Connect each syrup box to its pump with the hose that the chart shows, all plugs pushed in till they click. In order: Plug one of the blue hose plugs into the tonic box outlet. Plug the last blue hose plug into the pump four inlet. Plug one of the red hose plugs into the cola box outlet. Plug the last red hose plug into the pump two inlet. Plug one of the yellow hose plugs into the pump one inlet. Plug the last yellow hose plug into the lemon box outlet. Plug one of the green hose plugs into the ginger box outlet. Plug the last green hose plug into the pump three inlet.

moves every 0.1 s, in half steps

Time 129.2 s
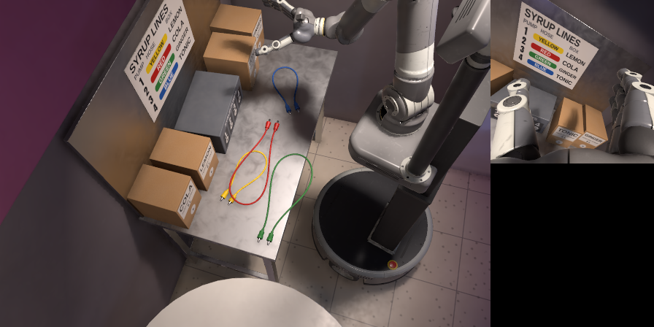C562 R487758517403507523518458589152t500408676i530590678m500590678r470590678e581669457

hold
Ri500503499r500503499
Ri500513494r500513494
Ri500520490r500520490
Ri500528483r500528483
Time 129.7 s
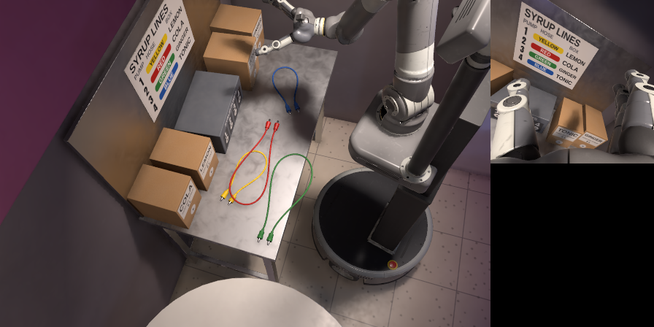C562 R487758517403507523518458589152t500408676i530601673m500590678r470601673e581669457

Ri500522485r500522485
Ri500512491r500512491
Ri500506495r500506495
Ri500503497r500503497
Rt500501500m500499500
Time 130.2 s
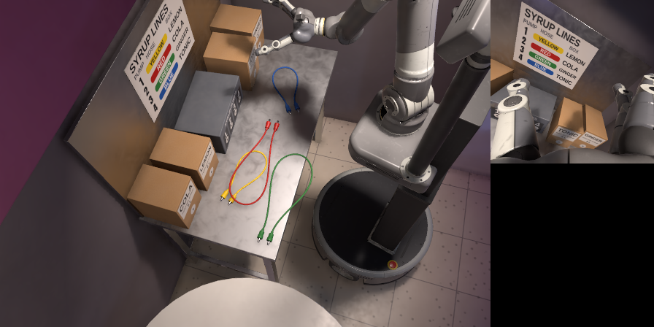C562 R487758517403507523518458589152t500407676i530622659m500590678r470622659e581669457

R500494500t500509500m500491500
R500488500t500512500m500488500
R500488500t500511499m500489499
Rt500509499m500490499
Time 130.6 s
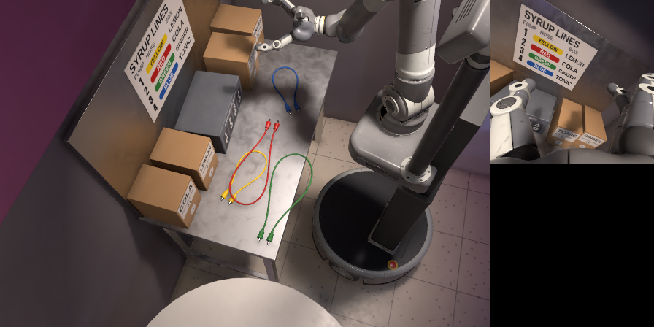C562 R487756517403507523518458589134t500420676i530621660m500577678r470621660e582668455

Rt500508500m500489500
Rt500507500m500488500
Rt500507500m500488500
R501498498t500507500m500488500
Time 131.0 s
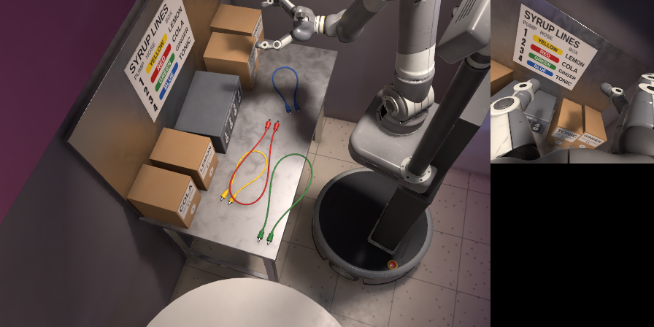C562 R487756517403507523518458589114t500427676i530621660m500564678r470621660e582668455

R500490500t500507500m500488500e501490498
R500476500t500508500m500488500e500476500
R500460500t500509500m500488500e501462498
R502450501t500509500m500488500e505456493
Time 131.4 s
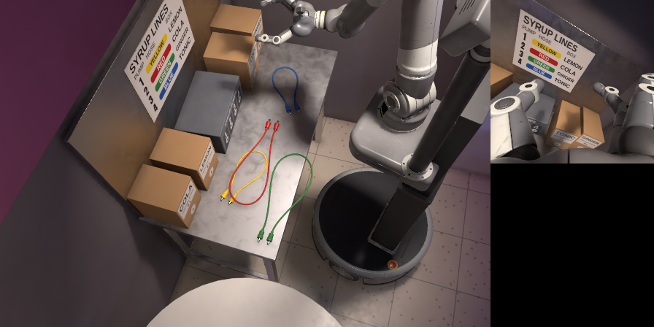C562 R487749517403507523518458589088t500436676i530621660m500548678r470621660e582663454

R502450501t500510499m500488500e505456493
R500456500t500510499m500488500e501458496
R498460499t500510500m500488500e498460499
R498462499t500509500m500488500e499460502
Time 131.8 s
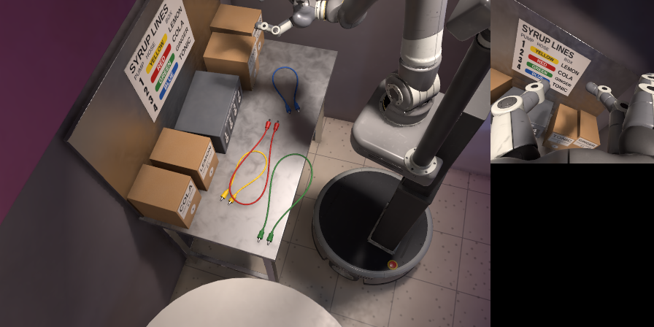C562 R487741517403507523518458589067t500446676i530621660m500536678r470621660e583654453

R500470500t500512500m500490500e496462511
R502486501t500512500m500495500e493476512
Rt500512500m500497500
Rt500512500m500498500
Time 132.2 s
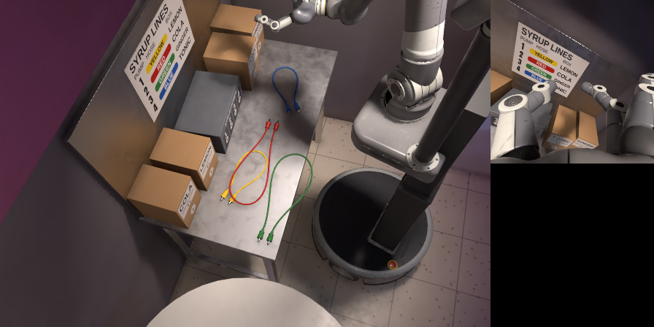C562 R487737517403507523518458589045t500458676i530621660m500527678r470621660e582649455

Rt500512500
Rt500502499m500496499
Rt500509498i500501499m500483495r500501499
R500502500t500503500i500504496m500501500r500504496
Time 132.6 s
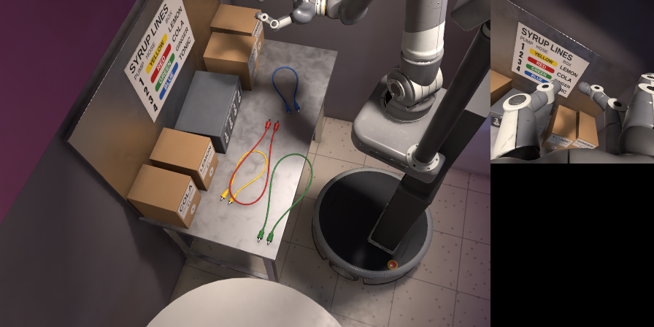C562 R487737517403507523518458589025t500468675i530620661m500517676r470620661e582649455

R502516501501494496500i500504496r500504496
R506532502503486493500m500506502
R509552505502478490500t500502501i500505496m500504501r500505496
R511568504503472486500
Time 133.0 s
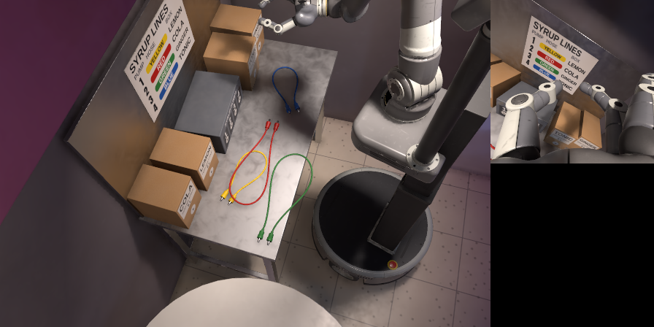C562 R488746517401513511504456590030t500470676i530622659m500524678r470622659e579651462

R511578504506470483500t500502500
R512582502505468482500
R512582502505466482500
R511582504505466482500
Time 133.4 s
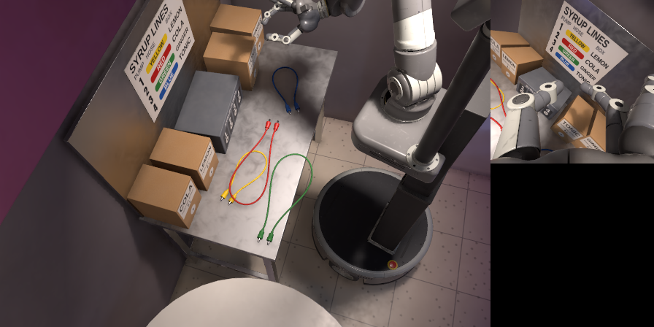C562 R491764517404525488477453585030t500472676i530625657m500526678r470625657e574658479

R511582504505468482500
R511582504505468481500
R509582504505468481500
R509580504505468482500
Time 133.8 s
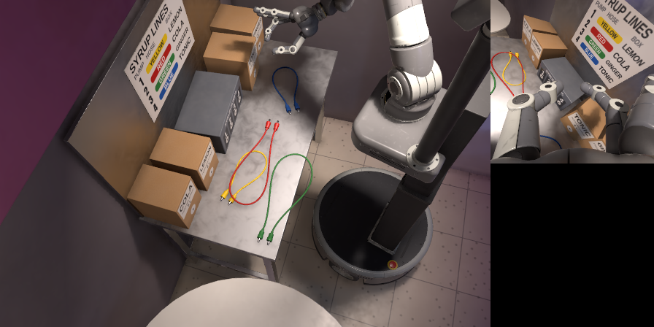C562 R493781517412537469454454576030t500472676i530625657m500526678r470625657e569669493

R509580504506468483500
R510580502507468481500
R510582502507468481500
R508582501505468481500
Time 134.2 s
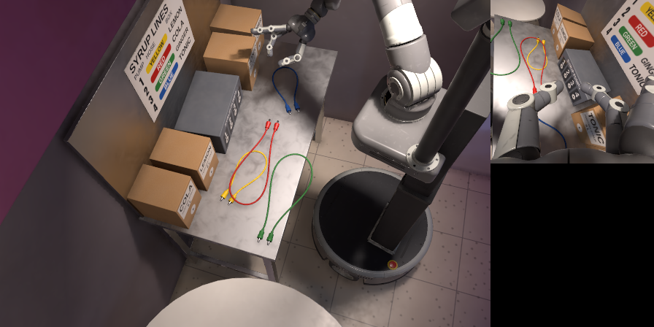C562 R496801517431550448428459556030t500472676i530625657m500526678r470625657e562680504

R508582501505468481500
R508580501506468483500
R508580501506468483500
R506580500507468481500
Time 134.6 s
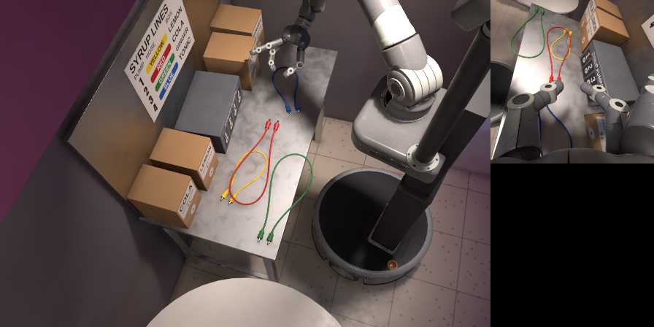C562 R498820517453560436412468535030t500472676i530625657m500526678r470625657e554694510

R506582502507468481500
R506584502507468481500e444570506
R505584504507468481500e442574501
R505582504506468483500e447576499
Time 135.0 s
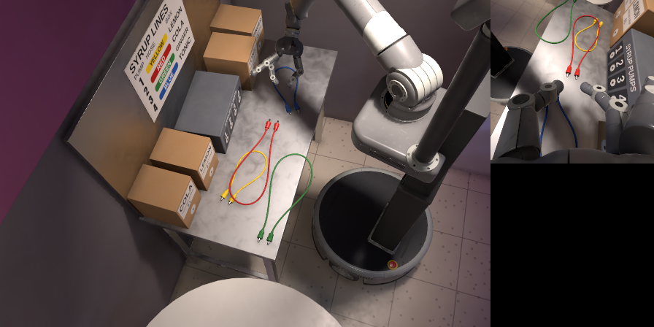C562 R500839518479568430403480510030t500472676i530625657m500526678r470625657e542710512

R505582504506468483500
R504584506507468481500
R502580507506470483500
R500572504508474486500
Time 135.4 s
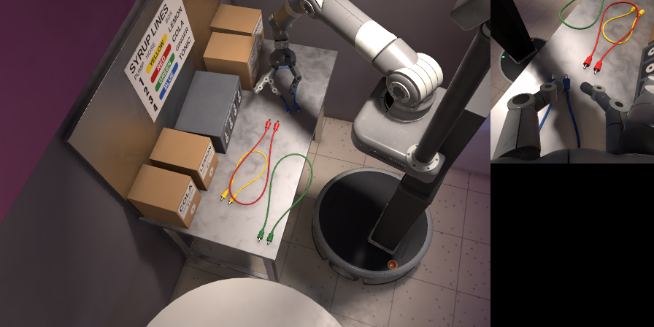C562 R502857520504572431401492486030t500472676i530625657m500526678r470625657e532730511

R500556504506480490500
R501538503505486493500
R502520501503492497500
R500506500
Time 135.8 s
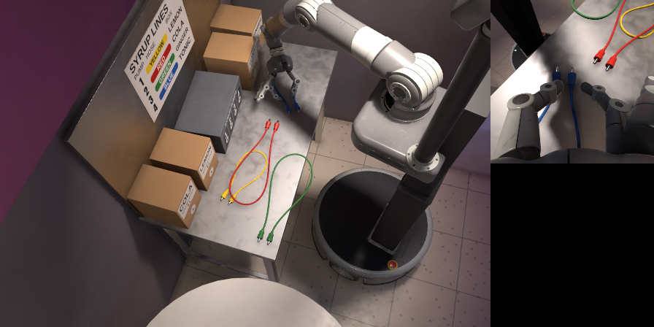C562 R502864520514573433403498476030t500472676i530625657m500526678r470625657e528741509

R500498500500500500500
R500498500
hold
R498502499t500502500m500498500
R501514492500506500500t500505499i500498502m500493498r500498502
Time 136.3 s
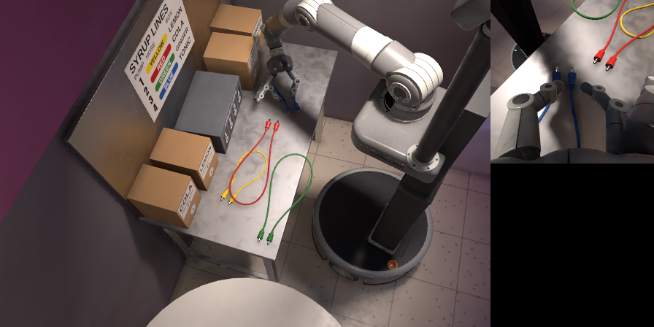C562 R502864520514573433403498477030t500472676i530625657m500526678r470625657e528741509

R502530484500510500500t500502500i500499500m500498500r500499500
R503538482500508500500t500506499i500498501m500492498r500498501
R500536483t500500501i500501499m500502501r500501499
R499530487t500499500i500503497r500503497
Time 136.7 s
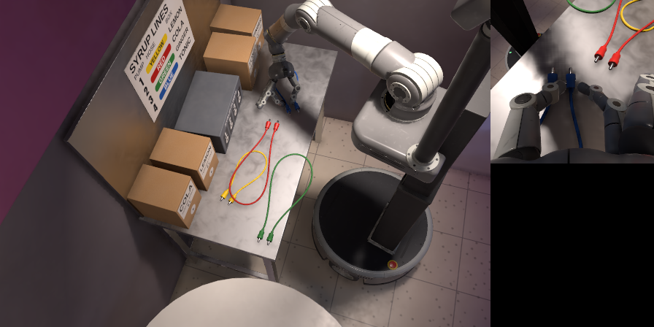C562 R502870517511573432402498482020t500476675i530620661m500520677r470620661e528745509

R499522491i500503497r500503497
R501512496i500505496r500505496
R500504500r500507494
Ri500505496r500507493
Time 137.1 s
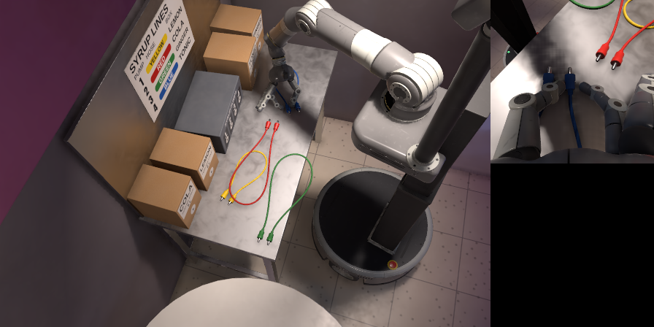C562 R502874515511573432402498482024t500475675i530622659m500523678r470623659e528747509

Rt500499501i500503497r500502498
Rt500502501m500497500
Rt500503501m500495500
Rt500504500
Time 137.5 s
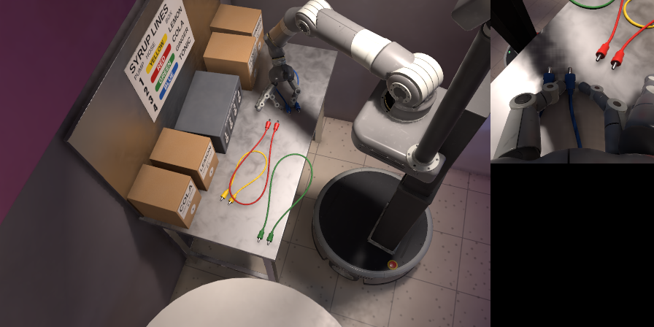C562 R502874515511573433402498482022t500476676i530625657m500521678r470625656e528747509

Rt500505500m500495500
Rt500505500m500495500
Rt500505500m500495500
Rt500501500m500499500
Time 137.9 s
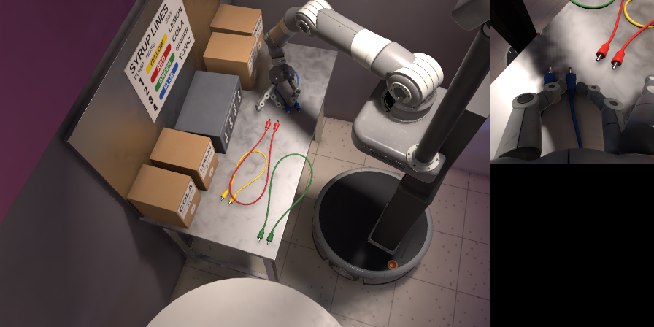C562 R502874515511573433402499482015t500478676i530625657m500516678r470625657e528747509

Rt500511496i500497503m500485494r500497503
Rt500522490i500493506m500469484r500493506
Rt500531484i500493506m500458473r500493506
Ri500492506m500460474r500493506
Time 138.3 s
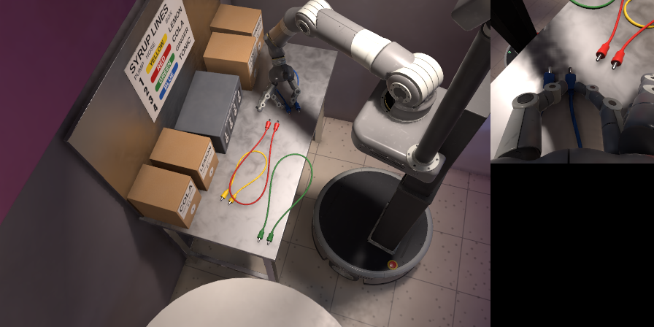C562 R502874515511573433402498482010t500479676i530621660m500513677r470622660e528747509

Rt500530485i500492506m500459475r500492506
Ri500492506
Ri500492505r500492506
Ri500492505r500492506
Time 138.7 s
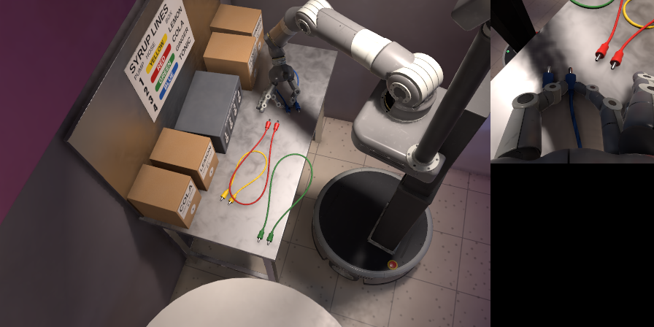C562 R502874515510573433402497482010t500480675i530610668m500513677r470618663e528747509

Ri500492505
Ri500492505r500492506
Ri500492504
hold
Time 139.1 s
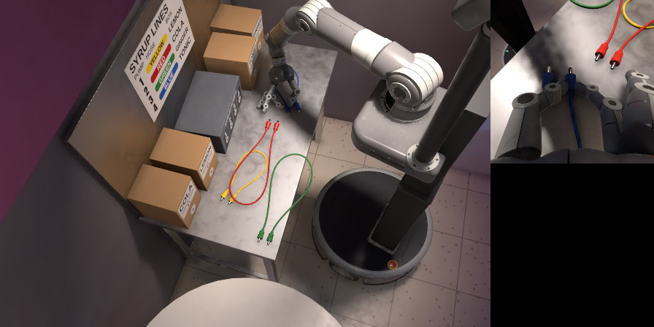C562 R502874515510573433402496482010t500480675i530601674m500513677r470616664e528747510

R503502499
R503492499i500496501r500492506e494492493
R503476499e490478492
R502464501i500498501r500493505e494468493
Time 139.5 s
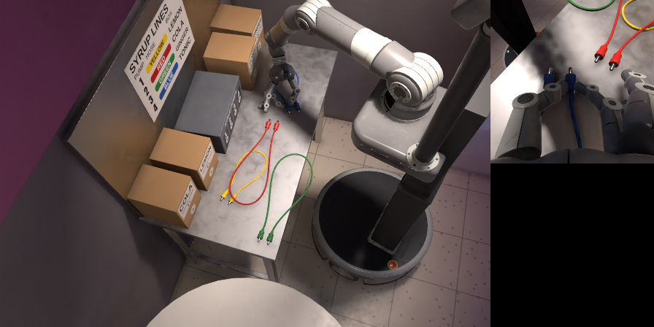C562 R502872515510573433402497482010t500480675i530595676m500513677r470610669e527744509

R500456500t500526488i500498501m500464479e497462497
R500462500t500520492i500495502m500472486r500496502e498466495
R500472500t500515495i500494503m500479491r500497502
R500484500t500514495i500498501m500481492r500499500
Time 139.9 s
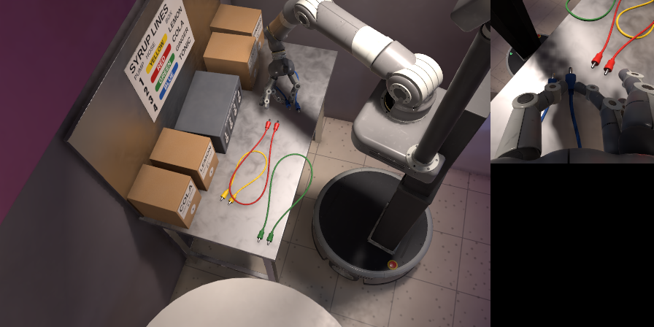C562 R502864515511573433402497482010t500480675i530591678m500514677r470605672e527737508

Ri500501500r500499501
Ri500503499r500501499
Ri500503499
R500500500500502500500
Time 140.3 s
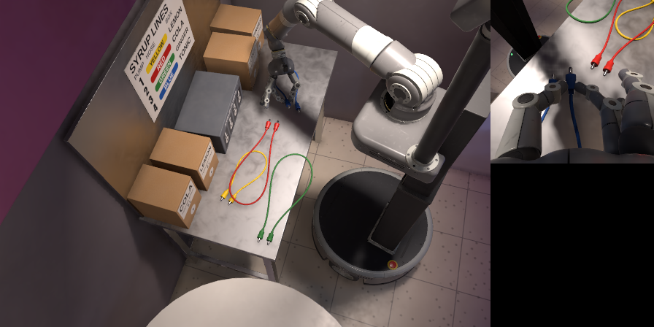C562 R502863516511573433402498482011t500480676i530592677m500514678r470603674e527736508

R501496503500508500500
R503490508500514500500
R508486514500524500500
R511484517500532500500
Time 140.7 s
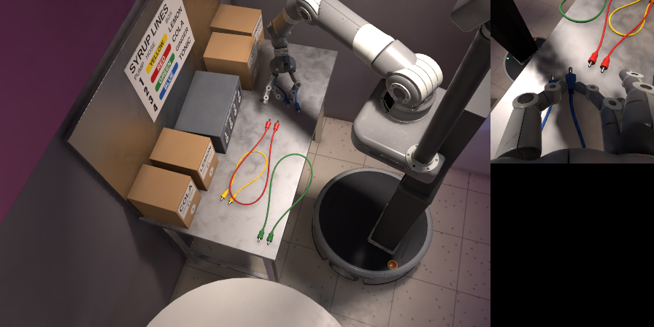C562 R503861517503573432400498493011t500480676i530593677m500514678r470602674e530733510

R512484518500534500500
R510486519500536500500i500501499r500506496
R509490516500538500500
R508490518500538500500
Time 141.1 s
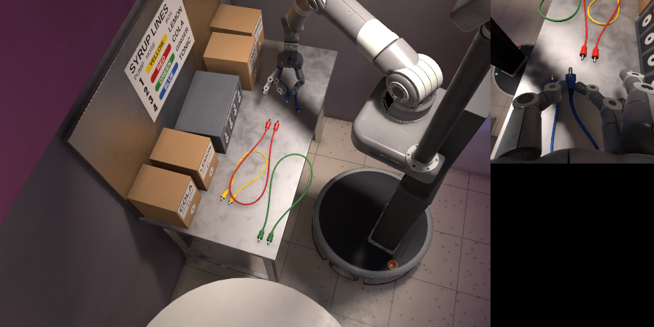C562 R504859521487573433401498517011t500480676i530593677m500514678r470602674e536727514

R508492518500536500500t500517493m500476488
R507494520502536501500r500504497e521476508
R505496519500536500500
R503496520500536500500t500520491m500472485r500505497
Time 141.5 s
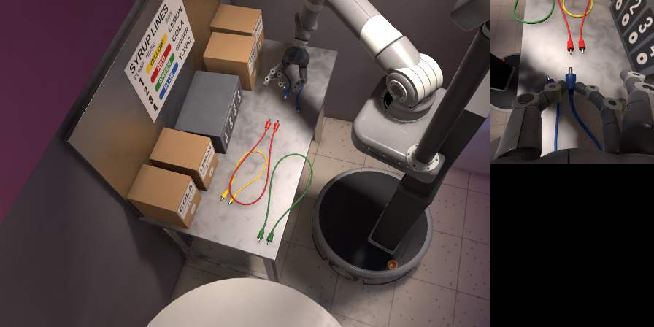C562 R505857525469574440410498544010t500480676i530594676m500514677r470602674e541722516

R501496520500536500500t500523489m500468482
R499498519500538500500t500526488m500464479
R495498519500538500500t500529486m500460476
R492498521500536500500t500530485m500459474
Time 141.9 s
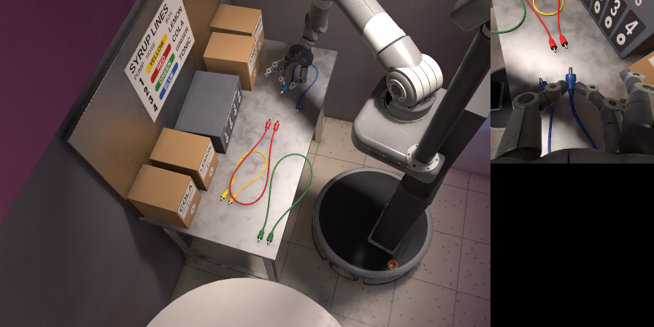C562 R504857530452573452428499570010t500481675i530594676m500514677r470607671e546719518

R489498522500536500500
R487500523501538498500
R487500523501538498500e498486495
R485500522503536499500
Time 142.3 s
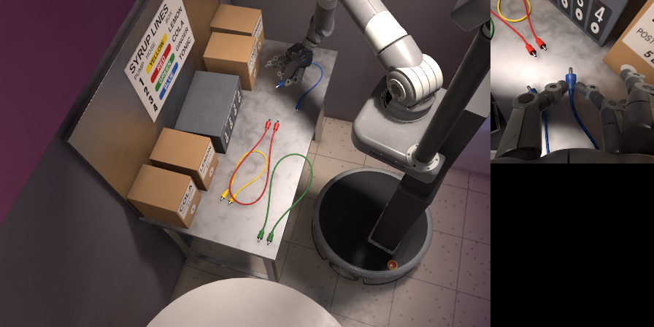C562 R501857536441574467451500587009t500481675i530594676m500514677r470608670e547716517

R482502523503536499500
R480502524500536500500
R480504524500538500500
R480506524501538498500
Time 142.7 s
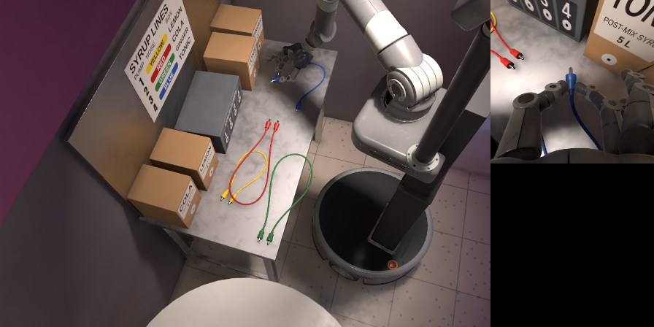C562 R497857542435574485477500597009t500481675i530594676m500514677r470608670e547714517

R479508522501536498500
R479510522501536498500
R481514523501538498500
R482516523503538499500
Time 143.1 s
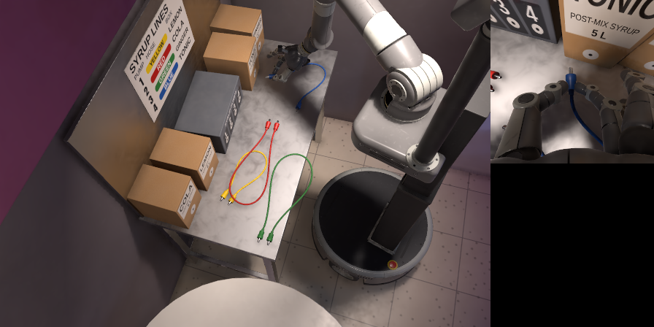C562 R492860547434575503505501600009t500481675i530594676m500514677r470608670e543714515

R481518521503534499500
R484520519500532500500
R486516514500524500500
R493512508501516498500
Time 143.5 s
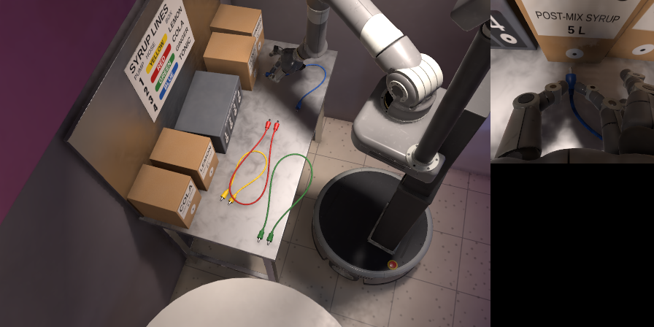C562 R489863551437575517527501596009t500481675i530594676m500514677r470608670e538716512

R496506505503510499500t500527487m500460476
R499502502502504501500t500522490i500497501m500467482r500498501
R500500500t500517493i500494503m500475488r500497502
Rt500513495i500496502m500480491r500498501
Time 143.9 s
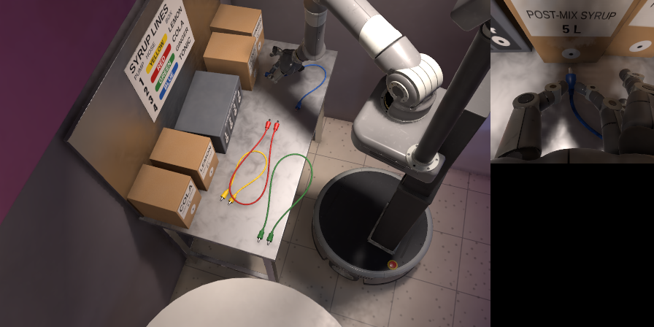C562 R489865552438576521532500595010t500481675i530592677m500514677r470606672e537717511

R497500501i500500501
R483500506i500503499r500501499
R465500512501502503500
R463500512
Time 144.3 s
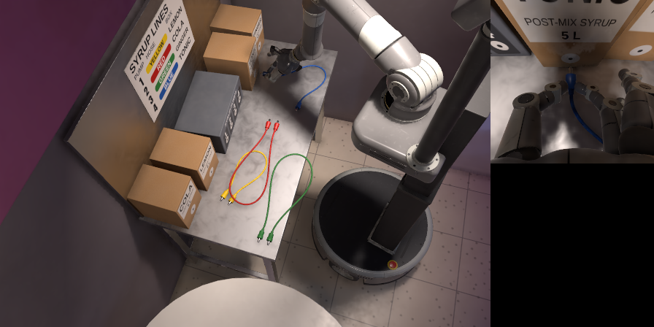C562 R485865554437575522533500594010t500480676i530592678m500514678r470602674e535718511

R469500507i500502499
R478498507
R483500506
R488500504
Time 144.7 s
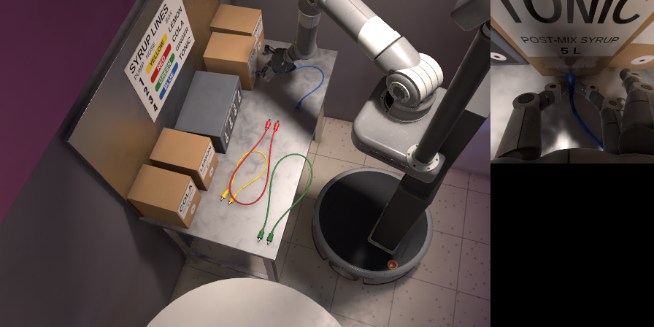C562 R480865555437575522533500594010t500480676i530594677m500514678r470602674e534719510

Rt500517493m500476488r500506496
Rt500520491m500471485
Rt500523490m500467482
R493498502t500527487m500462477
R481500505t500529485m500458473
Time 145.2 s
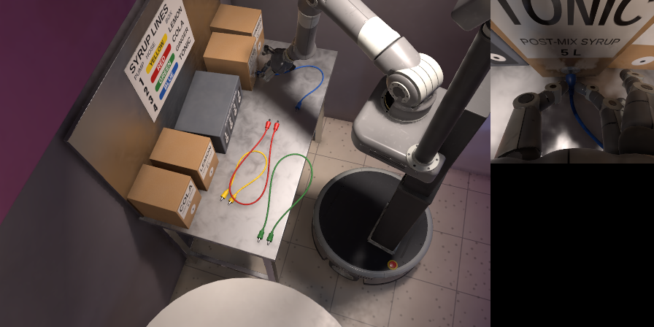C562 R479865555438575522533500594010t500481675i530594677m500514677r470603674e533719510

R464502510
R469502509
Rm500458474
hold
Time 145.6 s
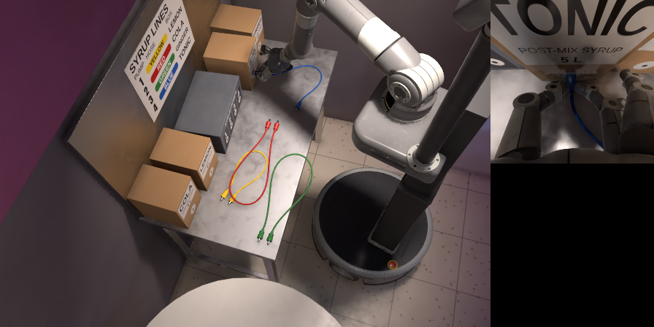C562 R477865556438575522533500594009t500482675i530594677m500514677r470603673e533720509

hold
R495498502
R507496498
R509498499
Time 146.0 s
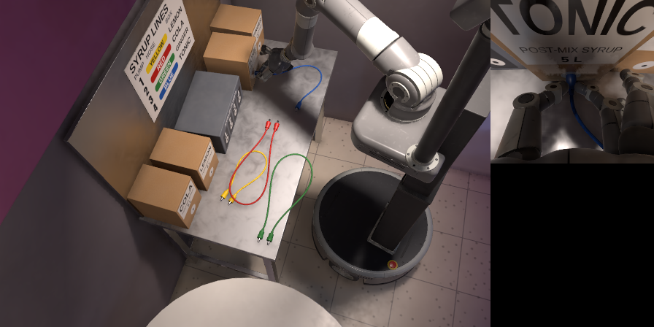C562 R477865556437575522533500594009t500482675i530594677m500514677r470603673e533720509

R507498498
hold
hold
R501498498t500515494m500477489r500503498
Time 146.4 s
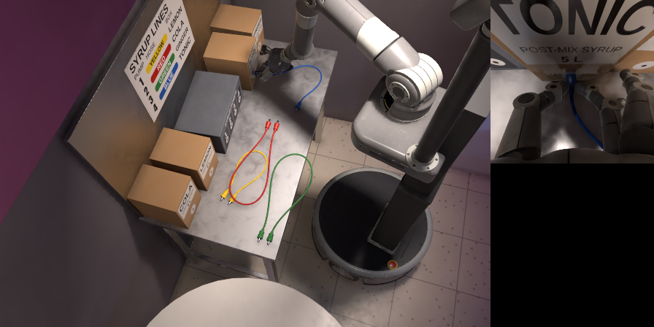C562 R477865556437575522533500594009t500482675i530594677m500514677r470603674e532720509

R498498499t500501500m500499500r500501500
Rt500498500m500501500
Rt500497500m500502500
Rt500497499m500502499r500501500
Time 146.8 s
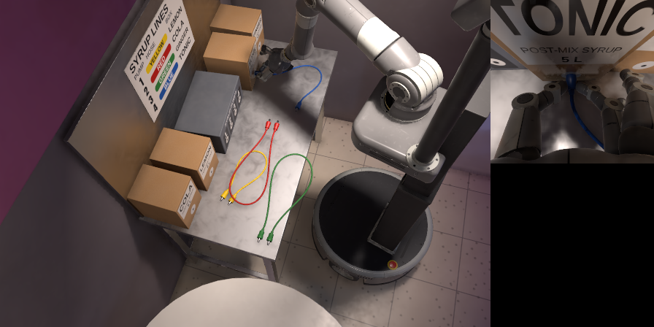C562 R477865556437575522533500594015t500479675i530594677m500517678r470603673e532720509

Rt500494500i500509496m500507500r500506496
Rt500494500i500517491m500508500r500512491
Rt500497501i500521487m500506501r500508494
Ri500520487m500502500r500516488
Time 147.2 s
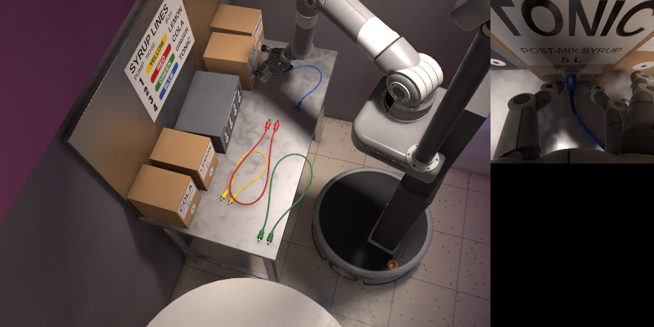C562 R477865556437575522533500594027t500474675i530612667m500524678r470608670e532720509

Ri500514489r500513491
Ri500509493
Ri500505496r500506495
Rr500506494
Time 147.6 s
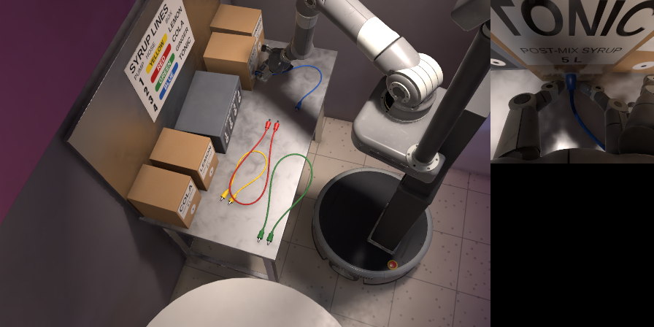C562 R477865556437575522533500594026t500474676i530624658m500524678r470620661e532720509

Ri500501499r500505496
R507494498e510494506
R524486492
R542480486
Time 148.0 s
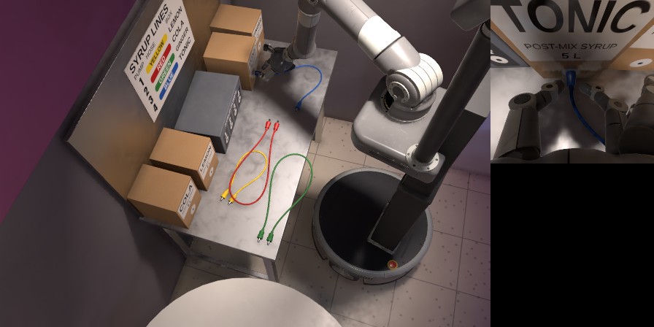C562 R479863555437575522533500594026t500474676i530624657m500524678r470625657e534718510

R551474483
R557464481
R564454478
R570444475
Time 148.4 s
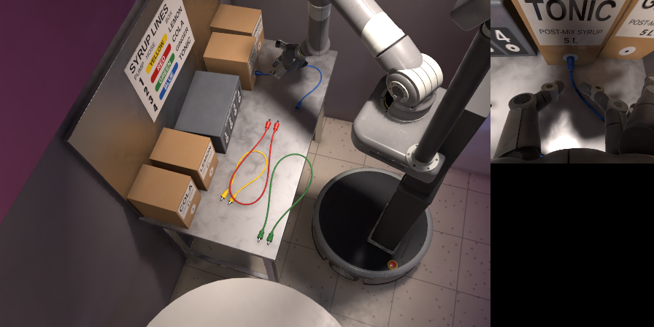C562 R494854551437575523533499594026t500474676i530624657m500524678r470624658e538708509

R570436475e545432494
R568436475e550432493
R564440478
R554450482
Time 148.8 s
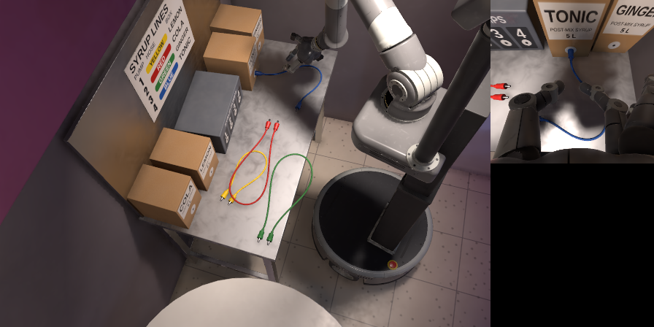C562 R507841546437575523534499594026t500474676i530625657m500524678r470624658e548694507

R537464487
R523480492
hold
R502498501
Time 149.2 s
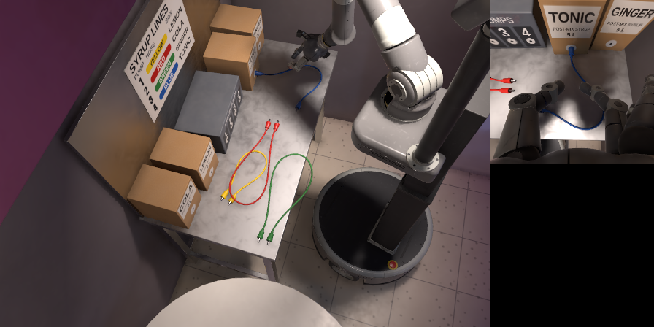C562 R513836544437575522533500594026t500474676i530625657m500524678r470624658e552689505

hold
hold
hold
R499502497
R499502491498498499500
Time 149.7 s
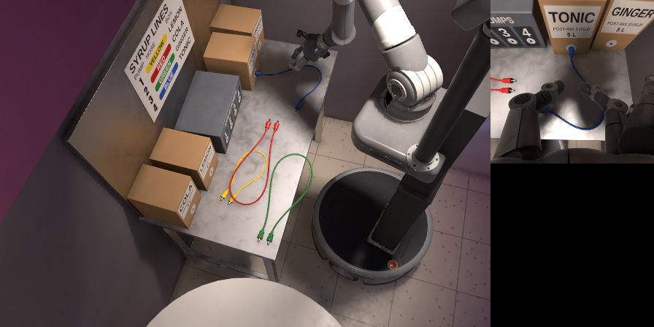C562 R513836544437575522533500594026t500474676i530625657m500524678r470624658e552689505

R499502487496496499500
R498502482494496498500
R500504477493494497500
R501506470491492496500
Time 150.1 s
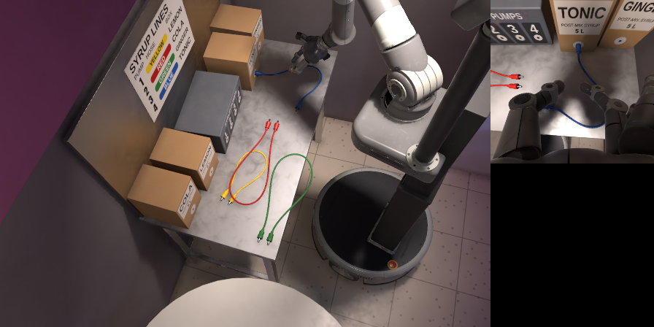C562 R513837540438576517530503595026t500474676i530625657m500524678r470624658e552688505

R501508468489492496500
R501508464490492494500
R505506459488490491500
R507506455487488490500
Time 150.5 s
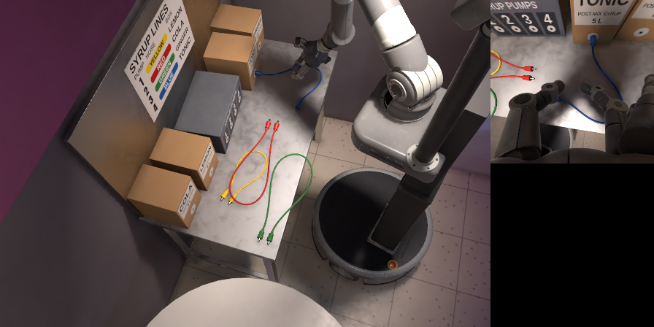C562 R514839530442581505523511597026t500474676i530625657m500524678r470624658e552687504

R510508452487488490500e507494498
R514508452487488489500e510492497
R519508451487486489500e506492496
R521508452488486487500e504494495
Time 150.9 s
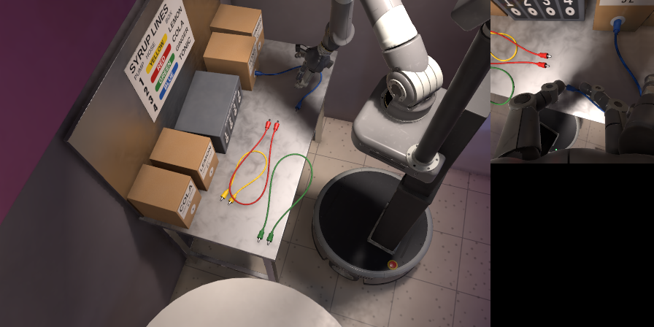C562 R517841519449585492515518597026t500474676i530625657m500524678r470624658e553685503

R524508454489484485500e502492494
R530506456489484483500e502490494
R531506458492484482500e502490494
R533506464493484480500e501490492
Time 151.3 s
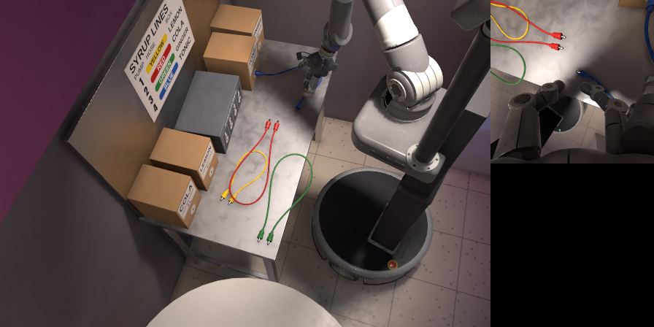C562 R524842510462590481506523597026t500474676i530625657m500524678r470624658e554683502

R536504469495484479500e501490492
R538502474499484480500e501490492
R538502480501482481500e499490491
R537502488503482482500e500492489
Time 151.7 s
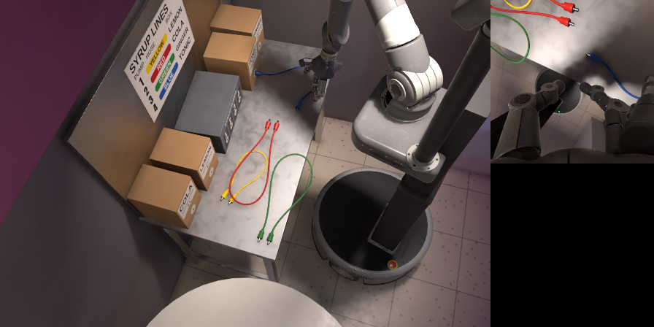C562 R533843505478595477497523597026t500474676i530625657m500524678r470624658e555681501

R534502496506484483500e498490489
R532500501509484482500e498490489
R528498506512482485500e498488489
R520496514513484488500e498490489
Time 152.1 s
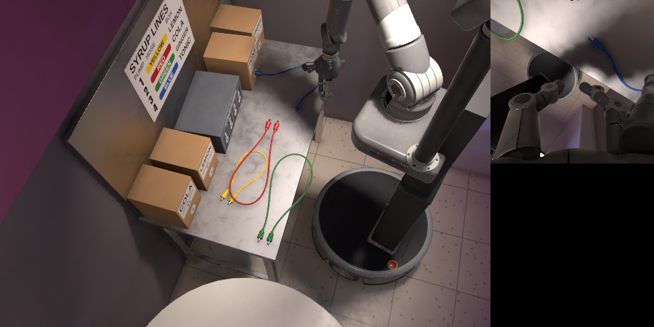C562 R540843506491598483487516598026t500474676i530625657m500524678r470624658e556679499

R514496518514484491500e500490489
R509494521516484493500e500490489
R502492522517484496500e501488487
R493490523518484498500e501488487
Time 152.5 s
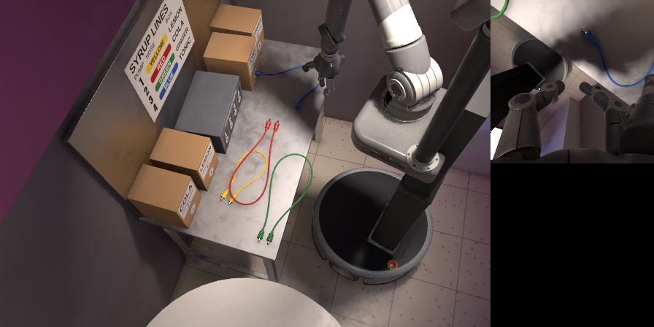C562 R541842511496600494476505597026t500474676i530625657m500524678r470624658e557676497

R484490524519484501500e500490489
R478488524518484505500
R473486520514484508500
R468486516513484510500
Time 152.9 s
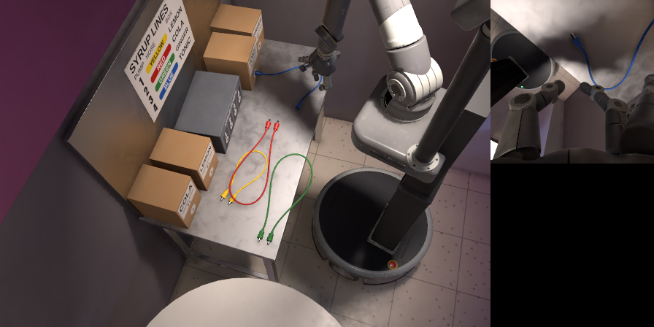C562 R537839516493600505465493594026t500474676i530625657m500524678r470624658e558674495

R464486510513486511500
R461484506512486513500e505490491
R458482503509484514500e505490491
R455480495507484516500e505492491
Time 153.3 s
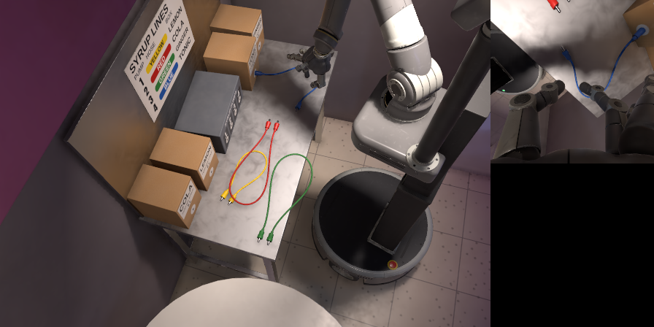C562 R528836517482598512456481588026t500474676i530625657m500524678r470624658e558672493

R457482490505486515500e505492491
R458482488502486516500e505494493
R461482485501486515500e507494494
R464484482499486513500e506494496
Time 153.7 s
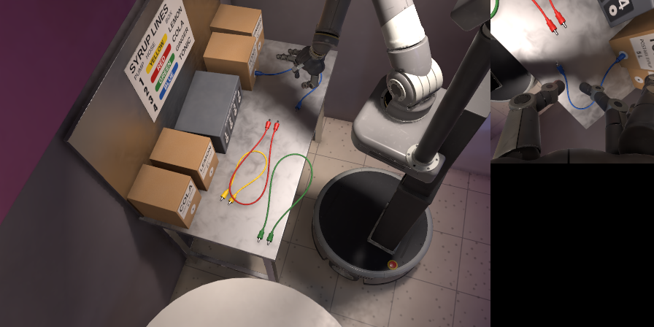C562 R517831514469595511448474581026t500474676i530625657m500524678r470624658e559670490

R466484478499488513500e505494498
R469484475498488512500e505494498
R473486475496488511500e506496496
R475488475496488511500e506498496
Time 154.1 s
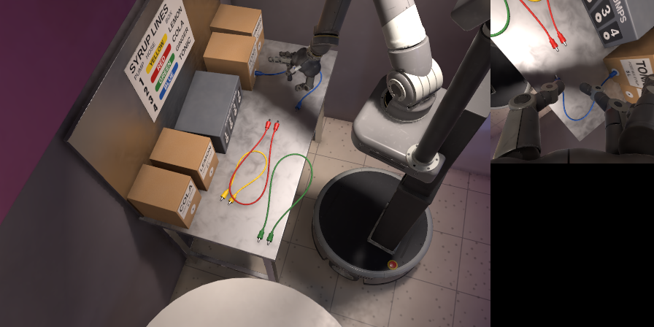C562 R511828508461592506443471577026t500474676i530625657m500524678r470624658e560669489

R479488477496490509500e505496498
R483488478497492507500e504496500
R485490479495492507500e504498500
R488492482496492505500
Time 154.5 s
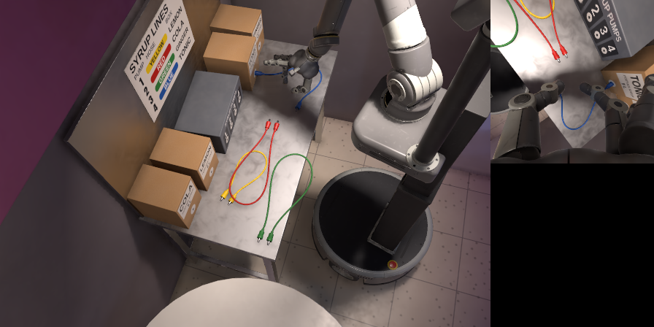C562 R507825503456590501440470574026t500474676i530625657m500524678r470624658e560668488

R491494486497494503500
R494496487497496503500
R495496492e496500499
R498498495499498502500
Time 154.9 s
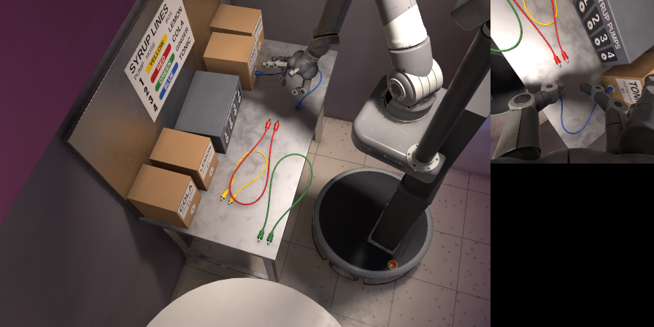C562 R505824501454589498438470572026t500474676i530625657m500524678r470624658e561668488

R499500497
hold
hold
R507516509495496502500t500498500m500502500
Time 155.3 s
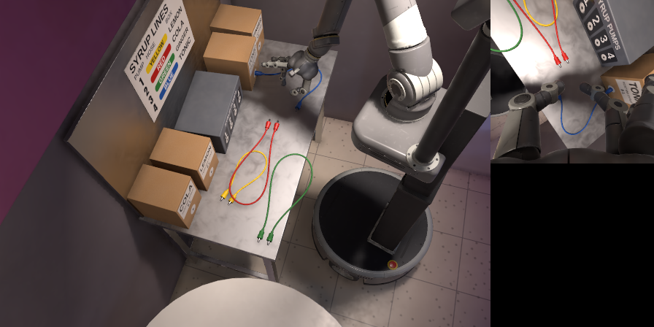C562 R505824501453588497438470572026t500474676i530625657m500524678r470624658e561668488

R512534520488494504500
R519550533481492505500e507556569
R525562542476490506500e494570571
R529572541474486507500e493588579
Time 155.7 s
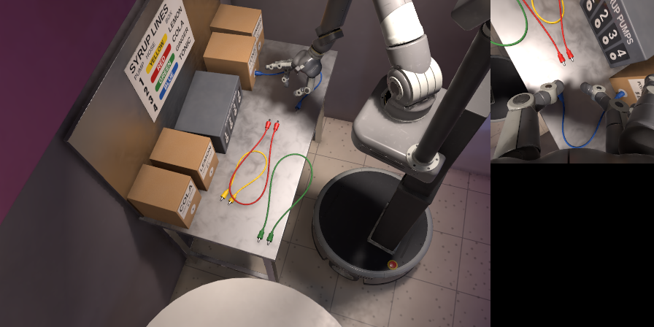C562 R510836508451585480434478571030t500472676i530625657m500526678r470624658e562679502

R532578545471486508500
R535580548471486508500
R533580547472486506500
R529574541474488507500
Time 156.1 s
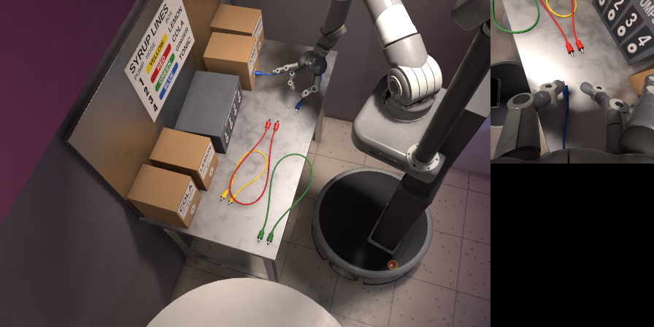C562 R516852516450577459427488568030t500472676i530625657m500526678r470624658e561704519

R526566538478490507500
R521550529483492504500
R514534518489494502500
R505516508495498502500
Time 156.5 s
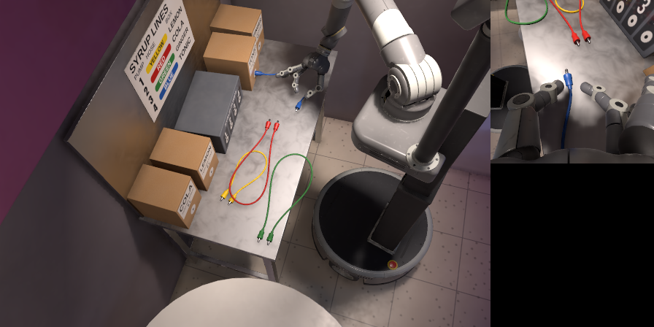C562 R521863523451568445423496563030t500472676i530625657m500526678r470624658e563723527

hold
R500500500
hold
R498502499
R493514491500494500500
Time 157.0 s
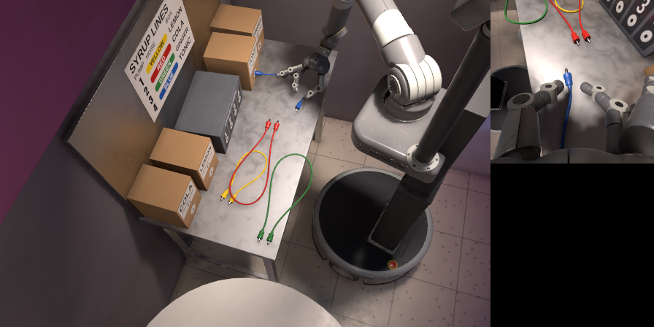C562 R521864523451568445423495564030t500472676i530625657m500526678r470624658e563724527

R488530480500490500500
R486538480500492500500
R489538485e492536503
R492532488e495528502
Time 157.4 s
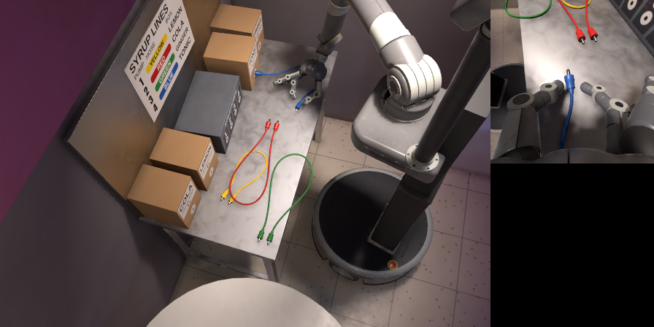C562 R518870519454567442419495559030t500472676i530625657m500526678r470624658e560732527

R493524491e497518501
R495512496
hold
hold
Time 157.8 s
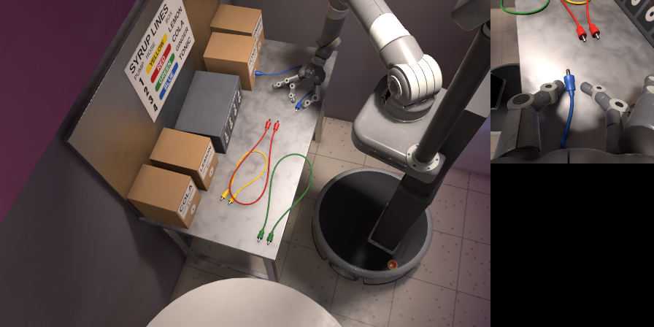C562 R517874518454567442420496559029t500473675i530625657m500526678r470624658e560734527

R499502497t500504500m500495500
R499500497
R499502497
Rt500504500m500495500
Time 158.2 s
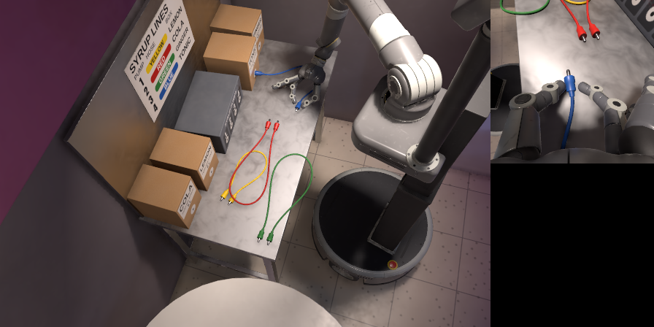C562 R517874517454567442420496559022t500476675i530625657m500521678r470624658e559734527

Rt500504500m500495500
R498504499
Rt500504500m500495500
Rt500504499i500499501m500493498
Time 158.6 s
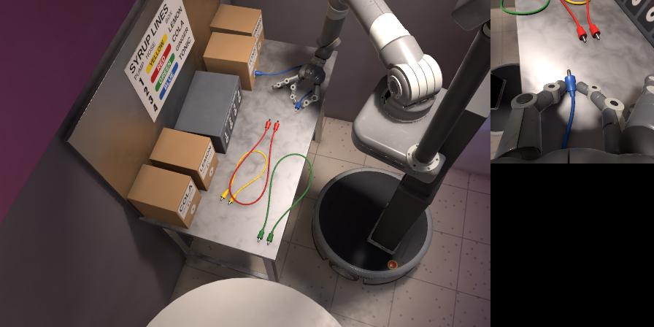C562 R517874517454567442420496559015t500478676i530625657m500517678r470624658e559734527

Rt500515494i500494505m500476489r500497502
Rt500526488i500493506m500462478r500493505
Rt500530485i500492506m500459474r500491507
Rt500530485i500492506m500460475r500492506
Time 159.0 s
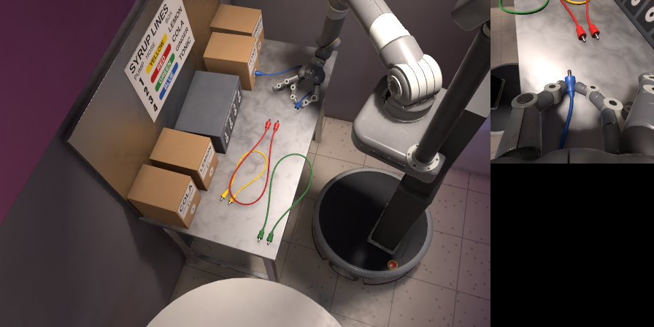C562 R517874518453567443420495559010t500480675i530617663m500514677r470616664e559734527

Ri500492506m500460476r500493505
Ri500492505r500494505
Ri500492505r500494504
Ri500492505
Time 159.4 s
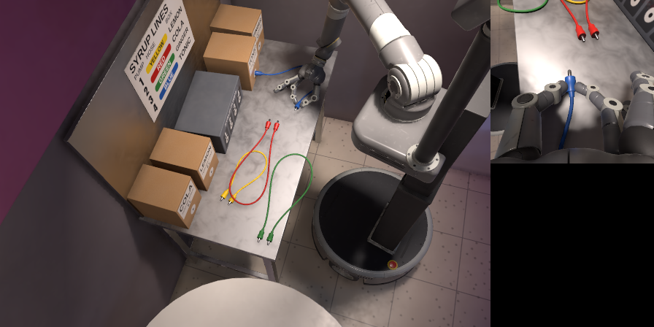C562 R517874518453568444420493559010t500480675i530608669m500514677r470614666e560733527

Ri500492505
Ri500492505r500492505
R503496497i500493504
R503484497
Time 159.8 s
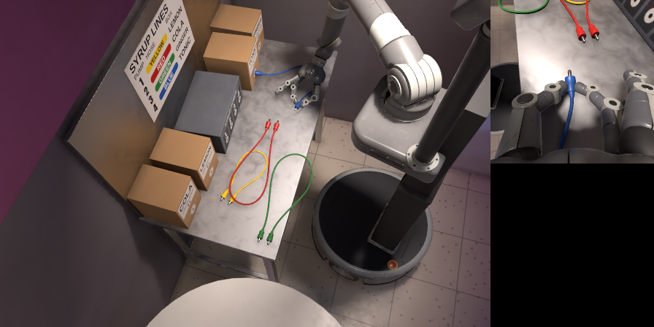C562 R517873517453568443420494559010t500480675i530598675m500514677r470610668e560733527

R503470499i500498501r500492505
R500458500t500527487i500499500m500462478r500492505
R502458501t500522490i500497501m500469483r500492505
R502468501t500516494i500495502m500476489r500491504
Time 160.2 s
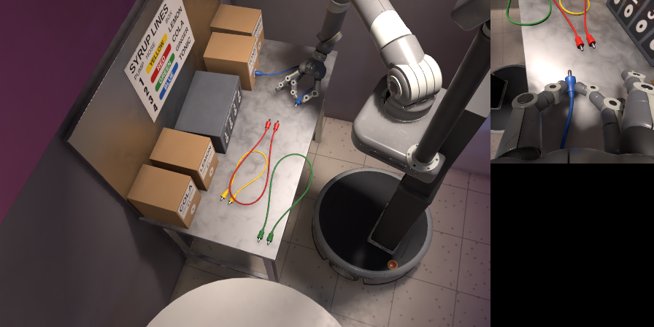C562 R517865517454568443420495559010t500481675i530595676m500514677r470601674e560726526

R500480500t500512496m500482493r500496502
hold
R500498500i500499500m500482492r500498501
Rt500513495i500501499m500481492r500499500
hold
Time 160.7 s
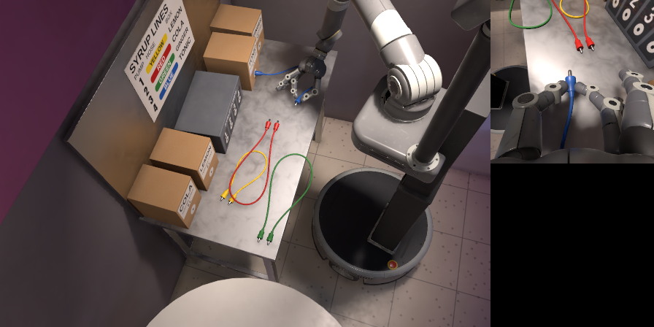C562 R517863518454568443420495559010t500481675i530592677m500514677r470596676e560723526

R496496499502502501500t500513495i500502499r500499500
R488492498506508502500
R480488497509516504500
R472484495513522505500e524466499
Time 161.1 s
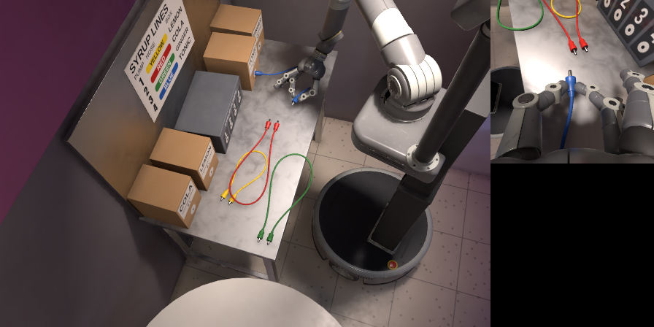C562 R514862517448569450425490566009t500481675i530594677m500514677r470595676e561720525

R465484495517526506500
R463488496519530507500t500516494m500476489
R461490496519530507500t500519492i500501500m500472486
R463492496519530507500t500522490m500468483
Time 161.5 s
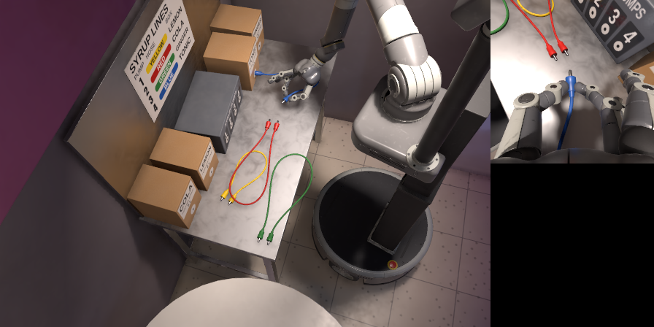C562 R506859517437571470440479577008t500482675i530594676m500513677r470595676e568713525

R465492497517528506500t500525488m500463478
R469494497515524506500t500527486m500459475e539512511
R470496495513522505500t500528485m500459474e521512508
R472498495513522505500t500523488m500467479
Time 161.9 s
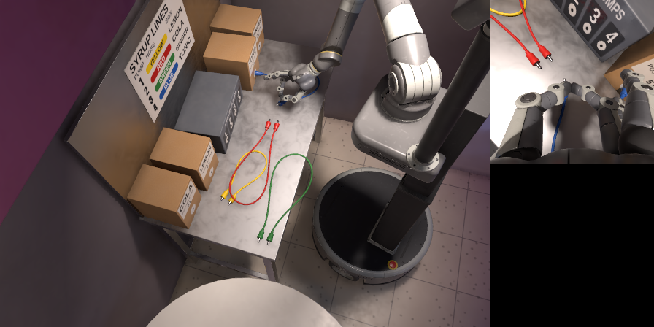C562 R498858516429570493458467584000t500488673i530595676m500504673r470595676e575714527

R469500497515522506500t500523488
R467502496515524506500t500498503i500530480m500504505r500530481
R465504495517526506500m500503504
R464504494519528507500t500499502m500502503
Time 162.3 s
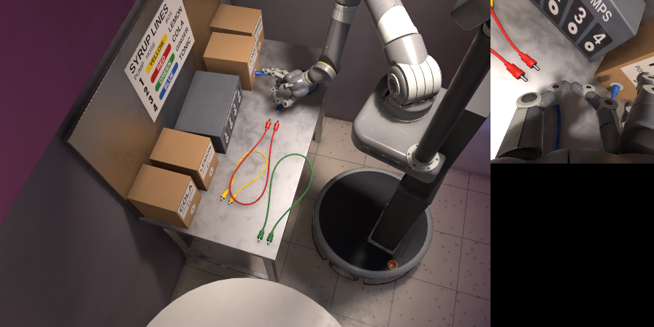C562 R492858516427568511473457586000t500486675i530616664m500507677r470617664e566717526

R460506493519530507500t500503501m500500501
R457508494521532508500t500504500
R456510496521532508500t500505500
R456510496521532508500t500505498i500500501m500492497
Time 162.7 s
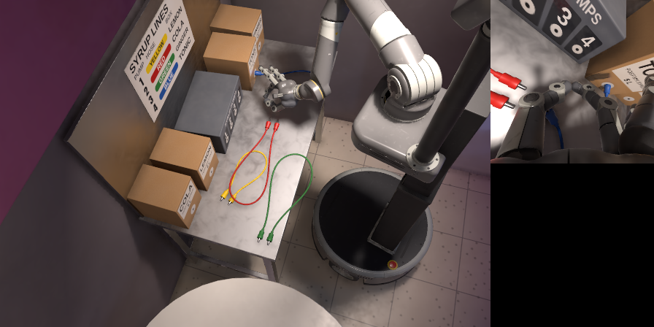C562 R483860515429561536495445583000t500487676i530625657m500508678r470624657e556728525

R454512497521532508500t500516492i500495504m500475487r500496504
R453514499521532508500t500526485i500493506m500461474r500493506
R452516501521532508500t500529483i500493506m500457470r500493506
R455518504519530507500i500492506r500492506
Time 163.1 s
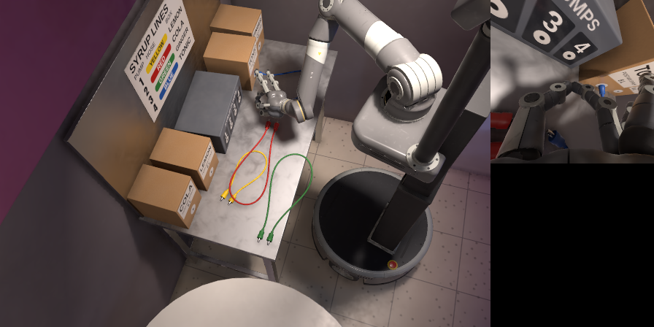C562 R472863515439549562519433572000t500490675i530618662m500506677r470618663e548747523

R464518505517524506500i500492506r500492506
R473514503513516505500i500492506r500492506
R484508502507510505500i500492505r500492505
R493504502i500492505r500492505
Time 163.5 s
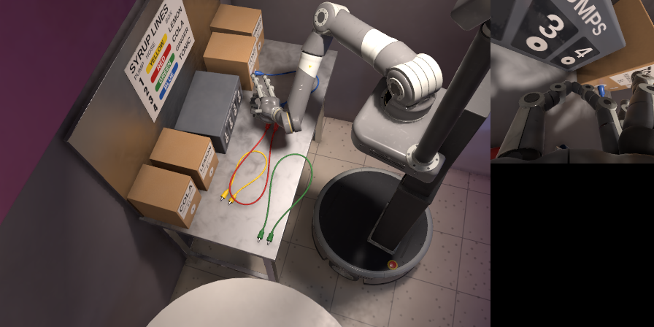C562 R467866516445543572528429564000t500490675i530608670m500506677r470608670e544760519

Ri500492505
Ri500492505r500494504
Ri500493504r500495503
R504496500498498499500t500524487i500498501m500463475r500498501
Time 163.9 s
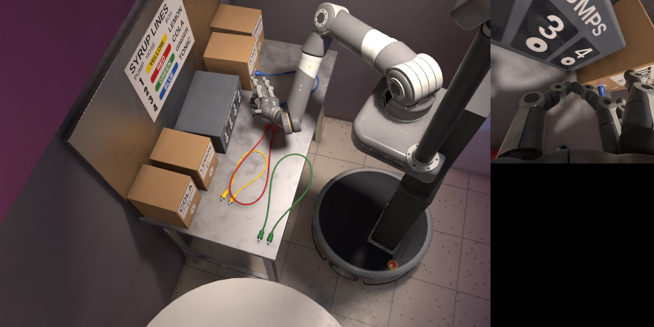C562 R467866516445543571528429565000t500490675i530599675m500506677r470601674e543761519

R513492501494492500500t500508494i500511493m500484489r500510494
R522486504487486499500t500490500i500521486m500510499r500518488
R530484505482480497500t500483501i500517489m500520501r500516489
R536484506478478496500i500515488
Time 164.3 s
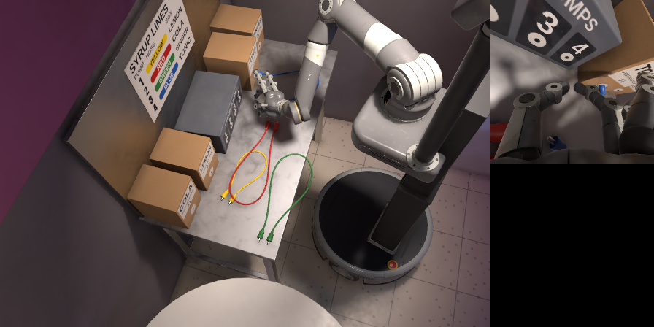C562 R472863517438550560519436574014t500480675i530618663m500517677r470617663e547750522

R538486506476476495500i500509493r500505495
R540490507475474497500r500505495
R540496507475472497500
R541500505476472495500r500503497
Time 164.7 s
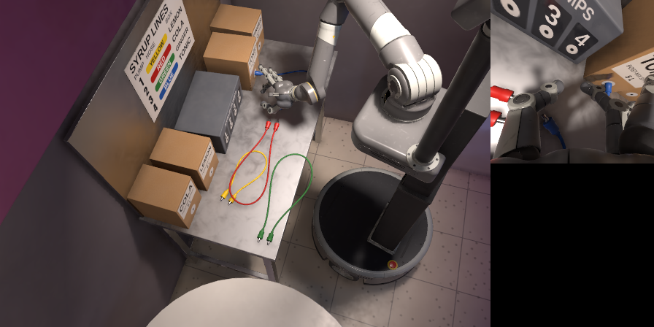C562 R480861518430561537502450586030t500472676i530625657m500525678r470618663e556733526

R541502505476472495500
R540504507474472496500
R540504507474472496500r500505496e582478517
R538504506476474495500e598496519
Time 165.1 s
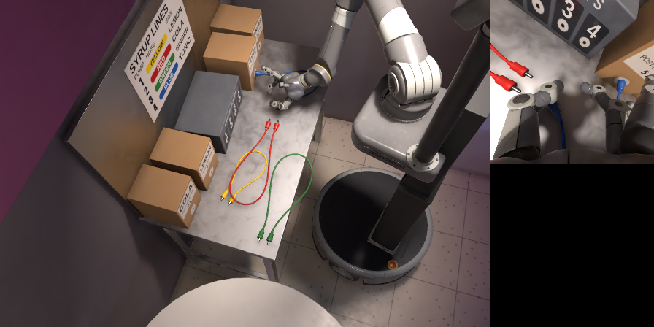C562 R489862518427567511483466593030t500472676i530625657m500526678r470617664e570725529

R532502506480478497500e607512518
R528502505482480497500r500505496e616530515
R524502499484482498500r500505496e620546510
R517502496485486499500e619564503
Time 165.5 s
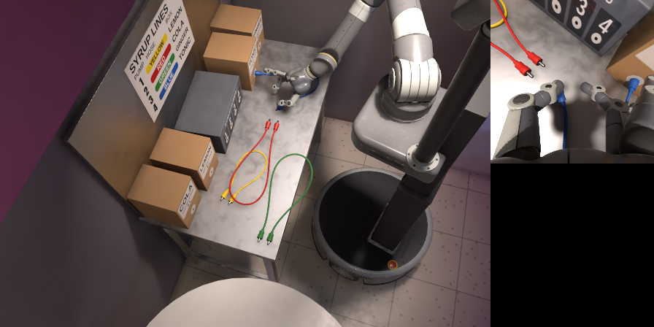C562 R495863517428569492469479593030t500472676i530625657m500526678r470623658e593730532

R515502506492490499500e615570495
R516508519497494497500r500502498e614580488
R516510515495494496500e607596477
R515500501489490500500e600598468
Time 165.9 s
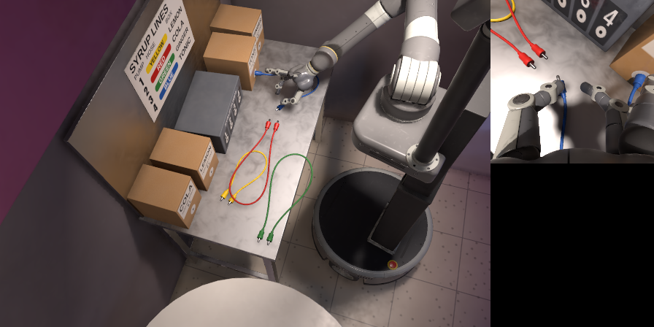C562 R498864520431571485463483592030t500472676i530625657m500526678r470623659e617747530

R518492498485484501500e585592462
R523496500483480500500e561578466
R521502502485484499500e530554477
R515502501487488499500
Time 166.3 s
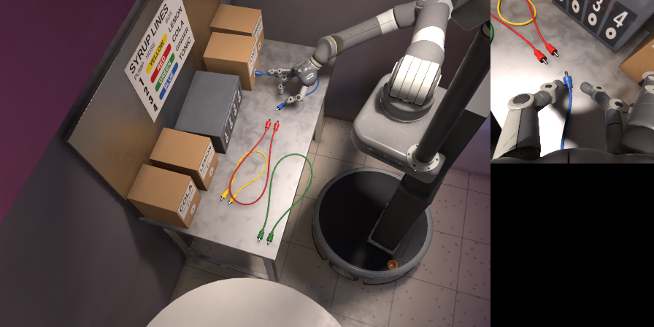C562 R502863520433568470453493588030t500472676i530625657m500526678r470623659e630763524

hold
hold
R500500500
hold
R500502500
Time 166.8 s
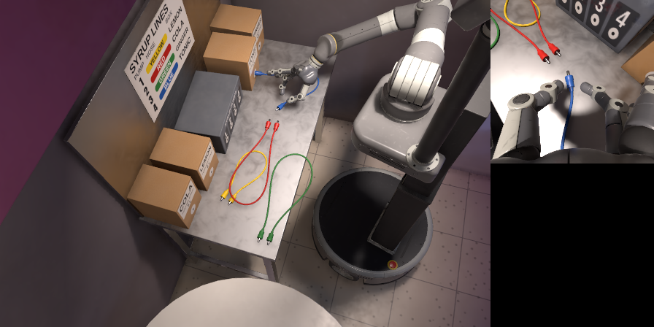C562 R503863520434568467451495587030t500472676i530625657m500526678r470623659e631765523

R494516498500496500500
R488534493500492500500
R482540491500494500500
R484538492
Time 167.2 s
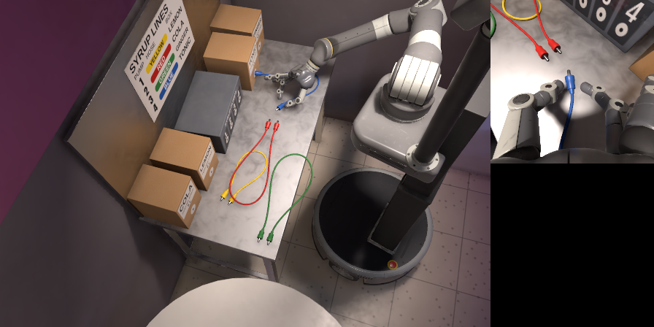C562 R500870518436567464447495585030t500472676i530625657m500526678r470623659e627770523

R490532494
R493524495500500500500
hold
hold
R500506500
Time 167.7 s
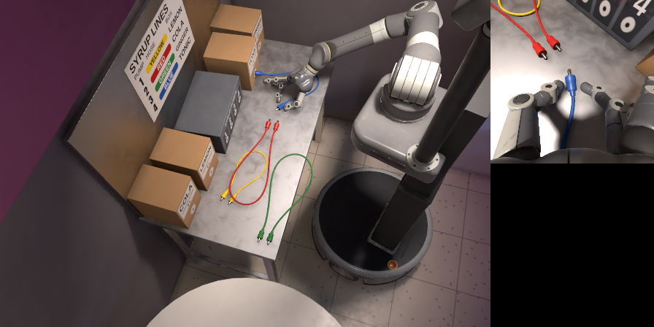C562 R499874517436567463447496585029t500473675i530625657m500526678r470623659e624773523

hold
Rt500502501m500497500r500502498
Rt500504501m500495500
Rm500495500
Rt500505500m500495500
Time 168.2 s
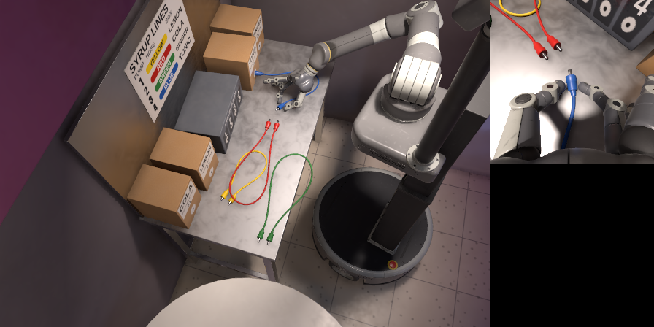C562 R500874517436567463447496585023t500475676i530625657m500521678r470622659e624773523

Rt500506500m500495500
Rm500495500
Rt500506500m500495500
Rt500506500m500498500
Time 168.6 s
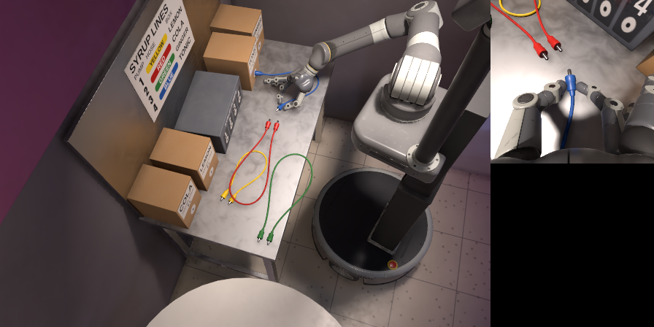C562 R499874517436567463447496585015t500478677i530625657m500517679r470622659e624773523

Rt500511496i500498502m500485494r500501499
Rt500521490i500494505m500469484r500498502
Rt500531483i500493506m500456472r500494505
Ri500493506m500458473r500491507
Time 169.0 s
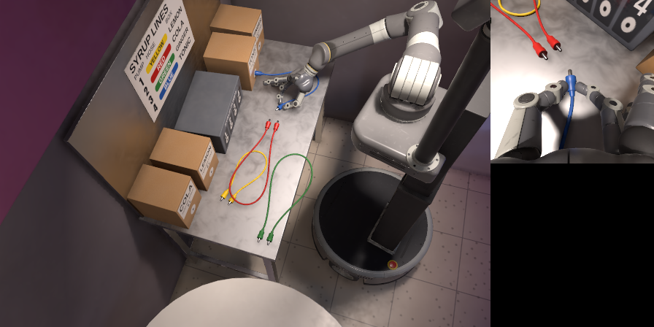C562 R499874517435567463447496585010t500481675i530619662m500515677r470620661e624773523

Ri500492506m500457474r500490508
Rt500529485i500492506r500491507
Ri500492506r500492506
Ri500492505
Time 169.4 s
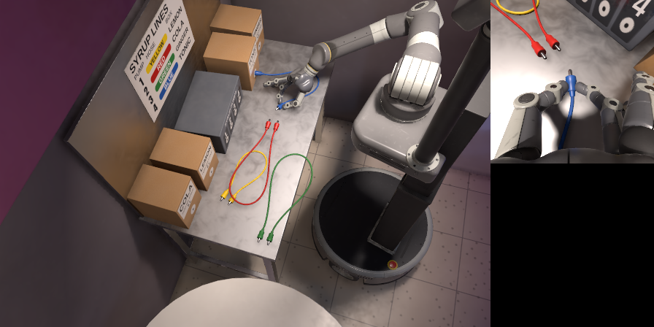C562 R499874518435567465447494585010t500481675i530611668m500515677r470615665e624773523

hold
hold
R501492498i500496502r500493505
R501476498i500494503
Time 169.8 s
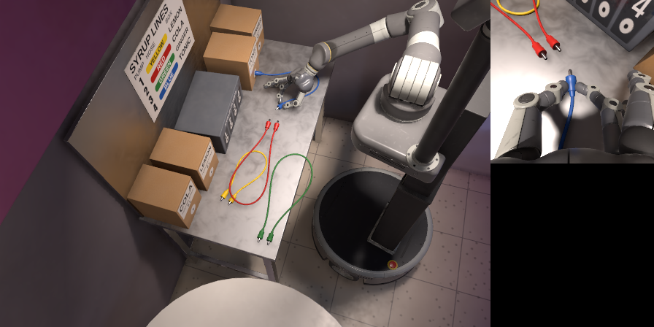C562 R499873517435567465447494585010t500481675i530605672m500515677r470613667e625772523

R501462498
R501458498t500524488i500494503m500463479r500497502e509474504
R502464501t500519492i500492504m500470486r500496502e510478502
R502474501t500514495m500478491e506484502
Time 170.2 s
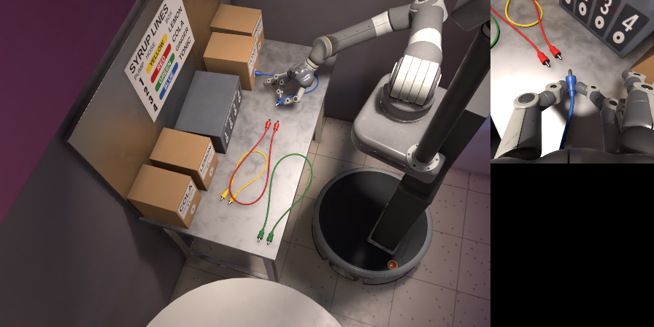C562 R500865517436568464447495585011t500481675i530596676m500515677r470605672e626767524

R500486500t500513495i500496502m500479491e504490501
Ri500499500r500496502e500500500
hold
hold
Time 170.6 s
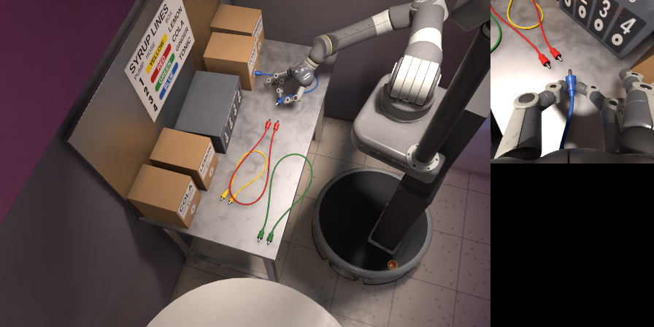C562 R500864517436567464447495585011t500481676i530593677m500515678r470602674e627765524

R494494500504506500500i500501499r500497501
R487486499510512502500
R482484495514516503500t500516493m500477489r500497501
R479488494516518502500t500514495m500479491r500496502
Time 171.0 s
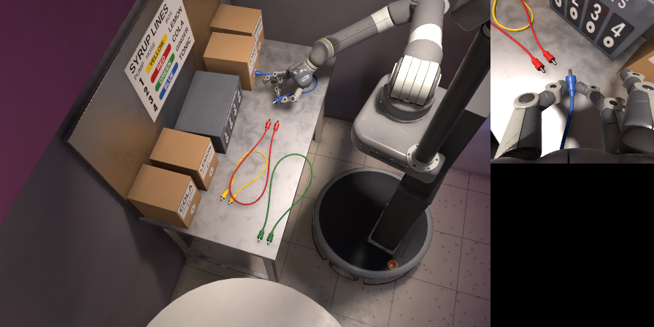C562 R497861517432569476456488589011t500481676i530594676m500515678r470598675e625759526

R476492491516518502500t500517493i500501500m500474488r500496502
R477492493514516503500t500520491m500470485
R481490495511514504500t500523489m500466482
R484490498514514503500t500527486m500461477
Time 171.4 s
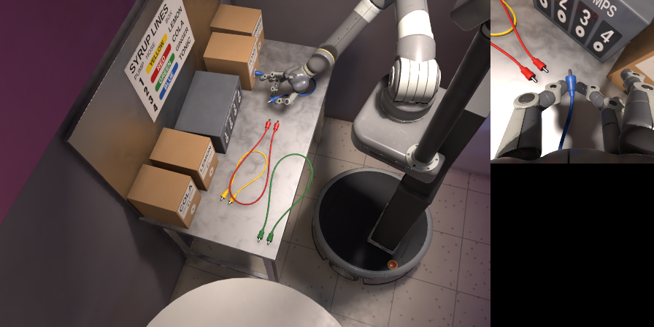C562 R492859516428569491467478592010t500481676i530595676m500515677r470595676e603735532

R478492500516518502500t500530485m500457474e361422493
R472494500518522503500e368448486
R470498499522524504500e384474483
R469500497525526503500e401498485
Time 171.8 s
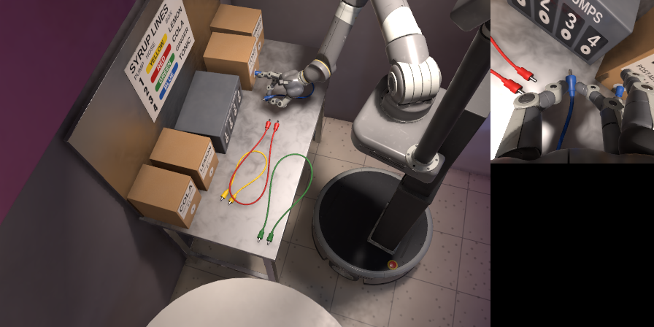C562 R486858516426566512483464592010t500481675i530595676m500515677r470595677e576723530

R468502494525526503500e417522487
R466508493525528503500
R466512493525528503500
R467512491525528503500
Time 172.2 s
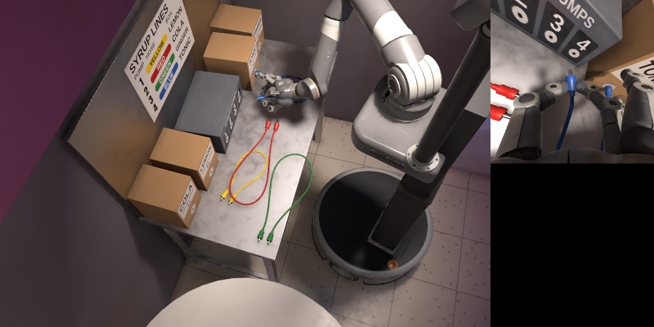C562 R479859516429560538502448585010t500481675i530595676m500515677r470595677e561730527

R466514493525528503500
R464518494525528503500
R464522494524528505500
R465524497522526504500
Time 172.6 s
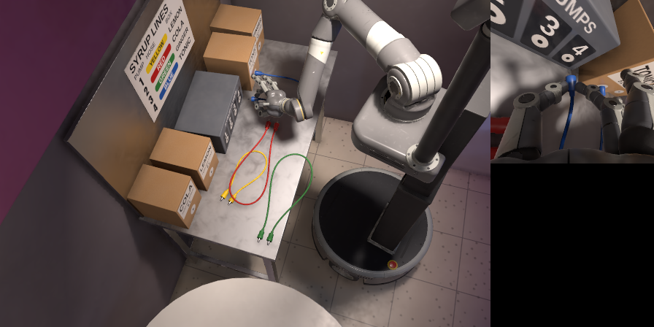C562 R471862516438549561520434573010t500481675i530595676m500515677r470595677e551749524

R470522499518522503500
R479520498512516502500
R488516498508510501500
hold
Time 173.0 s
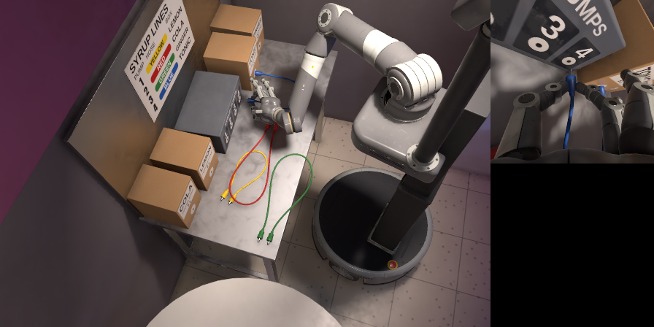C562 R467866516444542571528429564010t500481675i530595676m500515677r470595677e547763520

Rt500525488i500498501m500463479r500498500
R500500500t500520491i500495502m500470485r500496501
Rt500515494m500478490r500495502
R493502502t500513495i500498501m500480491r500498501
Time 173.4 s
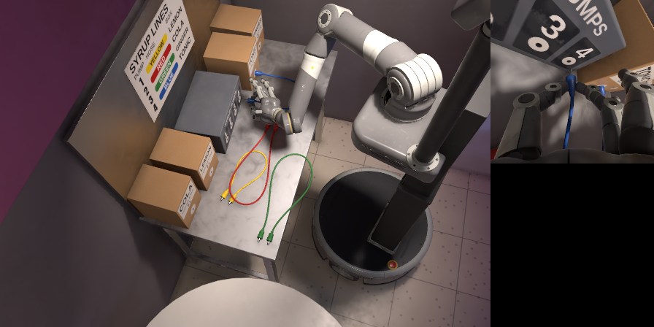C562 R467866516444542571528429564011t500481676i530591678m500515678r470591678e547764520

R481502505501500503500i500501499r500501500
R474504507
R474502505t500514494i500503499m500479491r500503499
R481500505
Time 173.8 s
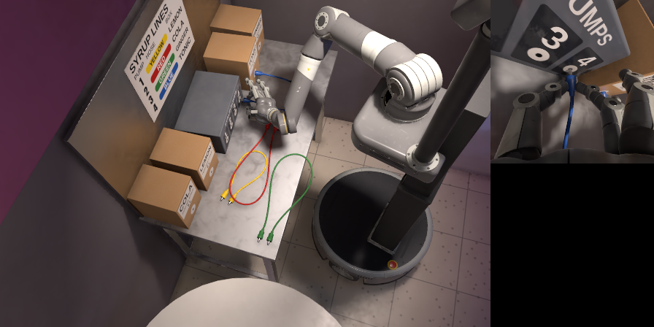C562 R462866517444541572529429564011t500481676i530593677m500515678r470593677e544765518

R485500505
R488500504
Rt500515494i500500499m500477490r500501499
Rt500518492m500472486
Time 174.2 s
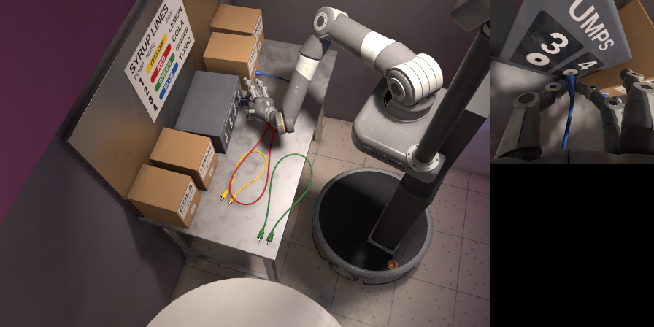C562 R460866518444541572529429564011t500481676i530594677m500515678r470593677e543764517

Rt500521490m500468483
Rt500524488i500501500m500464480
R490500503t500528486m500459475
R473502509t500529485m500457473
R466502510
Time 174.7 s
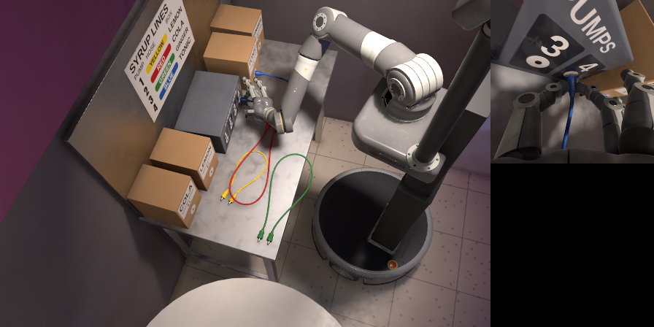C562 R459867518444542572529429564009t500482675i530595676m500515677r470594676e542764517

R471500508m500457474
hold
hold
R497500503
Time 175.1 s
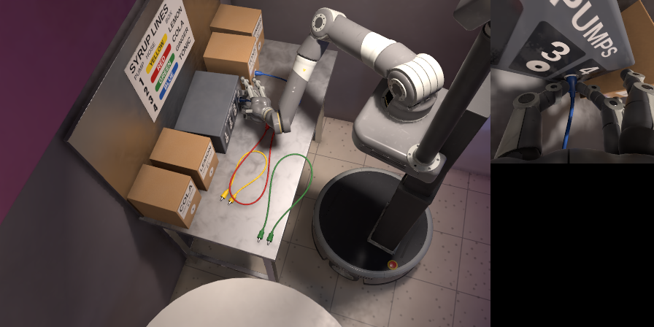C562 R457867518444542572529429564009t500483674i530595676m500515677r470594676e541764516

R507498498
R508500497
R508500497t500526487i500499500m500460477
Rt500527487m500459476
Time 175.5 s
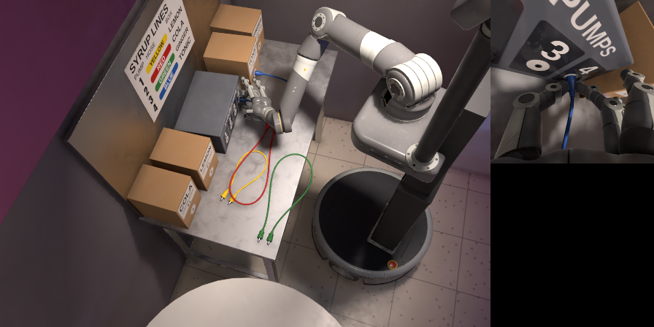C562 R458866518444541572529429564009t500482675i530594677m500515677r470594676e541764517

Rt500528486m500457474
R505500498t500522490m500466482
R503500499t500508497m500488495
R500500500t500499500m500501500
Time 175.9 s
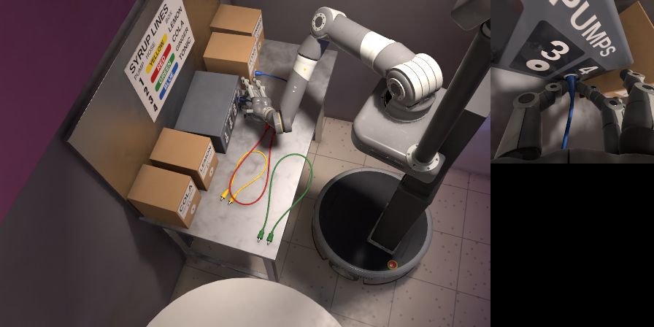C562 R458866518444541572529429564011t500481675i530593676m500516678r470594676e541764517

Rt500498500m500502500
R499500502t500497500m500503500
Rt500496500m500503500
Rt500494500i500514493m500506500r500514493
Rt500494500i500517491r500517491
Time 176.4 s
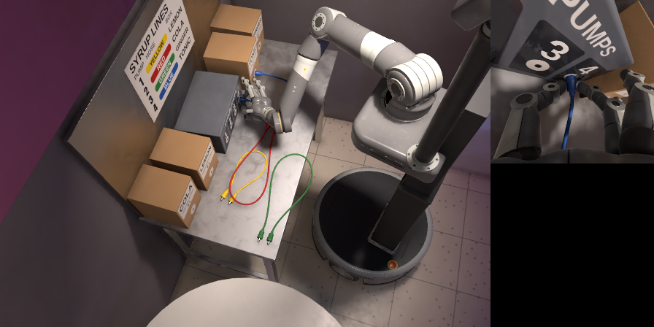C562 R458866518444541572529429564020t500477675i530596675m500520678r470597675e541764517

Rt500497500i500521488r500521488
Ri500518487r500518488
Ri500513490r500513490
Ri500509493r500507494
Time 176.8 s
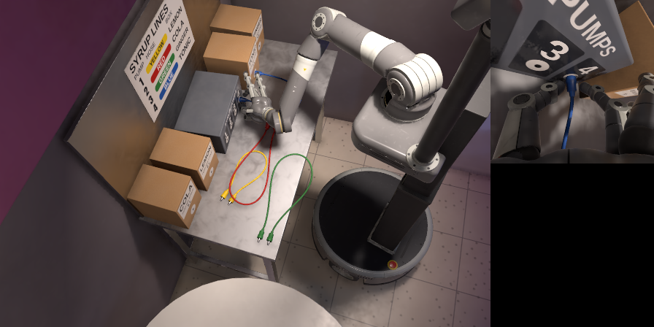C562 R458866518444541572529429564027t500474675i530620661m500524678r470621661e541764517

Rr500504496
Rr500504496
hold
R507498494r500504496
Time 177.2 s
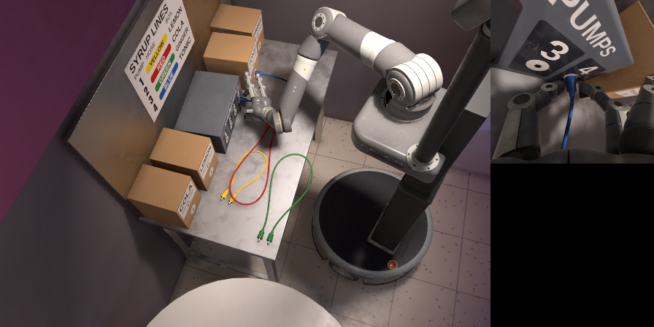C562 R458866518444541572529429564027t500474675i530625657m500524678r470621660e541764517

R520494486
R534490479
R542488474
R541488473
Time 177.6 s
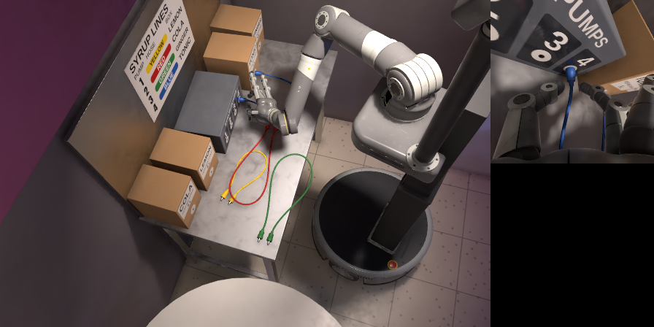C562 R464864514444541571529429564027t500474675i530624657m500524678r470621660e545764519

R532492478
R522496487
R509498493
hold
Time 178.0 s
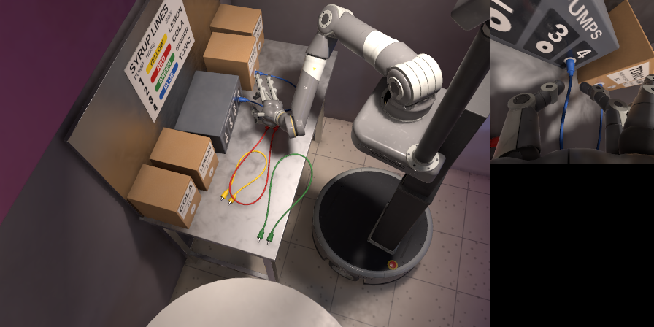C562 R469863511444541571529429564027t500474675i530624657m500524678r470621660e548765520

hold
hold
hold
Re475478492
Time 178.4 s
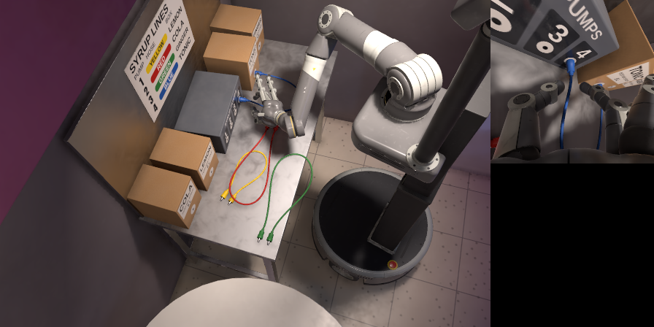C562 R469863511444541572529429564027t500474675i530624657m500524678r470621660e547765520

Re450462481
Re445456476
R501500498500500500500e444458472
Re444458468
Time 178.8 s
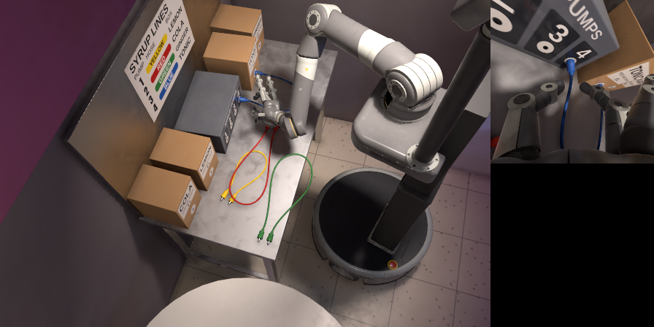C562 R470863511443541571529429564027t500474675i530624657m500524678r470621660e536756515

R500500500e443458463
Re445462459
Re446464456
Re448468452
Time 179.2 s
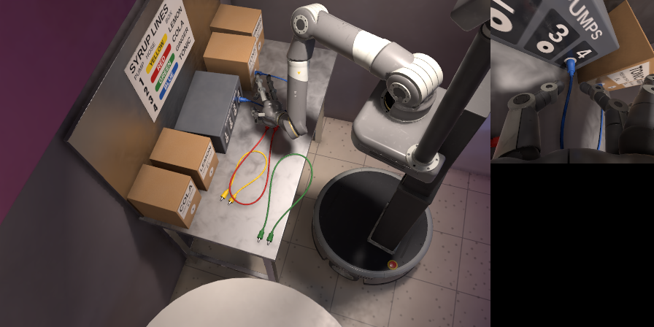C562 R469863511443541571529429564027t500474675i530624657m500524678r470621660e524748506

Re449468450
Re451470444
Re453472443
Re458480443
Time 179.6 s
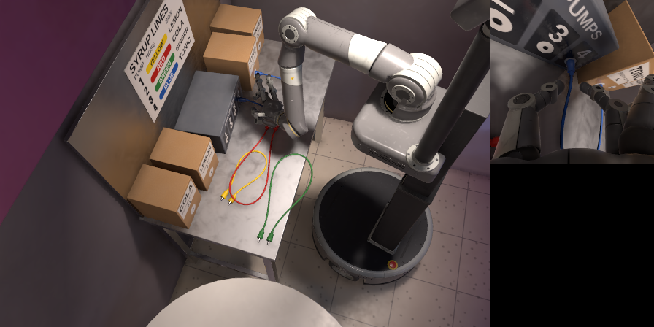C562 R469863511443541571529429564027t500474675i530624657m500524678r470621660e514742494

Re460480442
Re461484435
Re462486432
Re465488431
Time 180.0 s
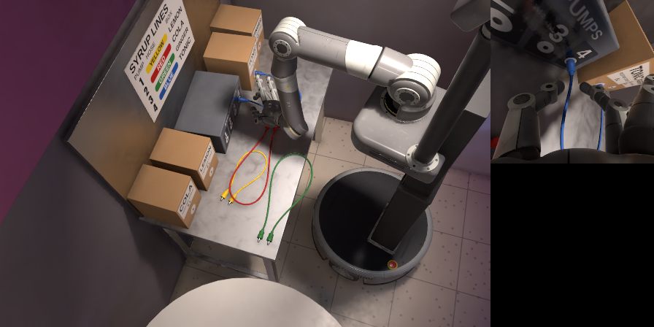C562 R469863511443541571529429564027t500474675i530624657m500524678r470621660e506738480

R500498500e472488440
Re484494464
hold
hold
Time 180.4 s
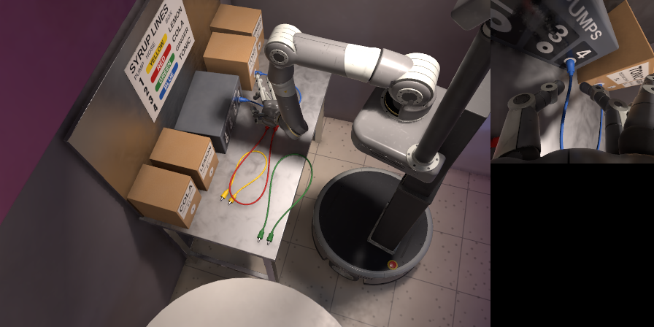C562 R469863511443541571529429564027t500474675i530624657m500524678r470621660e502737472

hold
hold
R500496496499506504500t500498500m500502500
R501492492497514507500
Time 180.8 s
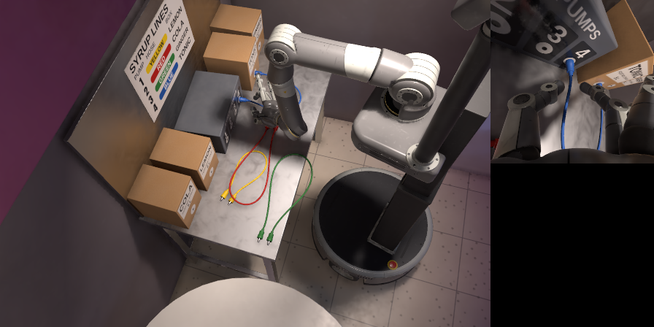C562 R470862510445541573532430563028t500473675i530624657m500525678r470621660e502736472

R503488486494522510500
R503486482493526512500
R503486482493530512500
R503488482492532514500
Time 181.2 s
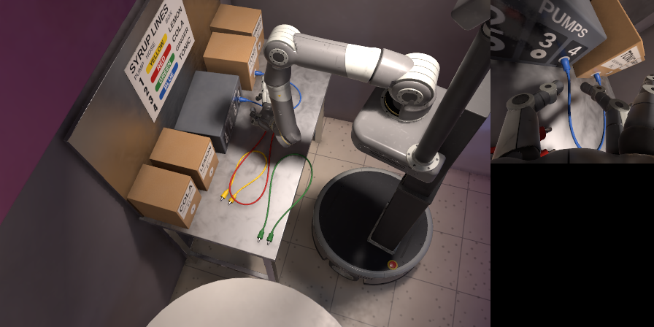C562 R471860507457540581551437559030t500472675i530624657m500526678r470621660e501735470

R503490482492532514500
R503494482492532514500
R501498481492532514500
R501504481493532512500e497510492
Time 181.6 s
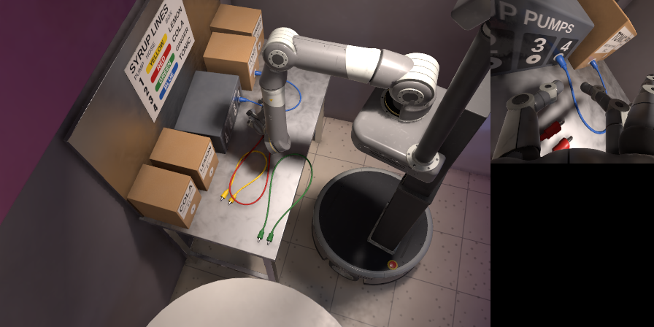C562 R472859503471541586569446549030t500472675i530624657m500526678r470621660e500734466

R503506482495532513500
R505506482494532515500
R503508482494532515500
R503510482495532513500
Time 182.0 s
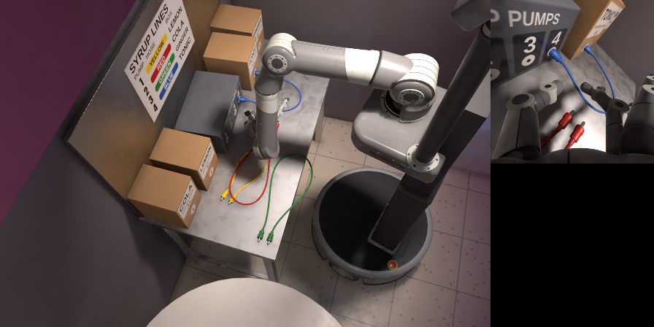C562 R473861499490544589586458530030t500472675i530624657m500526678r470621660e499737463

R503508482493530512500
R503506482492532514500e499506497
R502504484494532515500e501504503
R502504484494532515500
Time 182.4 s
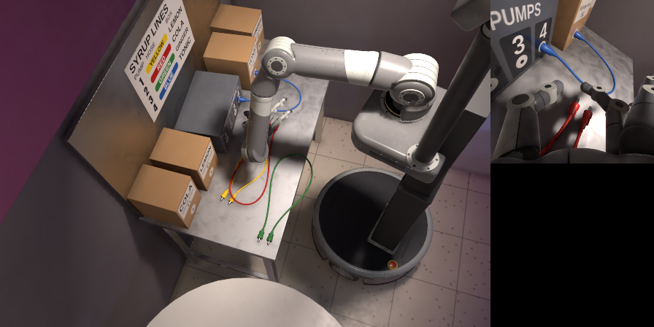C562 R474862495505547588594468512030t500472675i530624657m500526678r470621660e498738462

R502502484492532514500
R504500484492530514500
R504498484492530514500
R504500484492532514500
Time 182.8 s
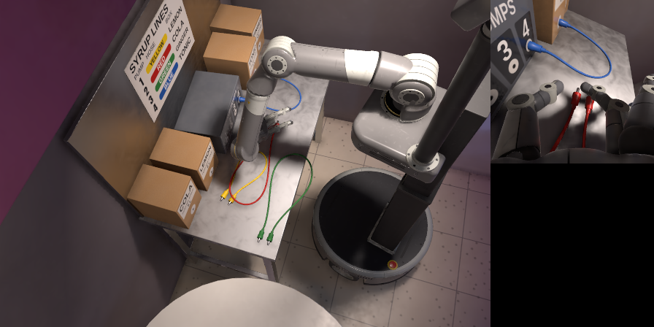C562 R475862490521555581597480488030t500472675i530624657m500526678r470621660e498738462

R504500484492532514500e503498510
R504500484494532515500e504498512
R504502484494532515500e504500512
R502504484492530514500
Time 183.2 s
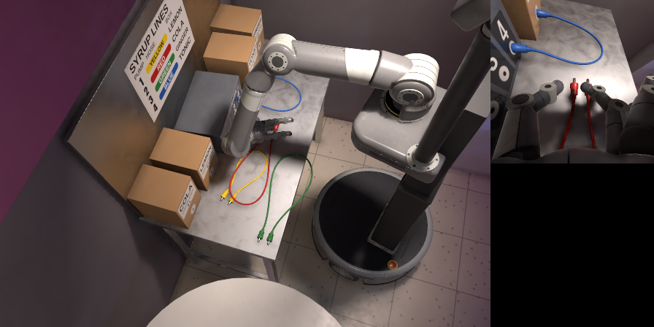C562 R476863486534562571593490465030t500472675i530624657m500526678r470621660e499737464

R503504486493528512500
R504502489494526510500
R504504491495520509500
R500502494497514507500
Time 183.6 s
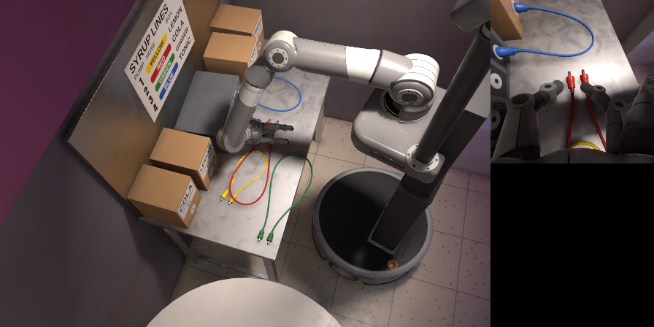C562 R477864484540567562586495449030t500472675i530624657m500526678r470621660e500736466

hold
hold
hold
R502518505500502500500
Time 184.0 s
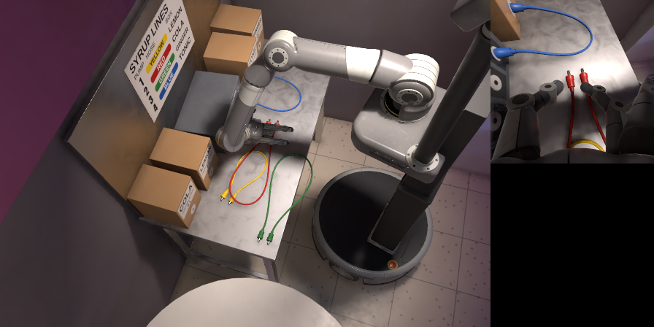C562 R477864484541568561585496448030t500472675i530624657m500526678r470621660e500736467

R505536510
R506542513
R506538513500500500500
R506528511
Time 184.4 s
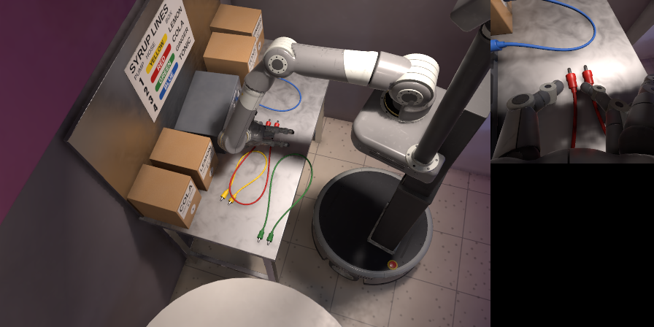C562 R478873487542567561584496447030t500472675i530624657m500526678r470621660e500743467

R508520507
R503510503e505508510
Rr500503498
Rt500500501
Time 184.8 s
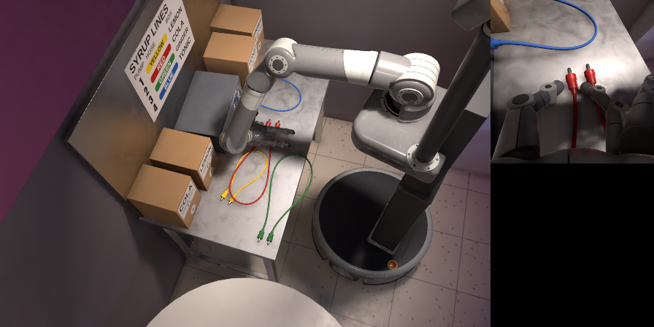C562 R479874487541567561585496447030t500473675i530624657m500526678r470623659e500746468

Rr500503497
Rt500502501m500496500
R504502501t500504500
R503502503t500504500m500496500
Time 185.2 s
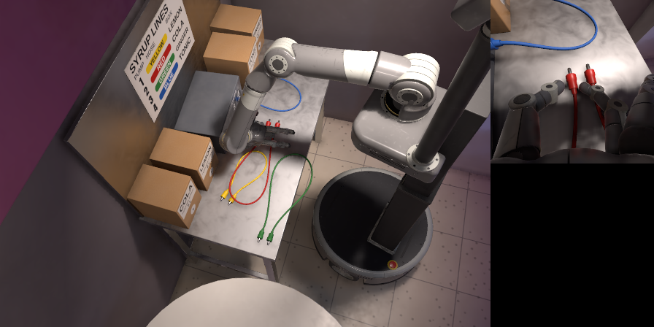C562 R479874487541567561585497447025t500474676i530624657m500523678r470625657e500745468

R503504503t500505500m500496500
Rt500504500m500496500
Rt500504500m500496500
Rt500505500m500495500
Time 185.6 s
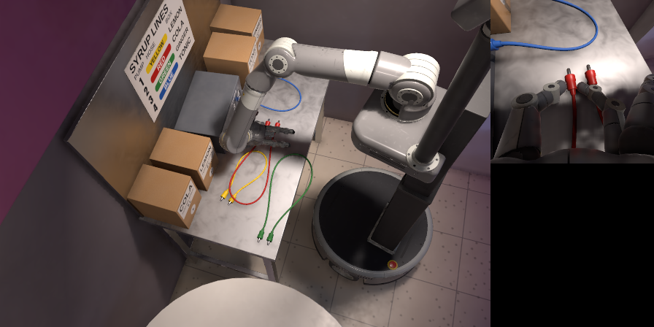C562 R479874488541567561585497447017t500478676i530624657m500519678r470625656e500745468

R504506500m500495500
Rt500502500m500501500
Rt500510496i500498501m500484493r500496503
Rt500521490i500495504m500468483r500493506
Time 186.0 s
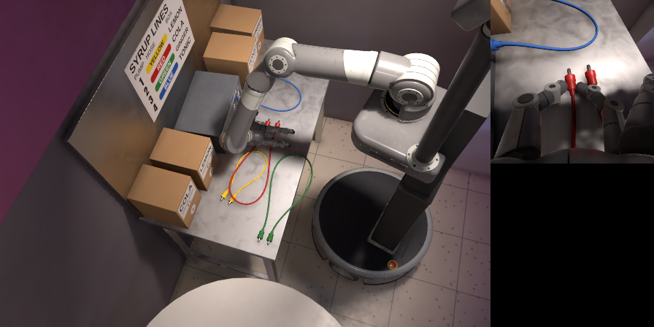C562 R479874488541567562585497447013t500479676i530623659m500515677r470623658e500745468

Rt500530485i500493506m500457474r500493506
R503504499i500492506m500460476r500492506
Ri500492506r500492506
Rt500529485i500492506r500492506
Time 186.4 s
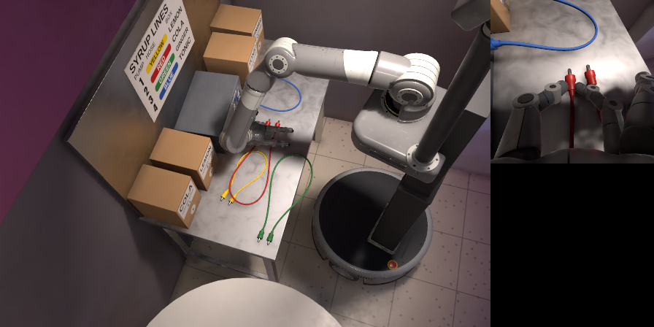C562 R479874488542568561585496447010t500480675i530614666m500514676r470619661e500745468

Ri500492505r500492506
Ri500492505
Ri500492505r500492506
Ri500492505
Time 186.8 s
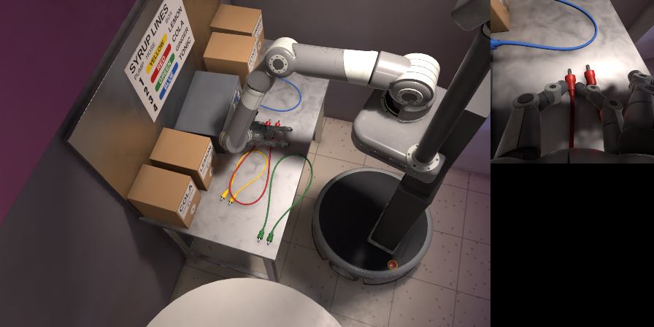C562 R479874488542568560585495447010t500481675i530604672m500514676r470618663e500746468

R502496501
R502484501
R499468502r500492505
R498458499t500527487i500499500m500463479r500492505
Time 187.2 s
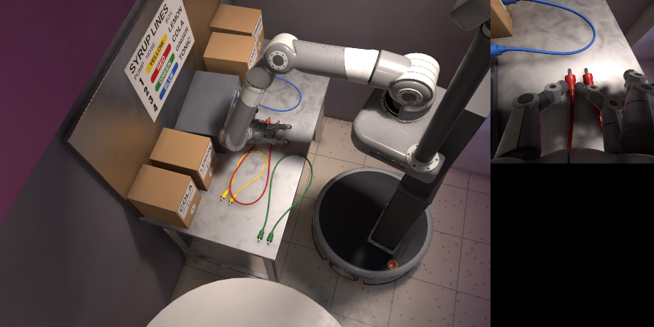C562 R479871488542568561585495447010t500481675i530600675m500514676r470611668e500742469

R498458499t500522490i500497501m500470485r500492505
R498468499t500517493i500495502m500478490r500492505
R500480500t500513495i500495502m500483493r500492505
Rr500491504
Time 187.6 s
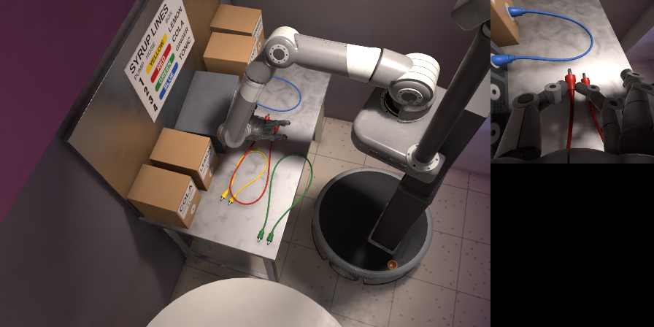C562 R479864488541568561585496447011t500480675i530595676m500515677r470601673e501735469

Rr500494503
hold
Rr500498501
R495498490501496498500
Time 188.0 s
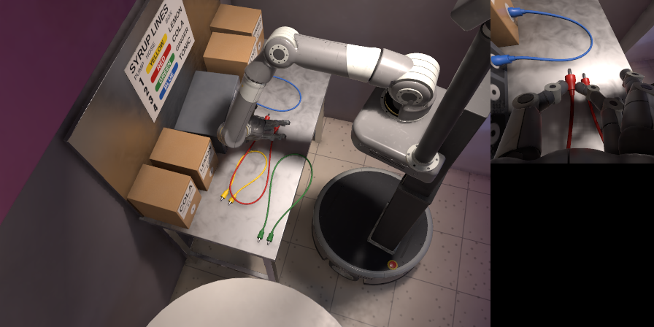C562 R479863488541567561585496447011t500480675i530594677m500515677r470595677e501735469

R486494475501488496500i500501499r500499500
R474490456502480494500e491500469
R467488440501474492500e487502456
R462490427501468492500e484504442
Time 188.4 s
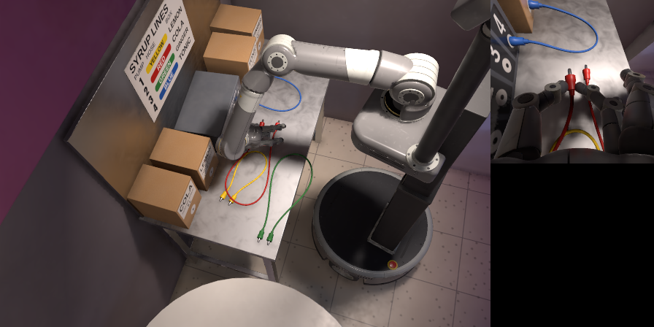C562 R474862479535566567591492459011t500480675i530594676m500515677r470594677e499736462

R459490424503464493500t500515494m500480491e484508440
R459494422504464491500t500518492m500476488
R457496423504464491500t500521491m500471486
R457498423503462493500t500524489m500467483
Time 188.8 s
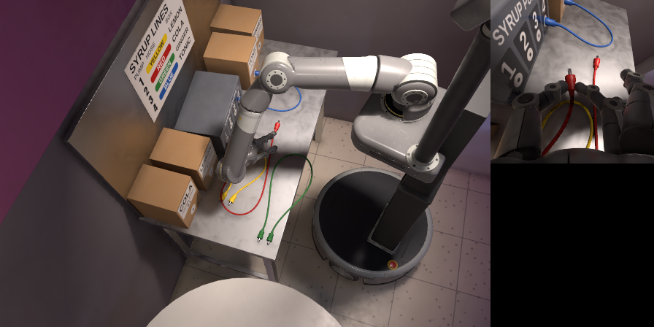C562 R463860460518562577598486489010t500480675i530594676m500514677r470594676e496738448

R459500424503464493500t500527487m500464480e494516444
R459502424503464493500t500529485m500460476e495524451
R459504424503464493500
R459504424503464493500
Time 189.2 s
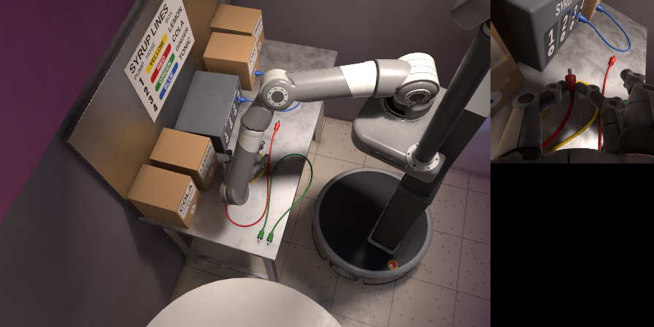C562 R453860443500559581597479515010t500481675i530594676m500514677r470594676e495742435

R457502423503462493500
R459500424503462493500
R460500427503464493500e501514464
R458500426501464492500e504514467
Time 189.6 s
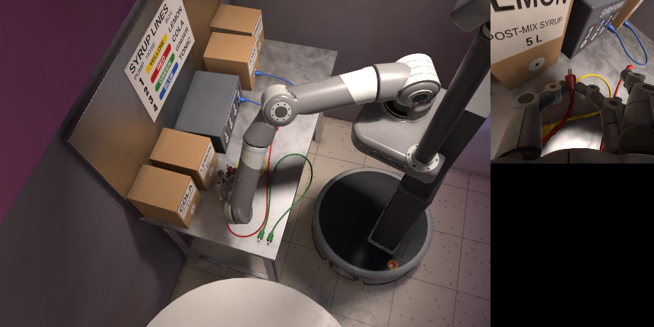C562 R444861426482558580587472540010t500481675i530594676m500514677r470594676e495746425

R458500426501462492500e505512472
R458500426502462494500e505516472
R460508427502464494500
R457508428501464492500
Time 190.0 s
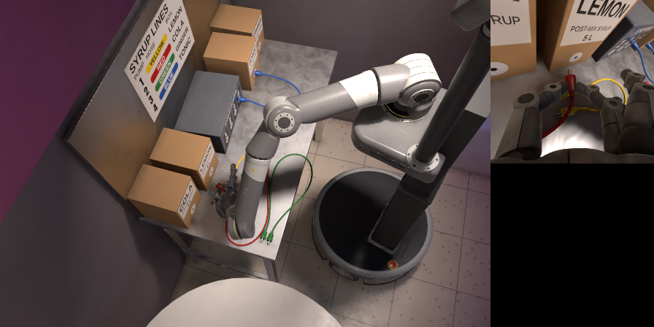C562 R434861409464558573571466562010t500481675i530594676m500514677r470594676e497750417

R458510426501462492500
R459514428503462493500
R461516434502466494500
R468516445500472494500
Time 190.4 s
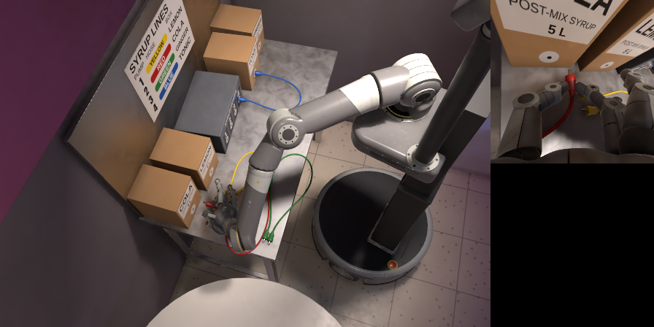C562 R425864393450559564551460576010t500481675i530594676m500514677r470594676e499756410

R476512463500480496500
R486508480499486497500
hold
R500500500t500527486i500499501m500463479
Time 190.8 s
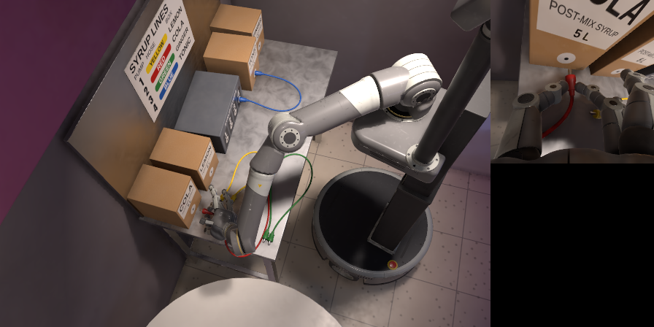C562 R422866389446560560543459580010t500481675i530594676m500514677r470594676e500757408

Rt500522490i500496502m500470485r500497501
Rt500516493i500494503m500478490r500494502
R500500500499500502500t500513495i500497501m500483493r500496501
Ri500501500r500501500
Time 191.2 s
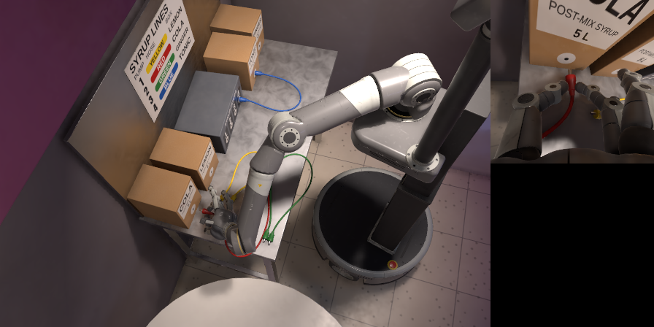C562 R422866389446560559544460580011t500481675i530590678m500515677r470590678e500757408

Ri500503499
hold
Ri500502499r500502499
R495498502
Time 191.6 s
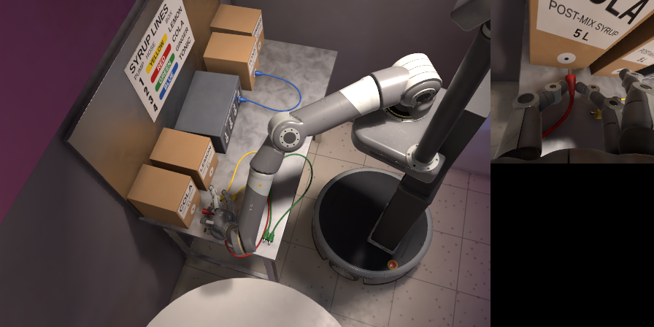C562 R422866389446560559544460580011t500481675i530593677m500515677r470593677e500757408

R482498502
R471498502500498500500
R473498504
R478498507
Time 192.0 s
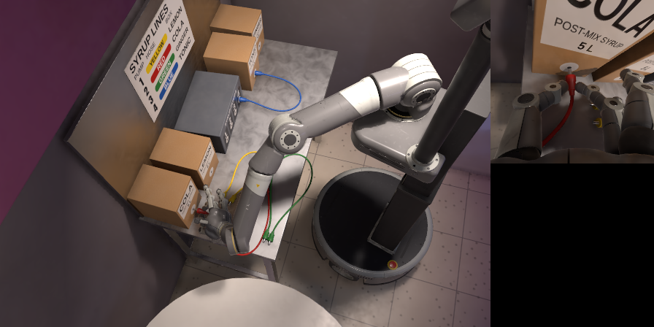C562 R417865390446560559543460581011t500481675i530594677m500515677r470594676e500759408

R483500506
R487500506
R492498503t500514494m500482492
Rt500517493m500477490
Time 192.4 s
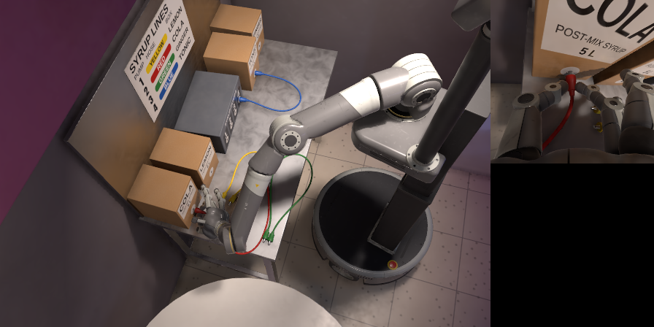C562 R415866390446560559543460581011t500481675i530594677m500515677r470594676e500761408

Rt500520491m500472487r500501500
Rt500523489m500468484
R492500505t500527486m500462478
R476500512t500529485m500460476
R466502515t500528485
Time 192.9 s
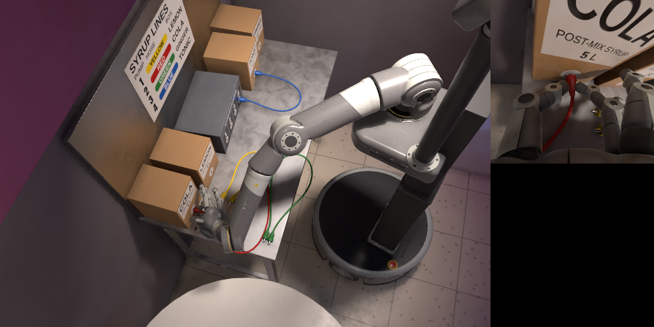C562 R413866391446560559543460581009t500482674i530594677m500515677r470595676e501762408

R473500513
Rt500527487m500459475
hold
hold
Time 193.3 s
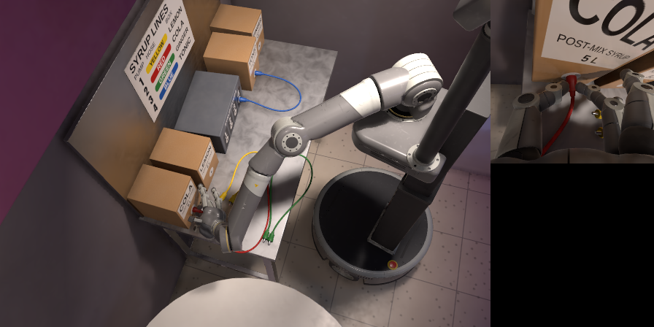C562 R412866391446560559543460581009t500483674i530594677m500515676r470595676e501763407

R497498503
R509496499e495494509
R509498499
Rt500526487m500462478r500499500
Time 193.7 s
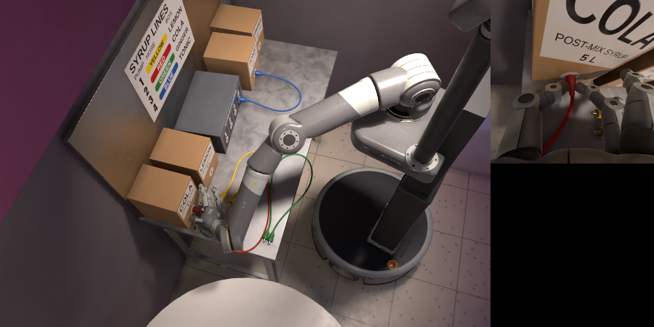C562 R412866391445560559543460581009t500481675i530594677m500514677r470595676e500762409

hold
Rt500528486m500460476
Rt500522490m500468483
R503498499t500507497m500488495
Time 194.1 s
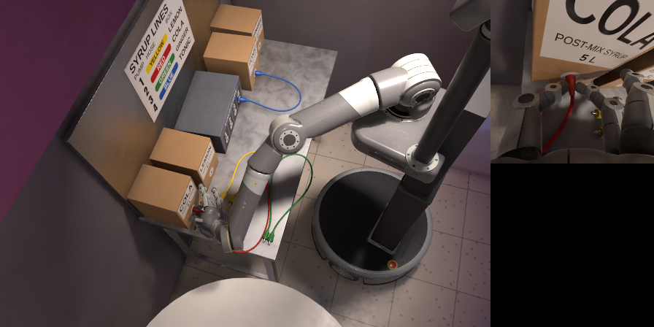C562 R412866391445560559543460581009t500481675i530594677m500514677r470594676e500762409

R500498500t500499500m500501500
R499498502t500498500m500502500
R499500502t500497500m500503500
Rt500496500m500503500
hold
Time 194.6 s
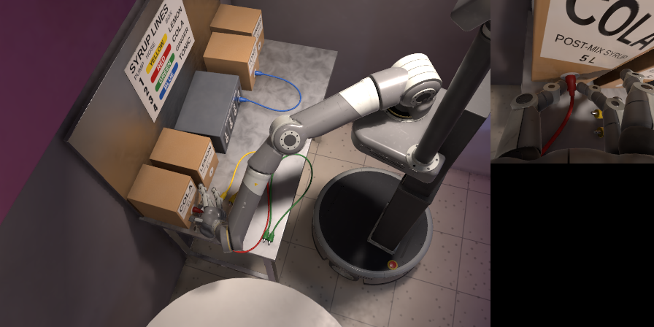C562 R412865391445560559543460581016t500478675i530594677m500518677r470594676e500762409

Ri500502499m500503500r500502499
R503498497t500497500i500516492m500505500r500515493
R517492489t500497500i500520488m500505500r500517491
R533486481t500497501i500521487m500504501r500522486
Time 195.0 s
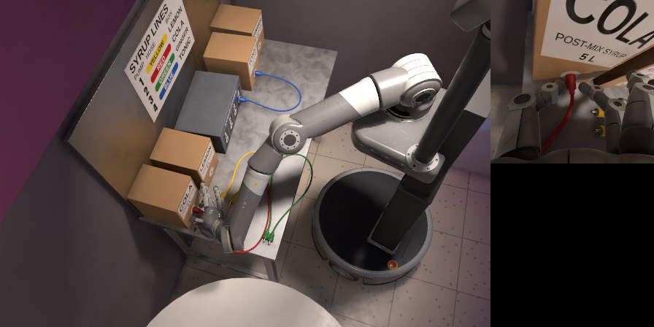C562 R414865390445560559543460581025t500475675i530607671m500523677r470606671e500761409

R546478475i500514490
R552474475500506500500i500511491r500513490
R554468493499518504500m500501500
R553464514497528507500i500505496r500505496
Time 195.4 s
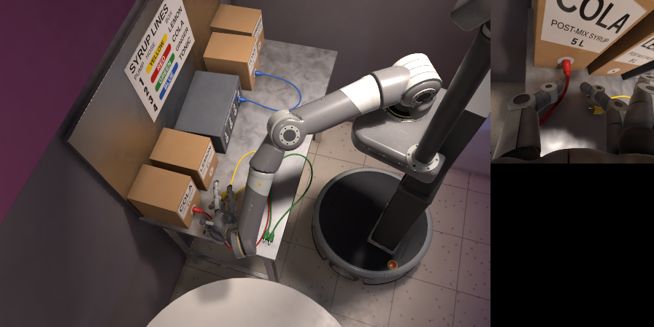C562 R425859386448559561548461579029t500473676i530620662m500525678r470622659e499753408

R548466531497534507500
R545472543497536507500
R544480553497536507500
R543488560497538507500e494484521
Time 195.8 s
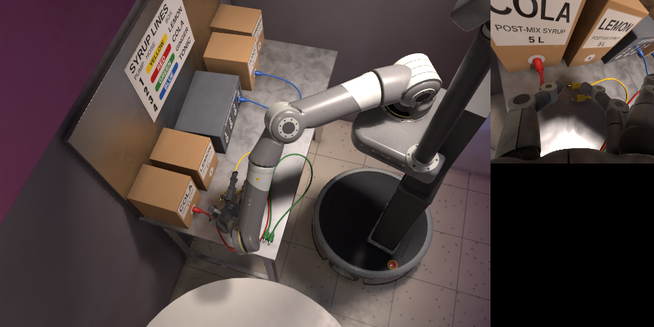C562 R435853395460559570568468566030t500472676i530624657m500526678r470625657e498745410

R544500569498538506500e492490525
R545508577498538506500e492492531
R546512582500538506500e491494533
R548518587500538506500
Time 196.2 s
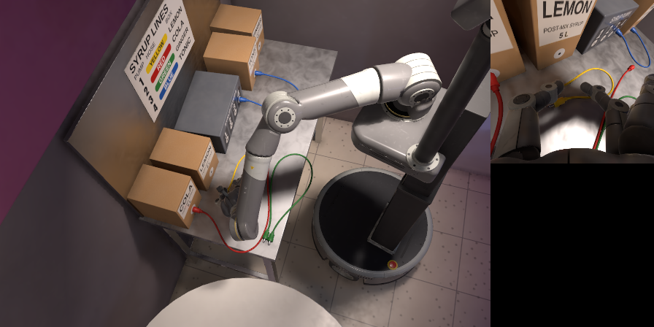C562 R444854409475559577583473548030t500472676i530625657m500526678r470625657e497743417

R548520587497536507500
R545520588497536507500e493498551
R547518589498536506500
R547514583498536506500
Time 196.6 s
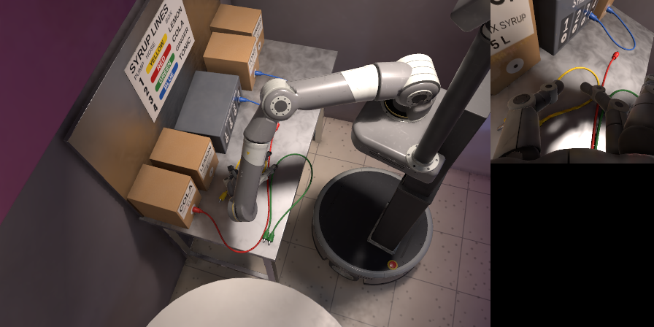C562 R456859431495560580596480521030t500472676i530625657m500526678r470625657e495741427

R545508577497536507500
R546506576497536507500e499490558
R546504576498536506500
R546504576498536506500
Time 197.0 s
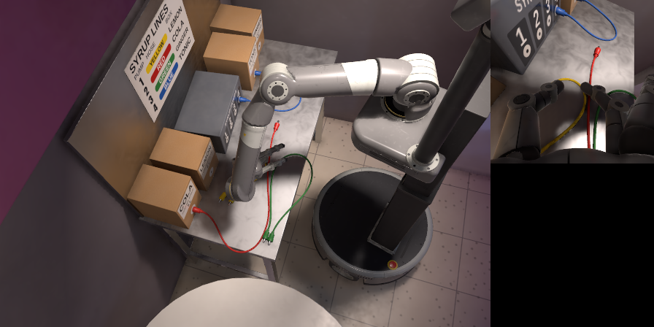C562 R465860446510561578599485498030t500472676i530625657m500526678r470625657e495738439

R545502573497536507500
R545502573497536507500e509486566
R547506578497536507500e511492571
R546510580497534507500e516488570
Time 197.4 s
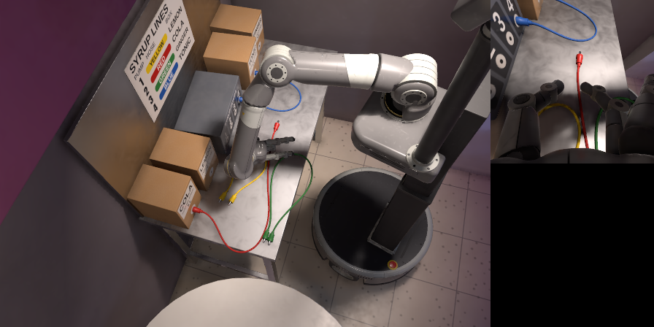C562 R477861465529564571595492468030t500472676i530625657m500526678r470625657e497734453

R542510574497532507500e517490567
R538510568498530506500e517496560
R528508554499522504500e514500546
R520506536499514502500
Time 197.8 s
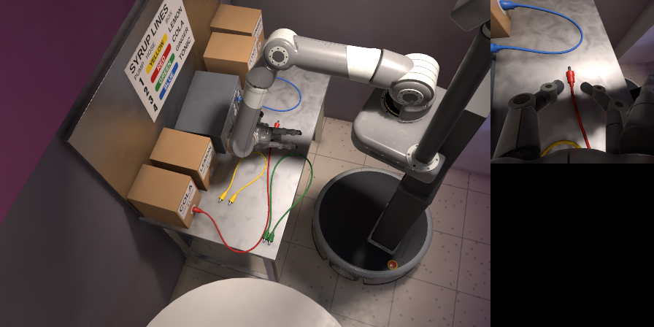C562 R485864479540567562586495449030t500472676i530625657m500526678r470625657e500733466

R511502517499506502500
hold
hold
R506516507
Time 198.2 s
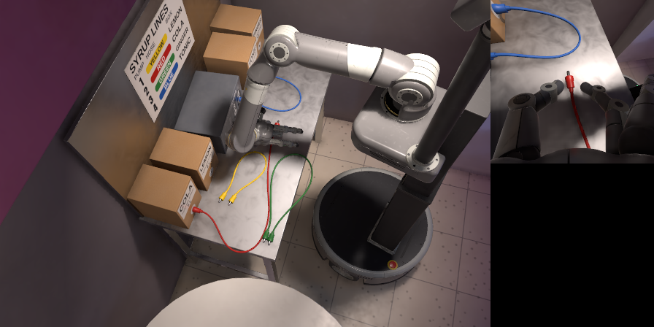C562 R487864481542568561584496447030t500472676i530625657m500526678r470625657e501733468

R511532515
R512538518
R511538515
R509532510500500500500
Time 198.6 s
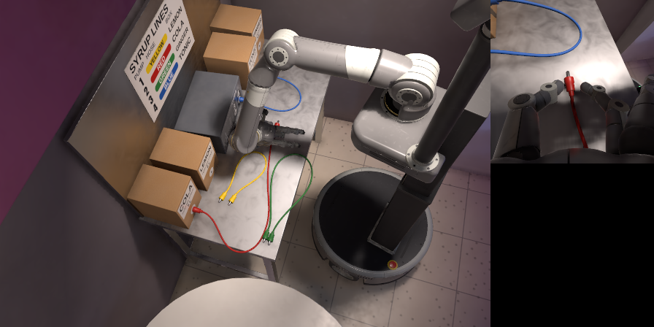C562 R489872485542568561584496447030t500472676i530625657m500526678r470625657e501739469

R504520506
R501510503
Rt500499500
hold
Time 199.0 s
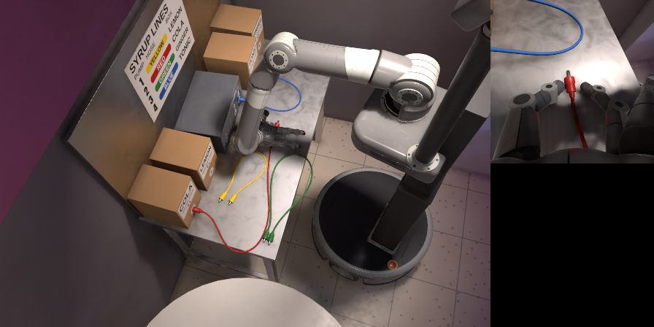C562 R489874486542567561584496447029t500474675i530625657m500526678r470625657e501741469

hold
R501502496t500504500m500495500
R500502494
Rm500495500
R500504496t500504500m500495500
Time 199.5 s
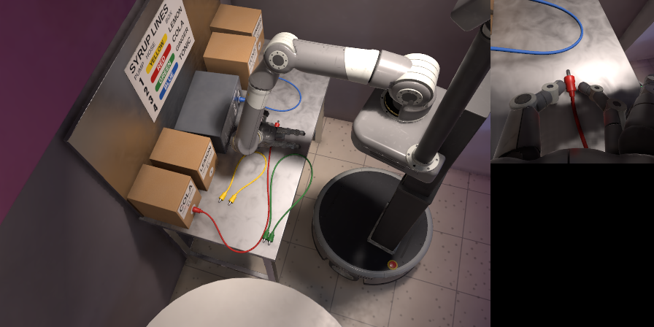C562 R489874485542567561584496447022t500476676i530625657m500521678r470625657e500741469

Rt500504500m500495500
R501504498t500504500m500495500
Rt500505500m500495500
Rt500501500m500499500
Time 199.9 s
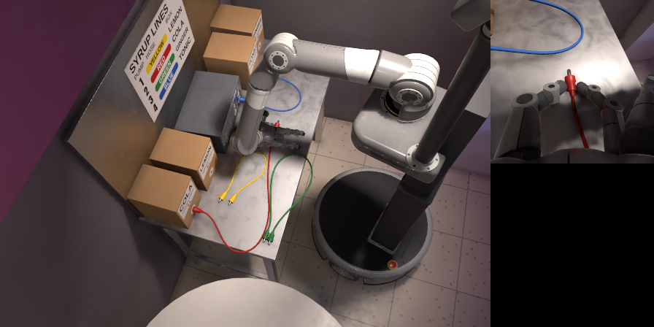C562 R489874485541567561585497447016t500478676i530625657m500517678r470625657e500741468

Rt500511496i500498502m500483493r500498502
Rt500522490i500494505m500467482r500495505
Rt500530485i500493506m500457473r500491508
Ri500492506m500459475r500491507
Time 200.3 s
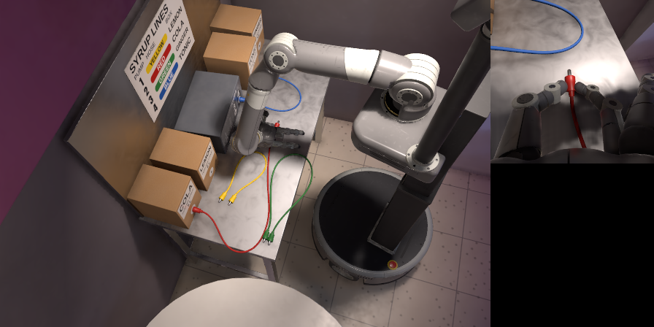C562 R489874485542567561585496447011t500479675i530620661m500514677r470622660e500741468

R503502499t500530485i500492506
Ri500492506r500492506
Ri500492505r500492506
Ri500492505
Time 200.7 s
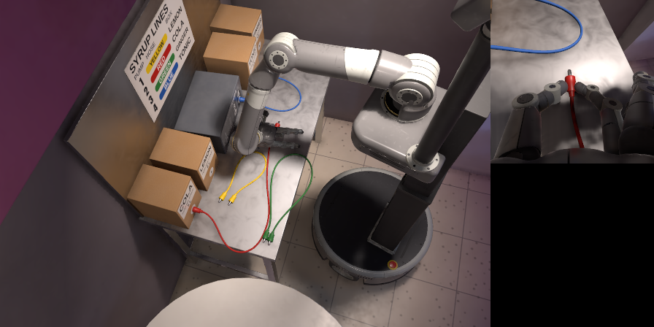C562 R489874485542568560584495447010t500480675i530612667m500514677r470618662e500741469

Ri500492505r500492506
Ri500492505
R500498500
R500484500e503488508
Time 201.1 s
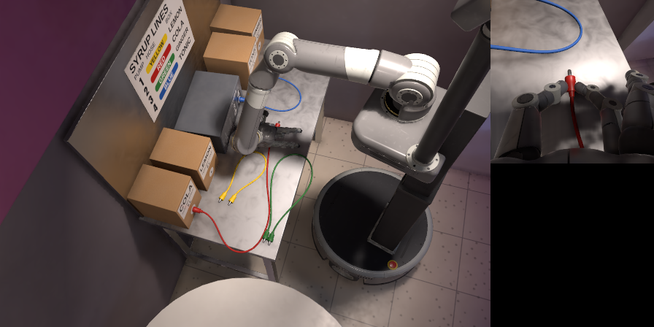C562 R489874485543568560584494447010t500480675i530601674m500514677r470616664e501741469

R497470501r500492506e502478505
R497460501t500528486i500499500m500461476r500492505
R500460500t500523490i500498501m500468483r500492505
R500466500t500518493i500495502m500475488
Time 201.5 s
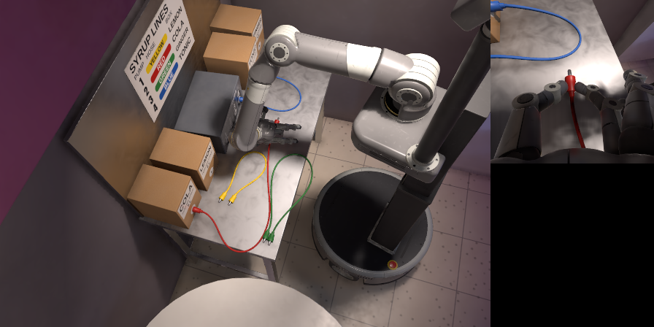C562 R489866485542568561585496447010t500480675i530599675m500514677r470605672e501734470

R500478500t500513495m500482492r500494503
R500490500i500497501r500496502
Rt500514495i500498500m500481492
Rr500498501
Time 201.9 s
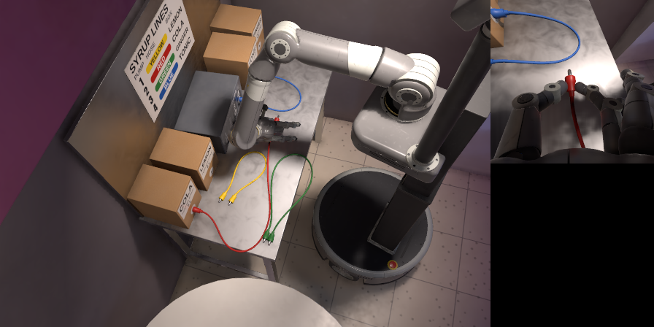C562 R489863485542568561585496447011t500479675i530594677m500514677r470600674e502731470

hold
R498498499500498500500
R494494500500490500500
R490490498500482500500
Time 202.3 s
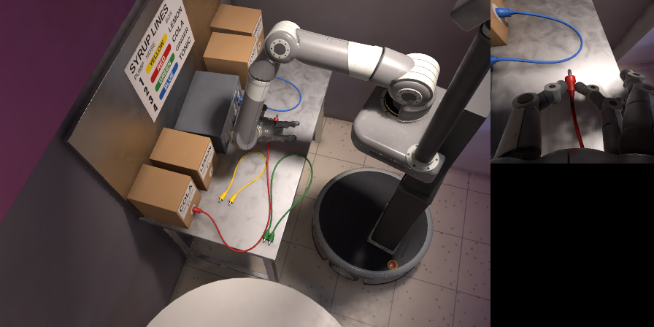C562 R488863485539568563587496451012t500479675i530594676m500514677r470599675e502730470

R487486499501474498500
R485486499499468497500e503482499
R482488497498466499500e505482504
R481488499500466500500t500516493i500501500m500477489e504484501
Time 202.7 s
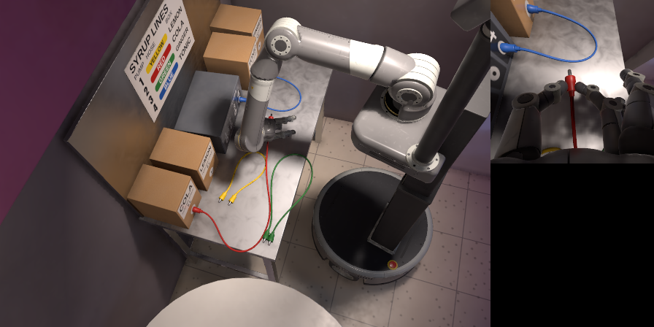C562 R484860484523568570596494473012t500479675i530594676m500514677r470599675e502727469

R481490499500464500500t500517493m500476488r500499500e503484499
R481492499498464499500t500514495i500499500m500481492
R483494500498464499500t500516493i500499500m500477489r500499500
R482496502500464500500t500520492m500472486r500498501
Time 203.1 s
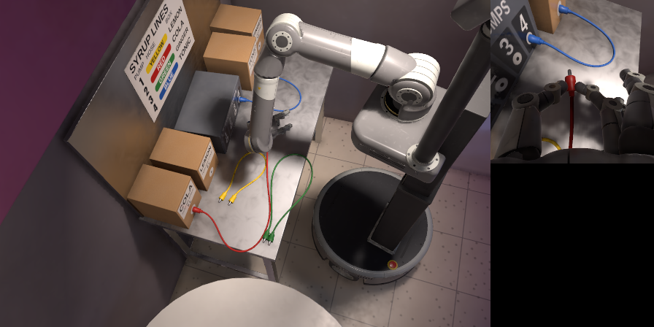C562 R479858484504568573600493501011t500479675i530593676m500514677r470597675e503723469

R481498499500464500500t500523490i500501500m500468483r500497501
R481496499498464499500t500525488m500464480e509488514
R482498502498464499500t500528486m500460476e511492521
R482500502498464499500t500529485m500459474e510494519
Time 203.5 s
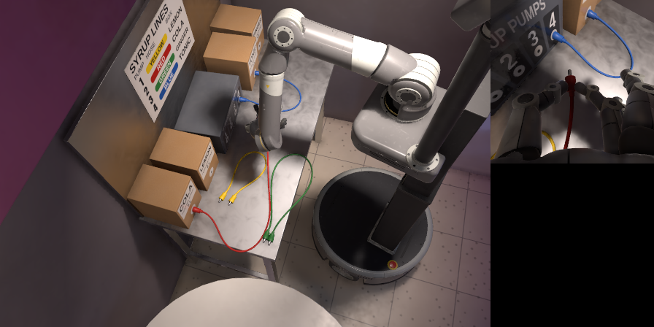C562 R475858484487569572597493525010t500480675i530594676m500514677r470594676e504721472

R480500501500464500500e510492519
R481500499500464500500m500459475e511494521
R482502502498464499500
R481504504498464499500
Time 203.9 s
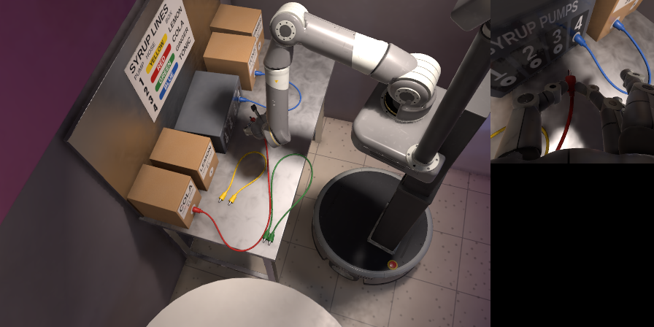C562 R470858484466569564584492553010t500480675i530594676m500514677r470594676e507720476

R482506502498464499500
R480506501498464499500
R480508503498464499500
R481510505498464499500
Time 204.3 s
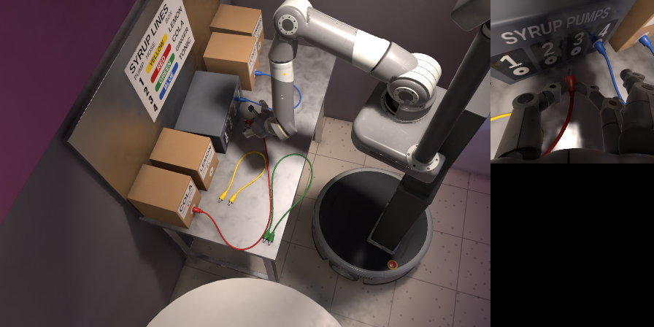C562 R465860484451570552567492574010t500480675i530594676m500514677r470594676e509719481

R481512504498464499500
R482514502497464501500
R484516502497466501500
R485516505498472499500
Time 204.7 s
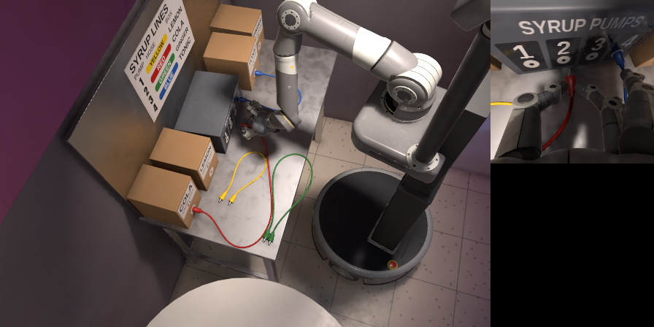C562 R460863484440571537545493589010t500480675i530594676m500514677r470594676e513720487

R490514505498480499500
R495510502500486500500
hold
Rt500525488i500499500m500463479r500499500
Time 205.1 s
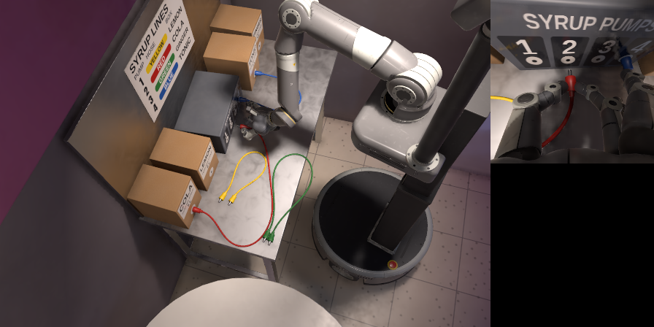C562 R459865484437571532538492592010t500480675i530594676m500514677r470594676e514722490

Rt500520491i500495502m500471485r500495502
Rt500514494i500494502m500478490r500494502
R493500502499500502500t500513495i500498501m500481492r500498501
R481502505500498504500i500502500r500502500
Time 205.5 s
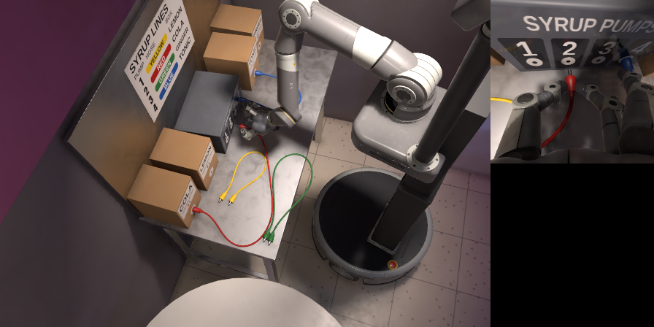C562 R458865485436570531538493592011t500480675i530590678m500514677r470590678e514722490

R472502506500496506500
R474500505i500503499r500503499
R479498505
R481498504
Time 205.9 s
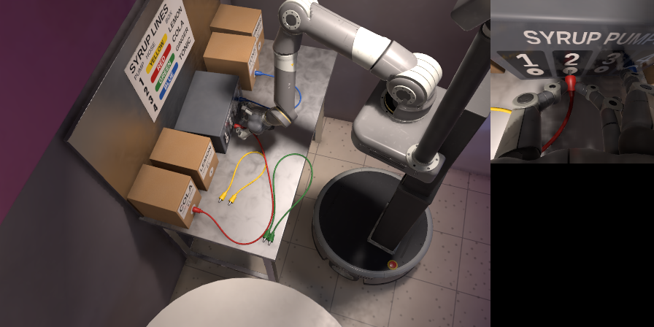C562 R453865486434569530537494593011t500480675i530594677m500514677r470594677e514723490

R485500505
Rm500487494
Rt500508498i500502499r500502499
Rt500495503i500519489m500507504r500519489
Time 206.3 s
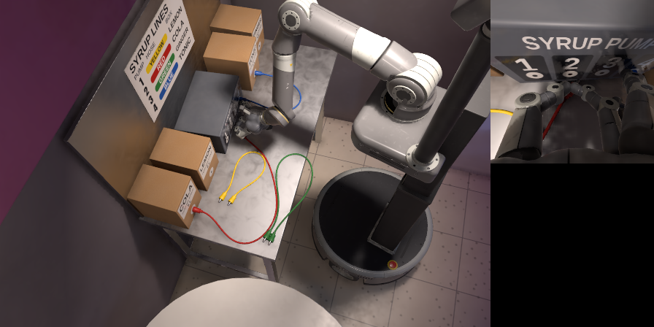C562 R451865486434569530536494593000t500486673i530595676m500505674r470595676e514723490

Rt500499503i500531480m500504504r500530480
Rt500501502m500502504
Rt500503501i500514489m500498502r500515489
R503498497500504500500t500492500m500512500
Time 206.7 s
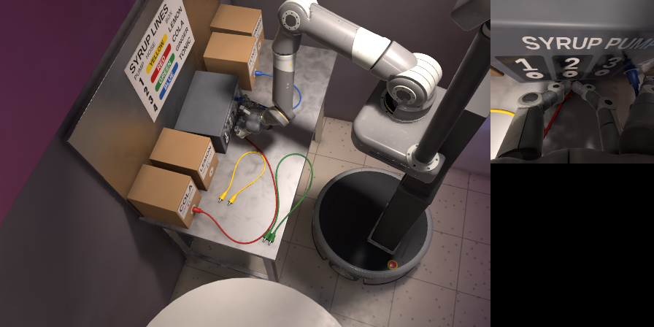C562 R451865486434569531537494593000t500486676i530624658m500508679r470625657e514723490

R510498491502512501500t500486500m500517500
R517498485501520503500t500487500
R520498482503528503500m500509500
R517498485503534503500
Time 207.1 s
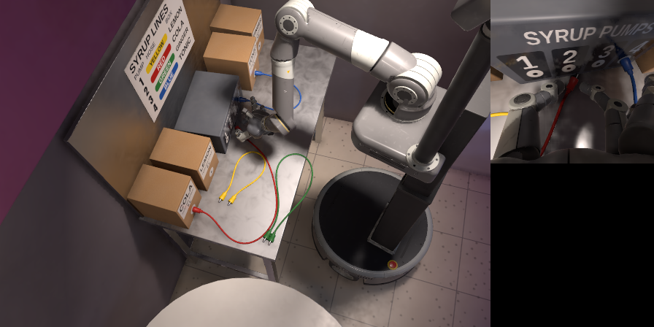C562 R455865483439567542552494585028t500473676i530624657m500525678r470625657e511725487

R510500487503538503500
R504500491505540504500
R502498490505538504500
R499498491503536503500
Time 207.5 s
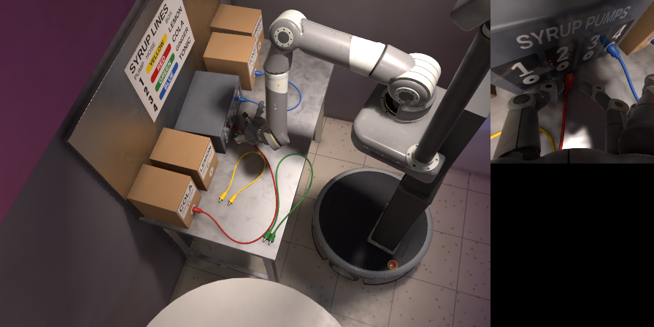C562 R456864482452565559574494567030t500472676i530624657m500526678r470625657e506729479

R492498493503536503500
R488500498503532503500
R486500497502522501500e490514481
R490498498502512501500e495512492
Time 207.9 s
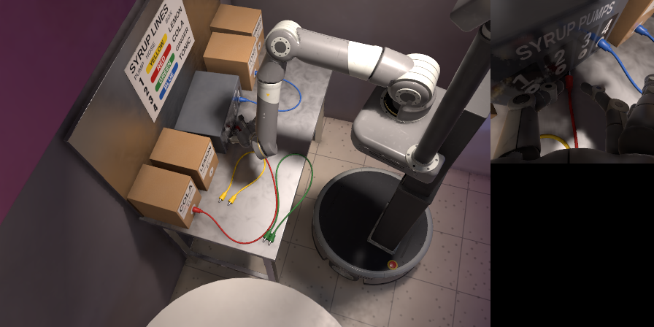C562 R454864481464563569586495550030t500472676i530624657m500526678r470625657e503732473

R497498501502506501500
hold
R500502500
hold
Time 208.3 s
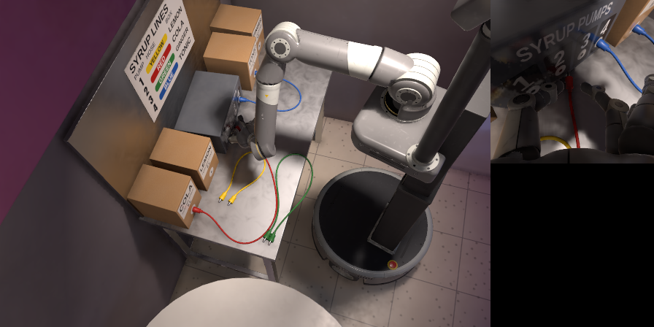C562 R454864481465562570587495549030t500472676i530624657m500526678r470625657e502733472

R497508503
R491524507500504500500
R487536510
R490538513500502500500
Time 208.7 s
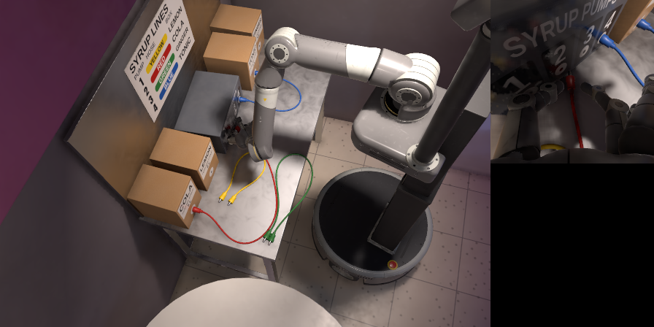C562 R452869482466562570588495547030t500472676i530624657m500526678r470625657e501738471

R493534512
R496526509
R498516506
hold
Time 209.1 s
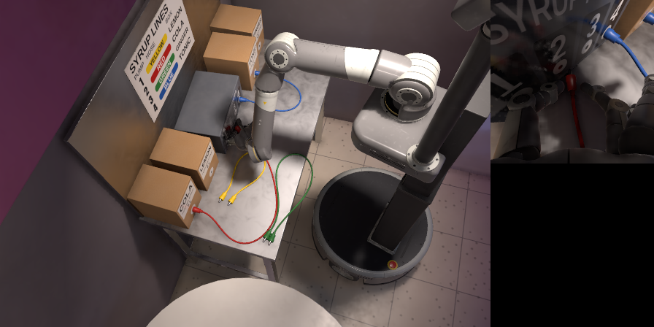C562 R451874484466562571588495547029t500473676i530624657m500526678r470625657e501743471

hold
Rt500504500m500495500
R499504502
Rt500504500m500495500
Rt500504500m500495500
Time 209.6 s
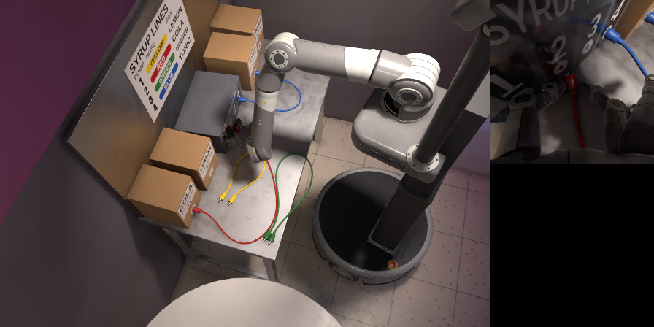C562 R451874484466562570588495547022t500475676i530624657m500521678r470625657e501743471

Rt500504500m500495500
Rt500504500m500495500
Rt500505500m500495500
Rm500499500
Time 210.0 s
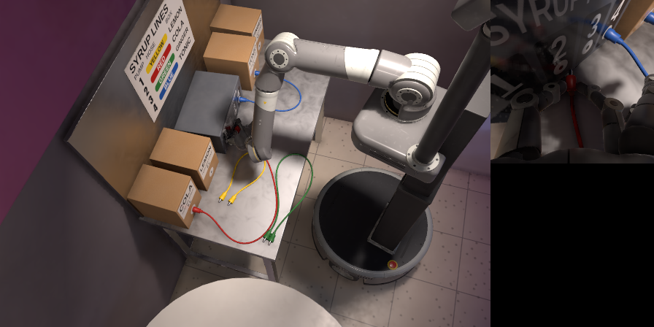C562 R451874484466562570588495547015t500478676i530624657m500517678r470625657e501743471

Rt500504498m500493497
Rt500515494i500495505m500476489r500497503
Rt500525488i500493506m500461478r500493506
Rt500529485i500493506m500457473r500491508
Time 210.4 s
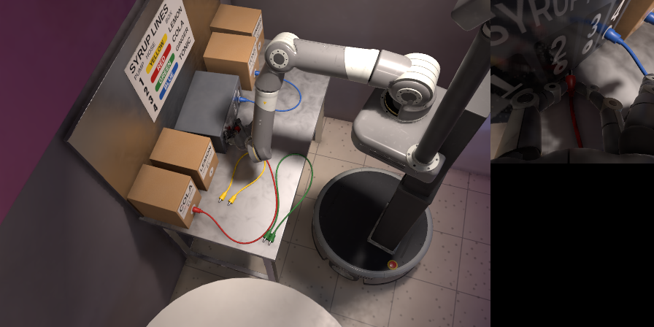C562 R451874485466562571588495547011t500479675i530622660m500514677r470623658e501743471

Rt500530485i500490508m500458474
R502504501i500493505r500492506
Rr500491507
Ri500497502
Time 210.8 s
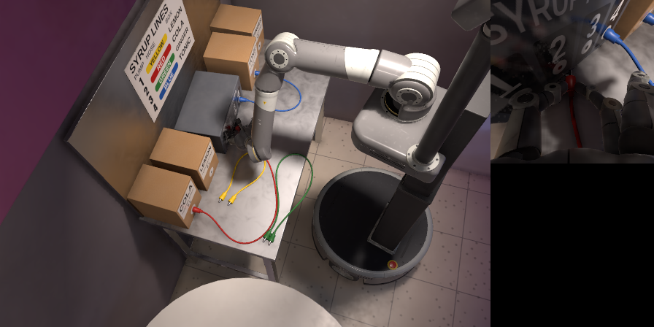C562 R451874485467562571588494547010t500480675i530608670m500514677r470619662e501743471

hold
R500498500
R500484500
R498468499499500504500r500492506e505476510
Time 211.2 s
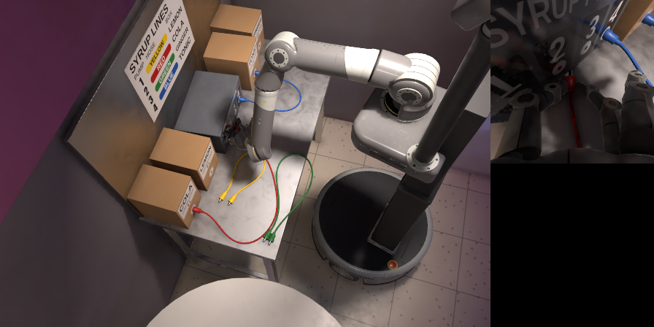C562 R451873485467562571588494547010t500480675i530606672m500514677r470615665e501741471

R499458497t500528486i500502499m500460476r500492505
R501460498t500522490i500500499m500467482r500492505
R500468500t500517493i500498501m500475488r500492505
R500478500t500513495m500481491r500492505
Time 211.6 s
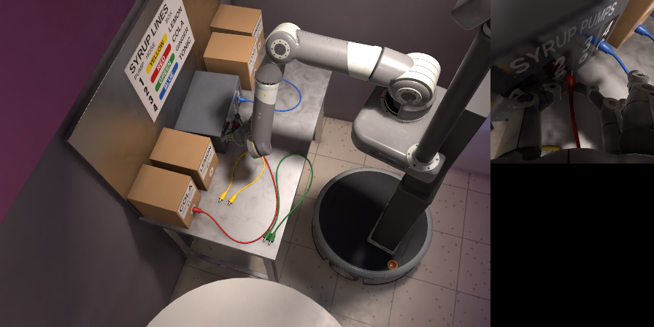C562 R451865484466562570588495547010t500480675i530605672m500514677r470605672e502734473

R500490500i500495503r500494503
Ri500497501r500498501
hold
Ri500499500m500480491r500499500
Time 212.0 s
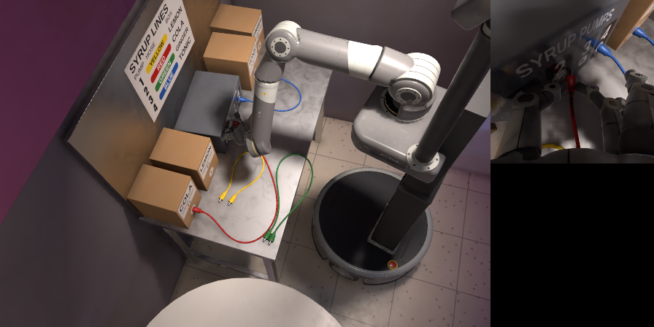C562 R451864484466562570588495547011t500480675i530601674m500514677r470600674e502733473

R504498500500498500500i500496502
R511494498501490498500
R520492499501482496500i500496502r500497501
R527492497502476494500
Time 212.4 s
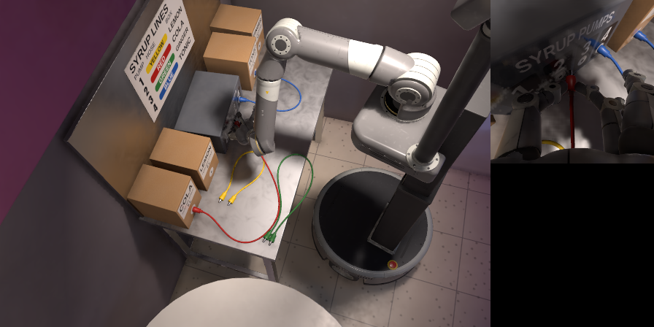C562 R453863484462562568584494553011t500480675i530598675m500514677r470598675e503731474

R529494496500472494500r500497501e516480525
R529500496500468494500t500515494i500498500m500478490e519484533
R526502499500466494500t500518492m500473487
R522502500501466496500t500521491i500499500m500469484
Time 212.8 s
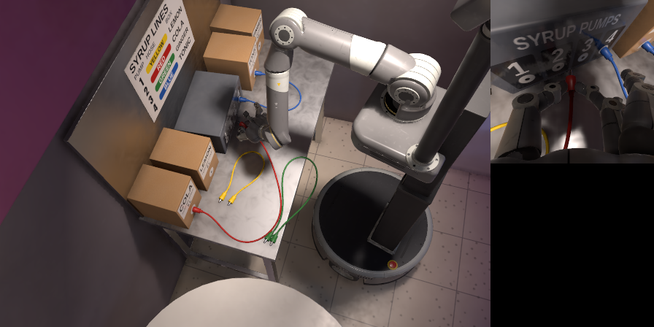C562 R459862483450564558569489572011t500480675i530595676m500514677r470595676e507727480

R517502500500466496500t500524489m500465481
R510502502500466494500t500527487m500462477
R502504505500468494500t500529485m500458474
R495508507500470496500
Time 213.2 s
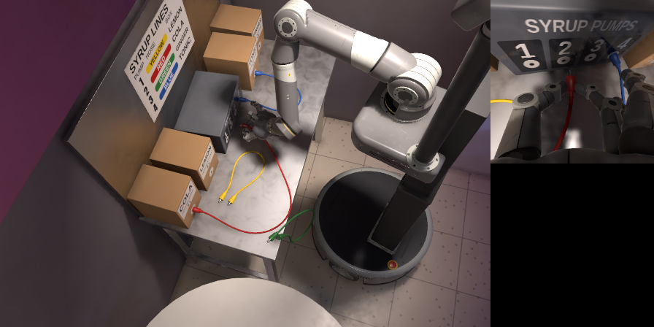C562 R461863483439566544548486586010t500480675i530595676m500514677r470595676e510724485

R492510505499474497500
R493510506498482499500
R496508505498488499500
Rt500525488i500498501m500464479r500498501
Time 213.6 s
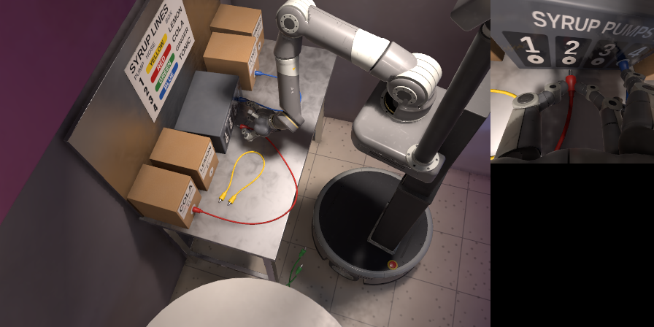C562 R459865484434567534534486593010t500480675i530595676m500514677r470595676e512724488

Rt500519491i500494502m500471485r500494502
Rt500514495m500479491
Rt500513495i500498501m500480491r500498501
Ri500502500r500502500
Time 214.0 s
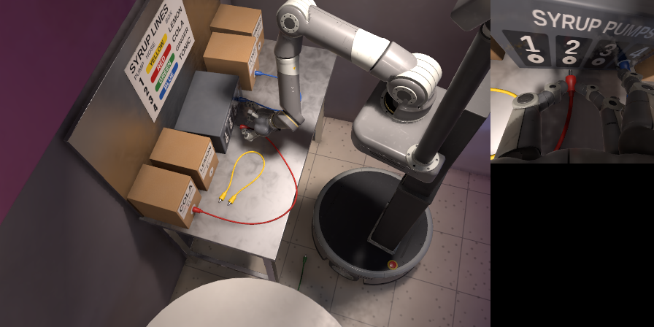C562 R459865484434567534534486593011t500480675i530590678m500514678r470590678e512724488

hold
Ri500502499r500503499
hold
hold
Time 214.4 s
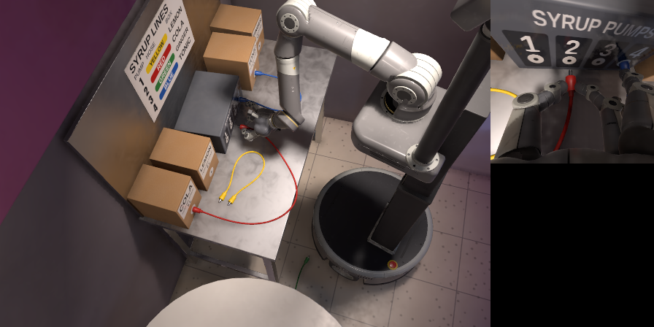C562 R459865484434567534534486593011t500480675i530593677m500514678r470593677e512724488

hold
hold
hold
hold
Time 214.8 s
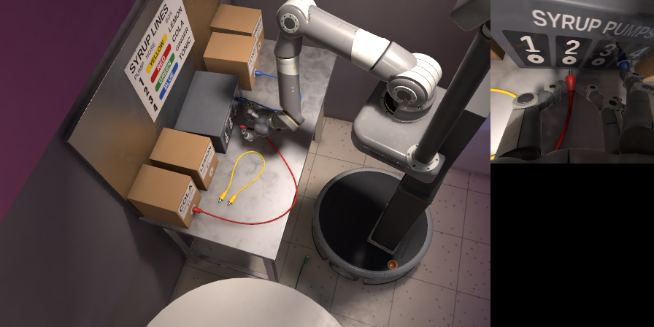C562 R459865484434567534534486593011t500480675i530593677m500514678r470594677e512724488

hold
R485500505502496501500
R471500508501494503500
R471502508
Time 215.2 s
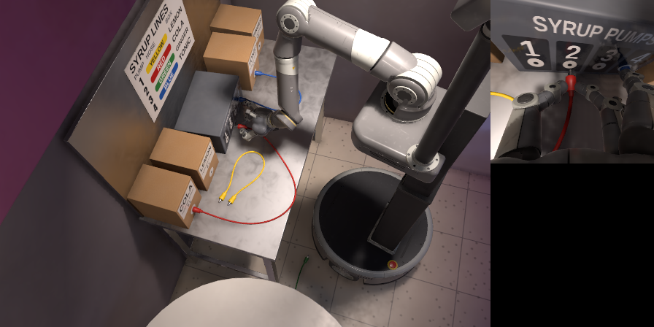C562 R456865485433566533532486594011t500480675i530593677m500514678r470594677e512724488

R476500506
R481498504
R484498502
R490500503
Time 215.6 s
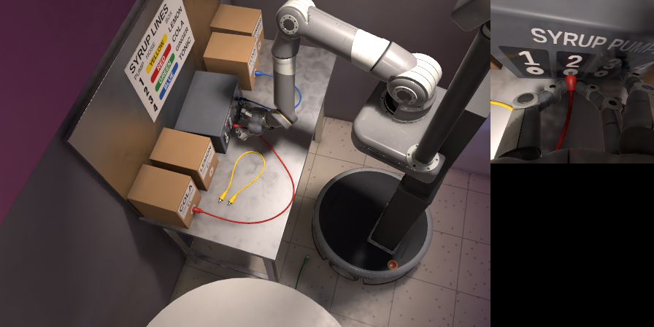C562 R452865486433566533532486594011t500480675i530593677m500514677r470594677e512724487

Rt500517493i500501500m500476489
Rt500520492m500472486
Rt500523490m500468483
R497500501501500503500t500527487m500462478
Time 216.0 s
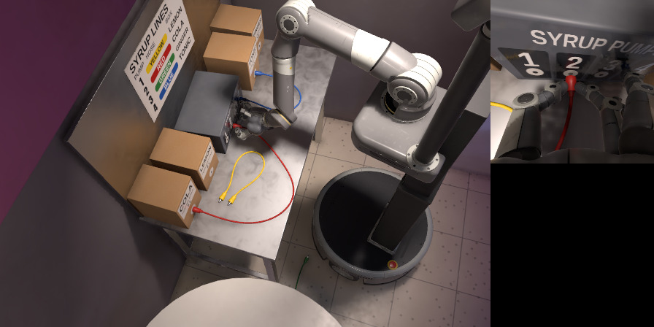C562 R452865486433566533532486594010t500480675i530594677m500514677r470594677e512724487

R495500502503498508500t500529485m500458474
R492502503506498513500
R481502505505498510500
R469502509
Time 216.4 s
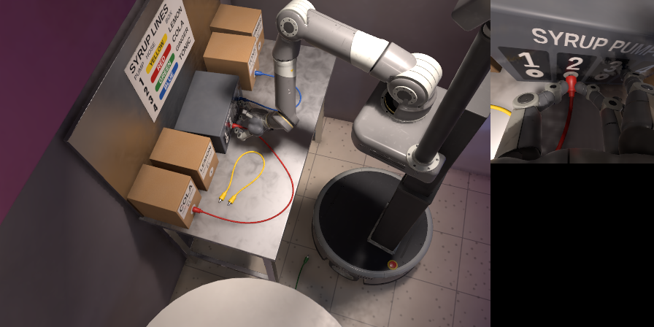C562 R451866486429562533532486594010t500481675i530594677m500514677r470594677e512728489

R469500509
hold
hold
R495498502
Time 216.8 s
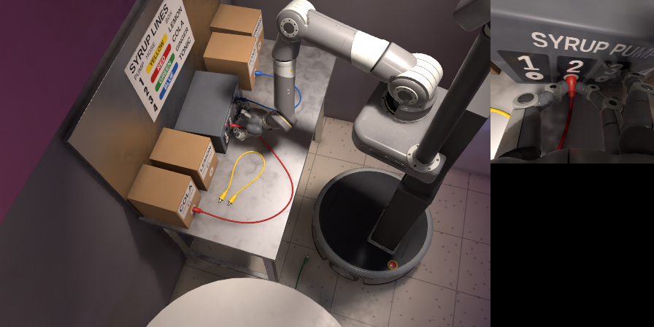C562 R450866486429561534532486594009t500481674i530594677m500514677r470594677e512729488

R507496498
R510498497499500502500
Rt500526488m500460476
Rt500526487m500459475
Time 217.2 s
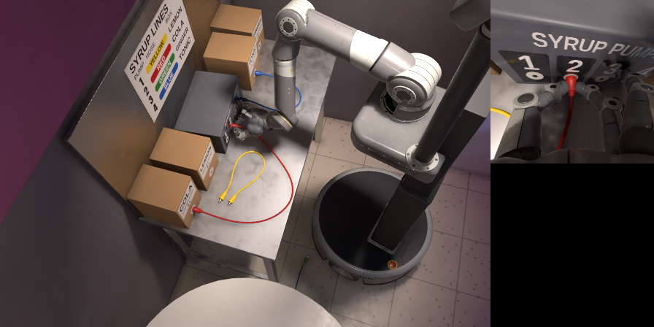C562 R450865486428561533532486594009t500481675i530594677m500514677r470594677e512729489

Rt500528486m500457473
Rt500521490m500467482
R503498499t500507497m500488495
R500498500t500499500m500501500
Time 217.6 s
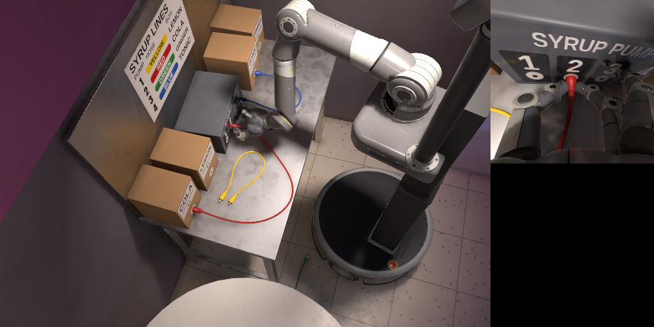C562 R450865486428561533532486594011t500480675i530594677m500515678r470594677e512729489

Rt500498500m500502500
Rt500497500m500503500
R499500502t500496500m500503500
Rt500494501i500515492m500507500r500515492
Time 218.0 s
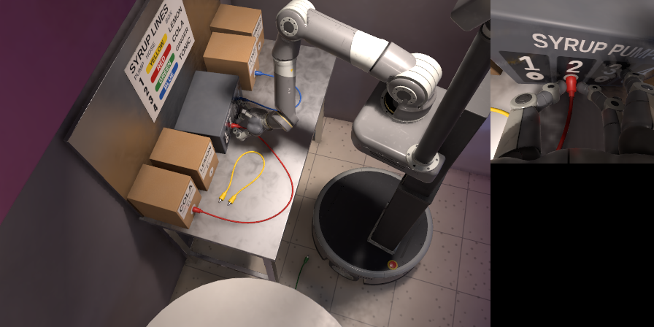C562 R450865486428561533532486594018t500477675i530595676m500519678r470594677e512728489

Rt500496501i500519489m500506500r500520488
Rt500498501i500520488r500521487
R510496495t500498500i500516489m500503500r500516489
R530488490i500512491r500511492
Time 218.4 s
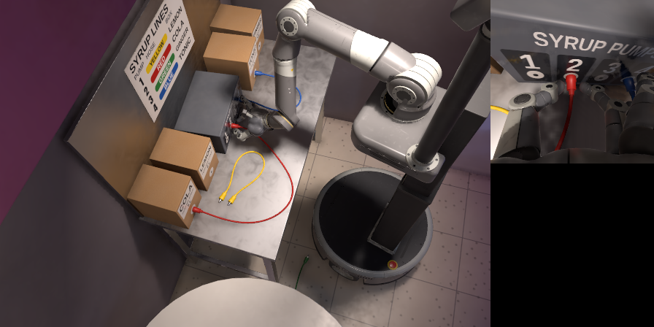C562 R451865486428561533532486594027t500473676i530618662m500524678r470618662e512728489

R547482484502500501500i500508493r500508494
R558478477504498501500t500499500m500501500
R549478474509492504500
R525482473519484505500
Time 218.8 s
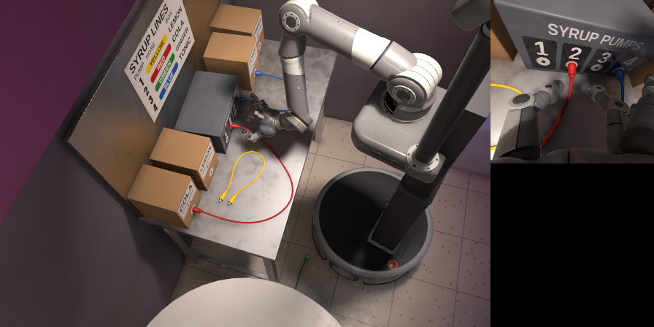C562 R462860481426558533528481594029t500473676i530624657m500525678r470624657e514726491

R509488478526478506500
R500490478529476507500e479522477
R498490478529476507500
R497492480529478507500
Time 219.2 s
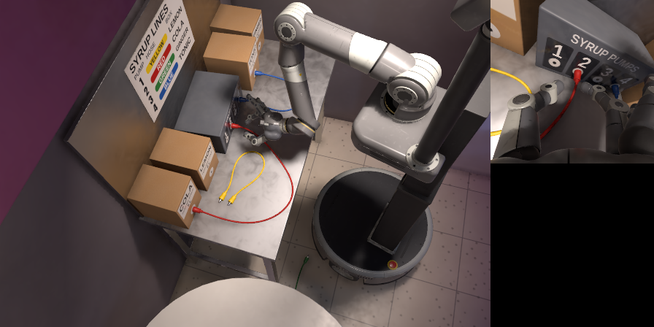C562 R462857476417547530512462592029t500473676i530624657m500526678r470624657e510730487

R497492480527478508500
R496492481527476508500
R496492481528476506500
R495494479528476506500
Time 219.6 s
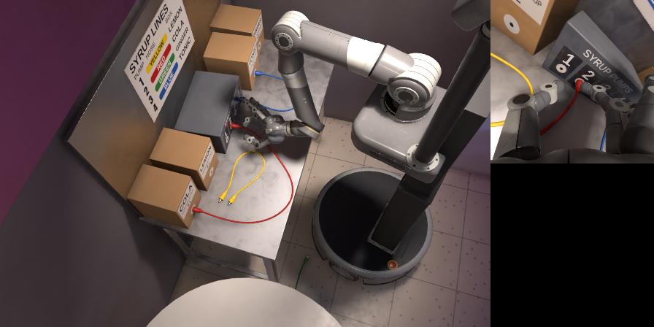C562 R461855472411538525500446584029t500473676i530624657m500526678r470624657e508735484

R493494480528476506500
R494494483528476506500
R495494481527476508500
R495496481527476508500
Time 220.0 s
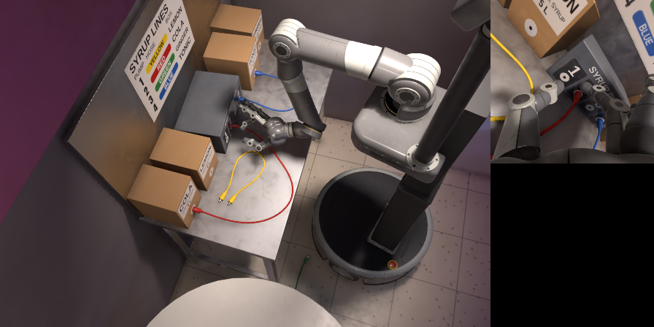C562 R460854467405528513488427567029t500473676i530624657m500526678r470624657e505739480

R493496480528476506500e486516471
R491496479528476506500
R491498479528476506500
R492500482528478506500
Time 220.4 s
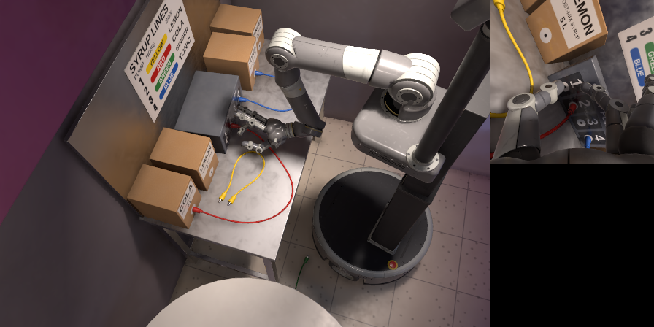C562 R458853462402522500481414547029t500473676i530624657m500526678r470624657e502742473

R492500482528476506500
R491500479526476506500
R490500481526476506500
R493500480528476506500
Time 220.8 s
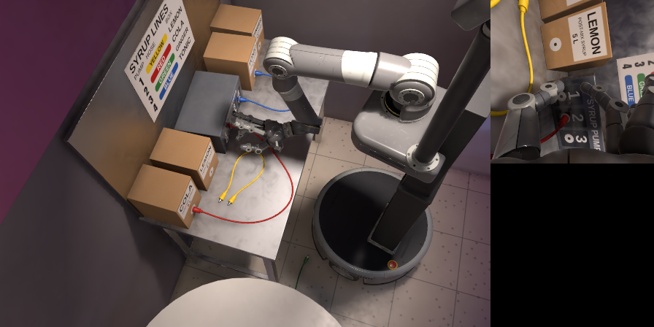C562 R456853458402519488479406527029t500473676i530624657m500526678r470624657e500744467

R492500482528476506500e486506458
R491502479528476506500
R489502479528476506500
R490502481528476506500
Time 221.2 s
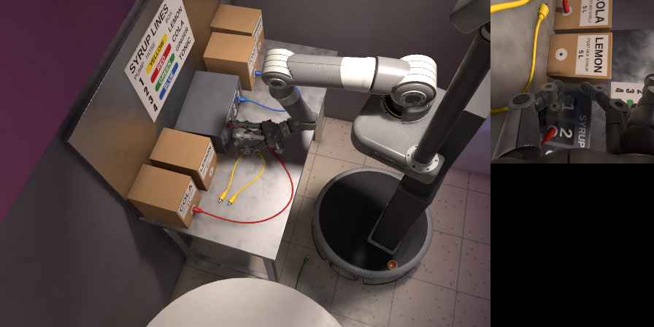C562 R454853453406518472482402499029t500473676i530624657m500526678r470624657e497746458

R493504480526476506500
R493504478526478506500
R493504478528478506500
R493504480528476506500
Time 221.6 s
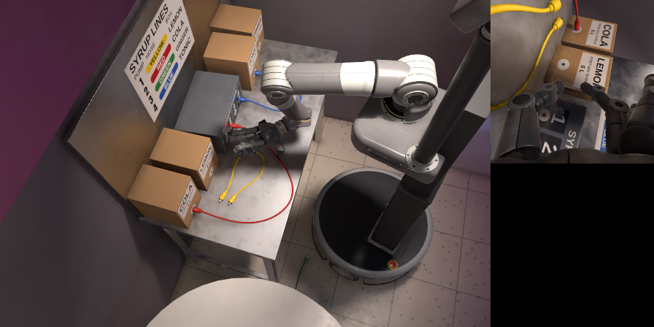C562 R453854448410520461488403479029t500473676i530624657m500526678r470624657e496747449

R493504480528476506500e494506448
R493504478528476506500e496508445
R493504478528476506500
R495504479528478506500
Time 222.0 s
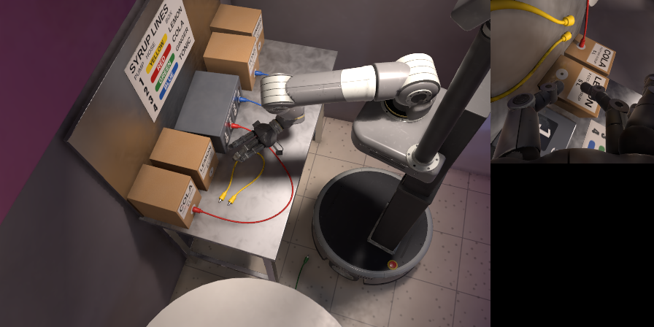C562 R451855443419526448501411455029t500473676i530624657m500526678r470624657e495749438

R493504480528478506500
R493504480528476506500
R493504478526476506500
R493504478526478506500
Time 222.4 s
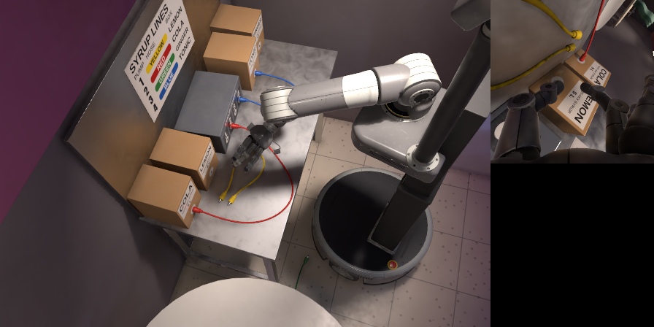C562 R450856438428533439515422439029t500473676i530624657m500526678r470624657e495750428

R493504478528478506500e508514441
R491504479528476506500
R489504479528476506500
R491506479528478506500
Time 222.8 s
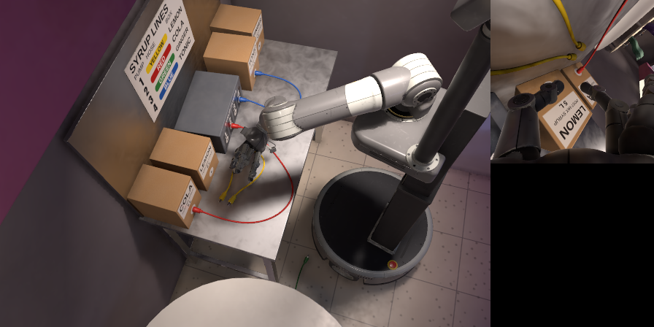C562 R448858433437543435532438428029t500473676i530624657m500526678r470624657e497753415

R491506479528478506500
R489506479528476506500
R487506478528476506500
R486506480528478506500e525526441
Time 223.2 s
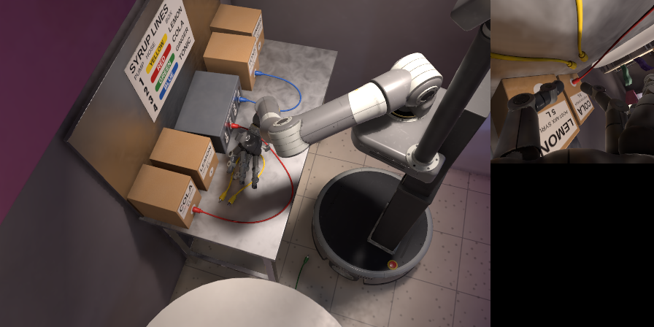C562 R446860428447554434548456425029t500473676i530624657m500526678r470624657e501756403

R486504480528478506500
R487506478528476506500
R485506479528476506500
R484508481528478506500
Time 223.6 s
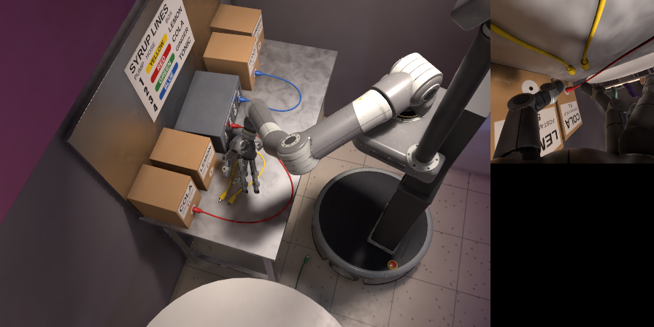C562 R443861424456565438564474428029t500473676i530624657m500526678r470624657e507762392

R485506479528476506500
R485506479528476506500
R484506481527478508500
R484506481525480508500e522514470
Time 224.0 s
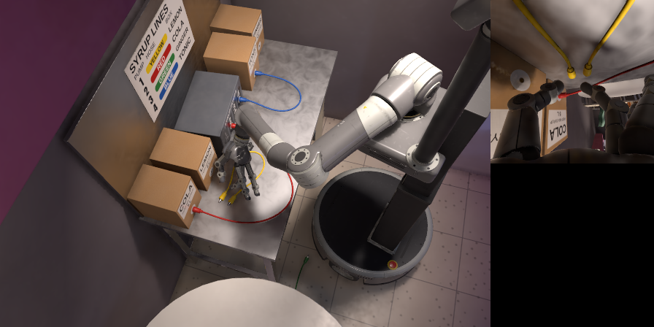C562 R440863419463575445578492437029t500473676i530624657m500526678r470624657e514768384

R488506482519484505500e515500478
R492502488514488503500e510498485
R496502494510492502500e505498491
hold
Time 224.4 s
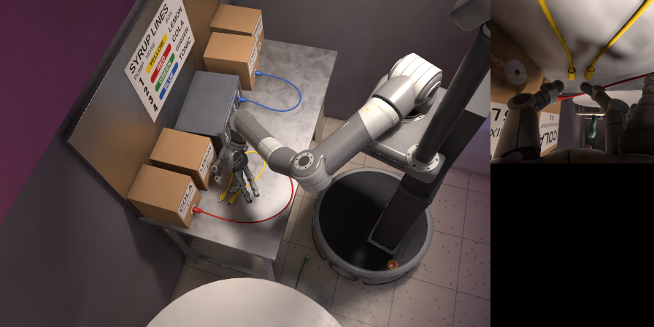C562 R438864417466579449583500444030t500473676i530624657m500526678r470624657e516768381

hold
hold
R497506497504496500500
R492514493510492497500e503504497
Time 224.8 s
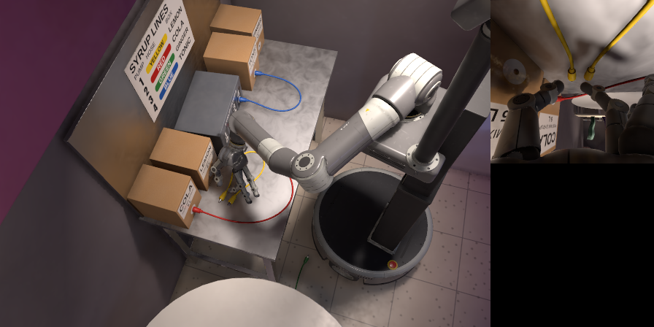C562 R438865417467580451584501446030t500473676i530624657m500526678r470624657e516768380

R489522489512490496500e497498503
R487526489510490495500e496496505
R489530489507494498500e495498507
R491532490e492496510
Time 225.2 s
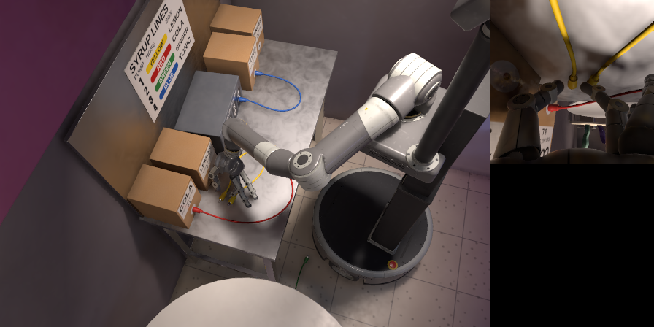C562 R435870414472584454587502451030t500473676i530624657m500526678r470624657e515768382

R495526492e493496508
R498520495e496498505
Re500498500
hold
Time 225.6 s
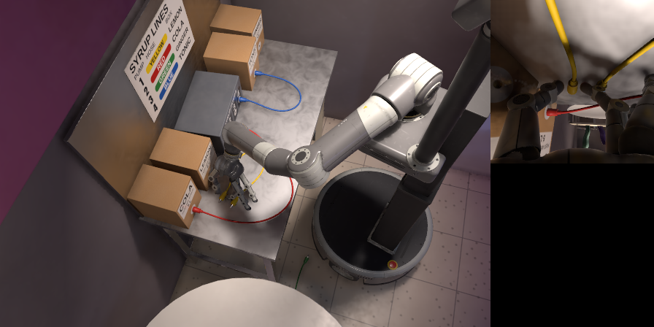C562 R434874413471584454587503451029t500472676i530624657m500525677r470624657e514767383

hold
Rt500504500m500497501
R500506500
Rt500505500
Rt500504500m500496500
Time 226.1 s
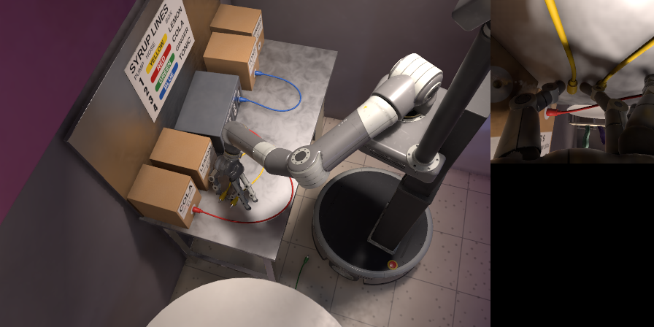C562 R435874413472584454587503451025t500476676i530624657m500524678r470624657e514767383

Rt500504500m500495500
Rt500504500
Rt500504500m500496500
Rt500504500m500496500
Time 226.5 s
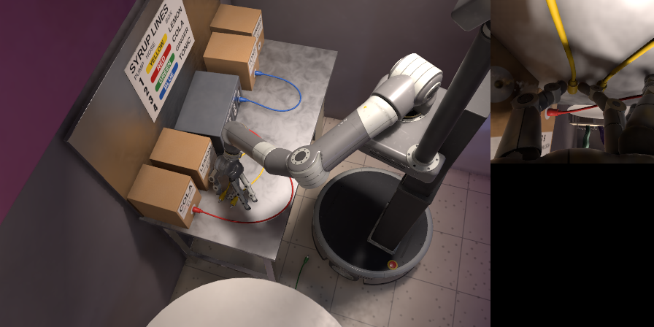C562 R434874413471584454587503451018t500479676i530624657m500521678r470624657e514767383

Rt500505500m500496500
R503508499501500498500t500501500m500501500
Rt500511496i500497503m500484494r500498501
Rt500521490i500494505m500468484r500495504
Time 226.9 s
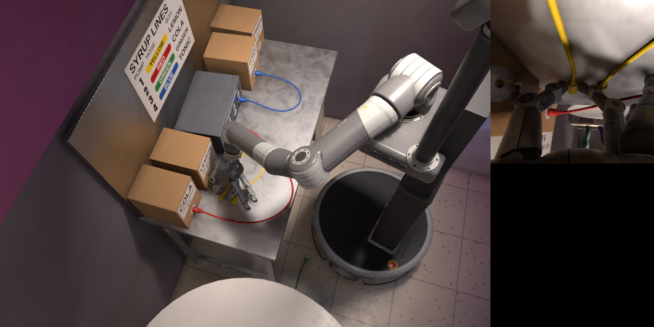C562 R434874413471584454587503451014t500481676i530624657m500519677r470624658e514767383

Rt500529485i500493506m500457475r500493506
Rt500529485i500492506m500459476r500492506
R503506499t500529485i500492506m500459476r500492506
Rr500492506
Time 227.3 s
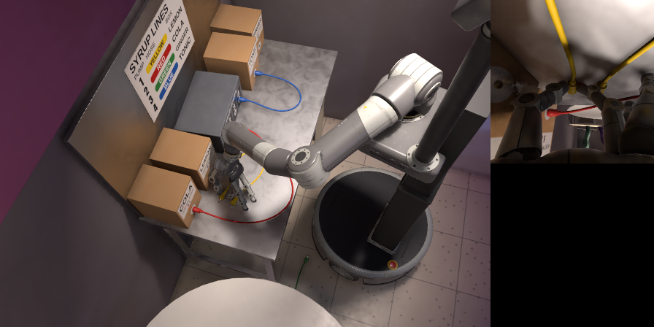C562 R434874413471584454587503451011t500482675i530621660m500516677r470616664e514767383

Ri500492506r500492505
Rr500492505
Ri500492506r500492505
R503498499r500492505
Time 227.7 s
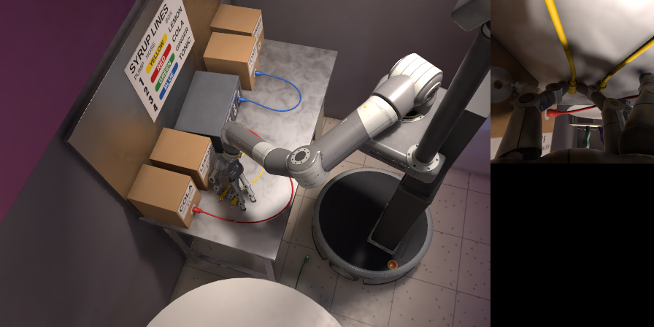C562 R434874413472584454587502451010t500482675i530619662m500516677r470606670e514767383

R503484499r500492504
R500470500i500492506r500496502
R502458501t500526487i500492505m500461478r500497501
R502460501t500521491i500492505m500468484r500495502
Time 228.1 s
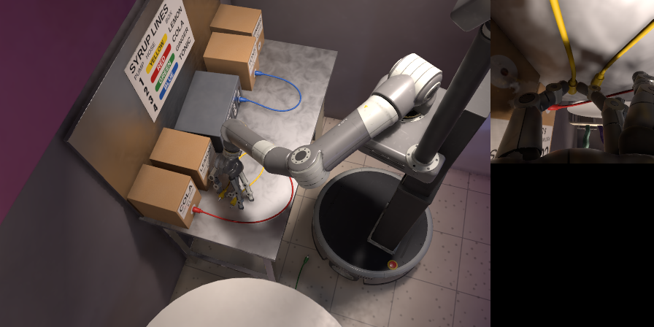C562 R435868413472584454587503451010t500483675i530610668m500517677r470598675e514763381

R499468502t500516493i500492505m500476489r500493503
R499480502t500512495i500492505m500481492
Ri500491504
Ri500493503r500500499
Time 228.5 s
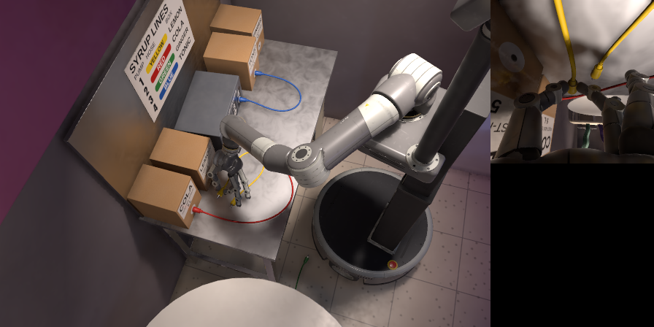C562 R435863413471584454587503451011t500482675i530601673m500517677r470592678e514759381

Rt500513495i500495502r500502499
hold
R505498504498504499500
R512492513498510499500
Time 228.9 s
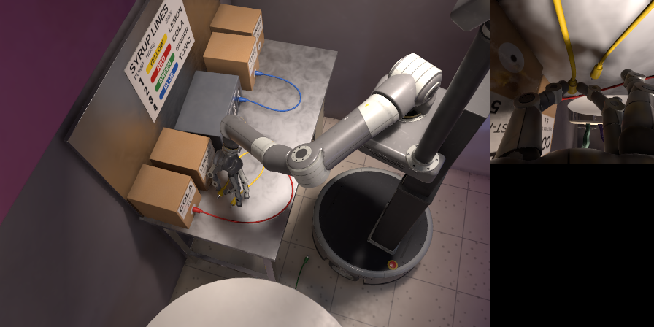C562 R435863414471584454586502450012t500482675i530595676m500517677r470594677e513759381

R519486522497518497500e503488493
R524484531493526495500e499482497
R526486538491530495500t500515494m500478490e495476502
R526488542491532495500t500518493m500474488e494478504
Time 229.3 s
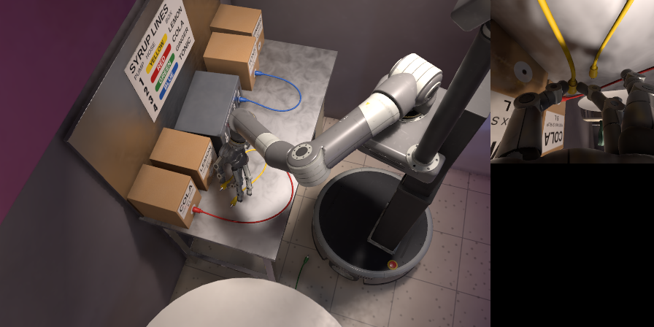C562 R440860420466583457576497435012t500482675i530595676m500517677r470594677e513755380

R526490544492532493500t500520491m500470485
R521492547492534493500t500523489m500465481
R518494548492534493500t500526487m500462478
R518496548492532493500t500528485m500458475
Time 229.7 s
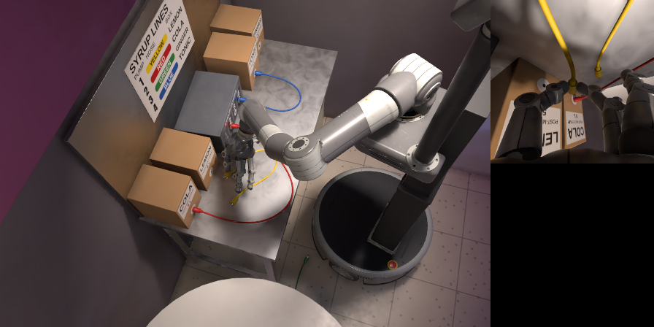C562 R444858431459582461556489418011t500483675i530595676m500517677r470594677e511750383

R518496548492532493500
R519498546492532493500e489488517
R521500547492534493500t500527486e493494512
R523502545492534493500
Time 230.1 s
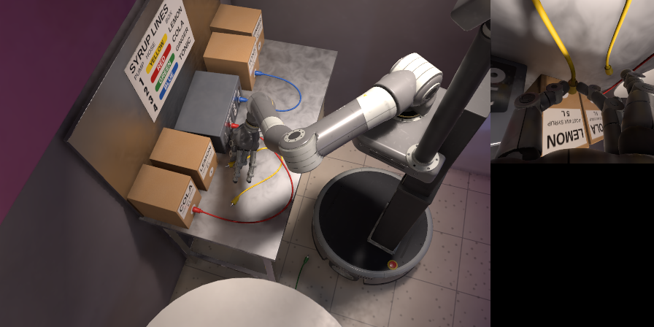C562 R448858441454583467532481407010t500483675i530595676m500517677r470594677e508747387

R524504544493532495500
R526508544494534493500
R523506545492534493500
R519506546492534493500e486496525
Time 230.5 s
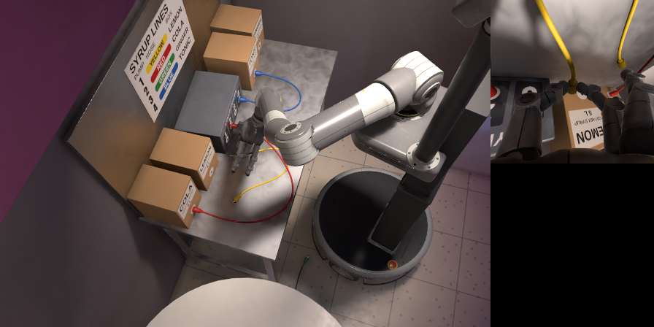C562 R453859451451583475507474404010t500483675i530595676m500517677r470594677e506744391

R516510547492532493500e489498524
R510512547492532493500e488502525
R504512546493532495500
R502516546493530495500
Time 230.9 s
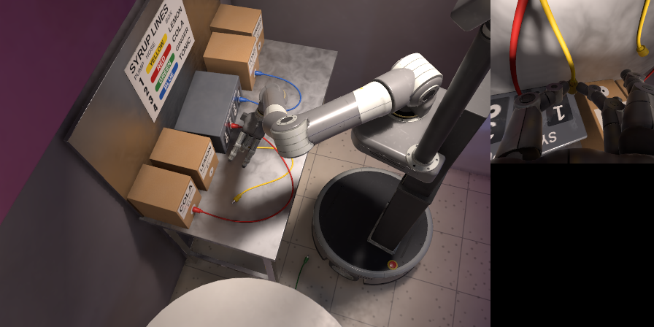C562 R455862462449584482481469407010t500483675i530595676m500517677r470594677e503744397

R498514538495524496500
R498512527497518497500
R499508515499510497500
Rt500523489i500498501m500464480r500499500
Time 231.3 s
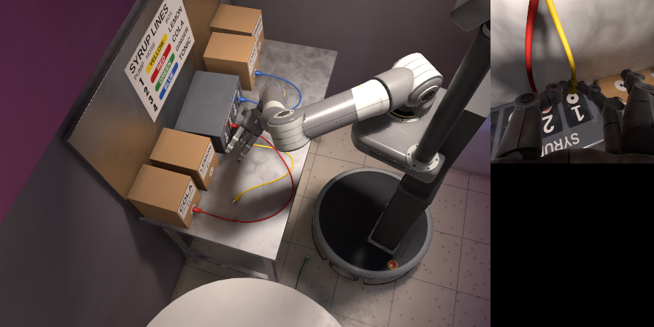C562 R455865468449585486468466412010t500483675i530595676m500517677r470594677e501744401

Rt500517493i500494502m500471486r500495502
R500500500500500500500t500512496m500479491
Ri500498501m500480492r500498501
R500500500503500499500i500502500r500502499
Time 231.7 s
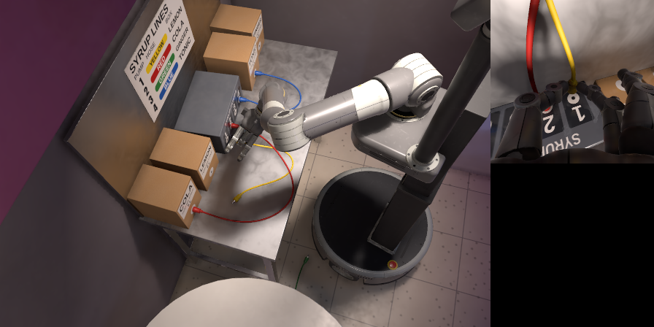C562 R455865468449585487467467412011t500482675i530590678m500517677r470590678e501744401

R498500499509498499500
R496498499515494499500i500502499m500480491r500503499
R496498499518494498500
R496500500520494497500e522522453
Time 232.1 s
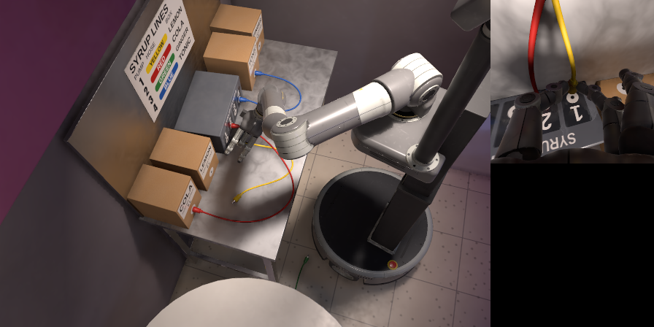C562 R454865468450587493470475408011t500482675i530593677m500517677r470593677e504746395

R496500500520494497500
R494500498520494499500t500514494i500502499m500477490r500501499
R494500498520494499500t500512495m500480491
R494500500520494499500i500501500
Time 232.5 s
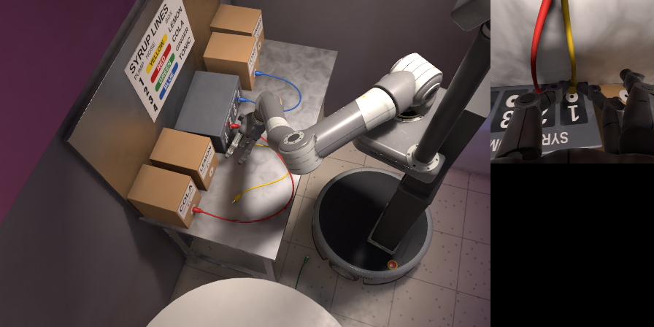C562 R453865468451587503474488404011t500482675i530594676m500517677r470594677e509751386

R491500501518494498500e524526466
R484500502513496499500e517524479
R481500505e503510497
R479500505e495502509
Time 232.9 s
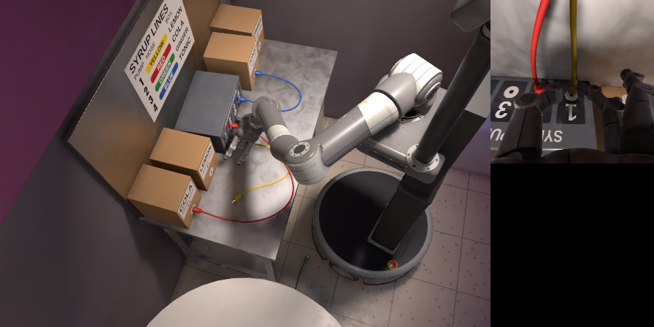C562 R450865469452587511478500403011t500482675i530595677m500517677r470595676e512755382

R481498505e494502510
R488500504e498506506
hold
Rt500515493m500475488
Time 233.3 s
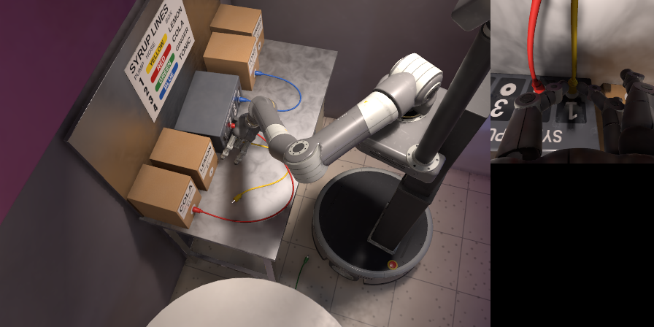C562 R447865470452587511477500403011t500482675i530594677m500517677r470595676e512756383

Rt500518492m500471486
Rt500521490m500467483
R495500502t500525488m500461478
R488500504t500528485m500458474
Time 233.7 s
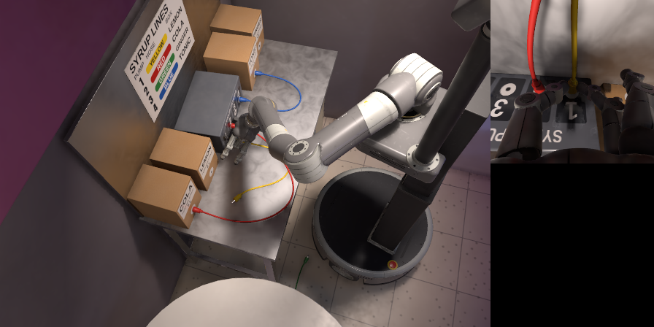C562 R447865470452587511477500403011t500483675i530594677m500517677r470595676e512756383

R488500504
R492500503t500527486
hold
hold
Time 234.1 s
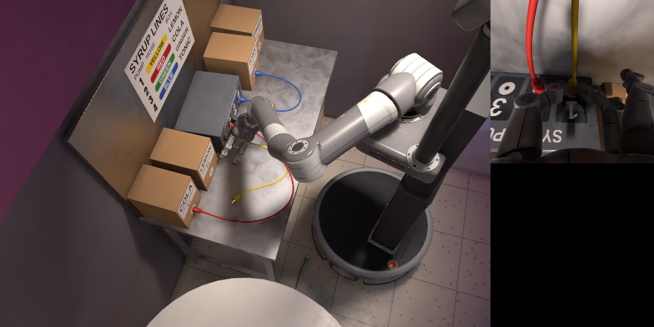C562 R446865470452587511478500403010t500483675i530594677m500517677r470595676e511756383

hold
R483502504
R474502507
R474502507
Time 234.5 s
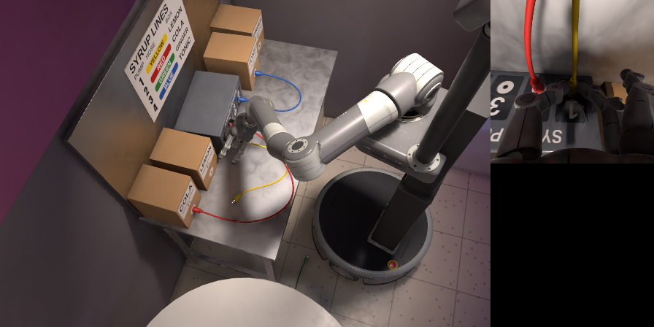C562 R444865470453587511478500403010t500484675i530594677m500517677r470595676e511755384

hold
hold
R497500501
R507500498
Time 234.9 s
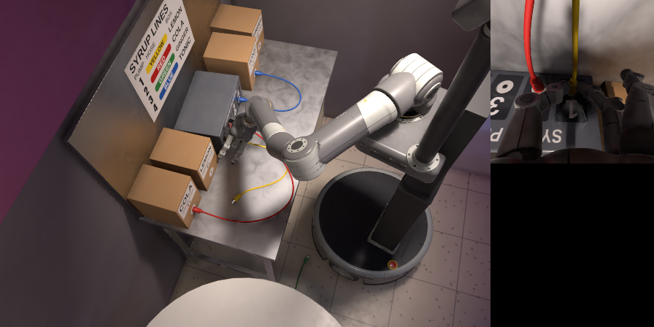C562 R444865470452587511477500403010t500484675i530594677m500517677r470595676e510755384

R509500499
Rt500525487m500461478r500499501
Rt500526487m500460477
Rt500527486m500458475
Rt500521490m500467483r500500499
R504500500t500507497m500488496r500501500
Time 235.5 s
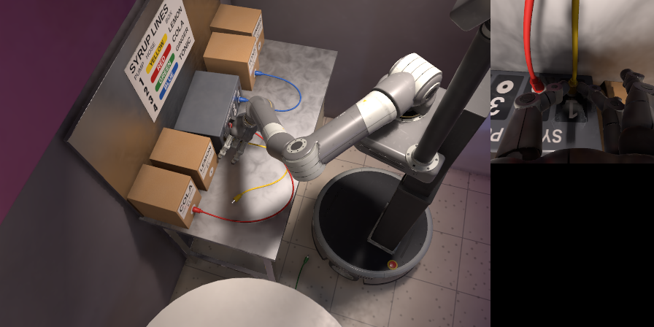C562 R444865470452587511477499403010t500483675i530594677m500517677r470594677e511755384

R503500499t500499500m500501500
Rt500498500m500502500
R500500500t500497500m500503500r500499500
R500500500t500496500m500503500
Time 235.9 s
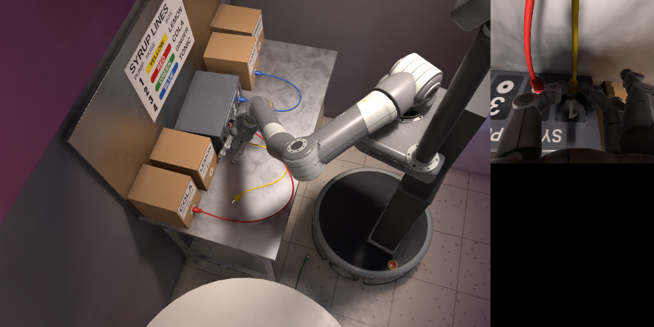C562 R445865470452587511477500403017t500480675i530594677m500520678r470594677e511755384

Rt500494500i500515492m500504500r500514492
Rt500494500i500519489r500520489
Ri500519489r500522487
Ri500516489r500517488
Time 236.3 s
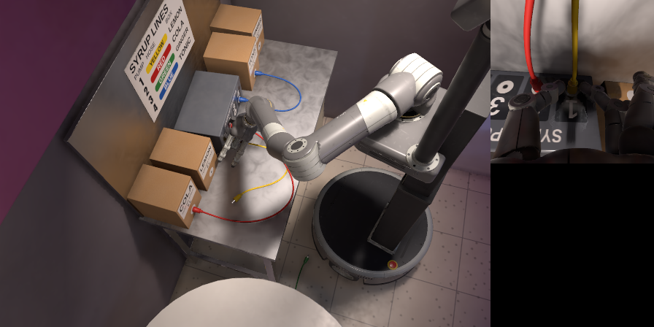C562 R445865470452587511477500403026t500474675i530615665m500524678r470615665e511755384

Ri500512491r500511491
Rt500500501r500507494
Rt500500501i500504496
hold
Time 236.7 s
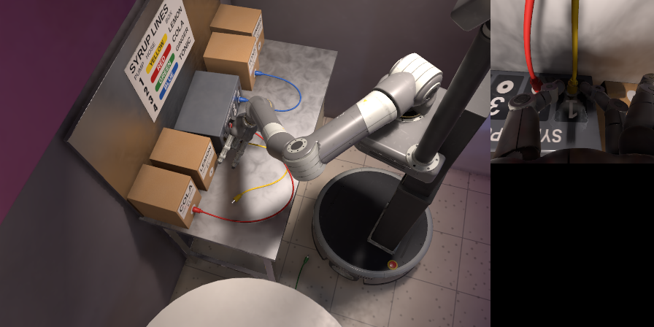C562 R445865470452587511477500403026t500474676i530622660m500524678r470624657e511755384

Ri500503497
R509496499t500498500i500505496m500502500
R524484494e508490486
R540474485500498500500i500503497e514482475
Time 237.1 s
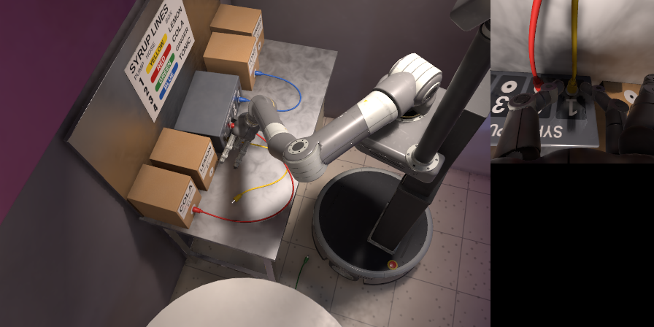C562 R447863470452587511477499403029t500473676i530624658m500525678r470624657e511754382

R551466479500494500500e518476470
R544468470499488502500e521480467
R524476456499476504500
R507488443499468504500
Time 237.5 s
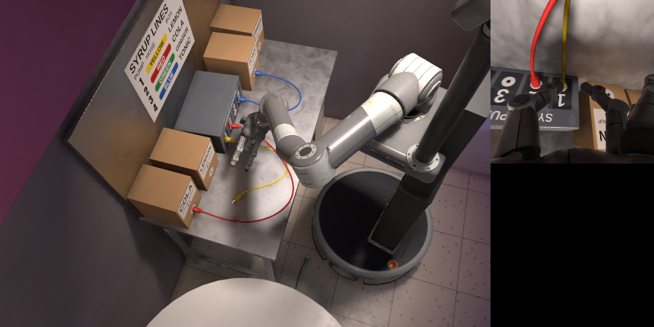C562 R456857463450586505488499401030t500472676i530625657m500526678r470624657e516750376

R500498438500466504500
R499504437500464504500e515512484
R497510435498464506500e511514489
R497516435496464505500e508512490
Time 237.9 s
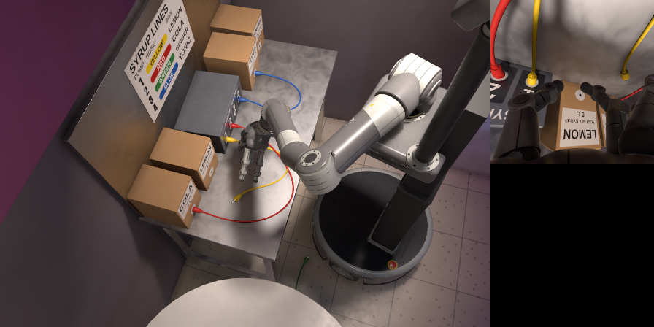C562 R455858446447584489518499402030t500472676i530625657m500526678r470624657e519751372

R497518435498464506500
R496514434498464506500
R497510437498466506500
R497510437498466506500e506510496
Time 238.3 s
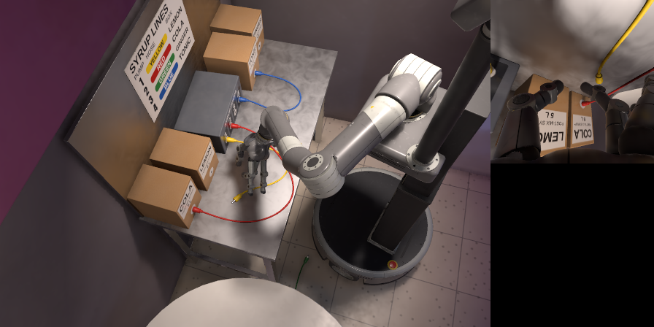C562 R455861431449582475544499410030t500472676i530625657m500526678r470624657e521753370

R497510437498464506500e506514496
R497510437498466506500e505514498
R497510441497468503500e506514496
R497508452497474503500e503510499
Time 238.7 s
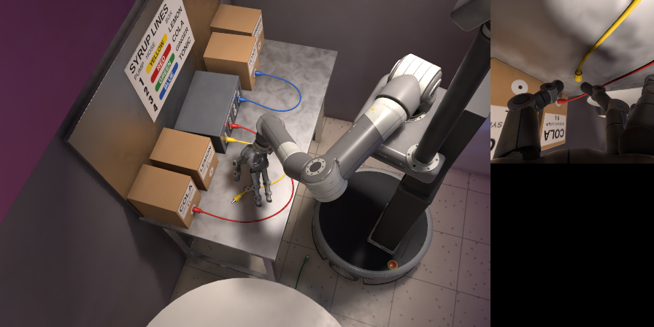C562 R454863419454580462563500422030t500472676i530625657m500526678r470624657e523756369

R498508467499480504500
R499504480499488502500
R499502491
hold
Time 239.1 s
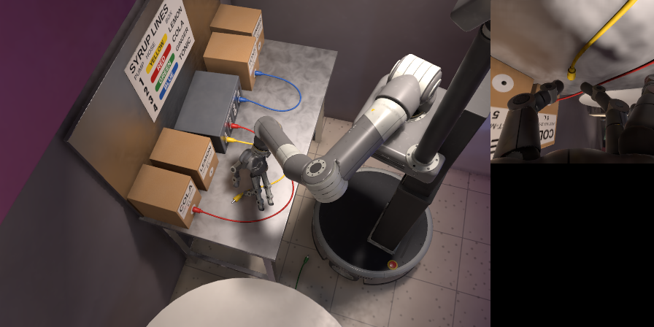C562 R454864413456579457570501429030t500472676i530625657m500526678r470624657e523757368

hold
hold
R497506497503498497500
R493516491508496495500
R488524487510496495500
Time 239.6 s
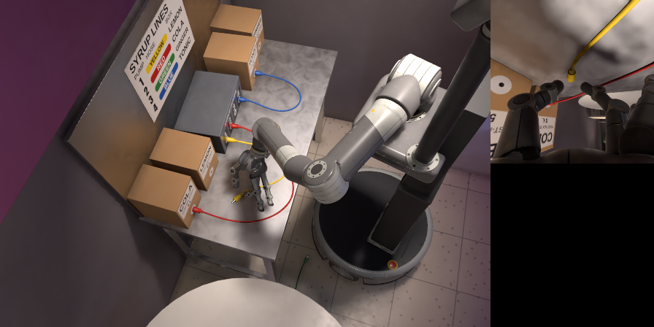C562 R453866413459581459571501430030t500472676i530625657m500526678r470624657e525759368

R486530486510496495500
R489532489
R492528493503500499500
R495522496
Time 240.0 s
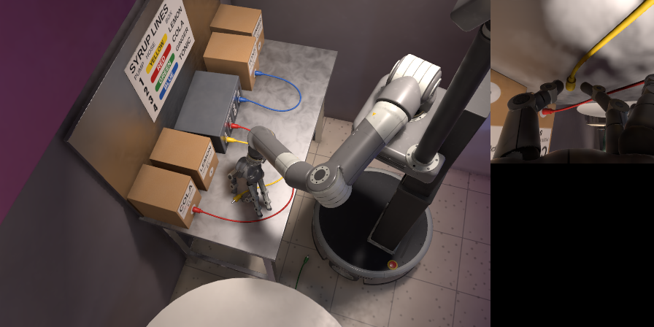C562 R451872410461584462573503431030t500472676i530625657m500526678r470624657e527764367

R498516495e506518500
R499508497
hold
Rm500500501
hold
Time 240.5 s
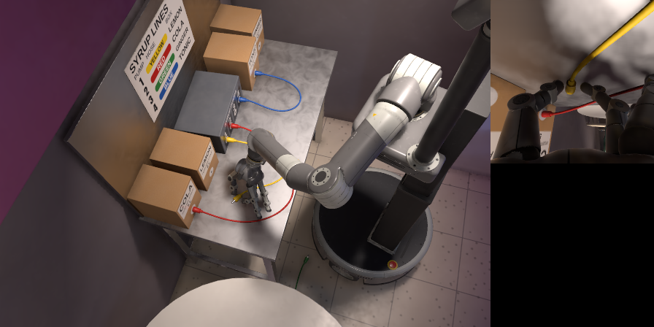C562 R451874410461584462573503431030t500472676i530625657m500525677r470624657e527766367

Rt500504500m500497501
Rt500505500m500496501
Rt500505500
Rt500505500m500496500
Rt500505500m500495500
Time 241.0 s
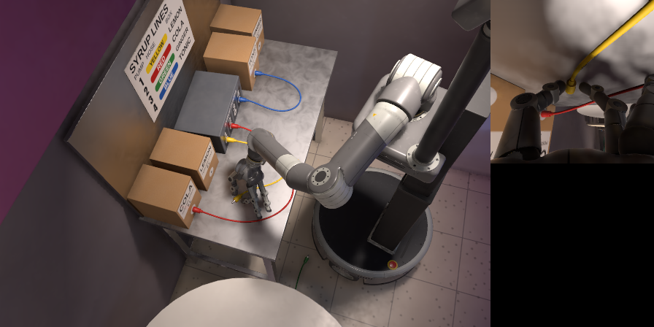C562 R451874409461584462573503431022t500477676i530625657m500523678r470624657e527765367

Rt500505500m500495500
R500506500t500505500m500495500
Rt500505500m500495500
Rt500505498i500499501m500492497
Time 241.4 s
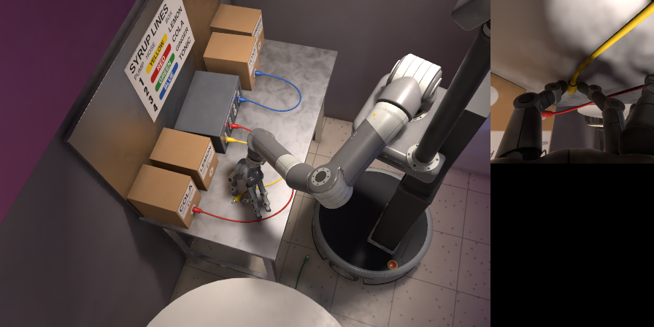C562 R450874410461584462573503431016t500480676i530625657m500519678r470624657e527766367

Rt500516493i500494505m500475489r500494505
Rt500526487i500493506m500461478r500493506
Rt500529484i500492506m500458474r500492506
Rt500530485i500492506m500458475r500492506
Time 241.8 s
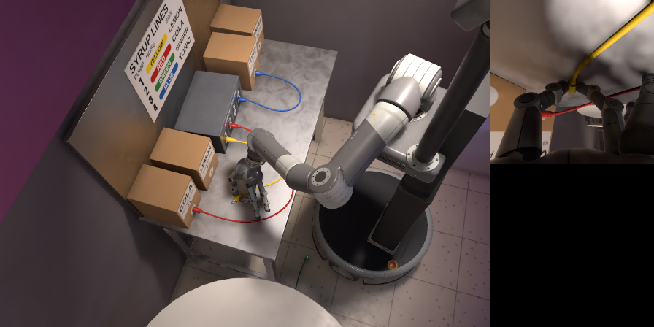C562 R450874410461584463573503431011t500482675i530622659m500516677r470619662e527766367

Rt500529485r500492506
Ri500492506r500492505
Rr500492505
Ri500492506r500492505
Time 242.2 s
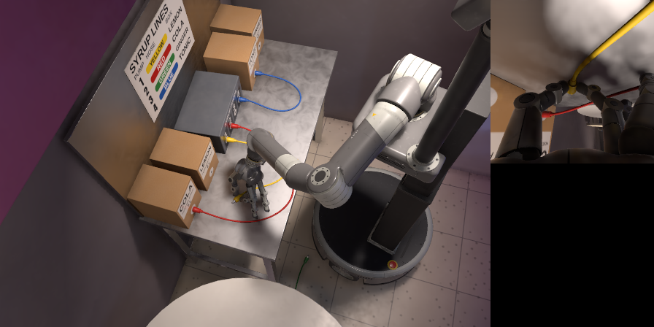C562 R450874410462584462573502431010t500482675i530619661m500516677r470609669e527765367

Rr500492505
Rr500492505
R503498499
R503486499
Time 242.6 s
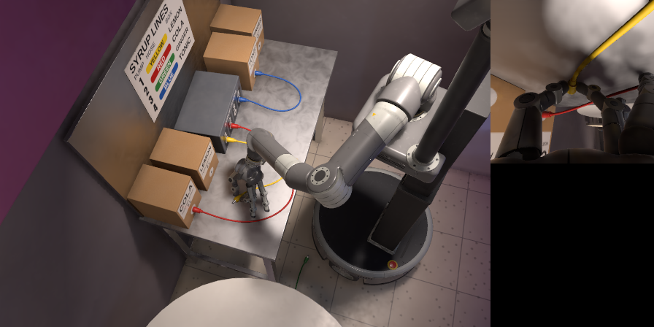C562 R451874410462584462573502431010t500482675i530617663m500516677r470599675e527765367

R500470500i500492506
R500458500t500527487i500492505m500460477r500499500
R502458501t500522490i500492505m500467483r500498501
R501468503t500517493i500492505m500474488r500496502e502484494
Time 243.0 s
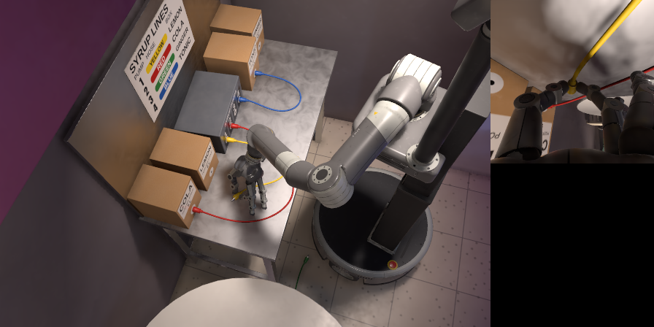C562 R451866409461584462573503431011t500482675i530607670m500516677r470597676e527759365

R499480502t500513495i500492505m500480491r500496502
Ri500491504r500498500
R500498500i500493503r500500499
hold
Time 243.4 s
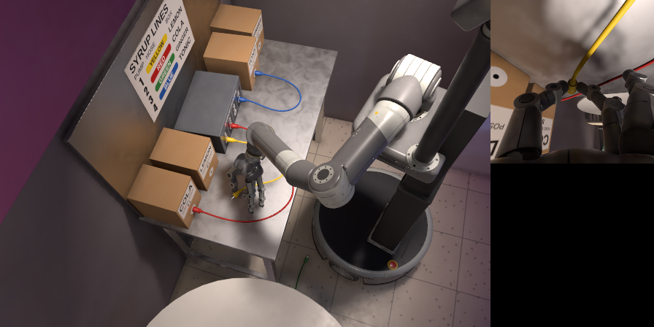C562 R451864410461584463573503431012t500482675i530598675m500517677r470594677e528758365

Ri500497501r500500499
R499496502500504500500
R497488507498510499500
R496484511497520497500
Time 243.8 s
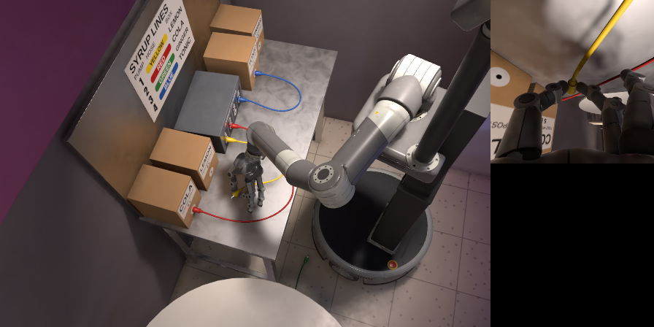C562 R451863410460584463571503430012t500482675i530594676m500517677r470593676e528757364

R491482518497528497500
R489484522495534496500t500515494i500501500m500477490r500501500
R488486521496536494500t500518492m500473487e501480496
R487490523496536494500t500521491m500469484e504488495
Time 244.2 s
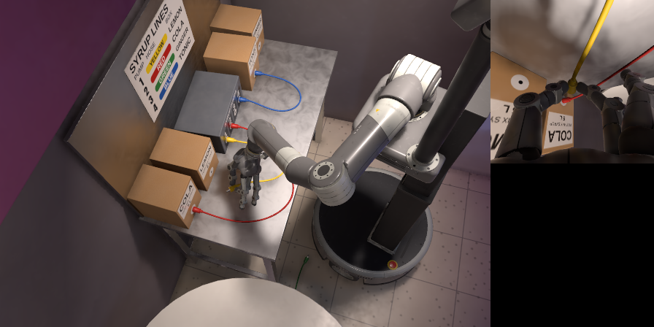C562 R448859414455584470554498416011t500482675i530595676m500517677r470594676e528752364

R488492521495536496500t500524489m500465481e504488495
R488496521495538496500t500526487m500461478e504488495
R489500524496538494500t500529485m500457474
R487502523498536495500
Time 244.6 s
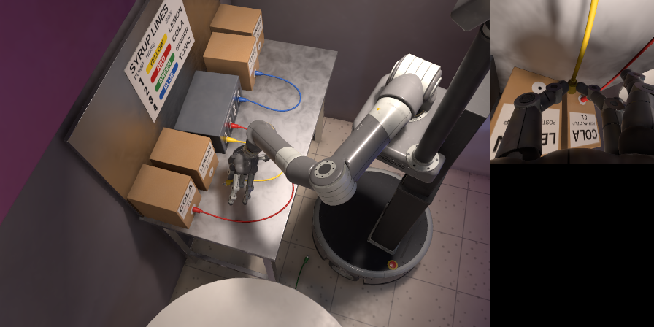C562 R445858420451585481524492403010t500482675i530595676m500516677r470595676e528749363

R488506521497536497500
R488508521495538496500
R487512523496538494500e493494506
R487516523496536494500e493498506
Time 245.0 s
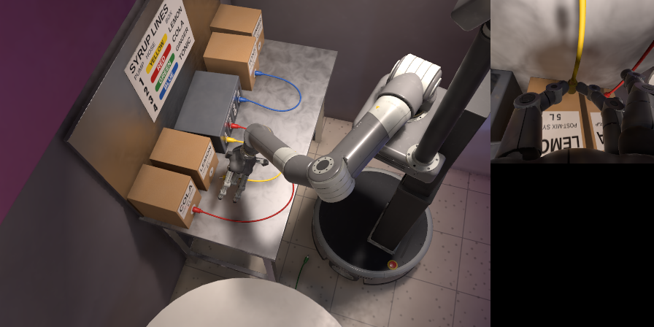C562 R442860425451587492495489401010t500482675i530595676m500516677r470595676e526747364

R485518522497534497500e489504511
R486516518497528497500e489504511
R490516513499520497500e489504511
R495512509501512498500t500527486i500499500m500460476r500499501e493504508
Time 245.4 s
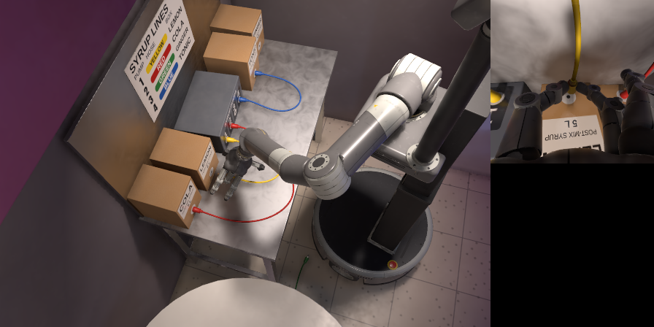C562 R439864429452588500474486404010t500482675i530595676m500516677r470595676e524747367

R497506503500506500500t500522490i500496502m500467483r500497502
R500500500t500517493i500495502m500474488r500496502
Rt500513495i500497501m500480491r500497501
Ri500501500r500500499
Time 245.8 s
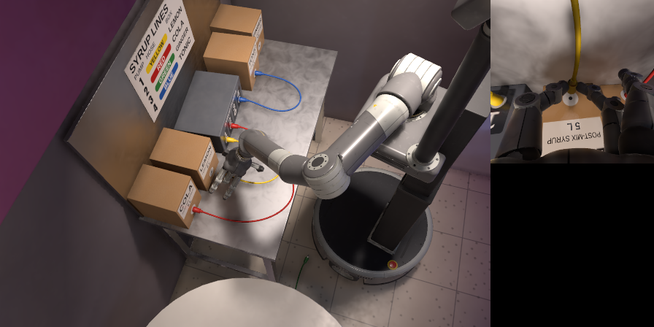C562 R439865430453588502471486405011t500482675i530591678m500517677r470591678e524747367

R499500502497498501500r500502499
R496500505494496504500
R490500509493496508500i500501499r500502500
R482500512493496508500
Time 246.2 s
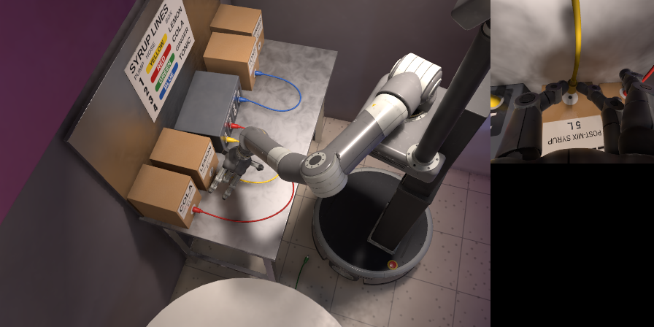C562 R437865430450586498474482405011t500482675i530593677m500517677r470594677e522748369

R479500511494496504500
R480500507
R483498506
R485498505499500502500
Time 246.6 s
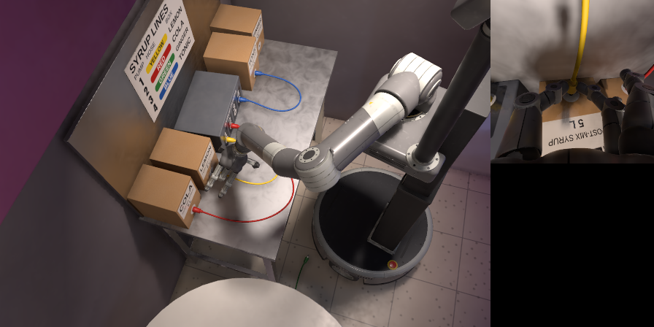C562 R433865432449586495476479405011t500482675i530594676m500517677r470594677e518748373

R488500504
hold
Rt500515494i500501500m500477490r500501499
Rt500518492m500473487
Rt500521491m500468484
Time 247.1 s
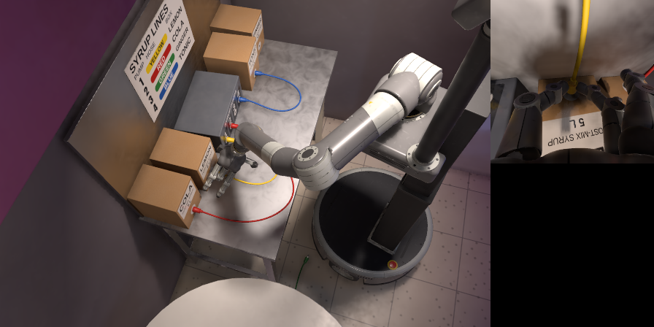C562 R431865432448585494476479405011t500482675i530595676m500517677r470594676e518749374

R497500503t500525488m500463479
R492500503t500527486m500459476e500506500
R488500504t500528485m500457474e500506500
hold
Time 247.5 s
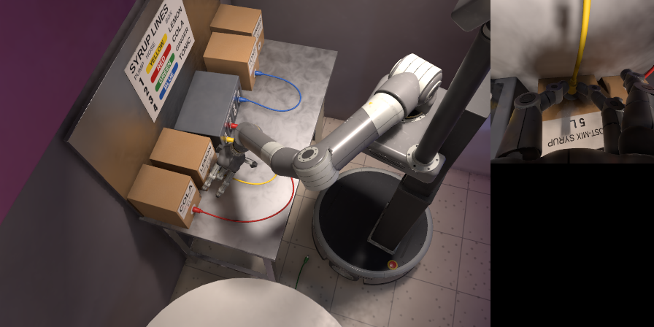C562 R431865433448585494476479405010t500483675i530595676m500517677r470595676e517750374

hold
hold
R493500502
R490500503
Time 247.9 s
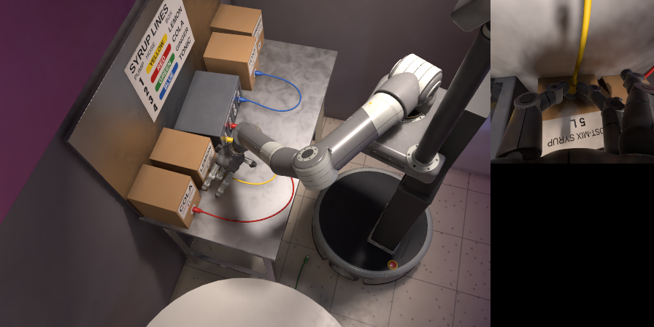C562 R430865433448585494476479405010t500483675i530595676m500517677r470595676e517749374

hold
hold
R483502506
R475502510
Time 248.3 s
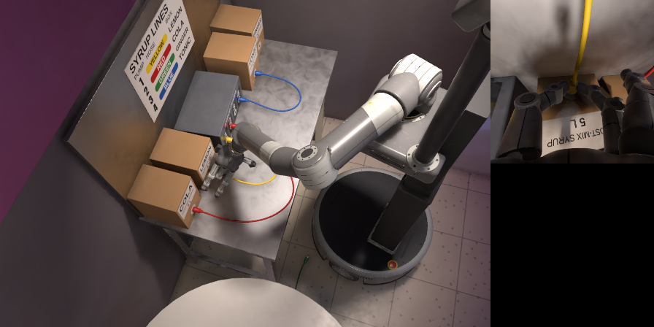C562 R430865433448585494476479405010t500483675i530595676m500517677r470595676e517750375

R477502508
hold
R483502504
hold
R485502505
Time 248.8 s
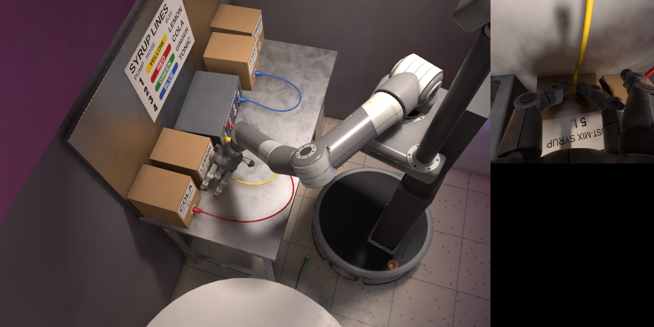C562 R429865434449586494476479405010t500484674i530595676m500517677r470595676e516750376

R496500500
R507498498
R507498498
hold
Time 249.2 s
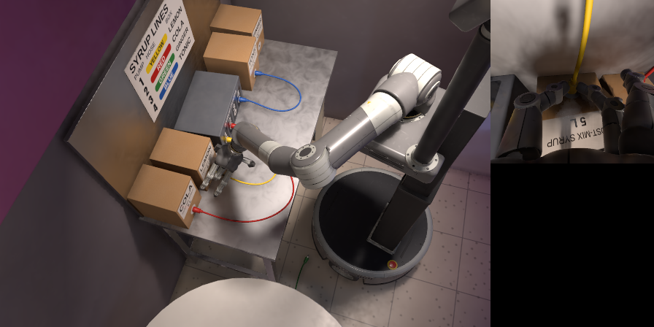C562 R429865433448585494476479405010t500483675i530595676m500517677r470595676e516749375

R506498500
hold
Rt500521490m500466483
R504498500t500507497m500488495
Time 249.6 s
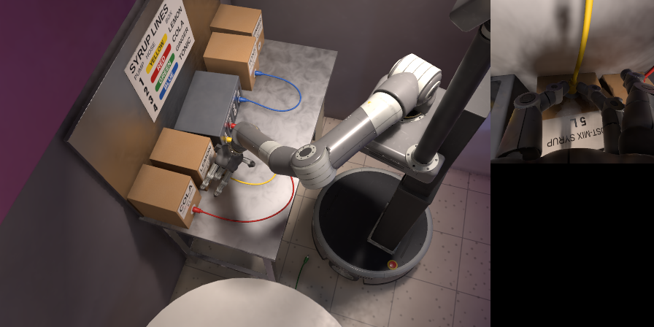C562 R429865433448585494476479405010t500483675i530595676m500517677r470595676e516749375

R500498500t500499500m500501500
Rt500498500m500502500
Rt500497500m500503500
Rt500497500m500503500
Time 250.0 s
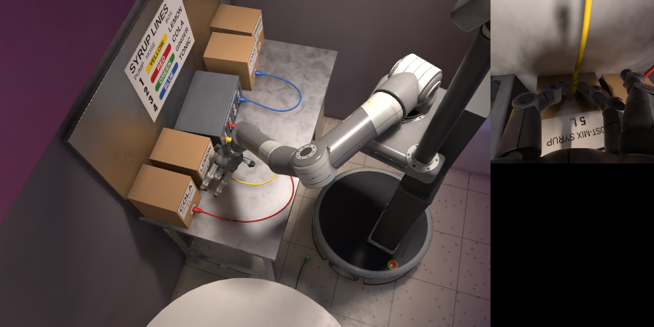C562 R429865433448585494476479405017t500480675i530595676m500520678r470595676e516749375

Rt500494500i500515492m500504500r500514493
Ri500520489r500517491
Ri500520488r500517490
Ri500515489r500516489
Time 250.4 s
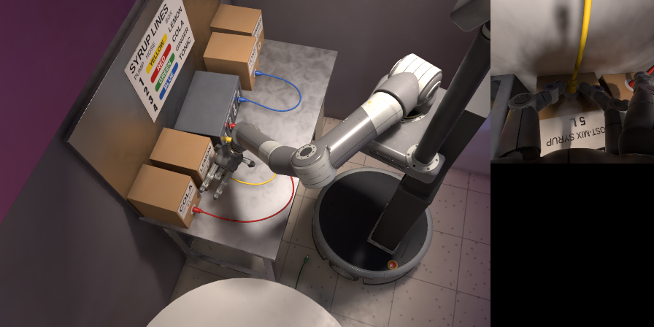C562 R429865433448585494476479405025t500475675i530615665m500523678r470612667e516749375

Ri500511491m500501500r500513490
Rr500510492
Ri500504496
Ri500502498
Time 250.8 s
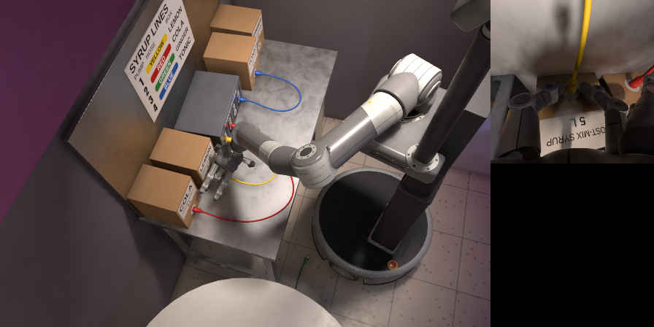C562 R429865433448585494476479405026t500474675i530623658m500524678r470624658e516749375

hold
R509496499t500493500i500501499m500507500e508500490
R526486495e513490484
R539474489501498498500e521478474
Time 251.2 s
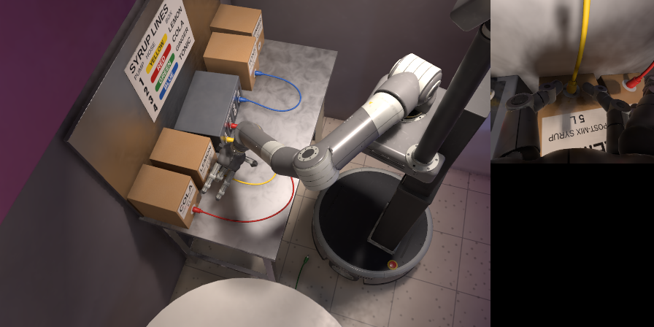C562 R433863433448585494476479405037t500469675i530624657m500529678r470624657e518748373

R547464484501496496500m500502500
R533462476505492491500
R502466467509484482500
R479468460512478475500
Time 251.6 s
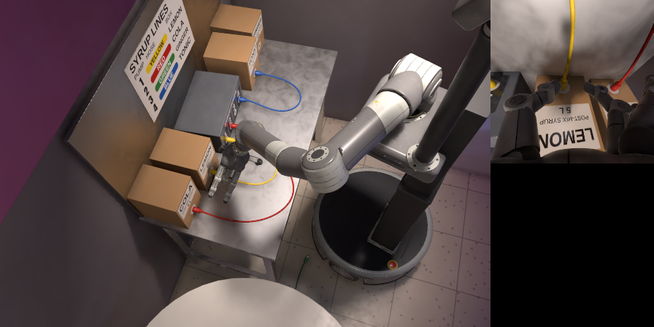C562 R437855426457590494483486402039t500467675i530624657m500530678r470624657e522740368

R470470461513478473500e499478504
R469470462514478475500e499490502
R473472464513480477500e496496505
R476476469510484480500
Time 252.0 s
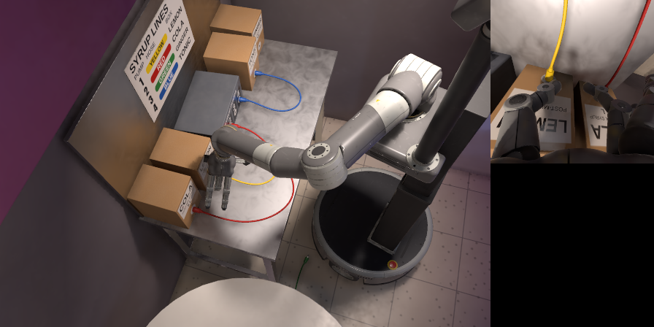C562 R432849418474597498498498400040t500467675i530624657m500530678r470624657e522737369

R482484480508488486500
R490490487503492493500
hold
R499498497500500500500
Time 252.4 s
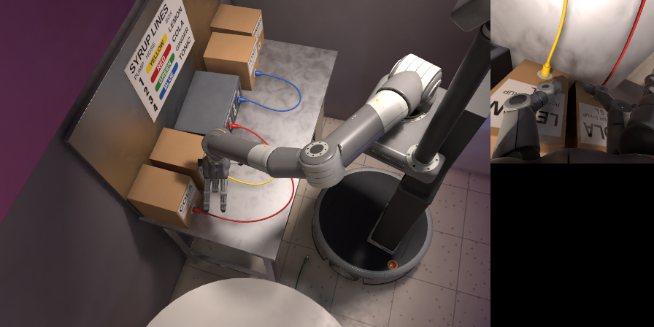C562 R430847416479598499502500400040t500467675i530624657m500530678r470624657e521737370

R500500500
hold
Re496492505
Re489464517
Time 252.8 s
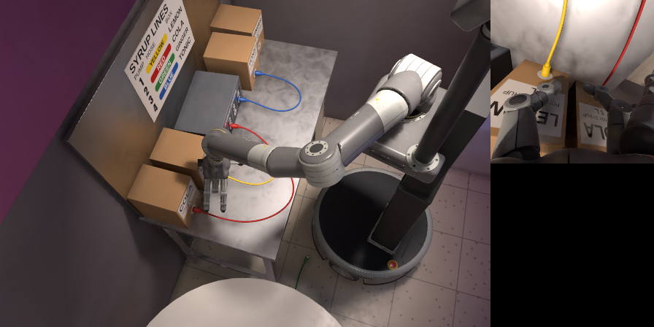C562 R430848416479598500502500400040t500467675i530624657m500530678r470624657e521736370

Re482446530
Re483446532
Re484448535
Re483452538
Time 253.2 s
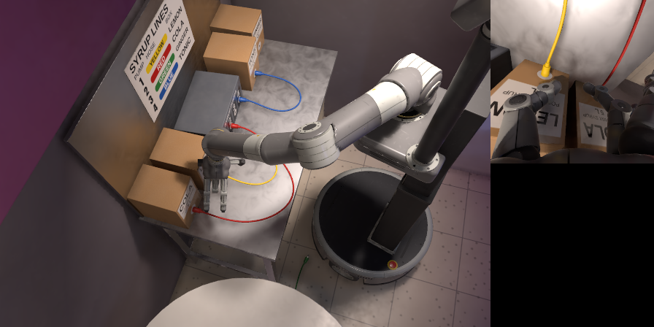C562 R430848416479598500502500400040t500467675i530624657m500530678r470624657e517725377

Re481454544
Re483456545
Re485460544
Re485466544
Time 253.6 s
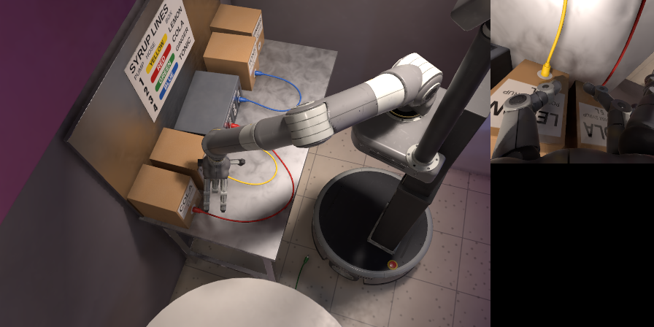C562 R430848416479598500502500400040t500467675i530624657m500530678r470624657e513715387

Re486468546
Re486472546
Re489474545
Re490478543
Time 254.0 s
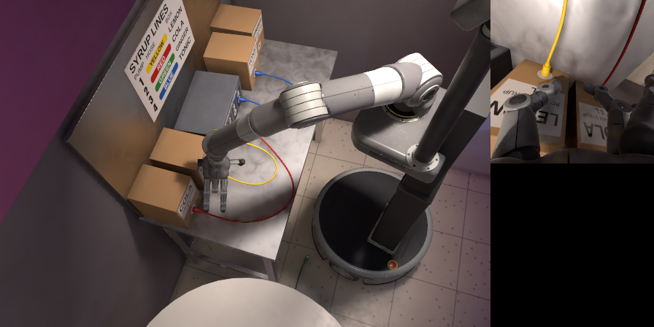C562 R430847416479598500502500400040t500467675i530624657m500530678r470624657e510709397

Re490482541
Re490484541
Re490486541
Re491488539
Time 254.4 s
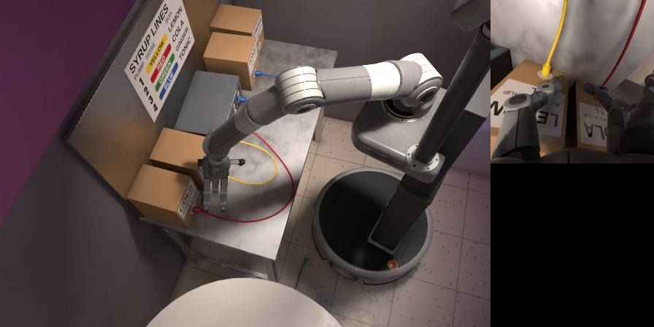C562 R430848416479598500502500400040t500467675i530624657m500530678r470624657e508705406

Re492490538
Re494492532
hold
hold
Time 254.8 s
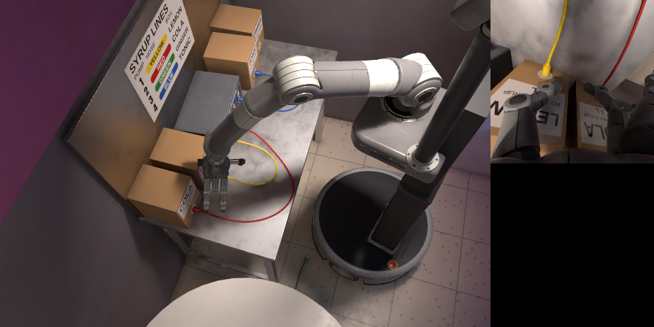C562 R430847416479598500502500400040t500467675i530624657m500530678r470624657e507703412

hold
R517494485501494498500t500504500m500495500
R536490469501486496500e518480475
R553484452501480496500e528474455
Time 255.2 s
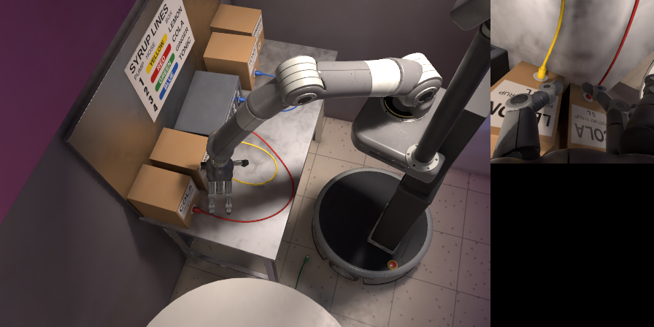C562 R435846411481598499509501400033t500470675i530624657m500527678r470624657e509701409

R567482442502476494500t500502500i500500501m500495499e537470443
R574478436505474493500t500509498i500497503m500485495r500495504e541464449
R577478433505472493500t500501500i500500501m500497499r500500499e542462458
R577478433503470493500t500500501m500504502r500501499e546466453
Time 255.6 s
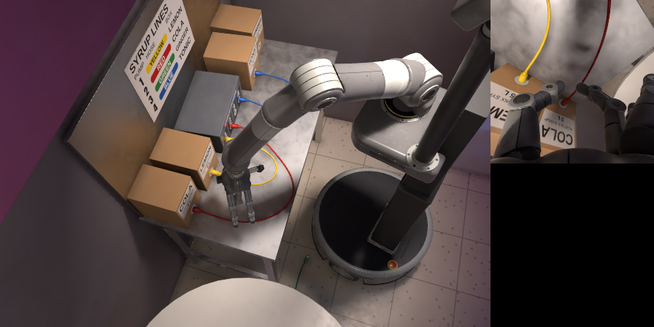C562 R450842399484599498527502404019t500475674i530623658m500517675r470621660e518693399

R578478432504470491500
R579478430504472491500
R578478432503472493500m500502500
R577478433503472493500
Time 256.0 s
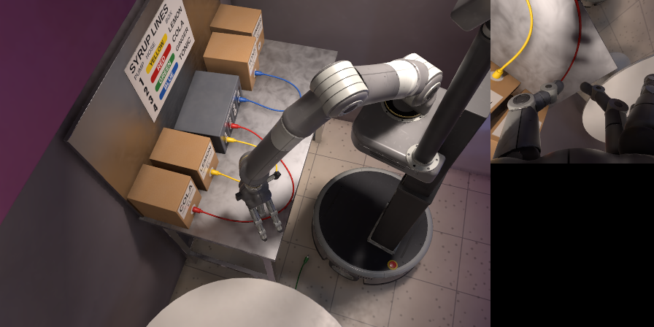C562 R470836382491600497551502414029t500472676i530624657m500525678r470624657e529686390

R578478432503470493500
R579478430504470491500e556480460
R578478432504472491500
R572480436503474493500
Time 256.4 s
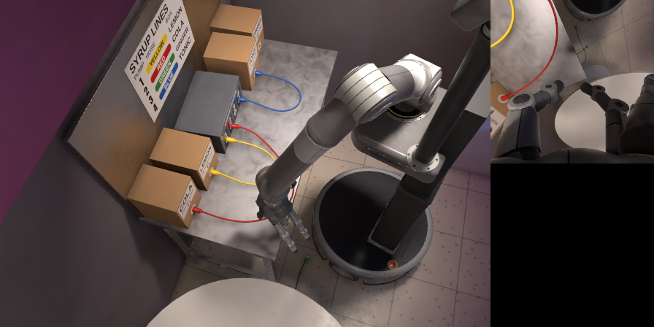C562 R487831367497600499569501427030t500472676i530624657m500525678r470624657e541681382

R565482444502476494500
R547486456502482494500
R532492472501488496500
R516496487501494498500
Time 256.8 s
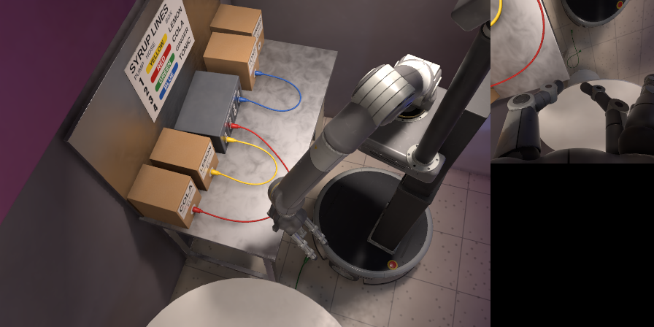C562 R497829358500600500577500437030t500472676i530624657m500526678r470624657e549678378

hold
hold
hold
hold
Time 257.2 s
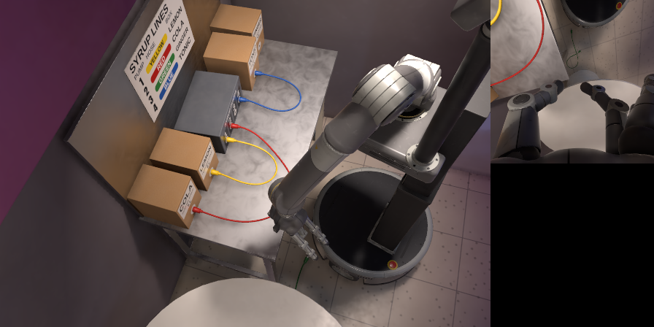C562 R497829358500600500577500437030t500472676i530624657m500526678r470624657e550678378

B494500496
B483500490
B471500482
B460501476
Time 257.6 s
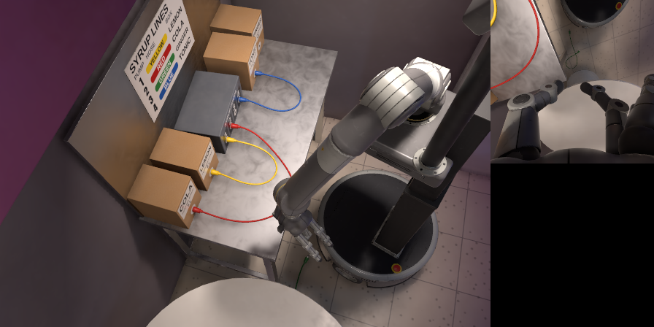C562 R502829357500600500575500434030t500472676i530624657m500526678r470624657e554678376

B451501470
B444502467
B439502463
B437502463
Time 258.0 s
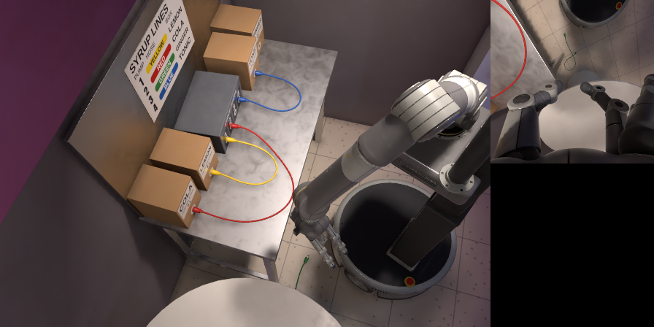C562 R513829354500600500568500427030t500472676i530624657m500526678r470624657e568678367

R500500500 B437502463
B439502464
B444502467
B451502471
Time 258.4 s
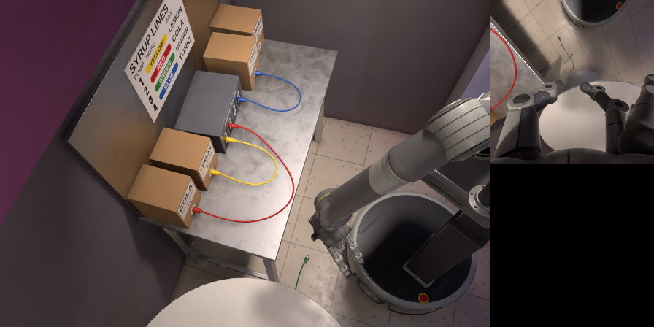C562 R528829348500600500559500419030t500472676i530624657m500526678r470624657e583678355

B461501477
B471501484
R500500500 B483500490
hold
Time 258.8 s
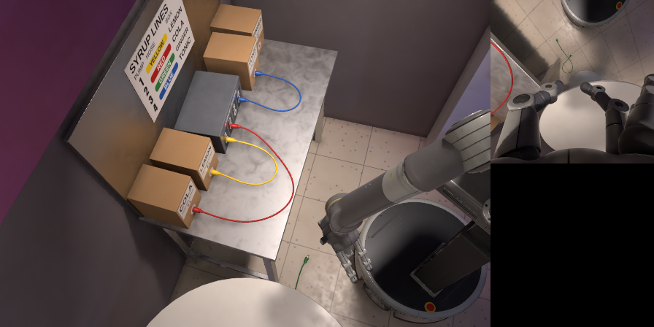C562 R534829345500600500555500417030t500472676i530624657m500526678r470624657e590678348

hold
hold
hold
hold
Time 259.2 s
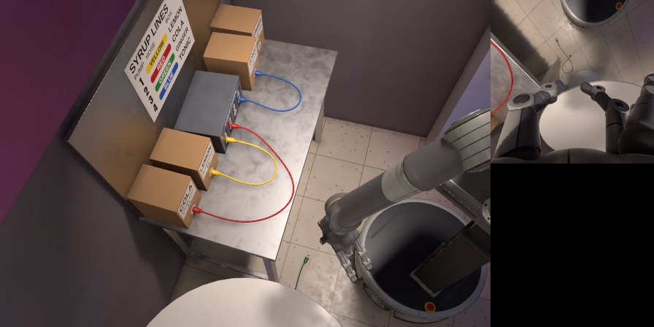C562 R534829345500600500555500417030t500472676i530624657m500526678r470624657e590678348

hold
hold
hold
hold
R503502499498504499500
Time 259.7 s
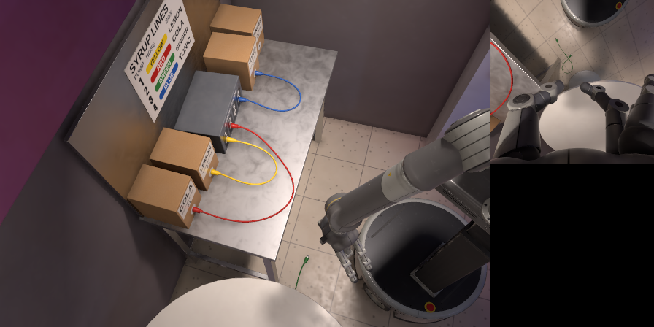C562 R533829345500600500555500417030t500472676i530624657m500526678r470624657e590678348

R504504500498506499500
R506504500497510497500
R507506498495512496500
R507508498494516498500
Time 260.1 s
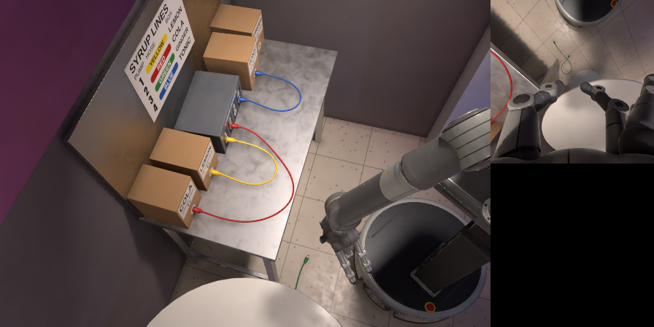C562 R535830344502600498550497414030t500472676i530624657m500526678r470624657e588678349

R510510497493518495500
R512510496491522495500
R510510495491524495500
R511510494491526495500e489506506
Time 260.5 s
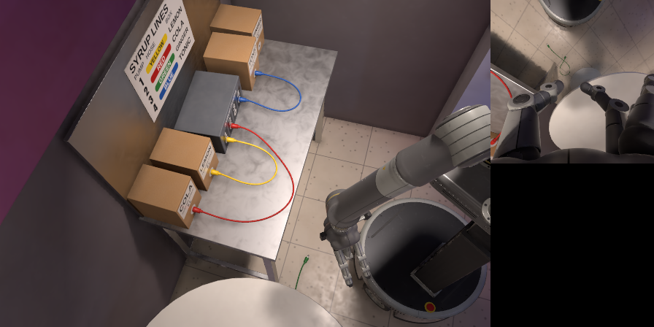C562 R537832343504600492534490406030t500472676i530624657m500526678r470624657e586679352

R512512492490530492500e488506508
R512512492488534491500e486508514
R511512494488536491500e485506518
R511512494487538490500e481506521
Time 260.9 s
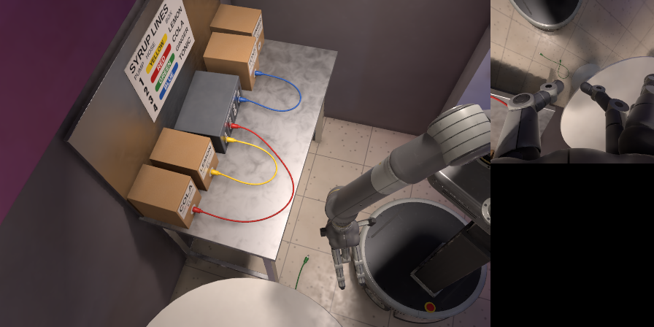C562 R539835341507598483508482402030t500472676i530624657m500526678r470624657e583681354

R510512491487540490500
R506512490487544489500
R502510488485546488500
R502508490484548487500e479508526
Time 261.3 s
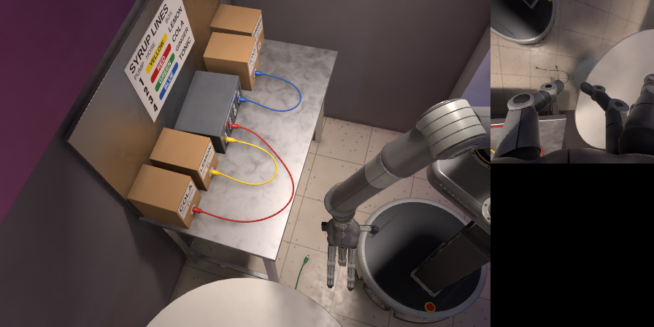C562 R541837339508596472478474406030t500472676i530624657m500526678r470624657e579683359

R499508491484550487500e482510525
R495508490484552487500e480510531
R492506493484554487500e479510533
R486506497482556485500e478510534
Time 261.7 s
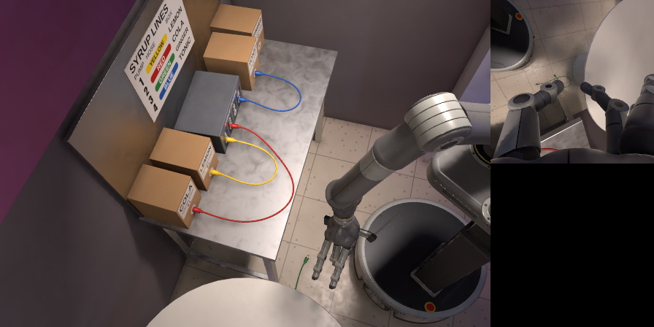C562 R540839336502590457437468429030t500472676i530624657m500526678r470624657e575685364

R485506499482556485500e479512537
R482504502482558485500e481512538
R478504507481560484500e481512538
R473502509481562484500e480512540
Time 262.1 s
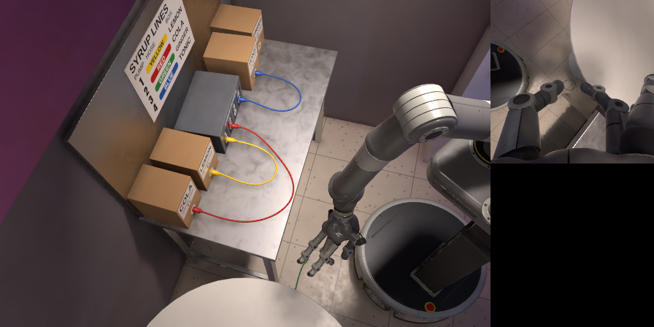C562 R536840336492584447409472469030t500472676i530624657m500526678r470624657e570687372

R471504514481564484500e482512540
R471504521481562484500e484514541
R470504527481564484500e485514544
R468504533481564484500e487512544
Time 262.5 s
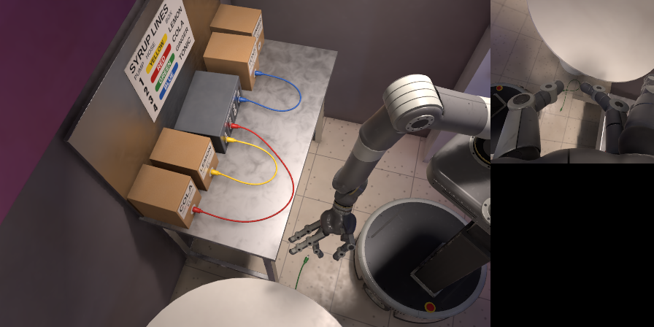C562 R528841340475579444403484520030t500472676i530624657m500526678r470624657e567690381

R470506538481564482500e487514544
R470508544481566482500e489514545
R472508549481566484500e491512546
R475510553480566486500
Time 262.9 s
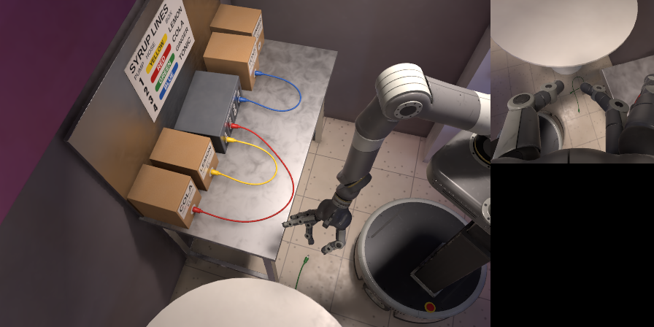C562 R522842348461576448421500561030t500472676i530624657m500526678r470624657e564693391

R478510558480564486500
R483510562482564486500
R486510563482564486500
R493512564482562486500
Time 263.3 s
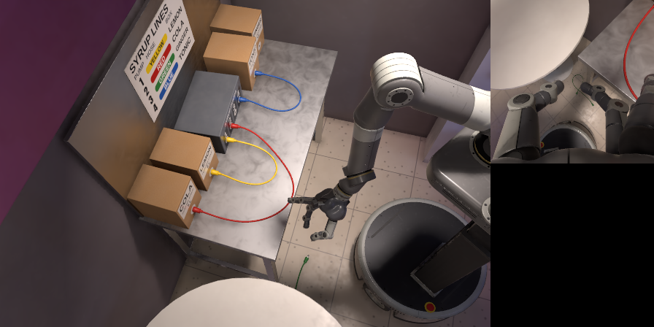C562 R516845363445575463467522592030t500472676i530624657m500526678r470624657e563695401

R498514566484562487500e500512545
R502514567484562487500e502512546
R506514567484560487500e503510542
R512514564485558488500e505510538
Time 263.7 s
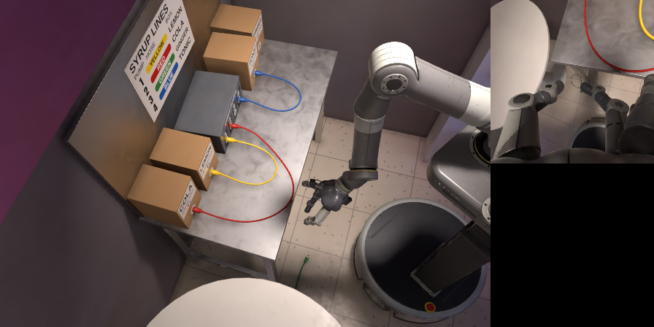C562 R516848379440577480515535592030t500472676i530624657m500526678r470624657e563698411

R517514562487556489500e505510536
R522516560487554490500e505510536
R528516556487554490500e506510534
R531514553487552489500e510508536
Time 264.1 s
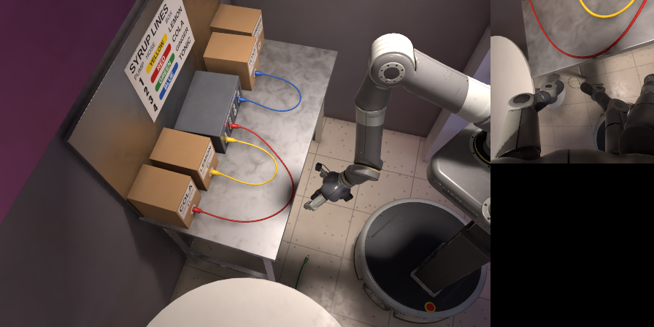C562 R520851391441581495550541576030t500472676i530624657m500526678r470624657e565700420

R533512549489550489500e510506534
R536512546491548490500e509508531
R537514542491546490500e508508529
R539512537491544490500e509508527
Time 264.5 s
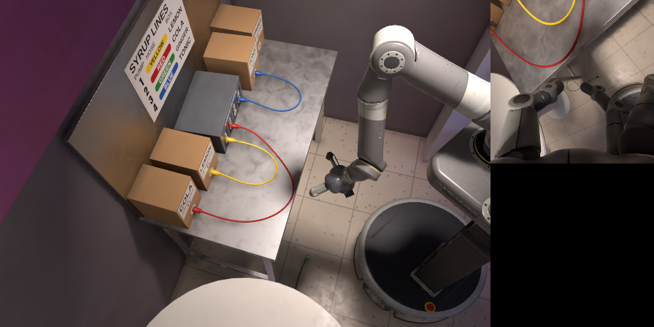C562 R529855403450586511580541544030t500472676i530624657m500526678r470624657e567702427

R539510532491540490500e510506525
R540510529492538493500e510506525
R539510526494536493500e508506523
R537508521495534492500e509504521
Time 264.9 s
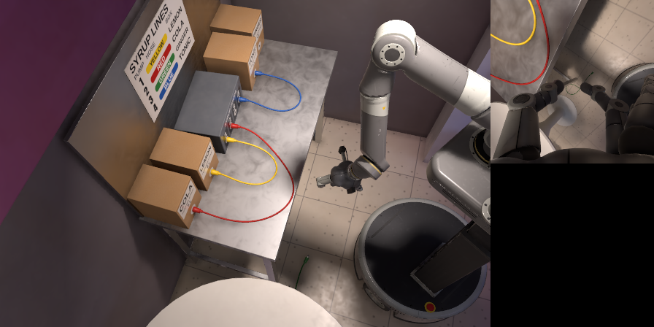C562 R537857409459589518591538518030t500472676i530624657m500526678r470624657e569703433

R534506517495532492500e509504521
R534506513494528493500e508504518
R532504512496526494500e507502516
R528504511496522494500e508502514
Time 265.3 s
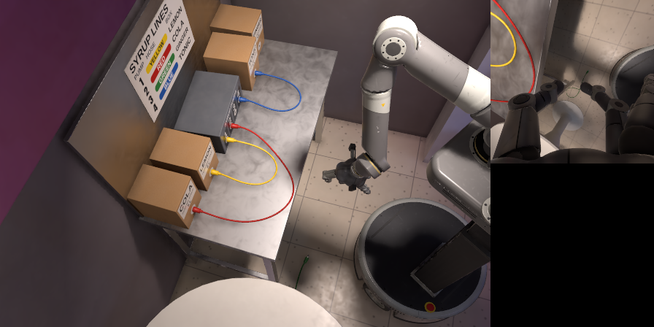C562 R545858413470593523594533492030t500472676i530624657m500526678r470624657e571704438

R525504508496520494500e506502511
R521502506498518495500e505502508
R518500505498514495500e505502508
R516502504499510497500
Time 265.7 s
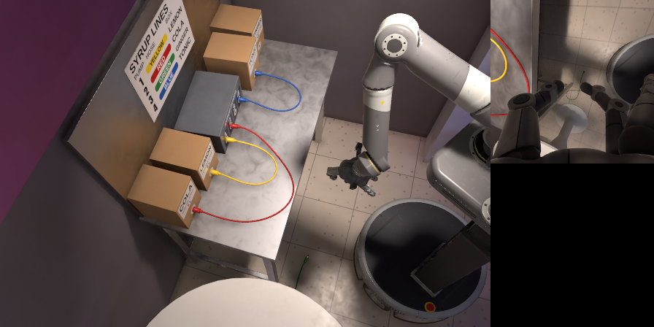C562 R550859415476594524594529480030t500472676i530624657m500526678r470624657e573704441

R512502502499508497500
R508500501
R502498501500502500500
hold
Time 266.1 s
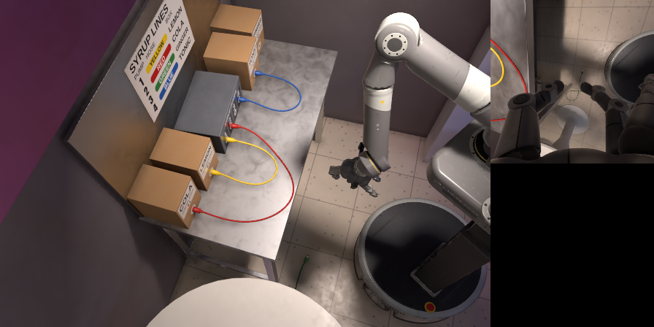C562 R552859415479595524593527475030t500472676i530624657m500526678r470624657e573704441

hold
R495502492504502495500
R489502479509506488500
R483502466515508484500
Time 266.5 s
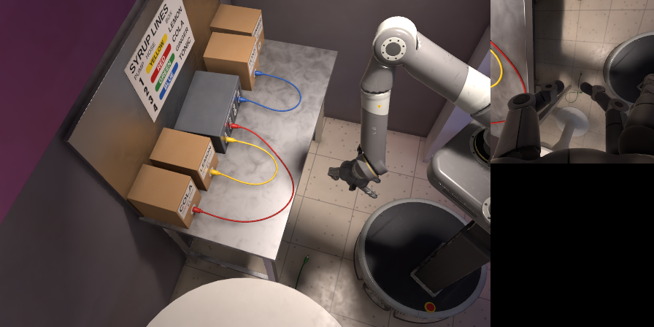C562 R551859413483594528593525474030t500472676i530624657m500526678r470624657e570704435

R478502457519508479500
R476502452520510476500e453518405
R475502448520512476500
R475504448521512474500
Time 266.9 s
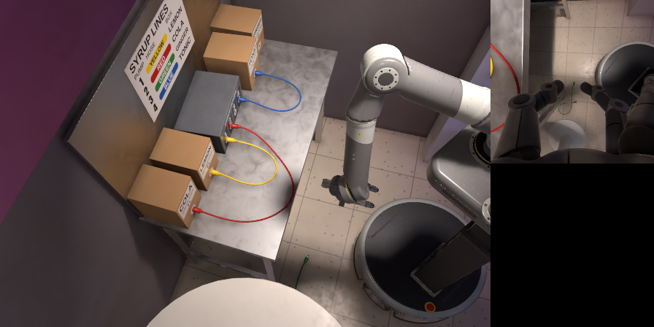C562 R547860405498592540594515471030t500472676i530624657m500526678r470624657e560707415

R475504448521512474500
R478504451520510476500
R482504459517508479500
R488504470512508485500
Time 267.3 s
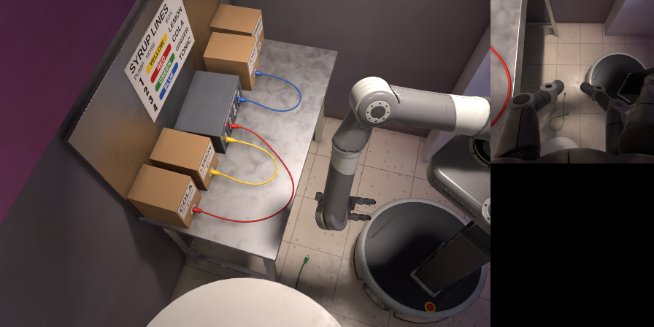C562 R543860395518583553593503464030t500472676i530624657m500526678r470624657e554718400

R493504480508506490500
R495502490
hold
hold
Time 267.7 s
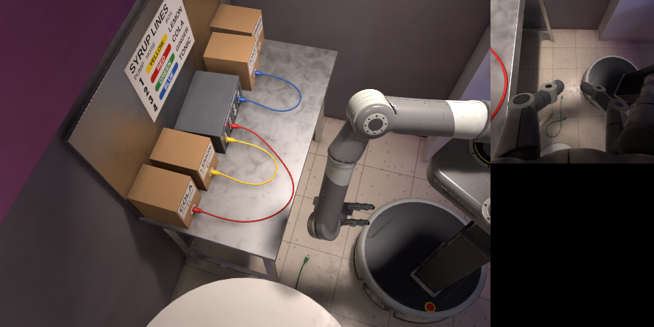C562 R541861391525579556592499461030t500472676i530624657m500526678r470624657e552722396

hold
hold
R500506500
R500514500e499516502
R500520500e501524503
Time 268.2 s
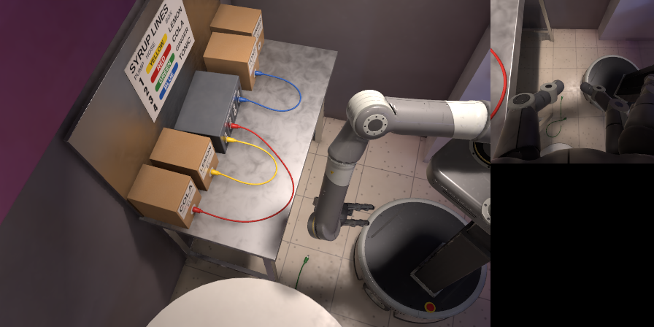C562 R541862391524579556592499461030t500472676i530624657m500526678r470624657e552723396

R501526503e502528501
R501532503e500534500
R500538500e498540499
R500546500e497546497
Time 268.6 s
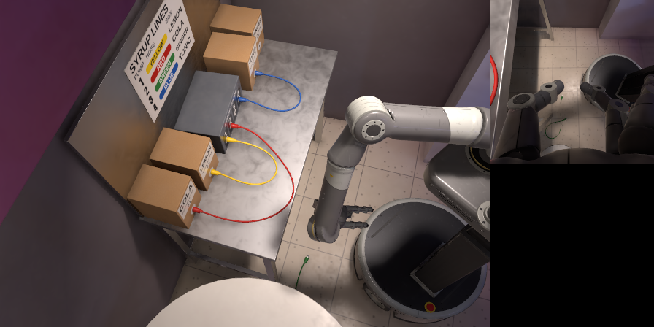C562 R541870391525579556592499461030t500472676i530624657m500526678r470624657e552731396

R500548500e497548497
R500542500e498544499
R500536500e500538500
R502538501e500540500
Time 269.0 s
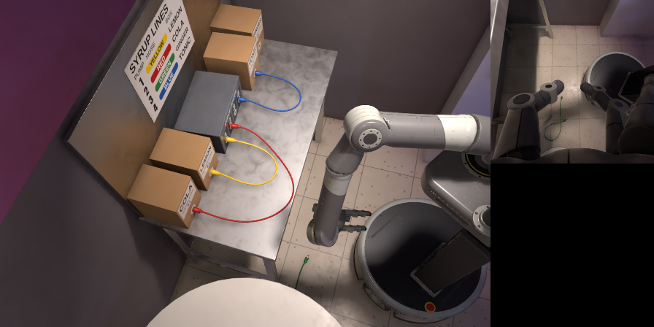C562 R541879391525579556592499461030t500472676i530624657m500526678r470624657e552740396

R502540501e500542500
R500540500e500542500
R500540500e501542498
R500542500e501544498
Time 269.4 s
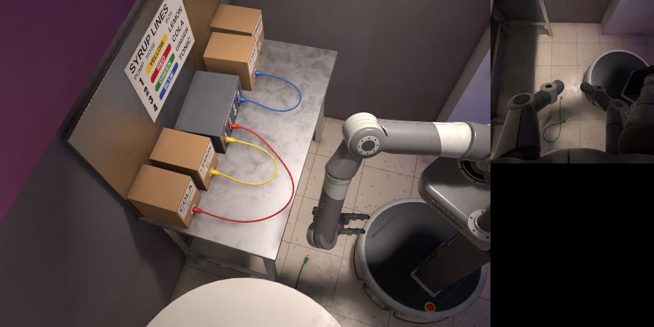C562 R541889391525579556592499461030t500472676i530624657m500526678r470624657e552749396

R500544500e500546500
R500544500e500546500
R502544501e500544500
R502544501e499546497
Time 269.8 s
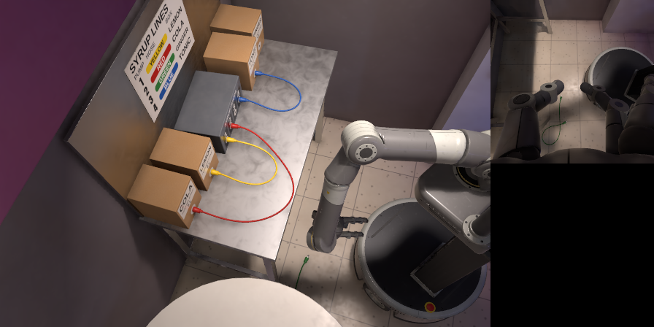C562 R541899391525579556592499461030t500472676i530624657m500526678r470624657e552759396

R500540500e500544500
R500542500e500544500
R500544500e500546500
R500546500e498546499
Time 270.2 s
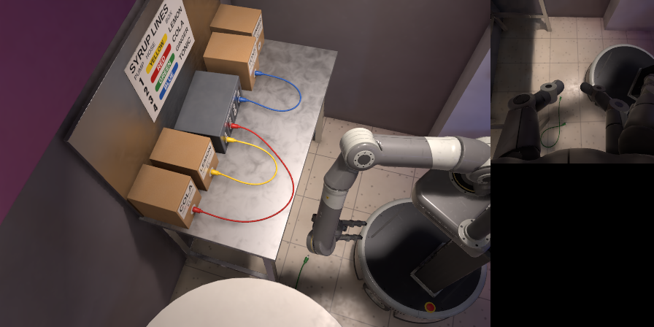C562 R541908391525579556592499461030t500472676i530624657m500526678r470624657e552769396

R500538500e498540499
R500532500e501534498
R500536500e501538498
R502542501e500544500
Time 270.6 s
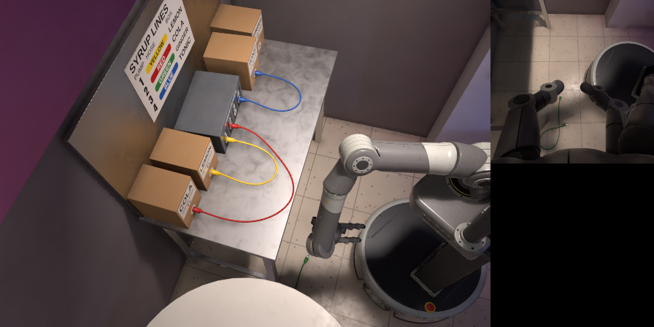C562 R541917391524579556592499461030t500472676i530624657m500526678r470624657e552778396

R502544501e500546500
R500542500e500544500
R500542500e500544500
R500544500e500546500
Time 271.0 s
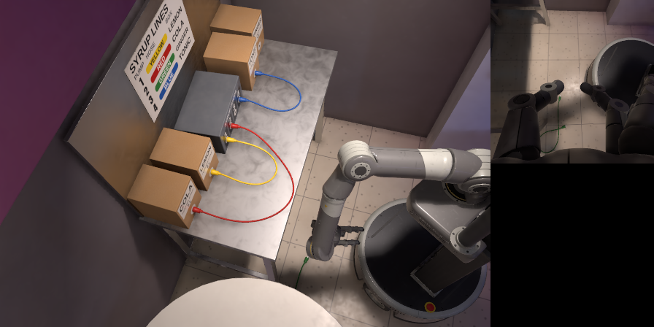C562 R541925391524579556592499461030t500472676i530624657m500526678r470624657e552787396

R500546500e498546499
R500536500e500538500
R500536500e500538500
R500538500e500540500
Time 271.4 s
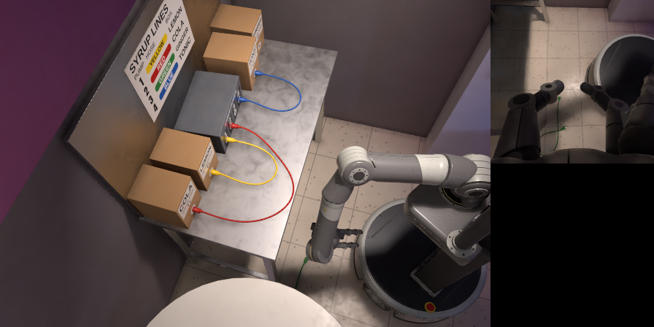C562 R541935391524579556592499461030t500472676i530624657m500526678r470624657e552796396

R500540500e501540498
R502542501e501542498
R502542501e500544500
R500538500e500542500
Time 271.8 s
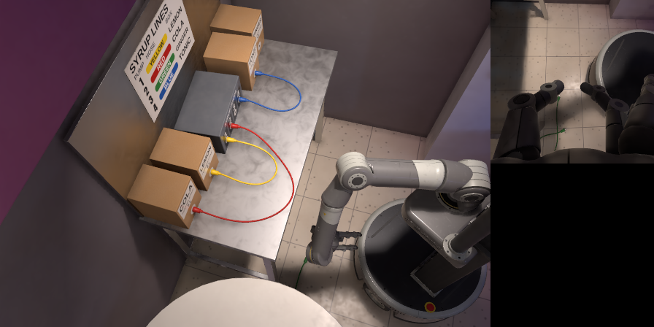C562 R542945391525579556592499461030t500472676i530624657m500526678r470624657e552806396

R500534500e502538501
R500528500e502532501
R500520500e500524500
R500512500e500512500
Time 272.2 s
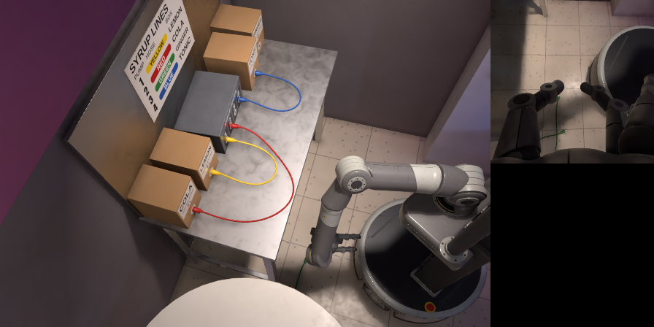C562 R541951391524579556592499462030t500472676i530624657m500526678r470624657e552812396

R499508502e498510499
Re499506497
hold
hold
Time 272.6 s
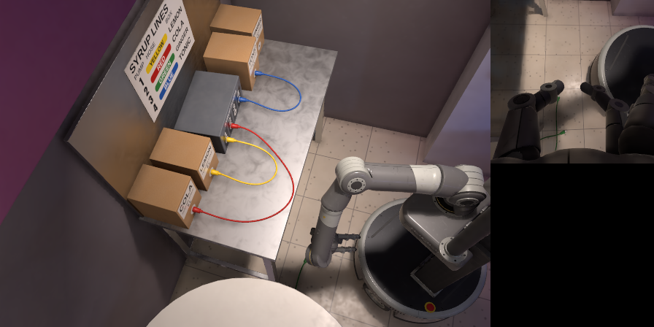C562 R541952391524579556592499461030t500472676i530624657m500526678r470624657e552813396

hold
R501502498
R501508498e499510502
R500516500e499518502
R499522502e500524500
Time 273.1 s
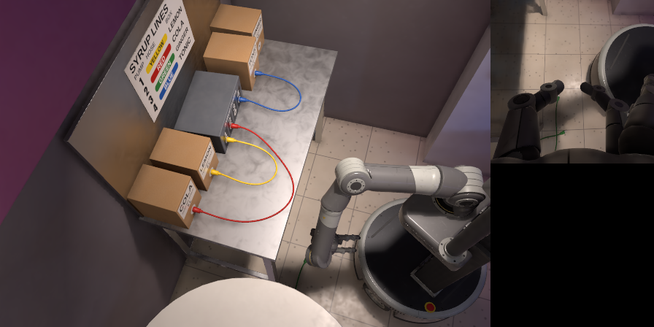C562 R541954391525579556592499461030t500472676i530624657m500526678r470624657e552815396

R500528500e500530500
R502534501e500536500
R502542501e500542500
R500546500e499548497
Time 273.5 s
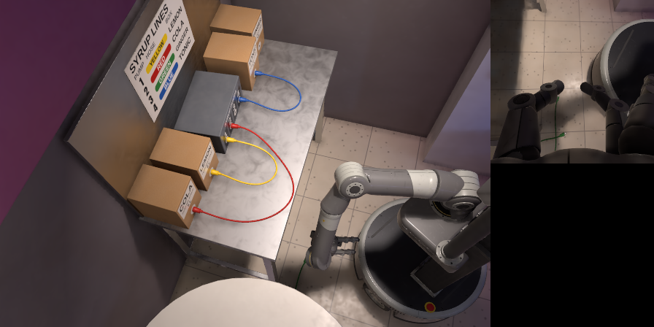C562 R542963391525579556592499461030t500472676i530624657m500526678r470624657e552823396

R500552500e497552497
R500550500e497550497
R500542500e498544499
R500534500e500536500
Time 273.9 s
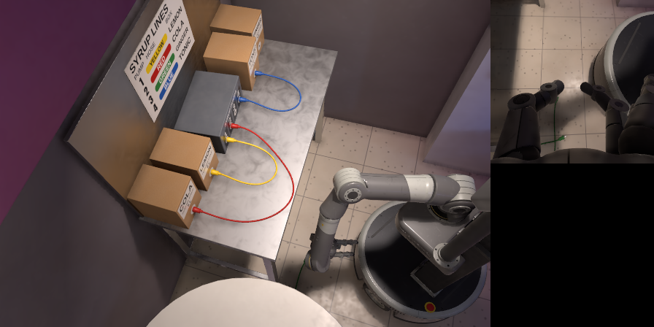C562 R541973391525579556592499461030t500472676i530624657m500526678r470624657e552833396

R500536500e500536500
R500536500e500538500
R500538500e500540500
R502538501e500540500
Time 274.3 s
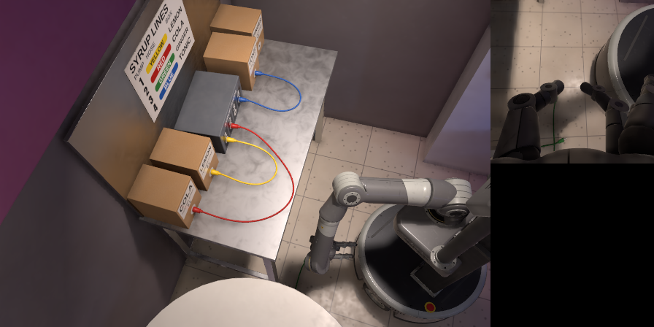C562 R541980391524579556592499461030t500472676i530624657m500526678r470624657e552841396

R502540501e501542498
R500544500e499544497
R500538500e500540500
R500538500e500540500
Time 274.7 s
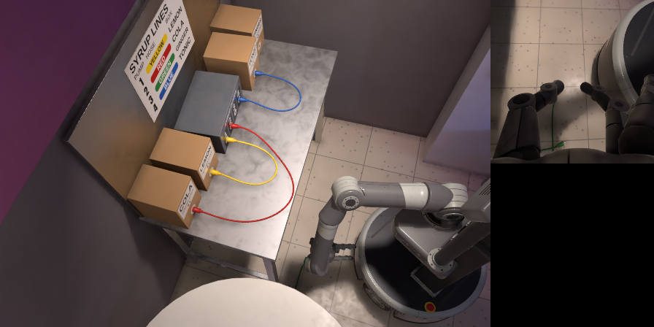C562 R541990391524579556592499461030t500472676i530624657m500526678r470624657e552850396

R500540500e500542500
R500544500e500544500
R500544500e500546500
R500544500e498546499
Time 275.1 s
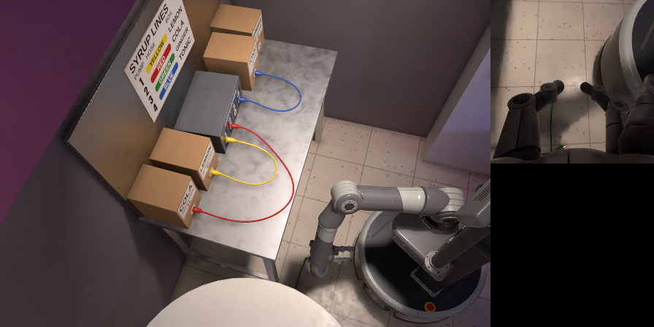C562 R541999391525579556592499461030t500472676i530624657m500526678r470624657e552860396

R500538500e499540497
R500536500e501536498
R500540500e500542500
R500540500e500542500
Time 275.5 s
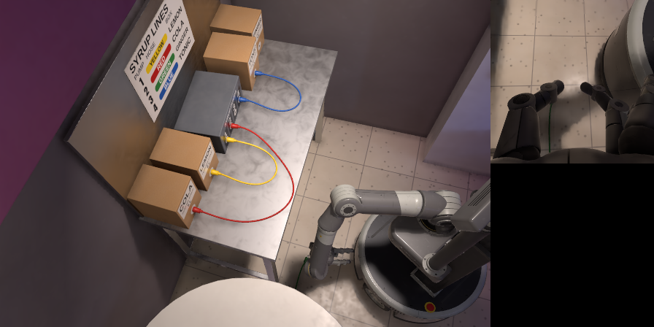C562 R541999391525579556592499461030t500472676i530624657m500526678r470624657e552869396

R500540500e500542500
R500540500e500542500
R502542501e500542500
R502544501e500544500
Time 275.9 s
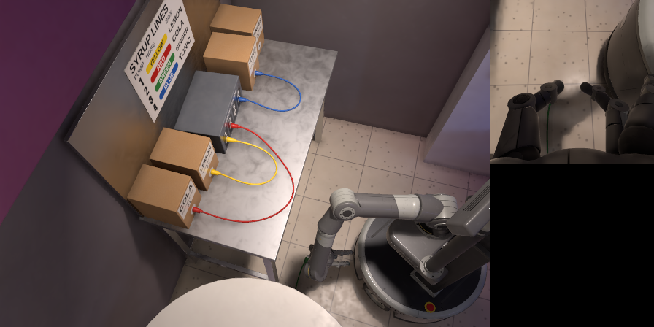C562 R542999391525579556592499461030t500472676i530624657m500526678r470624657e552878396

R500544500e498546499
R500536500e500538500
R500538500e500540500
R500540500e500542500
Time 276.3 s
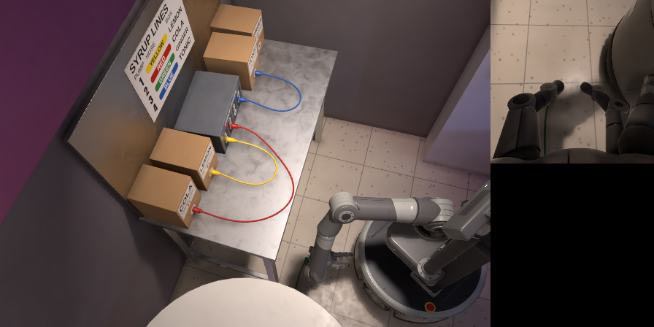C562 R542999391525579556592499461030t500472676i530624657m500526678r470624657e552887396

R500540500e500542500
R500540500e500542500
R500542500e500544500
R499540502e500542500
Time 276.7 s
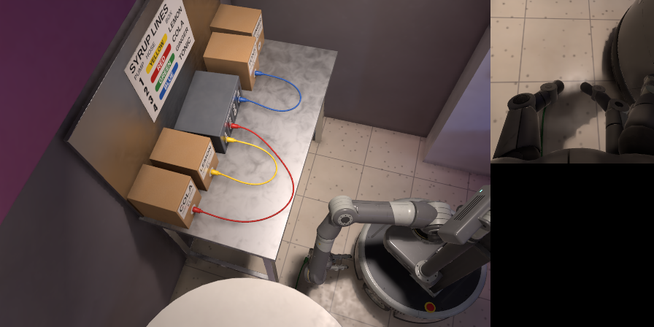C562 R541999391525579556592499461030t500472676i530624657m500526678r470624657e552896396

R499534502e502536501
R500524500e502528501
R501518498e500520500
R500512500e500510500
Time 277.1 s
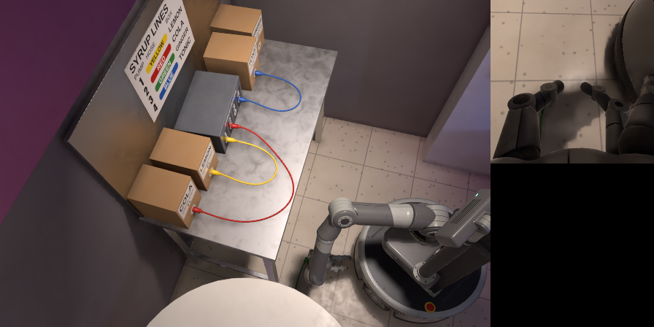C562 R542999391524579556592499461030t500472676i530624657m500526678r470624657e552902396

Re499508497
hold
hold
R486512497
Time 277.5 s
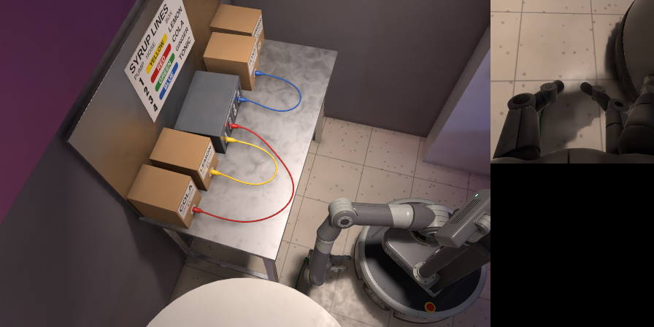C562 R541999391524579556592499461030t500472676i530624657m500526678r470624657e552903396

R471526493502498501500
R456540492
R445552487500498500500
R437558486500496500500
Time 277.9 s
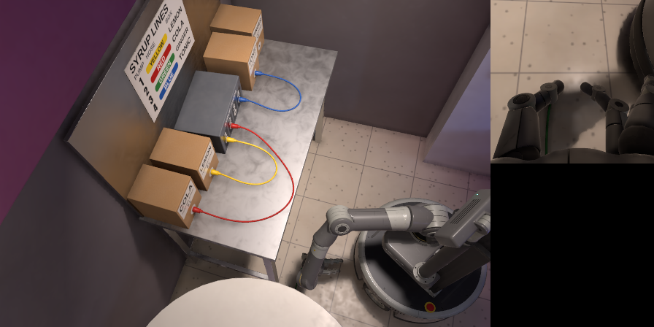C562 R530999388524578557593498462030t500472676i530624657m500526678r470624657e550914392

R433560485499496502500e495582481
R439556487
R446548490499496502500
R459536490
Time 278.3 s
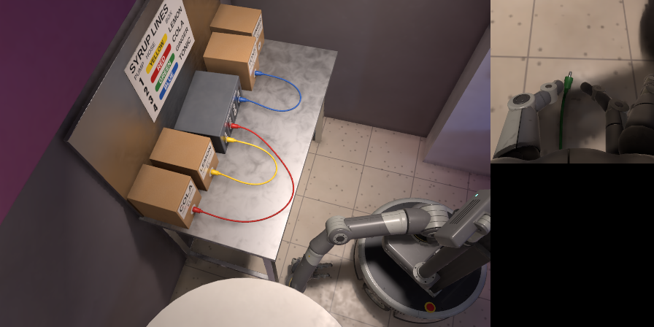C562 R518999386524578557593498464030t500472676i530624657m500526678r470624657e550931387

R472526494
R484512496
hold
hold
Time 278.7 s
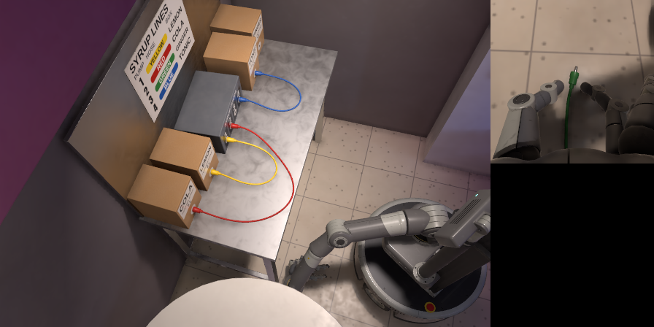C562 R515999385523579557594499465030t500472676i530624657m500526678r470624657e551936385

R500500500
R500502500
R501508503501504503500
R504518506501510503500
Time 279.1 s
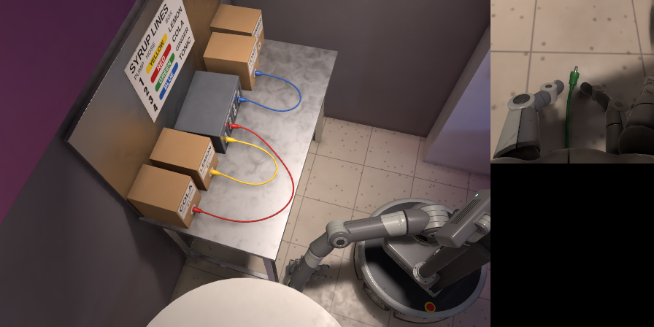C562 R515999385523579557593500464030t500472676i530624657m500526678r470624657e551937385

R507528509500512500500
R508534512500510500500
R506532511500506500500
R503526508
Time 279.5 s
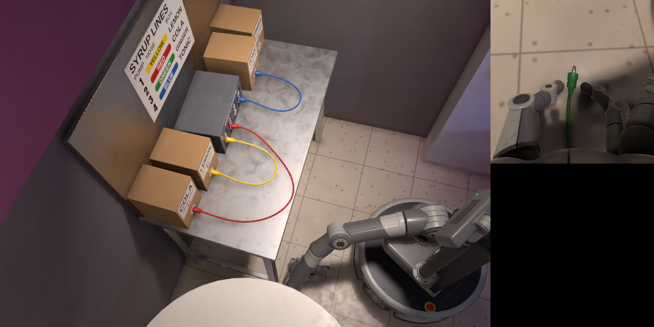C562 R517999388527578556590500457030t500472676i530624657m500526678r470624657e552944385

R502522505
R504518506
R507518503t500498501
Rt500497501
hold
Rt500496502
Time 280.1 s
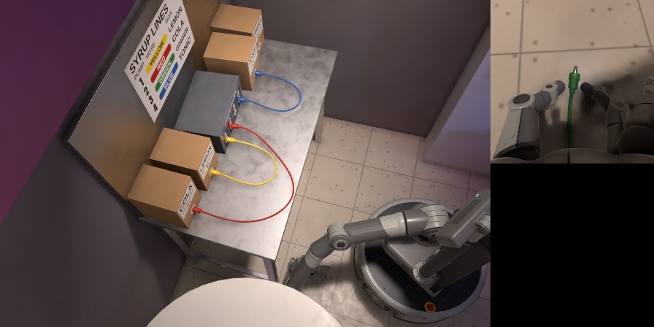C562 R516999388526578556590501457028t500474675i530624657m500526678r470625657e552945385

R506514500
R503502497t500495502m500499501
R501488492
R496470488
R492458488t500499500
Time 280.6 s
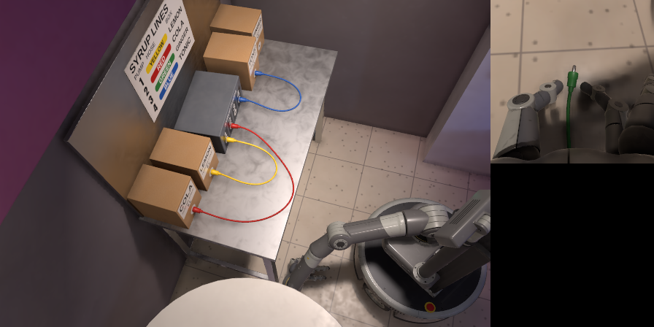C562 R516999387526579556590500457031t500470677i530624657m500525679r470625657e551942385

R492462488t500501500
R495474492t500502499
R498486495
hold
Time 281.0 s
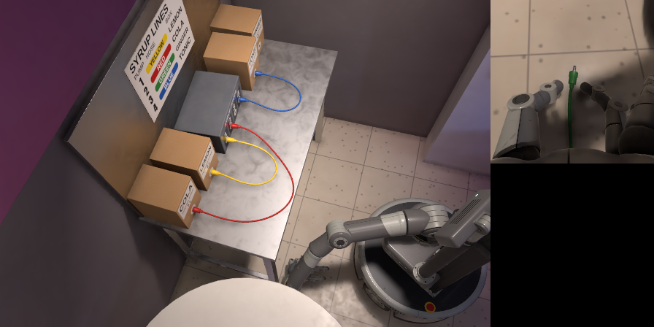C562 R515999385527579556590500457030t500472676i530624657m500525679r470625657e551938385

hold
hold
R501504503500506500500
R504510506500512500500
R507520509500514500500
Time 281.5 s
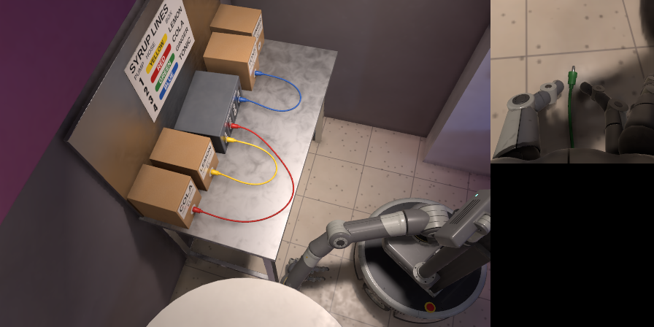C562 R515999385529579554588500453030t500472676i530624657m500525679r470625657e551939385

R506526511500514500500
R506530511
R506530511
R505524508
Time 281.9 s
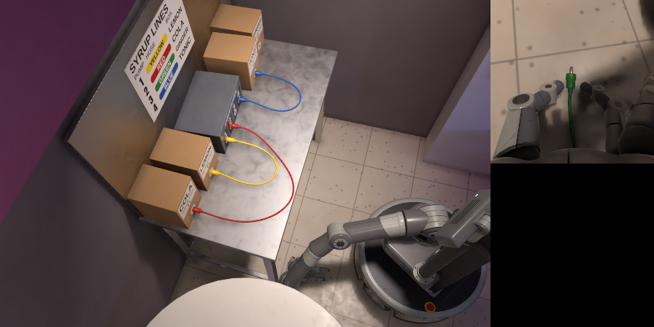C562 R517999388533578553585500447029t500472676i530624657m500525679r470625657e552946386

R502516505
R502508501
R503506499
R503506499500500500500t500499501m500501500
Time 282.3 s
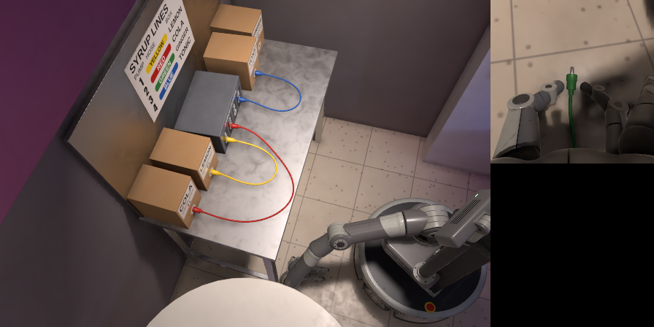C562 R517999388532578553585500447029t500473675i530624657m500525678r470625657e552947386

hold
Rt500503501m500495500
Rt500504501
Rt500504500m500494499
Rt500506500m500493499
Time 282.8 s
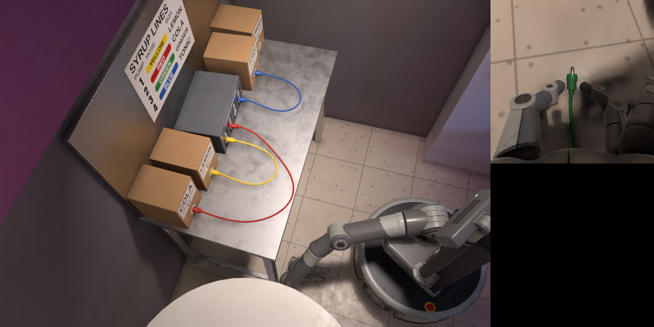C562 R517999388532578553585501447025t500474676i530624657m500523679r470625657e552947385

Rt500506499m500494499
Rt500506500m500495500
Rt500506499m500495500
Rt500507499m500495500
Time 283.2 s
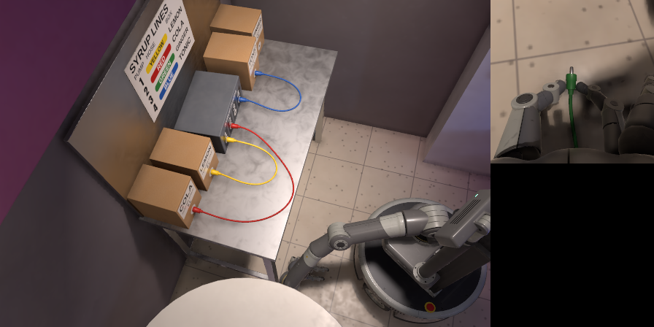C562 R516999389532578553585502447017t500476677i530624657m500516678r470625657e552947385

Rt500507499m500499500
Rt500503499m500499500
Rt500513495i500497502m500483493r500497503
Rt500524489i500493506m500466482r500493506
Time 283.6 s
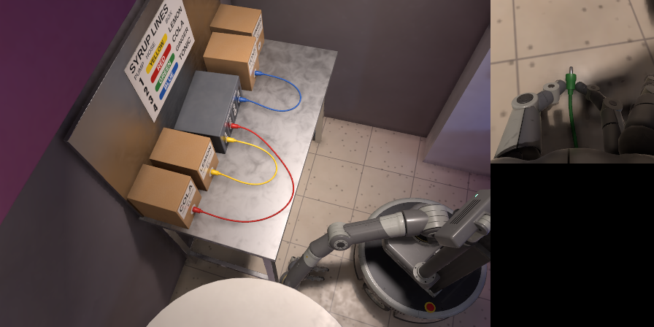C562 R516999389531578554585502448014t500477677i530623658m500514678r470624657e552947385

Rt500533483i500493506m500457473
Ri500492506m500460474r500493506
Rt500532484i500492506m500459474r500492506
Ri500492506
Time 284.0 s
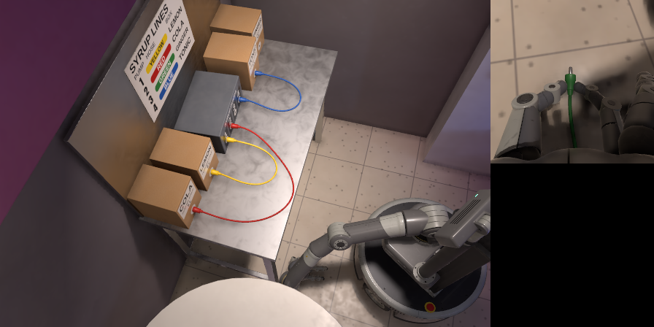C562 R517999388532579553585501447010t500479675i530614665m500512677r470622660e552947385

Rt500531485i500492505r500492506
Ri500492505r500492506
R504504500i500492505
R504492500i500492505
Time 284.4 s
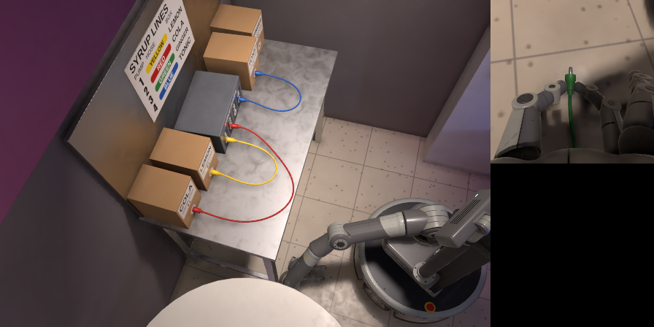C562 R517999388533579552585500447010t500479675i530605672m500512677r470619661e552947386

R504478500
R500462500i500497501r500492505
R498456499t500526488i500498501m500465479r500492505
R498462499t500521491i500496502m500472485r500492505
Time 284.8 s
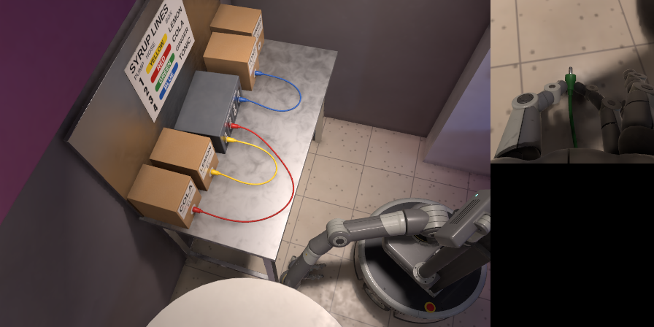C562 R517999388532579553585500448010t500479675i530599675m500512677r470610668e551939387

R500474500t500516494i500495502m500480490r500492505
R502486501t500515495i500497501m500481491r500492505
Rm500480491r500492504
Ri500499500r500492504
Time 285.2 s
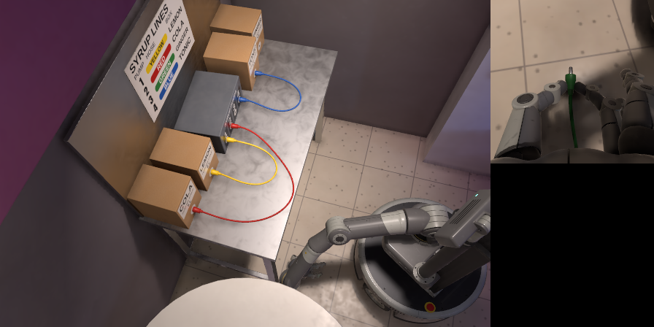C562 R517999388532579553585500447011t500479676i530595677m500513678r470600674e550936388

hold
R503498499
R515482501504496500500
R528464505507490498500
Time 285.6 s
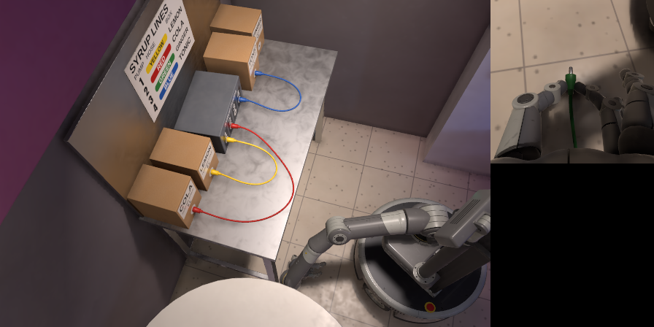C562 R519999388532578554586501449011t500479676i530593677m500513678r470595676e550934388

R540446507509484499500e496432505
R550432511513482499500t500516494i500501499m500477489
R547420512516480498500t500519492m500472486
R542412514519476496500t500522491m500468483
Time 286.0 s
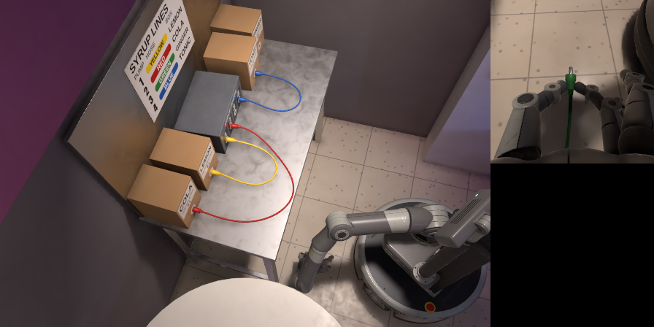C562 R528999391523572565592505461011t500479676i530594676m500513678r470595676e550916387

R534404517520474497500t500525489m500465480
R528398517521472495500t500528487m500461476e518418477
R525396518521472495500t500530485m500457472e521424480
R525398518521474495500e527422474
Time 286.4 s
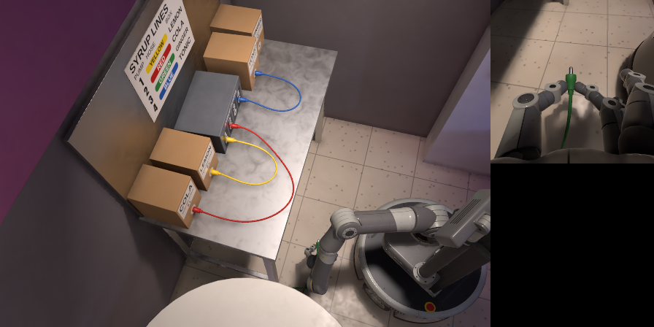C562 R535999395509562578598507483010t500480676i530594676m500513677r470595676e554897383

R525396518523474496500e530424471
R524396520523472496500e534426474
R524396520523472496500e539426477
R524398520522472498500e542428480
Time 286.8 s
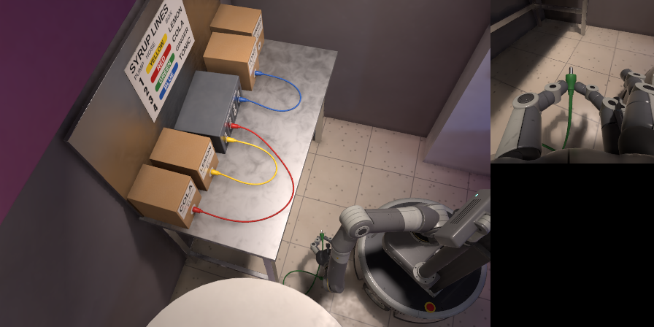C562 R540999400492549587600506506010t500480676i530594676m500513677r470595676e562879378

R523404518522474498500e543434482
R521414517520478497500e542442486
R516434513516484498500e534456490
R510454508511488500500e523470492
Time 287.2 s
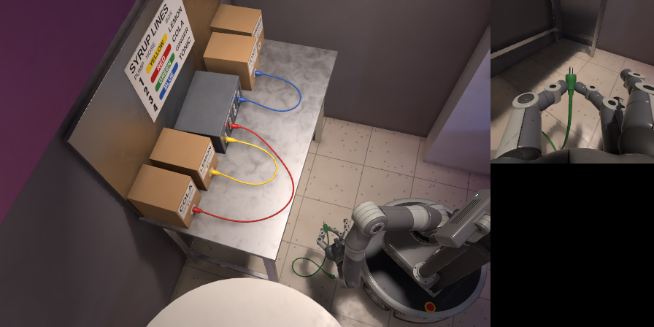C562 R544984404476538589597503524010t500480676i530594676m500513677r470595676e572865376

R505478504
Rt500525488i500499501m500463478r500498501
Rt500519492i500495503m500470484r500495502
Rt500514495m500478490r500495502
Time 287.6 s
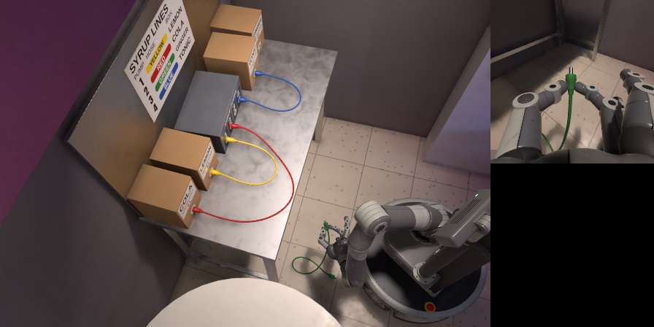C562 R545981404474536590596503527010t500480676i530593677m500513678r470593677e573864376

Rt500513495i500498501m500479490r500498501
R500498500i500502499r500501499
R500492500
R500486500i500503499r500503499e500486500
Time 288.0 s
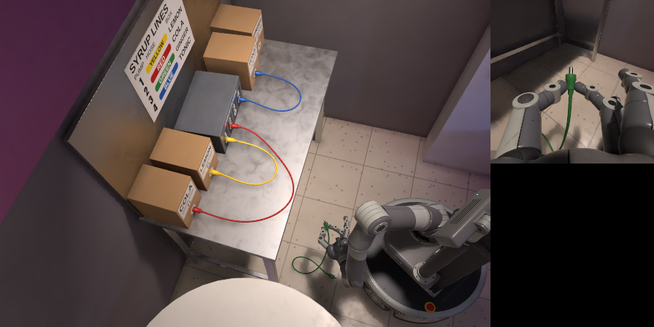C562 R545980404474536590596502527011t500479676i530592678m500513678r470592677e573863376

R500480500e496480499
R500472500e496474499
R500466500e500468500
R500460500e502460501
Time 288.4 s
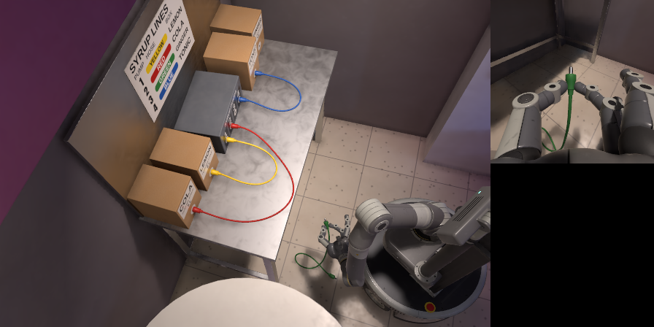C562 R544974404474536590596503527011t500479676i530594677m500513678r470594677e573857376

R500454500e504456501
R500448500e507450503
R500454500e504456501
R500458500e500460500
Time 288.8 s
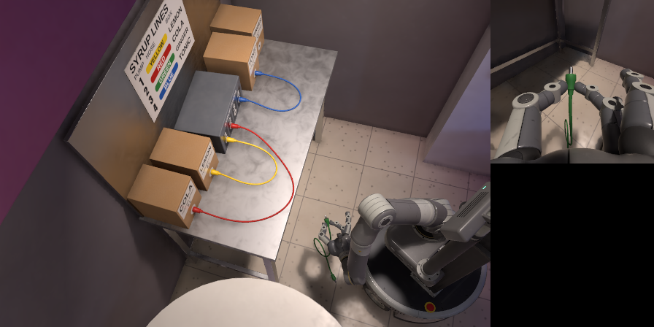C562 R545964404474536590596503527011t500479676i530594677m500513678r470594677e574847376

R500460500e498460499
R500460500e498460499
R500460500e498460499
R500458500e500458500
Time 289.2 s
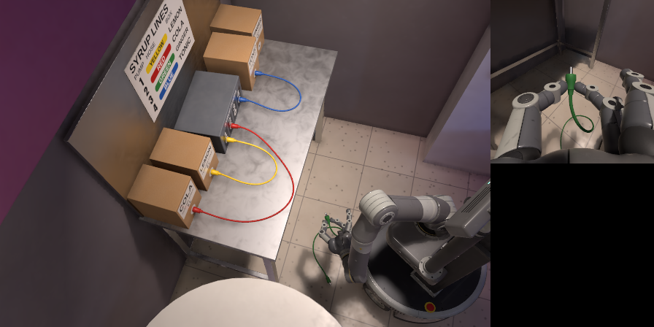C562 R545955404474536590596502527011t500479676i530594677m500513678r470594677e574838376

R500456500e501458498
R500456500e501458498
R500458500e498460499
R500458500e500460500
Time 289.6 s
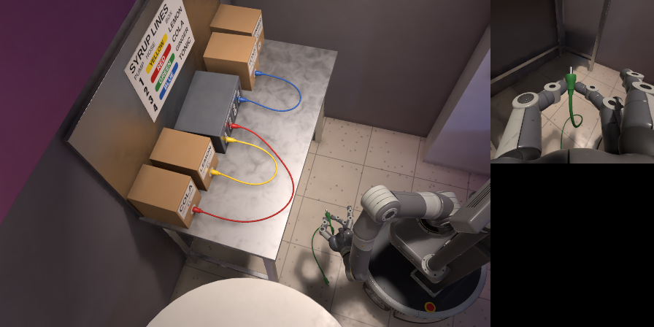C562 R544945404474536590596503527011t500479676i530594677m500513678r470594677e574828376

R500460500e500460500
R502458501e502458501
R502458501e500460500
R500460500e498460499
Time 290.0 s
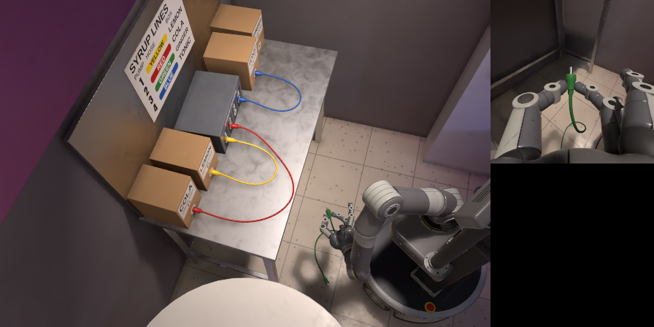C562 R545936404474536590596503527011t500479676i530594677m500513678r470594677e574819376

R499458502e498460499
R500456500e500456500
R500458500e500458500
R500458500e500460500
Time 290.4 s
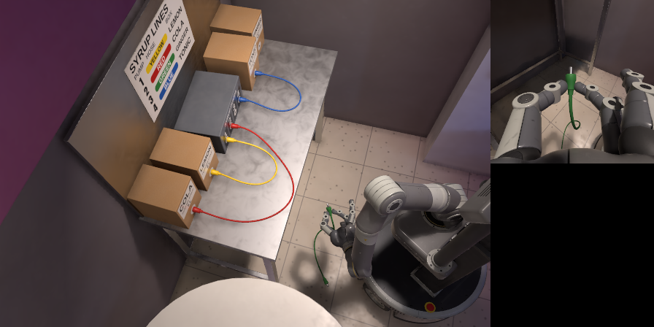C562 R545928404474536590596503527011t500479676i530594677m500513678r470594677e574810376

R500460500e498460499
R500458500e498460499
R500458500e500458500
R500458500e500458500
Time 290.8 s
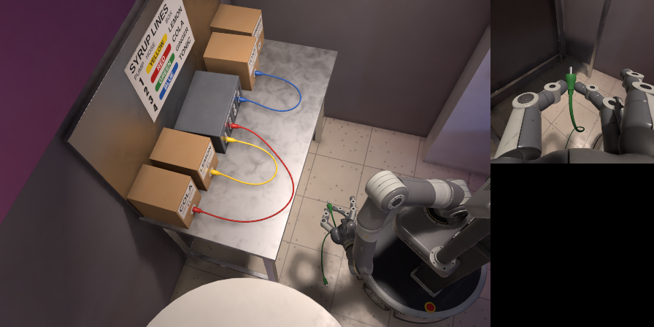C562 R544917404474536590596503527011t500479676i530594677m500513678r470594677e574800376

R500456500e501458498
R500454500e503456499
R502458501e500460500
R502462501e498462499
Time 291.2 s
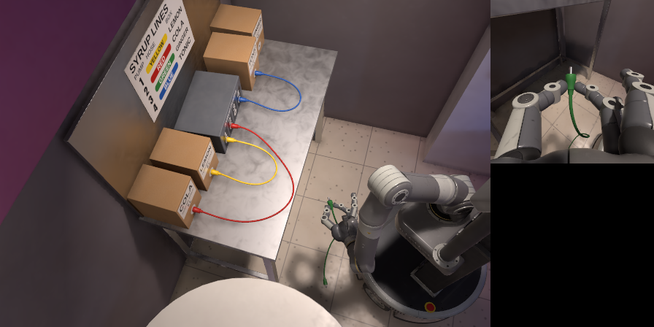C562 R545908404474536590596503527011t500479676i530594677m500513678r470594677e574791376

R500460500e500460500
R500458500e500460500
R500458500e500460500
R500460500e498462499
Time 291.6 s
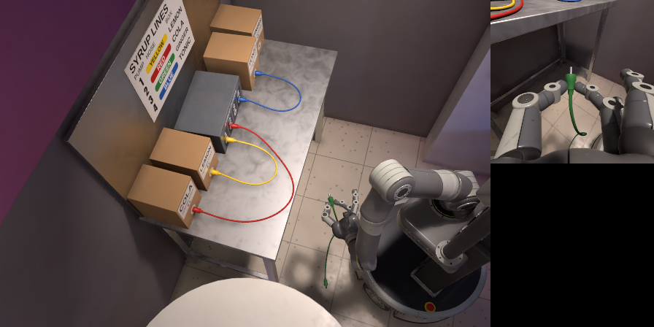C562 R545899404474536590596502527011t500479676i530594677m500513678r470594677e574782376

R500464500e496464499
R500470500e493470497
R500478500e494476498
R500484500e498484499
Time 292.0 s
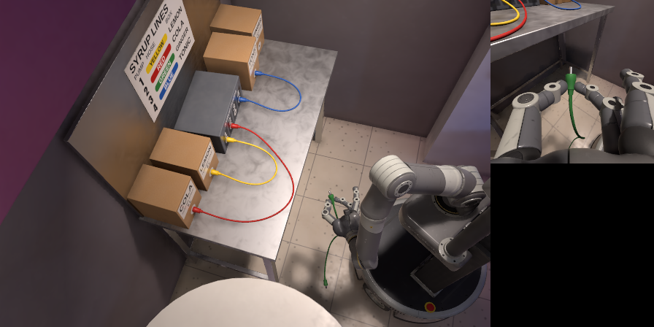C562 R544892404474536590596503527011t500479676i530594677m500513678r470594677e573775376

hold
R500496500
hold
hold
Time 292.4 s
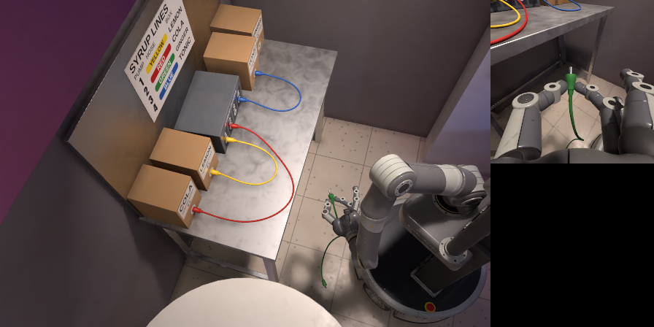C562 R544891404474536590596503527011t500479676i530594677m500513678r470594677e573774376

R502498501
hold
hold
hold
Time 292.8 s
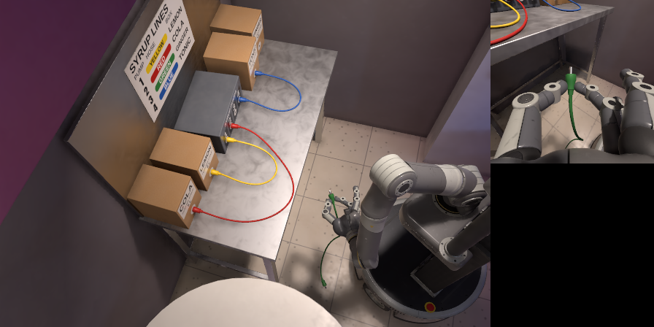C562 R545891404474536590596502527011t500479676i530594677m500513678r470594677e573774376

hold
hold
hold
R500496500
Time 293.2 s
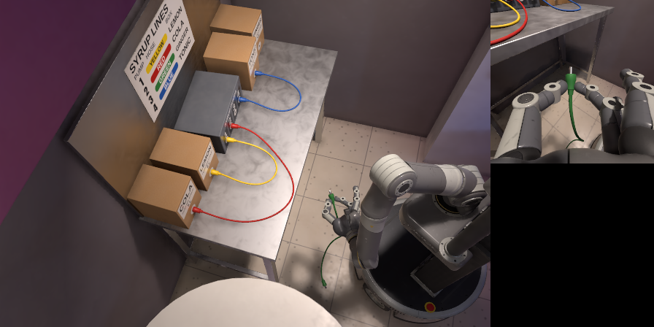C562 R545891404474536590596502527011t500479676i530594677m500513678r470594677e573774376

R500492500e498492499
R500484500e498486499
R500478500e498478499
R500472500e500472500
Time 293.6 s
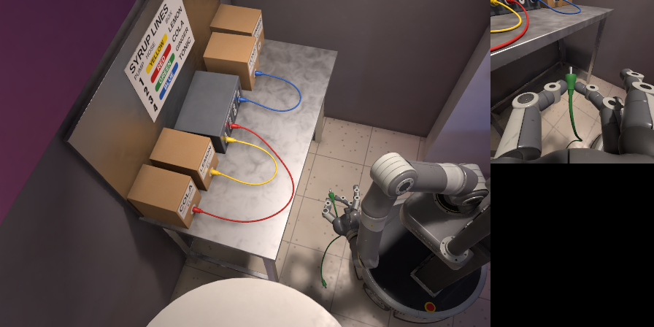C562 R544888404474536590596503527011t500479676i530594677m500513678r470594677e573771376

R500464500e500466500
R500458500e502460501
R502452501e504454501
R502448501e507450503
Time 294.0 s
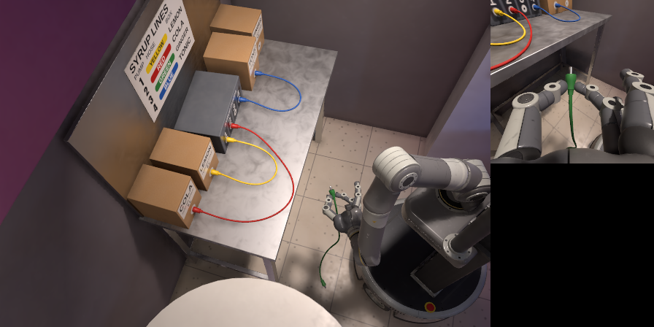C562 R545879404474536590596502527011t500479676i530594677m500513678r470594677e574762376

R500454500e504456501
R500460500e500462500
R499462502e499462497
R500460500e499462497
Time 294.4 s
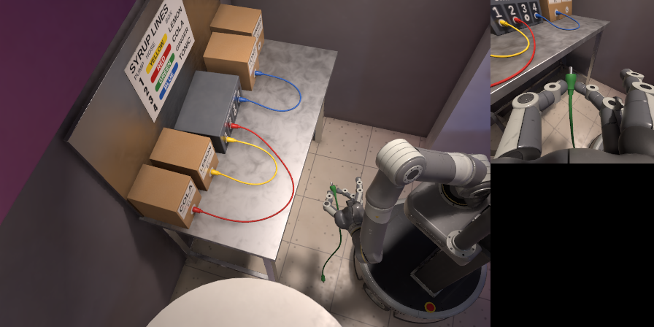C562 R545870404474536590596502527011t500479676i530594677m500513678r470594677e574752376

R500460500e498460499
R500458500e500460500
R500456500e502458501
R500460500e500460500
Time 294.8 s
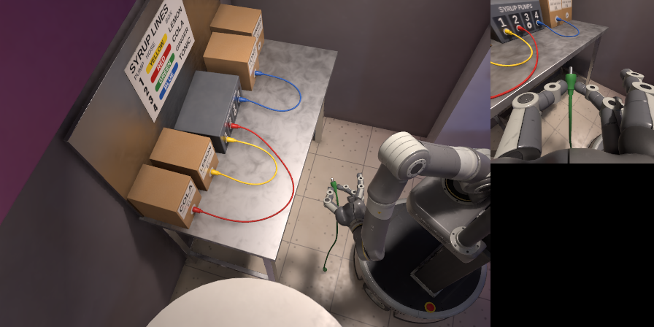C562 R544860404474536590596503527011t500479676i530594677m500513678r470594677e574743376

R500462500e498462499
R500460500e500460500
R502458501e500460500
R502456501e500458500
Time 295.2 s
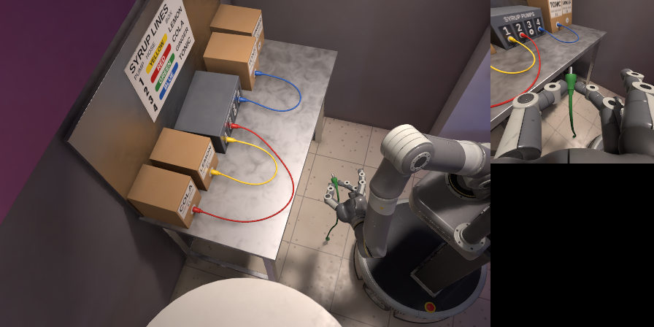C562 R544852404474536590596503527011t500479676i530594677m500513678r470594677e574734376

R500458500e498458499
R500458500e500458500
R500458500e500460500
R500456500e502458501
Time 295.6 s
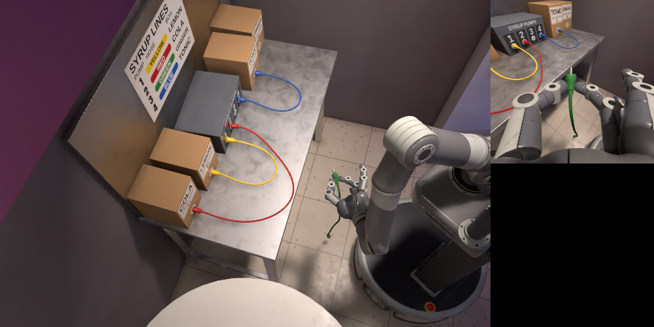C562 R545842404474536590596502527011t500479676i530594677m500513678r470594677e574725376

R500458500e500460500
R500462500e498462499
R500460500e501460498
R502460501i500500499m500478489e501460498
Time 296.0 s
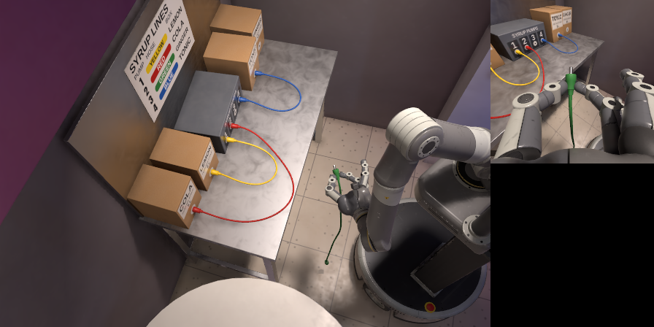C562 R544834404474536590596502527011t500479676i530594677m500513678r470594677e574716376

R502460501e500460500
R500458500e500460500
R500458500e500460500
R500460500e500460500
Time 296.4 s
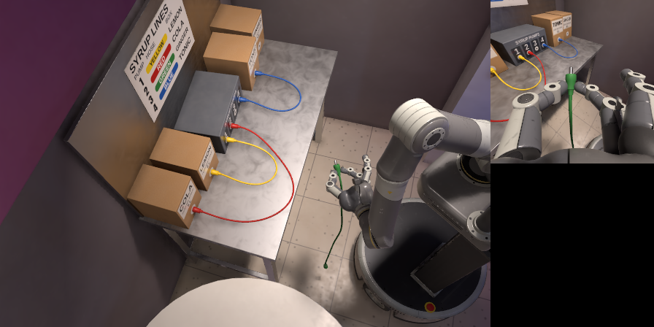C562 R545823404474536590596503527011t500479676i530594676m500513678r470594677e574707376

R500462500e498462499
R500460500e498460499
R500456500e500458500
R502456501e502458501
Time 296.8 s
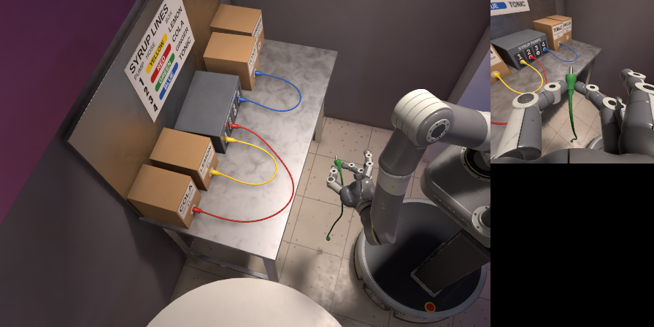C562 R544815404474536590596502527011t500479676i530594676m500513678r470594677e574698376

R502460501e500460500
R500460500e500460500
R500460500e498462499
R500466500e494466498
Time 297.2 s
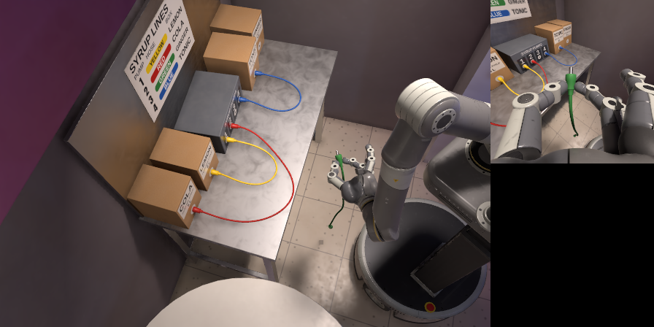C562 R545806404474536590596502527011t500479676i530594676m500513678r470594677e574689376

R499474502e492472499
R500480500e496480499
R502486501e500486500
hold
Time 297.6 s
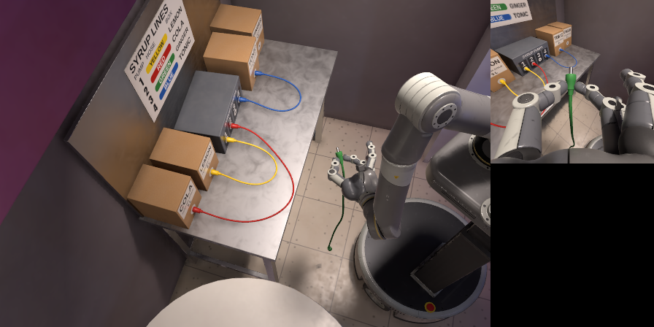C562 R545801404474536590596502527011t500479676i530594676m500513678r470594677e573684376

hold
R500498500
hold
hold
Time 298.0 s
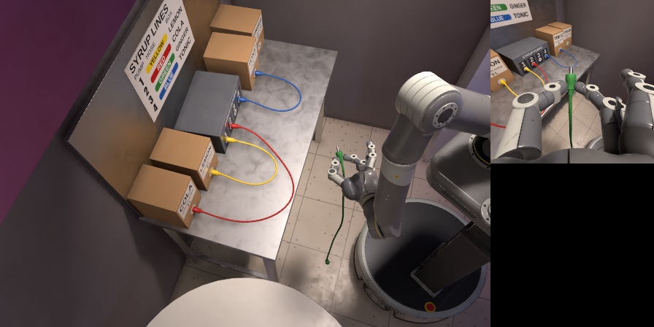C562 R545801404474536590596502527011t500479676i530594676m500513678r470594677e573684376

hold
hold
hold
hold
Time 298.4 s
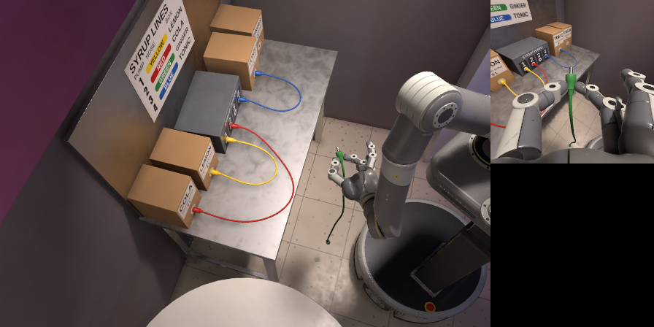C562 R545801404474536590596502527011t500479676i530594676m500513678r470594677e573684376

hold
hold
hold
hold
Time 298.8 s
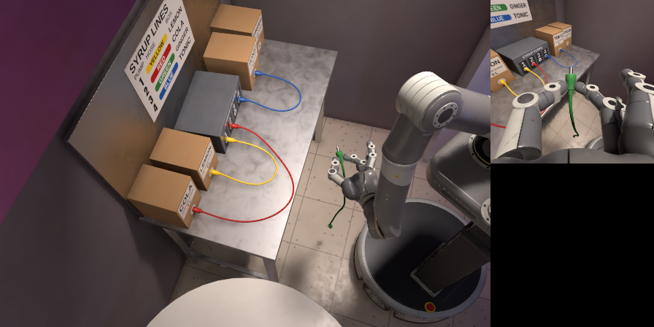C562 R545801404474536590596502527011t500479676i530594676m500513678r470594677e573684376

hold
hold
hold
hold
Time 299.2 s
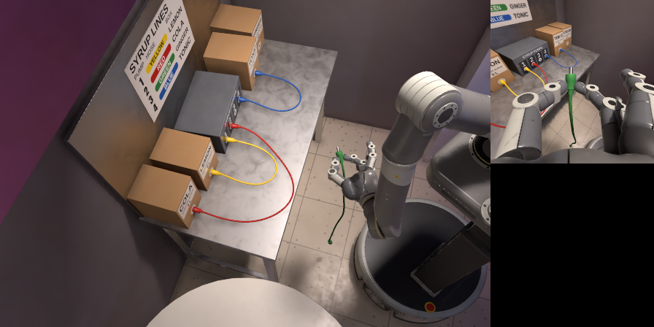C562 R545801404474536590596502527011t500479676i530594676m500513678r470594677e573684376

hold
hold
hold
hold
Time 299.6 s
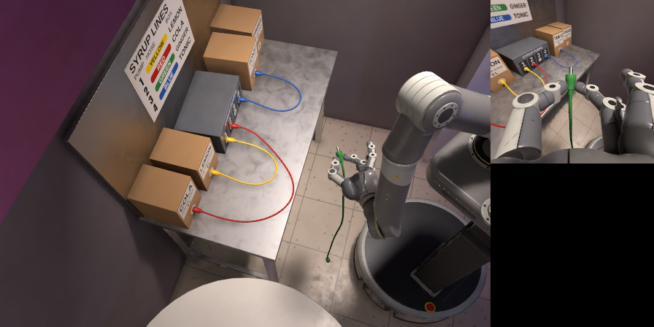C562 R545801404474536590596503527011t500479676i530594676m500513678r470594677e573684376

hold
hold
hold
hold
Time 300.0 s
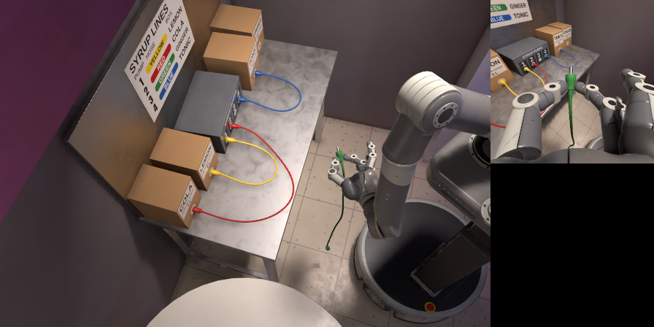C562 R545801404474536590596503527011t500479676i530594676m500513678r470594677e573684376

hold
hold
hold
hold
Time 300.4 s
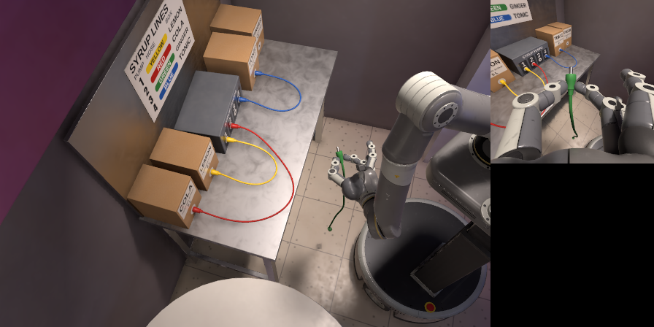C562 R545801404474536590596503527011t500479676i530594676m500513678r470594677e573684376

hold
hold
hold
hold
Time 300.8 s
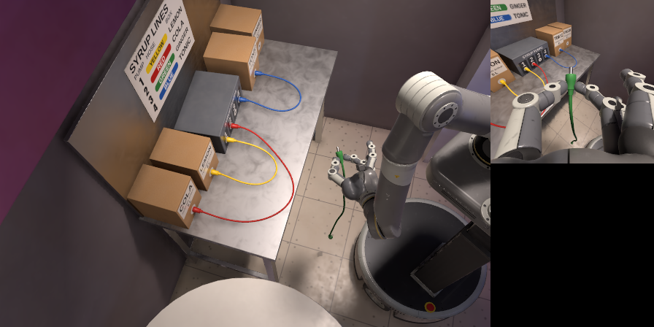C562 R545801404474536590596502527011t500479676i530594676m500513678r470594677e573684376

hold
hold
hold
hold
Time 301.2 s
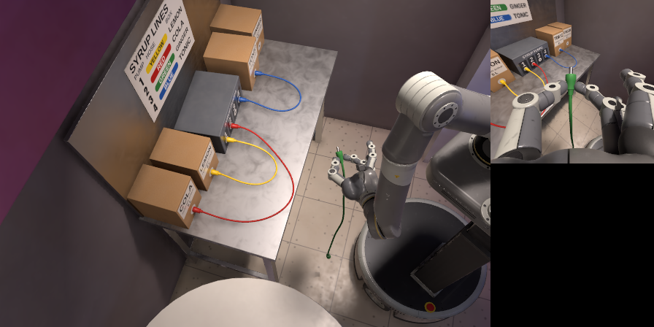C562 R545801404474536590596503527011t500479676i530594676m500513678r470594677e573684376

hold
hold
hold
hold
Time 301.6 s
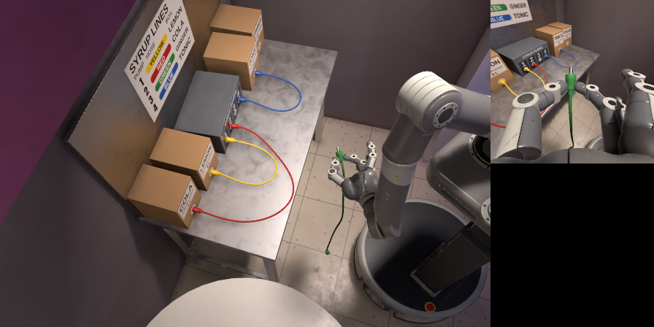C562 R545801404474536590596502527011t500479676i530594676m500513678r470594677e573684376

hold
hold
hold
hold
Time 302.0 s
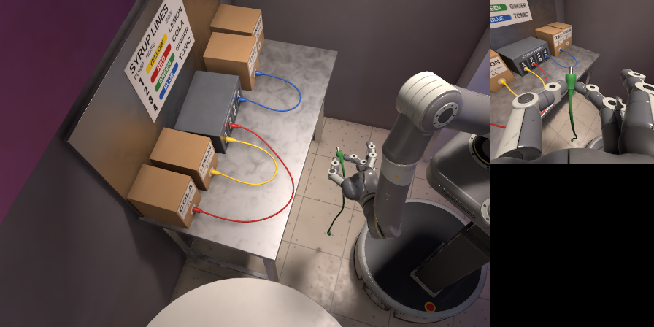C562 R545801404474536590596503527011t500479676i530594676m500513678r470594677e573684376

hold
hold
hold
hold
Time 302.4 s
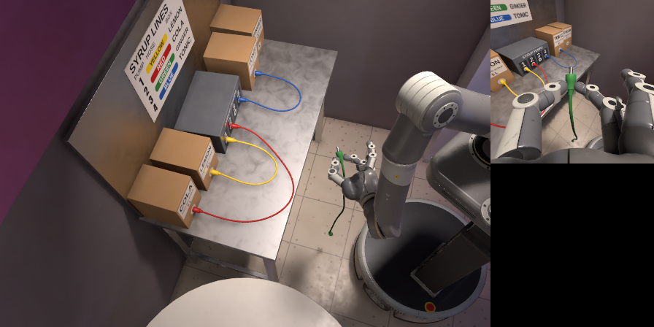C562 R545801404474536590596502527011t500479676i530594676m500513678r470594677e573684376

hold
hold
hold
hold
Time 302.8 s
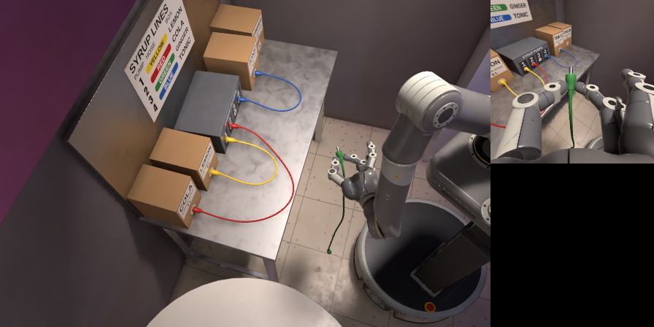C562 R545801404474536590596503527011t500479676i530594676m500513678r470594677e573684376

hold
hold
hold
hold
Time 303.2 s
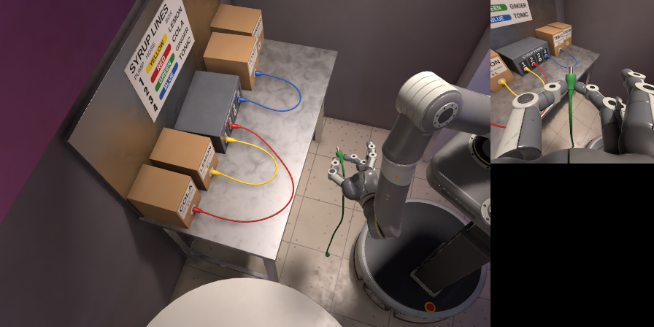C562 R545801404474536590596503527011t500479676i530594676m500513678r470594677e573684376

hold
hold
hold
hold
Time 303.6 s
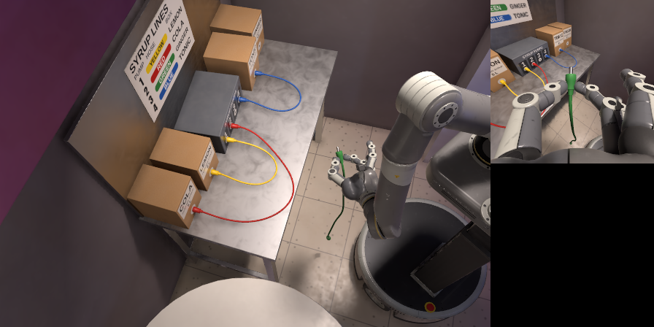C562 R545801404474536590596503527011t500479676i530594676m500513678r470594677e573684376

R497482486500496500500
R494464470502492501500
R492444454503488503500
R489430444503484503500
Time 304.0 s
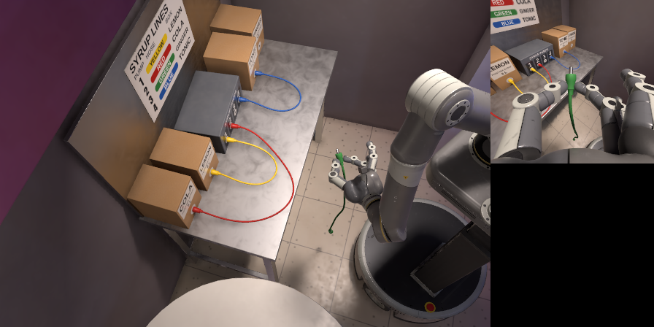C562 R544796400470535589595503531011t500479676i530594676m500513678r470594677e578679373

R487422439503484503500e549454489
R488420437503484503500t500516494i500501500m500473486r500500499e550458493
R486420437505482504500t500519492m500469482e552460492
R487420435505482504500t500522490m500465479e552464492
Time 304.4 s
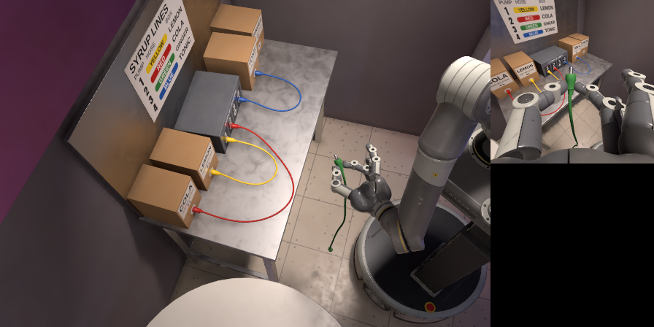C562 R541778386458533585590504543010t500479676i530595676m500513678r470594677e590668372

R488420437505484504500t500525489m500461476r500501500
R486418437504482506500t500528487m500458473
R486420437502482505500t500529486m500457471
R487420435503482503500
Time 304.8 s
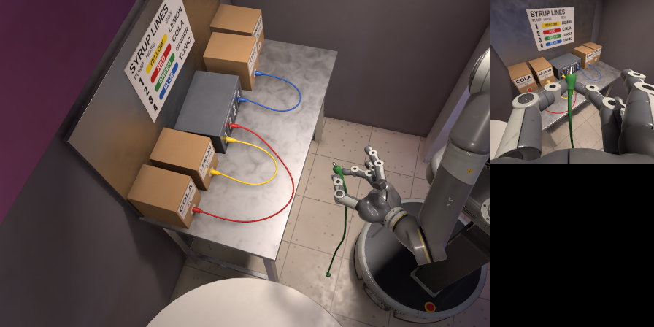C562 R537758369444529578582506557010t500479676i530595676m500513677r470595676e602661372

R486418437505482504500
R486418437504482506500e536482507
R486420437504482506500
R486420437503482503500
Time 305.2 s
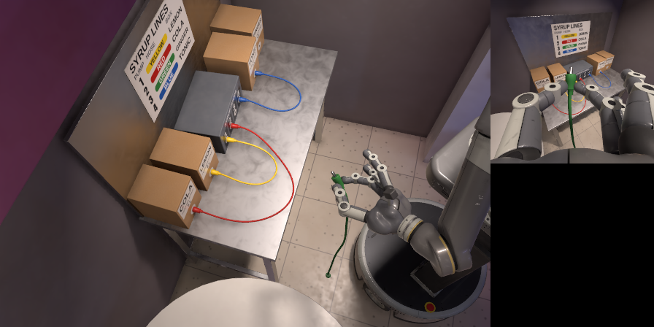C562 R534740355433525570573507568010t500479676i530595676m500513677r470595676e611657373

R486418437503482503500
R486418437504482506500
R486420437504482506500
R486420437503482503500
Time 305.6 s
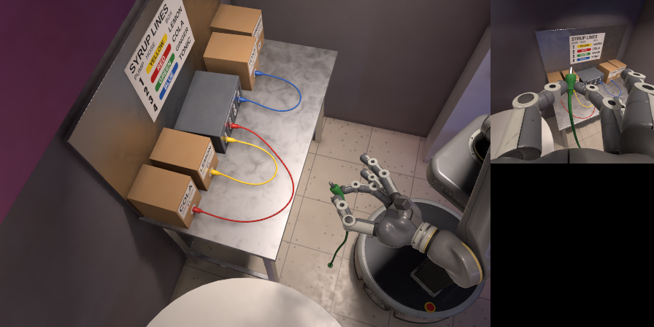C562 R531722340424521561564506577010t500479676i530595676m500513677r470595676e617654374

R486418437502480505500
R486420437502480505500
R485420439502482505500
R486418437504482506500e504498506
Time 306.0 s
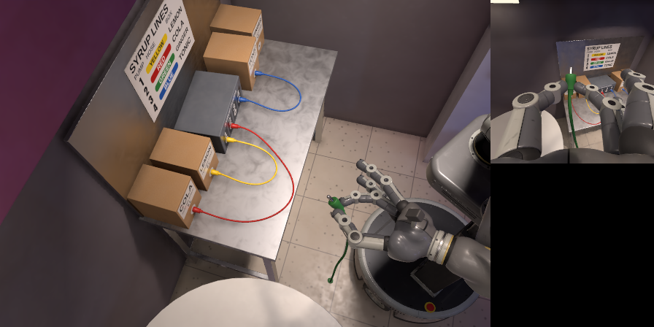C562 R528706328417519552554507584010t500479676i530595676m500513677r470595676e621653375

R486420437505480504500e500500504
R485420439503480503500
R486418437502480505500
R487420435502480505500
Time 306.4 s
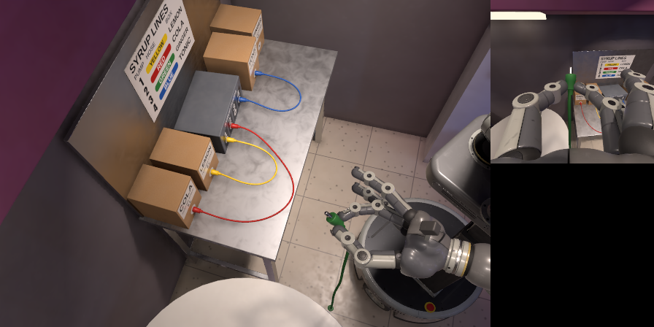C562 R524685311409515539540505592010t500479676i530595676m500513677r470595676e620653375

R486420437502480505500
R486420437502480505500
R486420437504480506500
R486422437504480506500
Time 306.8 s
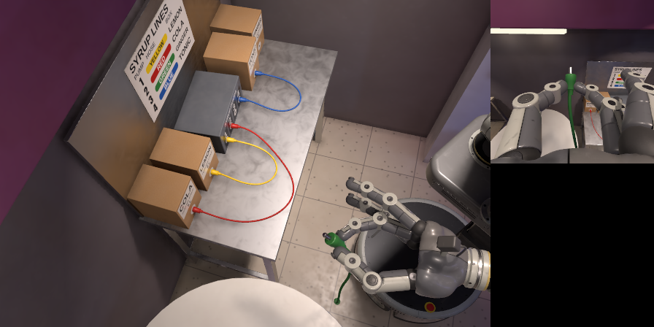C562 R521667297404511526527504596010t500479676i530595676m500513677r470595676e618654373

R486426441502482505500
R486432447502482505500
R491450458500486504500
R496466473500490504500
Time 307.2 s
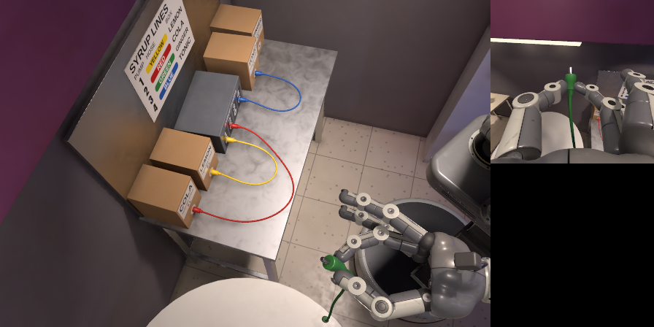C562 R518653285402509516516503599010t500479676i530595676m500513677r470595676e613657369

R497484486e491504501
hold
hold
hold
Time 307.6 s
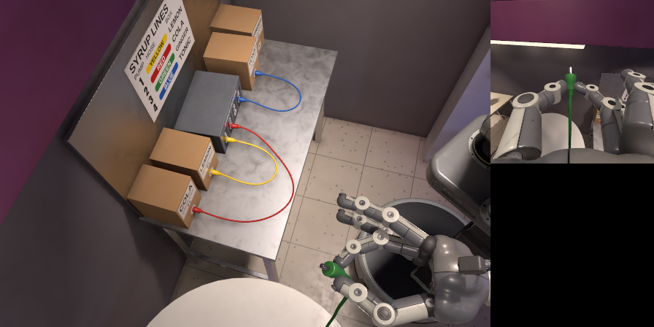C562 R518651283401507513514503599010t500479676i530595676m500513677r470595676e612657369

hold
hold
hold
B505500498
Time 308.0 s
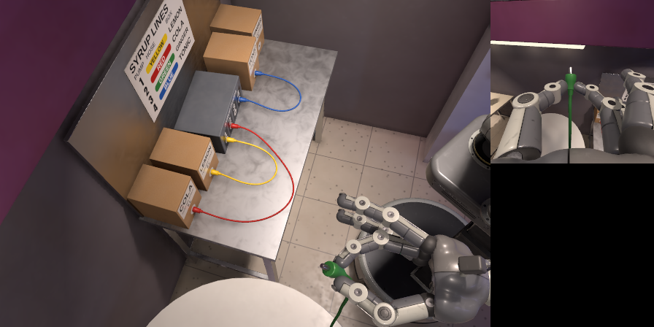C562 R518651283401507513514503599010t500479676i530595676m500513677r470595676e612657369

B514500493
B526500488
B536500484
B545499480
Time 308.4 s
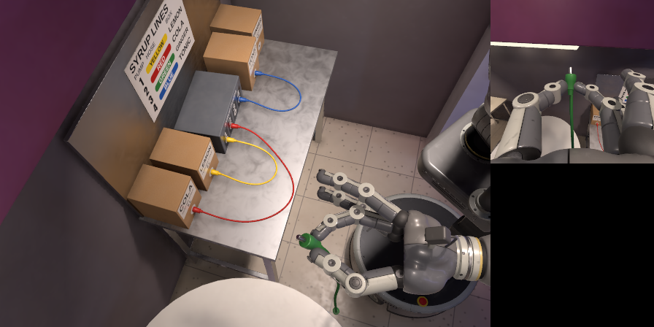C562 R508651297402507517518503598010t500479676i530595676m500513677r470595676e605657379

Rt500525489i500498501m500462477r500498501 B553499475
Rt500520492i500494502m500469483r500495502 B559499473
R498498506t500514494m500477488r500495502 B562499470
Rt500513495i500498501m500478489r500498501 B564498467
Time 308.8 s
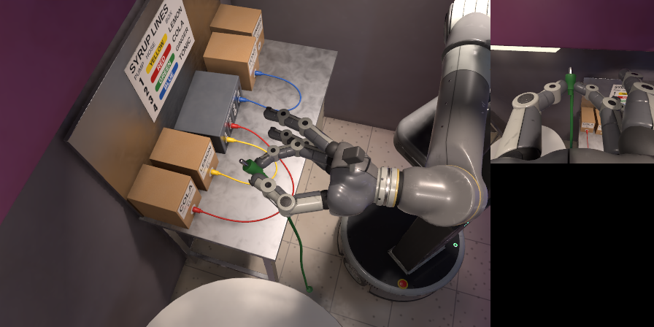C562 R486651330404507525526503597010t500479676i530590678m500513677r470591678e591657404

Ri500502500r500501499 B565498466
B563498469
Ri500502499r500503499 B559499471
B553499474
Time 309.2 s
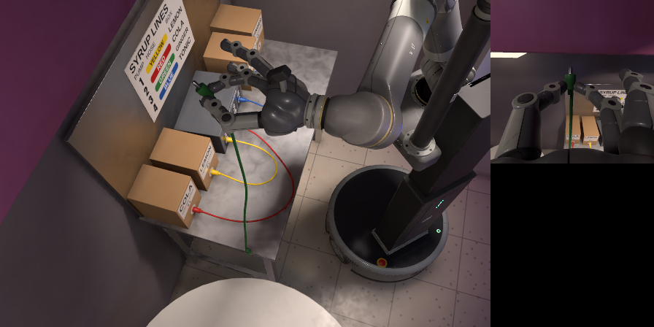C562 R466651370406507535535503594011t500479676i530592677m500513677r470592677e577657433

B546499476
B537499481
R504500495 B527500487
B515500493
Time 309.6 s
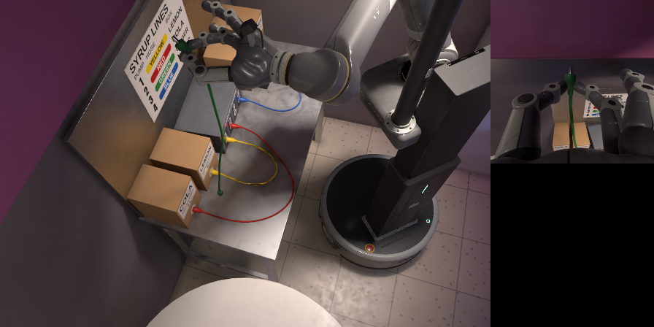C562 R455651396409507540540503591011t500479676i530593677m500513677r470594677e570657451

hold
hold
hold
hold
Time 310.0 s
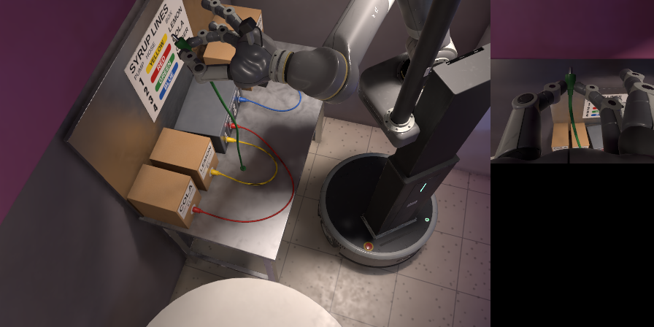C562 R455651396409507540541503591011t500479676i530593677m500513677r470594677e570657452

hold
hold
hold
hold
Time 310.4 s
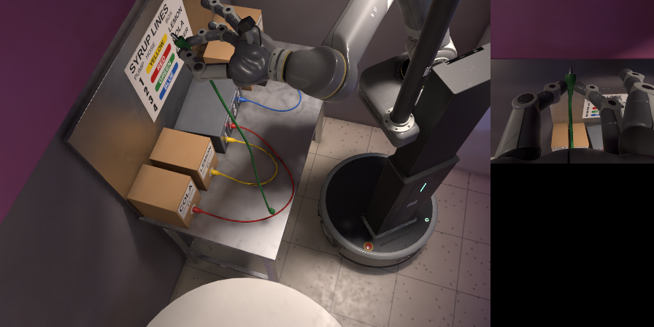C562 R455651396409507541541503591011t500479676i530593677m500513677r470594677e570657452

hold
hold
hold
hold
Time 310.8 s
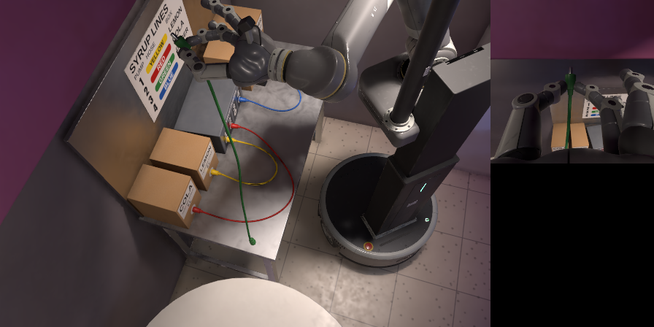C562 R455651396409507541541503591011t500479676i530593677m500513677r470594677e570657452

hold
hold
hold
hold
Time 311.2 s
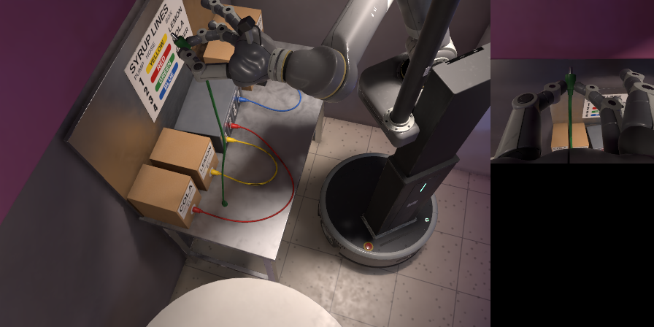C562 R455651396409507541541503591011t500479676i530593677m500513677r470594677e570657452

hold
hold
hold
hold
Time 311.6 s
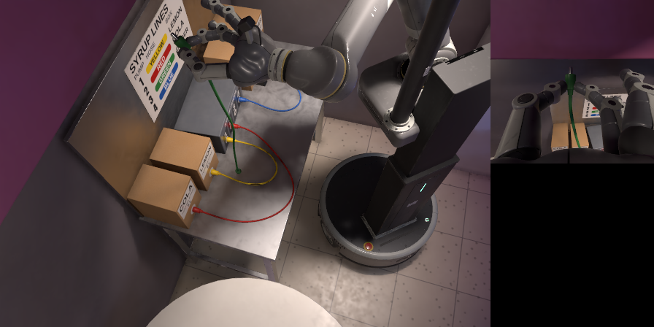C562 R455651396409507541541503591011t500479676i530593677m500513677r470594677e570657452

hold
hold
hold
hold
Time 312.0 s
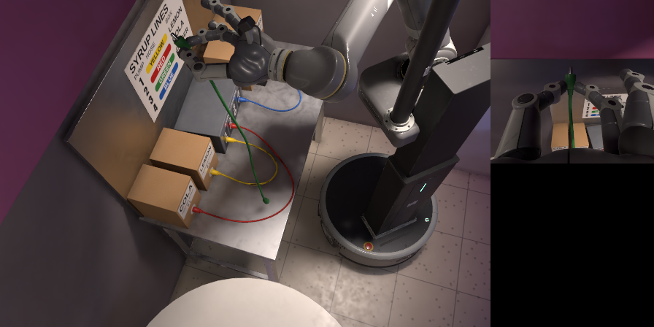C562 R455651396409507541541503591011t500479676i530593677m500513677r470594677e570657452

hold
hold
hold
hold
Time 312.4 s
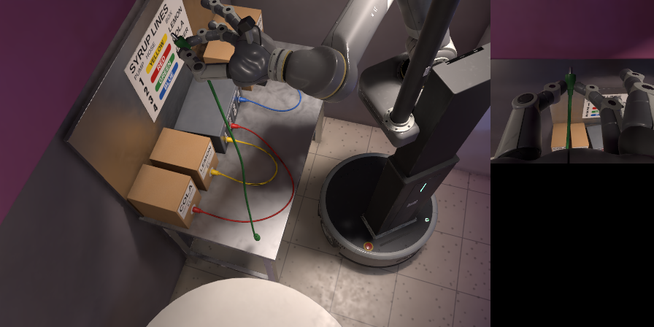C562 R455651396409507541541503591011t500479676i530593677m500513677r470594677e570657452

hold
hold
hold
hold
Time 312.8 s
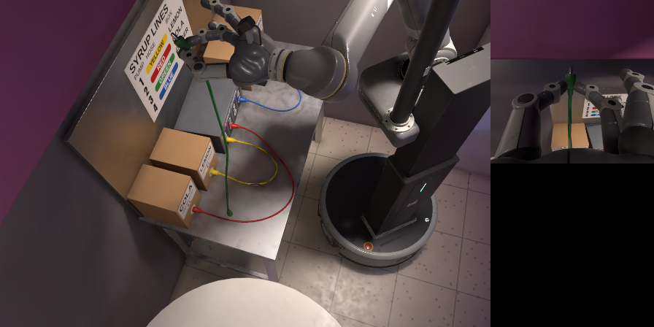C562 R455651396409507541541503591011t500479676i530593677m500513677r470594677e570657452

hold
hold
hold
hold
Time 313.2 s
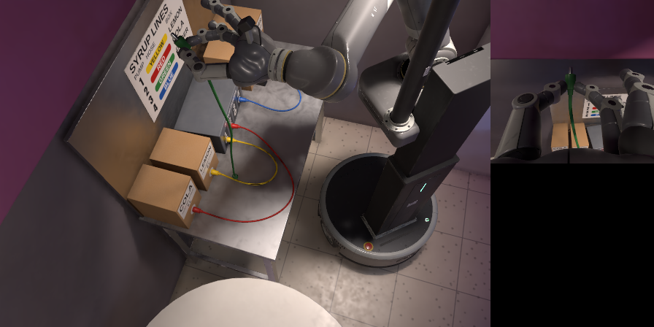C562 R455651396409507541541503591011t500479676i530593677m500513677r470594677e570657452

hold
hold
hold
hold
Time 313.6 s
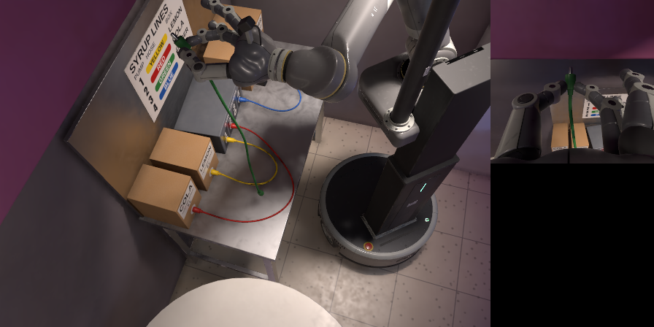C562 R455651396409507541541503591011t500479676i530593677m500513677r470594677e570657452

hold
hold
hold
hold
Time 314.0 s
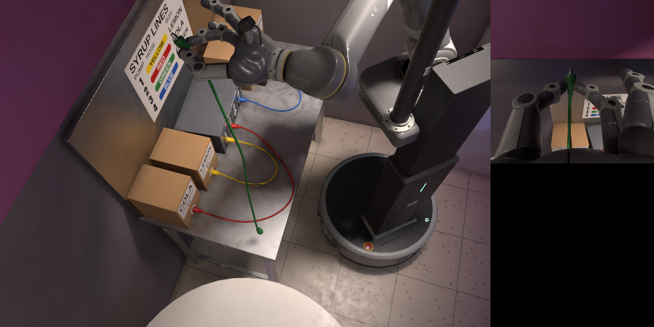C562 R455651396409507541541503591011t500479676i530593677m500513677r470594677e570657452

hold
hold
hold
hold
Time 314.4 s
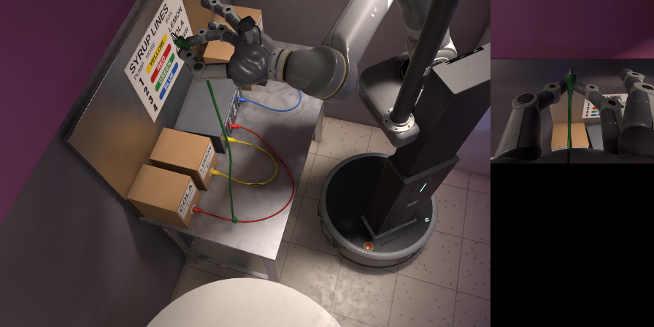C562 R455651396409507541541503591011t500479676i530593677m500513677r470594677e570657452

hold
hold
hold
hold
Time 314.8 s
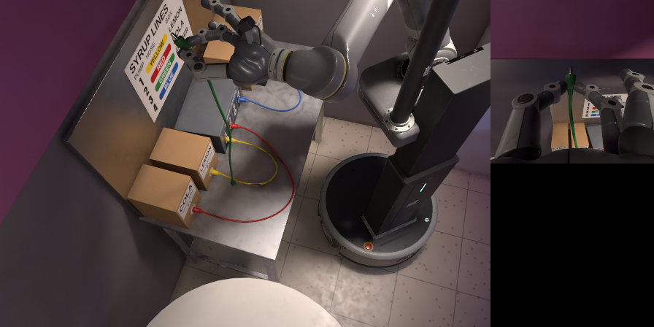C562 R455651396409507541541503591011t500479676i530593677m500513677r470594677e570657452

hold
hold
hold
hold
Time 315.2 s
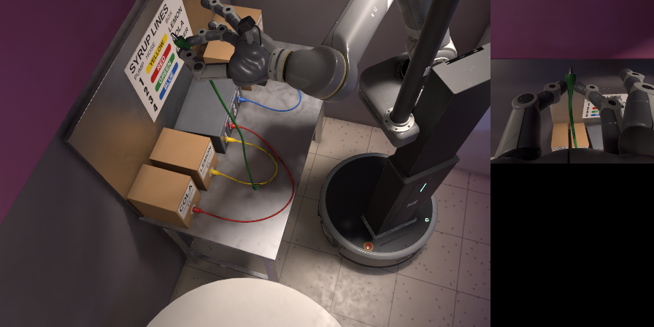C562 R455651396409507541541503591011t500479676i530593677m500513677r470594677e570657452

hold
hold
hold
hold
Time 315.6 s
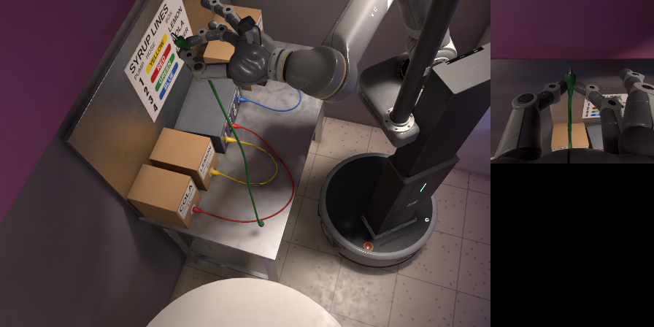C562 R455651396409507541541503591011t500479676i530593677m500513677r470594677e570657452

hold
hold
hold
hold
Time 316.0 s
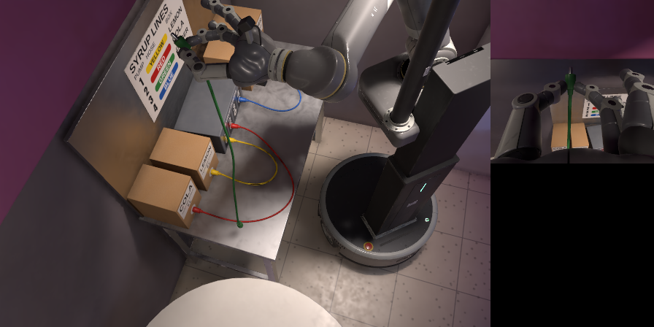C562 R455651396409507541541503591011t500479676i530593677m500513677r470594677e570657452

hold
hold
hold
hold
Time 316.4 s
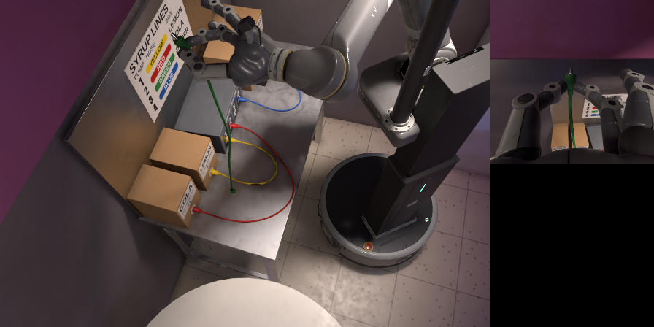C562 R455651396409507541541503591011t500479676i530593677m500513677r470594677e570657452

hold
hold
hold
hold
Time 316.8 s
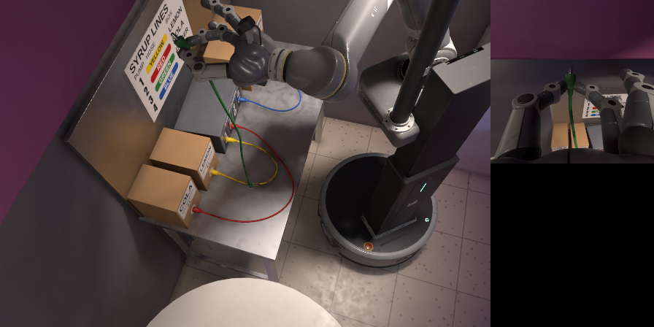C562 R455651396409507541541503591011t500479676i530593677m500513677r470594677e570657452

hold
hold
hold
hold
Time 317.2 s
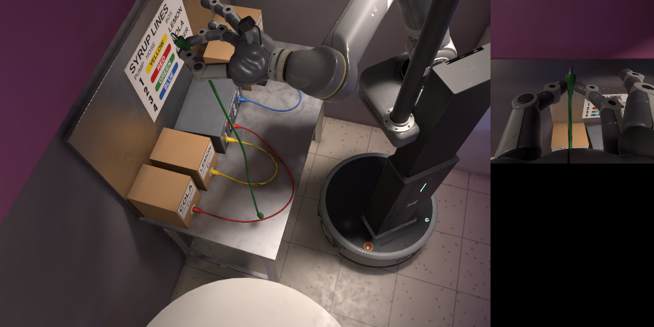C562 R455651396409507541541503591011t500479676i530593677m500513677r470594677e570657452

hold
hold
hold
hold
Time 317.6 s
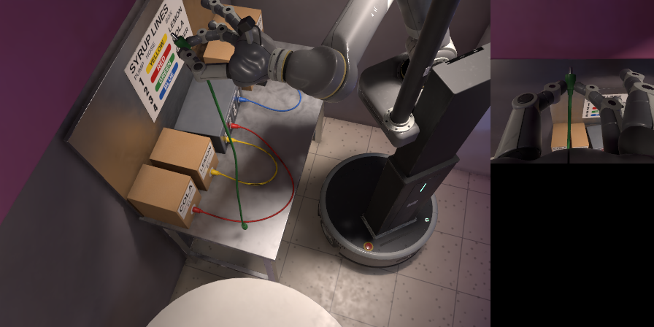C562 R455651396409507541541503591011t500479676i530593677m500513677r470594677e570657452

hold
hold
hold
hold
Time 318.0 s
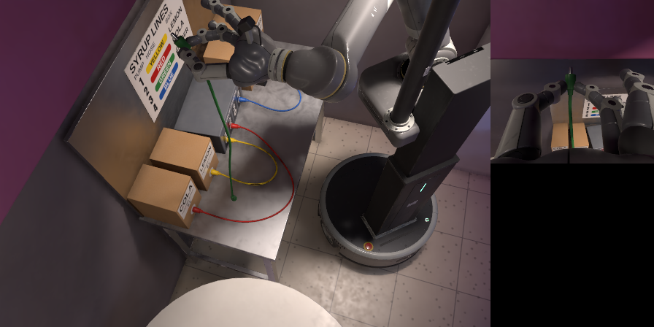C562 R455651396409507541541503591011t500479676i530593677m500513677r470594677e570657452

hold
hold
hold
hold
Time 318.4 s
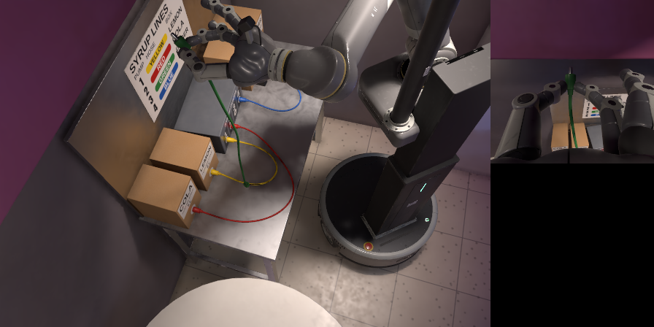C562 R455651396409507541541503591011t500479676i530593677m500513677r470594677e570657452

hold
hold
hold
hold
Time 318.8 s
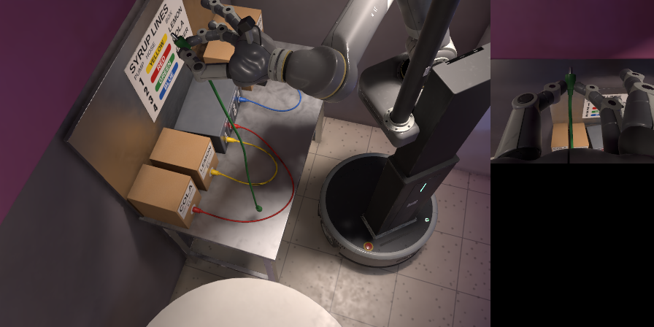C562 R455651396409507541541503591011t500479676i530593677m500513677r470594677e570657452

hold
hold
hold
hold
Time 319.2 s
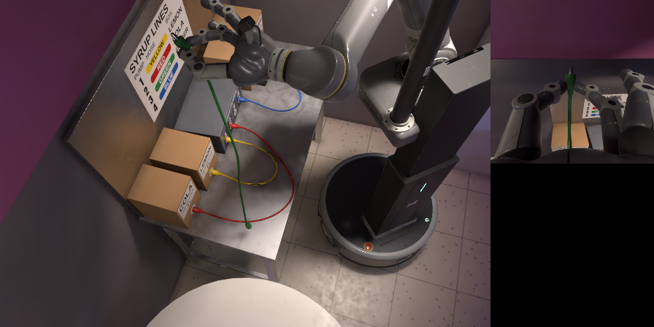C562 R455651396409507541541503591011t500479676i530593677m500513677r470594677e570657452

hold
hold
hold
hold
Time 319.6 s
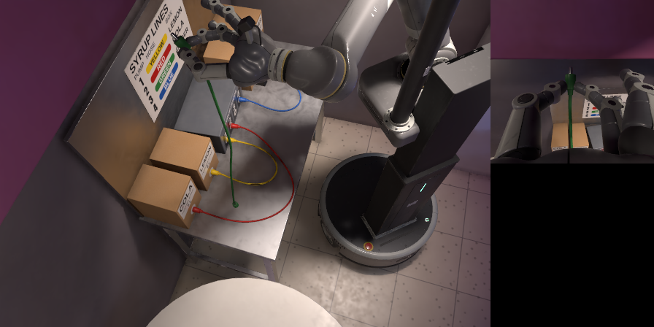C562 R455651396409507541541503591011t500479676i530593677m500513677r470594677e570657452

hold
hold
R500520511499502497500
R501542524
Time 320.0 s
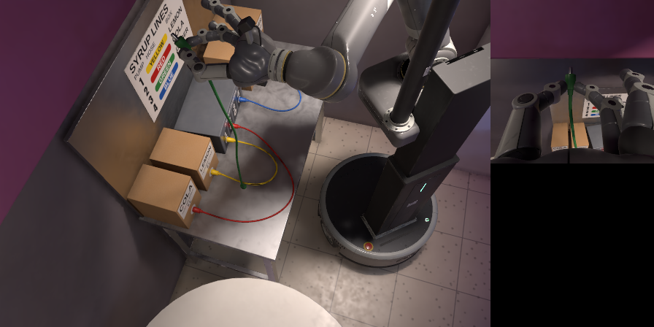C562 R455651397409507541541503591011t500479676i530593677m500513677r470594677e570657452

R501560537498504495500
R502570546497506492500t500516494i500501500m500477488r500501499
R505576549495508492500t500519492m500472485
R506580556494510489500t500522491m500468482
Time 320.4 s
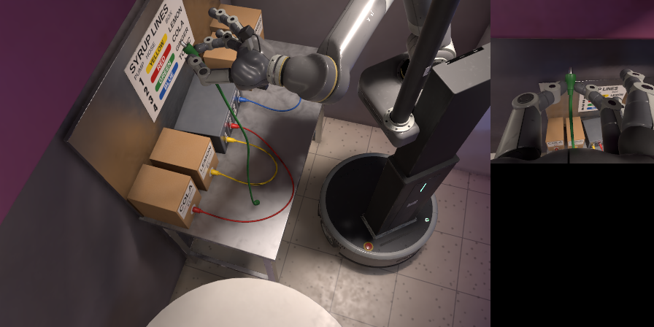C562 R455668407411513544545503589010t500479676i530594677m500513677r470594676e575655456

R508576563494512489500t500525489m500464479
R510576568494512489500t500527487m500461475
R513576572494512489500t500530485m500457472
R514574574494514489500
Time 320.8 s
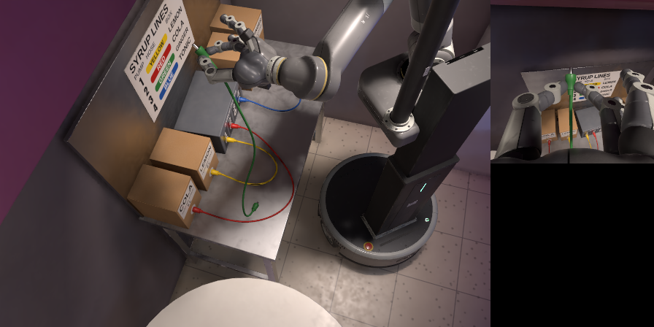C562 R457683419416520550551504586010t500479676i530594677m500513677r470595676e580653459

R514574576492514488500
R512574575492514488500
R514574574494514489500
R514574574494514489500
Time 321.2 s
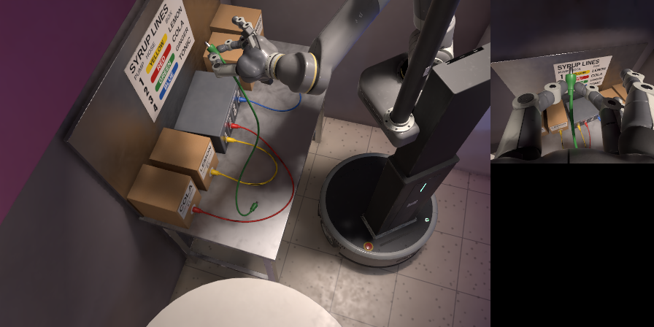C562 R460702439424530557561504579009t500480676i530594677m500513677r470595676e583651461

R514574574491514490500
R516574575491512490500
R518574576493510491500
R521574574493510491500
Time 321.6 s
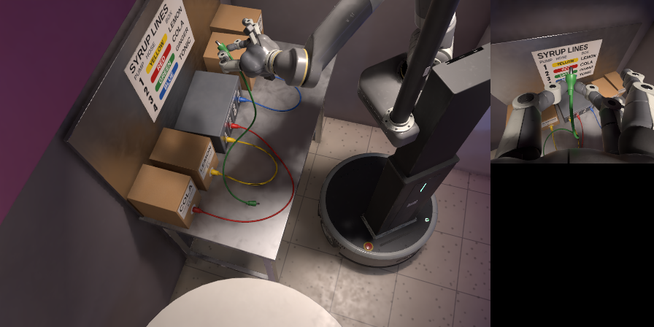C562 R463719455432538562568504573009t500480676i530594677m500513677r470595676e585651463

R521576574494510489500
R521574574494510489500e495502519
R522574575491508490500e496502522
R523574573490506492500t500526488m500461476r500499501e497500518
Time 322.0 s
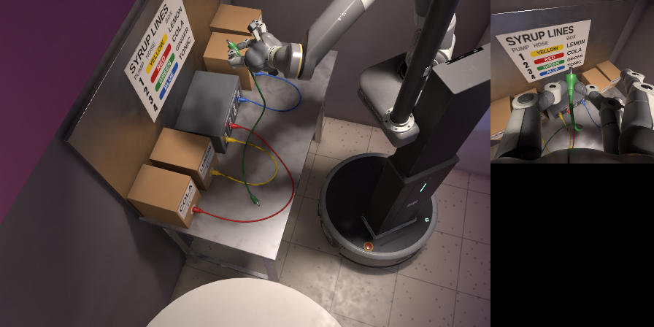C562 R467734470438546564573502568009t500480676i530594677m500513677r470595676e584651467

R526574572492506493500t500524489i500499500m500465479e496502516
R528574571492506493500t500526488m500461476
R528574573492504493500t500529486i500500499m500457472
R529574574492504493500
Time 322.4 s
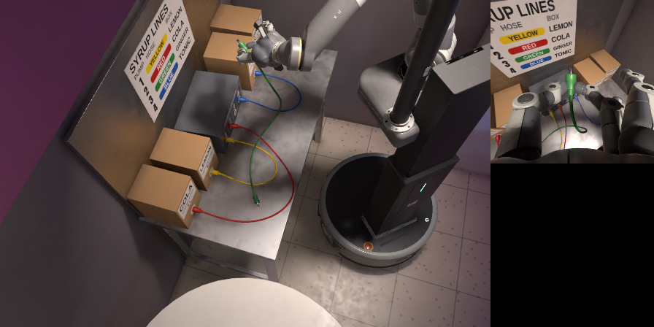C562 R473751486444553564576502565010t500480676i530593677m500513677r470594677e583652471

R531574574490504492500i500501500
R530572572490504492500r500500499
R530574572492504493500
R530574572492502493500
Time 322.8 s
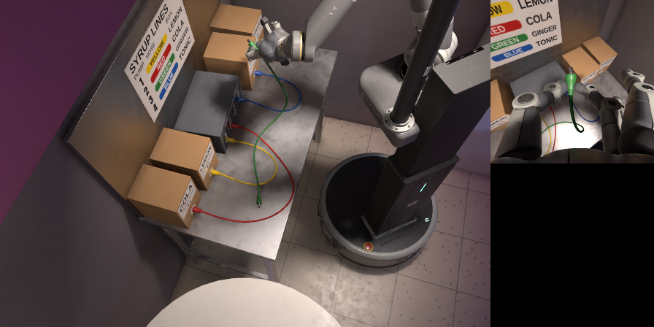C562 R480770505450561562578502562009t500480676i530594676m500513677r470593676e579654478

R529574574492502493500
R532574572492504493500
R530574572491504495500
R530572572491504495500e478528567
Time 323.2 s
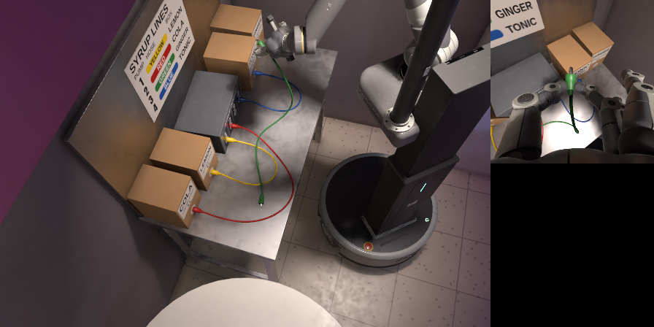C562 R486787521454567559580502560009t500480676i530594677m500513677r470594676e573659489

R530574572492502493500
R529574574492502493500
R526572572491500495500
R525570570493498495500
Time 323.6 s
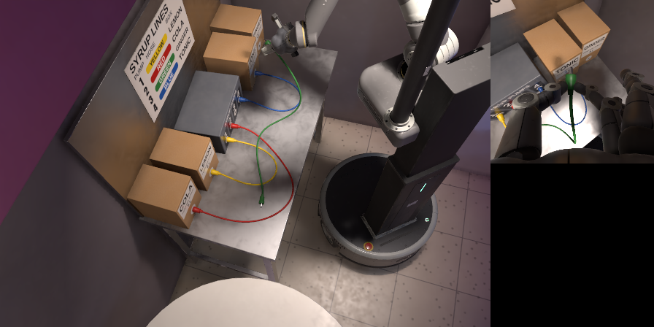C562 R492803537459573555581501559009t500480676i530594677m500513677r470594676e569667504

R521568568494494493500
R516568569494492493500
R513566565495490496500
R512564563497486497500
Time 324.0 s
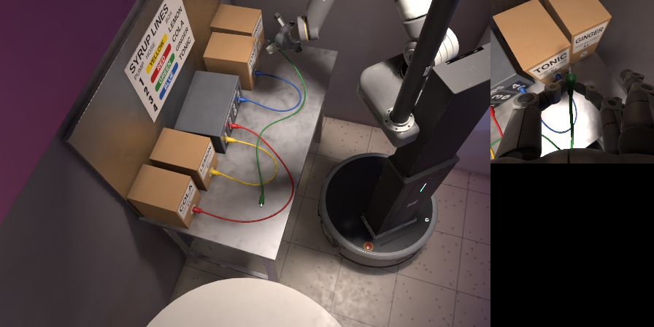C562 R496819552459577550577500563009t500480676i530594677m500513677r470594676e568677520

R509562561497484497500
R507560560496482499500
R503558559496480499500
R501556558498478499500
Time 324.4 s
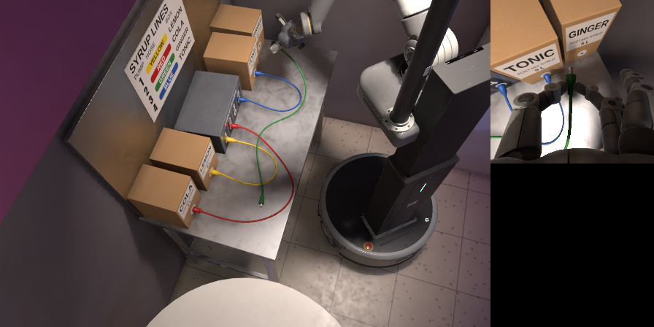C562 R497831563456579543570500572009t500480676i530594677m500513677r470594676e572690534

R498554555498478499500
R496554554498478499500
R496552554500476500500
R494552554500476500500
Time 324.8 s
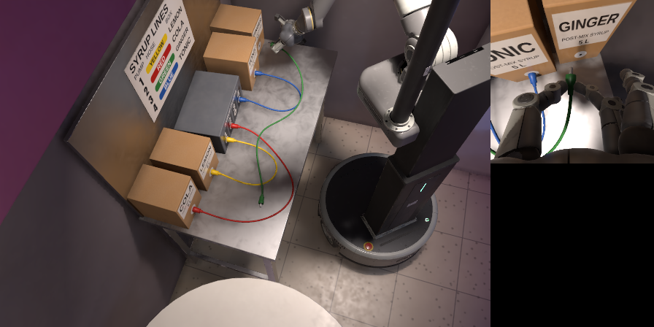C562 R496846577450580533554499584009t500480676i530594677m500513677r470594676e578704546

R496552554498476499500
R494552554498476499500
R492552553498478499500
R490550548500482500500
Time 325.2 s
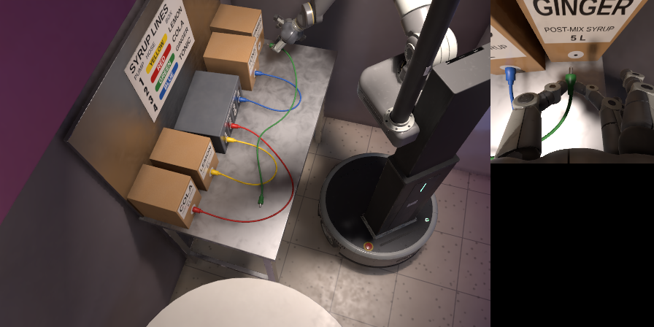C562 R495858588446581523539500592009t500480676i530594677m500513677r470594676e585720554

R485542533500488500500
R481530516
R483514504
Rt500527487m500460475r500500501
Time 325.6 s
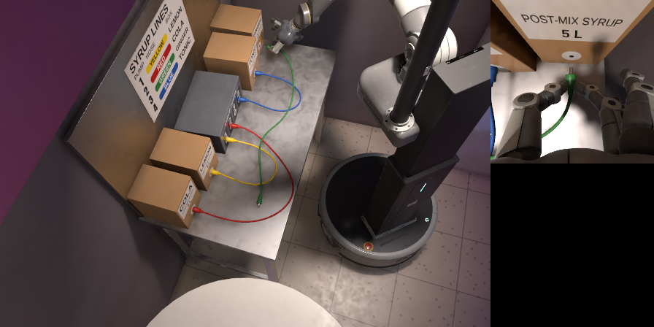C562 R492865593445581519534501594009t500480676i530594677m500513677r470594676e585730556

Rt500524489i500499500m500464478
Rt500519492i500496501m500471484r500496502
Rt500514495m500478489r500495502
Rt500513495i500499500m500479490r500498501
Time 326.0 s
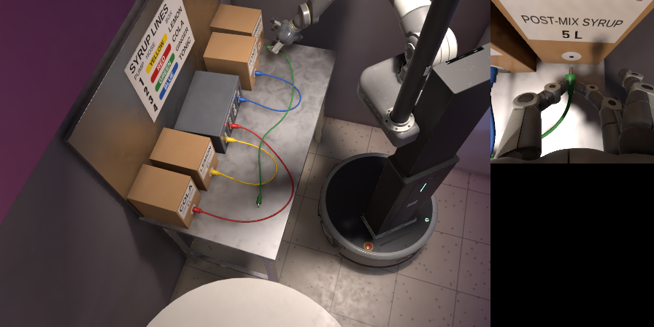C562 R492865593445581520534500594010t500479676i530591677m500513677r470592677e584730556

Ri500502500r500501499
R499498502
Ri500502499r500503499
hold
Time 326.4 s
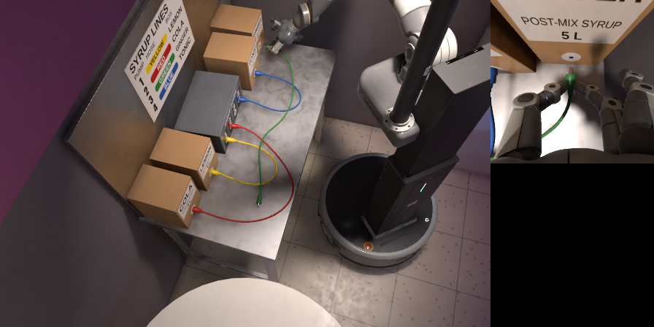C562 R491865593445581520534500594010t500479676i530593677m500513677r470594677e584729556

hold
R487500506502498501500
R474500511501496503500
R472500511
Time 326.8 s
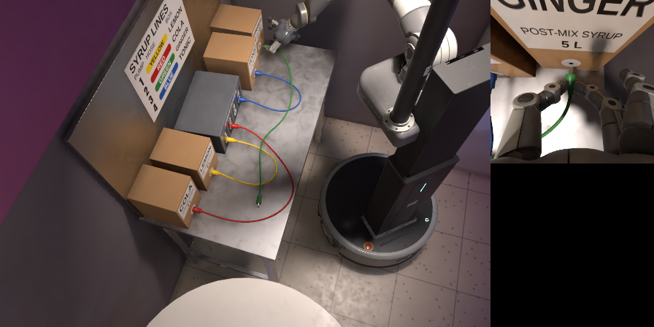C562 R489865594444580519533500595010t500479676i530593676m500513677r470594677e583731556

R480500507
R483500504
R485500505502500501500
hold
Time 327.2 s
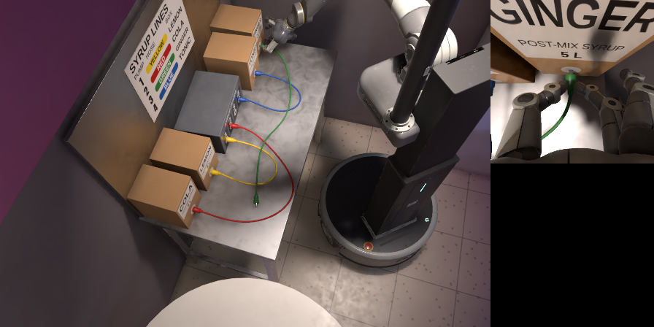C562 R485865596444580519532500595010t500479676i530593676m500513677r470594677e581733556

Rt500517493i500501500m500474487
Rt500520492m500470484
Rt500523490m500466481
Rt500526488m500463477
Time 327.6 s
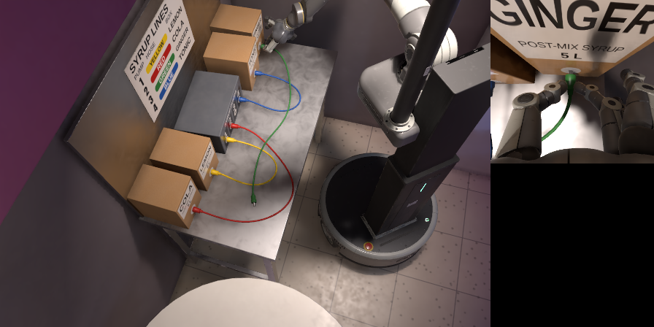C562 R485865596444580519532500595010t500479676i530595676m500512677r470594677e580733556

R490500505t500530485m500458472
R473502509
R468502511
Rt500530485m500459474
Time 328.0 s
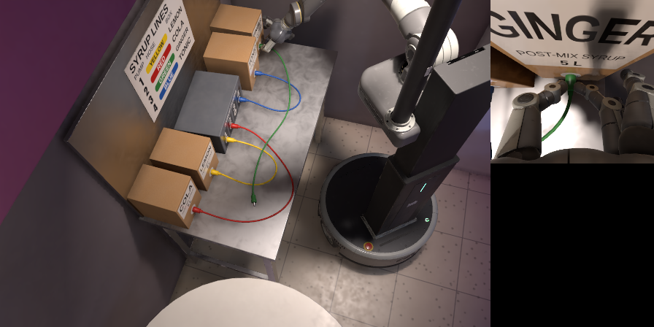C562 R482865596444581519532500595009t500480675i530594676m500512676r470594677e578734555

R482502508
R481502505
hold
hold
R492500503
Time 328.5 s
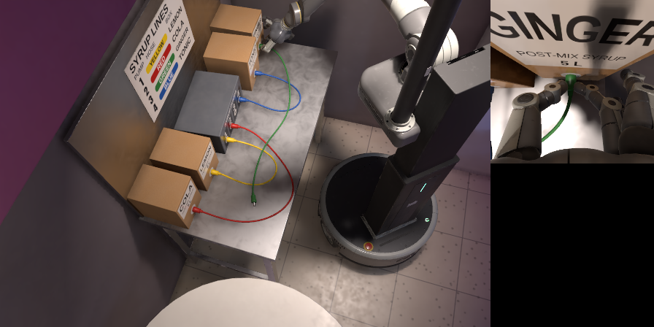C562 R482865596444581519532500595009t500480675i530594676m500512676r470594677e577734555

R504498500
R509498499
hold
hold
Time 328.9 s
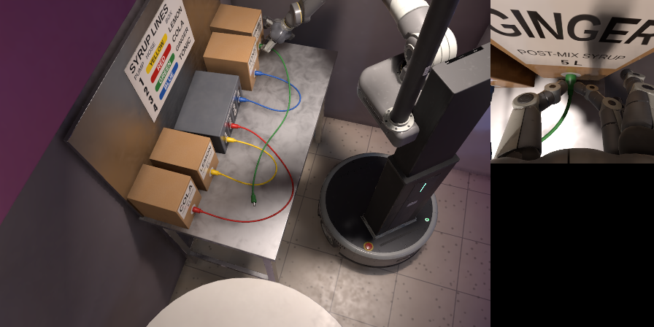C562 R482865596443580520532500595009t500480675i530594676m500512677r470594677e579733555

R503498499t500526488m500464479
R501498498500502500500t500511496m500484493
Rt500499500m500500501
Rt500498500m500501500
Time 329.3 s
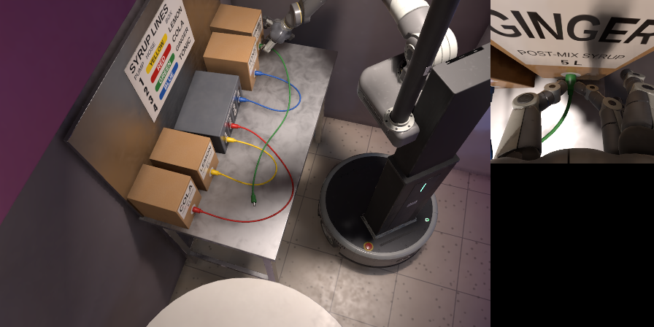C562 R483865596444580520533500594010t500479676i530594676m500513677r470594677e578733555

Rt500497500m500502500
Rt500497499m500503499
Rt500495500i500513494m500509500r500513493
Rt500495500i500517491r500518490
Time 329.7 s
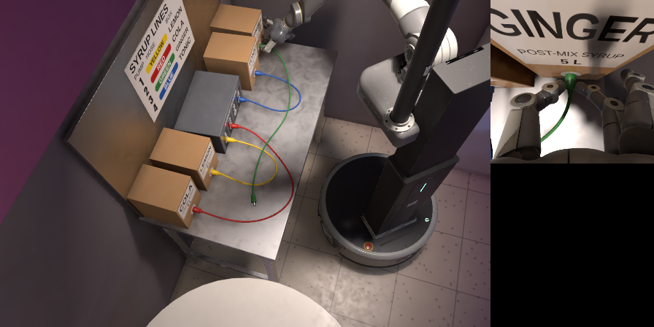C562 R483865596444580520533500594019t500475675i530597675m500517677r470597676e579733555

Rt500498500i500520487r500523486
Rt500501500i500517487r500516489
Ri500513490r500512491
Rt500501500m500501500
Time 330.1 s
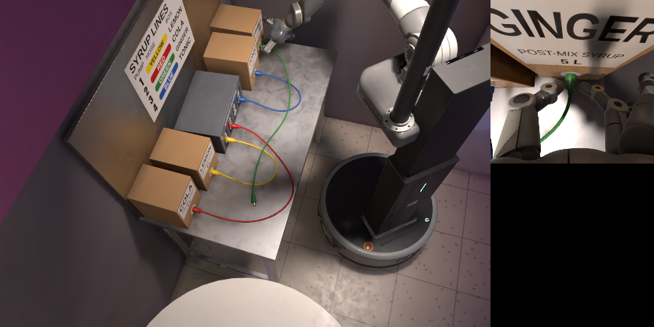C562 R483865596444580520533500594026t500473676i530620661m500523678r470619662e579733555

Ri500505497
Rr500505496
Ri500501499
R503498499t500498500m500502500
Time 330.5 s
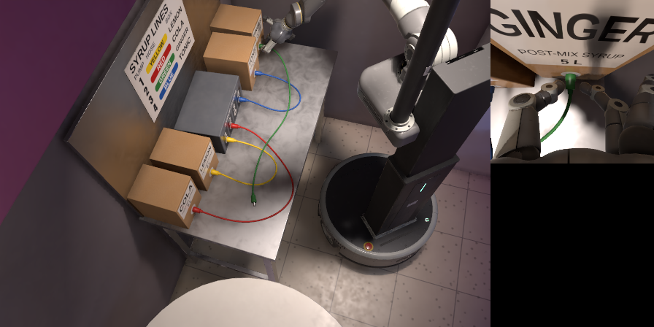C562 R483865596444580520533500594027t500474676i530624658m500524678r470623659e579733555

R517490494i500502498r500501499
R533480487
R545472477500498500500i500504496
R550470466500496500500
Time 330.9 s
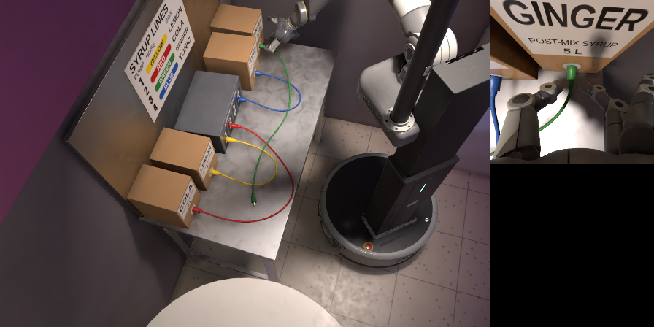C562 R489861593444580520533499594030t500472676i530622659m500526678r470625657e584727556

R534470440499488504500
R514474415500480506500i500504496
R502478400500476506500
R495482395500474506500
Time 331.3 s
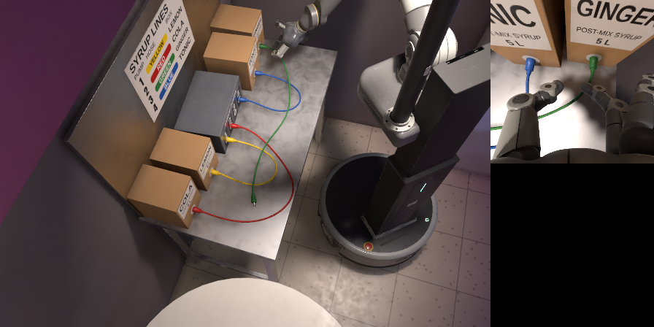C562 R494855579440578515523500597030t500472676i530622660m500526678r470625657e595722557

R494486395499474508500
R494490395499474508500
R494494395499474508500
R491498396499474508500
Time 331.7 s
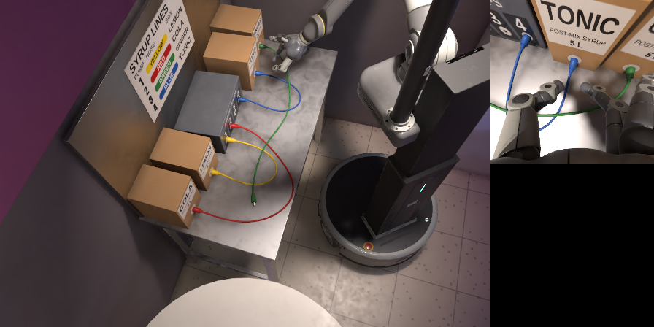C562 R493852553433574501501500600031t500472676i530622660m500526678r470625657e600723558

R489502395500472506500
R489506395500472506500
R488508397498474506500
R487510396498472506500
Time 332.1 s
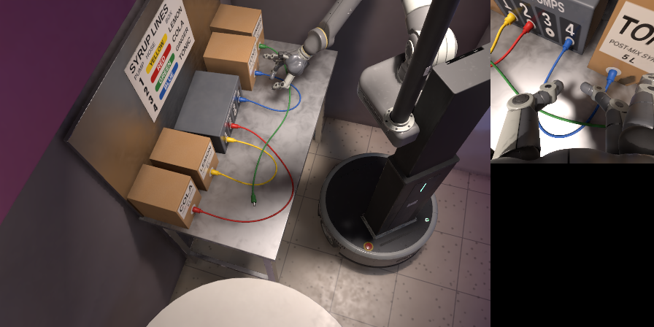C562 R491853529431571487481499598031t500472676i530622660m500526678r470625657e599728559

R485510395499472508500
R482510397499472508500
R482508397498472506500
R480506396499472504500
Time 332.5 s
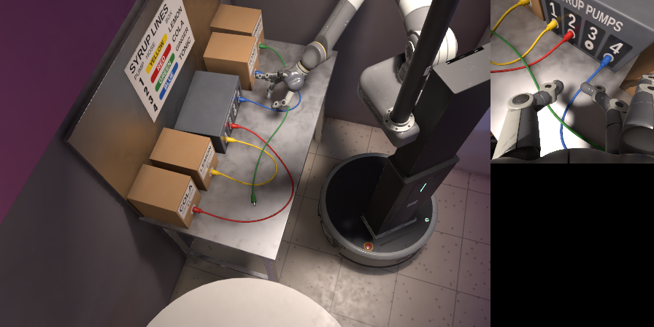C562 R487855506432568472460498592031t500472676i530622660m500526678r470625657e593736559

R478504397500472506500
R478500397500472506500
R478498397499472504500
R475498398500472504500
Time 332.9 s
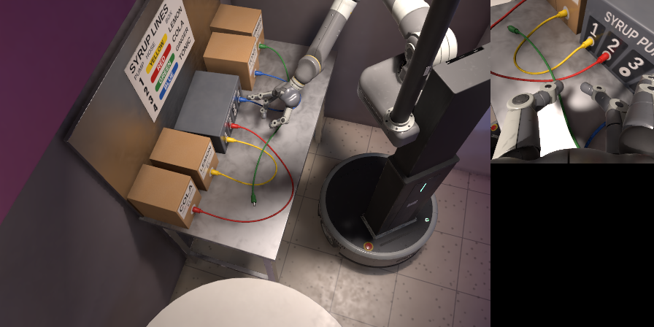C562 R483855482437565458442496581031t500472676i530622660m500526678r470625657e580741556

R475498398500472506500
R475498398498470506500
R474502400499470504500
R472504399499472504500
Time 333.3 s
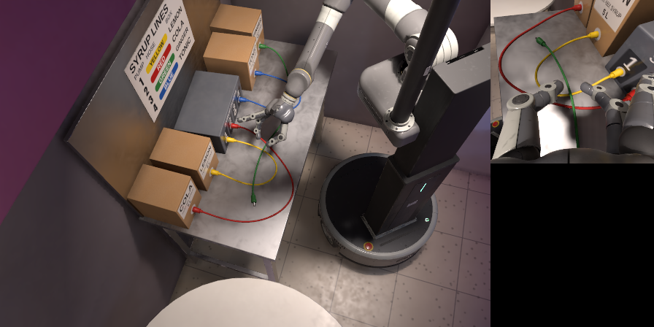C562 R477855459446562444425494566031t500472676i530622660m500526678r470625657e566746551

R471508399497472503500
R471512399497470503500
R472516401497472503500
R471520403495472502500
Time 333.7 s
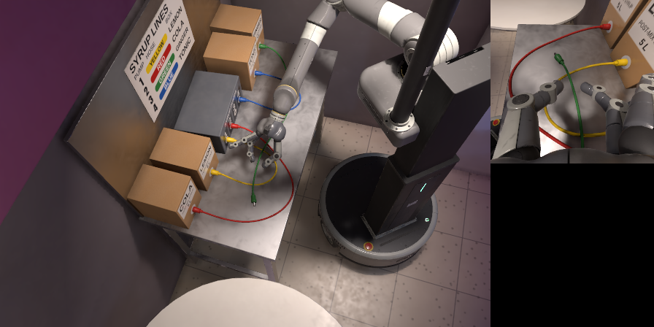C562 R471858436458560432413493548031t500472676i530622660m500526678r470625657e553756542

R471524407495474502500
R474524417497476503500
R481518437497482503500e475554460
R488512459497488501500e487542473
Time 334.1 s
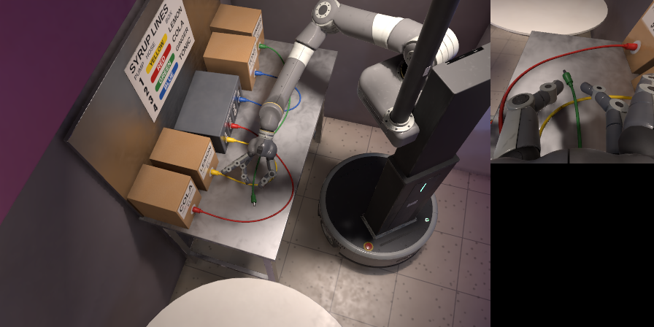C562 R466863418471557423405493531031t500472676i530622660m500526678r470625657e544770531

R495506481e494522487
R498502495499500502500e496506494
hold
hold
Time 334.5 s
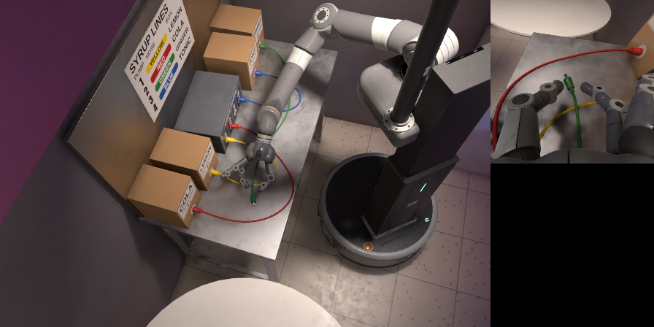C562 R466864415472556422405493529031t500472676i530622660m500526678r470625657e543772529

hold
hold
hold
R503500499
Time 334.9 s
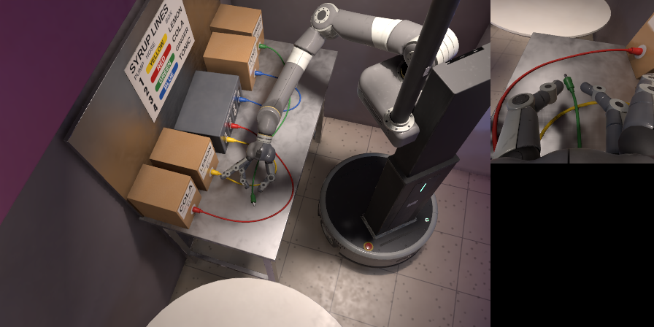C562 R466864415472556422405493530031t500472676i530622660m500526678r470625657e543772529

hold
hold
hold
R500506494500504500500t500498500m500502500
R501516487500510500500
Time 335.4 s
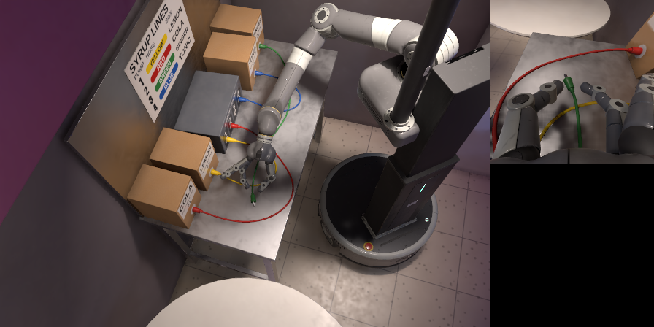C562 R466864415471556423405493531031t500472676i530622660m500526678r470625656e543772529

R500524483500514500500
R498530482500514500500r500498502
R496534483r500496503
R495532485r500495504
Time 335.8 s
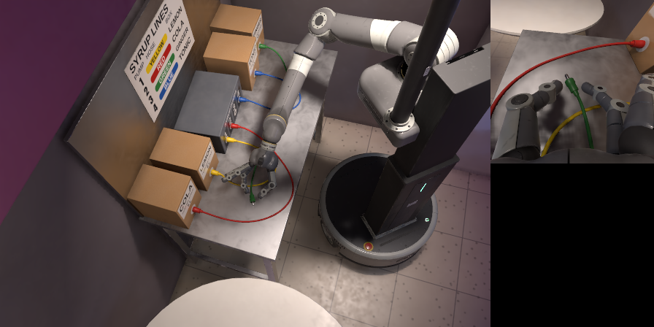C562 R465871411464556426408492539034t500470676i530622660m500528678r470628654e541775526

R493526491r500495504
R496518494
R499508497r500501499
R500504500r500502499
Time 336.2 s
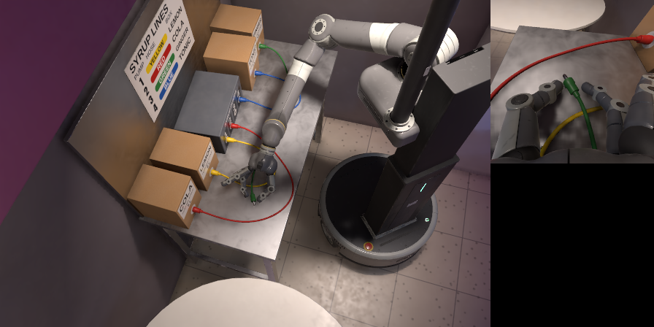C562 R464874409464556425408493539034t500471675i530622660m500528678r470623658e541779524

hold
R500504500500502500500t500499501
hold
hold
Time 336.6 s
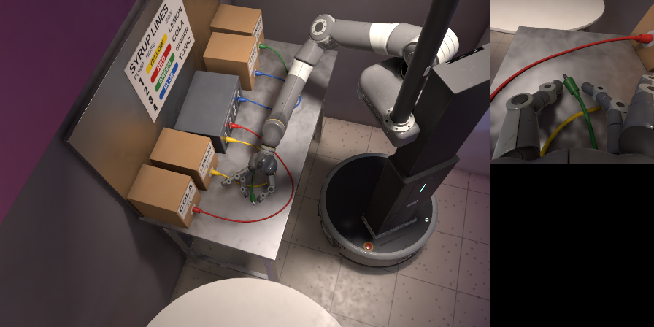C562 R464874409464556425408493539033t500471676i530622660m500528678r470625657e541780524

R499502504t500503500i500503497m500496500
R498500506t500504500
R498502506t500505500m500496500
Rt500505500m500495500
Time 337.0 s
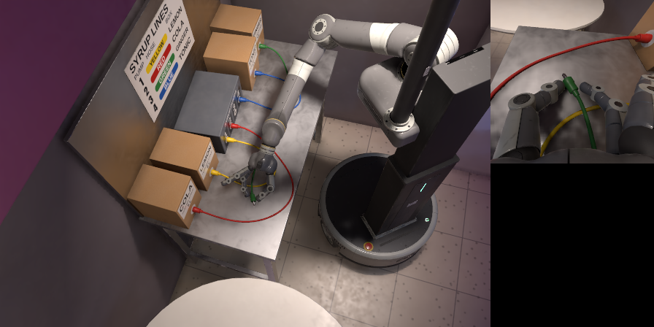C562 R464874410464556425408493539026t500474676i530621660m500524678r470625657e541780524

R499504502t500505500
Rt500505500m500496500
Rt500505500m500501500
Rt500505498i500503497m500491497r500499501
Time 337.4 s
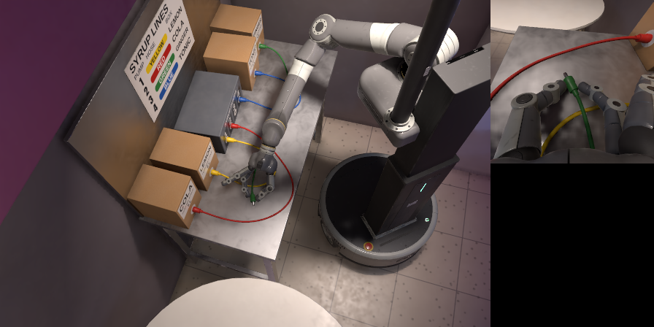C562 R464874410464556425408494539021t500477676i530621660m500522678r470625657e542780524

Rt500516493i500499500m500474488r500496503
Rt500526487i500496503m500459478r500492507
Rt500528486i500494505m500461478r500492507
R502502501t500528486i500495504
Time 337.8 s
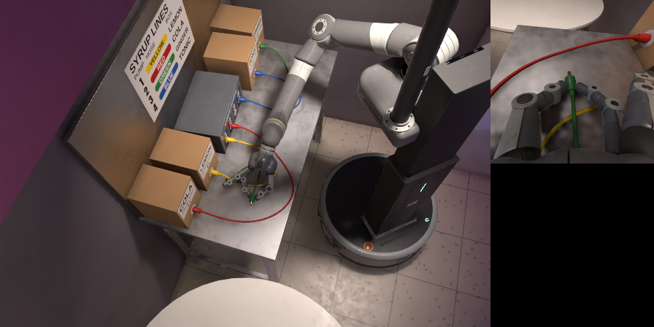C562 R464875410463556426408492540012t500480675i530613667m500515675r470621660e542780524

R502500501i500496503r500491507
Rr500490508
Ri500497502
hold
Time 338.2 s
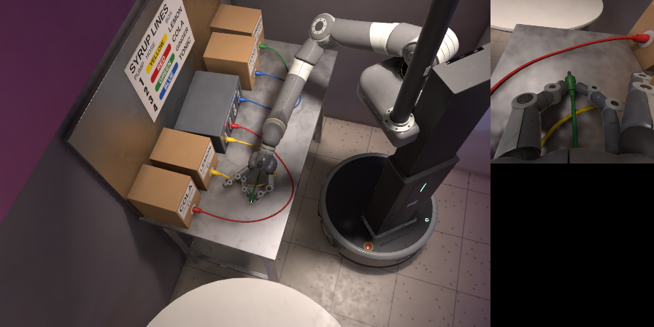C562 R464874411463556426409491540012t500480675i530609670m500515675r470617664e541779524

Ri500498501r500491507
hold
R503496497i500498501
R504482495t500528486i500496502
R503470497
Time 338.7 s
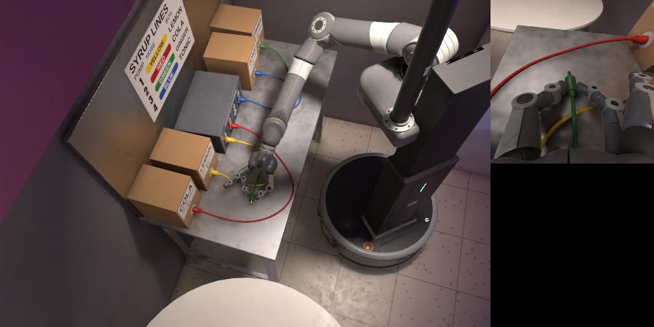C562 R464873411463556426409492540012t500480675i530607671m500515675r470613667e541777525

R503460499t500527487i500495503m500465481r500497502
R503460499t500521491i500494503m500470486r500496502
R503466499t500515494i500493504m500478491r500495503
R503478499t500516494i500496502m500477490
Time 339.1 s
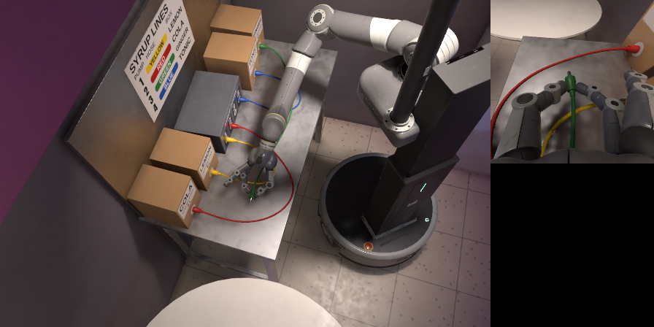C562 R465865410464556426408493539012t500480675i530599675m500516676r470606671e539769526

R500490500t500519492i500498501m500472487r500495502
Rt500523490m500468484r500497501
Rt500526488m500464480r500498501
Rt500529486m500461477r500495502
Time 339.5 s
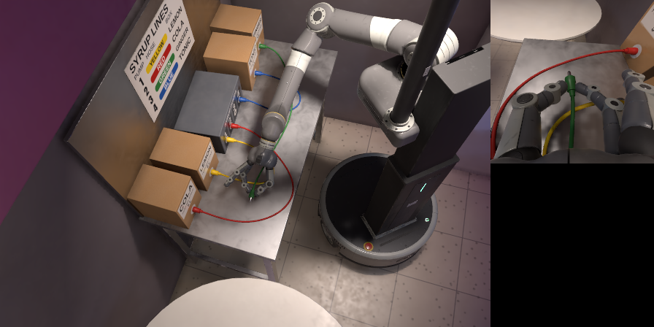C562 R464864410464556426408493539012t500480675i530597676m500515676r470602673e539769526

R504494506500502500500
R513482516502510501500r500496502
R523470530503518503500i500500499r500496501
R528464545503526503500
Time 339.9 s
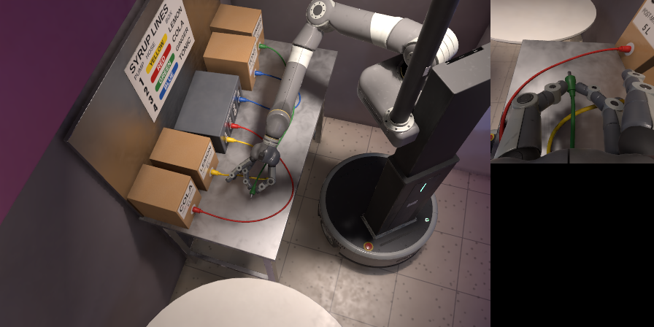C562 R466861413460556428411493544012t500480675i530597676m500515676r470597675e539761529

R526464555503532503500
R524468561506534502500i500498501e506428513
R520476564506536502500e506440511
R518484565503536503500
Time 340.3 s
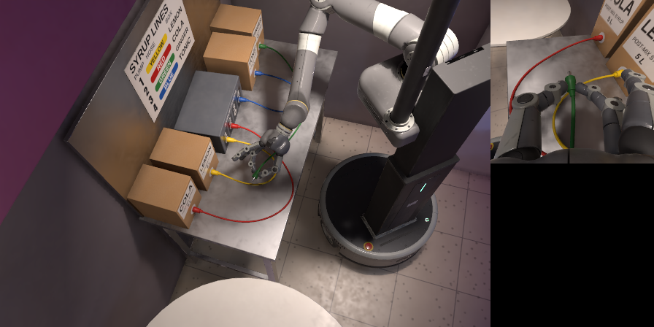C562 R472853427440558444426489567012t500480675i530595676m500515676r470594676e541746533

R516492564503536503500
R512496564504536501500
R510500564504536501500
R506502567502536501500
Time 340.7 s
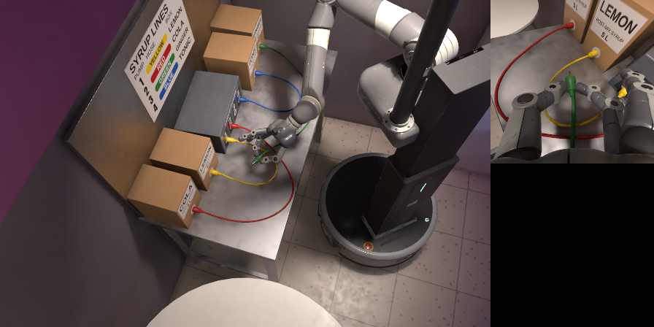C562 R474852442427558463447486584012t500480675i530594677m500515676r470594676e547746538

R506500569502536501500
R503498570504536501500
R501498569506538502500
R499498570506538502500
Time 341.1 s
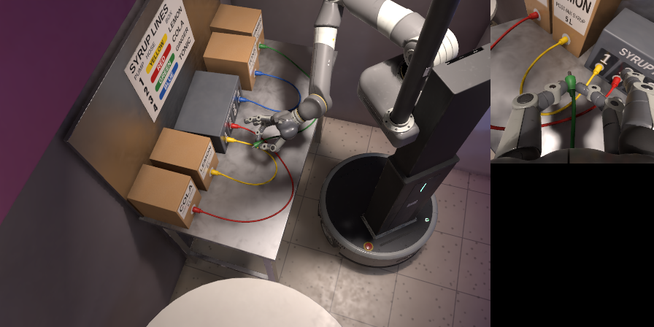C562 R475851459419558486472484595012t500480675i530594677m500515676r470594676e553751543

R498500572506536502500
R495502573505536504500
R489506573503538503500
R485514573503538503500
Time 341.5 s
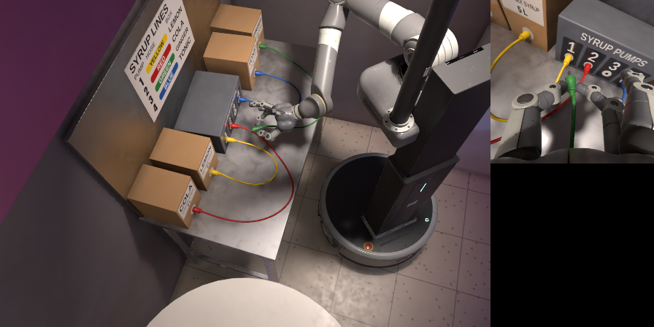C562 R474851473418556507495481598012t500480675i530594677m500515676r470594676e559758546

R481522570503536503500
R477530570503538503500
R476540568503536503500
R472546560501532503500
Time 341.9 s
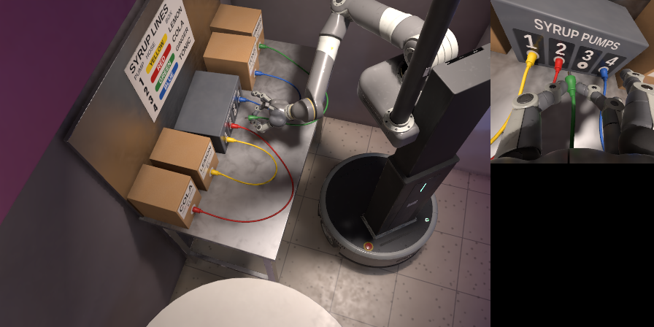C562 R469857489422555530523480595012t500480675i530594677m500515676r470594676e562771545

R472542549501528503500
R479534537501520503500
R485522522499512502500
hold
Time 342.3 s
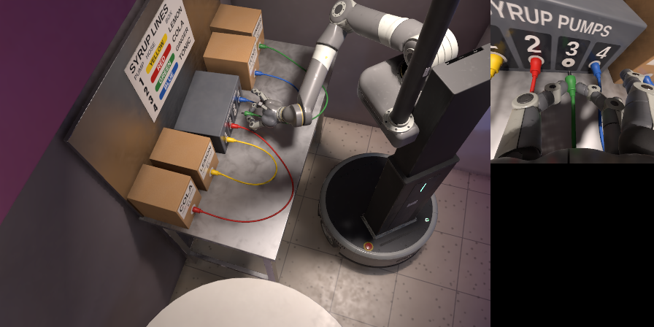C562 R464865500428553544540480589012t500480675i530594677m500515676r470594676e561779541

Rt500527487m500463479r500500501
Rt500521491i500497501m500470485r500497502
Rt500516494i500495502m500477490r500494503
R492502503t500512496m500483494r500496502
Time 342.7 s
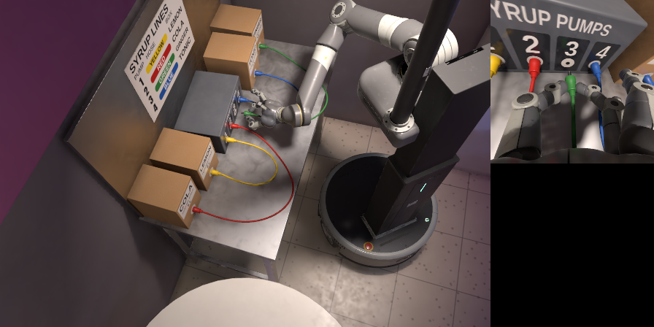C562 R464865500428553545541480589012t500480675i530592677m500515676r470592678e561780541

R480504507502496501500i500499500m500483493r500500499
R471502508t500513495i500502499r500503499
R474500507
R478500507i500503499r500503499
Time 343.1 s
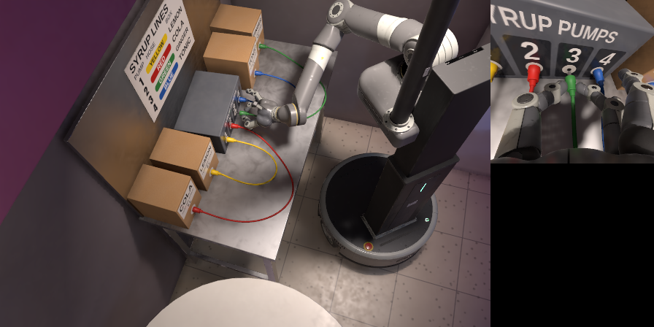C562 R459866502427553544539479590013t500479675i530592677m500516676r470593677e558778540

R483500506
R488500504
Rt500515494i500501499m500480491
Rt500518493m500476489
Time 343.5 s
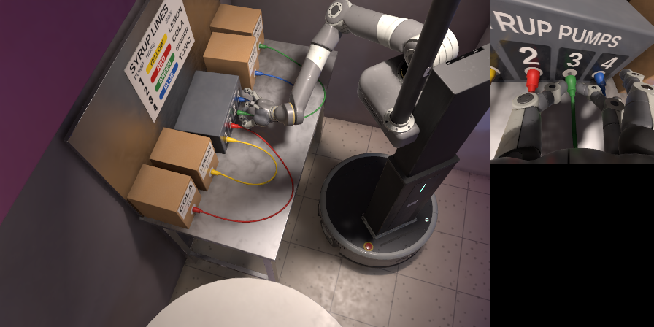C562 R456866502427553544539480590013t500480675i530593677m500516676r470594677e557777539

Rt500520491m500472486
Rt500523489i500501500m500468483
R488500504t500527486m500462478
R469502509t500528486m500460477
R463502512
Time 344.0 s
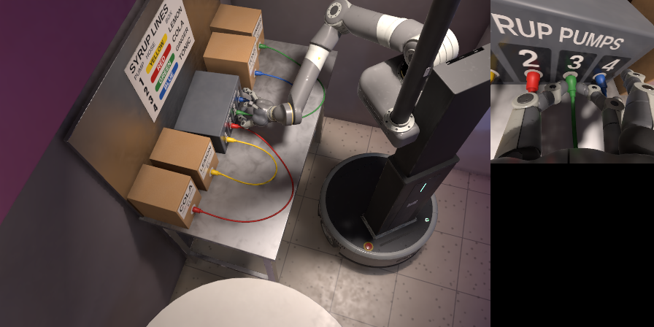C562 R455866503427553544539480590011t500481675i530595676m500516676r470594677e556777538

R473500509
R479500509
hold
hold
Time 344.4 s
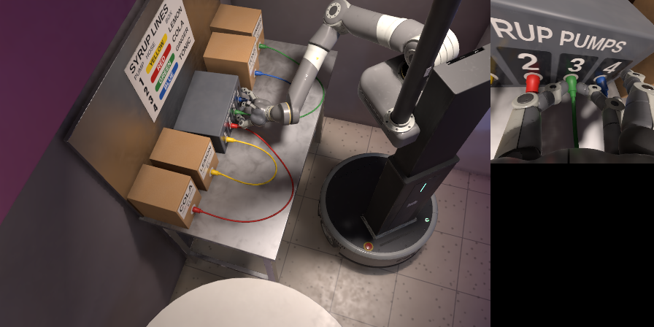C562 R453866503427553544539479590011t500481674i530595676m500516676r470594677e555777538

R497500501
R510498497
R510498497
R510498497t500525488i500499500m500464480
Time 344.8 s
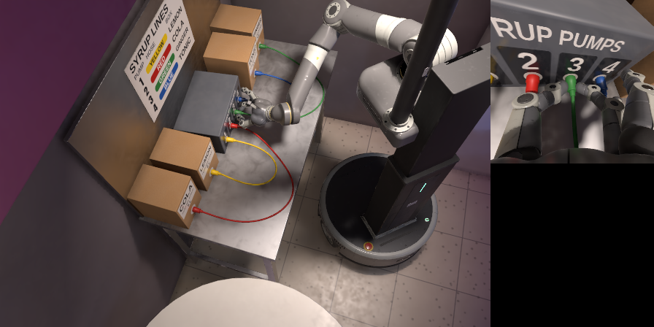C562 R453866503427553544539479590011t500480675i530595676m500515676r470594677e556777538

Rt500528486m500461477
R508500497500500500500
Rt500522490m500469484
R504498500t500508497m500489496
R500498500t500499500m500501500
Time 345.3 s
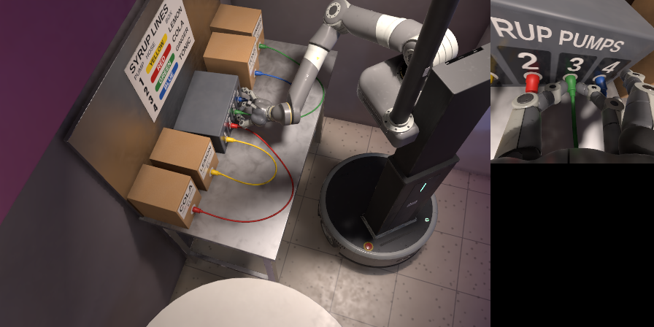C562 R453866503427552544539479590012t500480675i530594676m500515676r470594677e556777538

Rt500498500m500502500
R499500502t500497500m500503500
R499500502
Rt500498500
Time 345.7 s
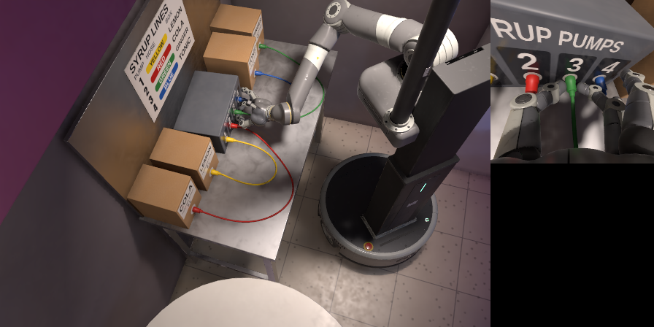C562 R453866503427552544539479590019t500476675i530594676m500519677r470594677e556777538

R503498499t500496500i500502499m500504500r500502499
R520494493t500488500i500516492m500513501r500515492
R539488483500498500500t500482500i500520489m500520501r500520489
R552480477i500517490r500522486
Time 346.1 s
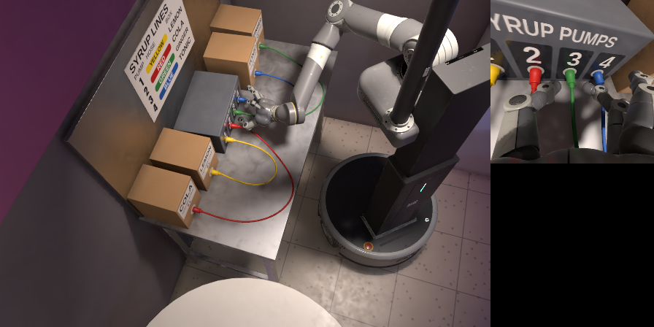C562 R459864501427553543538479590046t500464676i530609669m500533678r470610668e558777540

R556472477t500490500i500515489r500516489
R555452479i500512491m500504500r500511491
R550430483m500502500r500506495
R542418486i500505496r500502498
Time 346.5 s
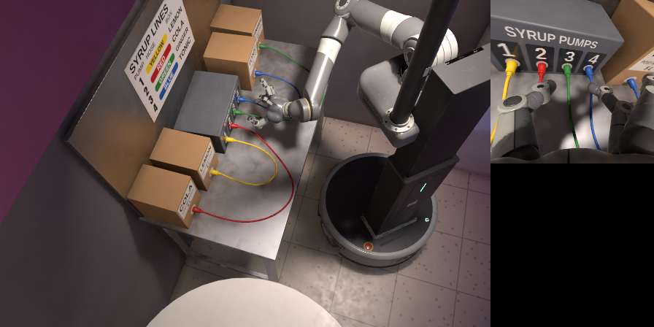C562 R471852497426553543538480590059t500458675i530623659m500540678r470621661e565775545

R535420488r500505496
R525438490
R517458496i500501499r500503497
R507480498
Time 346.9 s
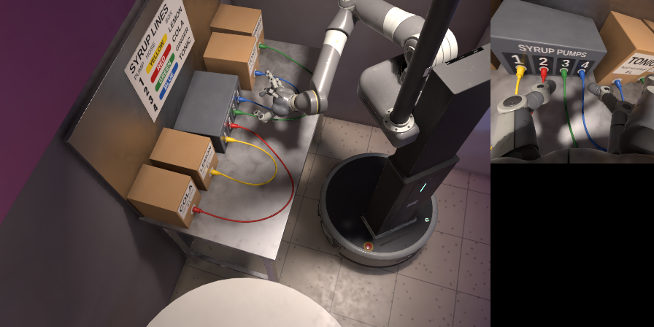C562 R476840495427553543538480590059t500458675i530624657m500540678r470625657e569771548

hold
hold
R500500500
hold
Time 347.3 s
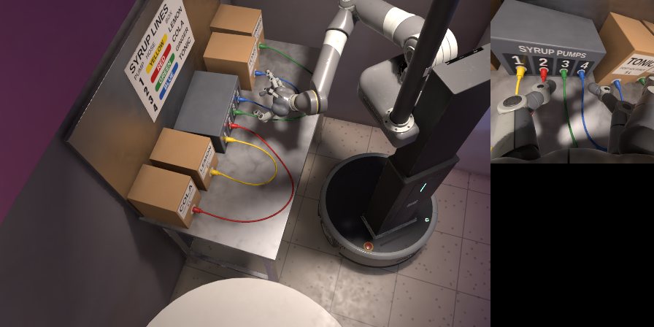C562 R476839495427552543538479590059t500458675i530624657m500540678r470625657e569771548

hold
hold
hold
hold
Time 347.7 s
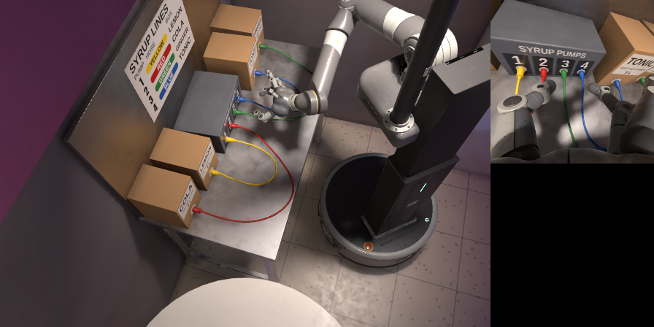C562 R476839495427552543538479590059t500458675i530624657m500540678r470625657e569772548

hold
hold
hold
hold
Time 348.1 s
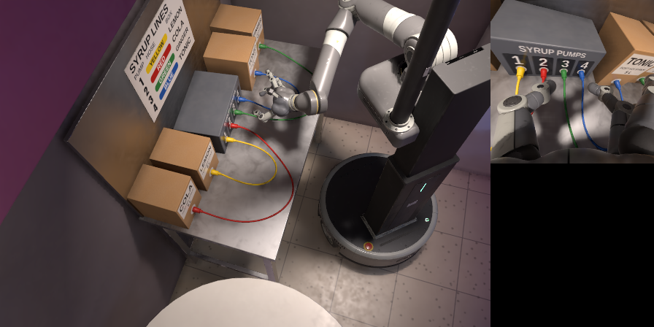C562 R476839495427552543538479590059t500458675i530624657m500540678r470625657e569772548

done
